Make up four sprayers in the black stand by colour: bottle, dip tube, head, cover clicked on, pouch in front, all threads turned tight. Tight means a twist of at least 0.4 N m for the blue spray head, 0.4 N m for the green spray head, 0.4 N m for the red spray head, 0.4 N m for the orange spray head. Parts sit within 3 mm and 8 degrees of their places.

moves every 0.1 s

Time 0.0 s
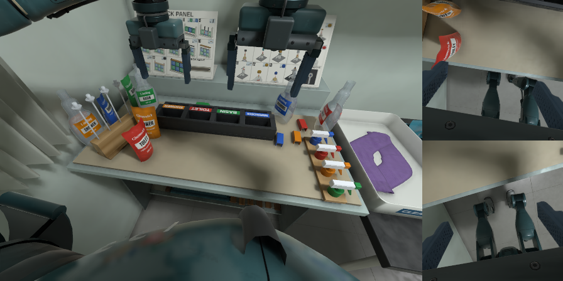C547 R529541324500600500597500478110e590497282 L473549354500600501598501479110e414511311

hold
R505500499500501500500 L502498496500499500500
R514501496500502500500 L506495489500498500500
R528502492500504500500 L513490478500496500500
R542503489500506500500 L520485467499493500500
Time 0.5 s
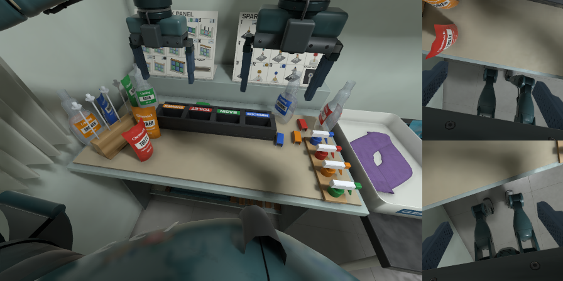C547 R537541321500600500596500473110e596498280 L477546348500600501599500483110e414510310

R550504487500507500500 L524482461499492500500
R553504486500508500500e539507471 L525481460499492500500
R553504486500508500500e536507469 L520485466499493500500
R552503486500508500500e534510468 L514489476500495500500
R552503487500507499500e531512468 L508494487
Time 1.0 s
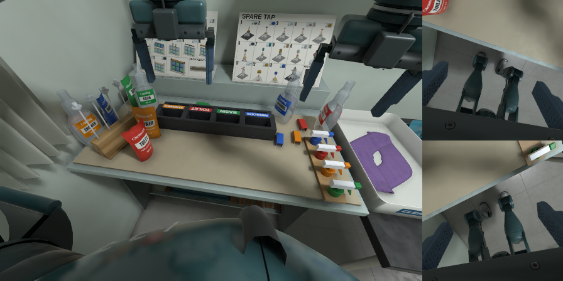C547 R566543314499600501591501460110e617503264 L488538331500600501600500495110e418503309

R552504487499507499500e527513468 L503498495499499500500
R552504487499508500500e525515467
R552503487500508500500e522516468
R553503486500508499500e519515468
R552504486500508499500e516515469
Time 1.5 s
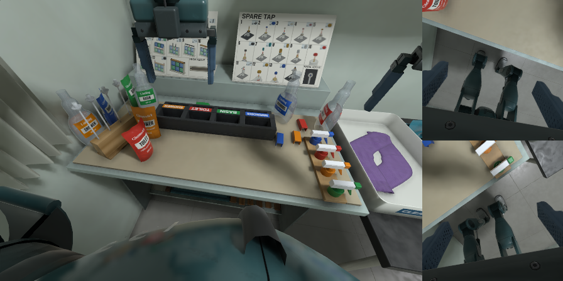C547 R595545307500600500585500447110e631511246 L488538330500600500600500496110e418503309

R552504486500508500500e514516469
R552504487500508500500e511515472
R553504487500508499500
R552504487499507499500
R552503487500507500500
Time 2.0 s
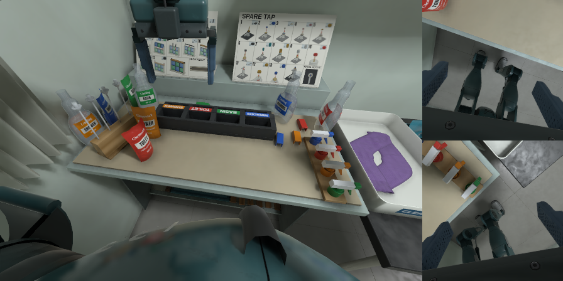C547 R623548299500600500576500435110e636519232 L488538330500600500600500496110e418503309

R552503486500508500500
R552504486500508499500
R552504487500508499500
R552504487500508499500
R551504487500507500500
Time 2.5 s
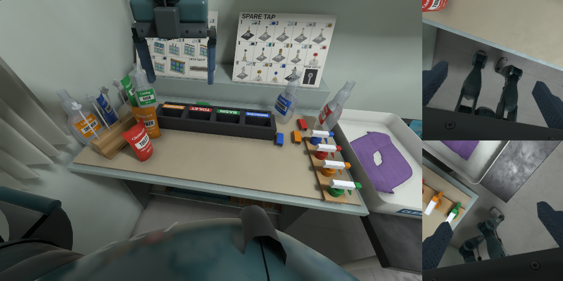C547 R652550292500600500565500424110e638524224 L488538330500600500600500496110e418503309

R543503490500506500500e500498499
R530502493500504499500e500496501
R516500497500502499500
R506500499500501499500
hold
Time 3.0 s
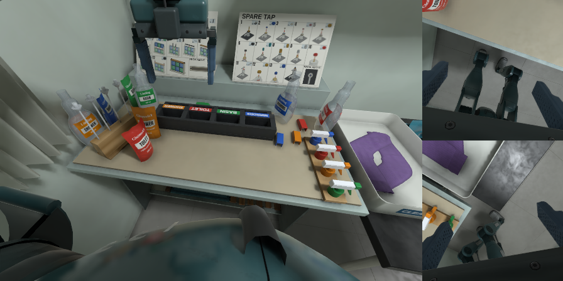C547 R663551289500600500561500421110e638524224 L488538330500600500600500496110e418503309

hold
hold
B503498501
B512494502
B523489504
B535483506
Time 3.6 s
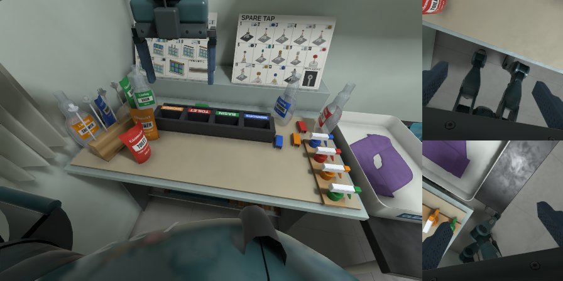C547 R663551289500600500561500421110e638524225 L488538330500600500600500496110e419503310

B544478508
B551474509
B555473510
B556472510
B556473510
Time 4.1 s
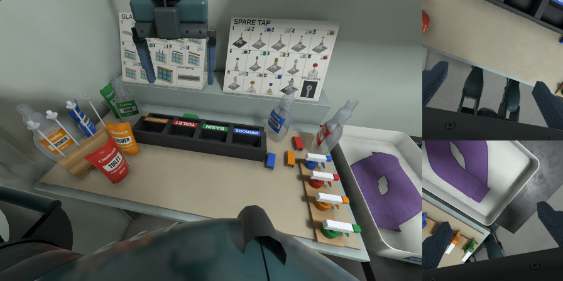C547 R663551289500600500561500421110e638524224 L488538330500600500600500496110e418503309

B552474509
B546477508
B538481507
B529486506
B518491504
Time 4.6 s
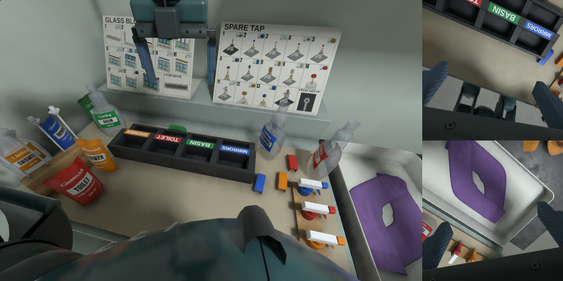C547 R663551289500600500561500421110e638524224 L488538330500600500600500496110e418503309

hold
hold
hold
hold
hold
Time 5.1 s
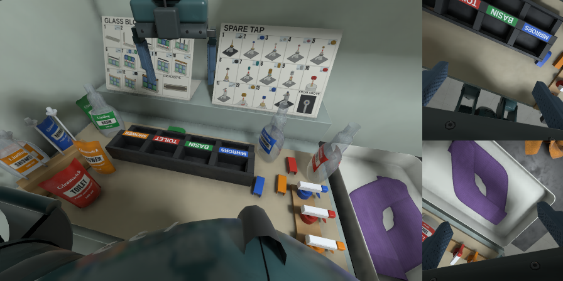C547 R663551289500600500561500421110e638524224 L488538330500600500600500496110e418503309

hold
hold
L506495500501502500460
L515490500503504500460
L529487498506507499460
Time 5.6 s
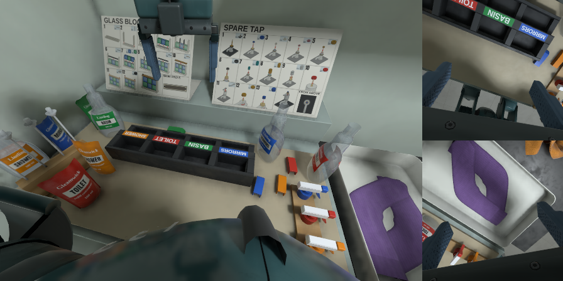C547 R663551289500600500561500421110e638524224 L491536330500600502600500493097e421501310

L542488498508510499460
L549496499509511499460
L552504499509511498500e538492505
L552510500509512497500e537495504
L551513500509512497500e537499503
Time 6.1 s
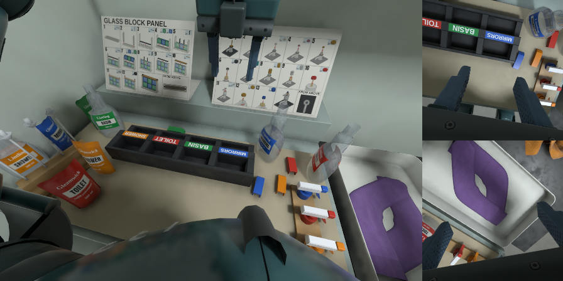C547 R663551289500600500561500421110e638524224 L517535330504598517596501473052e441497313

L551516500509512497500e536503503
L551516500508511496500e535504502
L551516501508511495500
L551517501509512495500
L551517500508512495500
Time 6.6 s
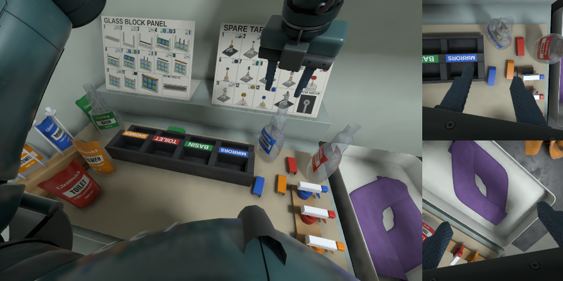C547 R663551289500600500561500421110e638524224 L545544330515594531588501453048e461499314

L551516500508511495500
L551516500508511494500
L551516500507512494500
L551517500507512493500
L552517500507512493500
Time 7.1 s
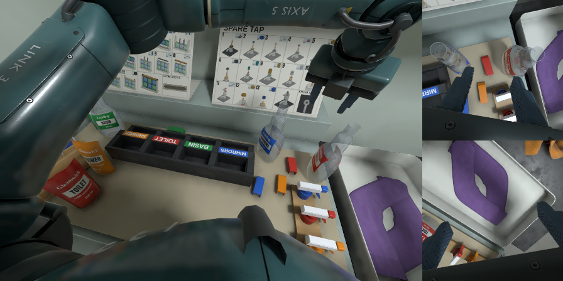C547 R663551289500600500561500421110e638524224 L573553330532587538576501435048e480506312

L551517500507511493500
L548517500506511493500
L537513500505509494500
L525508501503506496500
L512504501
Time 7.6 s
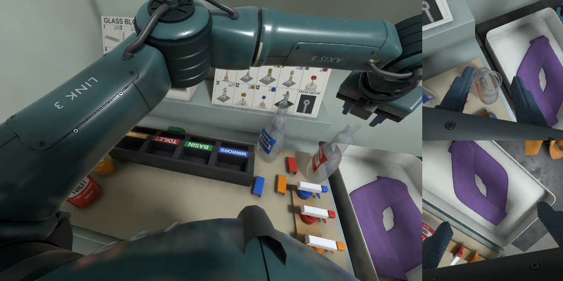C547 R663551289500600500561500421110e638524224 L595560329547579539563501422048e494515307

L504502501501500499500
L500500501501500499500
hold
L500500500
hold
hold
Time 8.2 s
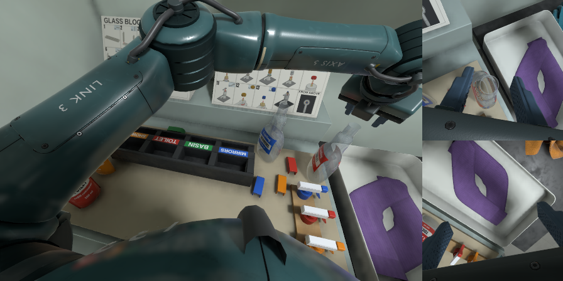C547 R663551289500600500561500421110e638524224 L596560329548578539563501422048e494516307

L500508501
L501517501
L501521500
L500519500
L500514500
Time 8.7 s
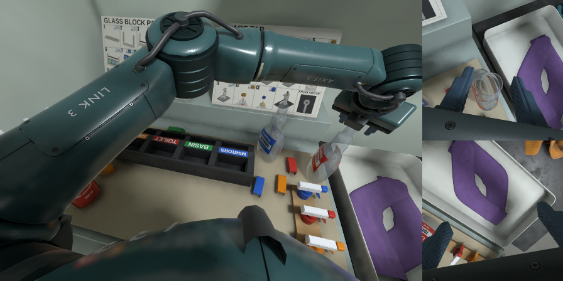C547 R663551289500600500561500421110e638524224 L596568330548578539563501422048e495519307

L499510500
hold
hold
hold
L500500500499500500475
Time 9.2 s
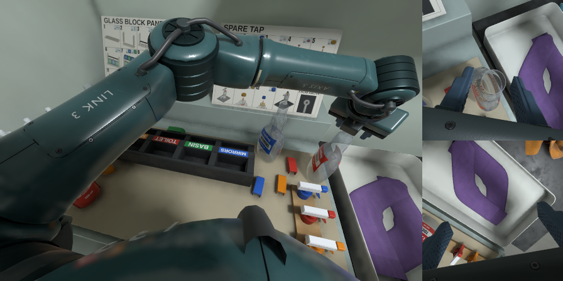C547 R663551289500600500561500421110e638524224 L596571330548578539563501422048e495521308

hold
hold
hold
hold
hold
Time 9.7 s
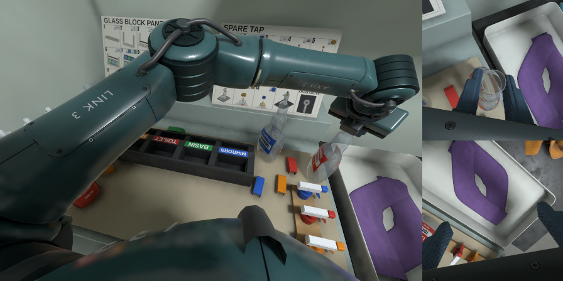C547 R663551289500600500561500421110e638524224 L596571330548579539563500422027e495521308

hold
hold
hold
hold
L500490500500499500500
L499478500500497500500
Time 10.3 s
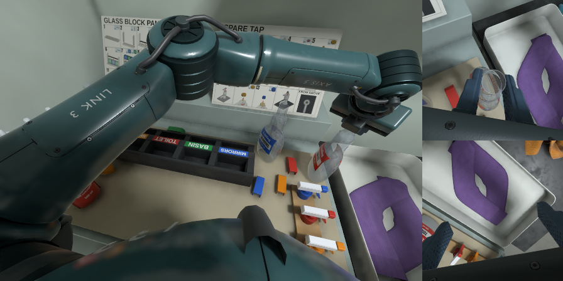C547 R663551289500600500561500421110e638524224 L596568330548579539564500423027e495520308

L492465498501491500500
L482457496501485500500
L470458493500483500500
L461465490500482500500
L453473488500481501500
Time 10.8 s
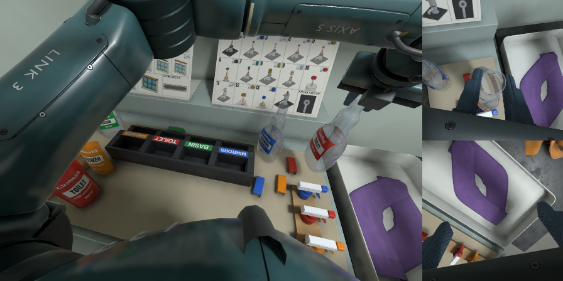C547 R663551289500600500561500421110e638524224 L582548326535578552583500444027e489505306

L449480487500482501500
L447485488500482500500
L445489491499481500500e470477500
L444495497499481501500
L443500503500482501500
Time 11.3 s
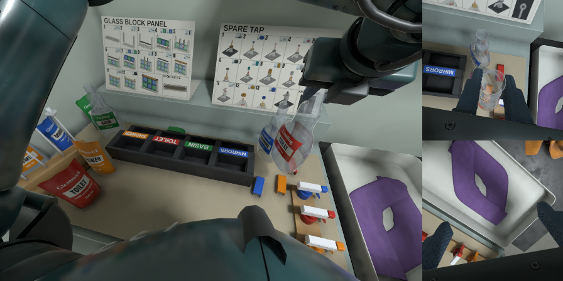C547 R663551289500600500561500421110e638524224 L552541321516578561597500475027e473492306

L443505509500482501500
L443507513499481501500
L444507514499481500500
L444505514500481500500
L444503514500481501500
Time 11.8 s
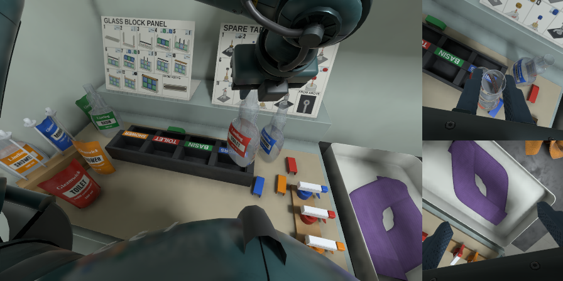C547 R663551289500600500561500421110e638524224 L522544328495578563600499509027e454490309

L444502513500482501500e464498498
L444502514500482500500e462499497
L444502514499482500500e462503497
L445503514499481500500
L446504514500481501500
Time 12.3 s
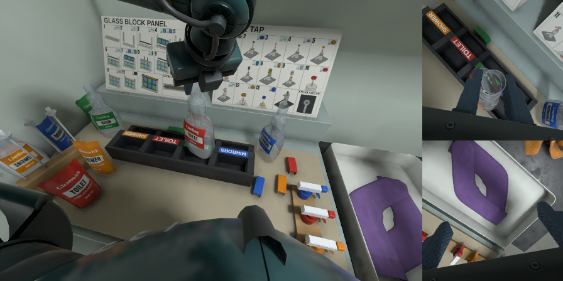C547 R663551289500600500561500421110e638524224 L491545335474578557591499542027e433491307

L446506514500482501500e466507493
L447507514500482500500e467500487
L447508515500482500500e469501487
L450508514500483500500e472508491
L461508512500487500500e478510494
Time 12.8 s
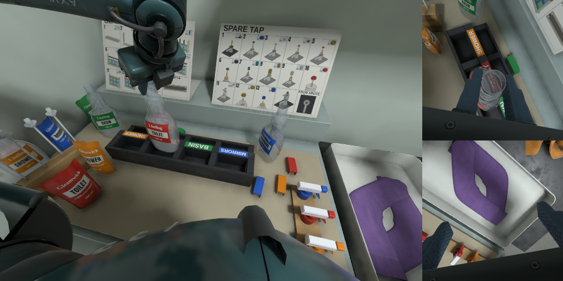C547 R663551289500600500561500421110e638524224 L463549343458578545572499569027e415494302

L474506508500491501500e486508496
L487502504500495501500
hold
hold
hold
L500508500501500499500
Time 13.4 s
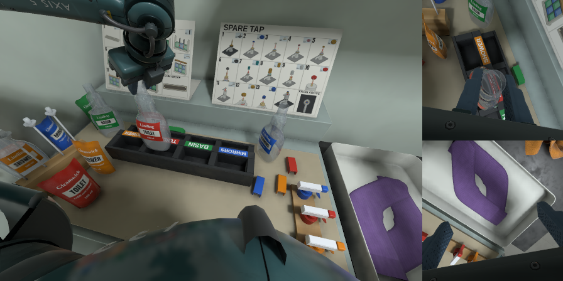C547 R663551289500600500561500421110e638524224 L458550344454578542568499574027e411496301

L500517499
L500524499
L500526500
L500524500
L500520500
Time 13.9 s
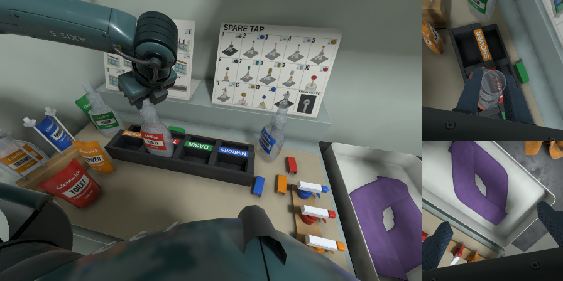C547 R663551289500600500561500421110e638524224 L458562344455578543568498574027e412500304

L500513500
L500507500
hold
hold
L500500500
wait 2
L500502500
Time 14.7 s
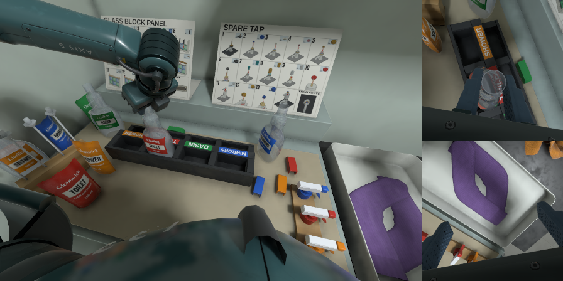C547 R663551289500600500561500421110e638524224 L458565344455578543568498574027e412502305

L501503499500500500515
L501503499
L500501500
hold
hold
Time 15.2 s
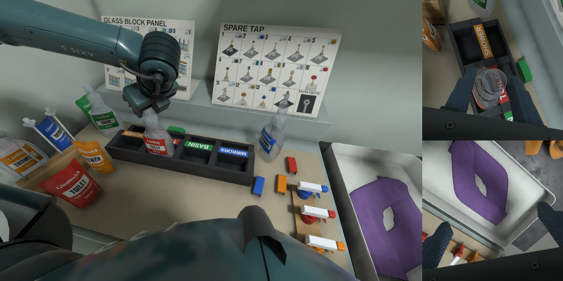C547 R663551289500600500561500421110e638524224 L458566344455578543568498574042e412502306

hold
hold
hold
hold
hold
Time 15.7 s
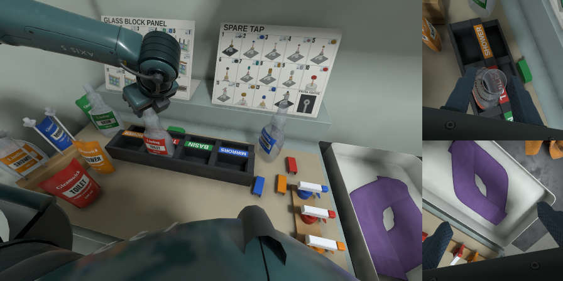C547 R663551289500600500561500421110e638524224 L458566344455578543568498574042e412502306

hold
hold
hold
L500490500
L499480500499500499506
L497473501498499498500e494489490
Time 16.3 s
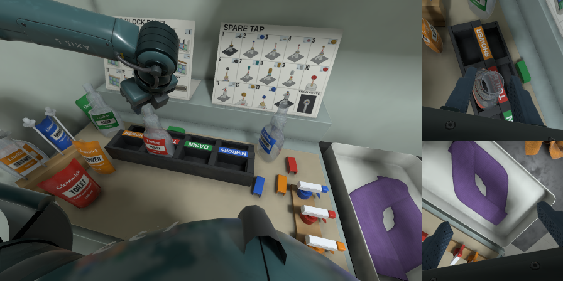C547 R663551289500600500561500421110e638524224 L458562344455579543568498574045e411501304

L492471503497497497500
L480474510496493495500
L467481517494491492500
L459491522492490490500
L457500524492489490500
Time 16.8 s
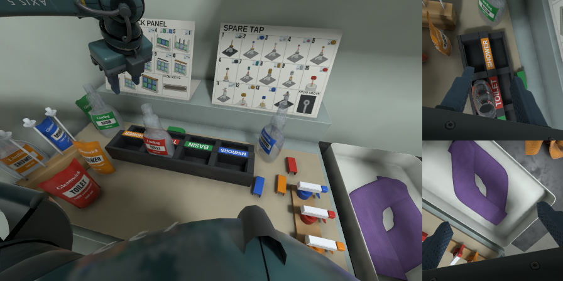C547 R663551289500600500561500421110e638524224 L445551351461587529557498582048e401503297

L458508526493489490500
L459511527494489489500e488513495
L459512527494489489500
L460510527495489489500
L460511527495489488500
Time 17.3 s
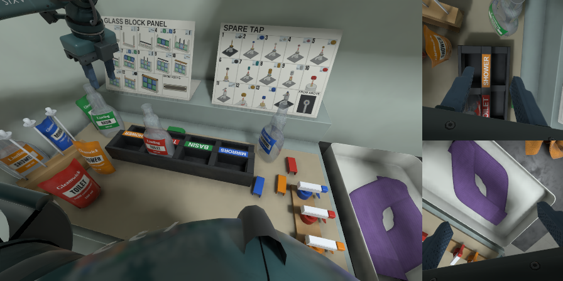C547 R663551289500600500561500421110e638524224 L422556365477597511539499592048e395511295

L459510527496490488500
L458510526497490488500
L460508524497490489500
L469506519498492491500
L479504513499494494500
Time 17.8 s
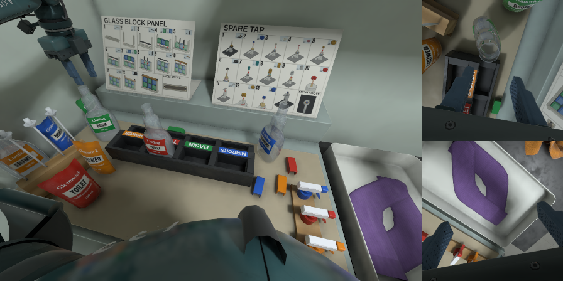C547 R663551289500600500561500421110e638524224 L401561377498600501521499598048e399516302

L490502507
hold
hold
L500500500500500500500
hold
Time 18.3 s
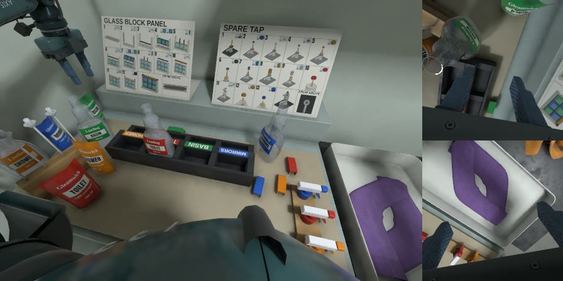C547 R663551289500600500561500421110e638524224 L398562379500600501519499598048e401517304

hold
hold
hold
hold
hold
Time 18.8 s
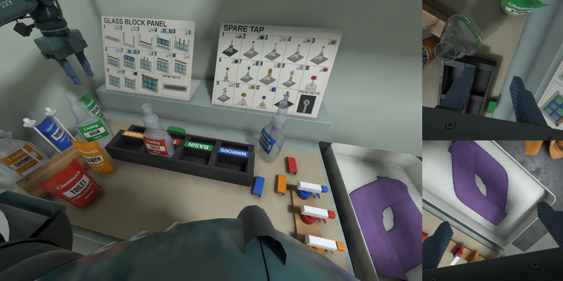C547 R663551289500600500561500421110e638524224 L398562379500600501519499598048e401517304

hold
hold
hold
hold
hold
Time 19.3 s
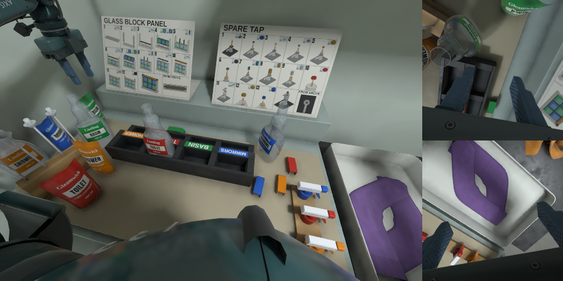C547 R663551289500600500561500421110e638524224 L398562379500600501519499598048e401517304

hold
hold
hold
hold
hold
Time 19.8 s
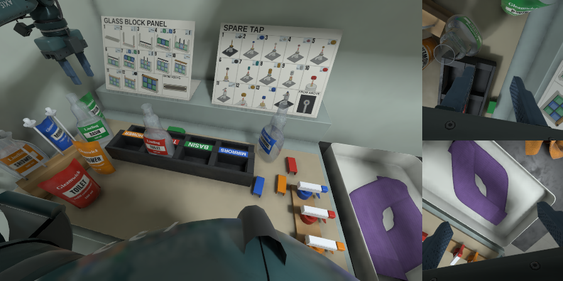C547 R663551289500600500561500421110e638524224 L398562379500600501519499598048e401517304

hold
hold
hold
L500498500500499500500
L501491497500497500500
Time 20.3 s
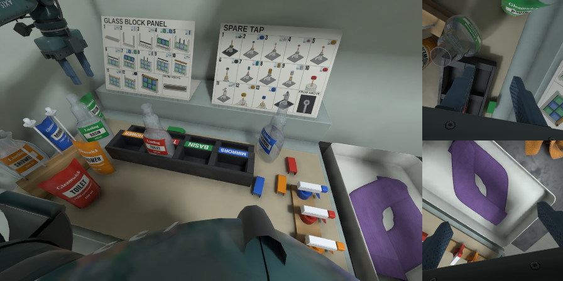C547 R663551289500600500561500421110e638524224 L398561379500600501518499598048e401516304

L501483493500494500500
L499481486500492500500
L497486479500491500500
L490500474500489500500e476499476
L486513473499488500500e475506474
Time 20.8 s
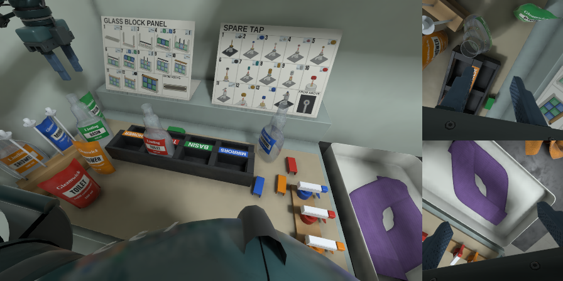C547 R663551289500600500561500421110e638524224 L396555370500600501503499600048e393514295

L487518479499490500500
L490517486500492500500
L495510493
L499503498
hold
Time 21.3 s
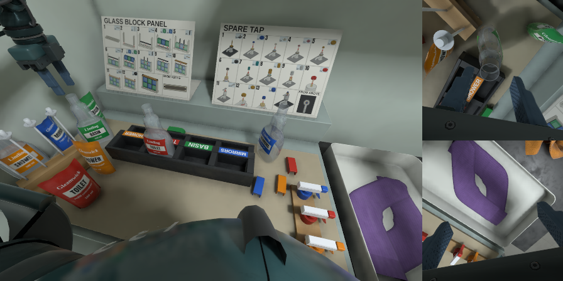C547 R663551289500600500561500421110e638524224 L392562363500600501491499600048e386518288

hold
L501508498
L501517497
L500521498
L500520499
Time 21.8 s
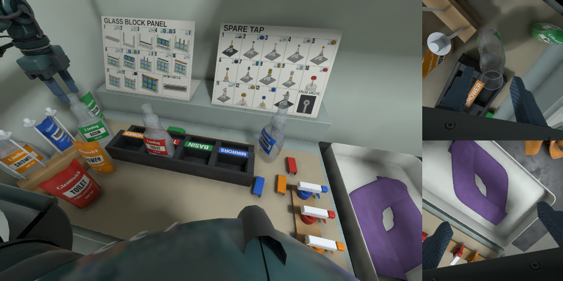C547 R663551289500600500561500421110e638524224 L392569363500600501491499600048e385521288

L500515500
L500510500
L500505500
hold
hold
L500500500499500500476
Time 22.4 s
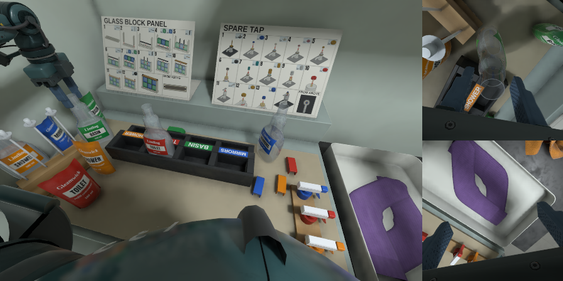C547 R663551289500600500561500421110e638524224 L392572363500600501491499600048e385522287

hold
hold
hold
hold
hold
hold
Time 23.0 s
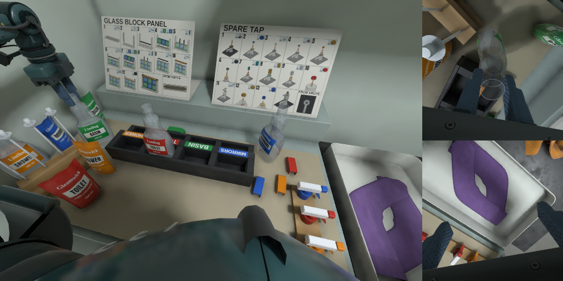C547 R663551289500600500561500421110e638524224 L392573363500600500491500600027e385522288

L500500500501500500496
hold
L500500500500500500500
hold
hold
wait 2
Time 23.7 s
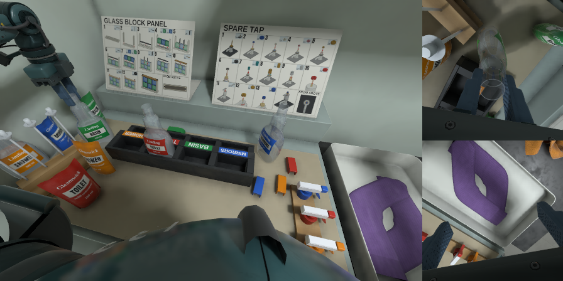C547 R663551289500600500561500421110e638524224 L392573363499600500491499600027e385522287

L500490500
L500478500
L500466500
L502460501500501500500
L512461504500504500500
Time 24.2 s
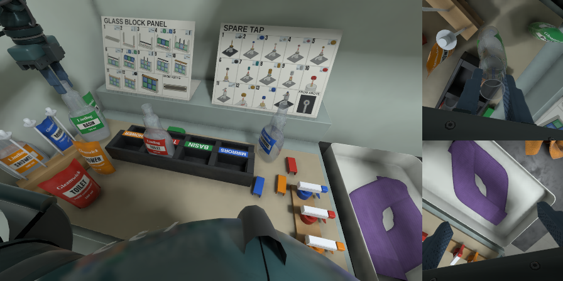C547 R663551289500600500561500421110e638524224 L393559363500600501492499600027e387518289

L524466508500507500500e516479513
L535470511500509501500e520479515
L543473512500510501500e522482517
L549482508500511500500e520486515
L552490504500511499500
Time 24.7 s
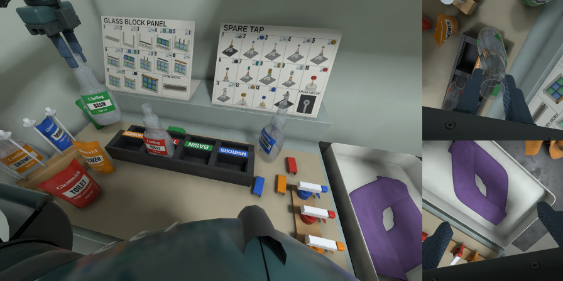C547 R663551289500600500561500421110e638524224 L412544368499600501509500600027e397508296

L554496500500511500500
L555500498500510500500
L555503495500510499500
L554504494500511499500
L554504494500511500500e520492511
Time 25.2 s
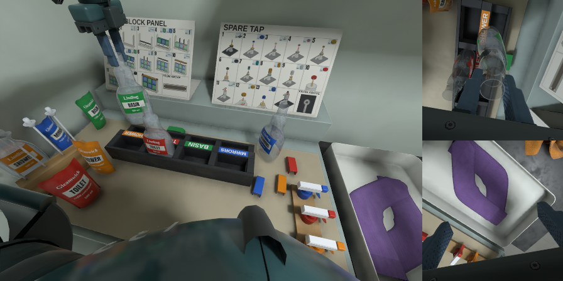C547 R663551289500600500561500421110e638524224 L442544367499600501528499596027e405505303

L554503493500511500500e523491512
L554502492500511499500e524493512
L553503491500510499500e525495512
L553504489500510500500e528495512
L551504486500511500500e527495510
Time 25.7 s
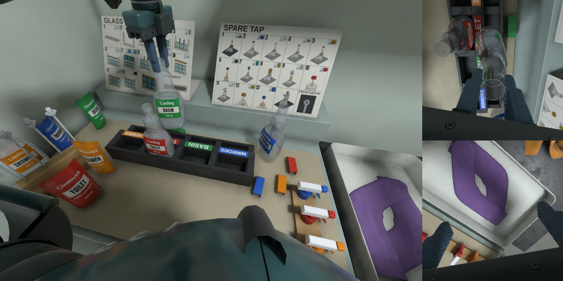C547 R663551289500600500561500421110e638524224 L472546362499600501547500588027e419502309

L546505477500511499500
L539507467500510499500
L526509458500510500500
L514510454500510500500
L504509461499508500500
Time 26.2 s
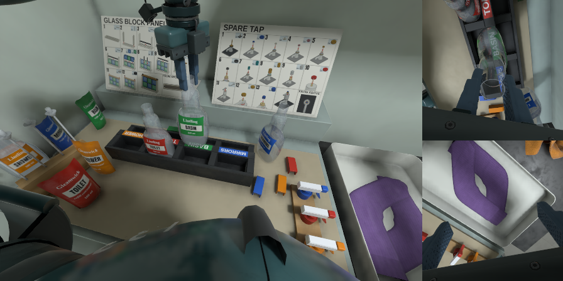C547 R663551289500600500561500421110e638524224 L490550344499600502564499577027e422500310

L498506473499506500500e489498494
L498503487
L499501496
hold
hold
hold
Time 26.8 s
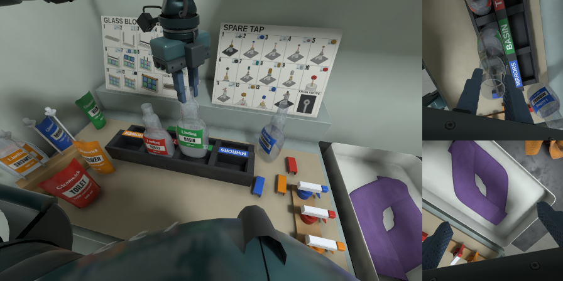C547 R663551289500600500561500421110e638524224 L490552336499600501568500574027e420500308

L500507500
L500516500
L500524500
L500527500
L500525500
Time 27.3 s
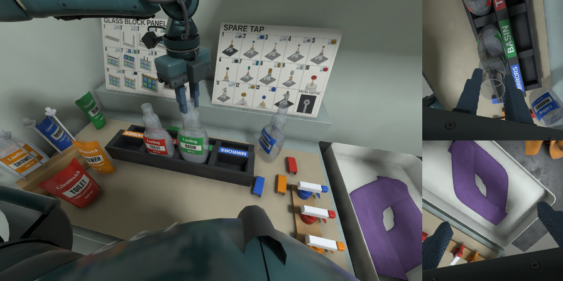C547 R663551289500600500561500421110e638524224 L490561337499600501568500574027e419503310

L500519499
L500512499
L500507500
hold
L500501500
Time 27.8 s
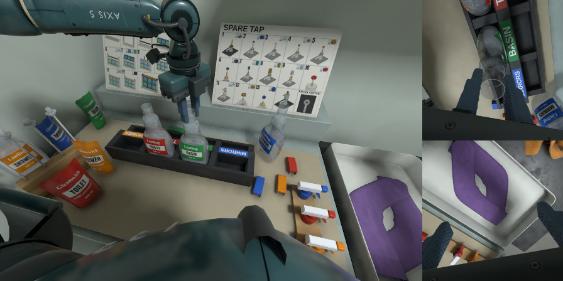C547 R663551289500600500561500421110e638524224 L490567336499600501568500574027e419506311

hold
hold
L500502500
L500503500500499500515
hold
L500501500
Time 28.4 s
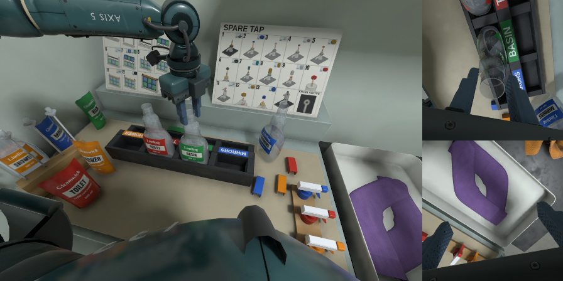C547 R663551289500600500561500421110e638524224 L490568336499600501567500574040e419506311

hold
hold
hold
hold
hold
L500486500e500491496
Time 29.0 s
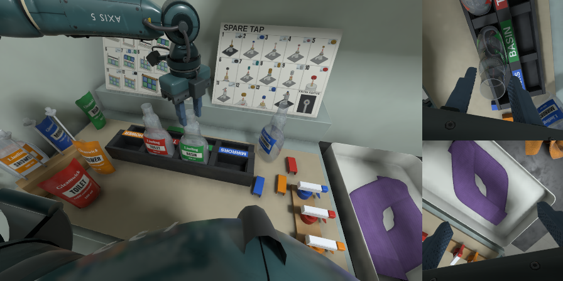C547 R663551289500600500561500421110e638524224 L490569336499600501567500574042e419506312

L500470500
L500457500
L500453500
L500459500
L500470499
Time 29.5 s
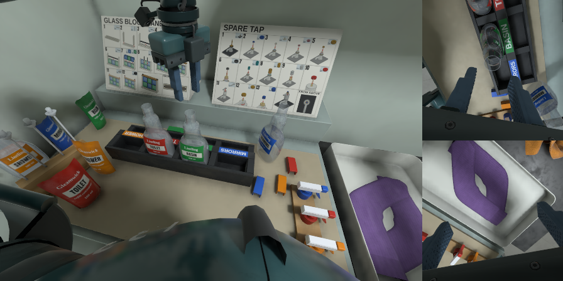C547 R663551289500600500561500421110e638524224 L490548336500600501567499574042e420499308

L500485500
hold
hold
L500500500
R500499500 Le500496498
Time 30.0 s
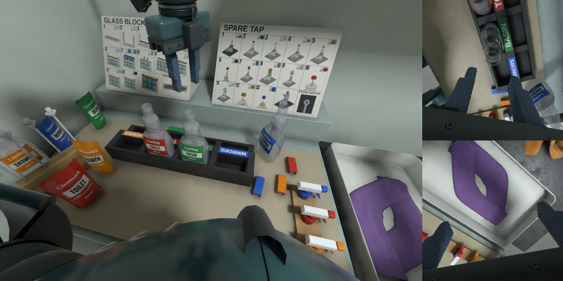C547 R663551289500600500561500421110e638524224 L490544336499600501567500574042e420497307

R500495500e500494500 L500495500e500491498
R500487500e500487500 L500487500e500485499
R500480500e500481500 L500480500e500481500
R500479500e500479500 L500479500e500480500
R500484500e500482499 L500484500e500483500
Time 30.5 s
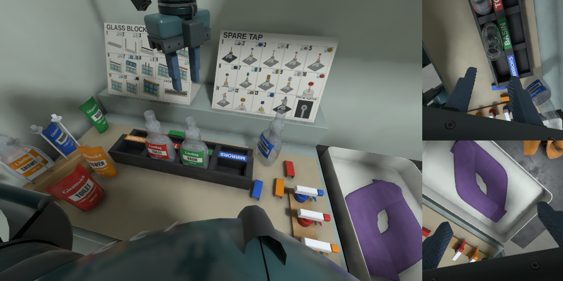C547 R663550289500600500561500421110e638524224 L490543336499600501567500574042e421496307

R500492500 L500492500e499490500
hold
hold
hold
hold
hold
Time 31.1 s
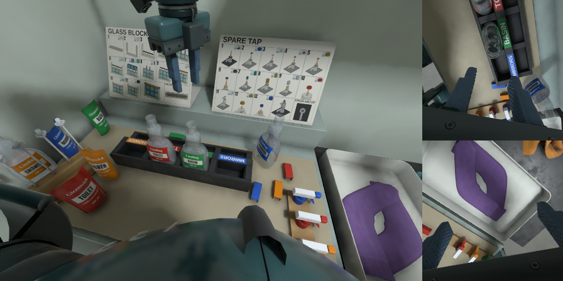C547 R663551289500600500561500421110e638524224 L490544336499600501567500574042e421497307

B494497508
B484492525
B474485543
B468480553
B467480554
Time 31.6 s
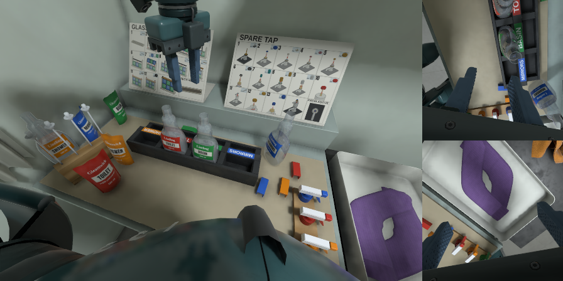C547 R663551289500600500561500421110e638524224 L490544336500600501567500574042e421497307

B473484545
B483490528
hold
hold
hold
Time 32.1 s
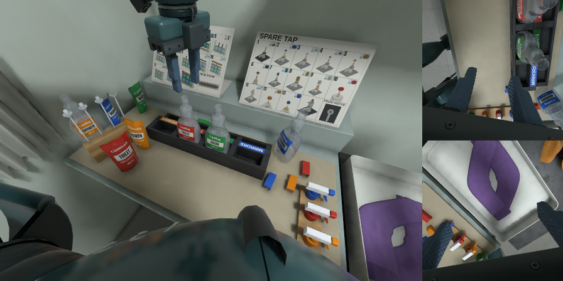C547 R663551289500600500561500421110e638524224 L490544336500600501567499574042e420497307

hold
hold
hold
hold
L494495502501498501486
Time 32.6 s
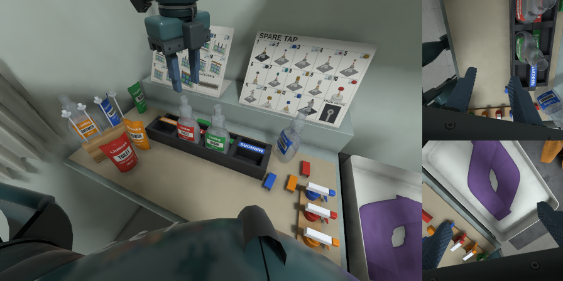C547 R663551289500600500561500421110e638524224 L490544336499600501567500574042e420497307

L485490503501496501500
L471488506502493502500
L459490509503491503500
L453498511503490504500
L451506511503489505500e473507486
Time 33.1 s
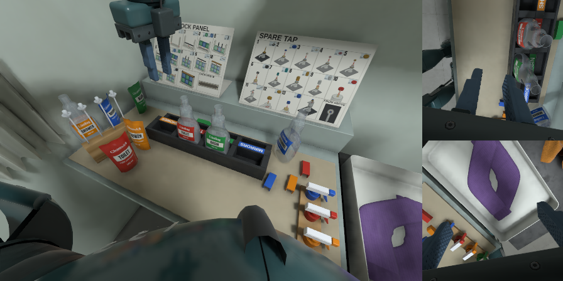C547 R663551289500600500561500421110e638524224 L475539339496600504558499582028e410498302

L450511511503488505500e474509486
L451514511502488505500e475513487
L451516511502489505500e477515488
L452517511502489505500e478515488
L452517510502489505500e480515488
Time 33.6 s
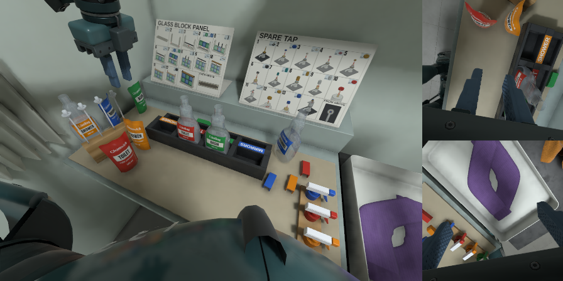C547 R663551289500600500561500421110e638524224 L445547346485599507537499593028e397505294

L451516510502489505500e482515488
L451515510502489506500
L451515511501489506500
L451515510501489505500
L452516509501489505500
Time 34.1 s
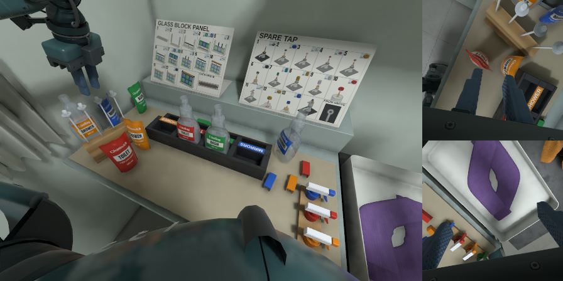C547 R663551289500600500561500421110e638524224 L418556351474596505516500599028e388513288

L452515508501489506500
L451515507501489506500e493508493
L451516506501489506500
L453515506500489505500
L464512504500492504500
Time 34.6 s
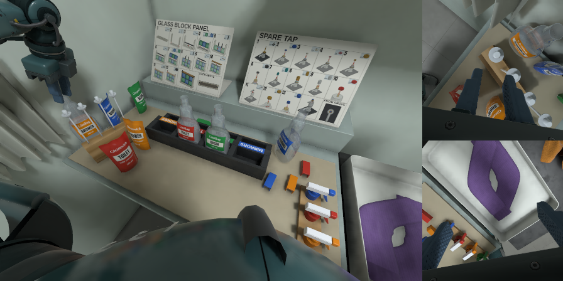C547 R663551289500600500561500421110e638524224 L392564354464593499495500600028e384519285

L476508502500495503500
L488504501
L497501501500499501500
hold
hold
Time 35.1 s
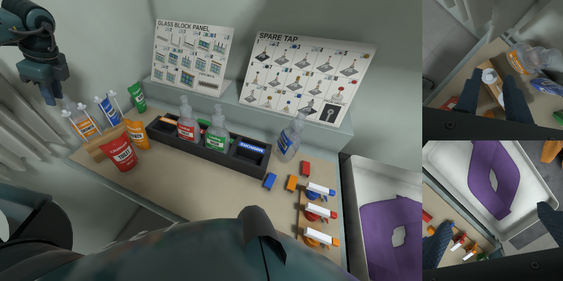C547 R663551289500600500561500421110e638524224 L385566355462592497490500600028e384520285

hold
hold
L500508499
L500517499
L500521500
L500519500
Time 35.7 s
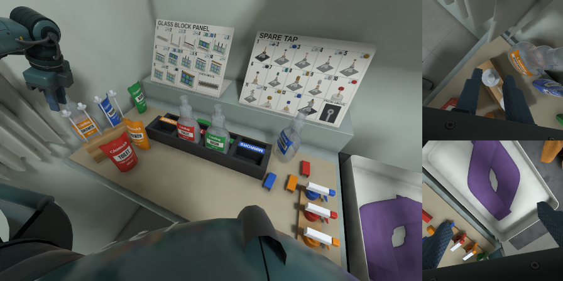C547 R663551289500600500561500421110e638524224 L385572355462592497490500600028e384522285

L500515500
L500509500
L500504500
hold
L500500500
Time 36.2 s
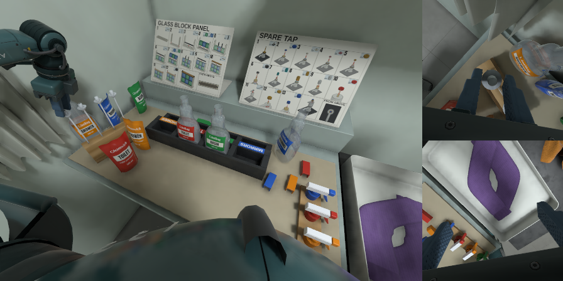C547 R663551289500600500561500421110e638524224 L385577355462592497490500600028e383523285

L500500500500500500481
hold
hold
hold
hold
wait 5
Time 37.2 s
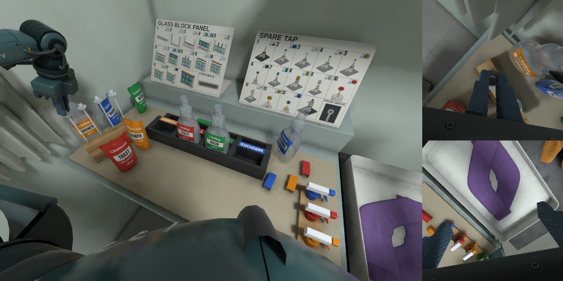C547 R663551289500600500561500421110e638524224 L385577355462592497490500600011e383523285

L500491500
L500480500
L500468500
L500461500
L501459500
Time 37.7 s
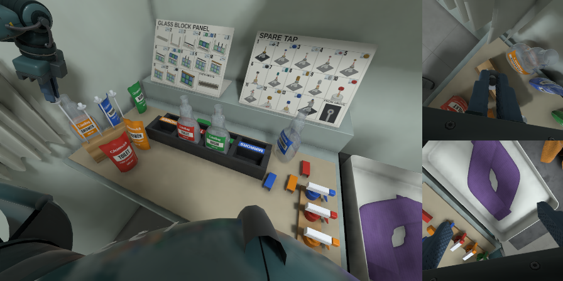C547 R663551289500600500561500421110e638524224 L385562355462592497490499600011e384520285

L502461500500501500500
L510468501500504500500
L521476502500507500500
L534480503500511500500
L543480503500514500500
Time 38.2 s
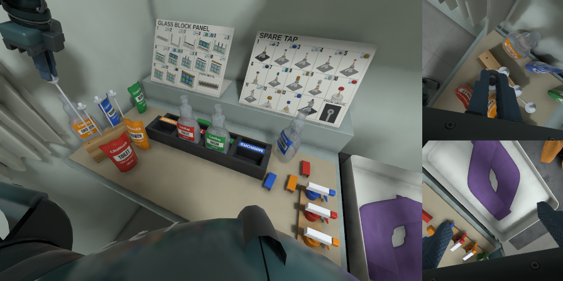C547 R663551289500600500561500421110e638524224 L394548356462592501501499600011e387514287

L548480505500515500500
L549480507500515500500
L548481508500515500500
L548480509500515500500e523479514
L548480510500516500500
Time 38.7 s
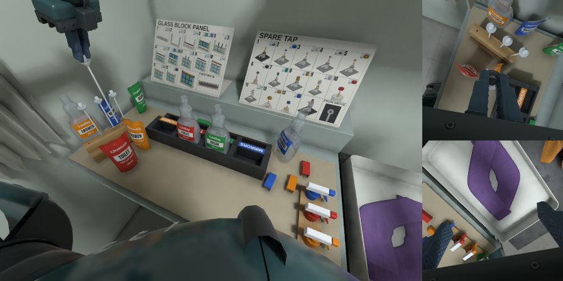C547 R663551289500600500561500421110e638524224 L423536360463592513532499595011e397505295

L548479511500516500500e528477512
L547479510499515499500e531476510
L547477509500515499500e531479509
L547475508500515500500e531483510
L546475507500515500500e532485509
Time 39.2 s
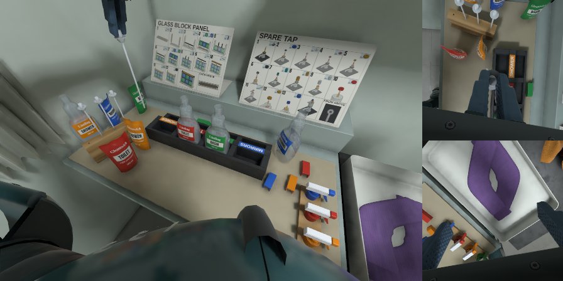C547 R663551289500600500561500421110e638524224 L449523365468592522558500582011e414494301

L547477507500515500500e533486507
L548479506500516500500e536483503
L550484507500516500500e537485503
L549489507501514499500e535492505
L539496506500511499500
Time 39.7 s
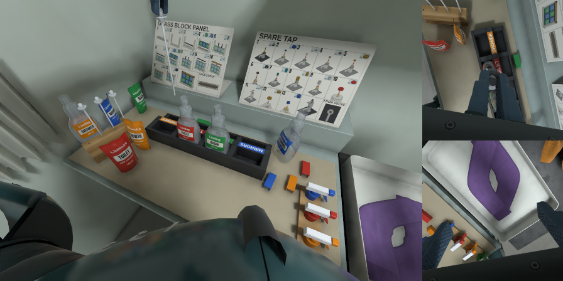C547 R663551289500600500561500421110e638524224 L475515369476592530578500562011e433486304

L526499504500508500500
L512500502
L503500501
hold
hold
L500512500500500499500
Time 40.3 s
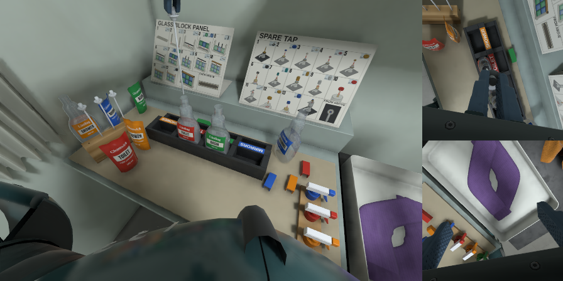C547 R663551289500600500561500421110e638524224 L480514370477592531581500558011e439487305

L500524500499500499500
L499536501
L499543501
L500547500
L500547499e490513506
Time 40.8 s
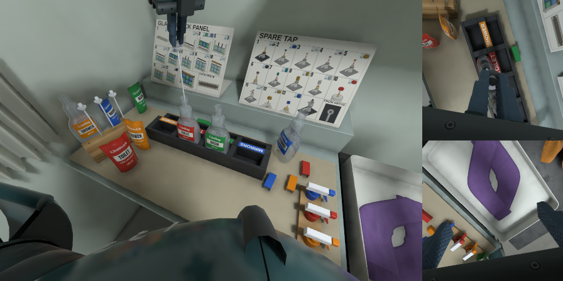C547 R663551289500600500561500421110e638524224 L480534370478593530581500558011e432493309

L500547500
L500546500
L500547500
L500545500
L500539500
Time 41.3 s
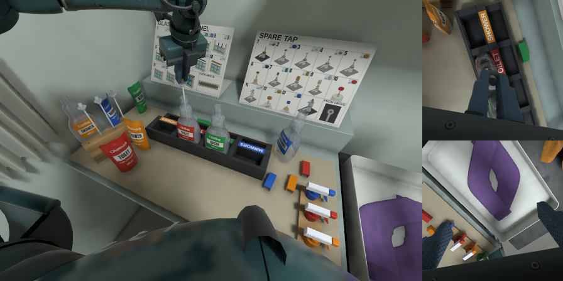C547 R663551289500600500561500421110e638524224 L480559370478593530581500558011e429502313

L500530500
L500519500
L500509500
L500503500
hold
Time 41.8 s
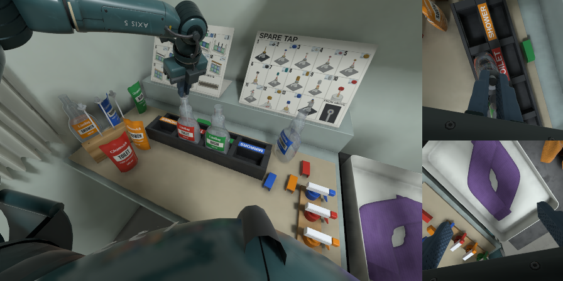C547 R663551289500600500561500421110e638524224 L480569370478593531581500558011e429506315

hold
hold
L500502500
L500503499500500500513
hold
L500501500
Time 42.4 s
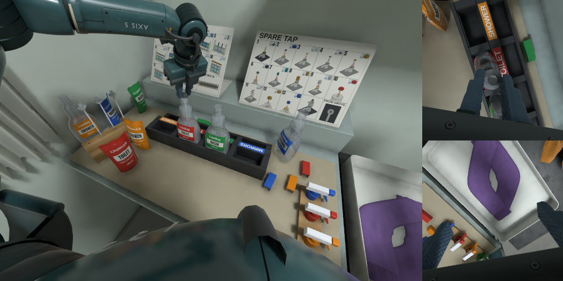C547 R663551289500600500561500421110e638524224 L480570370478593530581500558024e429506315

hold
hold
hold
L500490500e501493497
L499480500500500500524e500489495
L495473500500499500500
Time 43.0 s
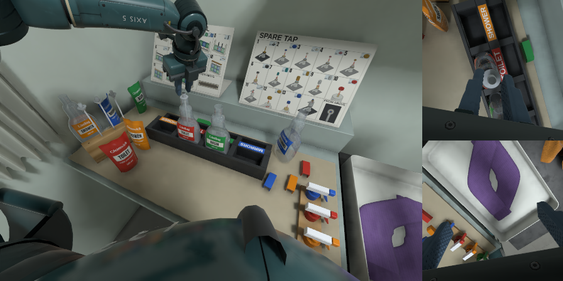C547 R663551289500600500561500421110e638524224 L480566370478593531581500558024e429503314

L488472501500496500500
L474474502500493500500
L460479502500491500500
L451489503500490500500
L447498503500490500500
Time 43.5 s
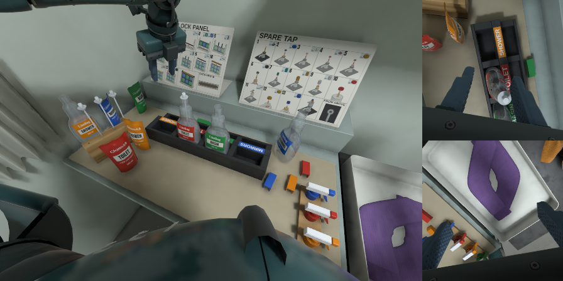C547 R663551289500600500561500421110e638524224 L464554371475593528573499568048e419501309

L446505503500489500500e471505487
L447508503500489501500
L447509503500489501500
L447510503500489500500
L447510503500489500500
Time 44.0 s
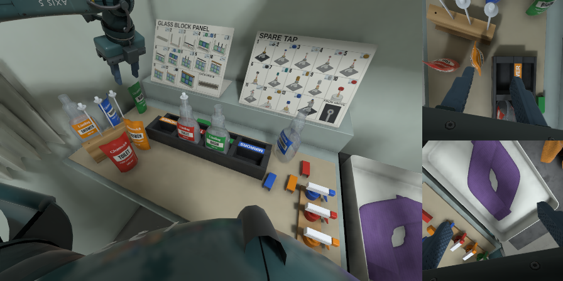C547 R663551289500600500561500421110e638524224 L434558372470593522557499582048e404506302

L447510503500489501500e479518491
L448510504500489501500e482517491
L447510505500489501500e485513491
L447509506501490501500e488510492
L448509506501490500500e490512495
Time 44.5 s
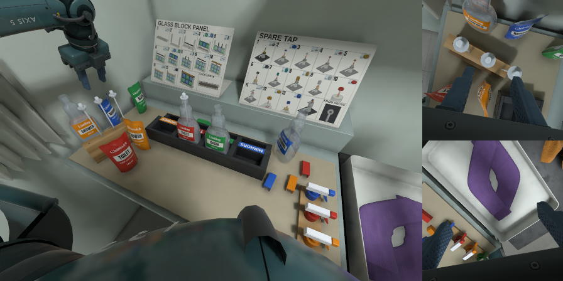C547 R663551289500600500561500421110e638524224 L405563374465593515540500592048e395514297

L448510505500489500500e493514498
L448510505500489501500
L448510505500489501500
L451509505500490501500
L462508504501492500500
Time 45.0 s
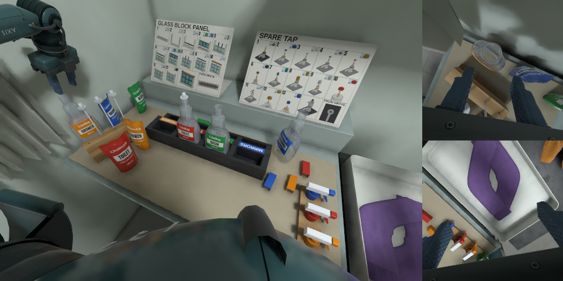C547 R663551289500600500561500421110e638524224 L377569377463593507520500598048e393519297

L475505503501495500500
L488502502
L496500500500499501500
L500500500
hold
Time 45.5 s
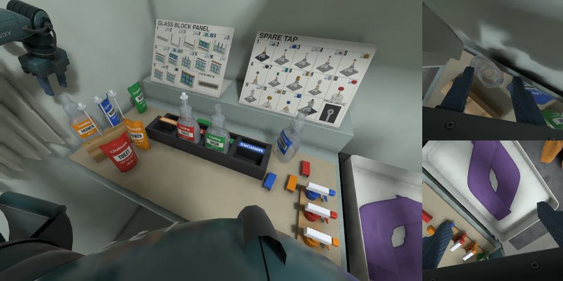C547 R663551289500600500561500421110e638524224 L370570377462592506515500599048e394521299

hold
hold
hold
L500500501
hold
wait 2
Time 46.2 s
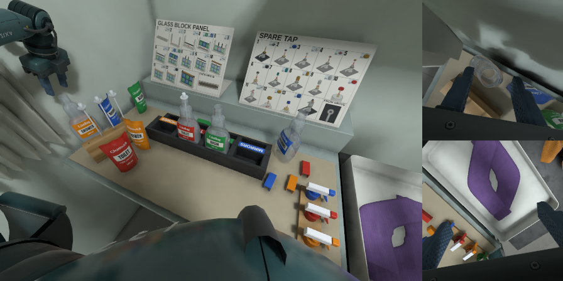C547 R663551289500600500561500421110e638524224 L370570378462592506515500599048e394521299

L500508499
L499517499
L499521500
L500520500
L500515500
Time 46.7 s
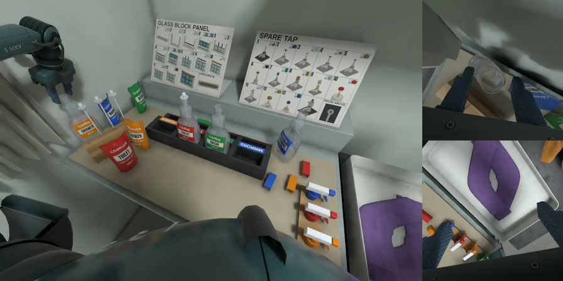C547 R663551289500600500561500421110e638524224 L370579377462592506515500599048e394523299

L500510500
L500505500
hold
hold
L500500500500499500477
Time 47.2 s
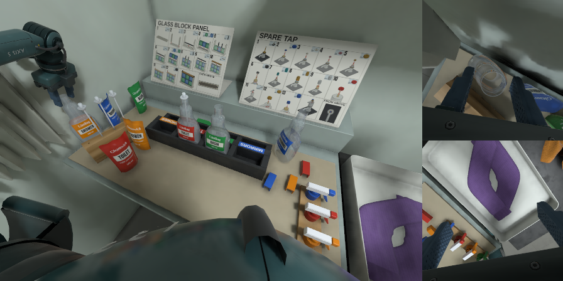C547 R663551289500600500561500421110e638524224 L370581377462592506515500599047e393524299

hold
hold
hold
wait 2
L500499500500501500497
hold
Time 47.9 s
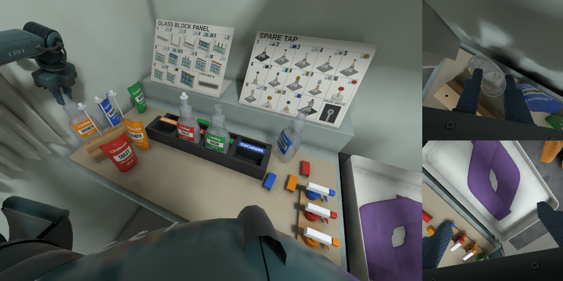C547 R663551289500600500561500421110e638524224 L370581377462592506515500599027e394524299

L500500500500500500500
hold
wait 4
L500490500
L501478500500502500500
L502464501500506500500
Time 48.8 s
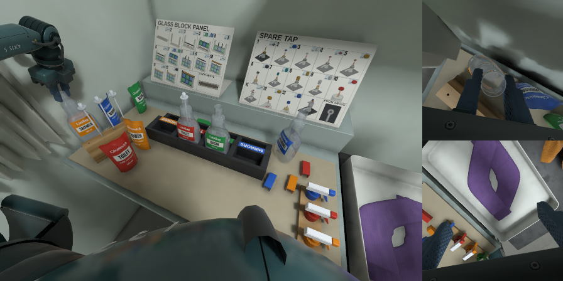C547 R663551289500600500561500421110e638524224 L370577377462592506516500599027e394523299

L503453501500509500500
L506448501500511500500
L508448501500512500500e503479496
L510448502500512500500
L512448502500511500500
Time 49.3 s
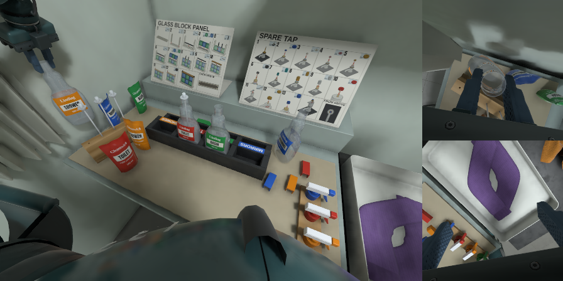C547 R663551289500600500561500421110e638524224 L373549378464592514535500594027e395513296

L514449502500511500500
L515449501500511500500
L517449500500512500500
L518450498500512500500
L521452494500511500500
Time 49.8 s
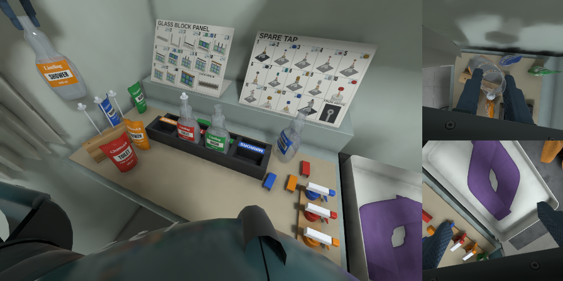C547 R663551289500600500561500421110e638524224 L382521378469593521555499584027e402502298

L523456489500511501500
L524465482500511501500
L525476476499510500500
L527489475499509500500
L530499479500508500500e484501484
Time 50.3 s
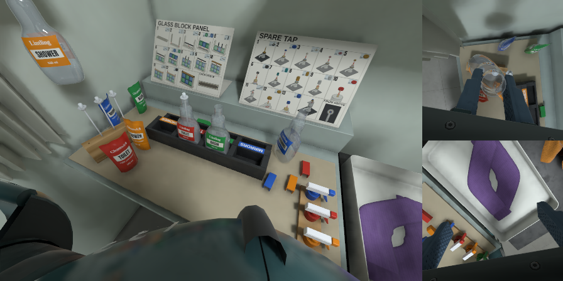C547 R663551289500600500561500421110e638524224 L396505368472592527570500571027e400496292

L535505493500509499500
L540509508500510499500
L543512522499510500500
L542513530499511500500
L540519530500512499500
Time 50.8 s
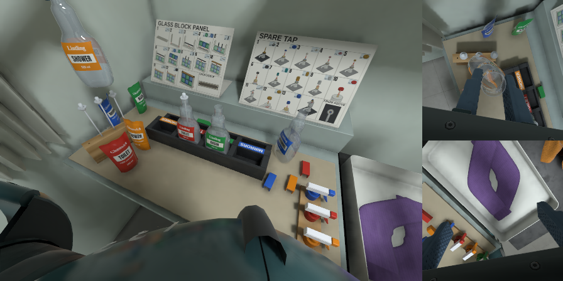C547 R663551289500600500561500421110e638524224 L415509372477592530581501559027e405496296

L538526526501512500500
L535534520500511500500
L533539515500511500500
L531542509500512500500
L528545505500512499500e494514503
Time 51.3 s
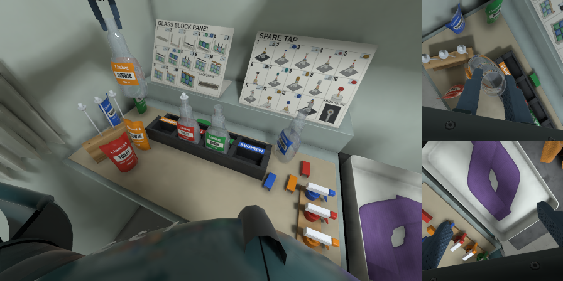C547 R663551289500600500561500421110e638524224 L436528384485592535593501537027e408502303

L525546501500512499500
L524547499500512500500
L523547497500511500500
L521546496500511499500
L516536496500509499500
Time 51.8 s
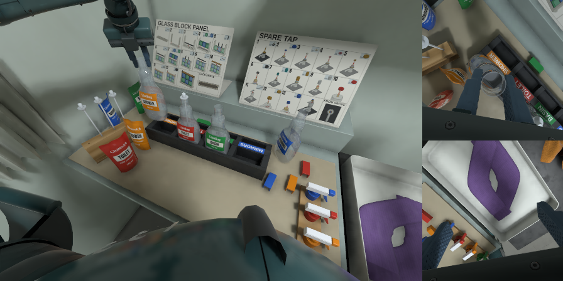C547 R663551289500600500561500421110e638524224 L449554384493592538599501516027e405511305

L510524497500506500500
L505512498500503500500
hold
hold
hold
hold
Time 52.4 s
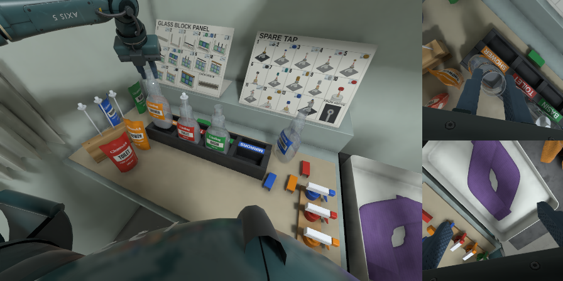C547 R663551289500600500561500421110e638524224 L452561383496592538599500510027e405513306

L500507500500499500500
L500515499
L500524500501499500500
L500527500e499505501
L500526500e500506502
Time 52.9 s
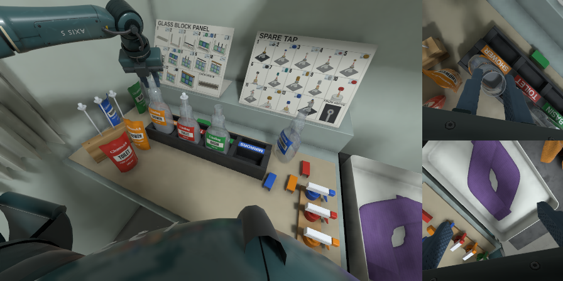C547 R663551289500600500561500421110e638524224 L452568383495592539599500512027e404516306

L501520500
L500514499
L500507500
L500502500
L500501500
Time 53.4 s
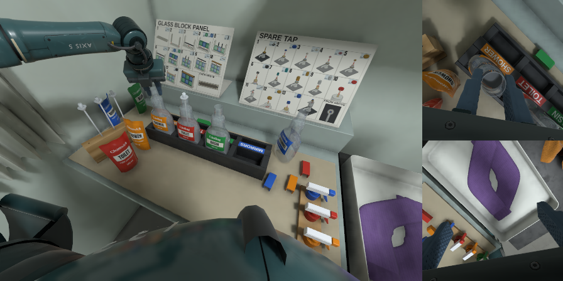C547 R663551289500600500561500421110e638524224 L452576383495592539599500512027e404518307

hold
hold
L500501500
L499503500500500500515
hold
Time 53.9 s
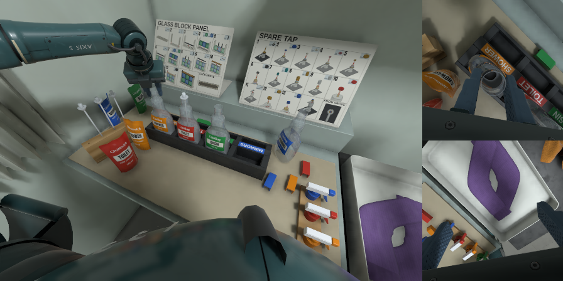C547 R663551289500600500561500421110e638524224 L452577383495592539599500512034e404518307

hold
hold
hold
hold
hold
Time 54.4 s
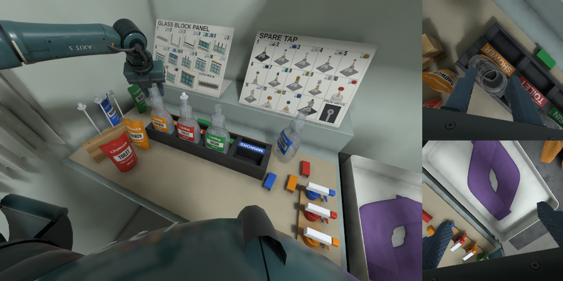C547 R663551289500600500561500421110e638524224 L452577383495592539599500512042e404518307

hold
hold
hold
L500491500
L500481499
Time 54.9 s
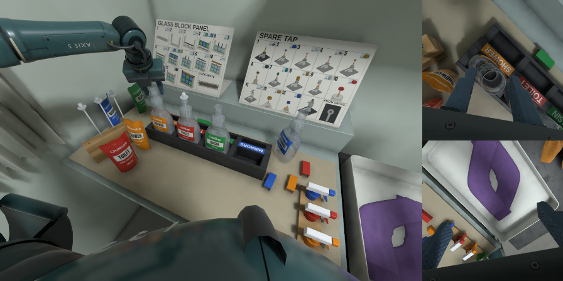C547 R663551289500600500561500421110e638524224 L452575383495592539599500512042e404518306

L497474499500498500500
L491472498500495500486
L478473494499490500500
L464477491499485500500
L454487489500483500500e480499482
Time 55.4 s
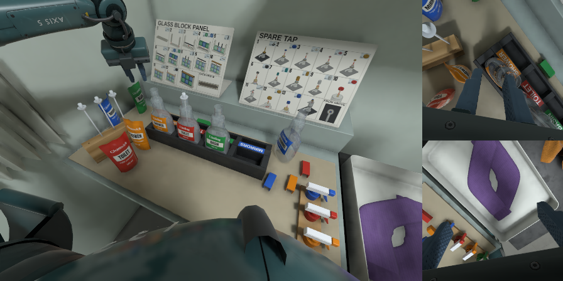C547 R663551289500600500561500421110e638524224 L440561380489592537596500529028e400514302

L450496488500482500500e478503480
L449502488500482500500e479506480
L449505488500482501500
L450507487500482501500
L450508486500482500500
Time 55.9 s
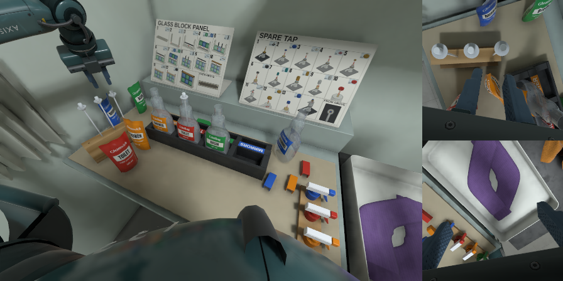C547 R663551289500600500561500421110e638524224 L412563373477592531581500559028e389518291

L451508484499483500500
L454508483499483500500
L464507486500486500500
L476505490500491501500
L489502496500496501500
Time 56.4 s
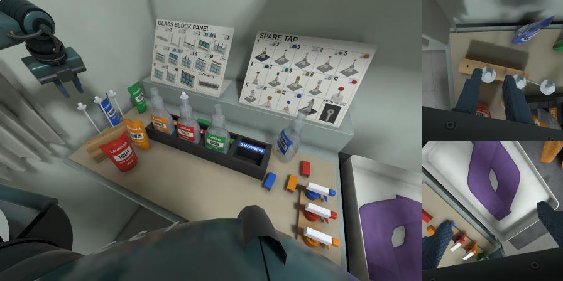C547 R663551289500600500561500421110e638524224 L393567365471592525564500577028e382524283

L497500499
L500500500
L500500500500500500500
L500502500
L500508500
L500516500
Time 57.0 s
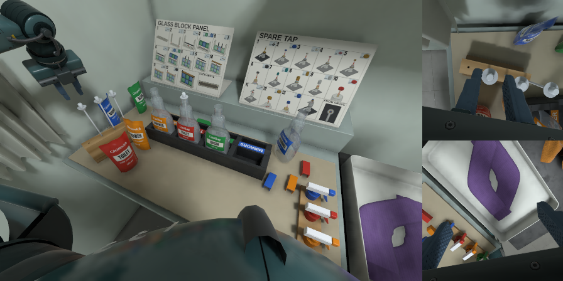C547 R663551289500600500561500421110e638524224 L393569365470592524563500577028e381525282

L500520500
L500519500
L500515500
L500510500
L500505500
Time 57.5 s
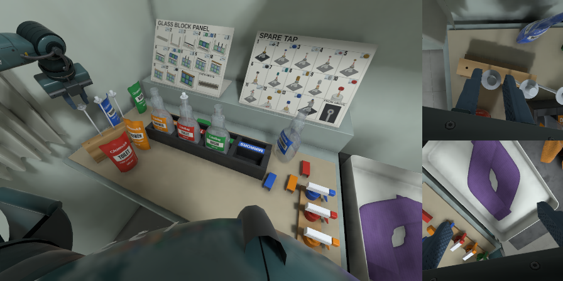C547 R663551289500600500561500421110e638524224 L393577365470592524563500577028e381527282

hold
hold
L500499500500500500481
hold
L500500500
hold
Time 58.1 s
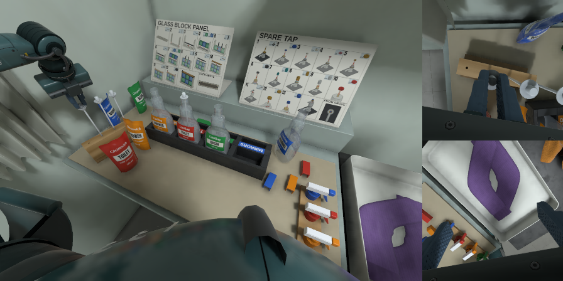C547 R663551289500600500561500421110e638524224 L393577365470592524563500577012e381527282

hold
hold
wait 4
L500490500e501495501
L500479500e501492500
L501467500e502490501
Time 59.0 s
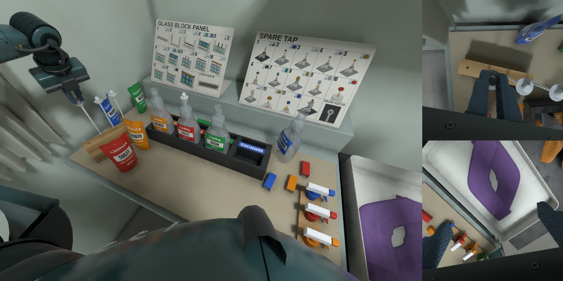C547 R663551289500600500561500421110e638524224 L393573365470592525563500577011e381526282

L500460500
L500455500
L502455500
L508453501
L517452502
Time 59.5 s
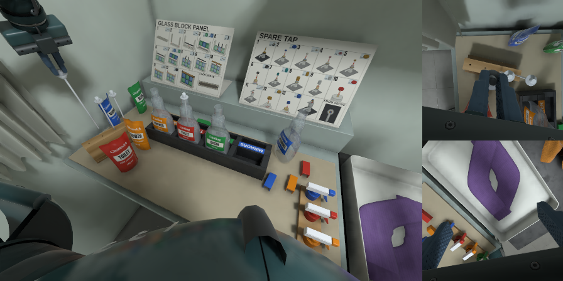C547 R663551289500600500561500421110e638524224 L395546365471592524563500577011e384519284

L528457503
L537463505e521473516
L542469509
L545472513
L546476516
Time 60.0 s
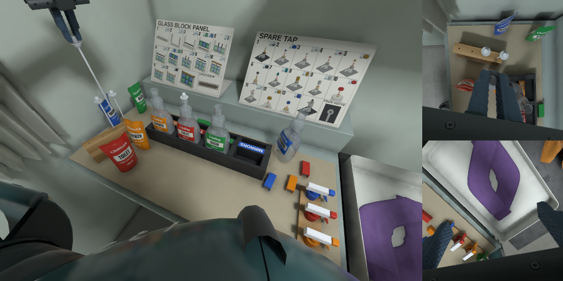C547 R663551289500600500561500421110e638524224 L417528370470592524563500577011e396505294

L546477518
L545477517
L546477516
L547480516
L547484516
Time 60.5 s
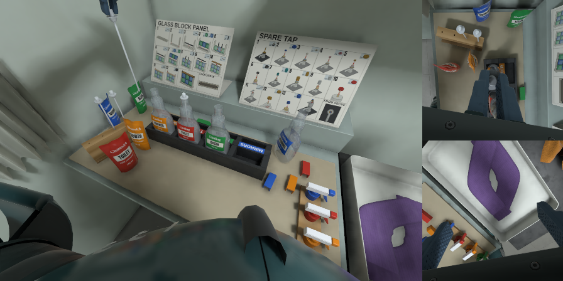C547 R663551289500600500561500421110e638524224 L442516379471592524563500577011e420496306

L538491513
L526498509
L512500504
L503500501
hold
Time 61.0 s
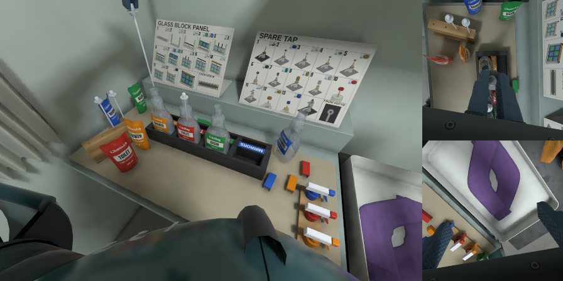C547 R663551289500600500561500421110e638524224 L452514382470592524563500577011e433494310

hold
hold
L500511500
L499524500
L499536501e483510501
L500543501500500501500
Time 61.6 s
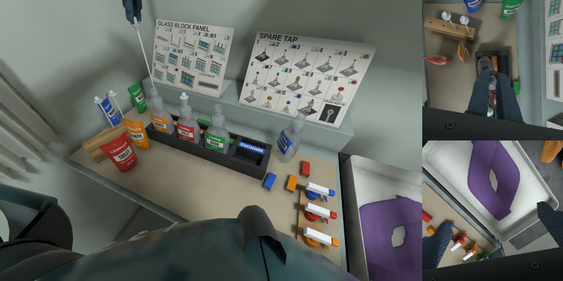C547 R663551289500600500561500421110e638524224 L451524383470592525563500577011e428497310

L500547500
L500548500
L500547500
L500546500
L500546500
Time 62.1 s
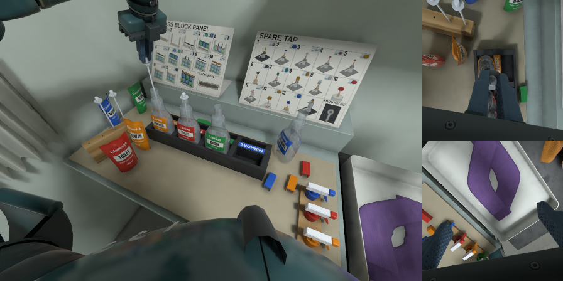C547 R663551289500600500561500421110e638524224 L451549383469592525563500577011e420507312

L500546500
L500539500
L500530499
L500519499
L500510500
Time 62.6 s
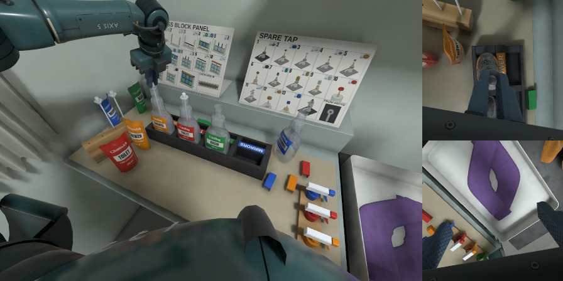C547 R663551289500600500561500421110e638524224 L451568383469592525563500577011e417514314

hold
hold
hold
hold
L500502500
L500503500500500500513
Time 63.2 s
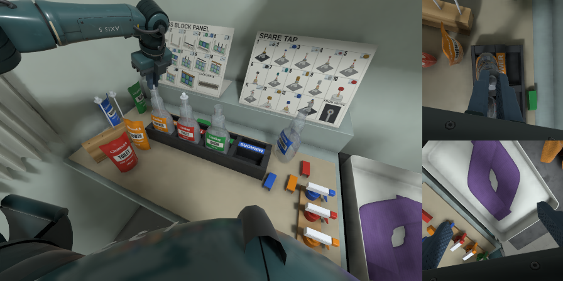C547 R663551289500600500561500421110e638524224 L452569383470592525564500577012e417515314

hold
hold
L500500500
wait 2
L500490500
L500480500500500500504
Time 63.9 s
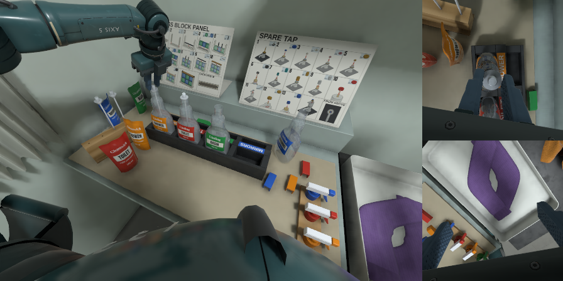C547 R663551289500600500561500421110e638524224 L451568383469592525563500577024e417514314

L497474500
L491475499498500498500e496489494
L476479497496500495500e486492490
L461486496494500493500
L452497493493500492500
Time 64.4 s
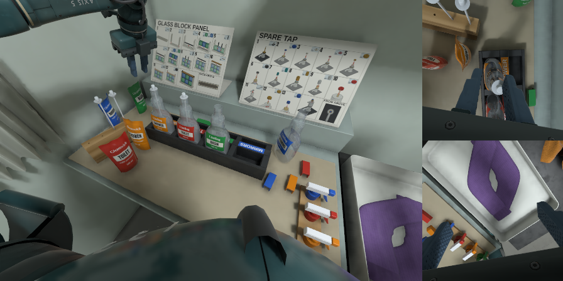C547 R663551289500600500561500421110e638524224 L441556382475595520564500577028e412510309

L450506492493500491500
L450513490493500491500
L450517490493500492500
L451518491493500492500
L453517493493500492500
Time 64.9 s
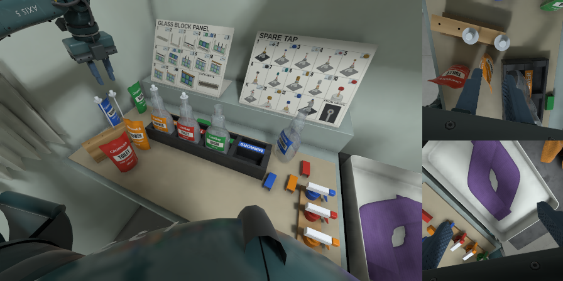C547 R663551289500600500561500421110e638524224 L414563377492599507564500577028e397518301

L463514495494500493500
L475509497496500495500
L488504498
hold
L500500500
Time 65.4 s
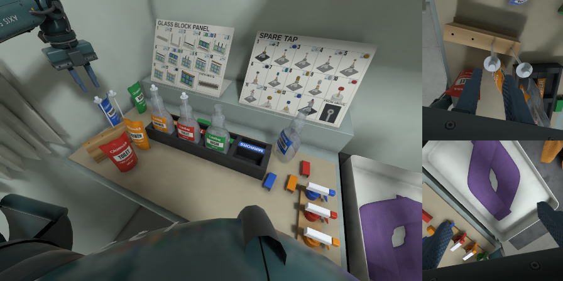C547 R663551289500600500561500421110e638524224 L403567375500600501564500577028e395521300

hold
L500502500
L500509500
L500516500
L499520500
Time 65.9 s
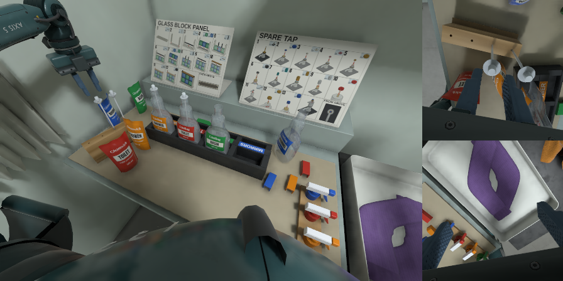C547 R663551289500600500561500421110e638524224 L403572375499600501564500577028e395522300

L499519500
L500515500
L501510500
hold
L500501500
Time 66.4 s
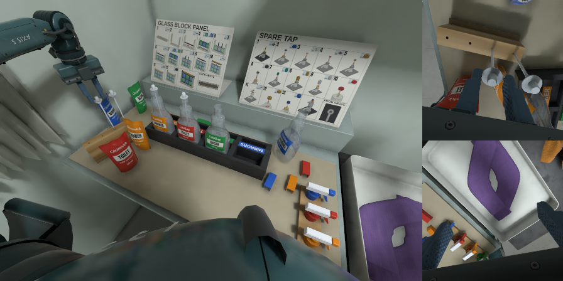C547 R663551289500600500561500421110e638524224 L402578375499600501564500577028e394525300

L500500500500500500481e501496501
hold
hold
hold
hold
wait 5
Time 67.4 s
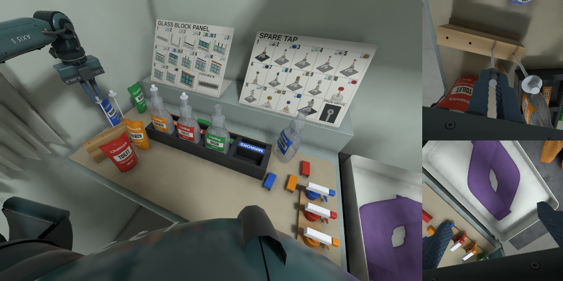C547 R663551289500600500561500421110e638524224 L402578375499600501564500577011e394524300

L500490500
L500479500
L500467500
L500460500
L500456500
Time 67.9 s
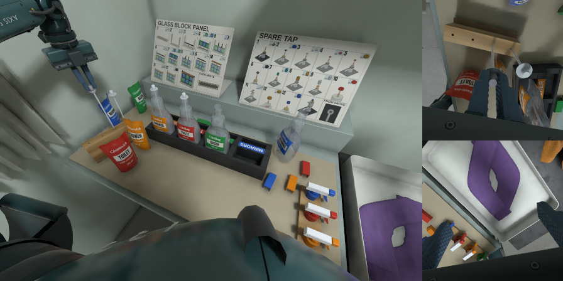C547 R663551289500600500561500421110e638524224 L402565375499600501564500577011e396520300

L501456500
L507455498
L515455496
L527460492
L537467489e508482499
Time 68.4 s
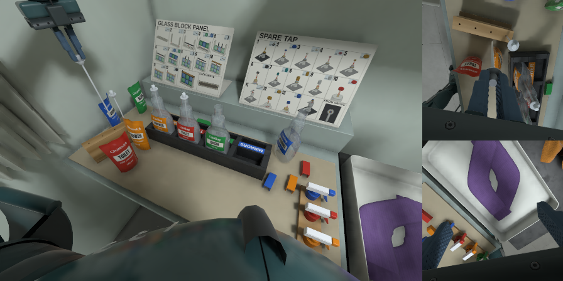C547 R663551289500600500561500421110e638524224 L407543373500600501564500577011e401511302

L544475487
L547480486
L549484486
L550486485e511484500
L550489485e513482500
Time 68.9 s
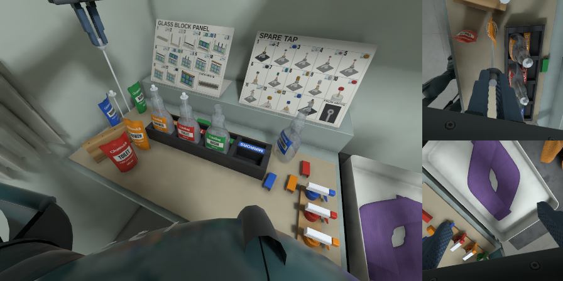C547 R663551289500600500561500421110e638524224 L435531365499600501564500577011e405503301

L550490485e516486503
L551491487e520489507
L551490490e524488508
L551488491
L551487491
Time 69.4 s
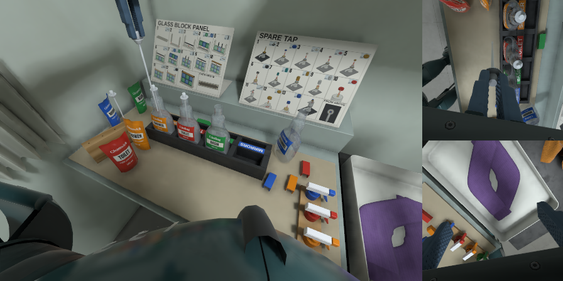C547 R663551289500600500561500421110e638524224 L462525359499600501564500577011e417496305

L551487492
L551487494
L552488495
L552489496
L552490498e549492501
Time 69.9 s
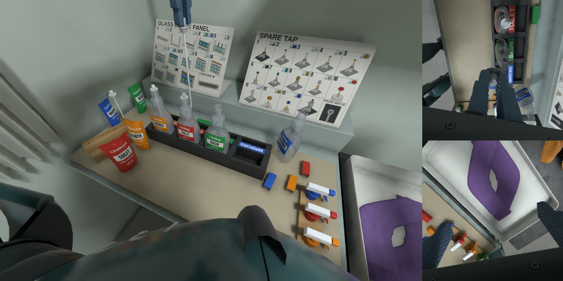C547 R663551289500600500561500421110e638524224 L491518356499600501564500577011e439491309

L550492500
L540495501
L527498502
L512499502
L503500501
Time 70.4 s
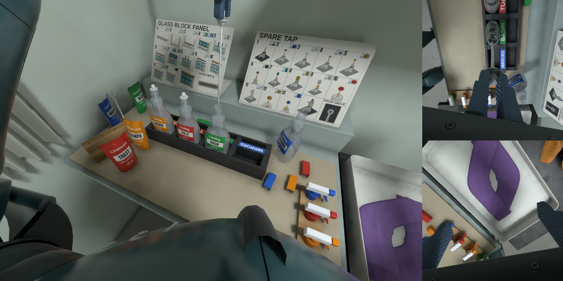C547 R663551289500600500561500421110e638524224 L509515356499600501564500577011e459490309

hold
hold
L500511500
L500523500
L500535500
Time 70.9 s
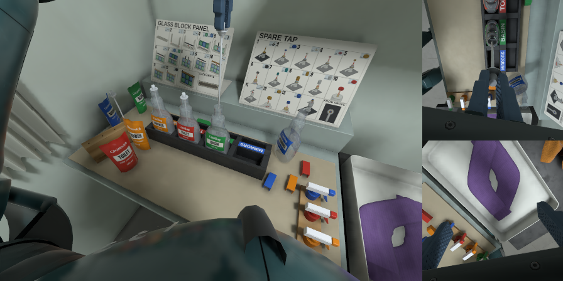C547 R663551289500600500561500421110e638524224 L509522356499600501564499577011e456492310

L500543500
L500547500
L500547500e484513508
L500547500
L500547500
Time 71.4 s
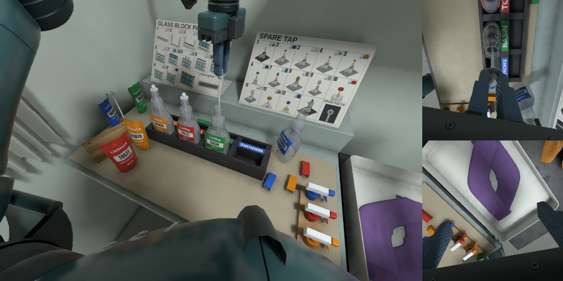C547 R663551289500600500561500421110e638524224 L509548357499600501564499577011e447500315

L500547500
L500545500
L500539500
L500531500
L500519500
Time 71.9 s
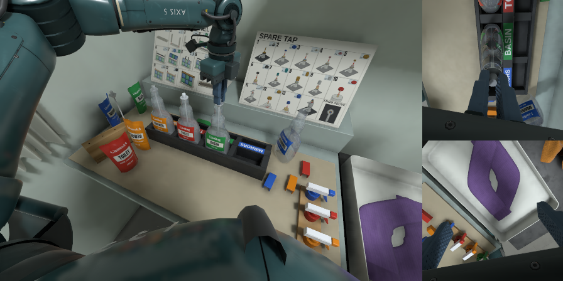C547 R663551289500600500561500421110e638524224 L509569357499600501564499577011e444509319

L500510500
hold
hold
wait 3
L499499500
hold
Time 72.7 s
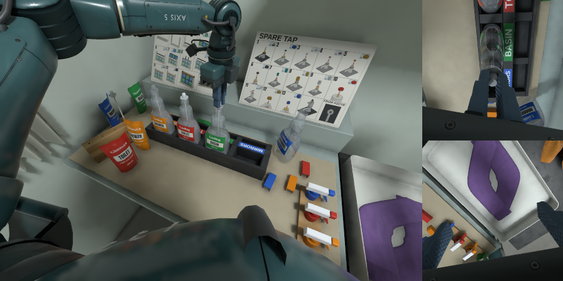C547 R663551289500600500561500421110e638524224 L509570357500600501564499577011e444510319

hold
hold
L500502500
L500503500500500500513
L500503500
hold
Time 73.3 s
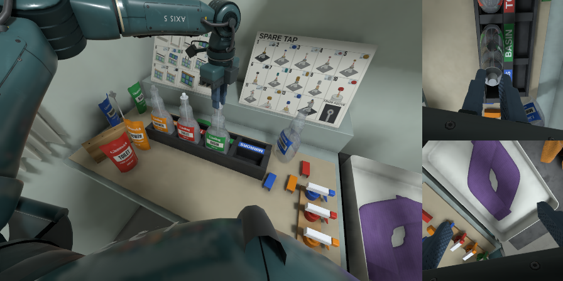C547 R663551289500600500561500421110e638524224 L509571357500600501564499577023e444510320

hold
hold
hold
L500490500
L500480500e502488495
L500469500
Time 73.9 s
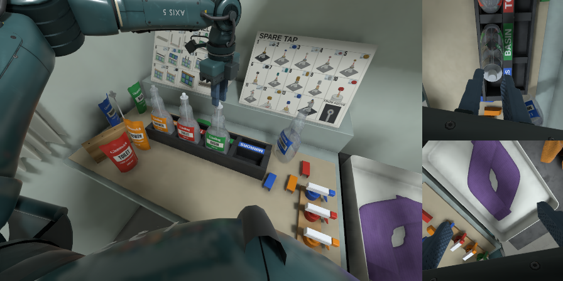C547 R663551289500600500561500421110e638524224 L509567357500600501564499577024e444508319

L500464500
L500469500
L500480500
L500491500
L500497500
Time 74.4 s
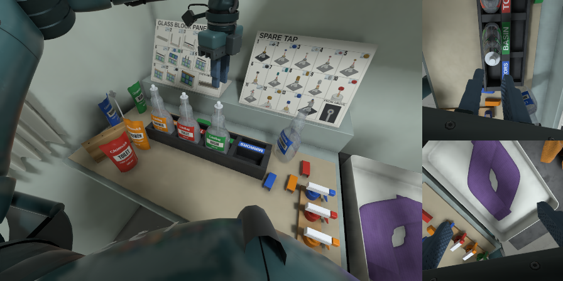C547 R663551289500600500561500421110e638524224 L509553357500600501564499577024e445503317

hold
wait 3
L500501500
L500502500
hold
hold
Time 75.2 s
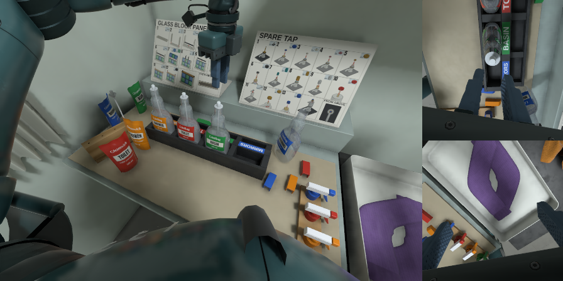C547 R663551289500600500561500421110e638524224 L509554357500600501564499577024e445503317

hold
B500500496
B500498485
B500495469
B500492454
B500490442
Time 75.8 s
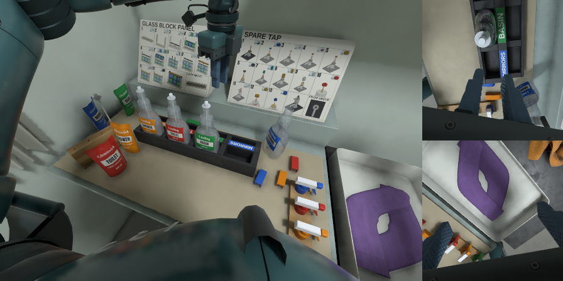C547 R663551289500600500561500421110e638524224 L509554357500600501564499577024e445503316

B499489434
B499489431
B499489432
B499490437
B499491445
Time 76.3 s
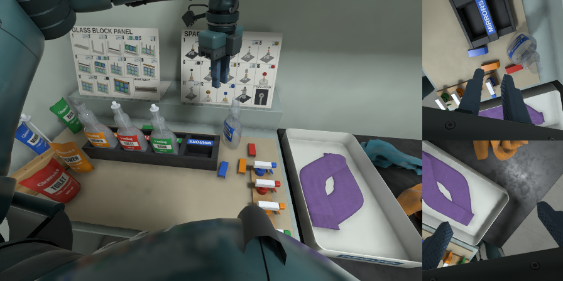C547 R663551289500600500561500421110e638524224 L509554357499600501564500577024e445503317

B500493458
B500496473
B500498489
L499500501
hold
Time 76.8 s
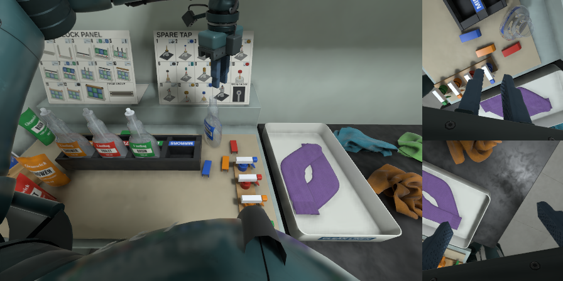C547 R663551289500600500561500421110e638524224 L509554357499600501564499577024e445503317

hold
hold
hold
L499495504500502500524
L498491509500504500500
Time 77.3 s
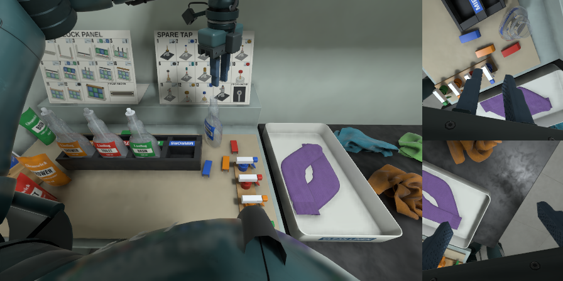C547 R663551289500600500561500421110e638524224 L509552358500600501565499576032e446503317

L496494515500506500500
L494502520500507500500
L492515525500509500500
L492527527500512500500
L494536525500513500500
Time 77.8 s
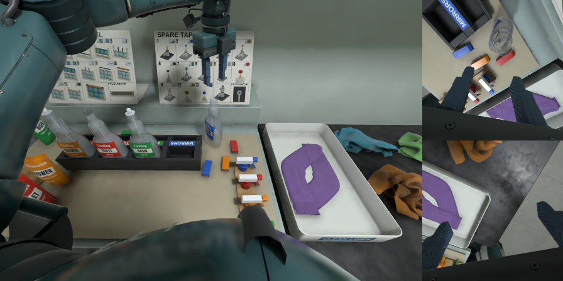C547 R663551289500600500561500421110e638524224 L505559370500600501578500563048e449508319

L497538521501513500500
L500531513501510500500
L502521507500506500500
L501510503500503500500
hold
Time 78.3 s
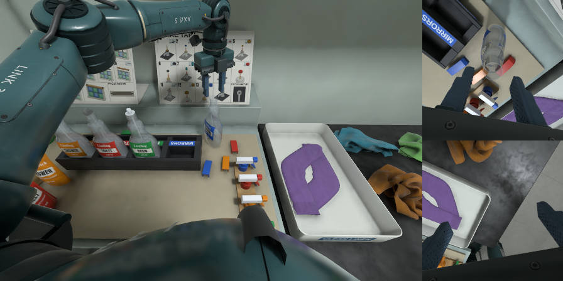C547 R663551289500600500561500421110e638524224 L505572375500600501586500552048e452517322

hold
L500499500
L500501500
L501508500
L500517500
L500521500
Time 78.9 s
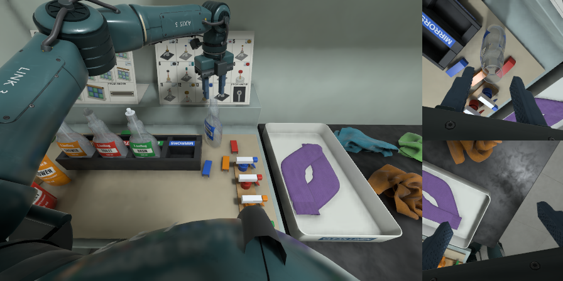C547 R663551289500600500561500421110e638524224 L505575375500600501585500552048e452518322

L500520501
L500514500
L500509500
L500504500
hold
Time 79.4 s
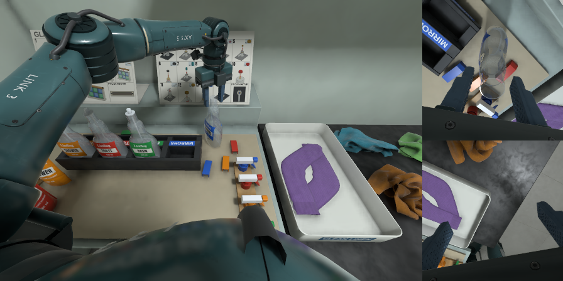C547 R663551289500600500561500421110e638524224 L505582376500600501585500552048e452522323

hold
L500500500500500500476
hold
hold
hold
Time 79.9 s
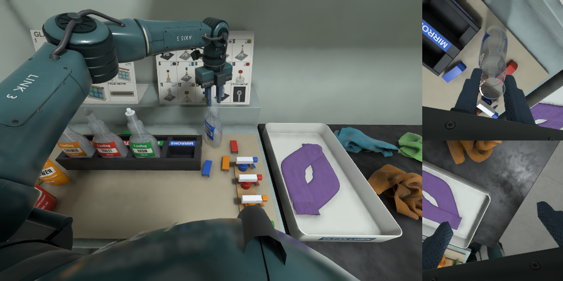C547 R663551289500600500561500421110e638524224 L505582376500600501585500552027e452522323

hold
hold
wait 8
L500490500500499500500
L500480500500497500500
L503471502500491500500
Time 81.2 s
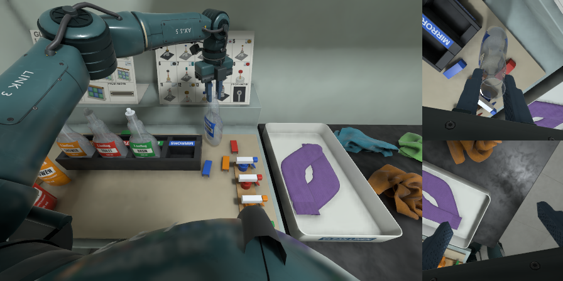C547 R663551289500600500561500421110e638524224 L505576376500600501583500555027e452520322

L505466503500486500500
L502464499500483500500e506480494
L496466492500483500500
L488469486500483500500
L483472481500482500500
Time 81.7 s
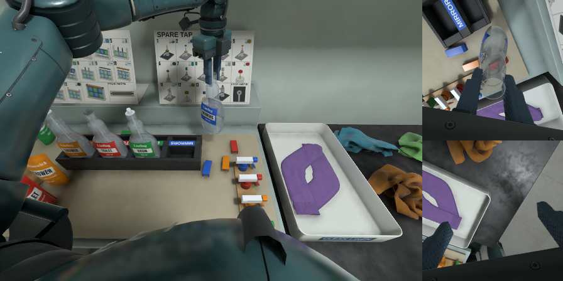C547 R663551289500600500561500421110e638524224 L503558372500600501562499579027e451510320

L480478477500482500500
L478484475500483500500
L475492474499483500500
L473500473499482500500
L473507475499482500500
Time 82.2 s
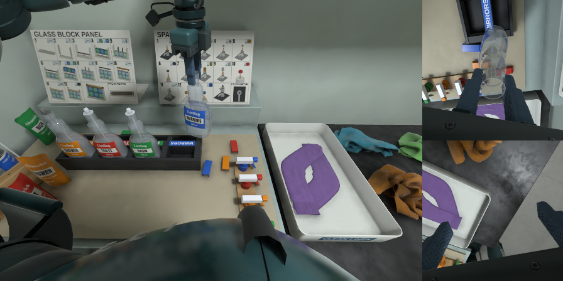C547 R663551289500600500561500421110e638524224 L490553358500600502532499595027e431502314

L473511476499482500500e466497487
L472514479500482501500
L471515481500483501500
L475514486499486500500
L482510491499489499500
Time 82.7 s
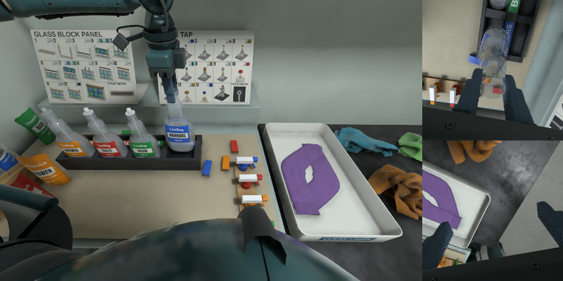C547 R663551289500600500561500421110e638524224 L476560348500600501503499600027e414503307

L490506496500494500500
L497502499
hold
hold
L500507500
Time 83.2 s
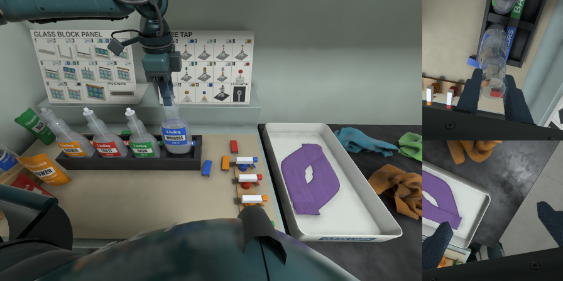C547 R663551289500600500561500421110e638524224 L474561347500600501500499600027e411504306

L501516500
L501524500
L500527500
L500525500
L500520500
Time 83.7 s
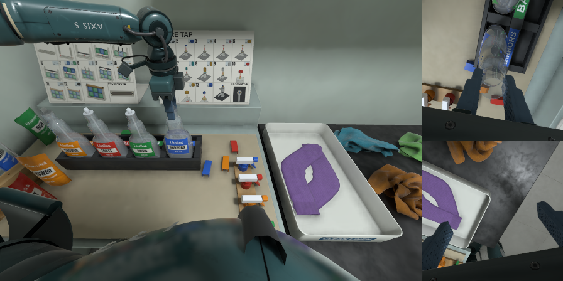C547 R663551289500600500561500421110e638524224 L475574347499600501500499600027e411508308

L500513500e500502501
L500507500
L500502500
hold
hold
L500502501
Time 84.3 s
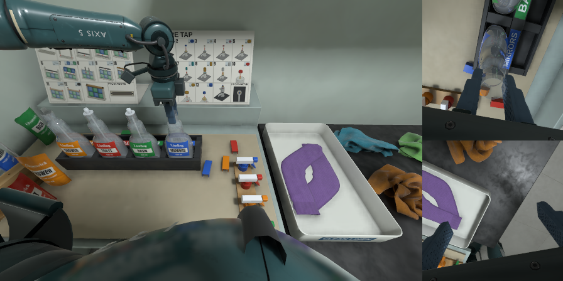C547 R663551289500600500561500421110e638524224 L475577348500600501500499600027e411509309

L500503501500500500515
hold
hold
hold
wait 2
L500491500
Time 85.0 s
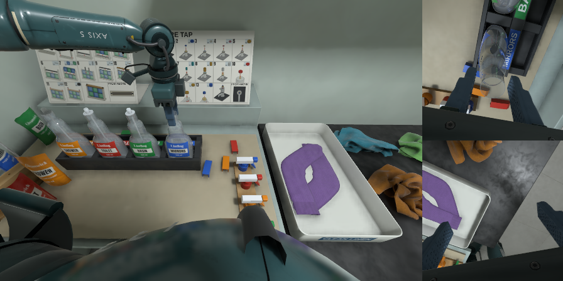C547 R663551289500600500561500421110e638524224 L475578348500600501500499600042e411510309

L500481499
L503475497
L508475493500500500494
L519481483
L529489473e515486502
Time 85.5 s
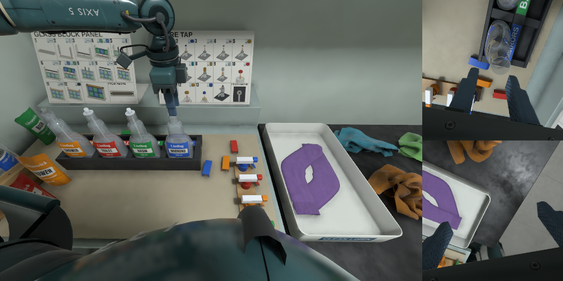C547 R663551289500600500561500421110e638524224 L479567344500600501500499600036e413505308

L534500466e519487504
L535510462e521491506
L533518462e524495508
L532522463
L532524464
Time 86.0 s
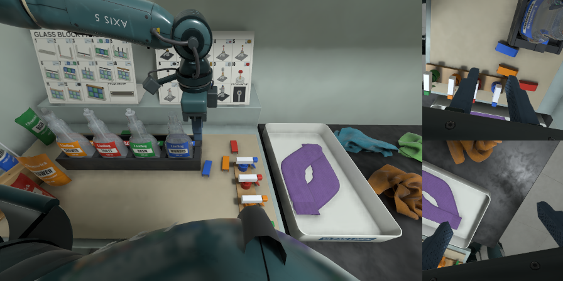C547 R663551289500600500561500421110e638524224 L497573325499600502500498600036e425501311

L532526465
L532528467500499500500
L532529467
L532530468e545505506
L531530468e546507504
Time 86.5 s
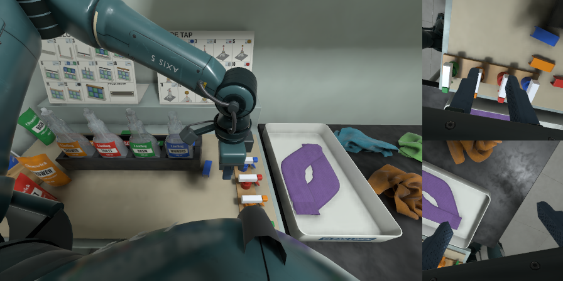C547 R663551289500600500561500421110e638524224 L515588306499600502499498600036e448502317

L530531468e546511502
L529532469e547515500
L529532469e547517497
L527530469500499499500e544517494
L521524475e535515493
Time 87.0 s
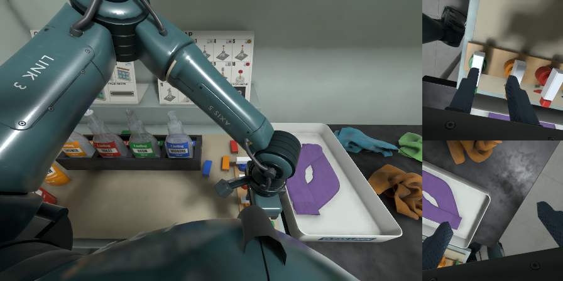C547 R663551289500600500561500421110e638524224 L531605289500600502499498600036e474511316

L514516484
L507508492
hold
L500500500
hold
L500501500
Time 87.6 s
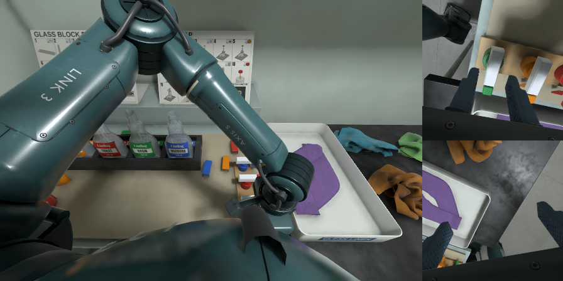C547 R663551289500600500561500421110e638524224 L535610285500600502498498600036e480514314

L500508500
L500517501
L500520501
L500519500
L500515500
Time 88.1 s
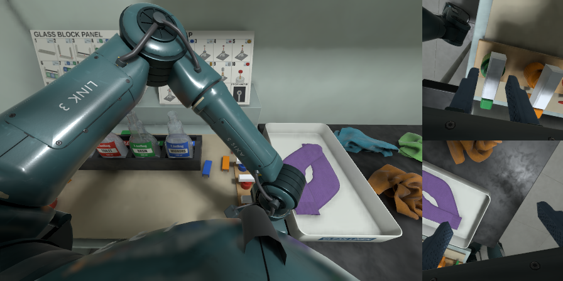C547 R663551289500600500561500421110e638524224 L535618285500600502498498600036e483519315

L500510500
hold
L500501500
L500500500500500500464
hold
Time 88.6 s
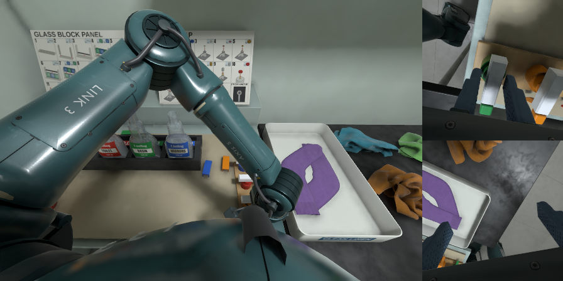C547 R663551289500600500561500421110e638524224 L535620285500600502498498600025e483520315

hold
hold
hold
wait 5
L500491500
L499480500
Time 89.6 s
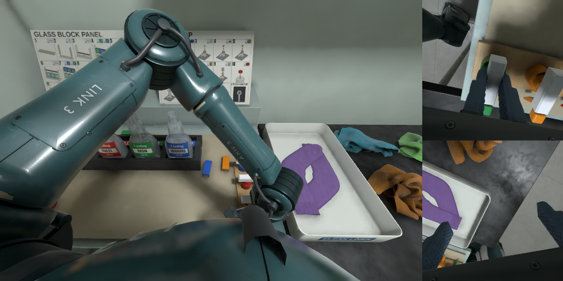C547 R663551289500600500561500421110e638524224 L535619285500600502498498600016e483519315

L497468502500496500500
L495460504500492500500
L488459508499488500500
L481462513499484500500e467472501
L475465517500482500500
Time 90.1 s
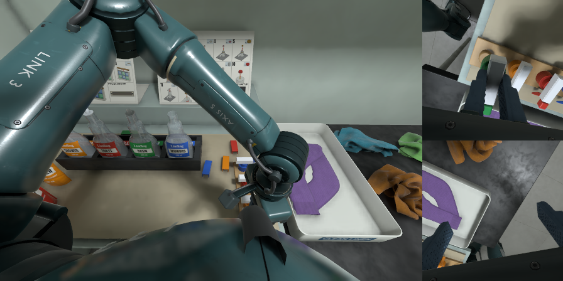C547 R663551289500600500561500421110e638524224 L530599288501600501481499598016e470506315

L473467518500482501500
L472469519500482501500
L471471521500482500500
L470472521500482500500
L469473521500482501500
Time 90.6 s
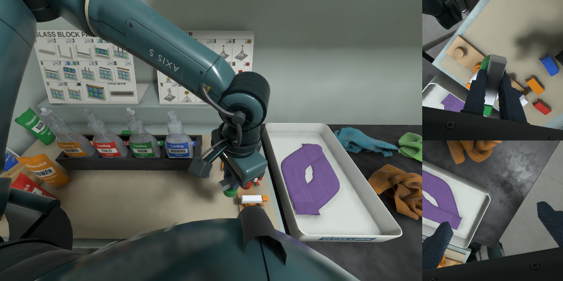C547 R663551289500600500561500421110e638524224 L514582299501600501449499586016e447496313

L468475522500482501500
L467477522500482501500
L467478523500482500500e460494485
L467479524500482500500
L467480525500482501500
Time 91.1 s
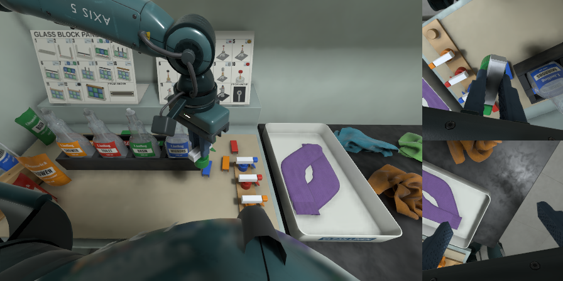C547 R663551289500600500561500421110e638524224 L496569311501600501422500563016e424493306

L466481526500482501500
L466482526500482500500
L467483527500482500500
L467484527500482501500e478503486
L467484527501483501500e481502486
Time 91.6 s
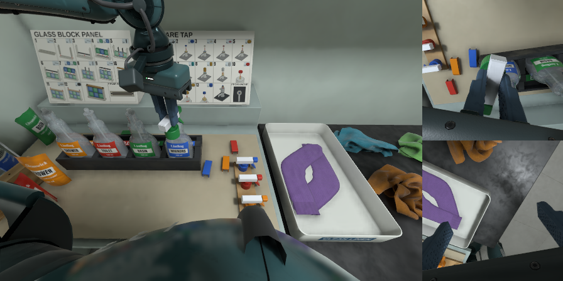C547 R663551289500600500561500421110e638524224 L477559325500600501406500533016e407496298

L466485527501483501500e483504488
L465487527500482500500e483511493
L464491527500482500500e483516495
L463494527500482501500
L461499525500482501500
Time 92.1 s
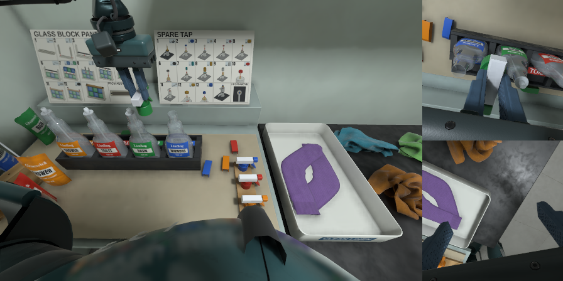C547 R663551289500600500561500421110e638524224 L457553340500600501400500500016e398501293

L462503522501483501500
L469506516501486500500
L478506510500486500500e491513499
L489504505500472500500
L497502502500455500500
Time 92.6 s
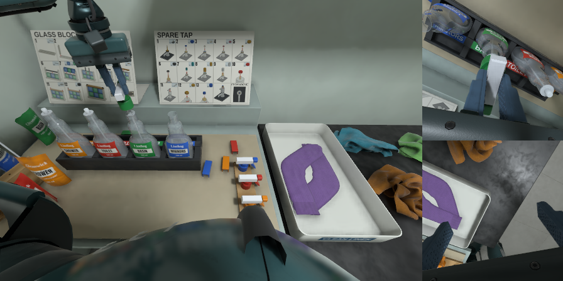C547 R663551289500600500561500421110e638524224 L443556347500600501407500463016e393508291

L500500500500447501500
L501500500500445501500e501501501
L501500500500445500500
L500500500500445500500
L500499500500445500500
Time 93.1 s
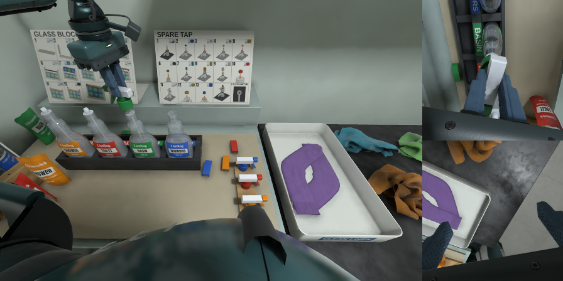C547 R663551289500600500561500421110e638524224 L443555347499600501483501402016e393507291

L501500500500449500500e501494498
L501500500500468500500
L500500500500488500500
hold
hold
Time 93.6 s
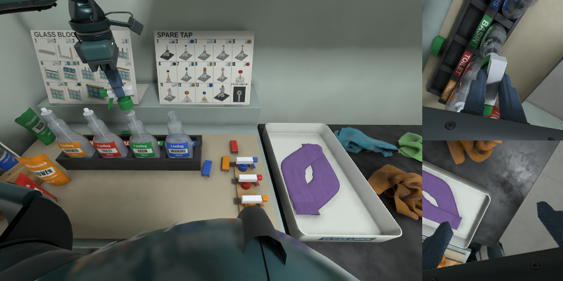C547 R663551289500600500561500421110e638524224 L443556347499600501532501405016e393506291

L500507500
L500515500
L499518500e495513502
L499515500e496512502
L500513500e497508501
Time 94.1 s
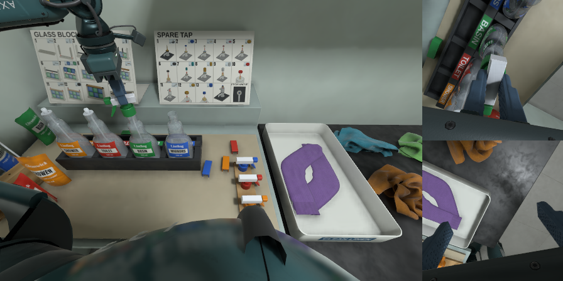C547 R663551289500600500561500421110e638524224 L443562347499600501532501405016e392509292

L501512500
L500509500
L500506500
hold
L500502500
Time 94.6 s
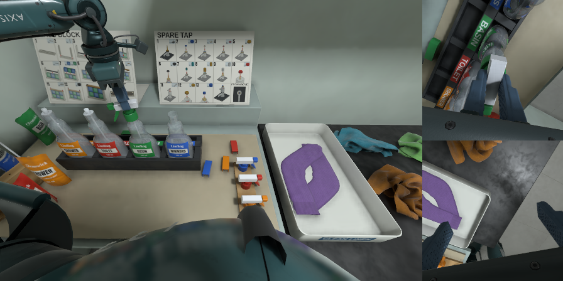C547 R663551289500600500561500421110e638524224 L443566348499600501532501405016e392511292

hold
hold
L500502500500523500500
L500502500500546500500
L500502500499555500500e499503500
L500502500499556500500
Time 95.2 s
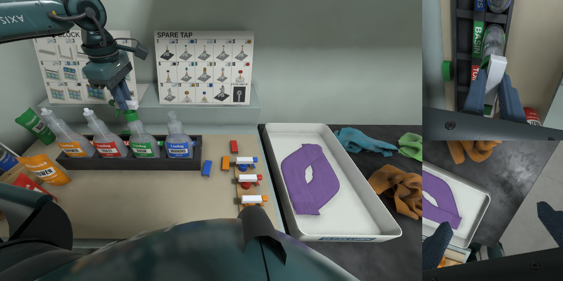C547 R663551289500600500561500421110e638524224 L443566348499600501479501402016e391512292

L500502500500556500500
L499502499500556500500
L499502500499556500500e499502500
L500502500499557500500
L500502500500557500500
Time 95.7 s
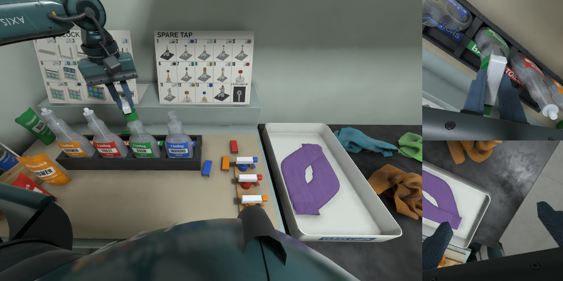C547 R663551289500600500561500421110e638524224 L443566348499600501405500469016e391514293

L500502500500556500500
L500502500500556500500e500500500
L500502500500556500500
L500502500500556500500
L500502500500555500500
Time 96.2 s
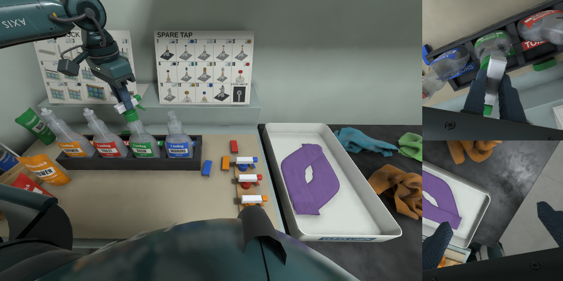C547 R663551289500600500561500421110e638524224 L443566348499600501425499566016e391516293

L500502500500546500500
L500502500500534500514
L500501500500520500500
L500500500
hold
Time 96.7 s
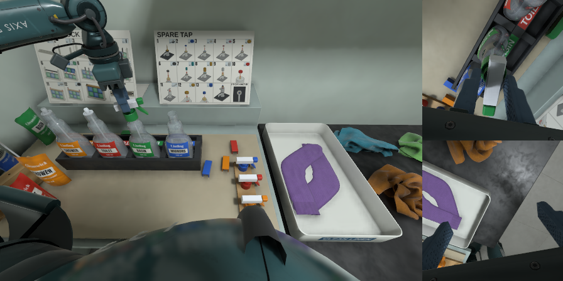C547 R663551289500600500561500421110e638524224 L443566347499600501469499595030e390517293

L500497500
L500486500e502492499
L500476501500496500500
L500482500500477500500
L500494500500457500500
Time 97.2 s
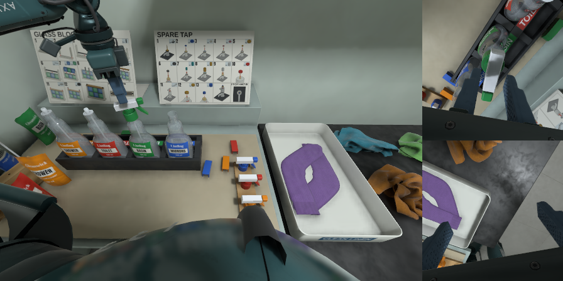C547 R663551289500600500561500421110e638524224 L443559347499600501455498589030e391514293

L500500500500447500500e501496499
L500500500500445500500
L500499500500444500500
L500500500500444500500e501495499
L500501500500444500500
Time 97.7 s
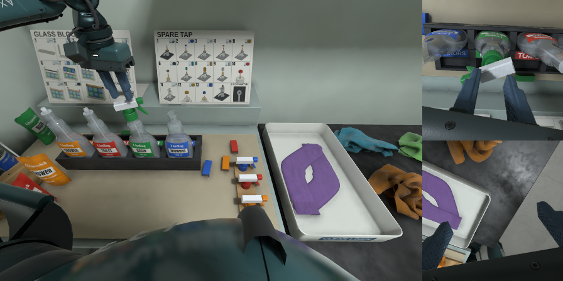C547 R663550289500600500561500421110e638524224 L443559347499600501400499508030e392512293

L500500500500445500500
L500500500500445500500
L500500500500444500500e501494498
L500500500500445500500
L500500500500445500500
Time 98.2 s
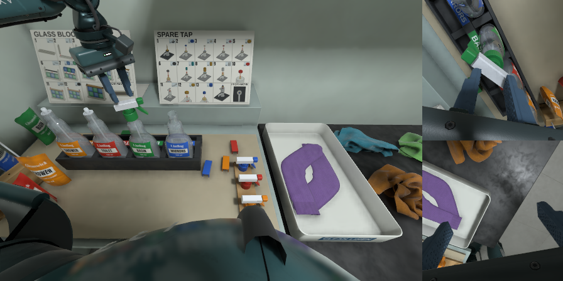C547 R663551289500600500561500421110e638524224 L443559347499600501442500418030e392510292

L500500500500444500500
L500500500500446500500e501494498
L500500500500455500500
L500502500500466500500
L500510500500481500500
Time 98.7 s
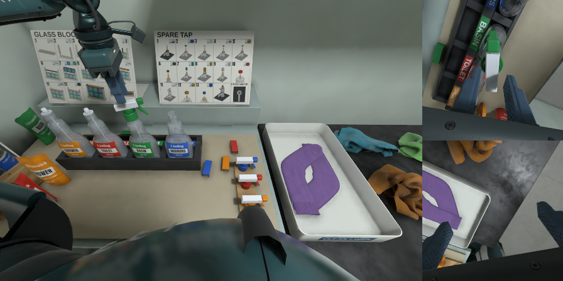C547 R663551289500600500561500421110e638524224 L443559348499600501526501404030e392508291

L500518500
L500517500
L500511500
L500505500
hold
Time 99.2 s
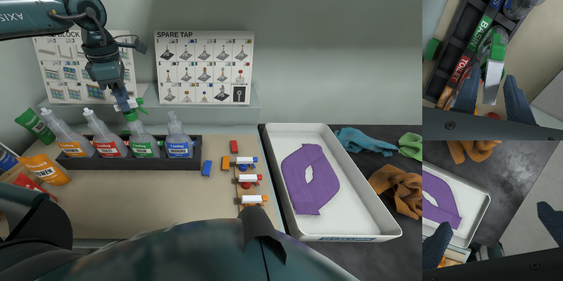C547 R663551289500600500561500421110e638524224 L443566348499600501532501405030e392511292

hold
L500499500500500500470
hold
hold
L500500500
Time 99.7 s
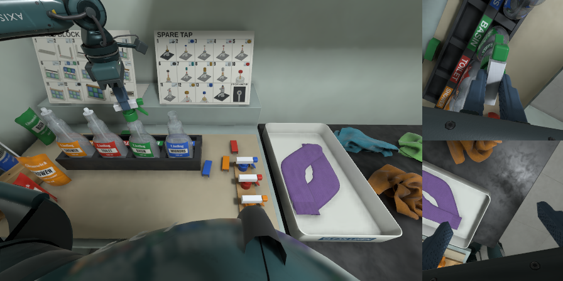C547 R663551289500600500561500421110e638524224 L443566348499600501532501405017e392511292

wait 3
L500501500
L500502500500504500500
L500502500500523500500
L500502500500544500500
L500502500500554500500
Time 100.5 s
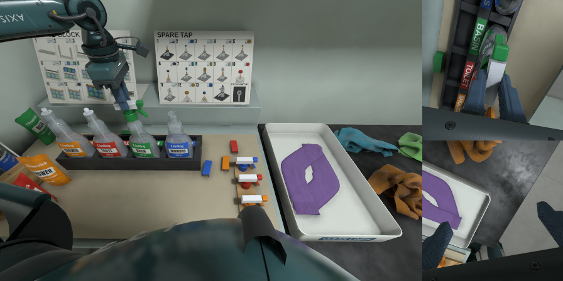C547 R663551289500600500561500421110e638524224 L443566348499600501499501400017e392512292

L500502500500556500500
L500502500500556500500
L500502500500556499500e498503499
L500502500500556499500
L500502500500556500500
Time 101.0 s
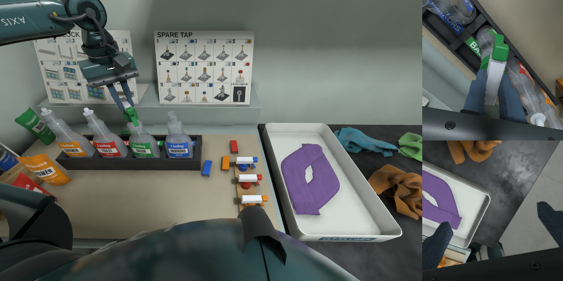C547 R663551289500600500561500421110e638524224 L443566347499600501413499450017e391514293

L500502500500556500500
L500502501500556499500e499502500
L500502500500556499500
L500502500500556499500
L500502500500556500500
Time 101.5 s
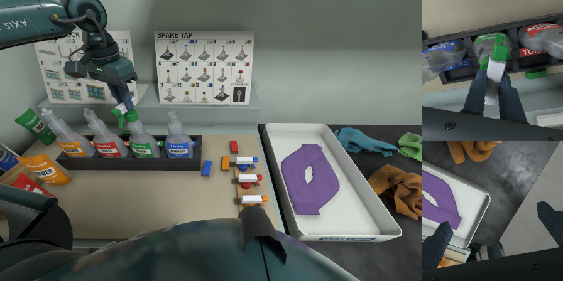C547 R663551289500600500561500421110e638524224 L443567347499600501413498549017e391516293

L500502500500555500500e500501500
L500502500500546499500
L500502500500534499500
L500502500500519500500
L501502500500507500500
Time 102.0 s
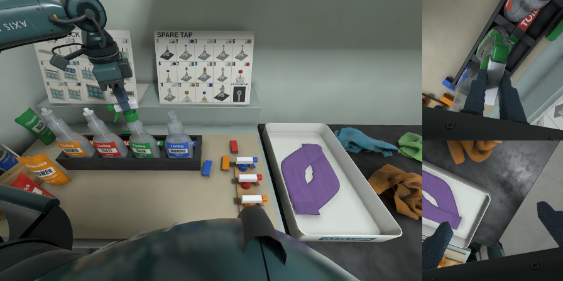C547 R663551289500600500561500421110e638524224 L443566347499600501467498594017e390517293

hold
hold
L500501500500500499513
L500500500
hold
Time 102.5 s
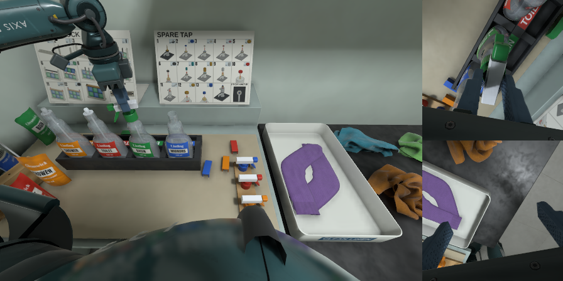C547 R663551289500600500561500421110e638524224 L443567347499600501469499595030e390517293

L500497500
L500486500
L500477500500496500500
L500482500500477500500
L500494500500456500500e503492500
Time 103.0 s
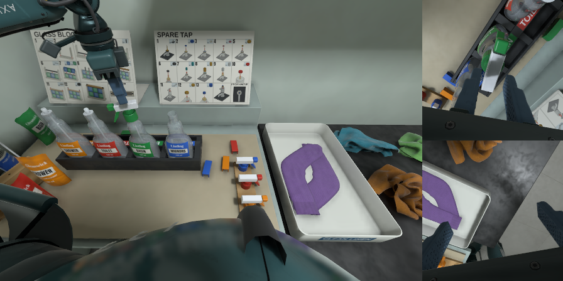C547 R663551289500600500561500421110e638524224 L443560347500600501455499589030e391515293

L500500501500447500500
L500500500500445500500
L500500500500444500500
L500500500500445500500
L500500500500445500500e501494498
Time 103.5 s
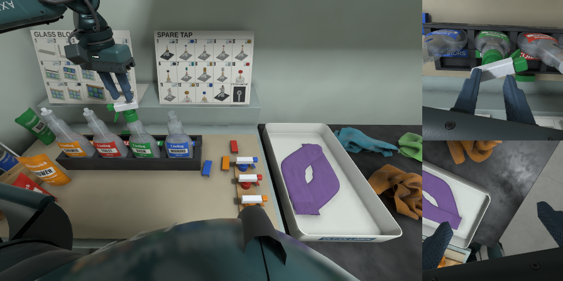C547 R663551289500600500561500421110e638524224 L443559347499600501400499509030e391513293

L500500500500444500500
L500500500500444500500
L500501500500445500500
L500500500500445500500e501495499
L500500500500445500500
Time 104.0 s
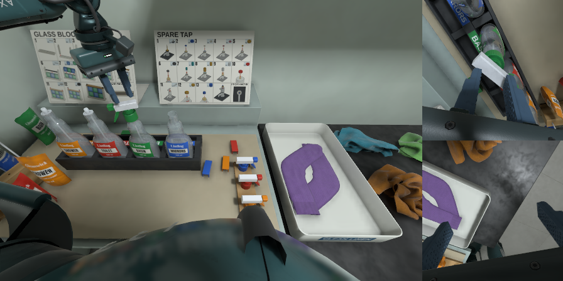C547 R663551289500600500561500421110e638524224 L443560347499600501442500418030e392511292

L500500500500444500500
L500500500500446500500e501495498
L500500500500455500500
L501501500500467500500
L500510500500482500500
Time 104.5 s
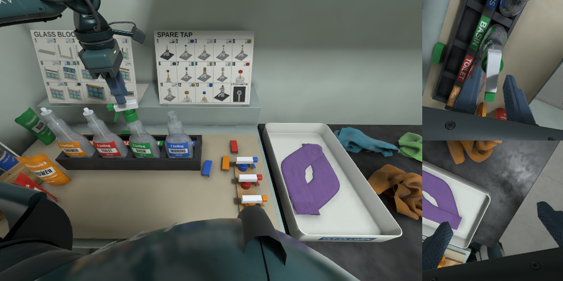C547 R663551289500600500561500421110e638524224 L443560348499600501526501403030e392509292

L500518500500494500500
L500517500
L500511500500500500500
L500505500
hold
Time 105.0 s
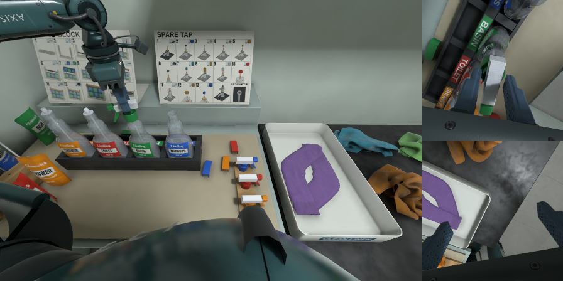C547 R663551289500600500561500421110e638524224 L443566348499600501532501405030e392511292

hold
L500500500500500500470
hold
hold
hold
hold
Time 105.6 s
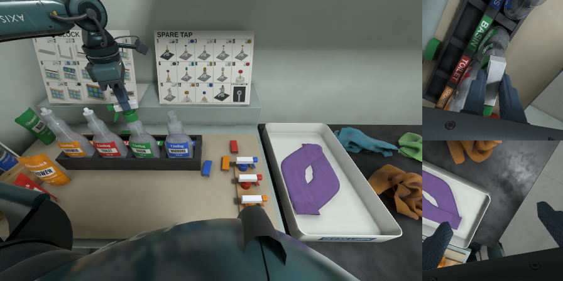C547 R663551289500600500561500421110e638524224 L443566348499600501532501405017e392511292

hold
L500501500
hold
L500502500500513500500
L500502500500535500500
L499502500500550500500
L499502500500555500500
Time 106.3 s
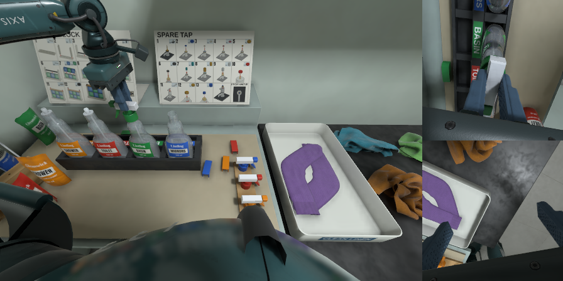C547 R663551289500600500561500421110e638524224 L443566348499600501479501402017e391512292

L500502500500555500500
L500502500500556500500e499502500
L500502500500556500500
L500502500500556500500
L500502501500557500500
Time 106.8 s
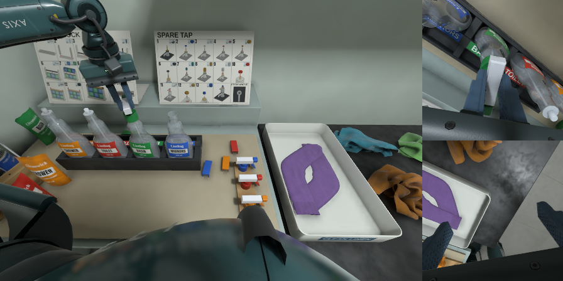C547 R663551289500600500561500421110e638524224 L443567347499600501405500469017e391515293

L500502501500557500500e500503501
L500502500500556500500
L500502500500556500500
L499502501500556500500e499502500
L499502501500556500500
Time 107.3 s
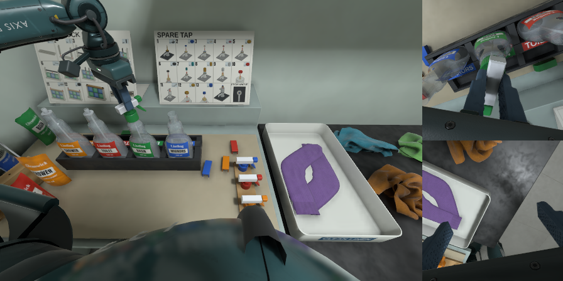C547 R663551289500600500561500421110e638524224 L443567347499600501419499558017e391516293

L500502500500555500500
L500502500500554500500
L500502500500543500500e499501499
L500502500500526500500
L500502500500514500500
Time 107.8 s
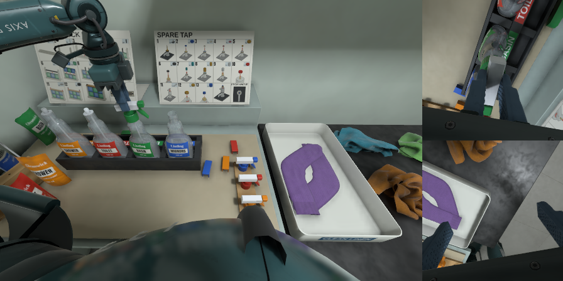C547 R663551289500600500561500421110e638524224 L443567347499600501486499599017e390517293

L500502500500511500500
L500502500500511500500
L500502500500511500500
L500502500500510500500
L500502500500511500500
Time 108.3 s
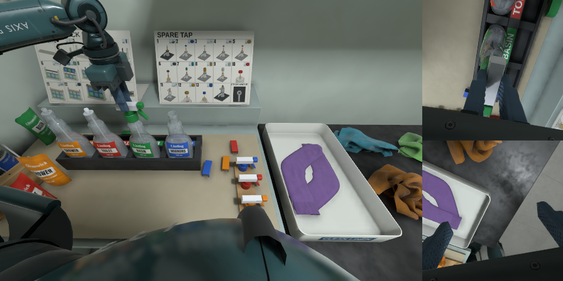C547 R663551289500600500561500421110e638524224 L443567347499600501505499600017e390518294

L500502501500511500500
L500502500500508500500
L500502500500506500500
L500502500500505500500
L500502500500505500500
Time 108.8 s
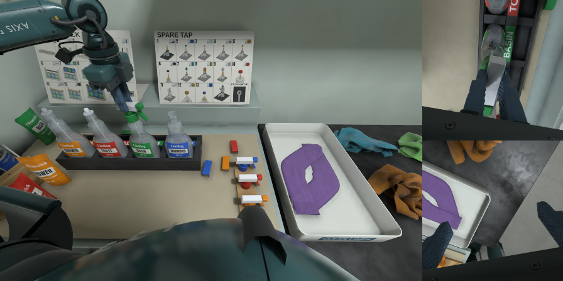C547 R663551289500600500561500421110e638524224 L443567347499600501515499599017e390518294

L500502500500504500500
L500502500500506500500
L500502500500508500500
L500502500500510500500
L500502500500512500500
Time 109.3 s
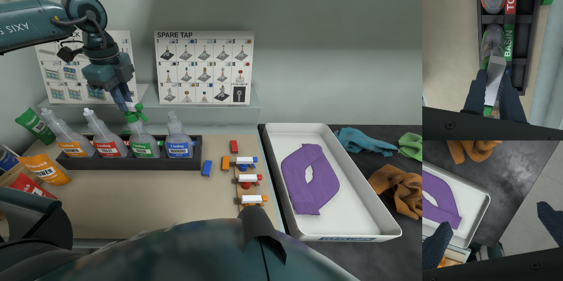C547 R663551289500600500561500421110e638524224 L443567348499600501524499597017e390518294

L500500500500498500500
hold
hold
hold
hold
L500500501500498500500
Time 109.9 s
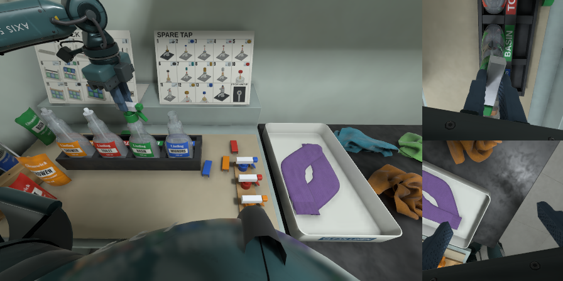C547 R663551289500600500561500421110e638524224 L443567347499600501520499598017e390518294

L500500501500496500500
L500500500501493500500
L500499500501491500500
L500499501501492499500
L500499501500495499500
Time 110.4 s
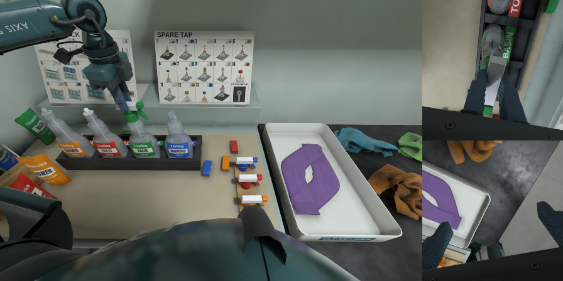C547 R663551289500600500561500421110e638524224 L443567348500600501507499600017e390518293

L500500500500498500500
L500500500
hold
hold
L500501499
L501501498500500500513
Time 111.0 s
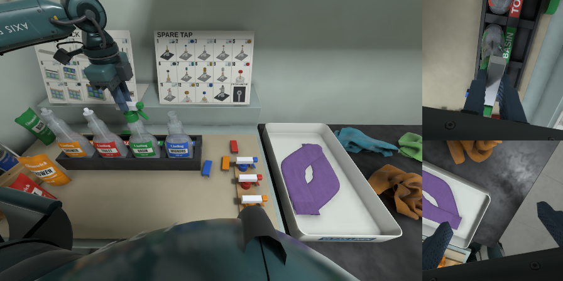C547 R663551289500600500561500421110e638524224 L443567347499600501507499600017e390518293

L501501499
hold
hold
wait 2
L500486500
L500472500
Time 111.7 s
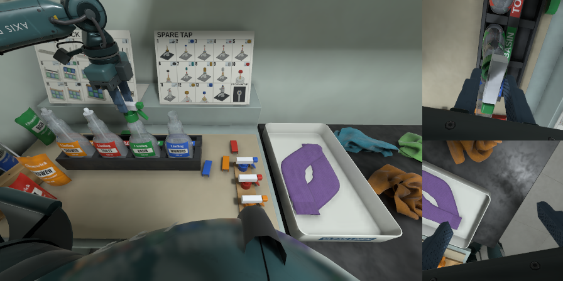C547 R663551289500600500561500421110e638524224 L443565347499600501507499600030e390518293

L500468500
L500473500e504488500
L500485501
L500495500
L500500500
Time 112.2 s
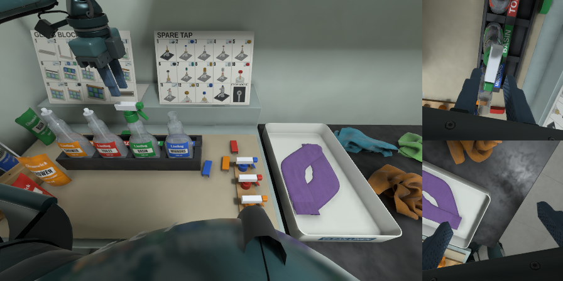C547 R663551289500600500561500421110e638524224 L443554347499600501506499600030e392514294

hold
hold
B500503500
B501509500
B501515500
B501521501
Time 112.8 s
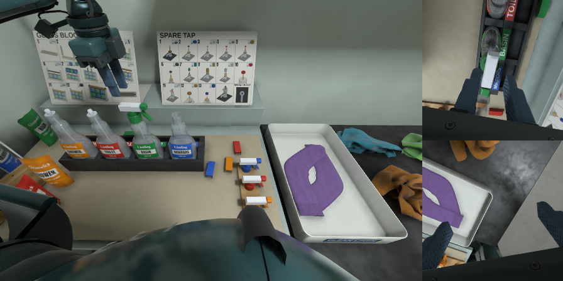C547 R663551289500600500561500421110e639524224 L443554347499600501506499600030e393514293

B501526501
B502530501
B502532501
B502534501
B502535501
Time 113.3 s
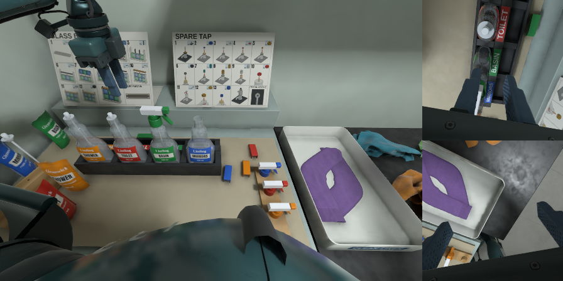C547 R663551289500600500561500421110e640524223 L443554347499600501507499600030e394514293

B502535500
B502532500
B502529501
B502525501
B501521501
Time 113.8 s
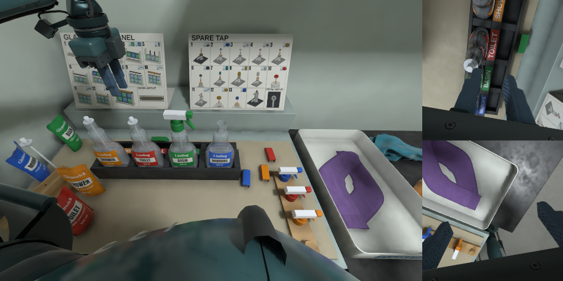C547 R663551289500600500561500421110e639524224 L443554347500600501507499600030e393514293

B501516500
B501510500
hold
hold
hold
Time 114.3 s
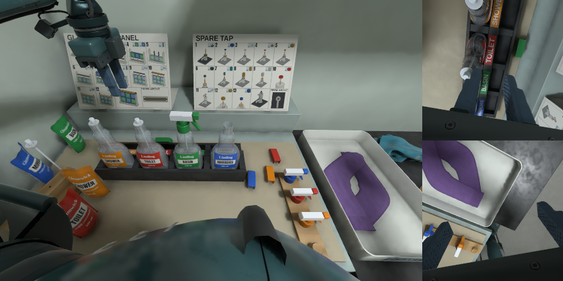C547 R663551289500600500561500421110e638524224 L443554347499600501506499600030e392514294

hold
hold
L501496504500500500512
L503494510499499500500
L507501521498499500500
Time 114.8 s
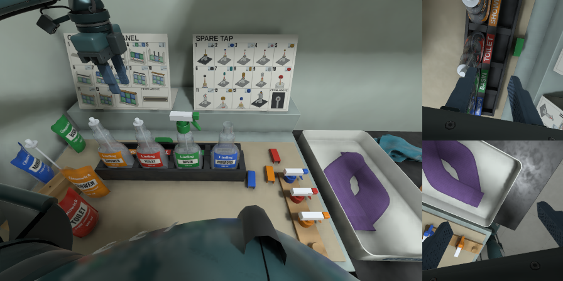C547 R663551289500600500561500421110e638524224 L444552350500600500506500600042e393513295

L510514531497499500500
L511529534497498500500
L509539531497498501500
L507547524497498501500
L506551518497498500500e516515516
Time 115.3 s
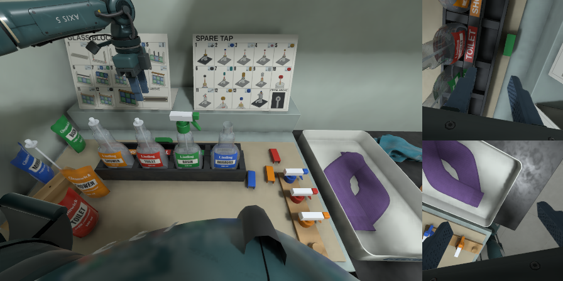C547 R663551289500600500561500421110e638524224 L449571366499600493502507600042e405516307

L505553514497498500500
L505554511497498500500
L505554510497498500500
L504553510497498500500
L504553510497498500500
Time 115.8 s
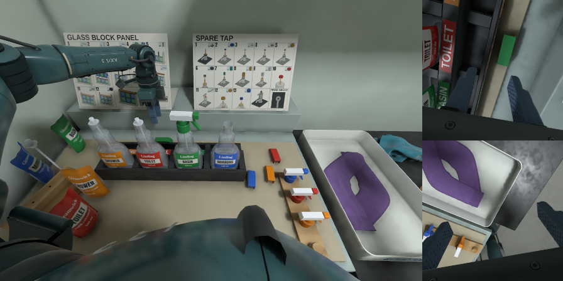C547 R663551289500600500561500421110e638524224 L451600372499599486499514599042e414528315

L504551510497498500500
L503541509498499500500
L501527506499499500500
L501513503
hold
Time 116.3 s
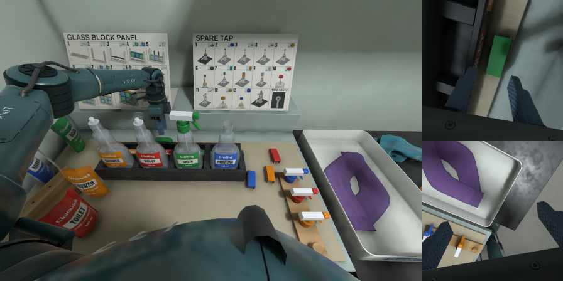C547 R663551289500600500561500421110e638524224 L453616376500599483497517599042e423539319

hold
hold
L499506500
L500513500
L500521499
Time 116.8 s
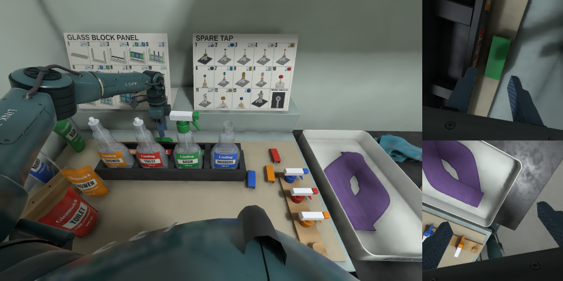C547 R663551289500600500561500421110e638524224 L453620376500599483497517599042e424541320

L500524499
L500524499
L501520500
L500515501
L500510500
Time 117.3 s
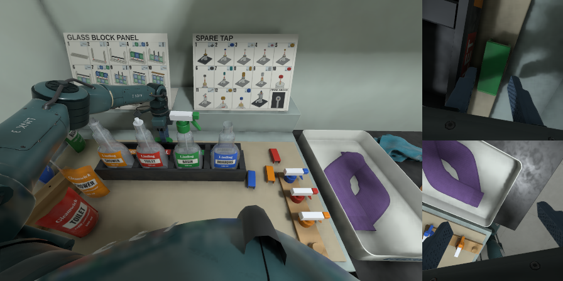C547 R663551289500600500561500421110e638524224 L452631375500599483497517599042e427547320

hold
L500501500
L500500500500500500460
L500500500500500500460
L500500500500500500460
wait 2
L500500500500500500461
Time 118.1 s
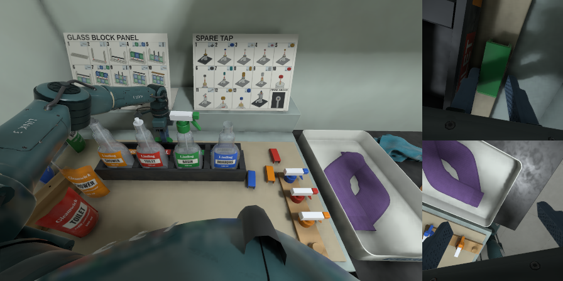C547 R663551289500600500561500421110e638524224 L453632375500599483497517599030e427548320

hold
hold
hold
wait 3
L500493500e499492501
L500482500
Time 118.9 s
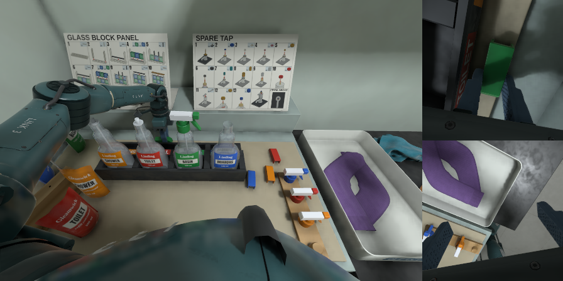C547 R663551289500600500561500421110e638524224 L453630375500599483497517599025e427547320

L500468500501496500500
L500461499501491500500
L501458498501486500500
L503459497502483500500
L504459494502482500500
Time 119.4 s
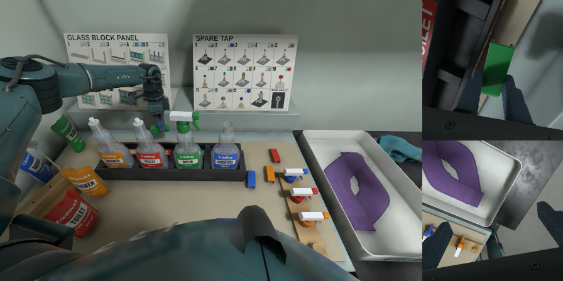C547 R663551289500600500561500421110e638524224 L453610375502599487478513597025e419535318

L504460492502482500500
L505460490501482501500
L506461488501482501500
L507462486502482501500e488477490
L507463485502482501500
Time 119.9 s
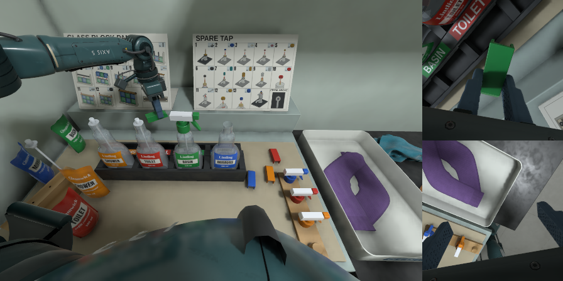C547 R663551289500600500561500421110e638524224 L456589369505600492447509584025e410523312

L508463483501482501500
L508464482501482501500
L508465481501482502500
L508466480501482502500
L510469477501482502500
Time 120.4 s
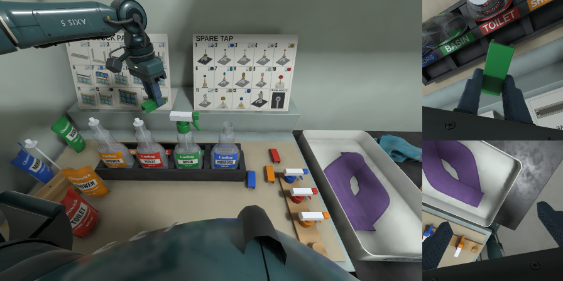C547 R663551289500600500561500421110e638524224 L461569359504600498421505562025e405513306

L512472474501482502500
L517476473501482502500e501482492
L522480472501481502500
L526489472500481502500
L528496473500483501500
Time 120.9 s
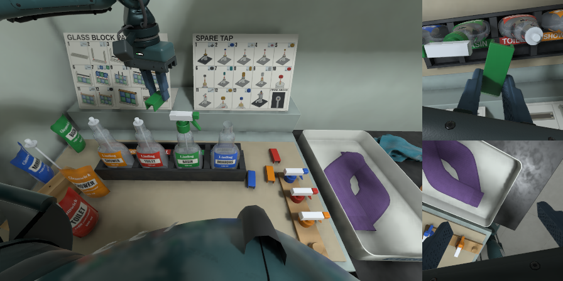C547 R663551289500600500561500421110e638524224 L469557345501600501406501534025e407504303

L524501478500486501500
L518504484500485501500
L509503492500471501500
L503501498500454500500e504489497
L500500500500446499500
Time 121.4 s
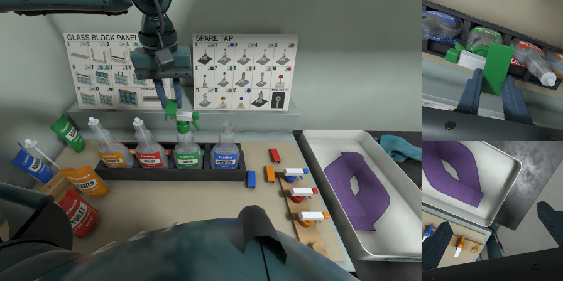C547 R663551289500600500561500421110e638524224 L479558337499600502402500481025e411500304

L500500500500445500500
L500501500499445500500e504489495
L500500501500445500500
L500500500500445500500
L500500500500448500500
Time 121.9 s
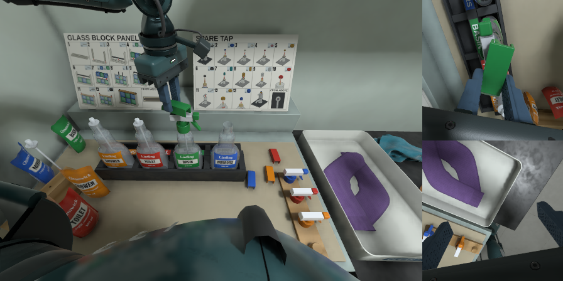C547 R663551289500600500561500421110e638524224 L479559337499600501466501406025e413494301

L500500500500468500500
L500500500500489500500
L500500500500498500500
hold
hold
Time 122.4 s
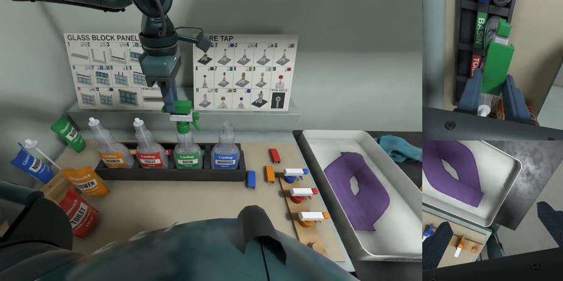C547 R663551289500600500561500421110e638524224 L479559337499600501494501400025e414493300

L500504500504501499500
L500510501507501499500
L500513501505500499500
L500514500502500499500
L500514500
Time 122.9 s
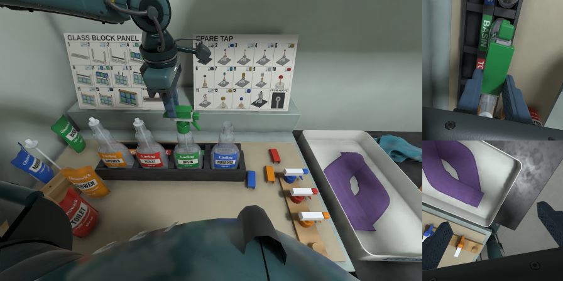C547 R663551289500600500561500421110e638524224 L479564337501600508494508401025e412494300

L500513500e503501502
L500511500
L499513501
L499513501
hold
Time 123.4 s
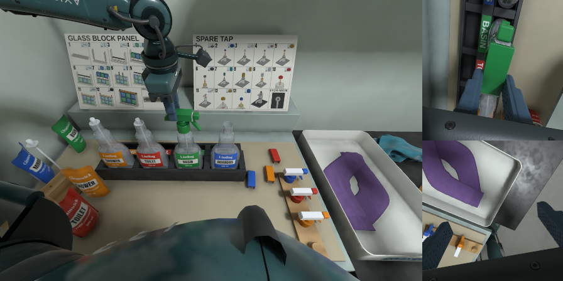C547 R663551289500600500561500421110e638524225 L479565338501600508494508401025e413494301

hold
hold
L499507501
L499502500500500500513
L499501500
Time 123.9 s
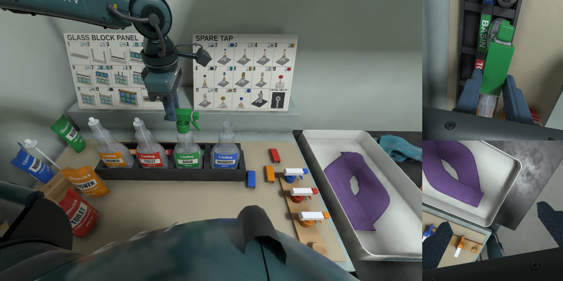C547 R663551289500600500561500421110e638524224 L479565337500600508493508401031e413493300

hold
L500499500
hold
hold
hold
hold
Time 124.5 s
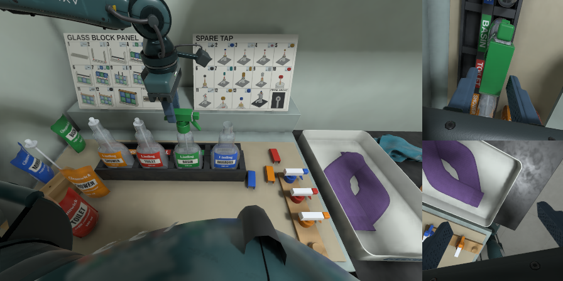C547 R663551289500600500561500421110e638524224 L479565337501600508494508401038e413494300

L500490500
L500481500
L496476502500502500500
L490476504500504500496
L477481508500507500500
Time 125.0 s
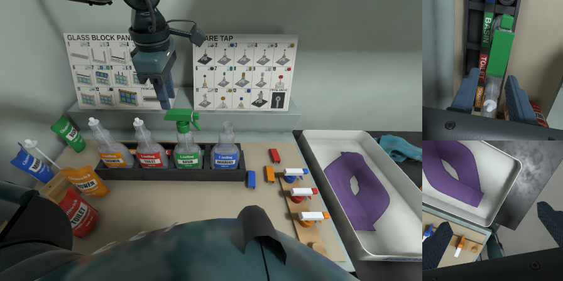C547 R663551289500600500561500421110e638524224 L476555338501600508489508401034e410492297

L465488513499511500500
L456497517499514501500e471525494
L453505519499514501500e472527494
L453512520499514501500e475528494
L454515519500515501500e478529494
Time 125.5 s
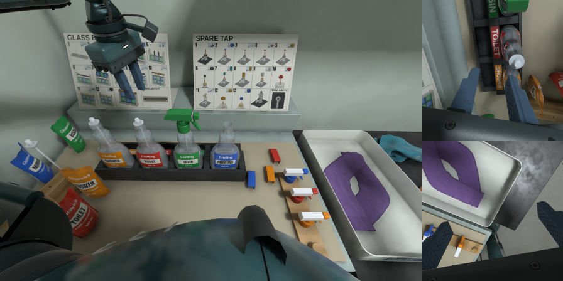C547 R663551289500600500561500421110e638524224 L451556347502600506465506407034e396504293

L454517518500515501500
L454518519499515501500
L454519519499515501500
L455519518500515501500
L455518517500515501500
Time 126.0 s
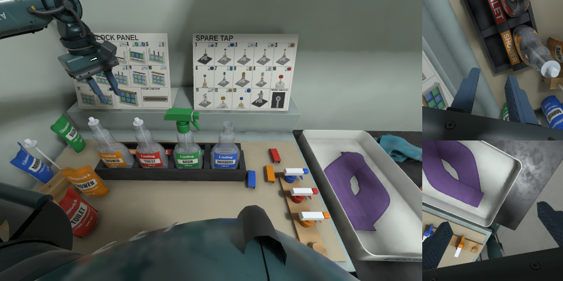C547 R663551289500600500561500421110e638524224 L426566357502600504440504420034e388515290

L454517517500515501500
L454517517500514501500
L453516516500514501500
L452516513500515501500
L452517510500515501500
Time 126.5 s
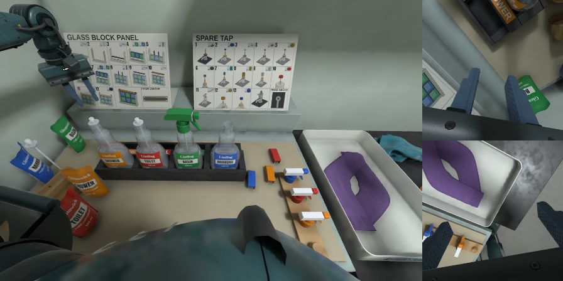C547 R663551289500600500561500421110e638524224 L400575365502600502421502439034e387521289

L451518508500515501500
L451518506500515501500
L451518504500515501500
L452519503500515501500
L452519503500515502500
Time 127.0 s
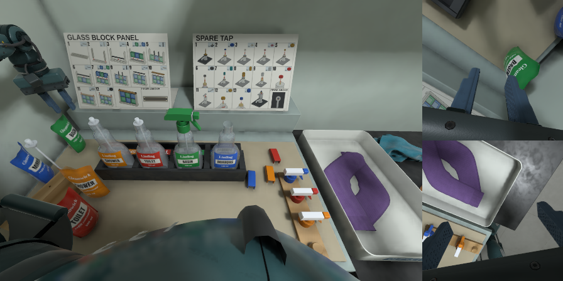C547 R663551289500600500561500421110e638524224 L373585367501600500407501463034e388526292

L454518502500514502500
L464514502501512501500
L476509501501508501500
L488504501500504501500
hold
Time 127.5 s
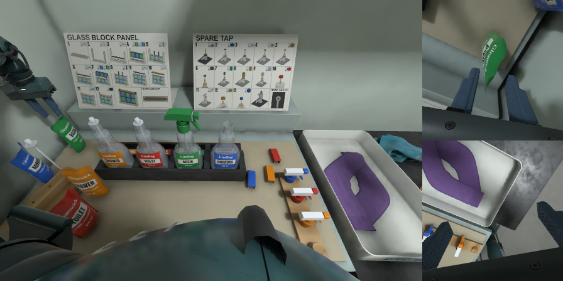C547 R663551289500600500561500421110e638524224 L359590367499600500402499478034e393531300

hold
L500500500
L499501500500501500500
L498505500500505500500
L498510500500509500500
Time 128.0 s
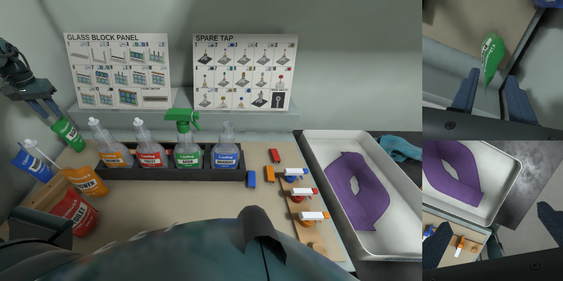C547 R663551289500600500561500421110e638524224 L359592367499600500401499483034e394532300

L498516499500508500500
L498521499500505500500
L499520500
L500515501
L500507500
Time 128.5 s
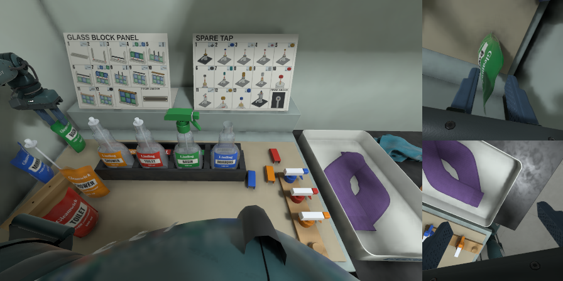C547 R663551289500600500561500421110e638524224 L358601367499600500401499490034e395537302

hold
L500500500
L500500500500500500475
L500500500
hold
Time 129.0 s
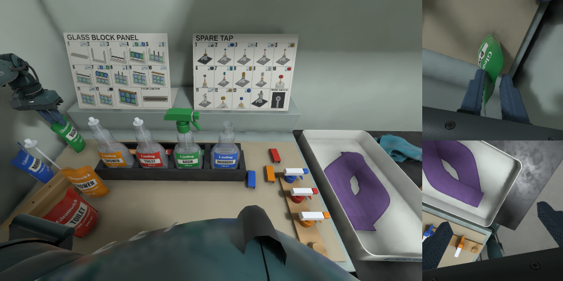C547 R663551289500600500561500421110e638524224 L358601367499600500401499490021e395537302

hold
hold
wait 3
L500500500500500500497
L500500500500500500497
L500500500500500500497
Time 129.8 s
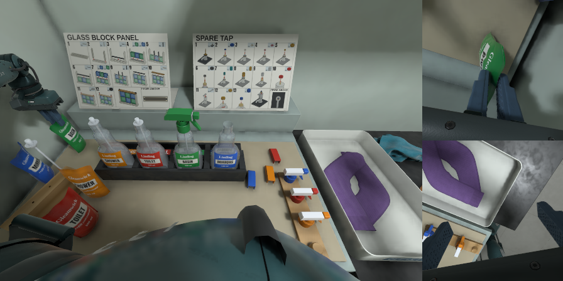C547 R663551289500600500561500421110e638524224 L358601367499600500401499490012e395537302

L500500500500500499497
hold
L501500500
hold
hold
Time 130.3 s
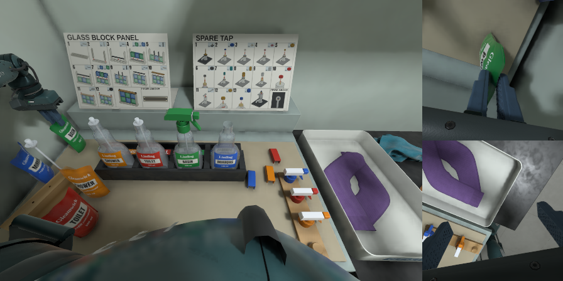C547 R663551289500600500561500421110e638524224 L358601367500600500401500490012e395537302

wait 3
L501500500
hold
hold
L501492500500501500500
L504485500500502500500
L514484498500506500500
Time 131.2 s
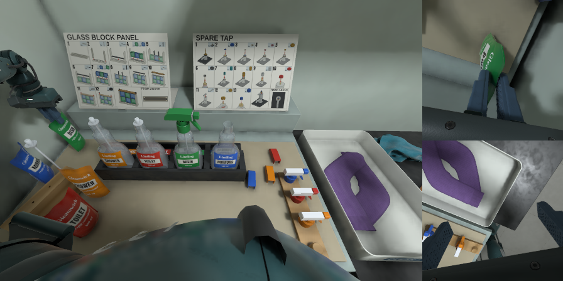C547 R663551289500600500561500421110e638524224 L359598367499600500400499491012e394535301

L527488495500511500500e481480477
L539490494501514500500e480483476
L546491493500517499500e485490479
L548489495500518499500e490496486
L546486496500518499500e495495493
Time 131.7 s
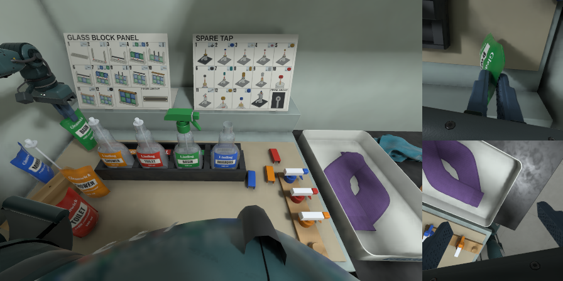C547 R663551289500600500561500421110e638524224 L379593365499600501402499518012e385528290

L545481499500518500500
L543476502500518500500
L540471505500518499500
L537468507499519499500
L535467508499518500500
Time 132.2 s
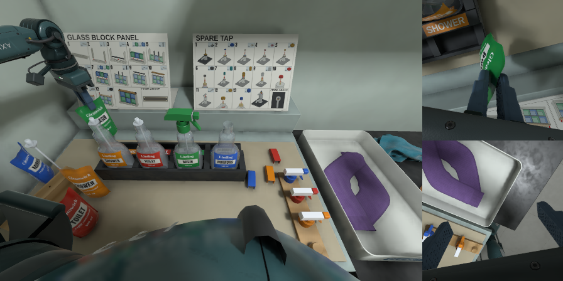C547 R663551289500600500561500421110e638524224 L402579366499600501414499550012e388523292

L535467509500518500500
L537471508500518500500
L540476506500518500500
L544484504500518499500
L547491501500518499500e516490512
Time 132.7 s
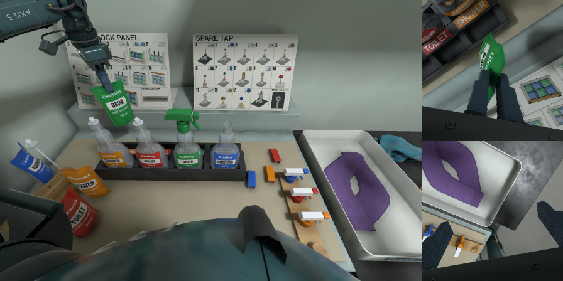C547 R663551289500600500561500421110e638524224 L423565370500600501436499577012e396517300

L548500498500518500500e516492512
L547507496500518500500e515496511
L545513494500517500500e515500512
L545516493500517500500e515501512
L545516492500518499500e517501513
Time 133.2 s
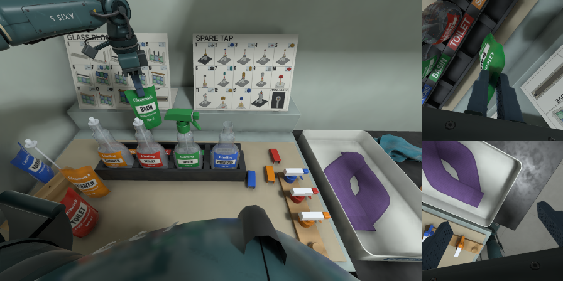C547 R663551289500600500561500421110e638524224 L449569368499600501465499594012e405515307

L545516490500518499500
L545515489500518500500
L544514488500518500500
L544513487500518500500
L542512486500517500500
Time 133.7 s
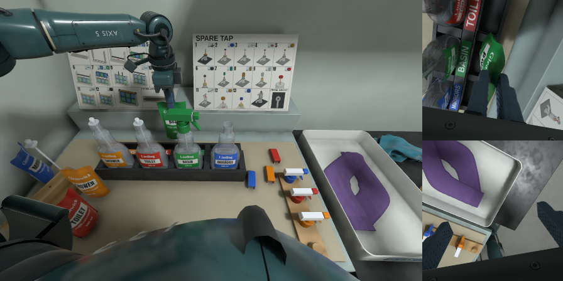C547 R663551289500600500561500421110e638524224 L473578362499600501499499600012e416516314

L534509488500514500500
L524505491500510499500
L512502495500505499500
hold
hold
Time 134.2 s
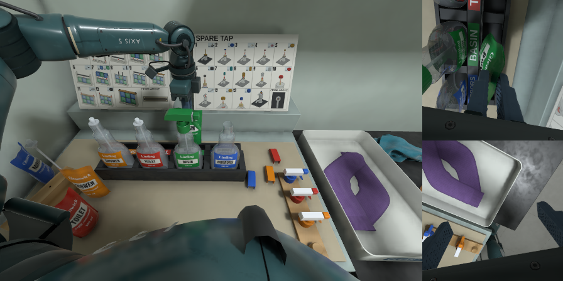C547 R663551289500600500561500421110e638524224 L484581358500600501515499599012e422517317

hold
L500507501501499500500e501499500
L500515501502498500500
L500522500
L499527500
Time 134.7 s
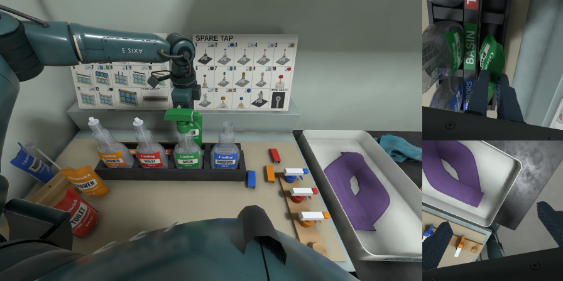C547 R663551289500600500561500421110e638524224 L484588359500600503513497599012e422519317

L500525500
L500520500
L500513500
L500507500
hold
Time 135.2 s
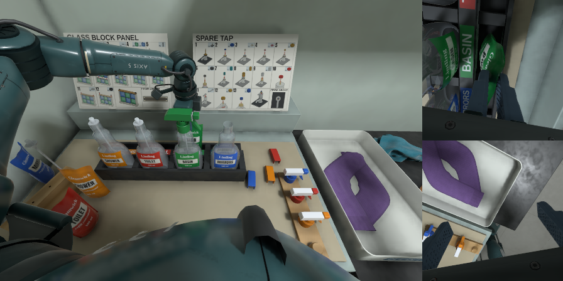C547 R663551289500600500561500421110e638524224 L484597359500600503513497599012e423523318

hold
hold
L499502499500498500500
L499505499500496500516
L499504499
L499502500
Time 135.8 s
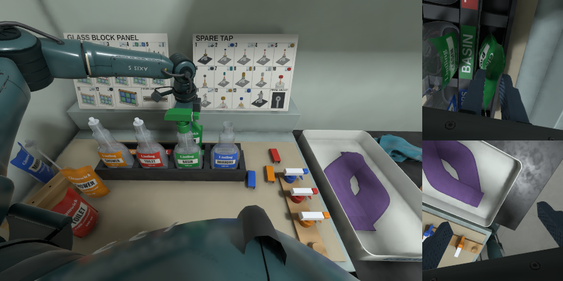C547 R663551289500600500561500421110e638524224 L484598359500600503509497600024e422524318

hold
hold
hold
hold
hold
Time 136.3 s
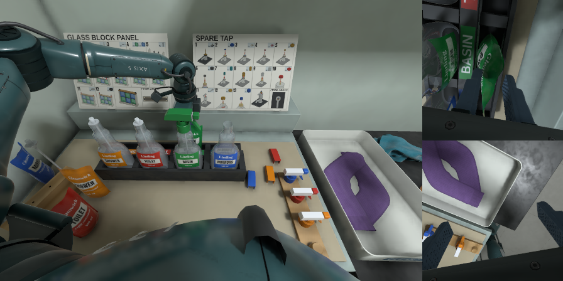C547 R663551289500600500561500421110e638524224 L484598359500600503509497600028e422524318

L500488500
L500474500
L500461500
L500454500e498478494
L500450500e500476494
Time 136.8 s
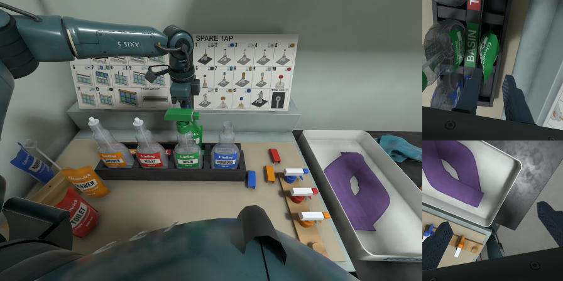C547 R663551289500600500561500421110e638524224 L484580359500600503509497600028e421517316

L500450500
L500451500
L500452501
L501462500
L501474500
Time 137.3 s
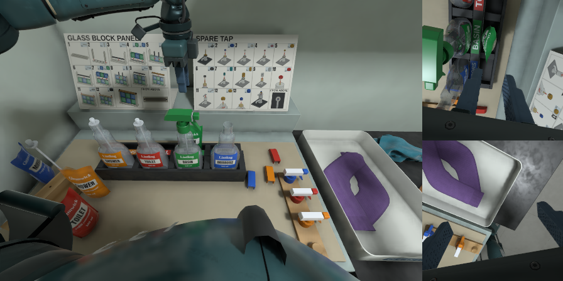C547 R663551289500600500561500421110e638524224 L484556358500600503509497600028e422508314

L500487500
hold
hold
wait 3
B500496502
B500491507
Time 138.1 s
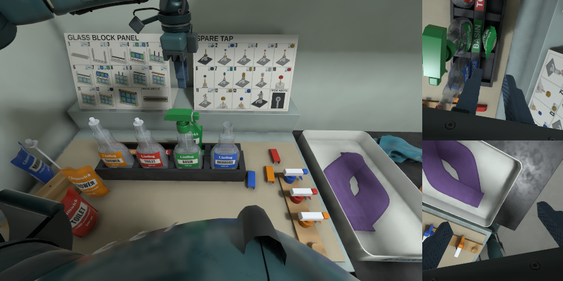C547 R663551289500600500561500421110e638524224 L484554358500600503509497600028e423506313

B500485512
B500479516
B500473519
B500470523
B500467525
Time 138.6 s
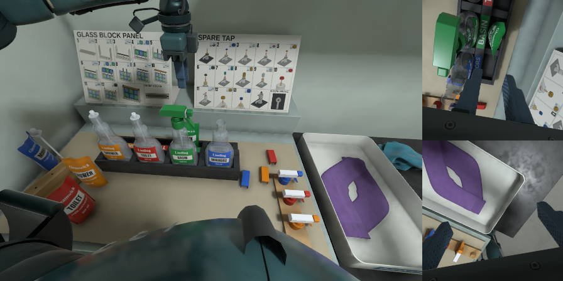C547 R663551289500600500561500421110e636524223 L484554358500600503509497600028e422506315

B500466526
B500465526
B500467525
B500469524
B500472521
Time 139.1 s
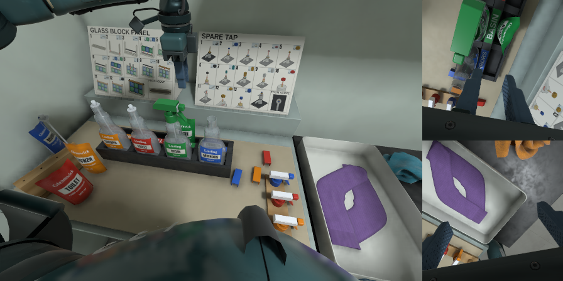C547 R663551289500600500561500421110e638524224 L484554358500600503509497600028e423506313

B500476518
B500481514
B500487510
B500494505
hold
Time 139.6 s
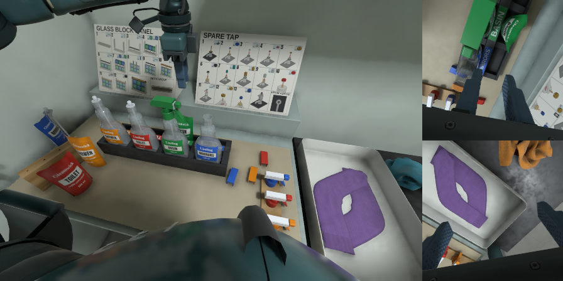C547 R663551289500600500561500421110e638524224 L484554358500600503509497600028e423506313

hold
hold
hold
L501499499500500500508
L505497495
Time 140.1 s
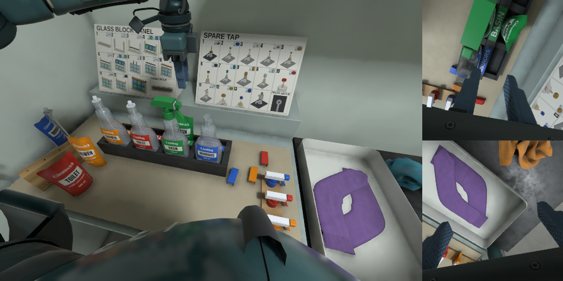C547 R663551289500600500561500421110e638524224 L484554358500600503509497600035e423506313

L512494488
L523496477500501500500
L531501469500502500500
L533512465
L532521464499501500500
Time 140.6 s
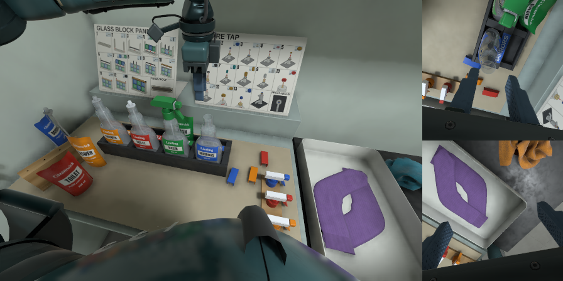C547 R663551289500600500561500421110e638524224 L498556344500600503511497599036e428504314

L530528465499501500500
L529531467500502500500e519502506
L528532468
L529532467499501500500
L529533467499502500500
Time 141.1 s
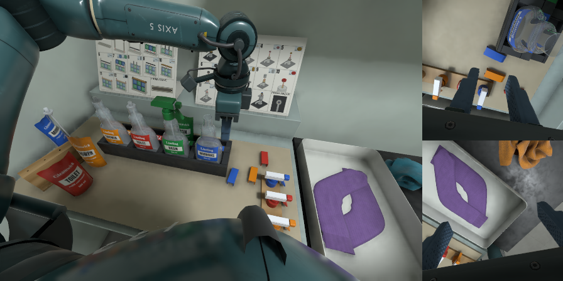C547 R663551289500600500561500421110e638524224 L515574326499600502514498599036e439507318

L529532468
L529532468500501499500
L529532468500501499500
L529532468500502500500
L530532468e541512498
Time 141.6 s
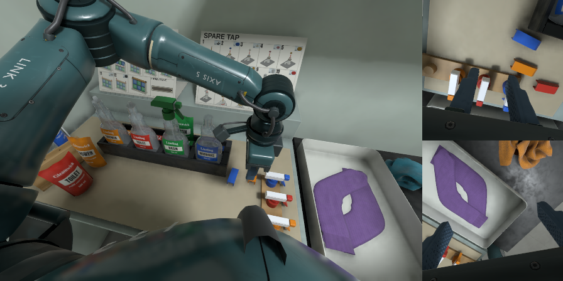C547 R663551289500600500561500421110e638524224 L531591308500600502517498599036e458513320

L530531468499501500500e542513495
L530531468499502500500
L530530468
L529529469500501499500
L523522475500501499500
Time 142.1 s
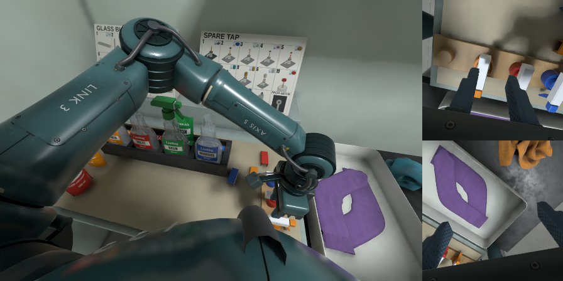C547 R663551289500600500561500421110e638524224 L547608291500600501519499598036e481522316

L516514483
L508507492
hold
L500500500
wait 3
L499500501
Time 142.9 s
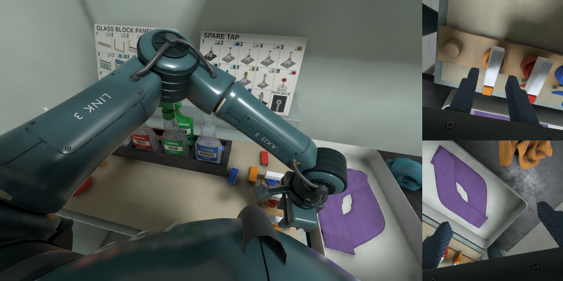C547 R663551289500600500561500421110e638524224 L550610288500600502520498598036e487525314

hold
hold
hold
L500508500
L500517500
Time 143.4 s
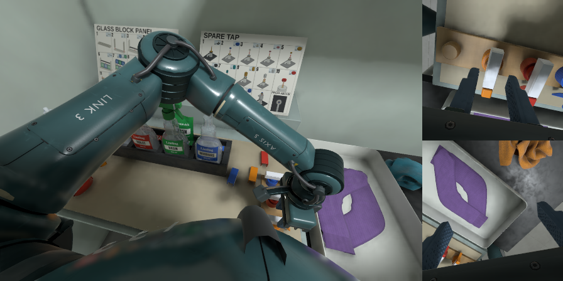C547 R663551289500600500561500421110e638524224 L550613288500600501520499598036e487526314

L500521500
L500519501
L500515500
L500510500
hold
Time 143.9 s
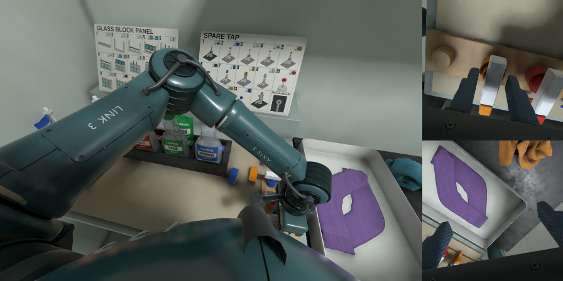C547 R663551289500600500561500421110e638524224 L550621288500600502520499598036e488531313

hold
L500500500500501500464
hold
L500500500500500500500
hold
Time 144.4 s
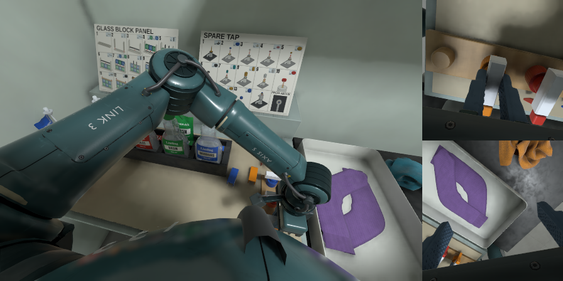C547 R663551289500600500561500421110e638524224 L550621288500600502520498598017e489531313

hold
hold
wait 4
L500490500
L500479500500499500500
L498469501500496500500
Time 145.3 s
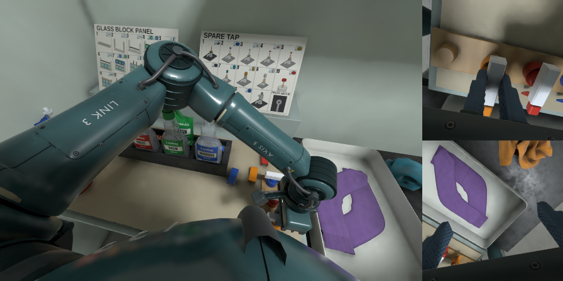C547 R663551289500600500561500421110e638524224 L550615288500600502519498598016e488529314

L494463502500492500500
L485463506500487500500
L477466509500483500500
L472470512500482501500
L470474513500482501500
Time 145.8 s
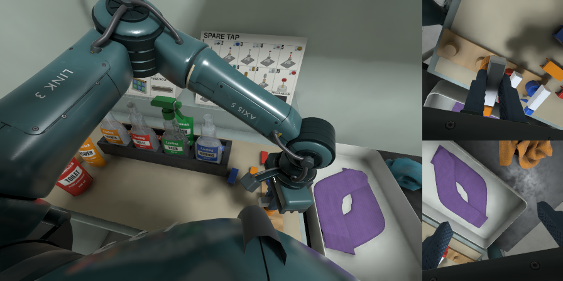C547 R663551289500600500561500421110e638524224 L539596292500600502491498600016e476516317

L468477514500482500500e464478504
L466478514500482500500
L465479514499482501500
L465480515499481501500
L465480515500481500500
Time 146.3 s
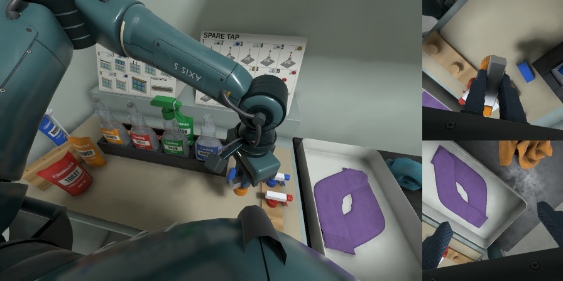C547 R663551289500600500561500421110e638524224 L521584300500600501457499590016e454506318

L465481515500482500500
L465481515500482501500
L465482515500482501500
L465482516500482501500
L465482516500482500500e460493485
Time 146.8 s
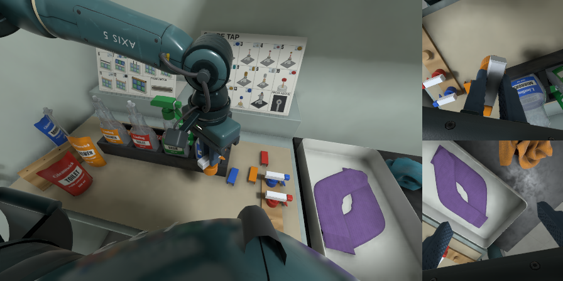C547 R663551289500600500561500421110e638524224 L501574308500600501429499570016e430502313

L465482516500482500500e461494483
L465483516500482501500
L464484517500482501500
L464484518500482500500
L465485519500482500500
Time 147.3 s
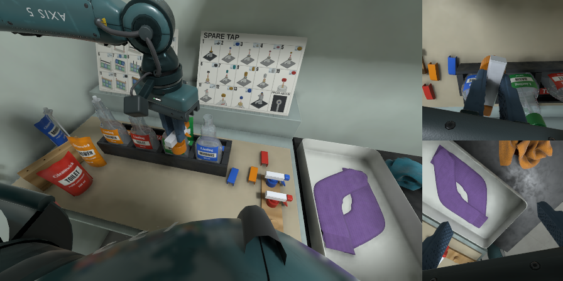C547 R663551289500600500561500421110e638524224 L481565317500600501409500542016e410502304

L465487520500482501500
L465488521500482501500e476505483
L465489522500482501500e478505483
L465490522500482500500e481508485
L465491523501482500500e484509487
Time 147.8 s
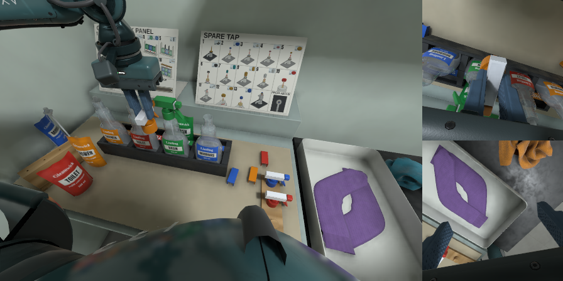C547 R663551289500600500561500421110e638524224 L464559328500600500401500512016e396506294

L465491523501482501500
L466491523500482501500
L466491524500482501500
L465492524500482501500
L465493524500482500500
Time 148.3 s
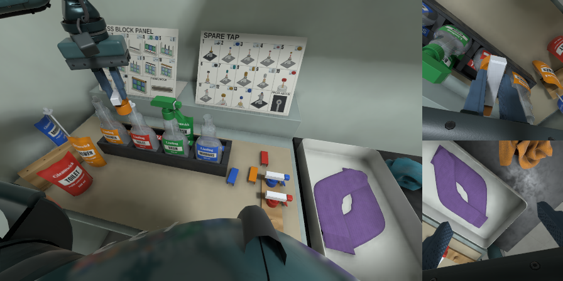C547 R663551289500600500561500421110e638524224 L443554341499600500403499475016e390510289

L465493523501482500500e496501495
L465495524501481501500
L466496524500482501500
L465499524500482500500
L465500525501482500500
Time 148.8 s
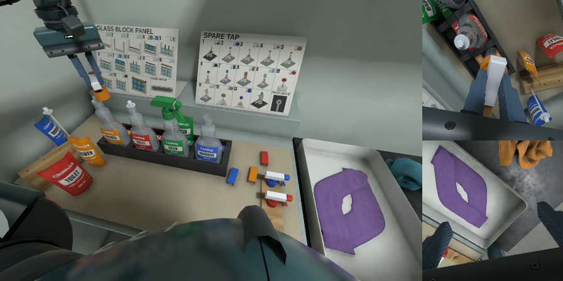C547 R663551289500600500561500421110e638524224 L423552354500600500418500443016e389511288

L465504524500482500500
L467507523500483501500
L474509519501486501500
L482509513501485501500
L491505507500471500500e503497502
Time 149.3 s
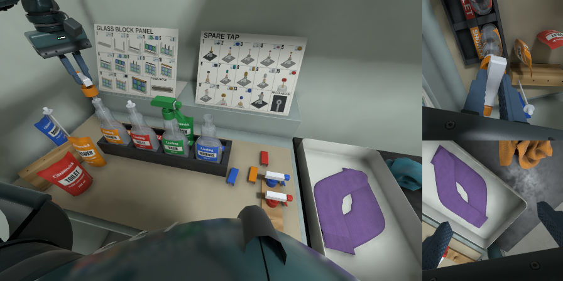C547 R663551289500600500561500421110e638524224 L409556364499600500441500419016e391513291

L497501503500455500500e502495499
L501499500500447500500e500501500
L501500499500449500500
L500501500500468500500
L500500500500489500500
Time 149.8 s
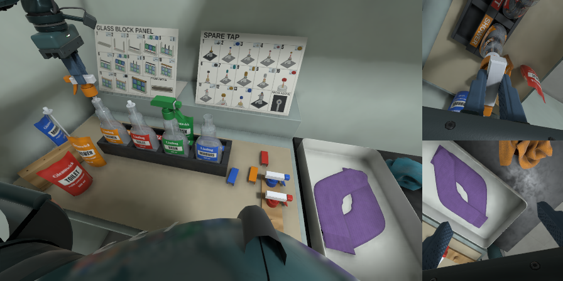C547 R663551289500600500561500421110e638524224 L409556364499600501513501401016e391512292

hold
L500500500500500500500
L500501500
L501507500
L501514500
L501516500
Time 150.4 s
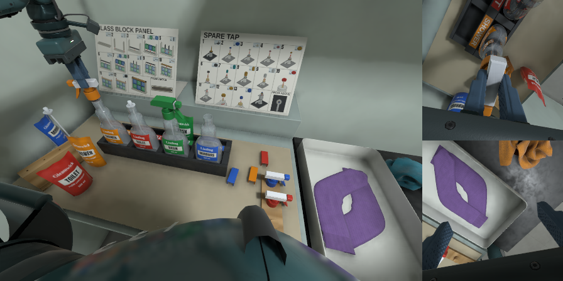C547 R663551289500600500561500421110e638524224 L409560364499600501514501401016e391513292

L500516500
L500514500
L500512500
L500509500
L500506500
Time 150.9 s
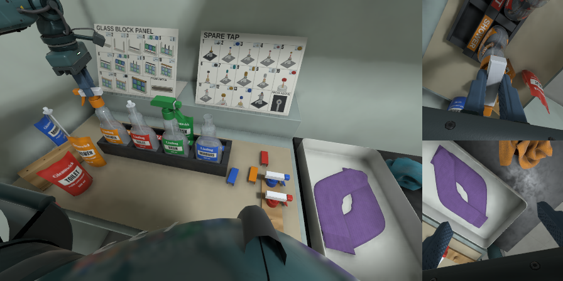C547 R663551289500600500561500421110e638524224 L409566364499600501514501401016e390516292

L500503500
hold
hold
L500502500500523500500
L500502500500546500500
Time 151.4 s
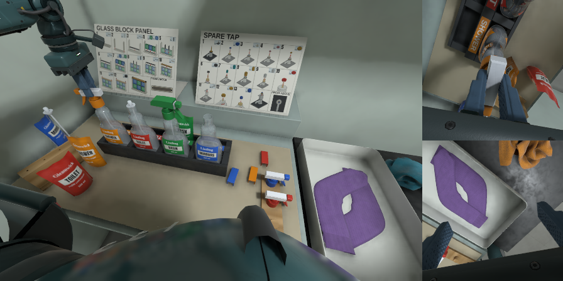C547 R663551289500600500561500421110e638524224 L409566364499600501491501400016e389516292

L500503500500555500500
L500503500500556500500
L500502500500556500500
L499502500500556500500
L500502500500557500500
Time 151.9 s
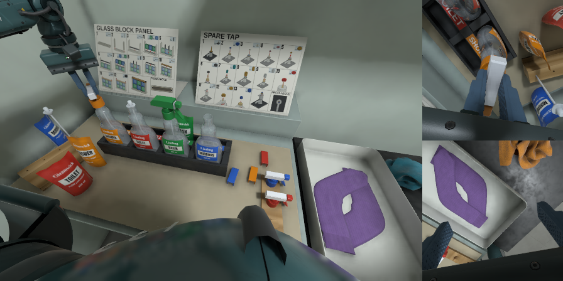C547 R663551289500600500561500421110e638524224 L409566364499600501410500457016e389518292

L500502500500557500500e500500501
L500502501500557500500
L500503501500556500500
L500503500500556500500
L500502500500556499500e499501499
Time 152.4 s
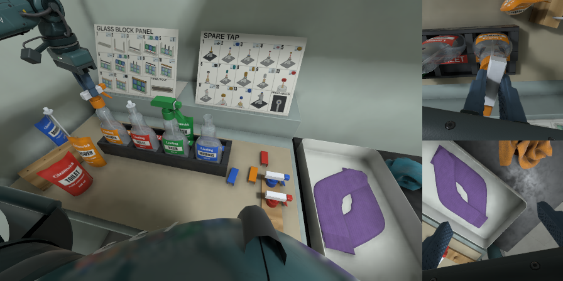C547 R663551289500600500561500421110e638524224 L409567364499600501417499556016e389520292

L500502500500556499500
L500502500500555500500
L500502500500546500500
L500502500500535500514
L500501501500520500500
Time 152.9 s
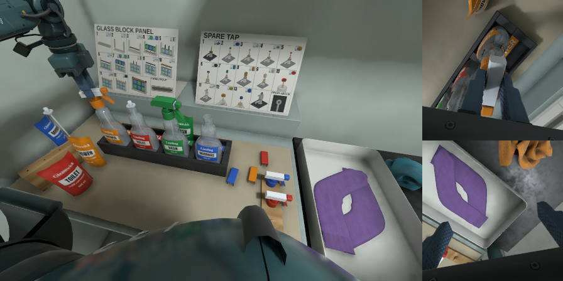C547 R663551289500600500561500421110e638524224 L409567364499600501484499599025e388520292

L500500501
hold
L501497500
L501486500
L500476500500496500500e504489502
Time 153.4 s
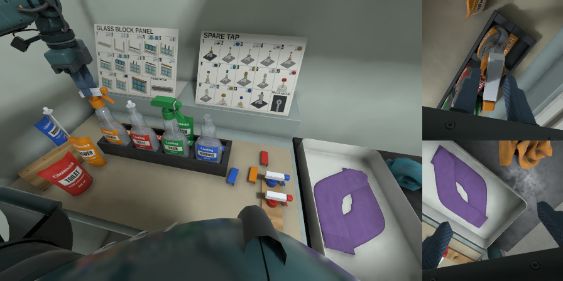C547 R663551289500600500561500421110e638524224 L409563364499600501486499599030e389520292

L500481500500477499500e503490500
L500493500500456499500e501495499
L500500500500447500500
L500501500500445500500
L500501500500445500500
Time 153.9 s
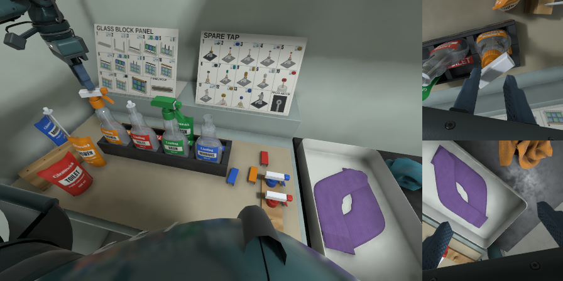C547 R663551289500600500561500421110e638524224 L409560364499600501422499563030e390517292

L500500500500445500500
L500500500500445500500e501496500
L500500500500444500500
L500500500500444500500
L500500500500445500500
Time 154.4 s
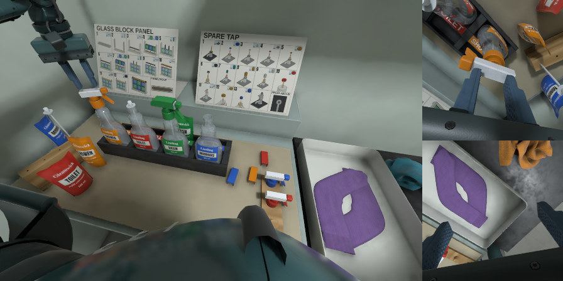C547 R663551289500600500561500421110e638524224 L409560364499600501410500456030e390516292

L500500500500445500500
L500500500500444500500e501496499
L500500500500445499500
L500500500500446499500
L500500500500455500500
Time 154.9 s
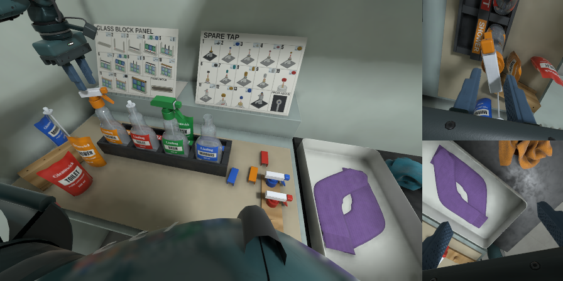C547 R663551289500600500561500421110e638524224 L409560364500600501490501400030e390515292

L500502500500466500500
L500509500500481500500
L500517500
L500517500e499502500
L500511500
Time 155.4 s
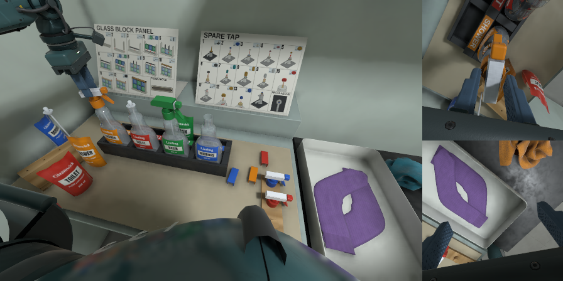C547 R663551289500600500561500421110e638524224 L409566364499600501514501401030e389517292

hold
hold
L500500500500500500470
hold
hold
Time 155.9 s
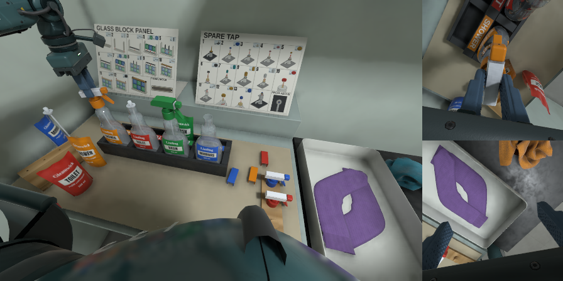C547 R663551289500600500561500421110e638524224 L409566364499600501514501401018e389517292

hold
hold
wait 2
L500501500
L500502500500504500500
L500502500500523500500
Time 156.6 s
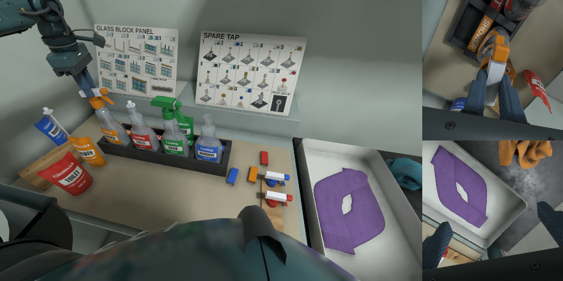C547 R663551289500600500561500421110e638524224 L409566364499600501507501400016e389517292

L500502500500544500500
L499502500500554500500
L499502500500556500500e500501501
L500502500500556500500
L500502501500556500500
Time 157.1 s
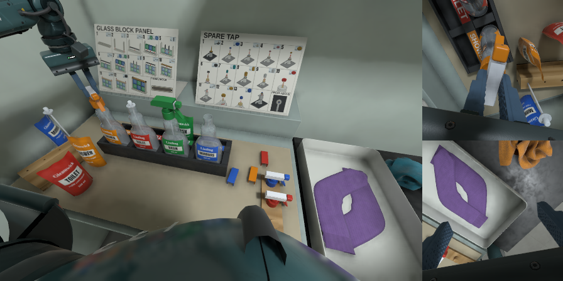C547 R663551289500600500561500421110e638524224 L409566364499600500420500440016e389518292

L500502501500556500500
L500502500501556500500e499501500
L499502500501556500500
L499502501501556500500
L500502501501556500500
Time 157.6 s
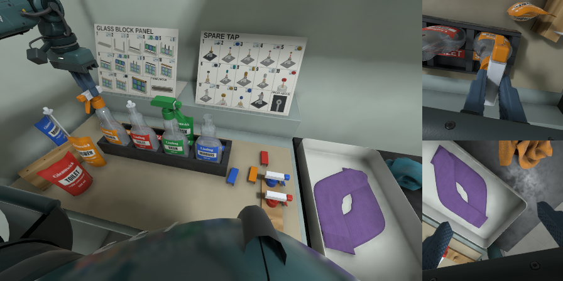C547 R663551289500600500561500421110e638524224 L409567364499600500408499538016e389519292

L500502501501556500500e499501500
L500502501501556499500
L500502501501554499500
L500502501501545499500
L501502501501535499500
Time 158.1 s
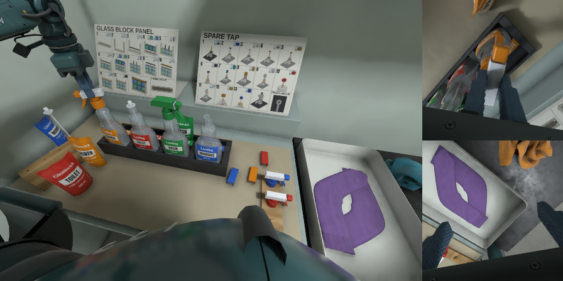C547 R663551289500600500561500421110e638524224 L409567364499600500475499597016e389520292

L501502501501520499500
hold
hold
L501501501501500499514
hold
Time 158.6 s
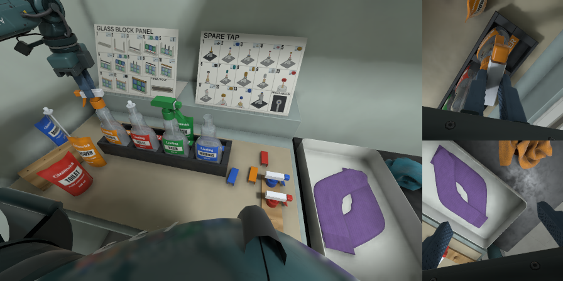C547 R663551289500600500561500421110e638524224 L409567364498600500487499599021e389520292

L500500501
L500497500
L500486500e502492500
L500476500500496500500
L500481500500477500500
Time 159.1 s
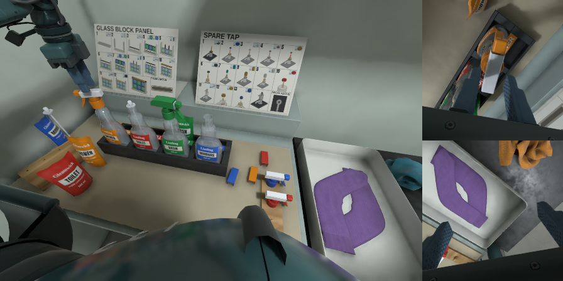C547 R663551289500600500561500421110e638524224 L409560364499600501480499598030e389518292

L500494500500456500500
L500500501500447500500
L500501500500445500500
L500500500500445500500e500497498
L500500500500445500500
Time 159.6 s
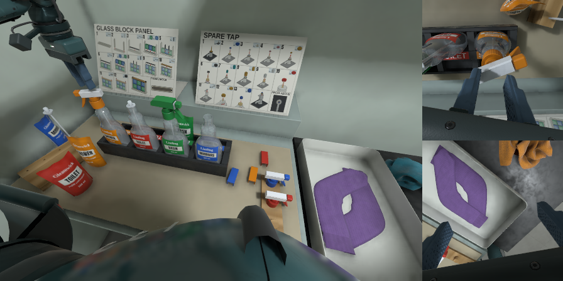C547 R663551289500600500561500421110e638524224 L409560364499600501407499537030e390517292

L500500500500445500500
L500501500500444500500
L500500500500444500500e501496500
L500500500500444500500
L500500500500445500500
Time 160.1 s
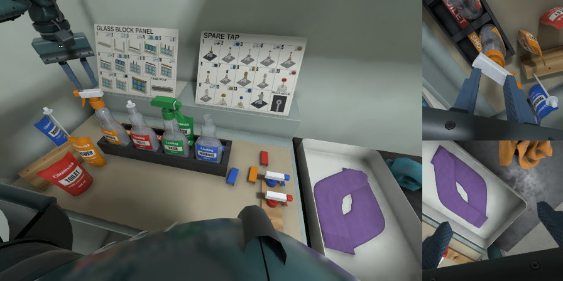C547 R663551289500600500561500421110e638524224 L409560364499600501422500438030e390516292

L500500500500445500500
L500500500500445500500e500497498
L500500500500447500500
L500500500500455500500
L500502500500466500500
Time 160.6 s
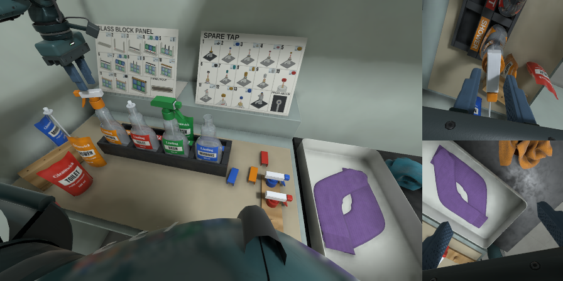C547 R663551289500600500561500421110e638524224 L409560364499600501503501400030e390515292

L500511500500481500500
L500518499
L500517499500499500500
L500511500
L500505500
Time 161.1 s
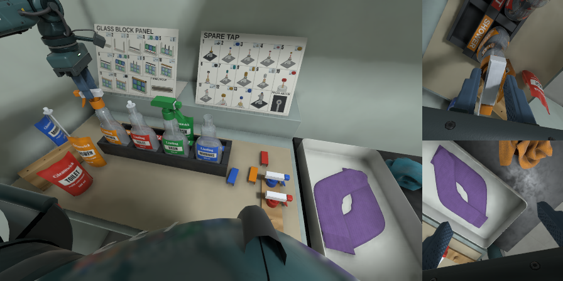C547 R663551289500600500561500421110e638524224 L409567364499600501514501401030e389517292

hold
hold
L500500500500500500469
hold
hold
hold
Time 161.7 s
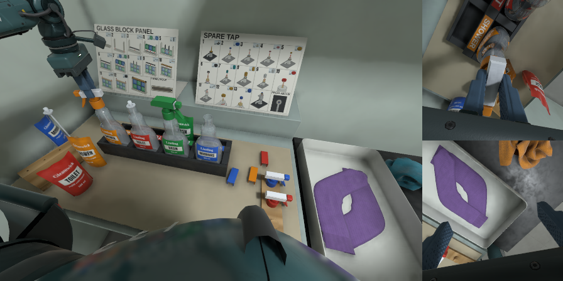C547 R663551289500600500561500421110e638524224 L409567364499600501514501401017e389517292

hold
hold
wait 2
L500501500500504500500
L500502500500523500500e501498501
L500502500500544500500
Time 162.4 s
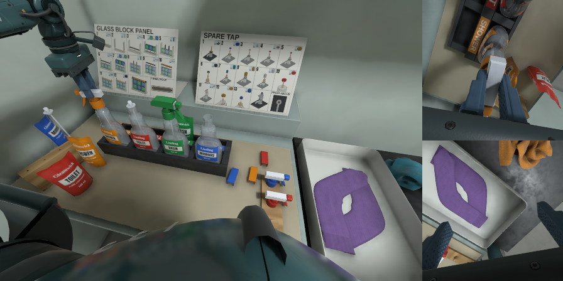C547 R663551289500600500561500421110e638524224 L409567364499600501491501400016e389517292

L500502500500554500500
L500502501500556500500
L500502501500556500500
L500502501500556500500e499501498
L499502500500556500500
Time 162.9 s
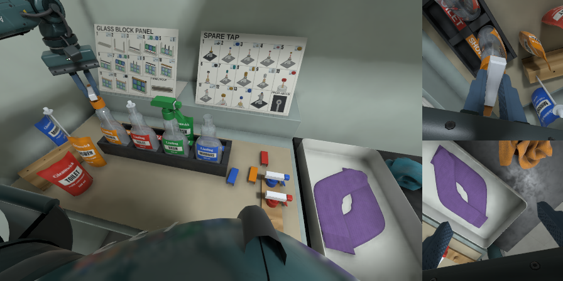C547 R663551289500600500561500421110e638524224 L409567364499600500415499448016e389518292

L500502500501556500500
L500502500501556500500
L500502501500556500500e500499499
L500502501500556499500
L500502501501556499500
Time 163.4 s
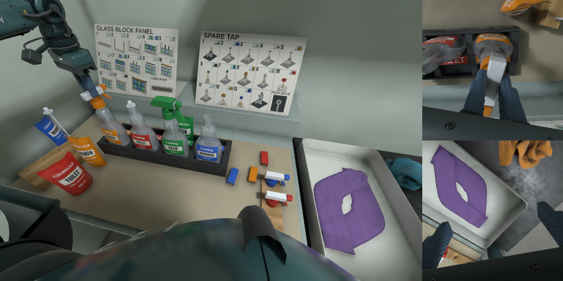C547 R663551289500600500561500421110e638524224 L409567364499600500417499556016e389519292

L500502501501556499500
L500502501501556499500
L500502501501556499500
L501502501501552499500e499500499
L501502501500533500500
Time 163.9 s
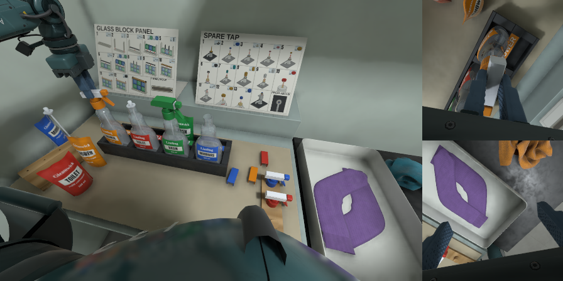C547 R663551289500600500561500421110e638524224 L409567364499600500500500600016e389520292

L501501501500514500500
L501502500501507499500
L500502500501508499500
L500502501500510499500
L501502501500510499500
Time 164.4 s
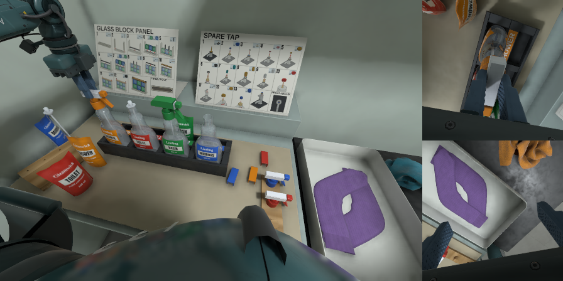C547 R663551289500600500561500421110e638524224 L409567364499600500515500599016e389520292

L501502500500511500500
L501502500501510499500
L501501500501507499500
L501501501500505499500
L501502501500505499500
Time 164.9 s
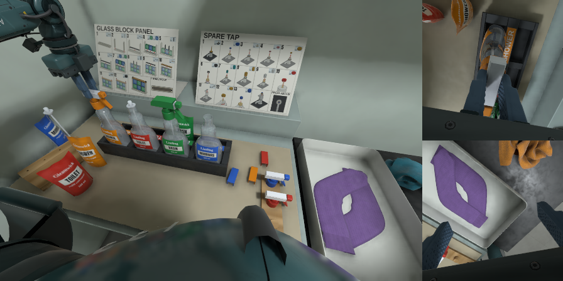C547 R663551289500600500561500421110e638524224 L409567364499600500526500596016e389520292

L501502501500505500500
L500500500500500500500
hold
hold
hold
hold
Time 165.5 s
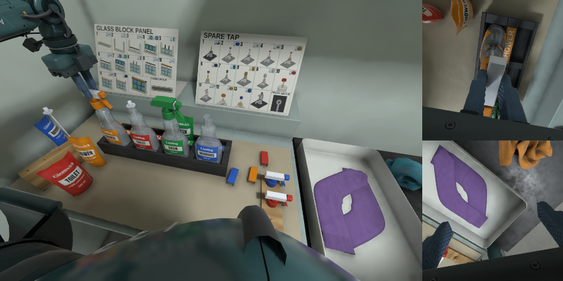C547 R663551289500600500561500421110e638524224 L409567364499600500527500596016e389520292

L500500500500497500500
L500500500500495500500
L500499500500494500500
L500499500500495500500
hold
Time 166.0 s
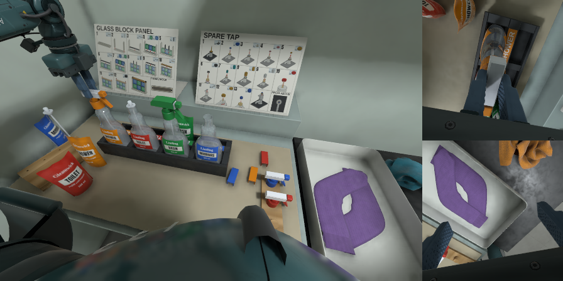C547 R663551289500600500561500421110e638524224 L409567364499600500519500598016e389520292

hold
L500501500
L500502501501500500514
hold
hold
hold
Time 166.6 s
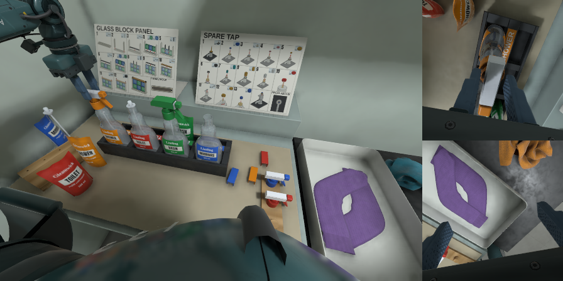C547 R663551289500600500561500421110e638524224 L409568364499600501519499598030e388520292

hold
hold
L500491500
L499481500
L498473500500498501500
L493472499500495503497
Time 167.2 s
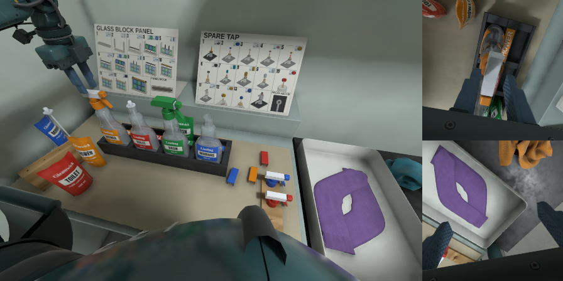C547 R663551289500600500561500421110e638524224 L408561364499600501518499598030e389518292

L480475497501492506500
L466481495501489509500
L457491494500487510500
L454502494500486511500
L455513494500486511500e494503494
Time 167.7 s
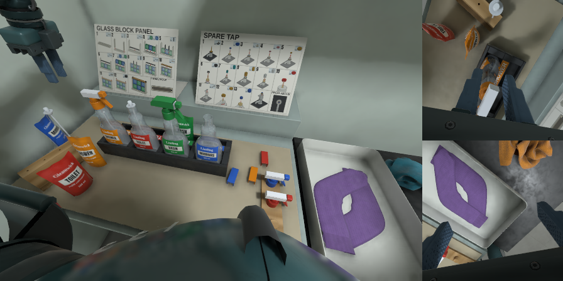C547 R663551289500600500561500421110e638524224 L390553362483599500497500600027e388517290

L457519495499486511500
L459523496499486511500
L463526496498487511500
L472522496498490509500
L481515497499493506500
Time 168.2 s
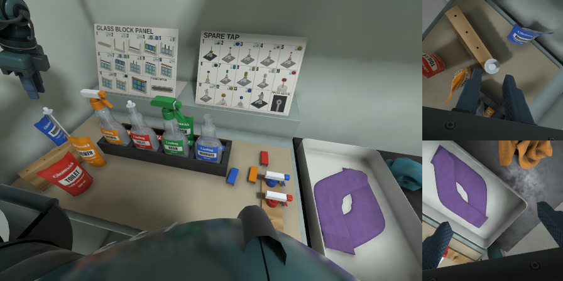C547 R663551289500600500561500421110e638524224 L370565359466593491473500596027e386520289

L490508498500496503500
hold
hold
hold
hold
L500508500
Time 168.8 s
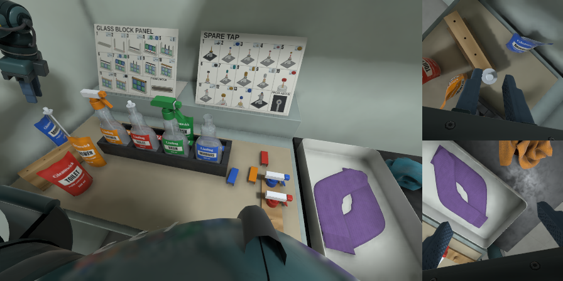C547 R663551289500600500561500421110e638524224 L367567358463592489469499595027e386521289

L500517500
L500521500
L500520500
L501515501
L501509500
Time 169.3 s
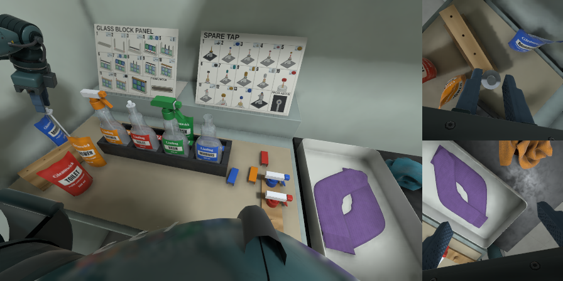C547 R663551289500600500561500421110e638524224 L367576359463592489469499595027e386524289

L500504500
hold
L500500500
L500500500500500500481
hold
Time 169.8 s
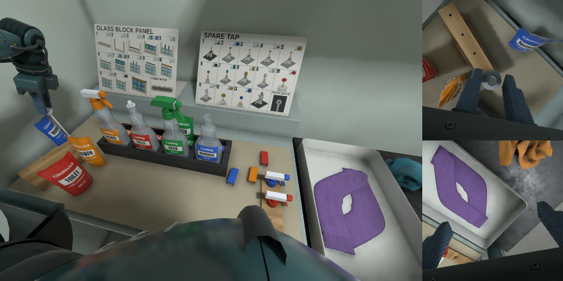C547 R663551289500600500561500421110e638524224 L367577359463592490470499595024e386524289

hold
hold
hold
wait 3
L500490500
L500479500
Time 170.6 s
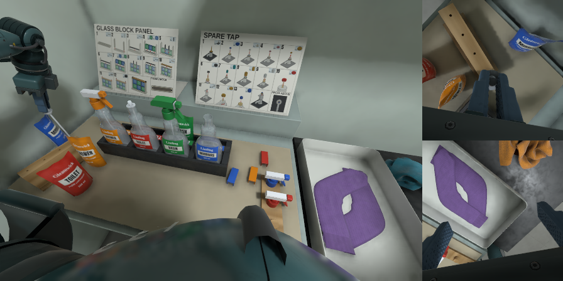C547 R663551289500600500561500421110e638524224 L367576358463592489470499595011e386524289

L501467501
L500460500e504486502
L500456500e506482503
L502456499500501500500
L510457498500505500500
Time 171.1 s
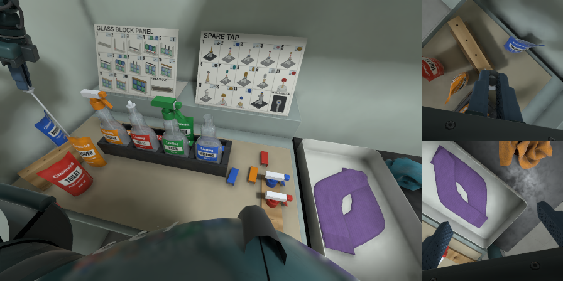C547 R663551289500600500561500421110e638524224 L368555358464593490470499595011e388517290

L520459496500508500500
L532463494499510500500
L539468492499511500500
L544473491500511500500e503483494
L547477490500511500500e506477493
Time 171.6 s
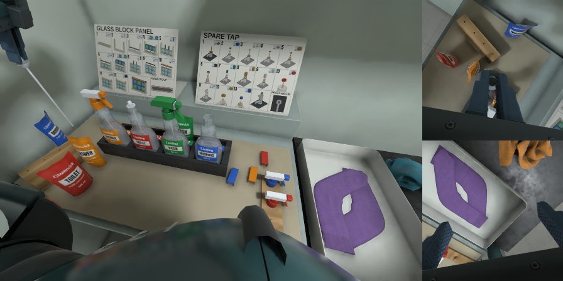C547 R663551289500600500561500421110e638524224 L383537355462593496486499599011e389510287

L549481490500511500500e508477495
L550485490500511500500e510479499
L551489491499511500500e511483502
L552492491499511499500e512486505
L553495492500511499500e514487507
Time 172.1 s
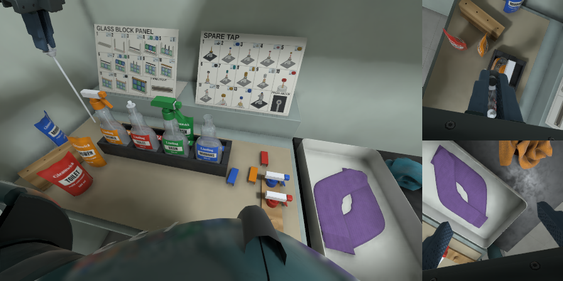C547 R663551289500600500561500421110e638524224 L413528350462592505510499600011e394499287

L553495491500511499500
L552495491500511500500
L552493491500511500500
L552491490500511499500
L552490489499511499500e528477503
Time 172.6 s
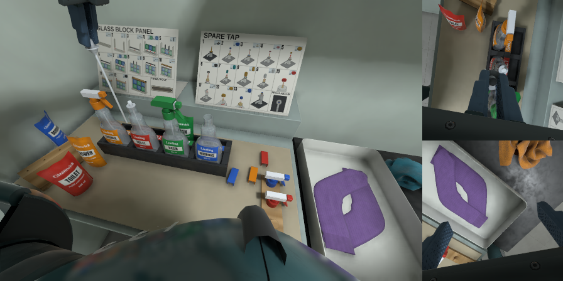C547 R663551289500600500561500421110e638524224 L442524345464592513530499595011e405492292

L551488489499511500500e532473499
L551486489500511500500e532477501
L552487492500511499500e533483505
L552490496500511499500e536487508
L553492500500511500500e540489508
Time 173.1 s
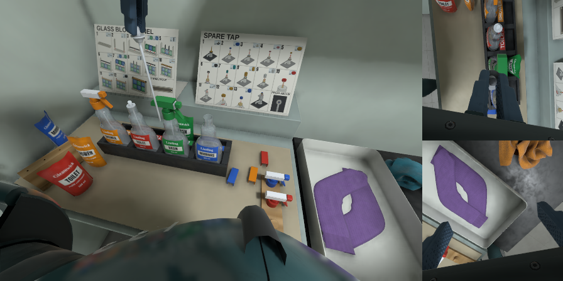C547 R663551289500600500561500421110e638524224 L470518340467592520550499587011e423480294

L553493503500511500500e544487502
L553494506500511499500e546489501
L551496508500510499500
L540498508500508500500
L527499506501506500500
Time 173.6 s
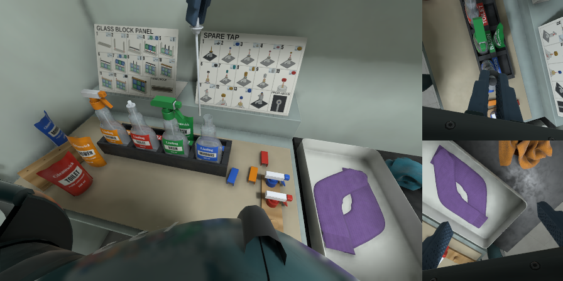C547 R663551289500600500561500421110e638524224 L497515344471592525565500576011e447477297

L513499503
hold
hold
hold
L499511501500500499500
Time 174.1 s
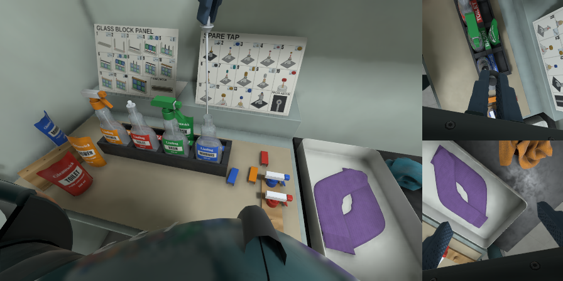C547 R663551289500600500561500421110e638524224 L501515344472592527567499574011e449477297

L499523501501500498500
L499535501
L500543500e493508508
L500547500e495509509
L500548500e497511511
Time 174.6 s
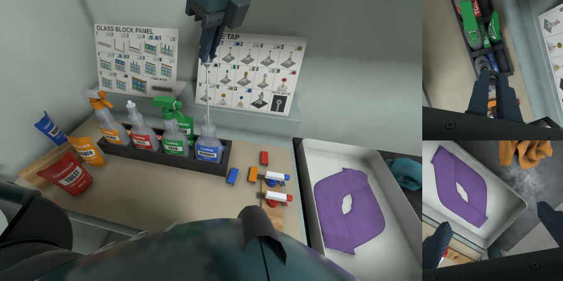C547 R663551289500600500561500421110e638524224 L500534345473592528567497574011e445481301

L500547500e498512512
L500547500e500513512
L500547500e502514512
L500546500e503515512
L500539500e504514510
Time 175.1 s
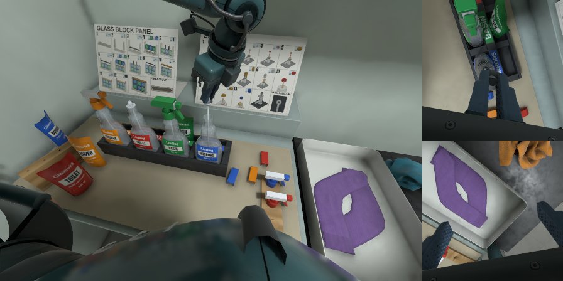C547 R663551289500600500561500421110e638524224 L500560345473592528567497574011e446489308

L500531499e504511508
L500519500
L500510500
L500504500
hold
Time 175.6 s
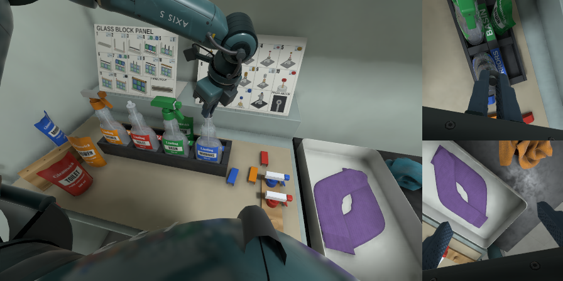C547 R663551289500600500561500421110e638524224 L500570345474592528567497574011e447492311

hold
L500501500
L500502500500500500513
L500502500
hold
hold
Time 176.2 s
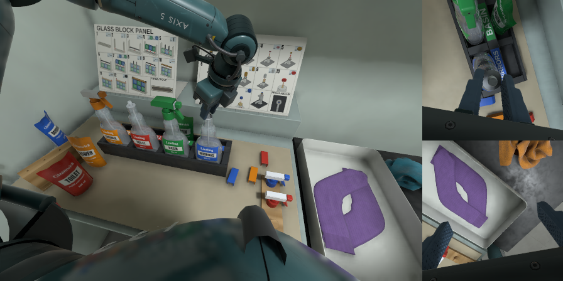C547 R663551289500600500561500421110e638524224 L500570345474592528567497574024e447493311

hold
hold
L500491500
L500482500
L502476499499499499500
L506476498499498499512
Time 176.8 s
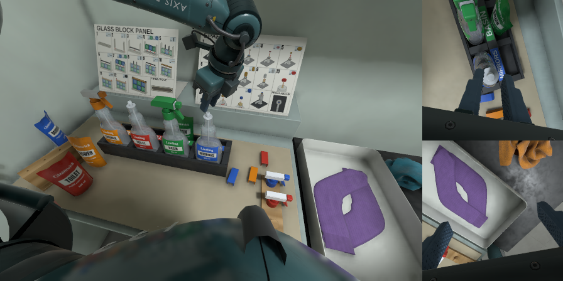C547 R663551289500600500561500421110e638524224 L501563345474593527566497575024e446490310

L517484493498496498500
L529495488497494497500
L538509485496492496500e532505502
L542519483496491495500
L540528484496491495500
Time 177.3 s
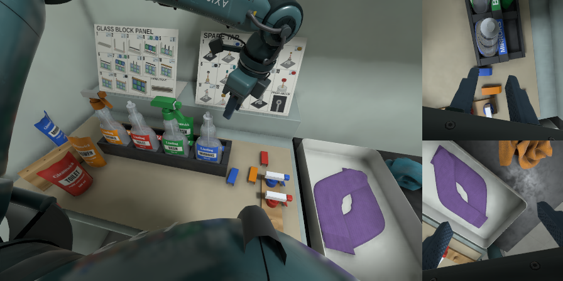C547 R663551289500600500561500421110e638524224 L519565338478596518556498583036e459492310

L537533485496491494500
L535536486496490494500
L535537486497490494500
L534538488497490494500
L532539489497491493500
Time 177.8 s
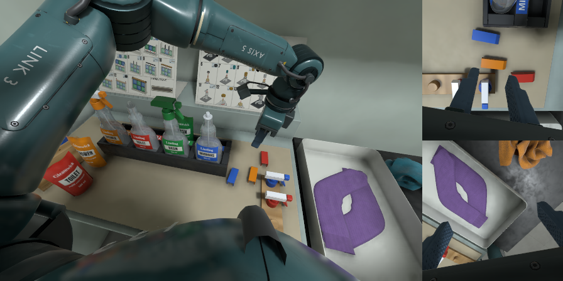C547 R663551289500600500561500421110e638524224 L538586331486599508539499592036e475505313

L531540489497491493500
L531540489498490493500e524525498
L531540489498490493500e523527497
L530537489498491493500e517534500
L523529491499493495500e511532501
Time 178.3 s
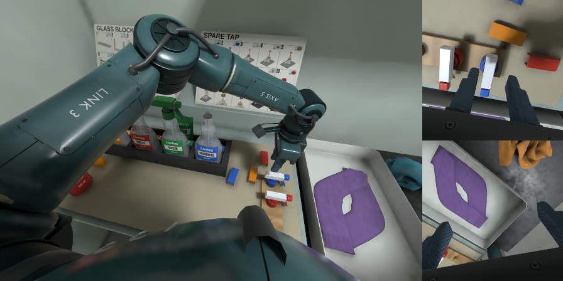C547 R663551289500600500561500421110e638524224 L555606325498600502522499597036e486521313

L515519494500496497500e506522500
L507509498500498498500
L502503500
hold
hold
L499508500
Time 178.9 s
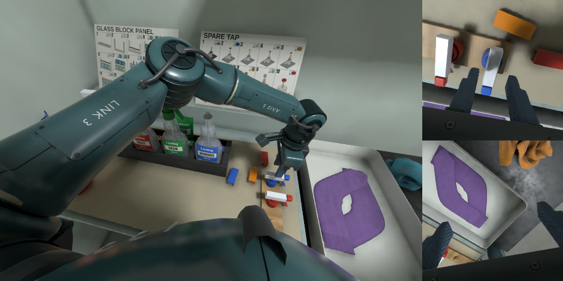C547 R663551289500600500561500421110e638524224 L557610324500600502519498598036e488528313

L499517500
L500521499e500518501
L501519500e499519501
L500515500e500515501
L500510500
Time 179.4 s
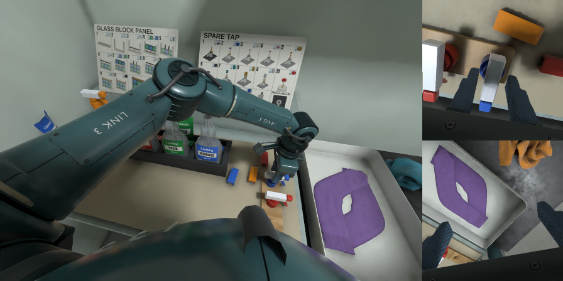C547 R663551289500600500561500421110e638524224 L557620324500600502520499598036e489535313

hold
hold
L500500500500500500464
L500500500
hold
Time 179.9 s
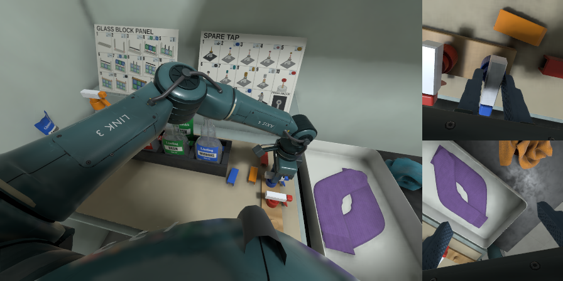C547 R663551289500600500561500421110e638524224 L557621324500600501520499598020e489536313

hold
hold
hold
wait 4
L500490500
L500480500
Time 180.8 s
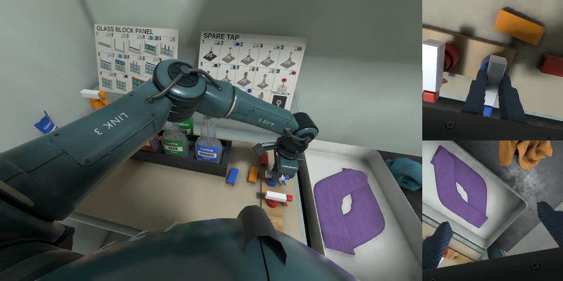C547 R663551289500600500561500421110e638524224 L557618324500600502519498598016e489535313

L498469501500496500500
L496462501500492500500
L491460502500487500500
L486461503500483500500
L482462504499482500500
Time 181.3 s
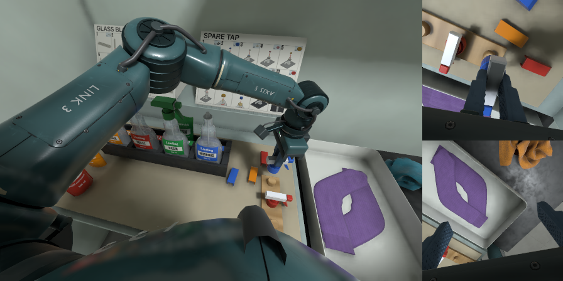C547 R663551289500600500561500421110e638524224 L553598325500600502498498600016e482522316

L480464504499482500500
L479465504500482500500
L478466505500482501500
L477466505500482501500
L477466505499482500500e477475496
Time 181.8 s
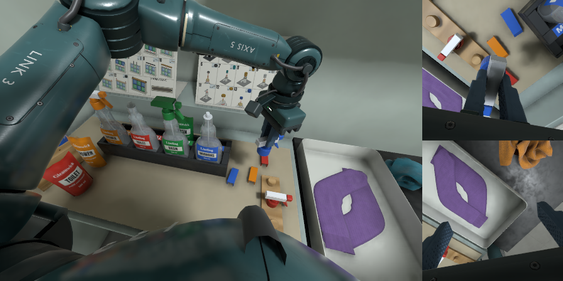C547 R663551289500600500561500421110e638524224 L542581327500600502467498594016e469509316

L476467505499482500500
L475467506500482500500
L474469507500482500500
L473471509500482501500
L471473512500482501500
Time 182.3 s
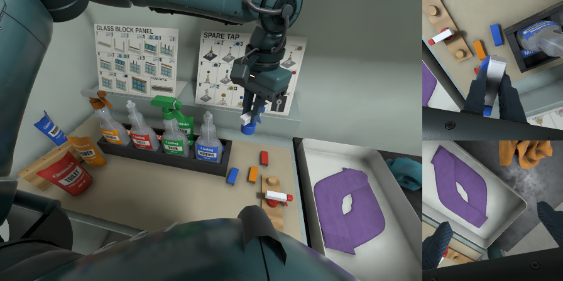C547 R663551289500600500561500421110e638524224 L526561331500600502434499575016e455497313

L470475514500482500500
L468479516500482500500
L466485518500482500500
L466494519500482500500
L466501519499483501500
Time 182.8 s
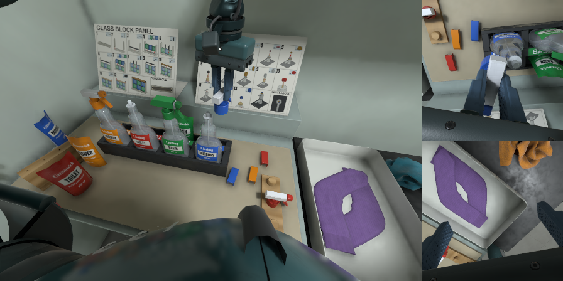C547 R663551289500600500561500421110e638524224 L508553340500600501413499549016e440493311

L473507516499486501500e483501498
L481509512500486500500
L490506506501471500500
L497502502501455500500
L501500500500447500500
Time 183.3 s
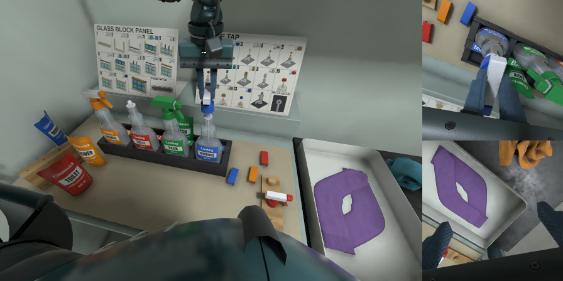C547 R663551289500600500561500421110e638524224 L501556344500600502400500494016e435492309

L501500500500445500500e509485491
L500499500500445500500
L500499500500445500500e504494496
L500500500500445500500e500502501
L500501500500445500500e501500501
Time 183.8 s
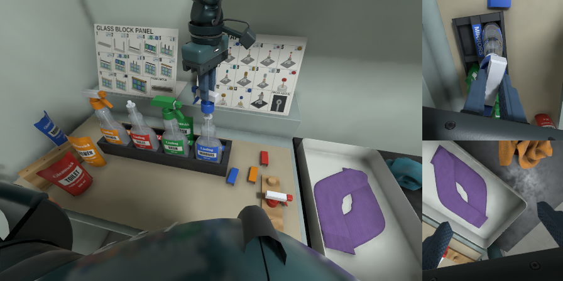C547 R663551289500600500561500421110e638524224 L501556344500600502454501411016e437488306

L500500500500445500500
L500499500500448500500
L500500500500467500500
hold
hold
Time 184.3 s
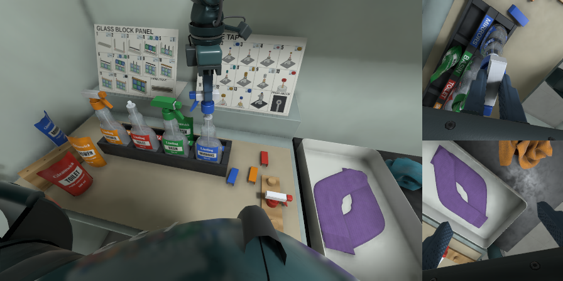C547 R663551289500600500561500421110e638524224 L501556345499600502513502401016e440485304

hold
L500507500
L500514500
L500517500
L500516500
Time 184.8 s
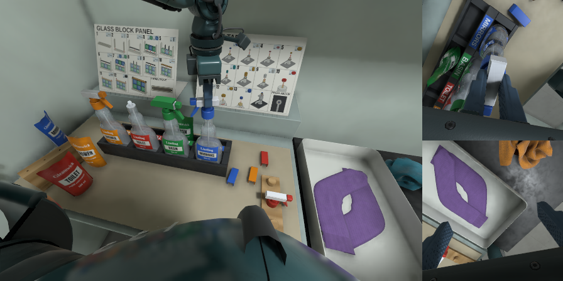C547 R663551289500600500561500421110e638524224 L501562345499600502512502401016e440486305

L500514500
L500512500
L500509500
L500506500
hold
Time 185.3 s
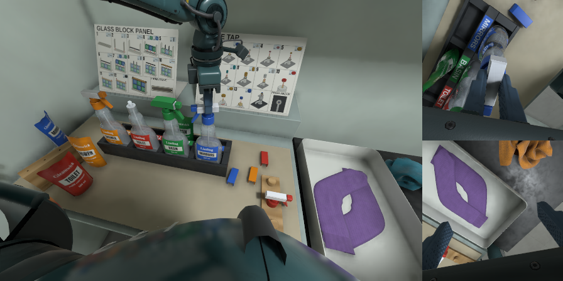C547 R663551289500600500561500421110e638524224 L501567345500600502512502401016e440488307

hold
hold
L500503500500523500500
L500503500500546500500
L500503500500555500500
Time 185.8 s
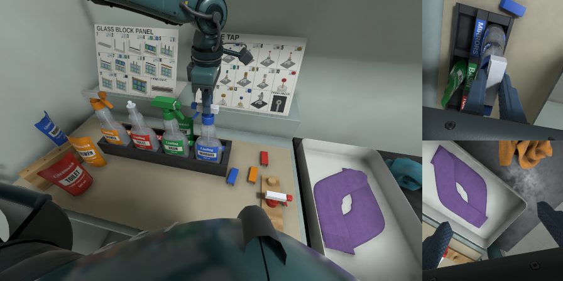C547 R663551289500600500561500421110e638524224 L501567345500600502470501405016e439490309

L500503501500556500500
L500503501500556500500
L500503501500556500500e494512506
L500503500500557500500
L500503500500557500500
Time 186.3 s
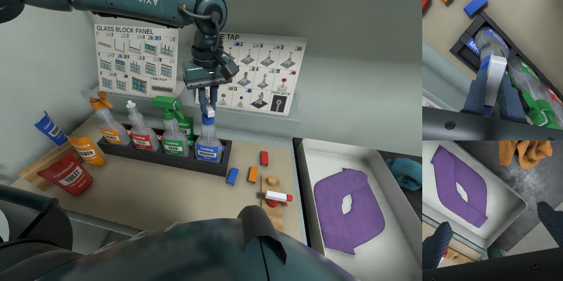C547 R663551289500600500561500421110e638524224 L501567345499600501403500478016e435497312

L500503501500556500500
L500503501500556500500
L500503500500557500500e495510504
L500503500500557499500
L500503500500556500500
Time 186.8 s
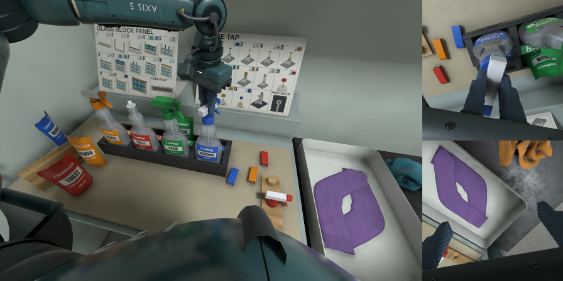C547 R663551289500600500561500421110e638524224 L501567345499600501431499573016e432503315

L500503501500554500500
L500503501500546500500e497507502
L500502500500535499514
L500502500500520499500
L500499501500507500500
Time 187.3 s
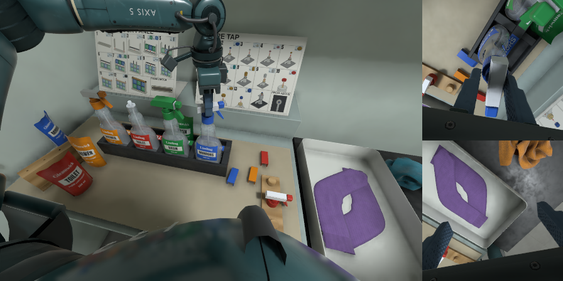C547 R663551289500600500561500421110e638524224 L501567345500600501487499599030e431507316

hold
L500497500
L500487500
L500476500500496500500
L500481500500477500500
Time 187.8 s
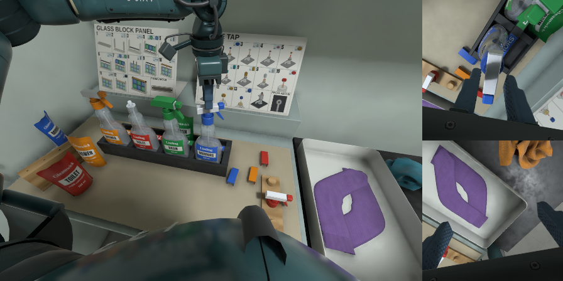C547 R663551289500600500561500421110e638524224 L501560345500600501481499598030e432505315

L500493500500456500500
L500500500500447500500e503488495
L500501500500445500500
L500500500500444500500
L500500500500444500500
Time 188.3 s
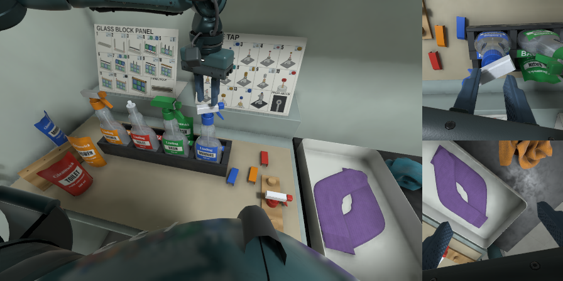C547 R663551289500600500561500421110e638524224 L501560345500600501407499537030e433499313

L500500500500445500500e504488494
L500501500500445500500
L500500500500444500500
L500500500500444500500
L500500500500445500500e507486492
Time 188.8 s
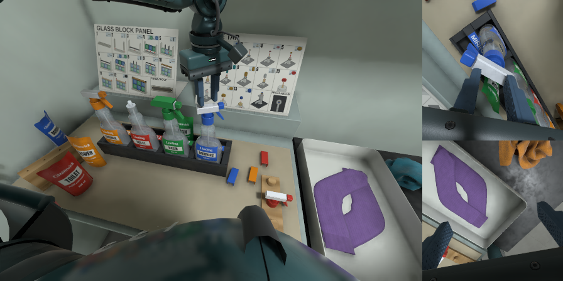C547 R663551289500600500561500421110e638524224 L501560345500600501421501438030e435493310

L501500500500445500500
L500500500500445500500e504493496
L500500500500446500500
L500500500500455500500
L500501499500467500500
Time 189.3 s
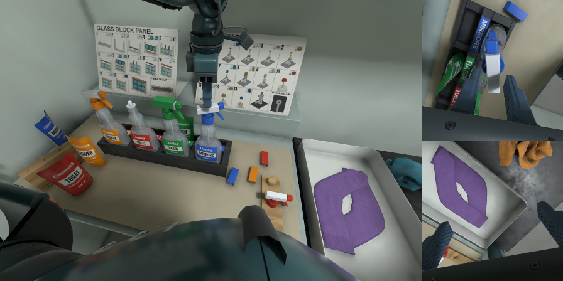C547 R663551289500600500561500421110e638524224 L501560345500600502502502400030e438488307

L500509500500481500500
L500517500
L500517500
L500510500
L500505500
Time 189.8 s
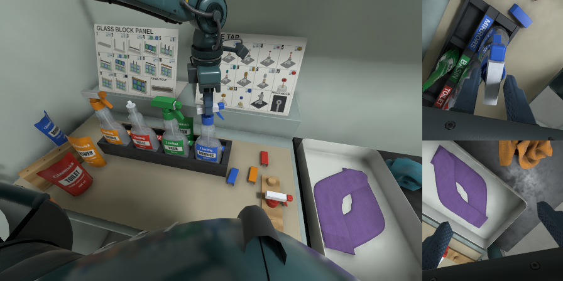C547 R663551289500600500561500421110e638524224 L501567345500600501513502401030e439489307

L500502500
hold
L500500500500500500470
hold
hold
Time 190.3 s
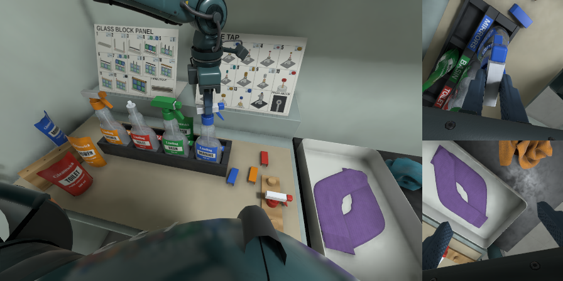C547 R663551289500600500561500421110e638524224 L501567345500600501513502401019e440489308

hold
hold
L500501500
L500501500500504500500
L500502500500523500500
L500502500500544500500
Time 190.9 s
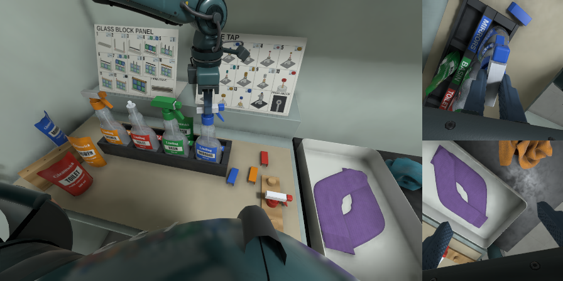C547 R663551289500600500561500421110e638524224 L501567345499600501498501400016e439490309

L500502500500554500500
L499502500500556500500
L499502501500556500500
L500502501500556500500
L500502501500556500500
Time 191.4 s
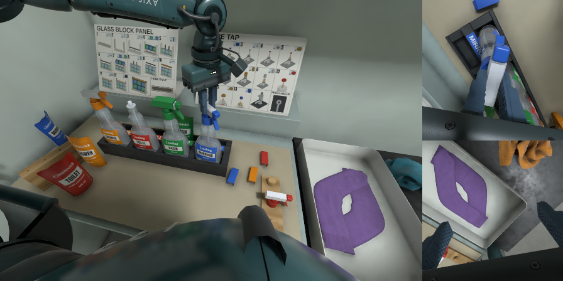C547 R663551289500600500561500421110e638524224 L501567345499600501414500449016e435498313

L500502501501556500500
L500502501501556499500e495510504
L500502501501556499500
L500502501501556500500
L500502501501557500500
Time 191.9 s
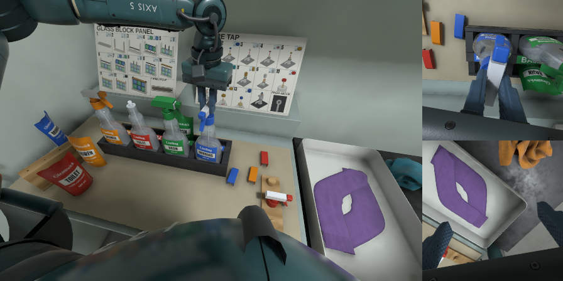C547 R663551289500600500561500421110e638524224 L501567345499600501412499548016e433504315

L500502501500556499500e496509503
L500502501500555499500
L501502501501546499500
L501502501501534499500
L501502501501519499500
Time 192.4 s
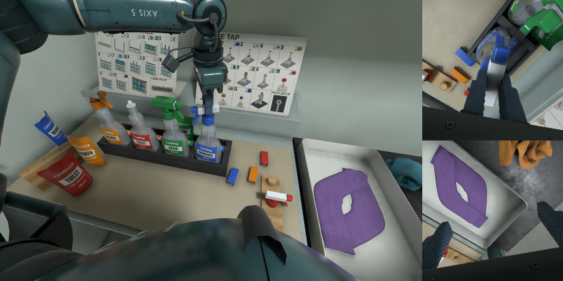C547 R663551289500600500561500421110e638524224 L501567345499600501481499598016e432508317

hold
hold
L501500501501501499514
hold
hold
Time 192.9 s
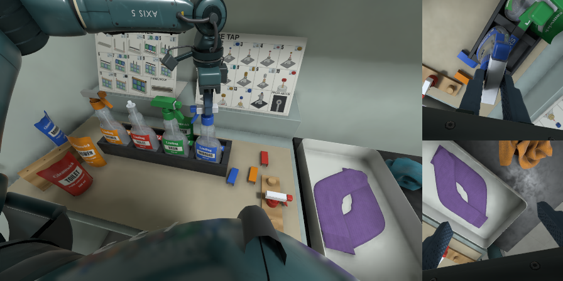C547 R663551289500600500561500421110e638524224 L501567345499600501488499599027e431508317

L500497500
L500486500
L500476500500496500500
L500482500500477500500
L500493500500456500500e502488495
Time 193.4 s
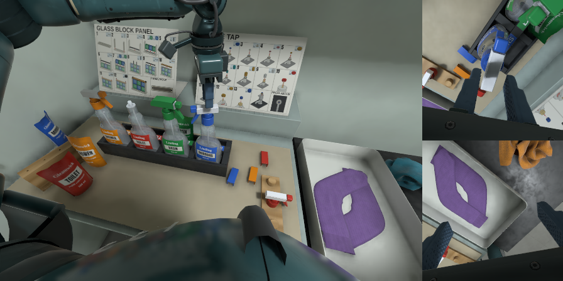C547 R663551289500600500561500421110e638524224 L501560345500600502474498596030e431505316

L500499500500446500500e503487495
L500500500500445500500
L500501499500445500500
L500501500500445500500
L500500500500444499500e504488494
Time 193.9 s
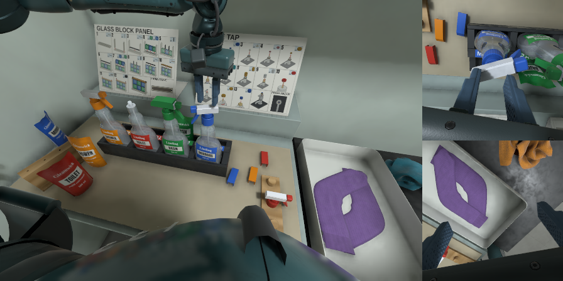C547 R663551289500600500561500421110e638524224 L501560345499600501404499527030e433500313

L500500500500445499500
L500500500500445500500
L500500500500445500500
L500500500500444500500e507486493
L500500500499444500500
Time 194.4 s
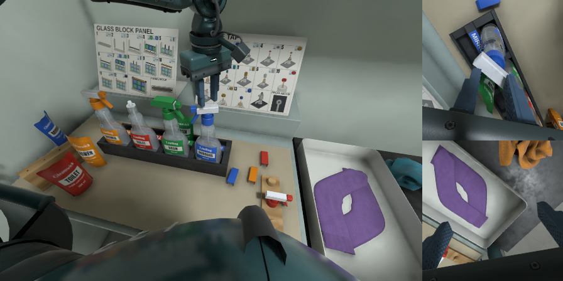C547 R663551289500600500561500421110e638524224 L501560345500600502428501431030e435493310

L500499500500445500500
L500500500500447500500
L500500500500455500500
L500502500500466500500
L500510500500482500500
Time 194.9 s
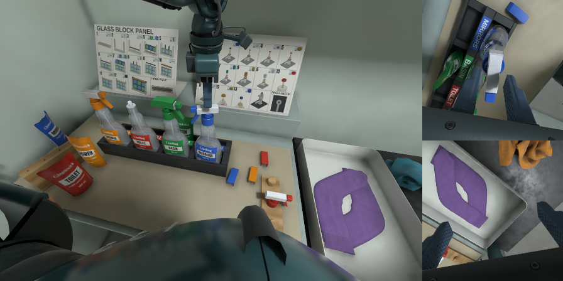C547 R663551289500600500561500421110e638524224 L501560345500600502508502400030e439487306

L500518499
L500517500
L500511500500500500500
L500505500
hold
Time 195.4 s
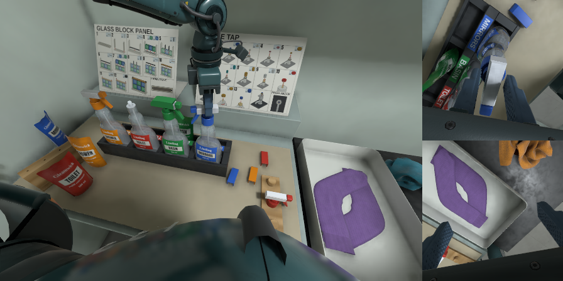C547 R663551289500600500561500421110e638524224 L501567345500600501513501401030e439489308

L500500500
L500500500500500500470
hold
L500500500
hold
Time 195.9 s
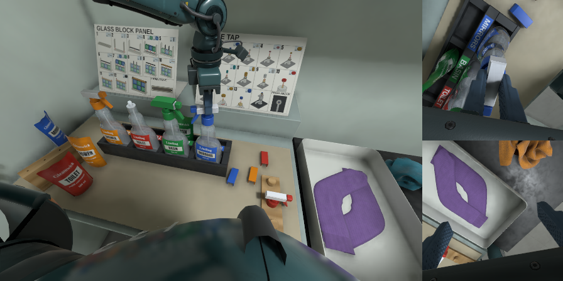C547 R663551289500600500561500421110e638524224 L501567345500600502513502401017e440489308

hold
L500501500
L500502500500504500500
L500502500500523500500
L500502500500544500500
L500502500500554500500e493512507
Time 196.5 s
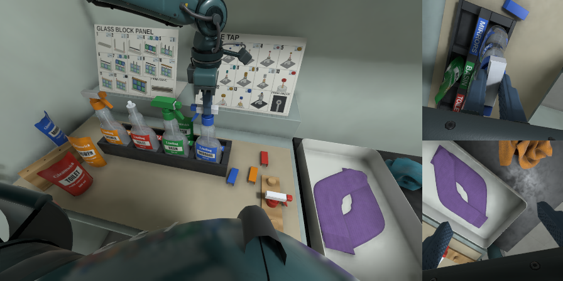C547 R663551289500600500561500421110e638524224 L501567345499600502480502402016e438492309

L499502501500556500500
L500502501500556500500
L500502501500556500500
L500502501500556500500
L499502501500556500500e494510504
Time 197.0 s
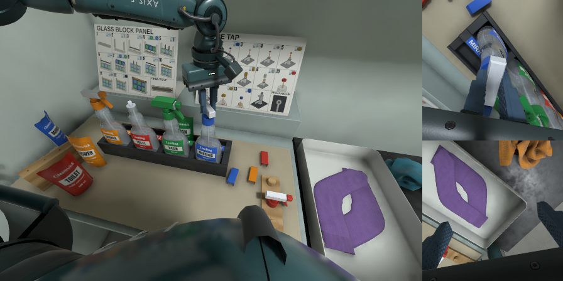C547 R663551289500600500561500421110e638524224 L501567345499600501409500458016e434499313

L499502501501557500500
L500502501501557500500
L500502501501556500500
L500502501501556499500
L500502501501556499500e496509503
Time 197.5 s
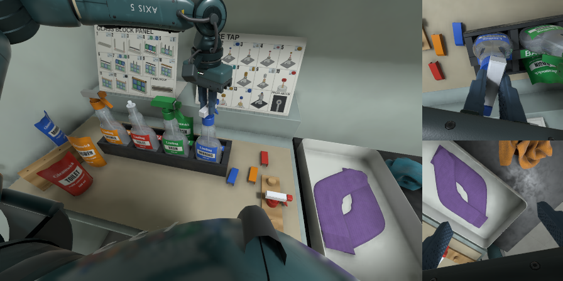C547 R663551289500600500561500421110e638524224 L501567344499600501424499565016e432504315

L500502501501556499500
L501502501501556499500
L501502501500552499500
L501502501500537499500
L500502501501520499500
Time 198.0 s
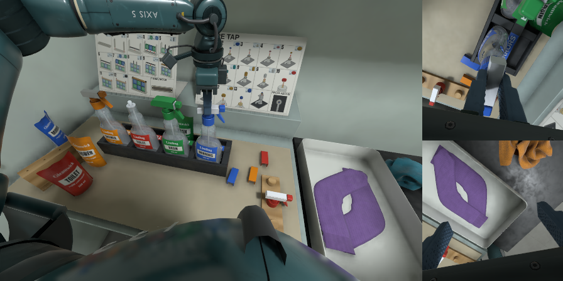C547 R663551289500600500561500421110e638524224 L501567345499600501505499600016e431509317

L500502501501512499500e498499499
L501502501500510499500
L501502501500510499500
L501502500501511499500
L501502500501509499500
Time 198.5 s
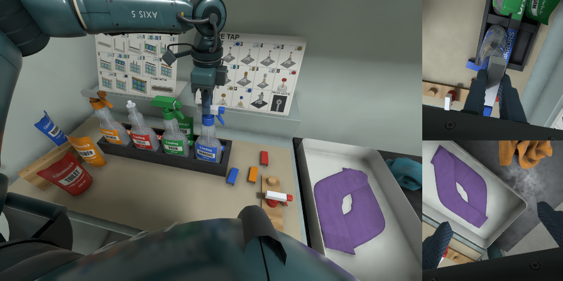C547 R663551289500600500561500421110e638524224 L501567345499600501523500597016e431509317

L501502500501506499500
L501502501500505499500
L501502501500504499500
L501502500501505499500
L501502500501506499500
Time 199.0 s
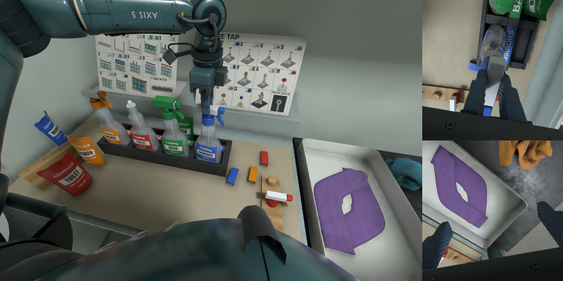C547 R663551289500600500561500421110e638524224 L501567345499600501529500596016e431509317

L501502501500506499500
L500500500500499500500
hold
hold
hold
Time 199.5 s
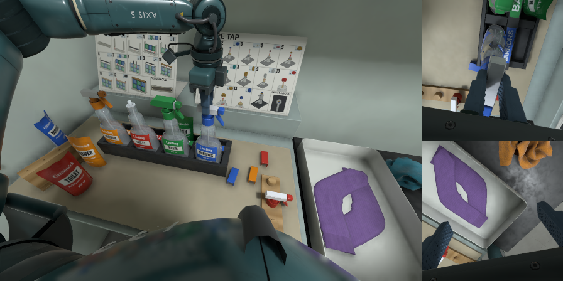C547 R663551289500600500561500421110e638524224 L501567345499600501530500595016e431509317

hold
L500500500500497500500
L500500500500494500500
L500499501500494500500
L500499501501495500500
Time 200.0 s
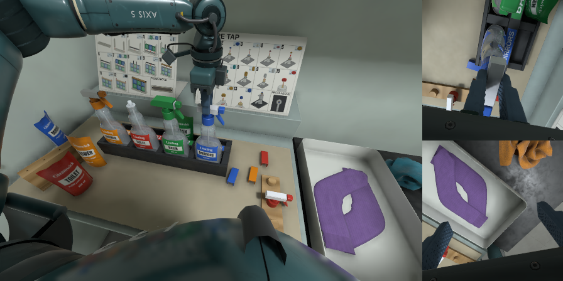C547 R663551289500600500561500421110e638524224 L501567345499600501524500597016e431509317

L500499500500497500500
hold
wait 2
L501501499
L502502499500500500514
hold
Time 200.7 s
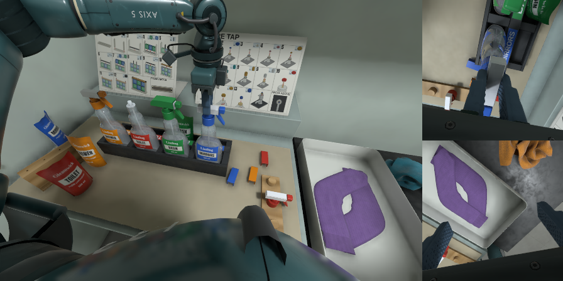C547 R663551289500600500561500421110e638524224 L501567344499600501521500598017e431509317

hold
hold
hold
hold
L500490500
L500479500501500500512
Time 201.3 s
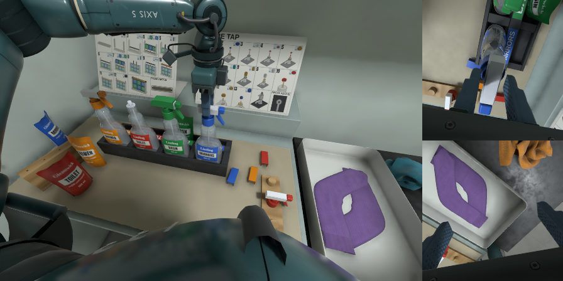C547 R663551289500600500561500421110e638524224 L501566344499600500521500598030e431508317

L503472497501504500500
L506472492500509501500
L512479485500514502500
L517489479501517503500
L518500475501519503500
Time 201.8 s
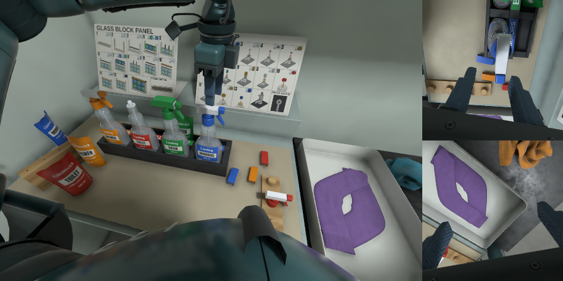C547 R663551289500600500561500421110e638524224 L506554338497600502539499592042e436503316

L517508475501519502500e513496500
L515516477501519502500
L514520480502519502500
L512525484502518502500
L510528487502518502500
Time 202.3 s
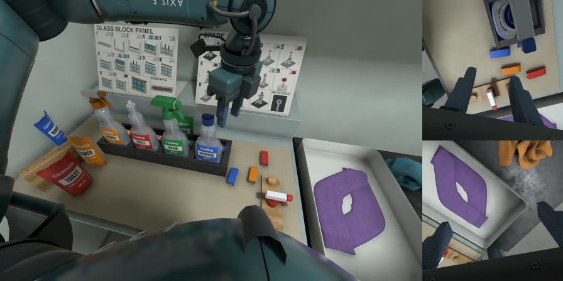C547 R663551289500600500561500421110e638524224 L514563327494600507569499572042e443504317

L508530490502519502500
L507531493502519502500
L506532496502518501500
L505532498502518501500
L503532499502518501500
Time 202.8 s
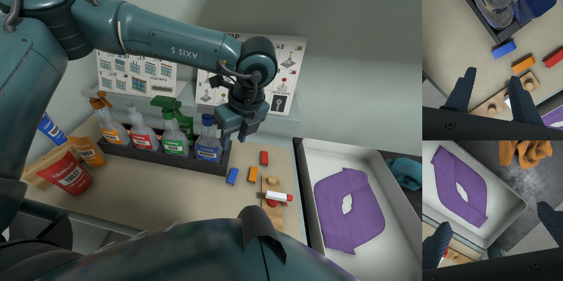C547 R663551289500600500561500421110e638524224 L518580324494599513590500544042e448512320

L503533500503519501500e505512504
L503533501503519501500
L503532500503519500500
L502533501503518500500
L502533502503518500500
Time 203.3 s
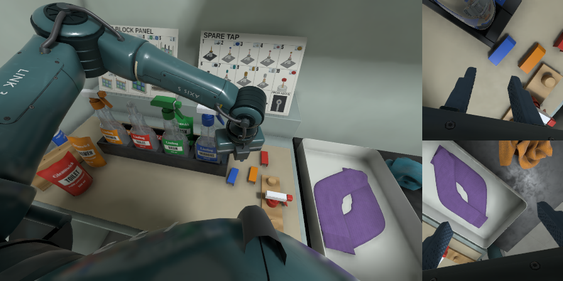C547 R663551289500600500561500421110e638524224 L520598324498598520600500510042e450520322

L503533501502519500500
L503532501502519500500
L503532501503518499500
L503532501503518499500
L502528501502516499500
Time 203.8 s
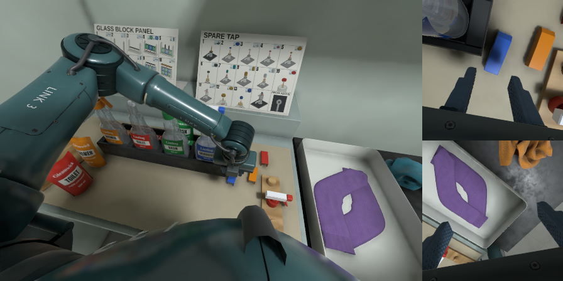C547 R663551289500600500561500421110e638524224 L521616325506597525597501475042e452530324

L501522502502512499500
L500512501501507500500
hold
L500500500
hold
L500501501
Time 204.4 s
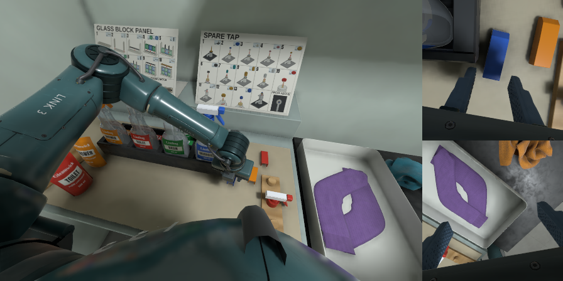C547 R663551289500600500561500421110e638524224 L522622325509596525593501463042e452533324

L501508501e503503500
L502516502e506507500
L501520502
L501519501501500499500
L500515500
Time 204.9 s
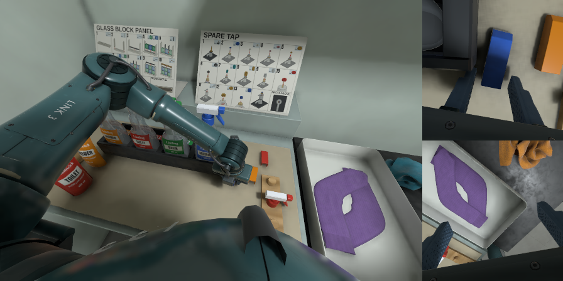C547 R663551289500600500561500421110e638524224 L522630326509596525593501463042e454537324

L500509500500500500500
L500504500
L500501500
hold
L500500500500500500460
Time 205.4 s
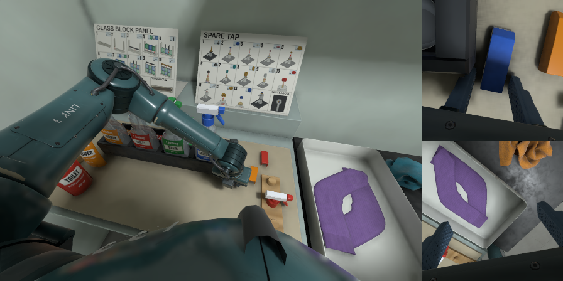C547 R663551289500600500561500421110e638524224 L522632326509596525593501463042e455539324

L500500500500500500460
L500500500500500500461
hold
hold
hold
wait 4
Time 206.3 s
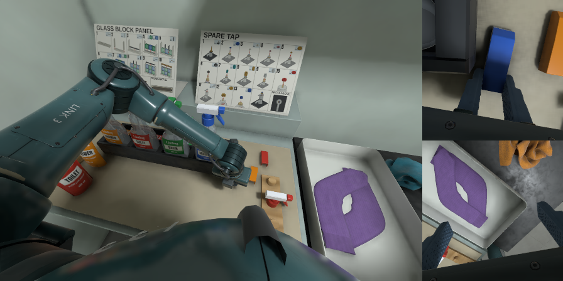C547 R663551289500600500561500421110e638524224 L522632326509596525593501463025e455539324

L500490500500499500500
L502479500500496500500
L506470499500490500500
L510465498500484500500
L512463498500481500500
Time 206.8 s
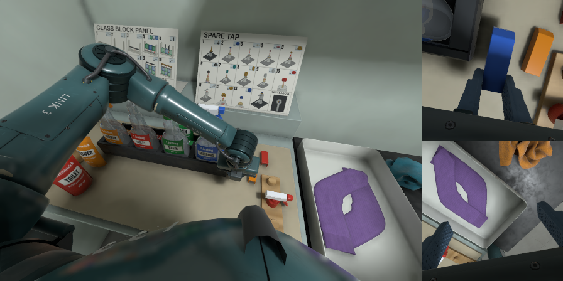C547 R663551289500600500561500421110e638524224 L525618325505596527598500480025e456533324

L512463498500481500500
L513463498500481500500
L513463498500481500500
L513463497500481500500
L513463498500481500500
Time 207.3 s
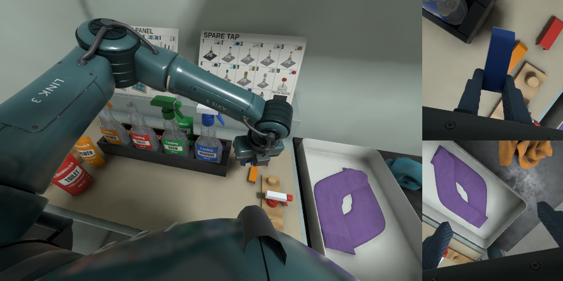C547 R663551289500600500561500421110e638524224 L532598324496596527599499517025e463523322

L513464498500482500500
L513464498500482500500
L511463499500481500500
L510462500500481500500
L508461502500481500500e512479490
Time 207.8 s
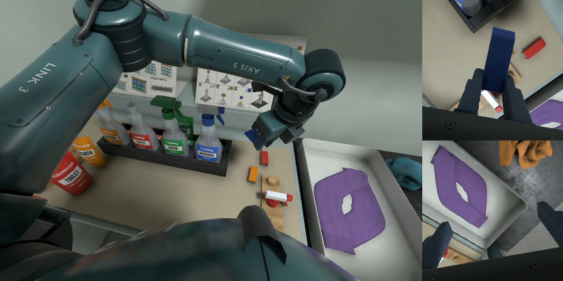C547 R663551289500600500561500421110e638524224 L538577323487596524586499550025e470514318

L505462505500481500500
L500462509500481500500
L497463512500481500500
L492466515500481500500
L487470518500482500500
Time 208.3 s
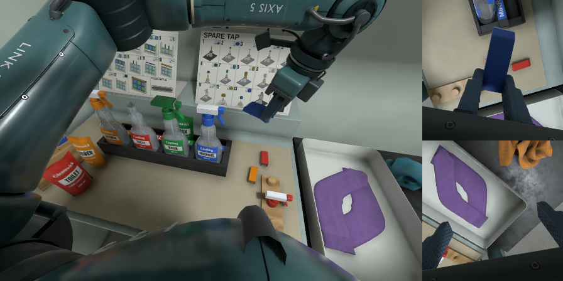C547 R663551289500600500561500421110e638524224 L537557329480597517563499578025e473505314

L481474522500482500500
L477478524500481501500
L474484525500481501500e488488498
L473488525500481500500e486487497
L472488526501482500500
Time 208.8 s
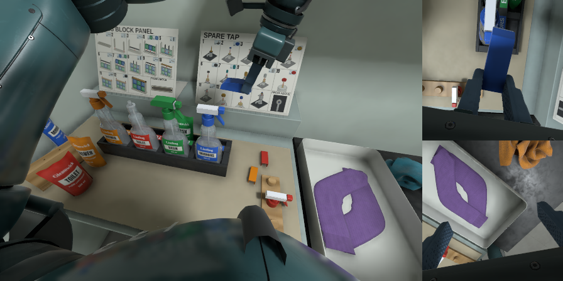C547 R663551289500600500561500421110e638524224 L523547342475597509531499595025e466500313

L471489526500484500500
L465490529500490500500
L460492530e475495502
L459496524e473491499
L464501514e473494499
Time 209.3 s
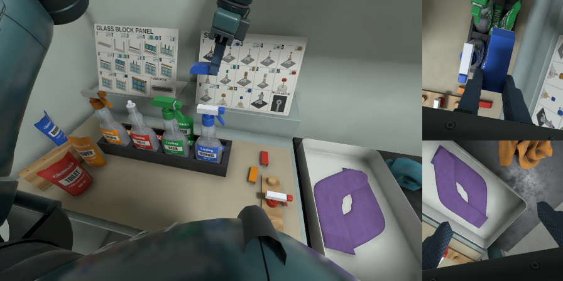C547 R663551289500600500561500421110e638524224 L503544356475597506520499598025e454498314

L475510501
L487518489
L502525477
L515529471
L518524474
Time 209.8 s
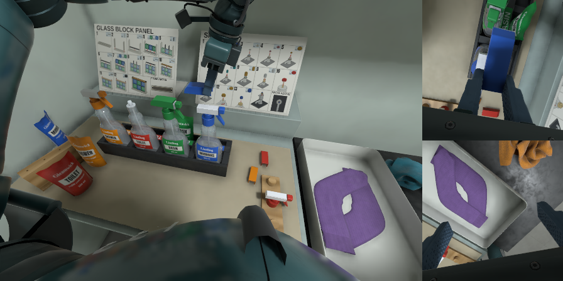C547 R663551289500600500561500421110e638524224 L502555347474596506520499598025e446499315

L515516482
L509508491
hold
hold
hold
L500507500499500500500
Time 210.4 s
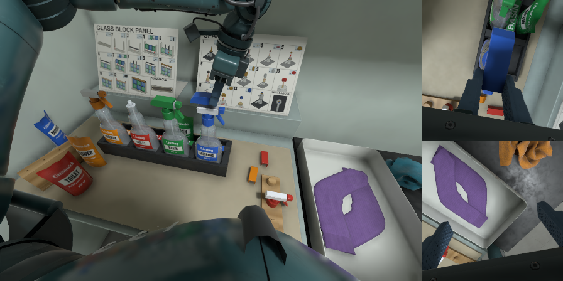C547 R663551289500600500561500421110e638524224 L505558343475597506520499598025e448500315

L500515500
L500517500499500500500
L500514500
L499513500
L499512500
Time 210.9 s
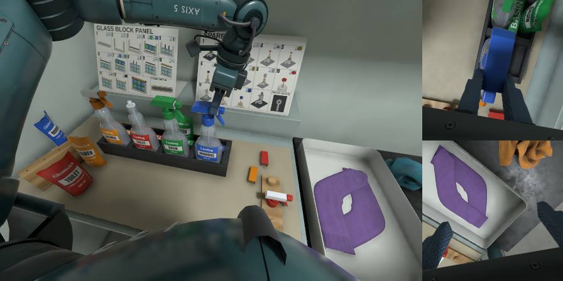C547 R663551289500600500561500421110e638524224 L505566344475597505520500598025e448503317

L500511500
L499513500
hold
L499513500
hold
hold
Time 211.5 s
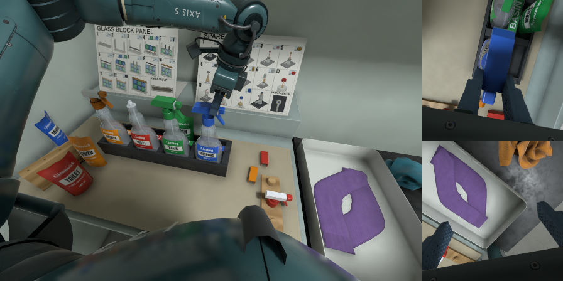C547 R663551289500600500561500421110e638524225 L505566344474596506520499598025e449503318

L500507500
L500502500498501500513
L500500500
hold
L500498499500500499500
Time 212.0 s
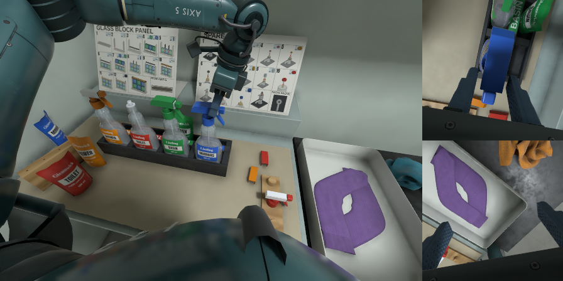C547 R663551289500600500561500421110e638524224 L505566343474596505521501598038e449503317

hold
hold
hold
hold
L500491500
L501481500500499500500e502489495
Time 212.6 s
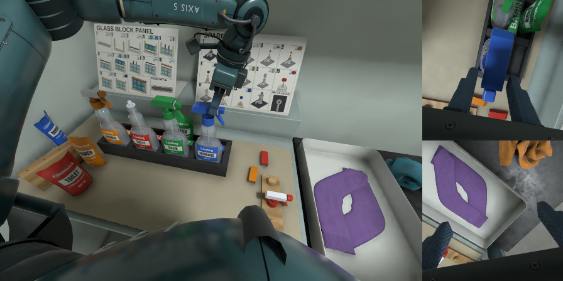C547 R663551289500600500561500421110e638524224 L505564343474597505521500598038e448503317

L504474499500497499500
L507473498500494499504
L518479494500489498500
L528488492500485498500
L533500491500483497500
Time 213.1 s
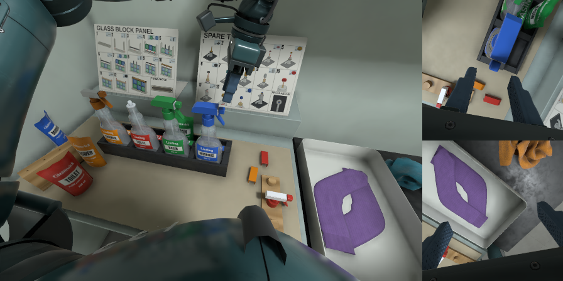C547 R663551289500600500561500421110e638524224 L515553340477597501502500600042e455498314

L533510492500482497500
L530517493500482497500
L528523494500483497500
L524527495501483497500
L520530495501483497500
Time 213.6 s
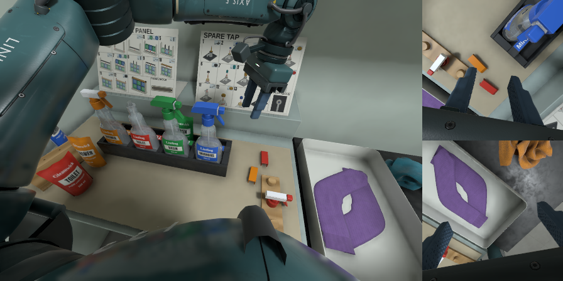C547 R663551289500600500561500421110e638524224 L529563337483598495472500596042e467504315

L516532495502483496500e508509502
L513534495502482497500
L511534495502482497500
L510534495502483497500
L509534496502483497500
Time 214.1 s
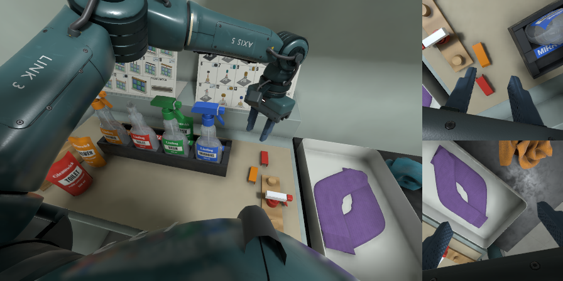C547 R663551289500600500561500421110e638524224 L537583335491599494440499580042e471510317

L509535496502483497500
L508535496502482498500
L507535497503482498500
L506535497503483498500
L506535497503483498500
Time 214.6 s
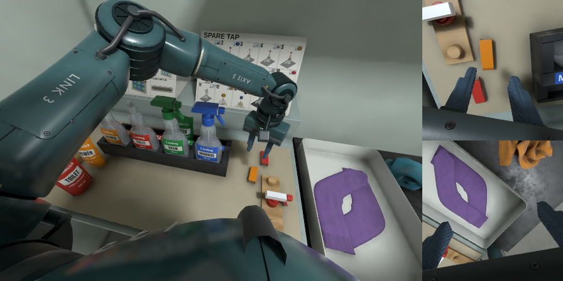C547 R663551289500600500561500421110e638524224 L541602333497600497417499556042e474518318

L506535498503483498500
L505535497503483499500
L504529498502485499500
L503521499502489499500
L501512500501494499500
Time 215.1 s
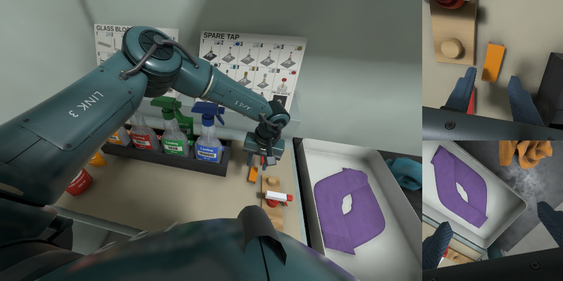C547 R663551289500600500561500421110e638524224 L543617332500600501405499532042e479525318

hold
hold
hold
L500506500
L500513500e500514502
L500521500e501518501
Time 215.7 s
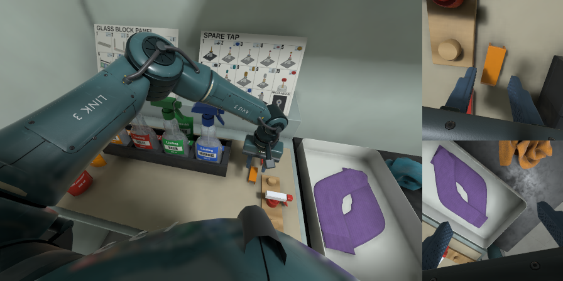C547 R663551289500600500561500421110e638524224 L543621332500600501405500532042e479529318

L500524501e504519500
L500524500e502521501
Re500499500 L500520500e499522501
L500515500e499516500
L500509500501500500500e501510500
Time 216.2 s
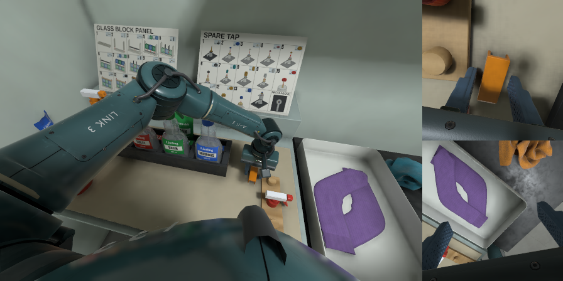C547 R663551289500600500561500421110e638524224 L543631332500600501405500532042e479538318

L500509500501500500460e503505499
L500509500500500501460e502506499
Le504504498
L495508502
hold
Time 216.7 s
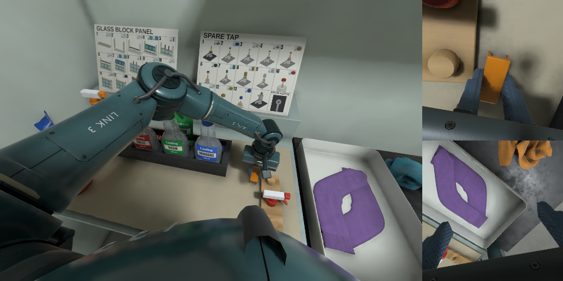C547 R663551289500600500561500421110e638524224 L544631332502600502405502532025e479539319

hold
hold
hold
hold
hold
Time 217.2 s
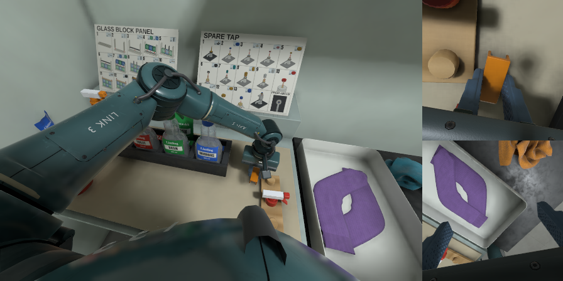C547 R663551289500600500561500421110e638524224 L544631332503600502405502532025e479539319

hold
hold
L494499502
L494487503500497503500
L498467502499493501500
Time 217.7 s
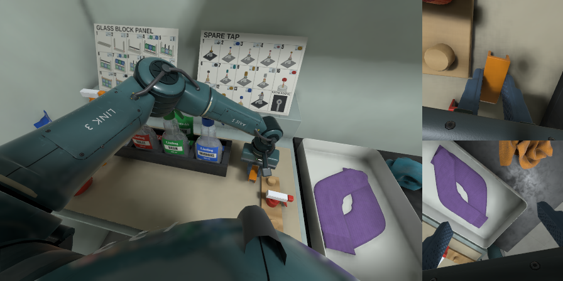C547 R663551289500600500561500421110e638524224 L543627332500600501404500529025e479537318

L498452502500489500500
L496447505500487500500
L494448507500486500500
L491449510499486500500
L488450513499486500500
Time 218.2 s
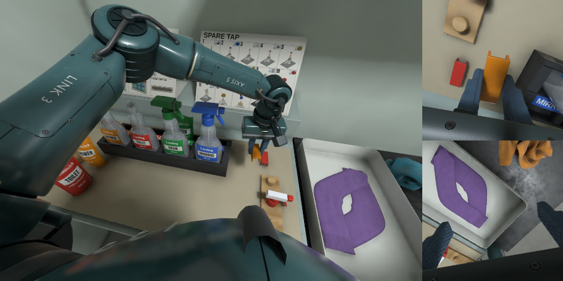C547 R663551289500600500561500421110e638524224 L539599336500600501400500504025e471519319

L486452517500487500500
L484454520500487501500
L481457523500486501500
L478459525500486500500
L475462526500487500500
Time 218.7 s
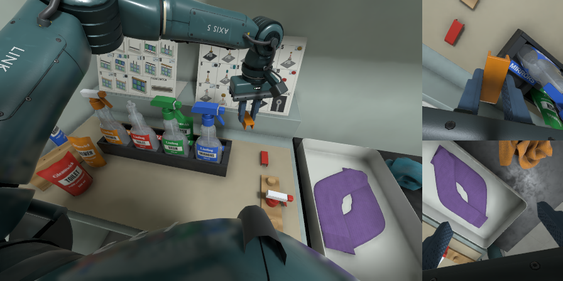C547 R663551289500600500561500421110e638524224 L530577346500600502402500481025e461508318

L473464526500487500500
L469466525500487500500
L465469524500486500500
L460474520500486500500
L455478516500486500500
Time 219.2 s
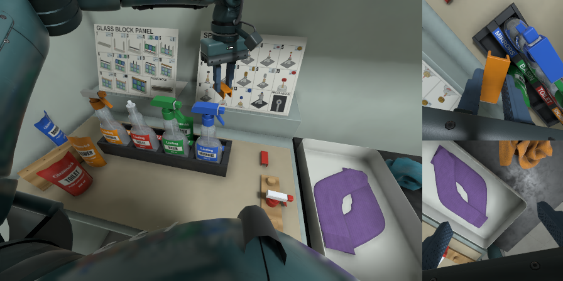C547 R663551289500600500561500421110e638524224 L509558360500600501411501454025e449501316

L451484511500487501500
L449490506500487501500e463492491
L448495503500487500500e461493489
L447497501499486500500
L447497500499486500500
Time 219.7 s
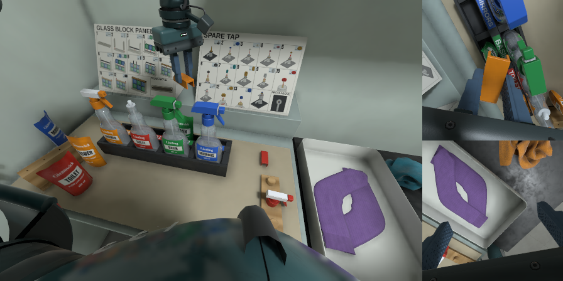C547 R663551289500600500561500421110e638524224 L481553362500600501426501433025e428498311

L447497500500487501500
L448496500500487501500
L447495500500486500500
L447495500500486500500
L447496500500487500500e469512485
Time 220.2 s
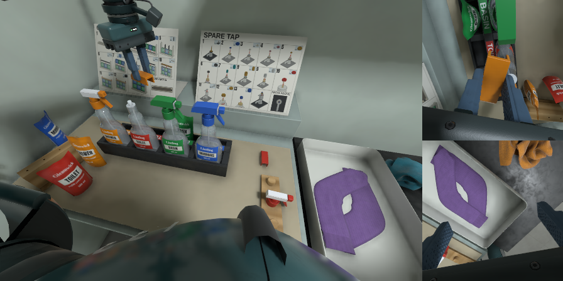C547 R663551289500600500561500421110e638524224 L452551362500600501446501416025e408500302

L447499501500487501500
L448503502499487501500
L448506503499486500500
L448509504500486500500
L449513504500487501500e481519489
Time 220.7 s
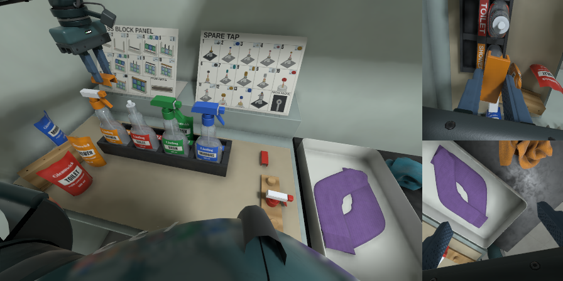C547 R663551289500600500561500421110e638524224 L423553363500600501469501405025e395507294

L452515504500487501500
L463513504500490500500
L475509503500493500500
L488505501
hold
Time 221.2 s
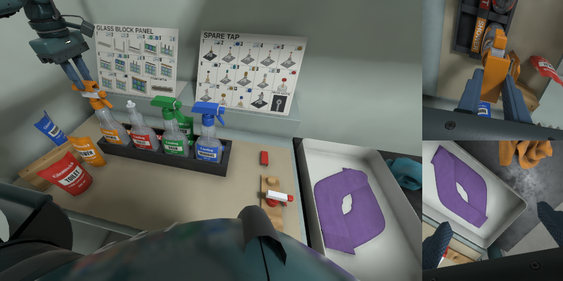C547 R663551289500600500561500421110e638524224 L408559364500600500482500402025e390514291

L500500500
hold
L500500500501500500500
L501505501502499501500
L501510501502499501500
L501512500
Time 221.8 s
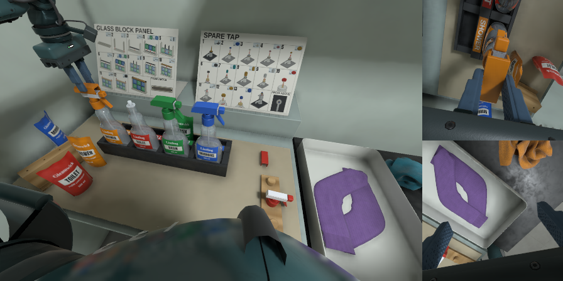C547 R663551289500600500561500421110e638524224 L408562364499600503483502401025e389514291

L500512500501500500500
L500511500
L500510500e497509500
L499511500
L499513500
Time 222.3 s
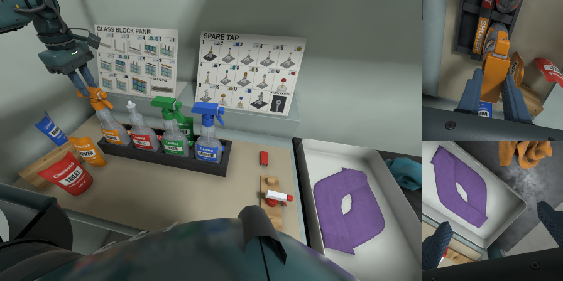C547 R663551289500600500561500421110e638524224 L408564365498600504483504402025e388518291

L499514501
hold
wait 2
L499507500
L500501500499500499513
L500500500
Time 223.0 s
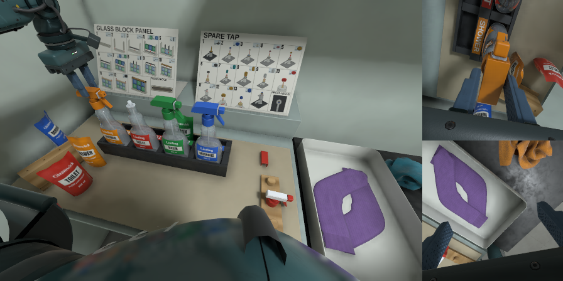C547 R663551289500600500561500421110e638524224 L409565364499600503483502402036e388517290

hold
hold
hold
L500500501
hold
hold
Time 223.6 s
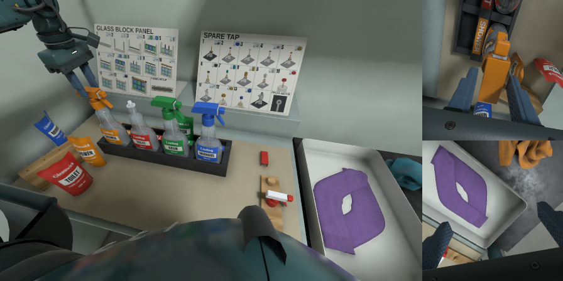C547 R663551289500600500561500421110e638524224 L409564364499600503483503402038e388517291

L500490500
L499479500500500501496
L496472501501503501500
L490472502501506502500
L475477505501511503500
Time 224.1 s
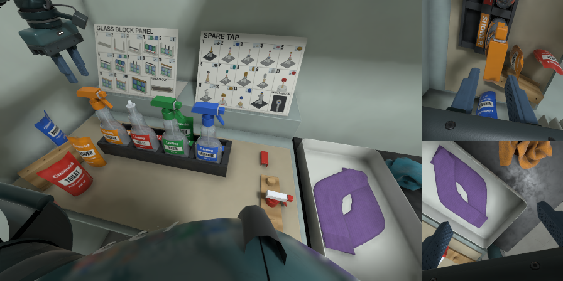C547 R663551289500600500561500421110e638524224 L405552365497600504476503403034e390514291

L461485508501515505500
L453498509501517506500
L451510508502517506500e497503498
L452521507502518506500
L455525507503518505500
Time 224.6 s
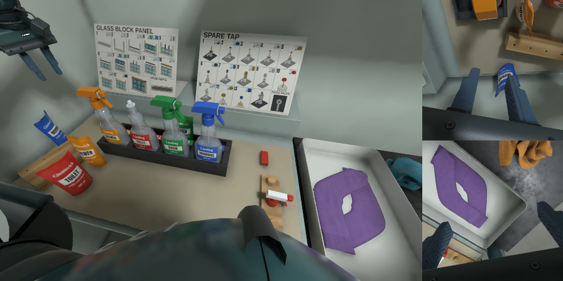C547 R663551289500600500561500421110e638524224 L383554368490599508449502414034e389515290

L458529507503518505500
L459532506504518505500
L462533506504518505500
L462533506504518505500
L462533503505518504500
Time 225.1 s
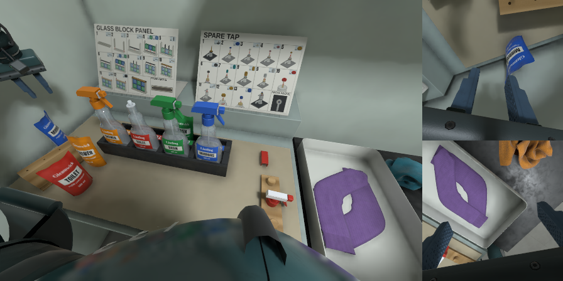C547 R663551289500600500561500421110e638524224 L359573372485597519421500438034e385523289

L463534499505518504500
L463533495505518504500
L465531492505517503500
L472525490504514502500
L481516492503510502500
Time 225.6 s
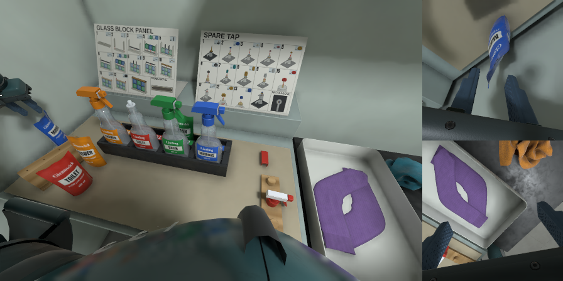C547 R663551289500600500561500421110e638524224 L341589368488594531407500464034e382531284

L491507496502506501500
hold
L500501500
hold
L500501501
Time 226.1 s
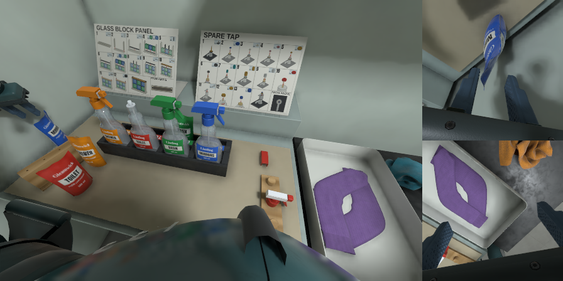C547 R663551289500600500561500421110e638524224 L340590368488594532405500467034e381532283

L502508502500502500500
L503516502500504500500
L502520501500503500500
L501520501
L500515500
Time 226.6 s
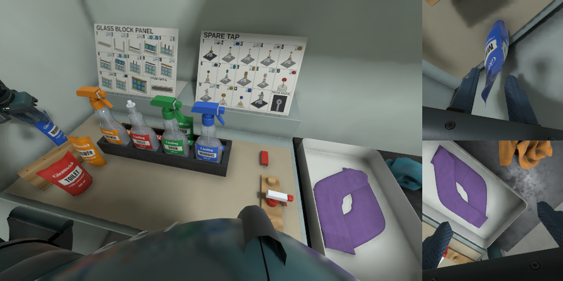C547 R663551289500600500561500421110e638524224 L340599368490594533404500471034e382534285

L500510500
hold
hold
hold
L500500500500500500475
hold
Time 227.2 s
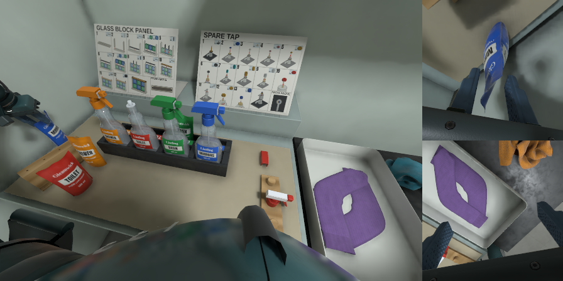C547 R663551289500600500561500421110e638524224 L340601368490594533404500471029e382535286

hold
hold
hold
hold
L500500500
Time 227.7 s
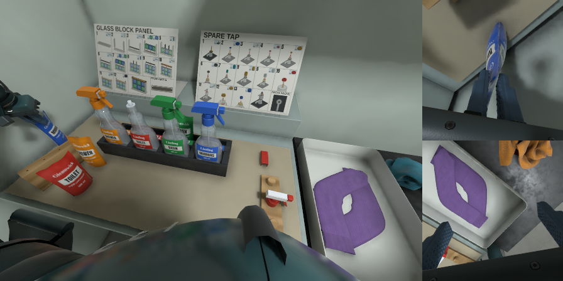C547 R663551289500600500561500421110e638524224 L340601368490594533404500471011e383535286

hold
hold
hold
L500490500500501500500
L503478501500503500500
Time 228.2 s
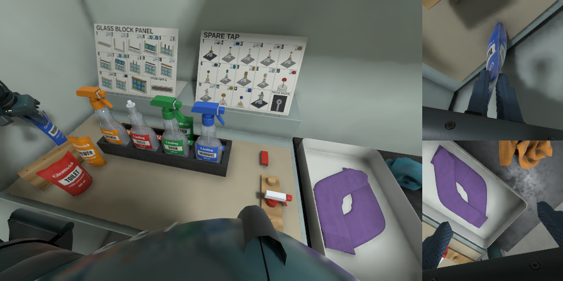C547 R663551289500600500561500421110e638524224 L341600368490594533404500471011e382535285

L513467505500508500500
L525460508500513500500e498485494
L534460511500516500500
L540464513500517500500
L544469514500516500500
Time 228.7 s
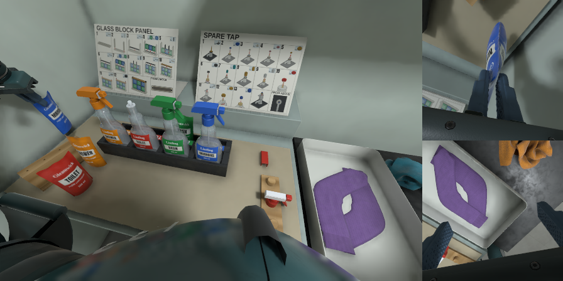C547 R663551289500600500561500421110e638524224 L354580373498594534400500495011e382529284

L546470514500516500500
L547472512500517500500
L549474511501517500500
L550476509500516499500
L551477507500516499500
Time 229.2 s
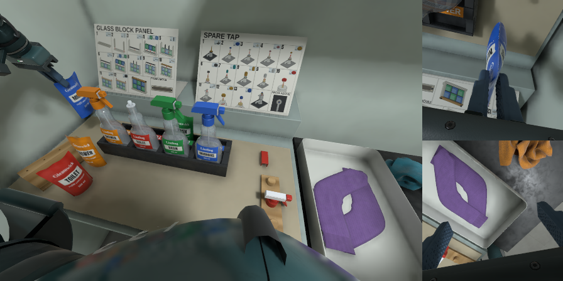C547 R663551289500600500561500421110e638524224 L380565379508594533403499525011e384524287

L552479506500517500500e509487509
L552480504500517500500
L553481502500517500500
L553484499500516500500
L553488496500516499500
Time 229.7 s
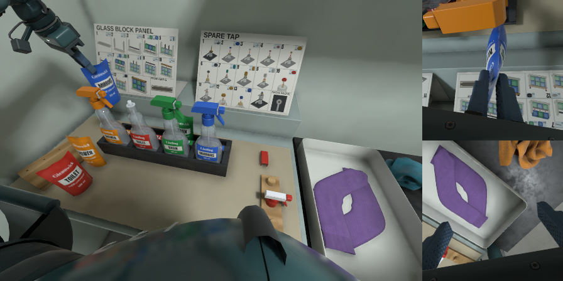C547 R663551289500600500561500421110e638524224 L406555381517594529414499552011e389518292

L555489494500516499500
L555490492500517500500
L554491491500517500500e512490510
L554493489500516499500e512490509
L554494487500516499500e512493509
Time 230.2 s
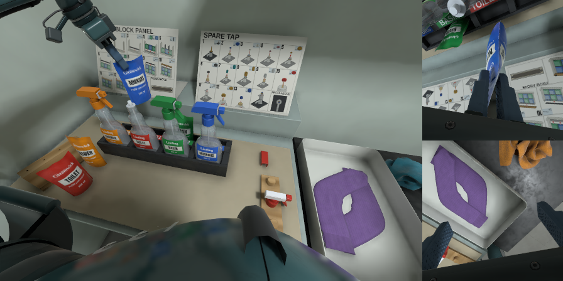C547 R663551289500600500561500421110e638524224 L439550377526594522437499578011e395514297

L553495486500516500500e514494511
L553496486500516500500e516492511
L554498485500517500500
L553499485500517500500
L553501485500516499500
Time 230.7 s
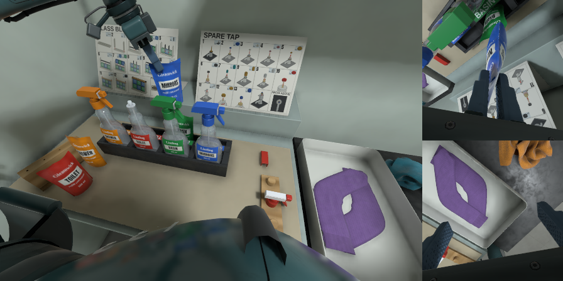C547 R663551289500600500561500421110e638524224 L468549369531594513464499593011e405510305

L552505485500516499500
L552512486500517500500
L549519489500517500500e528502516
L541530493500516499500e525507515
L532539496500516499500
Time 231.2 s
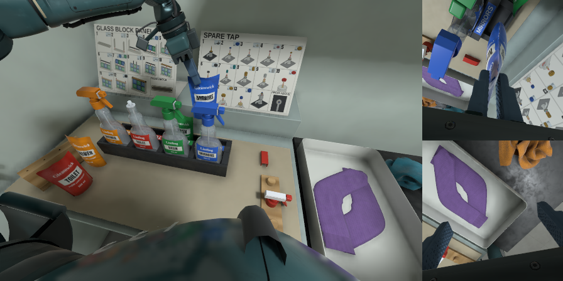C547 R663551289500600500561500421110e638524224 L495557363533594502495499600011e419511314

L520547500500516500500
L510548504500515500500
L502540505500512500500
L498527505501508499500
L497513503501504499500
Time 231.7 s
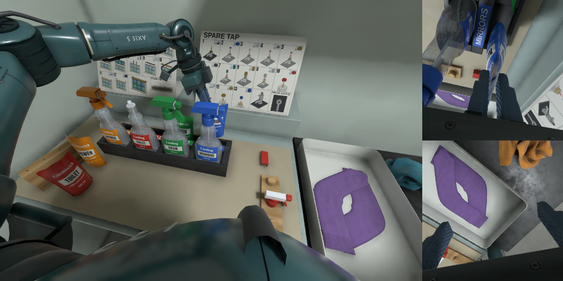C547 R663551289500600500561500421110e638524224 L501580365533594494519499598011e425523319

hold
L500499500
hold
hold
hold
L500507499500502500500
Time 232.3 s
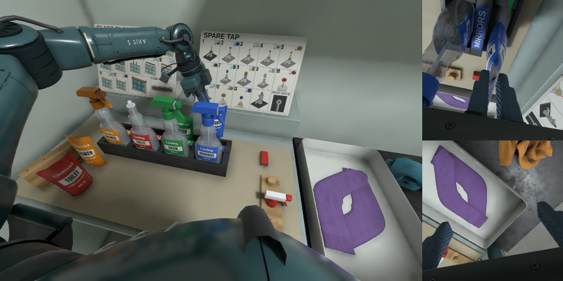C547 R663551289500600500561500421110e638524224 L501581365533594494520499598011e425523319

L501515499500503500500
L501523499
L500527500
L499525500
L500519500
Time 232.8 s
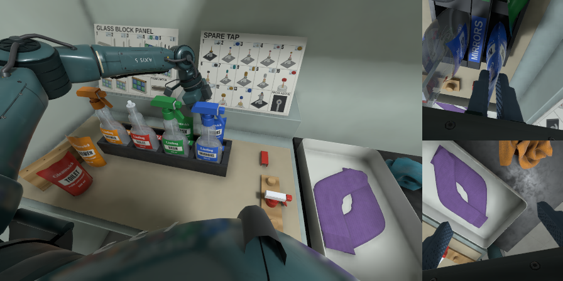C547 R663551289500600500561500421110e638524224 L501593365533594493523499597011e426529320

L500512500e502502501
L500507500
L500503500
hold
hold
L500499500
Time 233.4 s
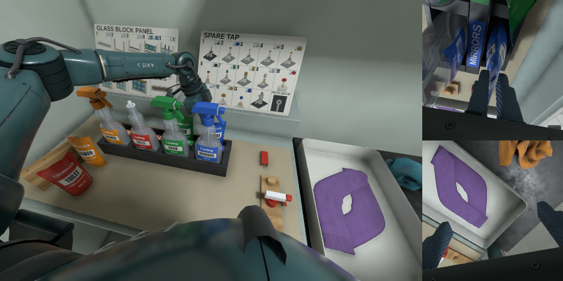C547 R663551289500600500561500421110e638524224 L501596365533594493523499597011e426530320

L500499500500501499500
L500502501500503499500
L500505502499505498517
L500504501499504499500
hold
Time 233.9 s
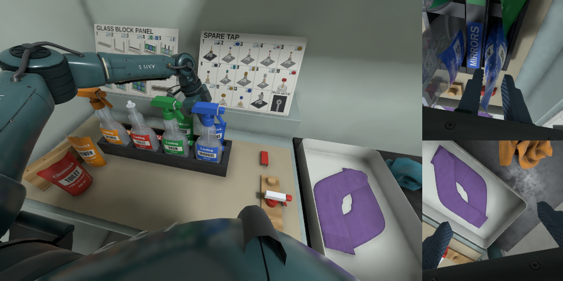C547 R663551289500600500561500421110e638524224 L501598365534594490528499596028e427532321

L500500500500501500500
L500500500
hold
hold
hold
hold
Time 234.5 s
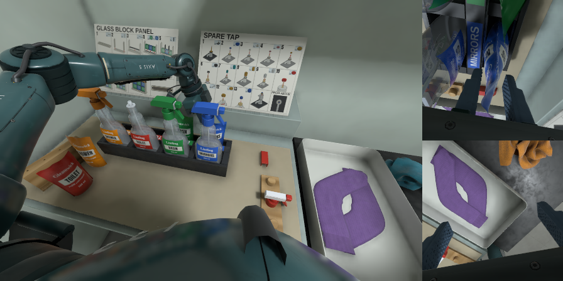C547 R663551289500600500561500421110e638524224 L501598365534593490529499596028e427532321

L500490500
L501480500500500500508
L504472501500499501500
L509470503500499502500
L523474505501499503500
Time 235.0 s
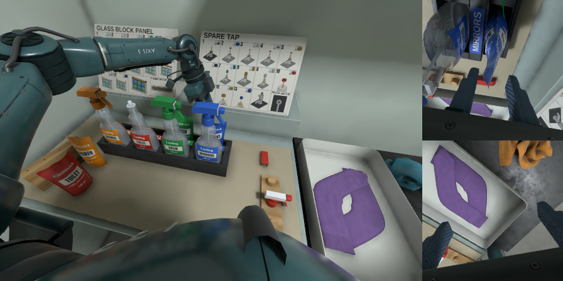C547 R663551289500600500561500421110e638524224 L504586366533594491528500596036e429527321

L536482505502499504500
L546491499502499505500
L549499490501499506500
L547505481502499506500
L542509473502498505500e534493498
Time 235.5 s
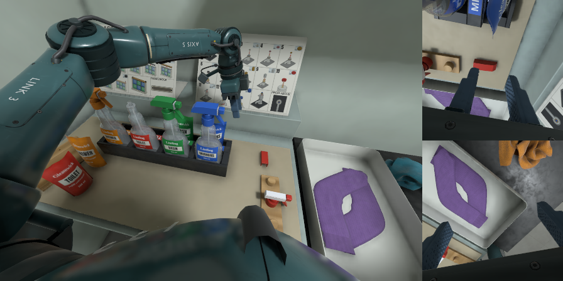C547 R663551289500600500561500421110e638524224 L528584361523597494526499597036e451524323

L534513465502498505500
L527515459502499505500
L520518455501499505500
L516519454501498505500
L515520453502498505500
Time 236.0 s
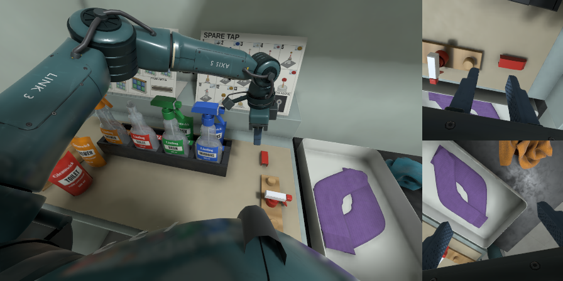C547 R663551289500600500561500421110e638524224 L541593338513599498523499597036e462520321

L515521454502499505500
L515522455501499506500
L516523456501499506500
L517524456501498505500
L517524458501498505500e534505487
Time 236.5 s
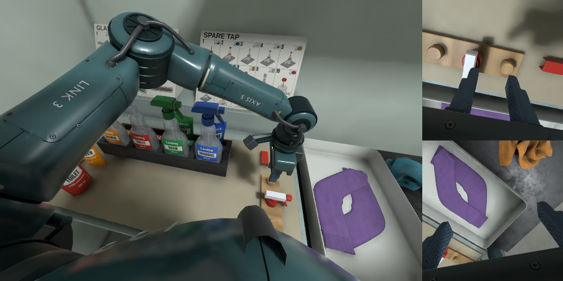C547 R663551289500600500561500421110e638524224 L550605314503600501520498598036e477521317

L514519467500499504500e529506488
L509512479500500503500e519504491
L504506490500500501500
hold
hold
hold
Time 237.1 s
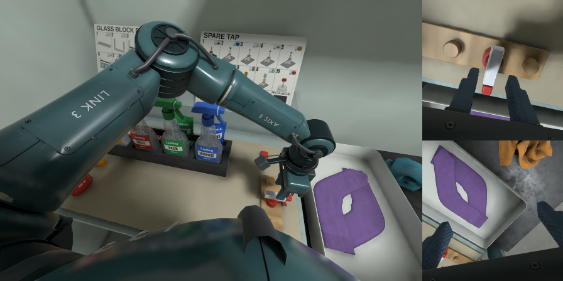C547 R663551289500600500561500421110e638524224 L554610306500600501520499598036e486523314

L499508500500501500500
L498517500
L499521500500501500500
L500519501e500517502
L500515500e500517502
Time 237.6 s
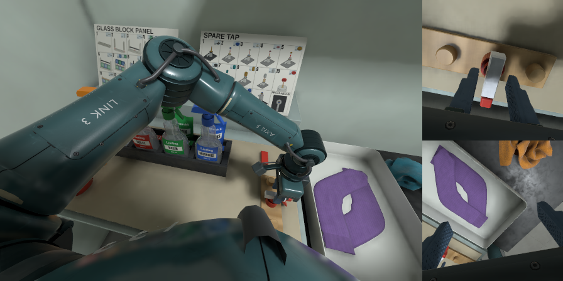C547 R663551289500600500561500421110e638524224 L553618306500600501521499598036e487529314

L500510500e498513502
hold
L500501501
hold
L500500500500500500464
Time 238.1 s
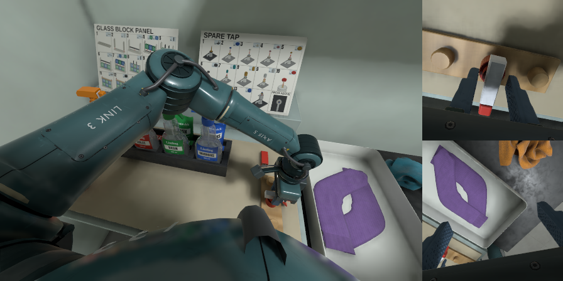C547 R663551289500600500561500421110e638524224 L553621306500600502521499598036e487532314

hold
hold
hold
hold
hold
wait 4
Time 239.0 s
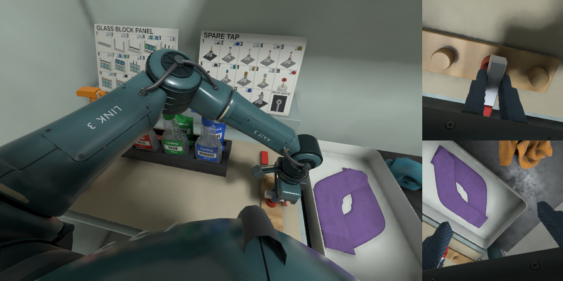C547 R663551289500600500561500421110e638524224 L553621306500600501521499598016e487532314

L500490500
L500479500
L497469501500496500500
L493463501500491500500
L485462503500487500500
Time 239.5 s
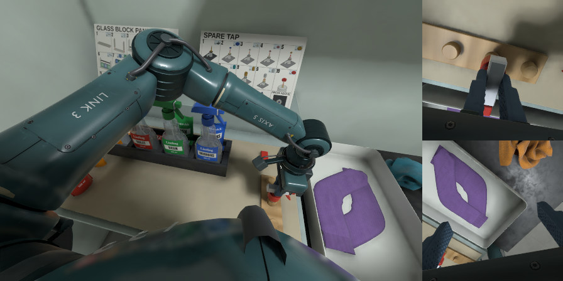C547 R663551289500600500561500421110e638524224 L552608307500600502515498599016e483524315

L477465504500484500500
L471468505500482501500
L469470505499481501500
L468473505499481500500
L467474506500482500500
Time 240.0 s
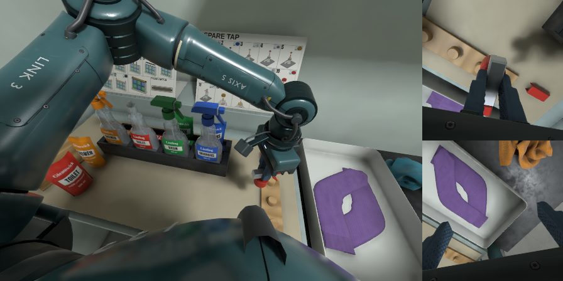C547 R663551289500600500561500421110e638524224 L537591309500600501481499598016e466510318

L466475507500482501500
L465477508500482501500
L464478509500482500500
L464479510500482500500e461483492
L463480509499482501500
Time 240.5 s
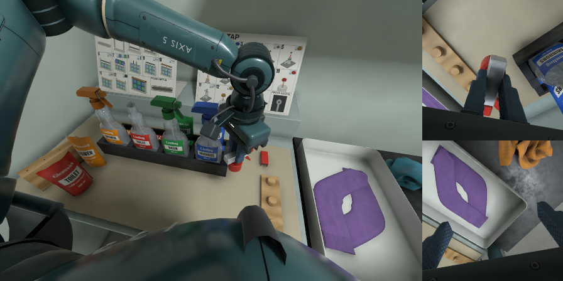C547 R663551289500600500561500421110e638524224 L517578313500600502449499586016e445500315

L463480509500482501500
L463481510500482500500
L463481511500482500500
L463481511500482501500
L463481511500482501500
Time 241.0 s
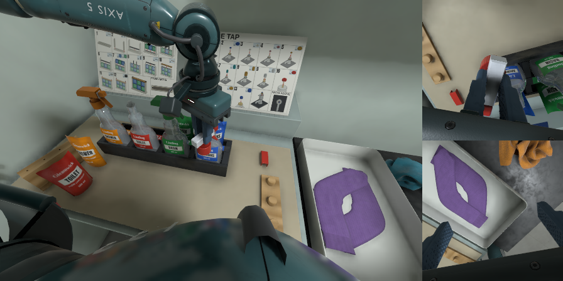C547 R663551289500600500561500421110e638524224 L497567319500600502423499564016e424496308

L463481512500482500500e466498482
L463482513500482500500e468498481
L464482514500482501500
L464481514500482501500
L465480515500482500500
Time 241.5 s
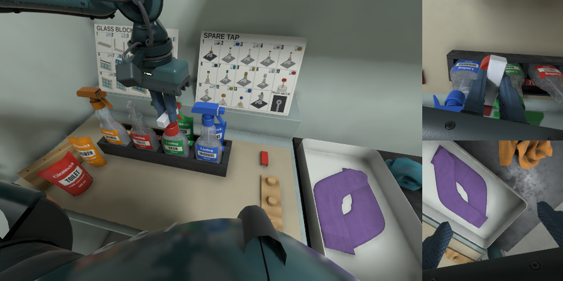C547 R663551289500600500561500421110e638524224 L477557325500600501406499534016e406497298

L465481517500482500500
L466482519500482501500
L467485521500482501500e487502488
L467490524500482501500
L468496527500482500500
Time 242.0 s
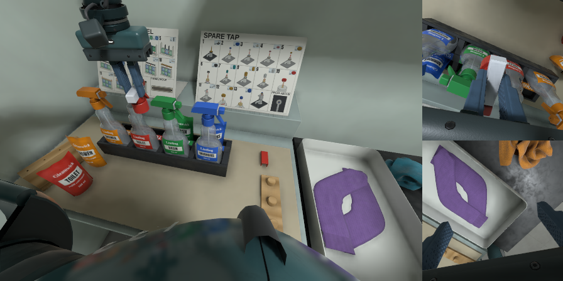C547 R663551289500600500561500421110e638524224 L458548336499600501400499500016e397500291

L470503530500482500500
L472508532500482501500
L475512533501481501500e500511508
L479514532501482500500e502512510
L483514526501486500500
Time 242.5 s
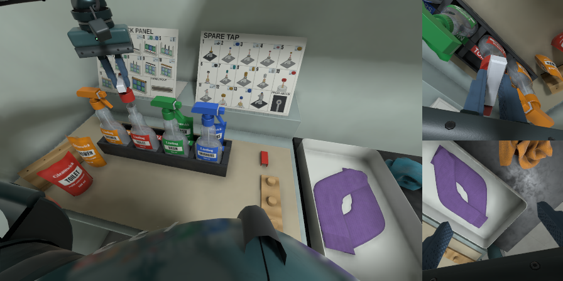C547 R663551289500600500561500421110e638524224 L443553353500600501406500465016e396505294

L488511519500486500500
L495506510500471500500
L499502503501454501500e500503502
L500500500501447501500
L500500500500446500500
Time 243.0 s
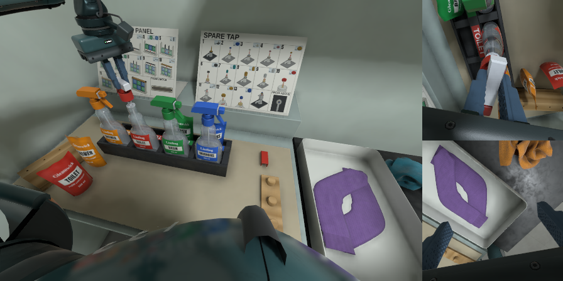C547 R663551289500600500561500421110e638524224 L439556358499600501446500416016e397507296

L500500500500445500500
L501500500500448500500e499502500
L501499499500468500500
L500500499500489500500
L500500500500498500500
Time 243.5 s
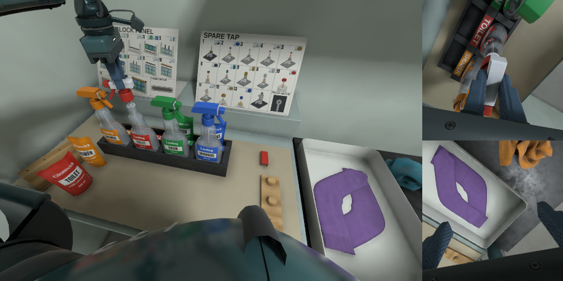C547 R663551289500600500561500421110e638524224 L440556358499600501512501401016e397507296

hold
L500501500
L500507500
L500514500500500499500
L500517501
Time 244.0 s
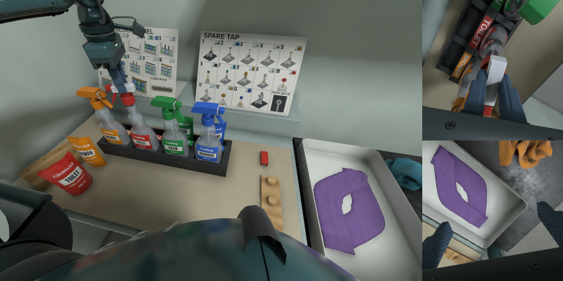C547 R663551289500600500561500421110e638524224 L440559358499600501513501401016e397508296

L500516500
L500514500
L500512500
L500510500
L500507500
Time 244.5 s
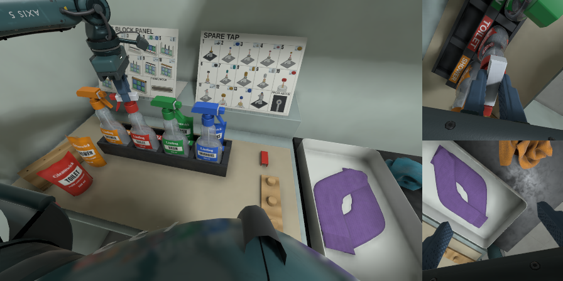C547 R663551289500600500561500421110e638524224 L440566358500600501513501401016e396511297

hold
hold
hold
L499503500500523500500
L499503500501546500500
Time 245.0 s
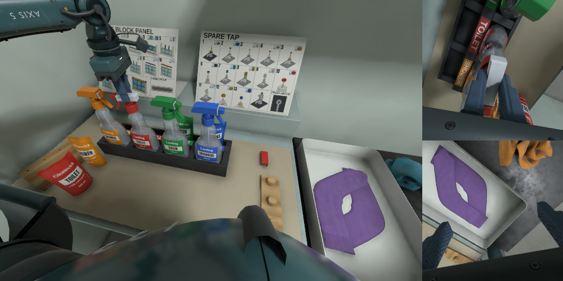C547 R663551289500600500561500421110e638524224 L440566358500600501490501401016e396511297

L500503500500555500500e499503500
L500503501500556500500
L500503501500556500500
L499503501501556500500
L499503501501556500500e499502500
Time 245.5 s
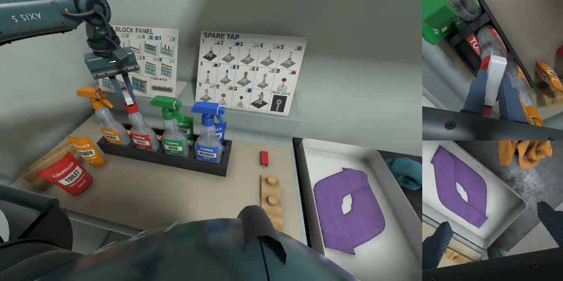C547 R663551289500600500561500421110e638524224 L440566358499600501409500458016e395514297

L500503501500556500500
L500503501501556500500
L499503500501556500500
L499503501500557500500
L500503501500557500500e499502500
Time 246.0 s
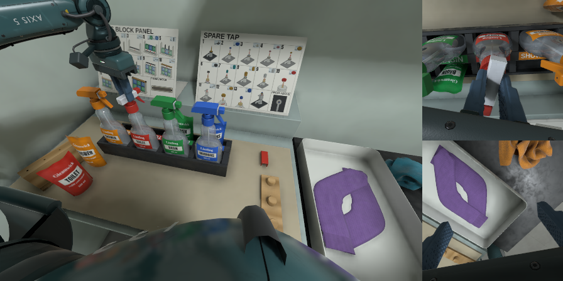C547 R663551289500600500561500421110e638524224 L440567358499600501418499557016e395516298

L500503501500556500500
L500503500500554500500
L500503501500546500500
L500503501500535500514
L500502500500520500500
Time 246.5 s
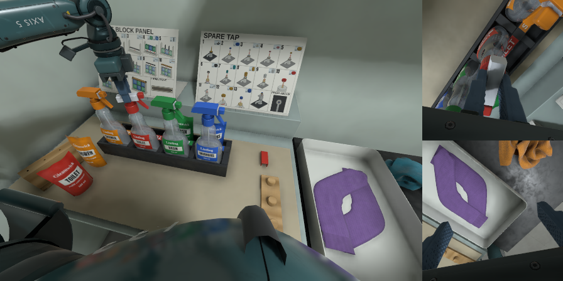C547 R663551289500600500561500421110e638524224 L440567358499600501484499599016e395517298

L499501500
hold
L500498501
L500487501
L500476500500496500500e503490499
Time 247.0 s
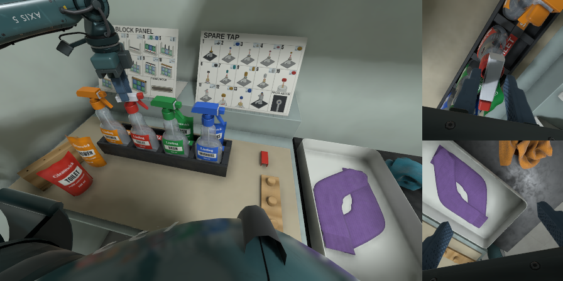C547 R663551289500600500561500421110e638524224 L440563358499600501486499599030e395517298

L500481499500477500500e503488498
L500493500500457500500
L500500501500447500500
L500501500500445500500
L500500500500445500500
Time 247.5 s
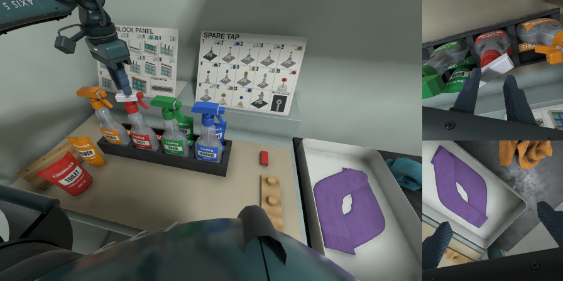C547 R663551289500600500561500421110e638524224 L440560358499600501417499555030e396513297

L500500500501444500500e500495498
L500500500501444500500
L500500500500445500500
L500500500500445500500e502494499
L500500500500445500500
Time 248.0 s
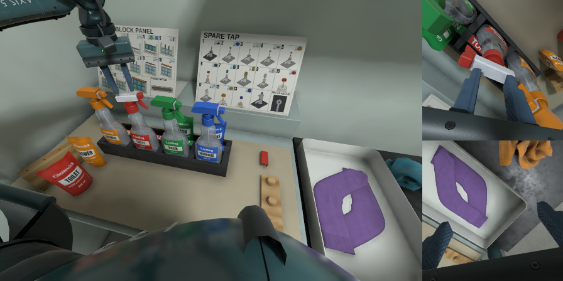C547 R663551289500600500561500421110e638524224 L440560358499600501410500456030e396511297

L501500500500445499500
L500500500500444500500
L500500500500444500500
L500500500500446500500e502494499
L500500500500455500500
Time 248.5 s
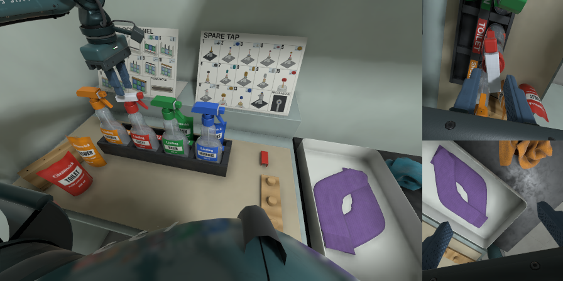C547 R663551289500600500561500421110e638524224 L440560358499600501490501401030e396509296

L500501500500467500500
L500510500500482500500
L500518500500494500500
L500517500e497510502
L500510500e497510502
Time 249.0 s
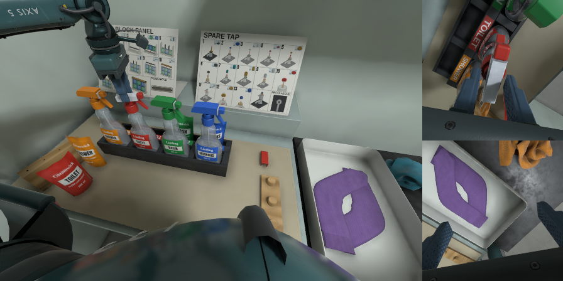C547 R663551289500600500561500421110e638524224 L440565358499600501513501401030e396511297

L499504499500500500500
L500501499
L500500500
L500500501500500500469
hold
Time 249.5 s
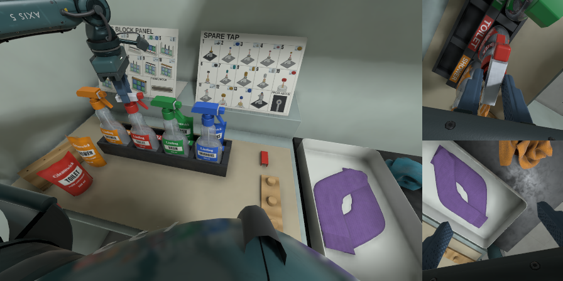C547 R663551289500600500561500421110e638524224 L440567358499600501513501401021e395512297

L500500500
hold
hold
L500501500
L500502500500504500500
L500502500500523500500
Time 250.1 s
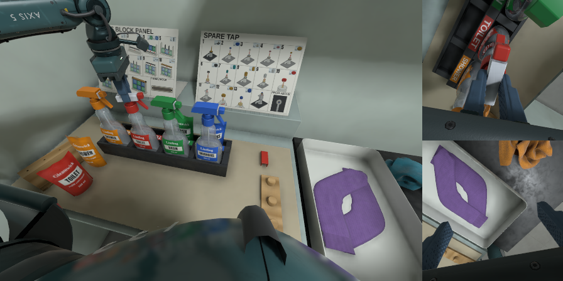C547 R663551289500600500561500421110e638524224 L440567358499600501511502401017e395512297

L500502500500544500500
L500502500500554500500
L500502500500556500500e500503501
L500502500500556500500
L500502500500556500500
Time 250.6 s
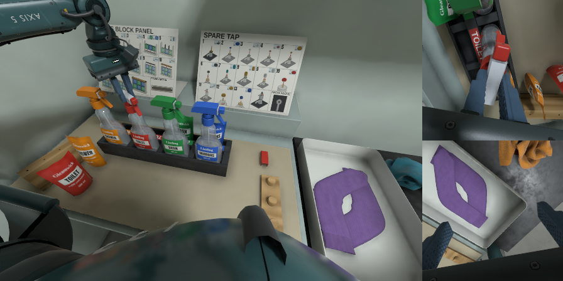C547 R663551289500600500561500421110e638524224 L440566358500600501427501432017e395514297

L500502500500557501500
L500502500500557501500e500501501
L499502500500556500500
L499502501500556500500
L500502501500556501500
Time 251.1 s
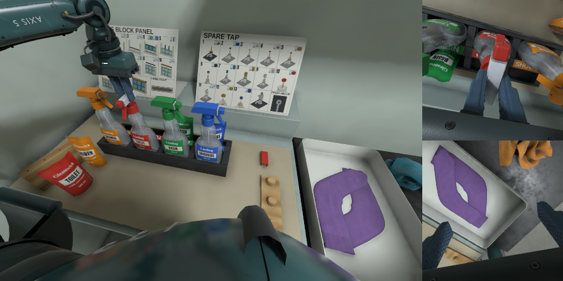C547 R663551289500600500561500421110e638524224 L440567358500600501404500529016e394516298

L500502501501556501500e500501500
L500502500501556500500
L500502501501554500500
L500502501501546500500
L500502501501535500500
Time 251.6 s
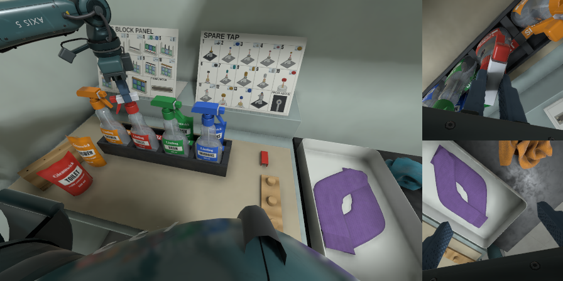C547 R663551289500600500561500421110e638524224 L440567358499600500470500596016e394518298

L500502501501519500500
hold
L500502501501501500500
hold
L500502501501500500514
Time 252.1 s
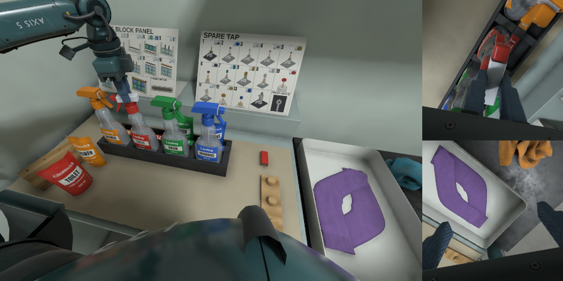C547 R663551289500600500561500421110e638524224 L440567358499600500487500599016e394518298

L500501501
L500499500
L500498500
L500497500
L500486501
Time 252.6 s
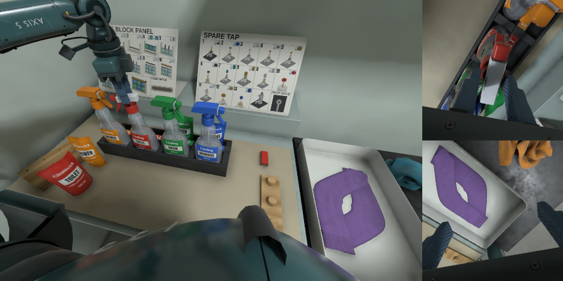C547 R663551289500600500561500421110e638524224 L440567358499600501487499599030e394518298

L500476500500496500500e503489499
L500482500500477500500e503489499
L500494500500457500500e501495499
L500500500500447500500e501497500
L500501500500445500500
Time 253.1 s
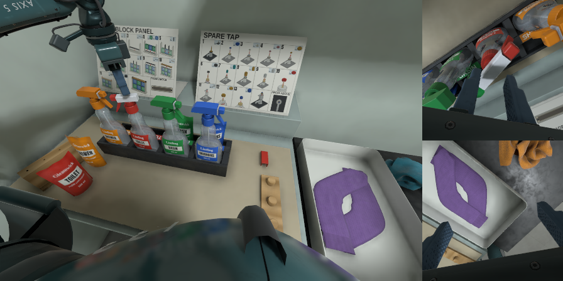C547 R663551289500600500561500421110e638524224 L440560358499600501438499578030e395514298

L500500500500444500500
L500500500500445500500
L500500500500444500500e500496498
L500500500500444500500
L500500500500445500500
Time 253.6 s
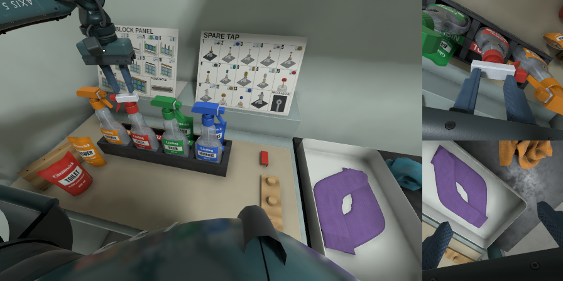C547 R663551289500600500561500421110e638524224 L440560358499600501401499485030e395513297

L500500500500445500500e501494498
L500500500500445500500
L500500500500445500500
L500500500500444500500
L500500500500446500500
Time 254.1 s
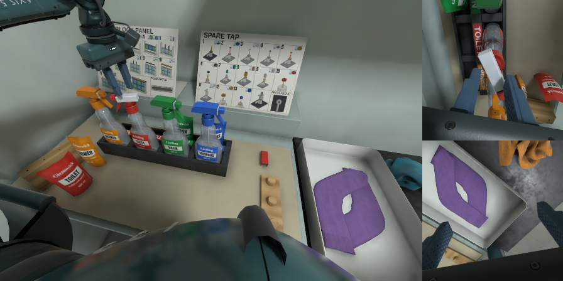C547 R663551289500600500561500421110e638524224 L440560358499600501462501407030e396511297

L500500500500455500500e501495499
L500502500500466500500
L500510500500482500500
L500519500500494500500
L500517500
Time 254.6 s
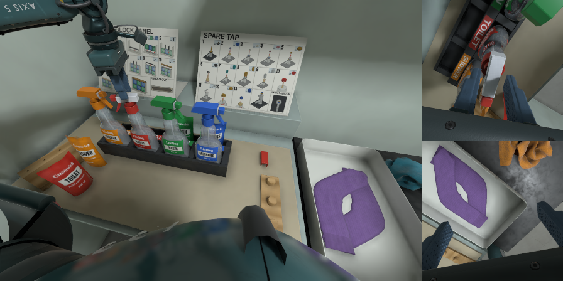C547 R663551289500600500561500421110e638524224 L440564358499600501513501401030e396511297

L500511500
hold
hold
L500500500500500500469
hold
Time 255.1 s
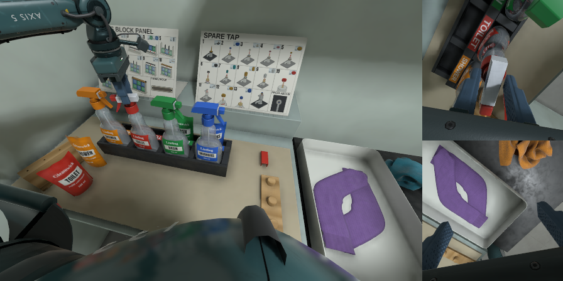C547 R663551289500600500561500421110e638524224 L440567358499600501513501401026e395512297

hold
hold
hold
hold
L500501500500504500500
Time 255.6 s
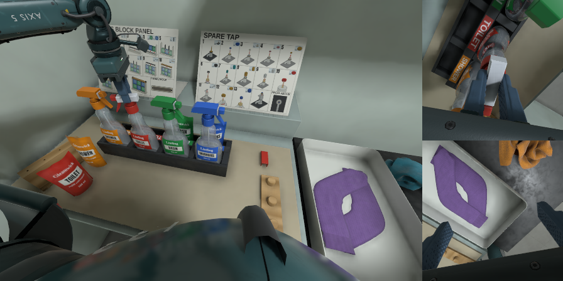C547 R663551289500600500561500421110e638524224 L440567358499600501512501401016e395512297

L500502500500523500500
L500502500500544500500
L500502500500554500500e499503500
L500502500500555500500
L500502500500556500500
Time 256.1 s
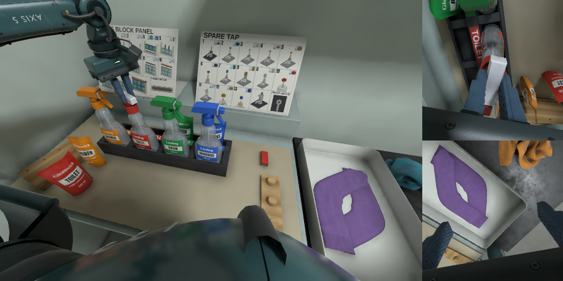C547 R663551289500600500561500421110e638524224 L440567358499600501434500425016e395513297

L499502500500556500500e499503500
L499502501500556500500
L500502501500556500500
L500502501500556500500
L500502500501556500500e499502500
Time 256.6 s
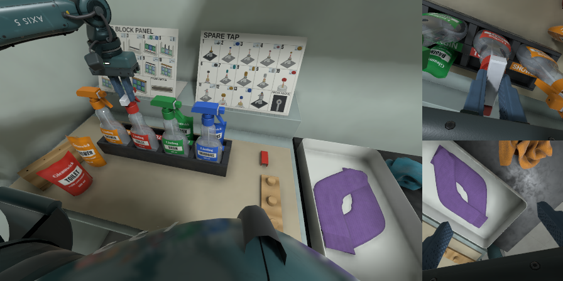C547 R663551289500600500561500421110e638524224 L440567358499600500402499519016e395516298

L500502500501556500500
L500502501501556500500
L500502501500556500500
L500502501500556500500e500500500
L500502501501555500500
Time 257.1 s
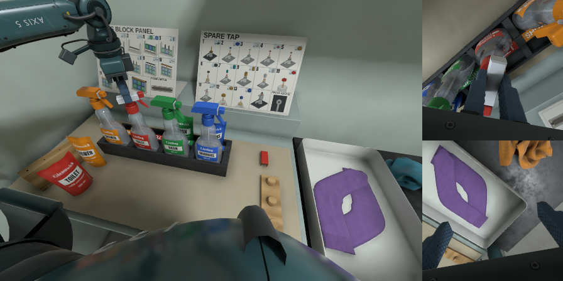C547 R663551289500600500561500421110e638524224 L440567358499600500466499594016e395517298

L500502501501552500500
L500502501500536500500
L500502501500519500500
L500502501501512499500
L500502501501511499500
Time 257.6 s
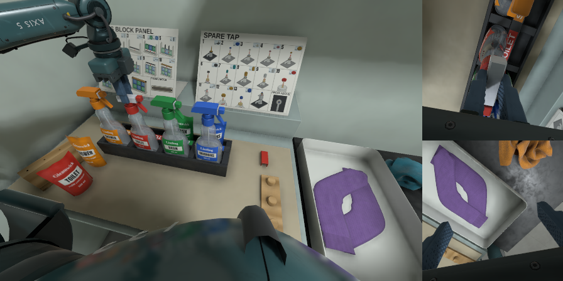C547 R663551289500600500561500421110e638524224 L439567358499600500515500599016e394518298

L500501501501510500500
L501501501501510500500
L501501501501511500500
L500501501501510500500
L500501501501508499500
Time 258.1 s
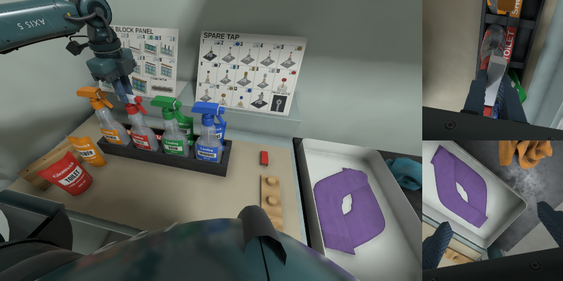C547 R663551289500600500561500421110e638524224 L440567358499600500531500595016e394518298

L500501501501506499500
L501501501501505500500
L501501501501505500500
L500501501501505500500
L500501501501505499500
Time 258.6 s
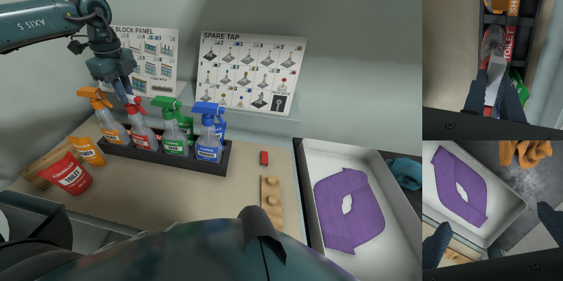C547 R663551289500600500561500421110e638524224 L439567358499600500536500593016e394518298

L500500500500499500500
hold
L500501500500500500500
hold
hold
L500500500500498500500
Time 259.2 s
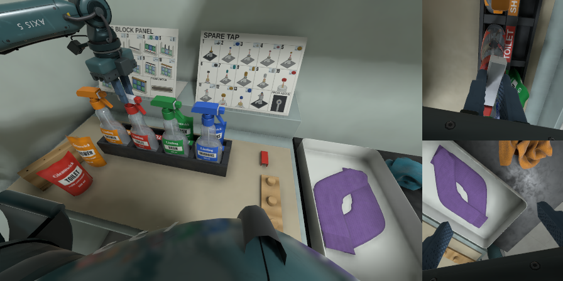C547 R663551289500600500561500421110e638524224 L440567358499600500535500594016e394518298

L500500500500496500500
L500500500500494500500
L500499500501492500500
L500499500501493500500
L500499500501496500500
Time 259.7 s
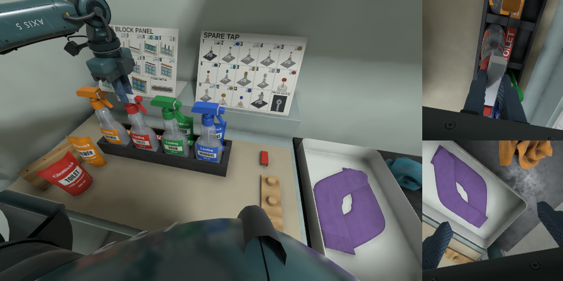C547 R663551289500600500561500421110e638524224 L440567358499600501524499597016e394518298

L500500500500498500500
hold
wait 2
L501500499
L501501498500500500514
L501501499
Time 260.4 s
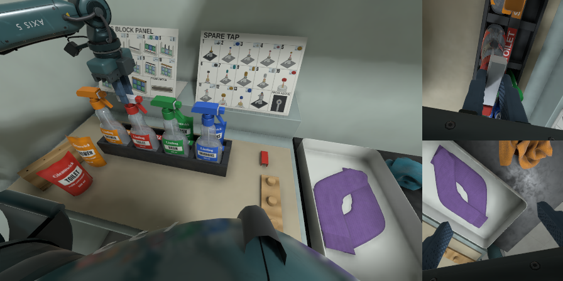C547 R663551289500600500561500421110e638524224 L440567357499600501523499597023e394518298

hold
hold
hold
hold
L500491500
L501481500500500500512
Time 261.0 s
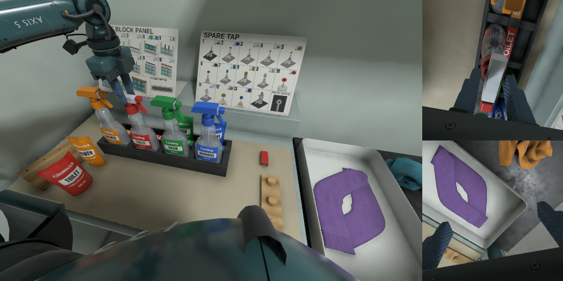C547 R663551289500600500561500421110e638524224 L440565357499600501523499597031e394518298

L505473501500502500500
L512472503500505501500
L526475506501510502500
L539481509501513502500e529482518
L547490510501515502500
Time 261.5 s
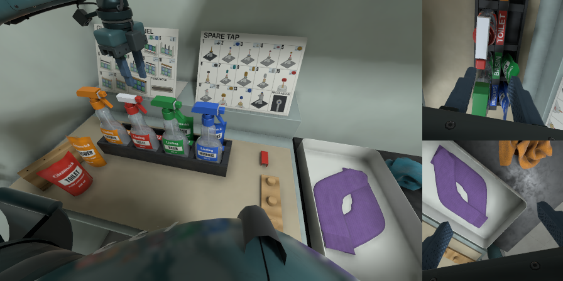C547 R663551289500600500561500421110e638524224 L453552361497600502538499592042e403511303

L551499510501516503500
L551508509501516502500
L550514508502516502500
L548518507502516502500
L548520506502515502500
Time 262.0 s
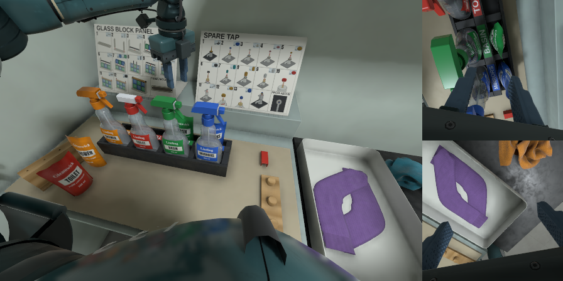C547 R663551289500600500561500421110e638524224 L481559365493600506564500577042e423510315

L548523505502515502500e538505513
L548524504502516501500e538506511
L547524502502516501500
L547523501503516501500
L547524499503516501500
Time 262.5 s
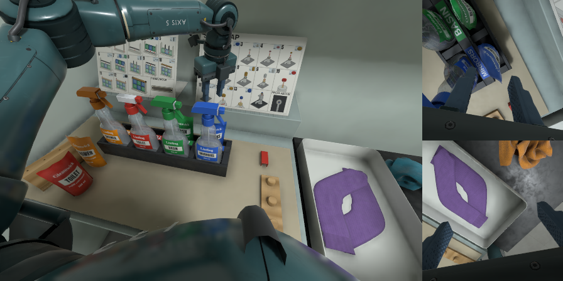C547 R663551289500600500561500421110e638524224 L507572367492599512584500554042e444514321

L546526496503516501500
L544529494503516501500
L541532492503516501500
L539534490503515500500
L537536488503515500500
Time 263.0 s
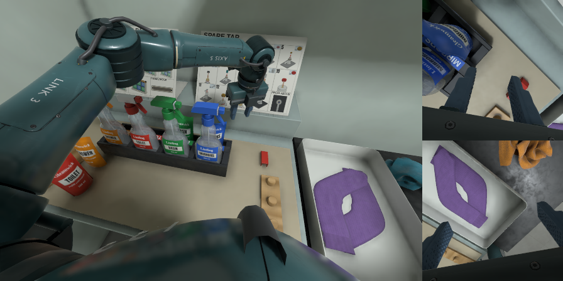C547 R663551289500600500561500421110e638524224 L530589363495598519596500527042e463523322

L535538487503516500500
L534539487503516500500
L533539486503516500500
L532539486503516500500
L531539486502515500500
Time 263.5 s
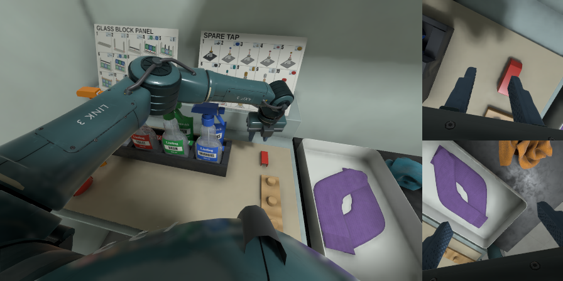C547 R663551289500600500561500421110e638524224 L548610356500597524600500497042e478536319

L530538486502515500500
L523530489503512500500
L516520492502508499500
L508510496
hold
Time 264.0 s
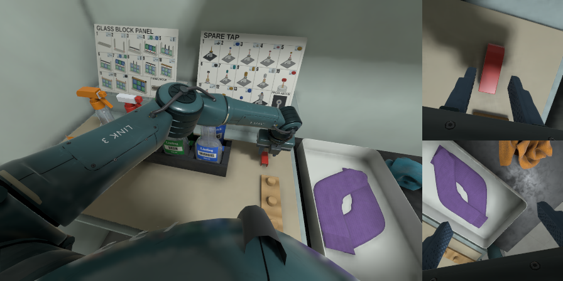C547 R663551289500600500561500421110e638524224 L558622351505596527598500481042e487545314

L499500501500500500500
hold
hold
L500508500
L500517500
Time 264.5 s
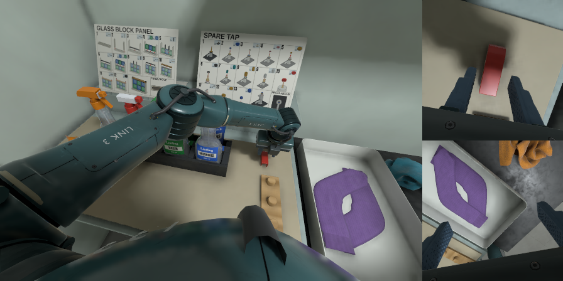C547 R663551289500600500561500421110e638524224 L557624351505596527598501481042e488546313

L500521500
L500519500
L500515499
L500510500
hold
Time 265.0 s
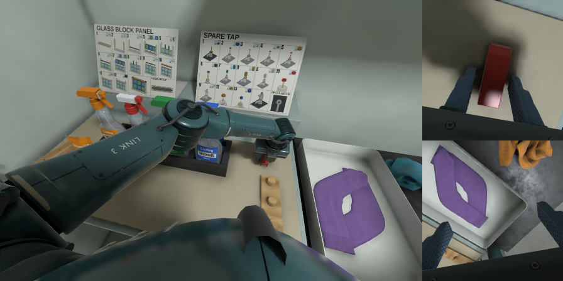C547 R663551289500600500561500421110e638524224 L557632351505596527598501481042e490552311

hold
L500500500500500500460
L500500500500500500460
L500500500500500500463
hold
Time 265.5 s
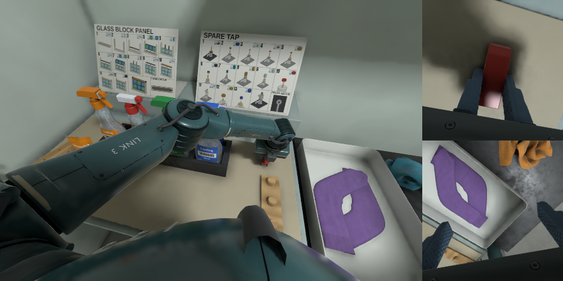C547 R663551289500600500561500421110e638524224 L557633351505596527598501481025e490552311

hold
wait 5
L500491500500499500500
L499479500500498500500
L495465502500493500500
L490456503500488500500
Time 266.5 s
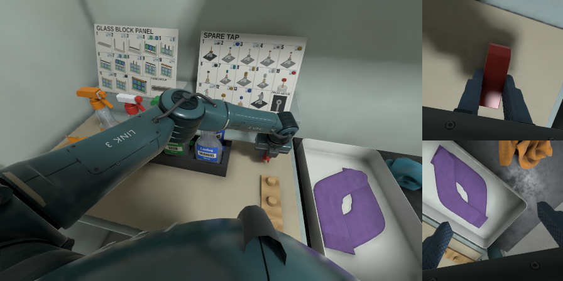C547 R663551289500600500561500421110e638524224 L556624352503596527599500486025e487547313

L485452504500485500500
Re500500500 L479453506500485500500e482465510
L475454507499485500500
L471456508499485500500
L469458508500485501500
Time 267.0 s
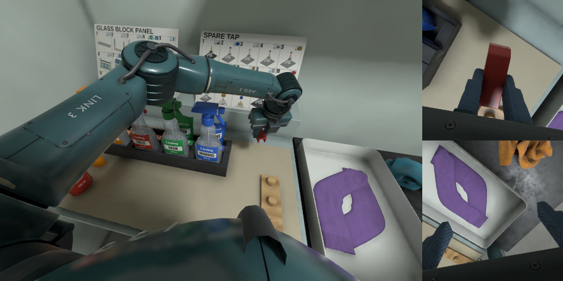C547 R663551289500600500561500421110e638524224 L545598355497596527599499514025e476528319

L468459509500485501500
L467461509499485500500
L464463510499485500500
L462465511500485500500
L460468511500486500500
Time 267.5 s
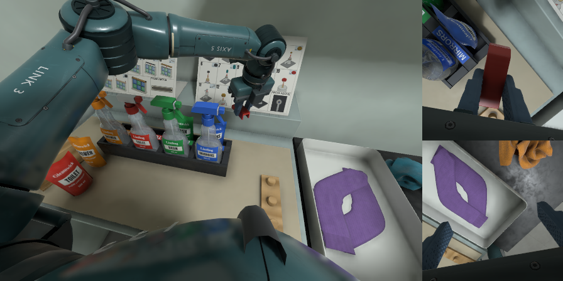C547 R663551289500600500561500421110e638524224 L526577360490596525591499542025e461516321

L457473511500486501500
L454477511500485501500
L452480509500485501500
L451482507500485500500
L451483503500485500500e464488492
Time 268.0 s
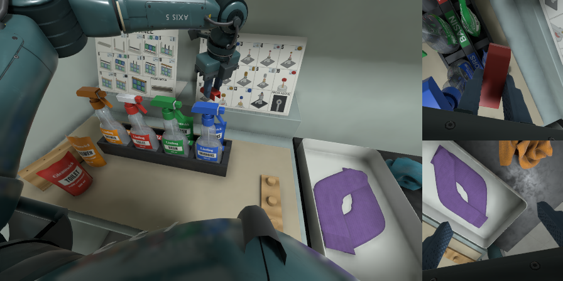C547 R663551289500600500561500421110e638524224 L500565364483596521576499565025e442509319

L450482501499485500500
L451481498500485500500
L450482496500485501500
L450484495499485501500
L450487494499485500500
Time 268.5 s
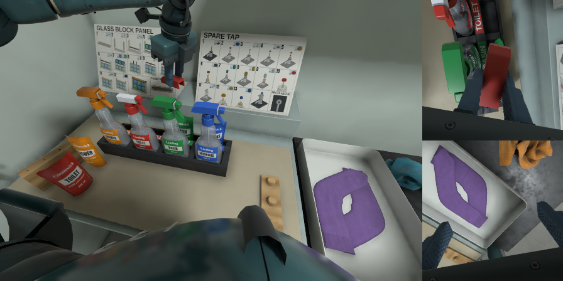C547 R663551289500600500561500421110e638524224 L473555363478596515554499584025e422505313

L449492494500485500500
L448498493500485501500
L449506493500486501500e467506482
L453511493500486500500e470508482
L464512495500489500500
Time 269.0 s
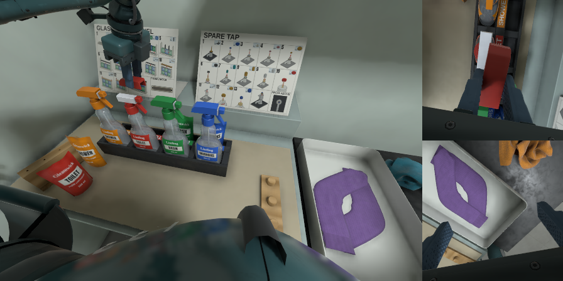C547 R663551289500600500561500421110e638524224 L445555359475596509529499596025e404508303

L477510496500493500500
L489506498
L497502500500499501500
L500500500
hold
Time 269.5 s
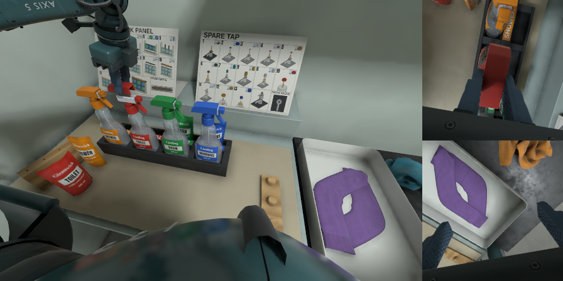C547 R663551289500600500561500421110e638523224 L439558358474596507523499597025e400510301

L500501500
L500507500
L500514500
L500516500
L500515500
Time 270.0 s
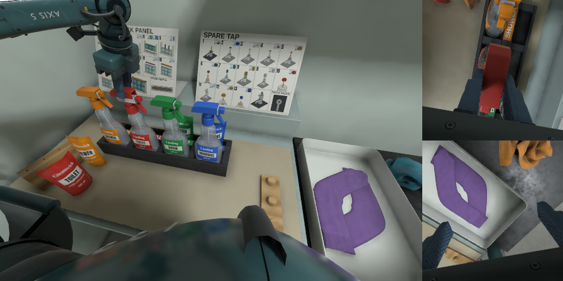C547 R663551289500600500561500421110e638523224 L439563358474596507523499597025e400512301

L500513500
L500512500
L499511500
L498513501
L498514501
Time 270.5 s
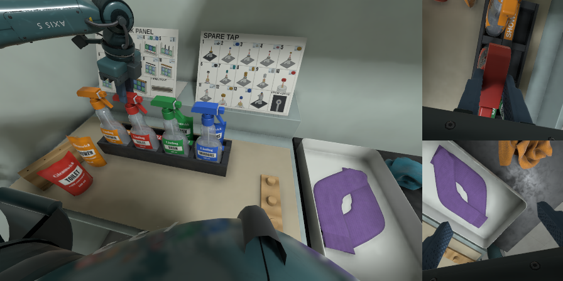C547 R663551289500600500561500421110e638524224 L439566358474596508523499597025e399513302

hold
hold
L499507501
L500502500499500500513
L500501500
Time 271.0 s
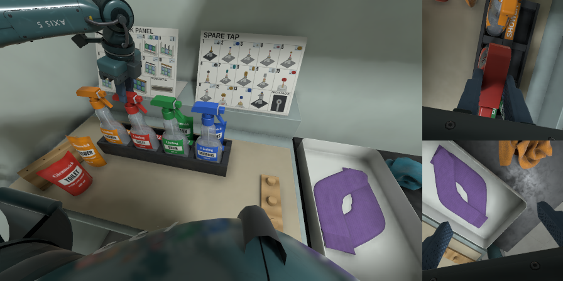C547 R663551289500600500561500421110e638523224 L439566358474596506523500597030e400513302

hold
hold
hold
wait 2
L500499500
hold
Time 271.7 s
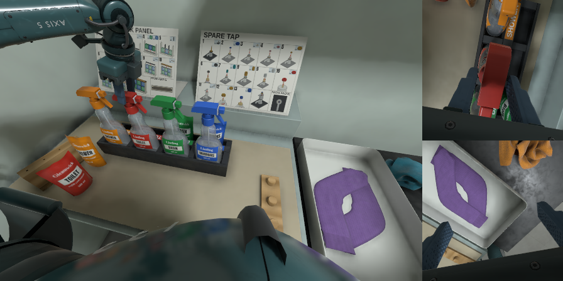C547 R663551289500600500561500421110e638523224 L439566358474596507523500597038e400513302

hold
hold
L500487500
L500474500e502488497
L500470500
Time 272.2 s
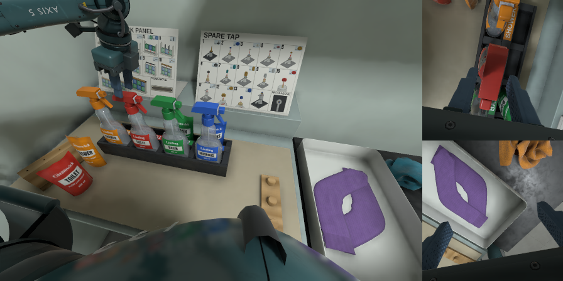C547 R663551289500600500561500421110e638524224 L439559358474596507523499597038e400511301

L500474500
L500485500
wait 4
L500501500
hold
hold
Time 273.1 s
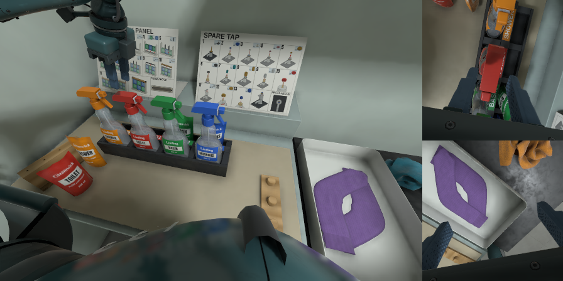C547 R663551289500600500561500421110e638524224 L439554358474596507523500597038e401509301

hold
B501502505
B504506519
B507512537
B509517551
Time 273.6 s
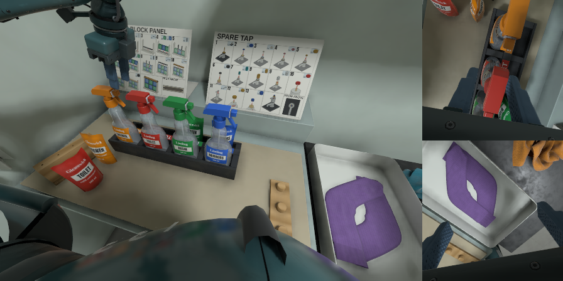C547 R663551289500600500561500421110e637524224 L439553358474596507523500597038e400509301

B510518556
B509516550
B507511536
L502499499 B503505516
hold
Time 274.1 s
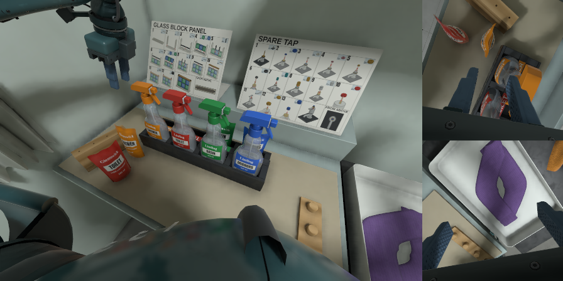C547 R663551289500600500561499421110e638523224 L439554358474596506523500597038e401509300

hold
hold
hold
hold
hold
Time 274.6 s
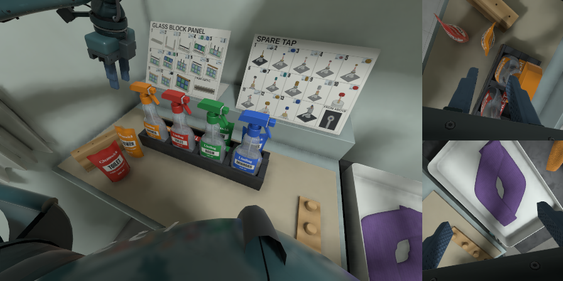C547 R663551289500600500561500421110e638524224 L439554358474596507523500597038e401509301

hold
L495497499500500499496
L488495498499500498500
L480500495499500496500
L474510494499501495500
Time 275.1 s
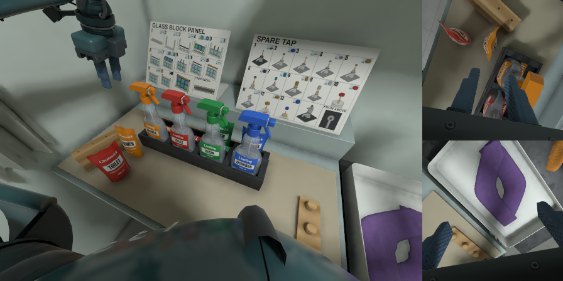C547 R663551289500600500561500421110e638524224 L433554356478597506523500597034e397510298

L471525495499501494500
L473538496498500493500
L480546497498500492500
L489549498498501492500
L496551502498501493500e494515496
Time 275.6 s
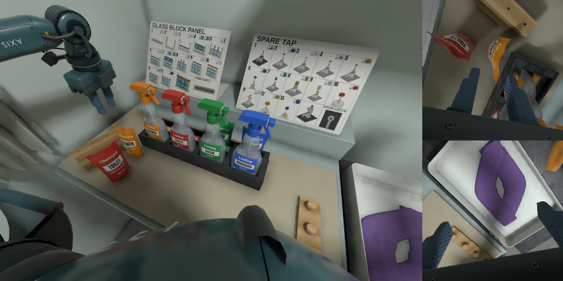C547 R663551289500600500561500421110e638524224 L422573355490600503525500597034e387522290

L501548506499501493500e500510503
L503537509499500494500
L503524508499500496500
L502512505
hold
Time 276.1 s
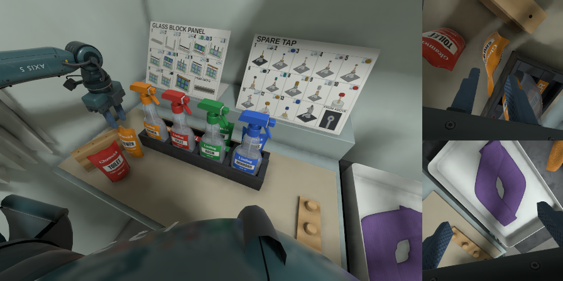C547 R663551289500600500561500421110e638524224 L423591358499600500525500597034e388526292

hold
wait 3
L500499500
hold
hold
hold
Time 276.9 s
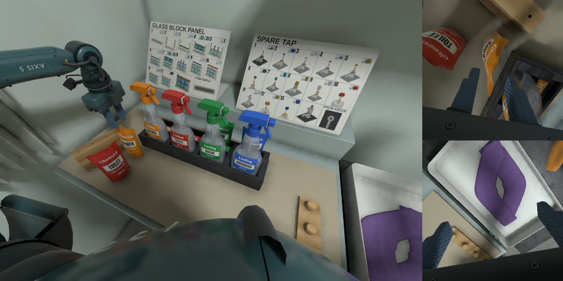C547 R663551289500600500561500421110e638524224 L423591358499600501525500597034e388526292

L501508502
L501517503500501500500
L500521502
L500519500
L500515500
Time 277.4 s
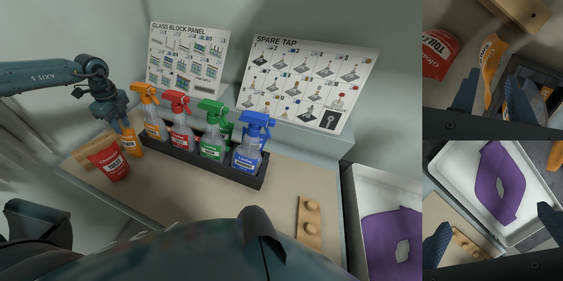C547 R663551289500600500561500421110e638524224 L424599359499600501526500596034e389528294

L500510500
L500505500
hold
hold
L500500500500500500475
hold
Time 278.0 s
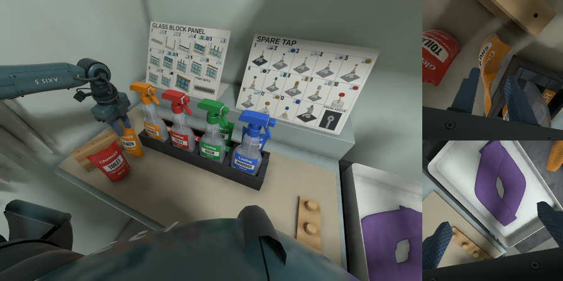C547 R663551289500600500561500421110e638524224 L424601359499600501526500596029e389529294

hold
hold
hold
hold
hold
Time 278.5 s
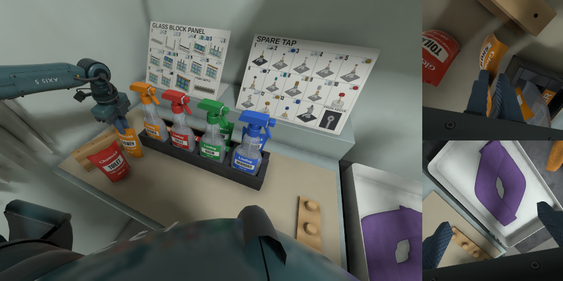C547 R663551289500600500561500421110e638524224 L424601359499600501526500596012e389529294

hold
hold
L500499500
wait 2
L499489500
L498477500
L494463498
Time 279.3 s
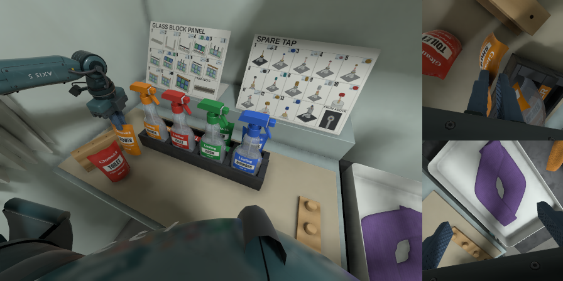C547 R663551289500600500561500421110e638524224 L423595359499600501526500596012e388528293

L488452497500501500500
L484447496e494488489
L484447496500501500500e495487489
L484448496500501500500
L485447496500501500500
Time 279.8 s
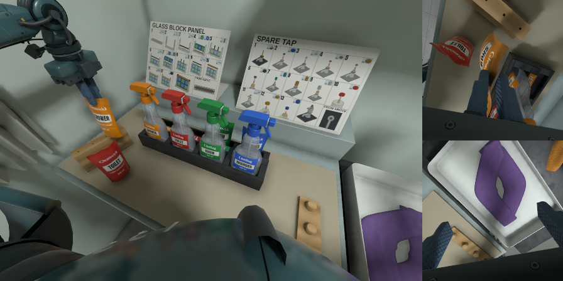C547 R663551289500600500561500421110e638524224 L414566356499600501528499596012e385522288

L487447495500501500500
L491446494500501500500
L496445493500502500500
L502446492e508479502
L509447490e511473502
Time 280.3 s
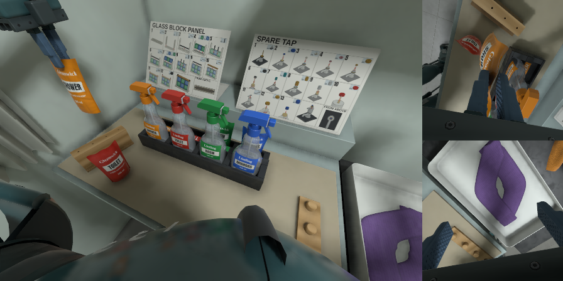C547 R663551289500600500561500421110e638524224 L412536352500600501530499595012e387514287

L516449489500501501500e514465498
L523452488e517459494
L528455487500501500500e520458493
L535459490e524462496
L540464495500501500500e529466501
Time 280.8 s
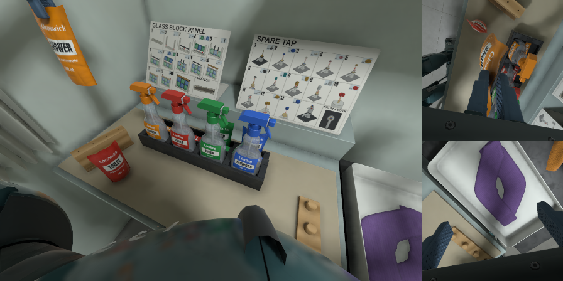C547 R663551289500600500561500421110e638524224 L427512346499600501532499595012e397494286

L546472502e534472508
L549479509500501500500e537478514
L551487516500502500500e541484519
L550494521e543489521
L549501524500501500500e545495522
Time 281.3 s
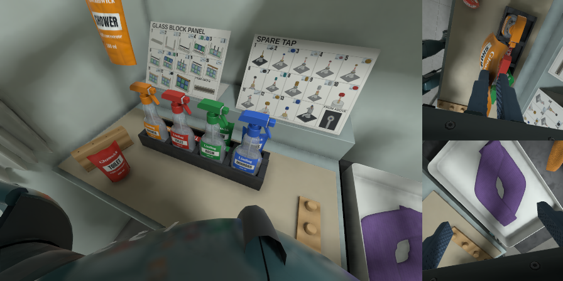C547 R663551289500600500561500421110e638524224 L454504354499600501534500594012e418483294

L547506527
L542515529500501500500
L536524531500502500500
L525534531
L515542528501501499500
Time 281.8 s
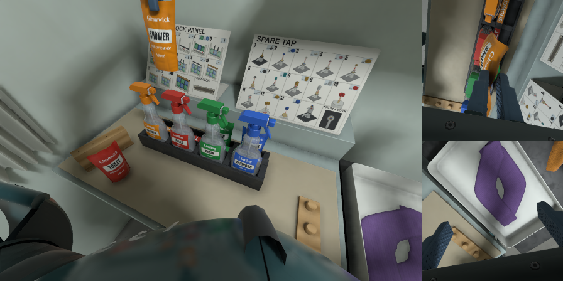C547 R663551289500600500561500421110e638524224 L473516370499600500536500593012e440488307

L505546525501501499500
L497549523500501500500
L493550521500501500500
L490550519e492519509
L486550516500501500500e491518508
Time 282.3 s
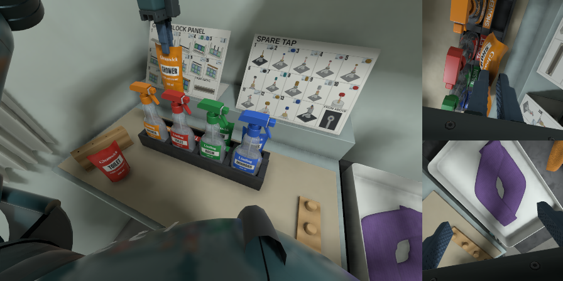C547 R663551289500600500561500421110e638524224 L470543382500600501538500593012e439499314

L484550515
L483550515500502500500
L482549514e489528509
L480549513501501500500
L480547512
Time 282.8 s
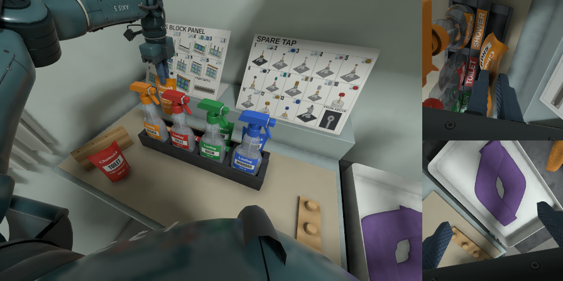C547 R663551289500600500561500421110e638524224 L460571390500600501540499592012e433513319

L484536509500501500500
L489524506
L495512503
hold
L500499500
hold
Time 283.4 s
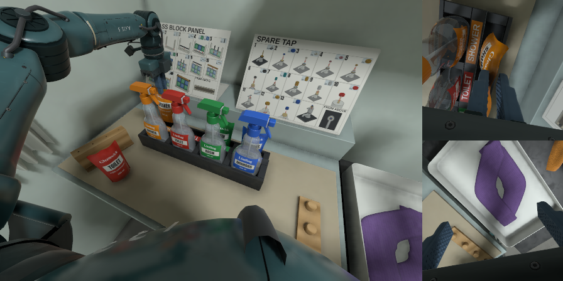C547 R663551289500600500561500421110e638524224 L456580392500600501541499591012e432520320

L500500500
L500507500501501500500
L501515499502502499500
L500523499
L500526500
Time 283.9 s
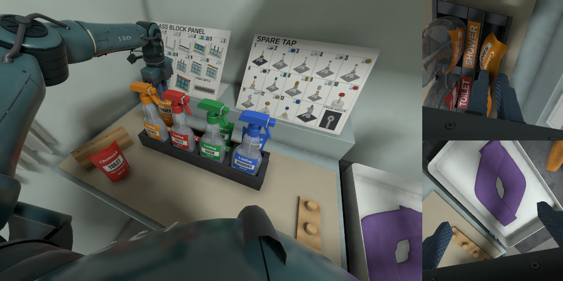C547 R663551289500600500561500421110e638524224 L457588392500600503543497590012e430522320

L500524500
L501519500
L500512500
L500507500
hold
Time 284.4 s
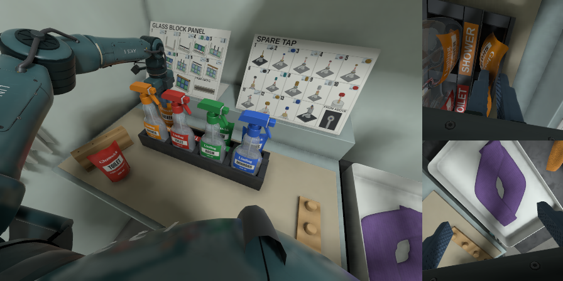C547 R663551289500600500561500421110e638524224 L457596392501600503543497590012e431527321

hold
hold
L499502500
L499505500500500500516
hold
hold
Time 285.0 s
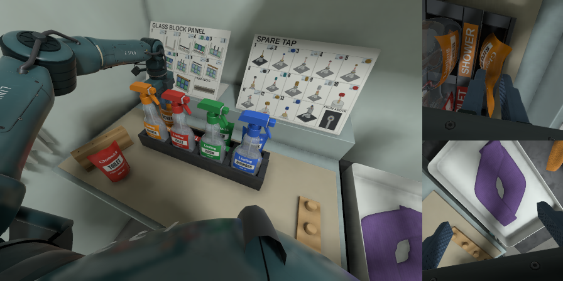C547 R663551289500600500561500421110e638524224 L456597392501600503543497590024e431527321

hold
hold
hold
L500490500
L500478500500499500506
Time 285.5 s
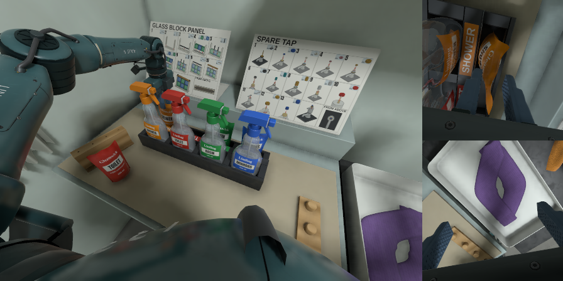C547 R663551289500600500561500421110e638524224 L456594392501600503542497590028e431527321

L500462499501495501500
L499451499501489503500
L497446497501485504500
L496446494501483504500
L494448489500482505500
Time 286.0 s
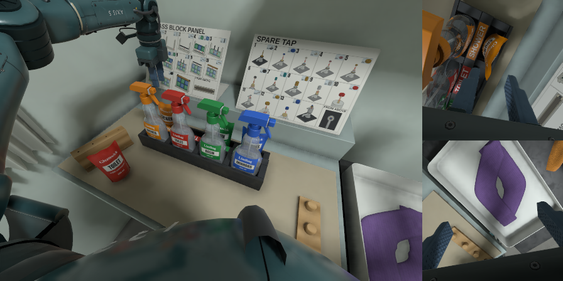C547 R663551289500600500561500421110e638524224 L455567390494600504519497598034e430514318

L491450483500481505500
L486456475500481505500
L480463468500482504500
L474474461499482504500
L470485458499481504500
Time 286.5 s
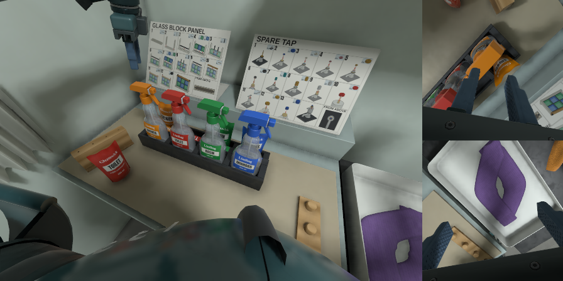C547 R663551289500600500561500421110e638524224 L445548373485599500484497599034e419500309

L468499457498481504500
L467511458497482505500
L468520460497482504500
L469527463497482504500
L472533465497482504500e469523483
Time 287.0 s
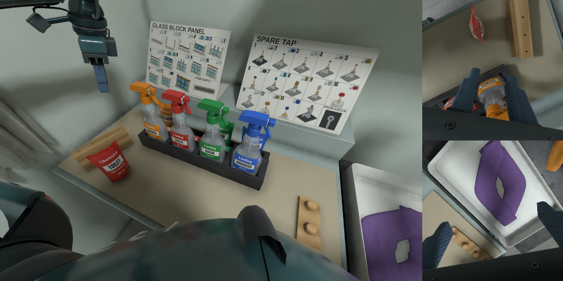C547 R663551289500600500561500421110e638524224 L429555353479597492455498589034e399503295

L476538468497481504500e473527486
L481543471497481504500e477530489
L485545474497482503500e482529491
L488547476496482503500e486528493
L491547479496482503500e490523495
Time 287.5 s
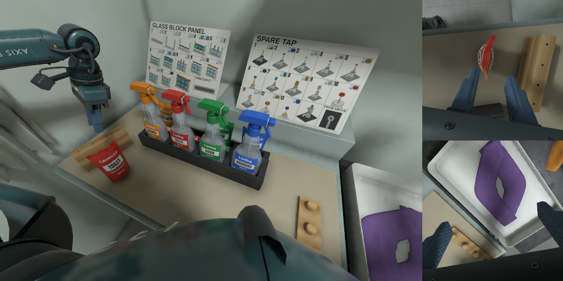C547 R663551289500600500561500421110e638524224 L419581337478595477425499566034e387518289

L494538485497486502500e494519498
L497526490498491501500e496516499
L499513495499495500500
L500504499500498500500
L500500500
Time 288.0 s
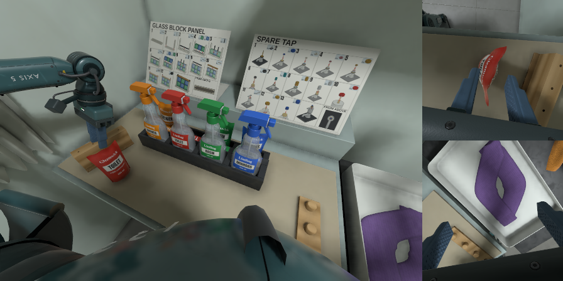C547 R663551289500600500561500421110e638524224 L417591333480594472417499556034e385525288

hold
L500500500500501500500
L499505501500505500500
L498511501500509500500
L498517501500507500500
L499521501500503500500
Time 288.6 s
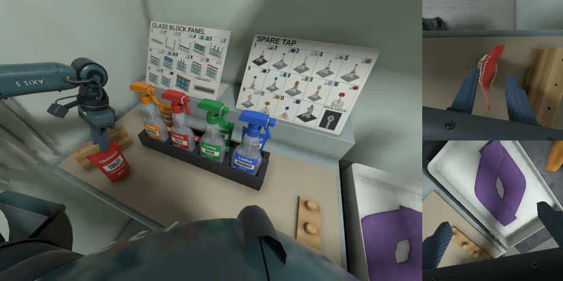C547 R663551289500600500561500421110e638524224 L417595333478594474422499563034e385526289

L500519500500501500500
L500513500e499507500
L500506500
hold
hold
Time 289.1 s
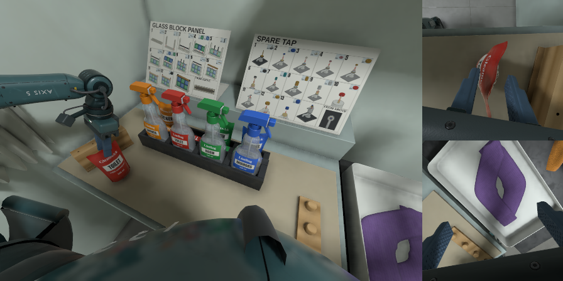C547 R663551289500600500561500421110e638524224 L417601333477594474423499564034e385528290

L500500500500500500475
hold
hold
hold
hold
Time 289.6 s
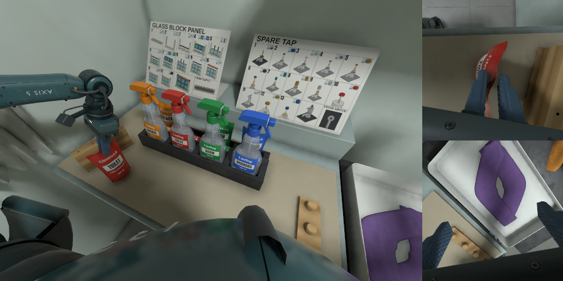C547 R663551289500600500561500421110e638523224 L417601333477594474423499564015e385528290

hold
hold
hold
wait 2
L500489500500501500500
L500477501500502500500
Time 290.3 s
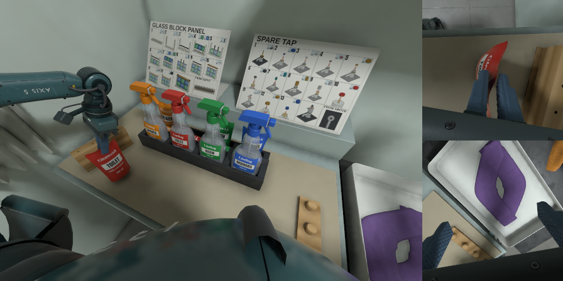C547 R663551289500600500561500421110e638524224 L417599333477594474423499564012e385528289

L501462501500506500500
L502450502500510500500
L503445503500512500500
L505445504500512500500
L508446506500512500500e508479505
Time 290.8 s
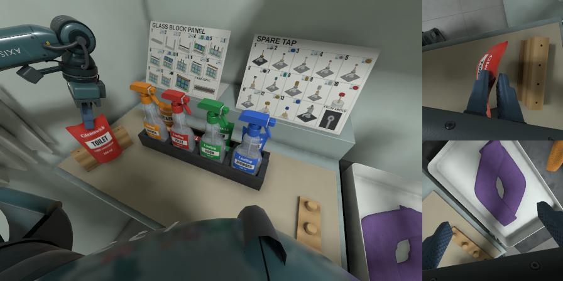C547 R663551289500600500561500421110e638523224 L419570335473594480437499578012e385523288

L510447508500512500500e511475507
L513448510500512501500e516469509
L516450512500512501500e521461508
L521451515500512500500e527457508
L525454517500511500500e531461509
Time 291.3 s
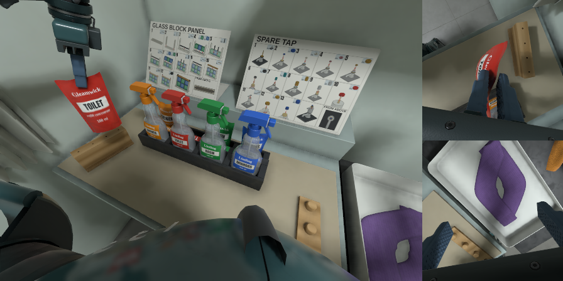C547 R663551289500600500561500421110e638524224 L428543341469594486456499590012e395505292

L529458520500511500500e535465511
L533462522500512500500e539469512
L536465522500513500500e543472512
L539467521500512500500e545476511
L542471519501512500500e547481511
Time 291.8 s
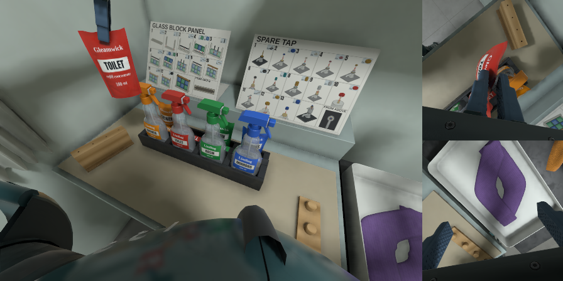C547 R663551289500600500561500421110e638524224 L447523353466594493477499597012e417488298

L545477518501512500500e549486510
L549486517500512500500e548493511
L551496517500512500500e547500513
L548505522500512500500
L543512528501512500500
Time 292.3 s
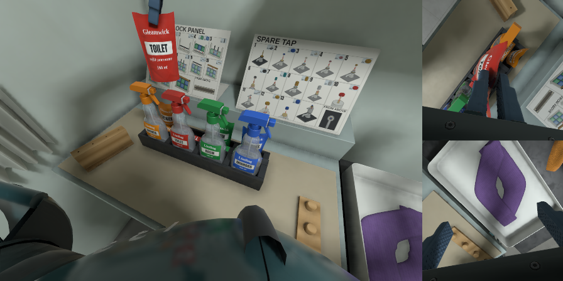C547 R663551289500600500561500421110e638524224 L471519362465594500498499600012e444486306

L536521531501512500500
L528529531500511500500
L519539526500511500500
L511548519501512500500
L505553512501512500500
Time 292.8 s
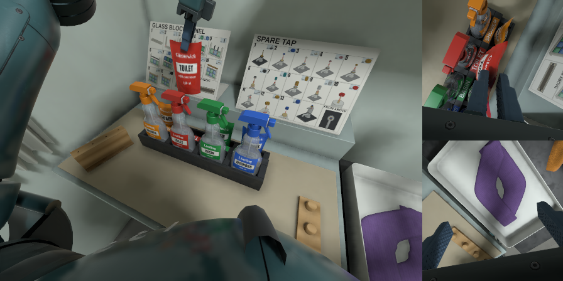C547 R663551289500600500561500421110e638524224 L485539377466594509523499597012e458498314

L503554507500512500500
L502554505500512500500e486513508
L500554503500512500500e487513507
L499554501500512500500
L498552499500511500500
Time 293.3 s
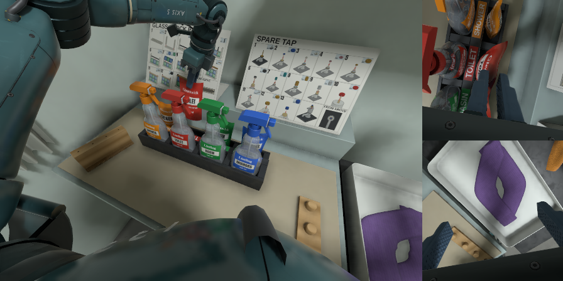C547 R663551289500600500561500421110e638524224 L486569379468593517544499590012e450506318

L499541499500509500500
L499527499499506500500
L499513499
L500504500500501500500
hold
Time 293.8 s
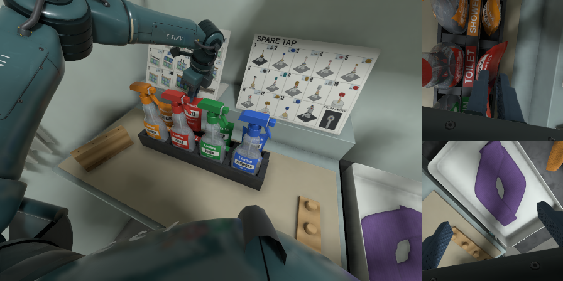C547 R663551289500600500561500421110e638524224 L485580379470594519551499586012e448511320

L500499500
L500500500
L499506501501497498500
L499513501503494497500e493510503
L499521501e496515505
L499527500
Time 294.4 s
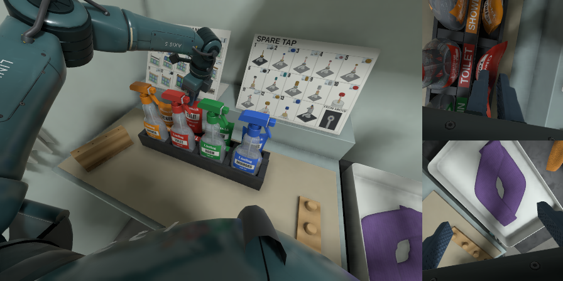C547 R663551289500600500561500421110e638524224 L485585380471594519546496588012e446515321

L500526500
L500521500
L500513500
L500507500500499500500
hold
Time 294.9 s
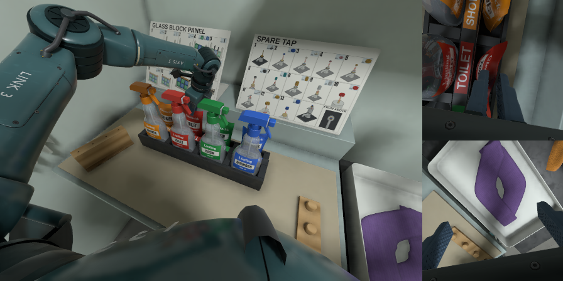C547 R663551289500600500561500421110e638524224 L485595380471594519546496589012e447520322

hold
hold
L500502500
L500504499500500500516
L500503499
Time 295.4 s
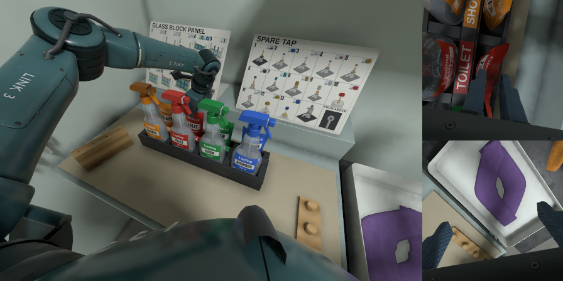C547 R663551289500600500561500421110e638524224 L485597380471594519546496589022e447520322

hold
hold
hold
hold
hold
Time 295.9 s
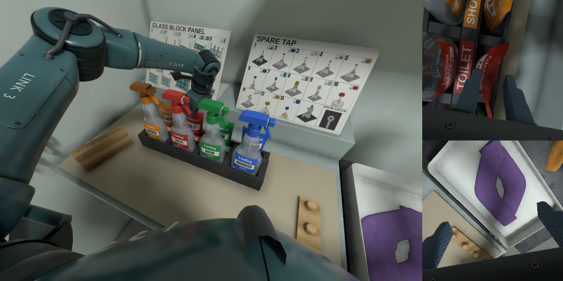C547 R663551289500600500561500421110e638524224 L485597380471594519546496589028e447520323

hold
L500491500
L500480501500500500512
L502468503
L504460505
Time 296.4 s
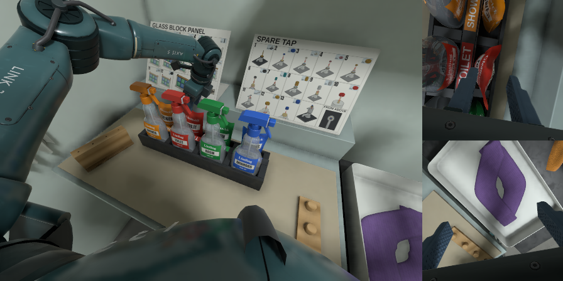C547 R663551289500600500561500421110e638524224 L485586381471594519546496589040e447517322

L507454507
L507451506
L502450502
L496449498
L493448495
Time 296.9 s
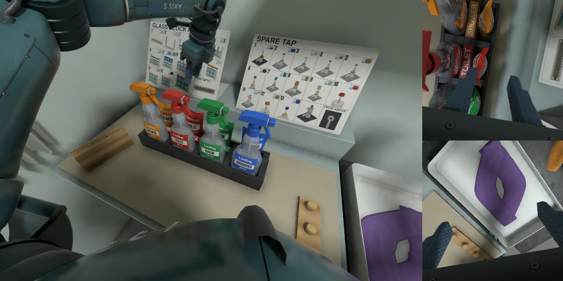C547 R663551289500600500561500421110e638524224 L486559381471594519546496589040e449507318

L493451494
L496462495e501482491
L499474496
L501487498
hold
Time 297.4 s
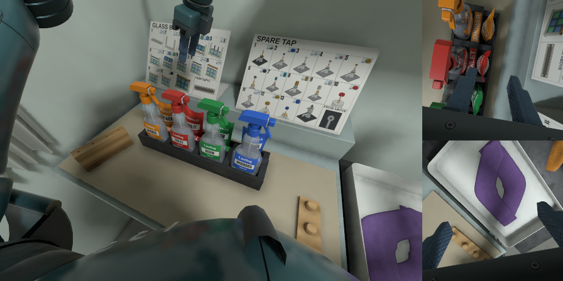C547 R663551289500600500561500421110e638524224 L485544379471594519546496589040e449499315

hold
hold
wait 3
L500501500
hold
hold
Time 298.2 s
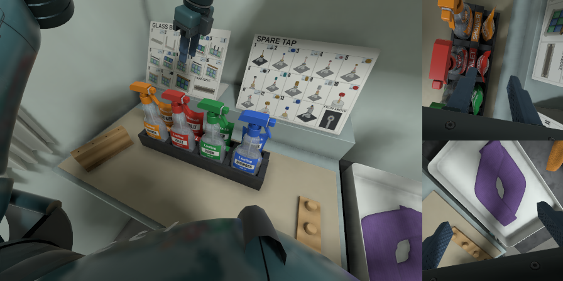C547 R663551289500600500561500421110e638524224 L485544379471594519546496589040e449499315

hold
hold
hold
hold
hold
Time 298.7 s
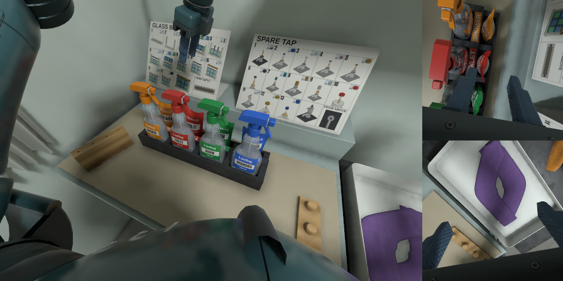C547 R663551289500600500561500421110e638524224 L485544379471594519546496589040e449499315

hold
hold
hold
hold
hold
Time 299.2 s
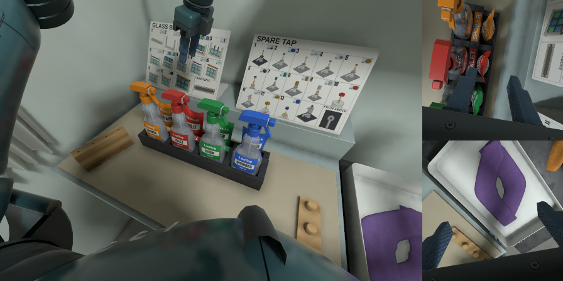C547 R663551289500600500561500421110e638524224 L485544379471594519546496589040e449499315

done
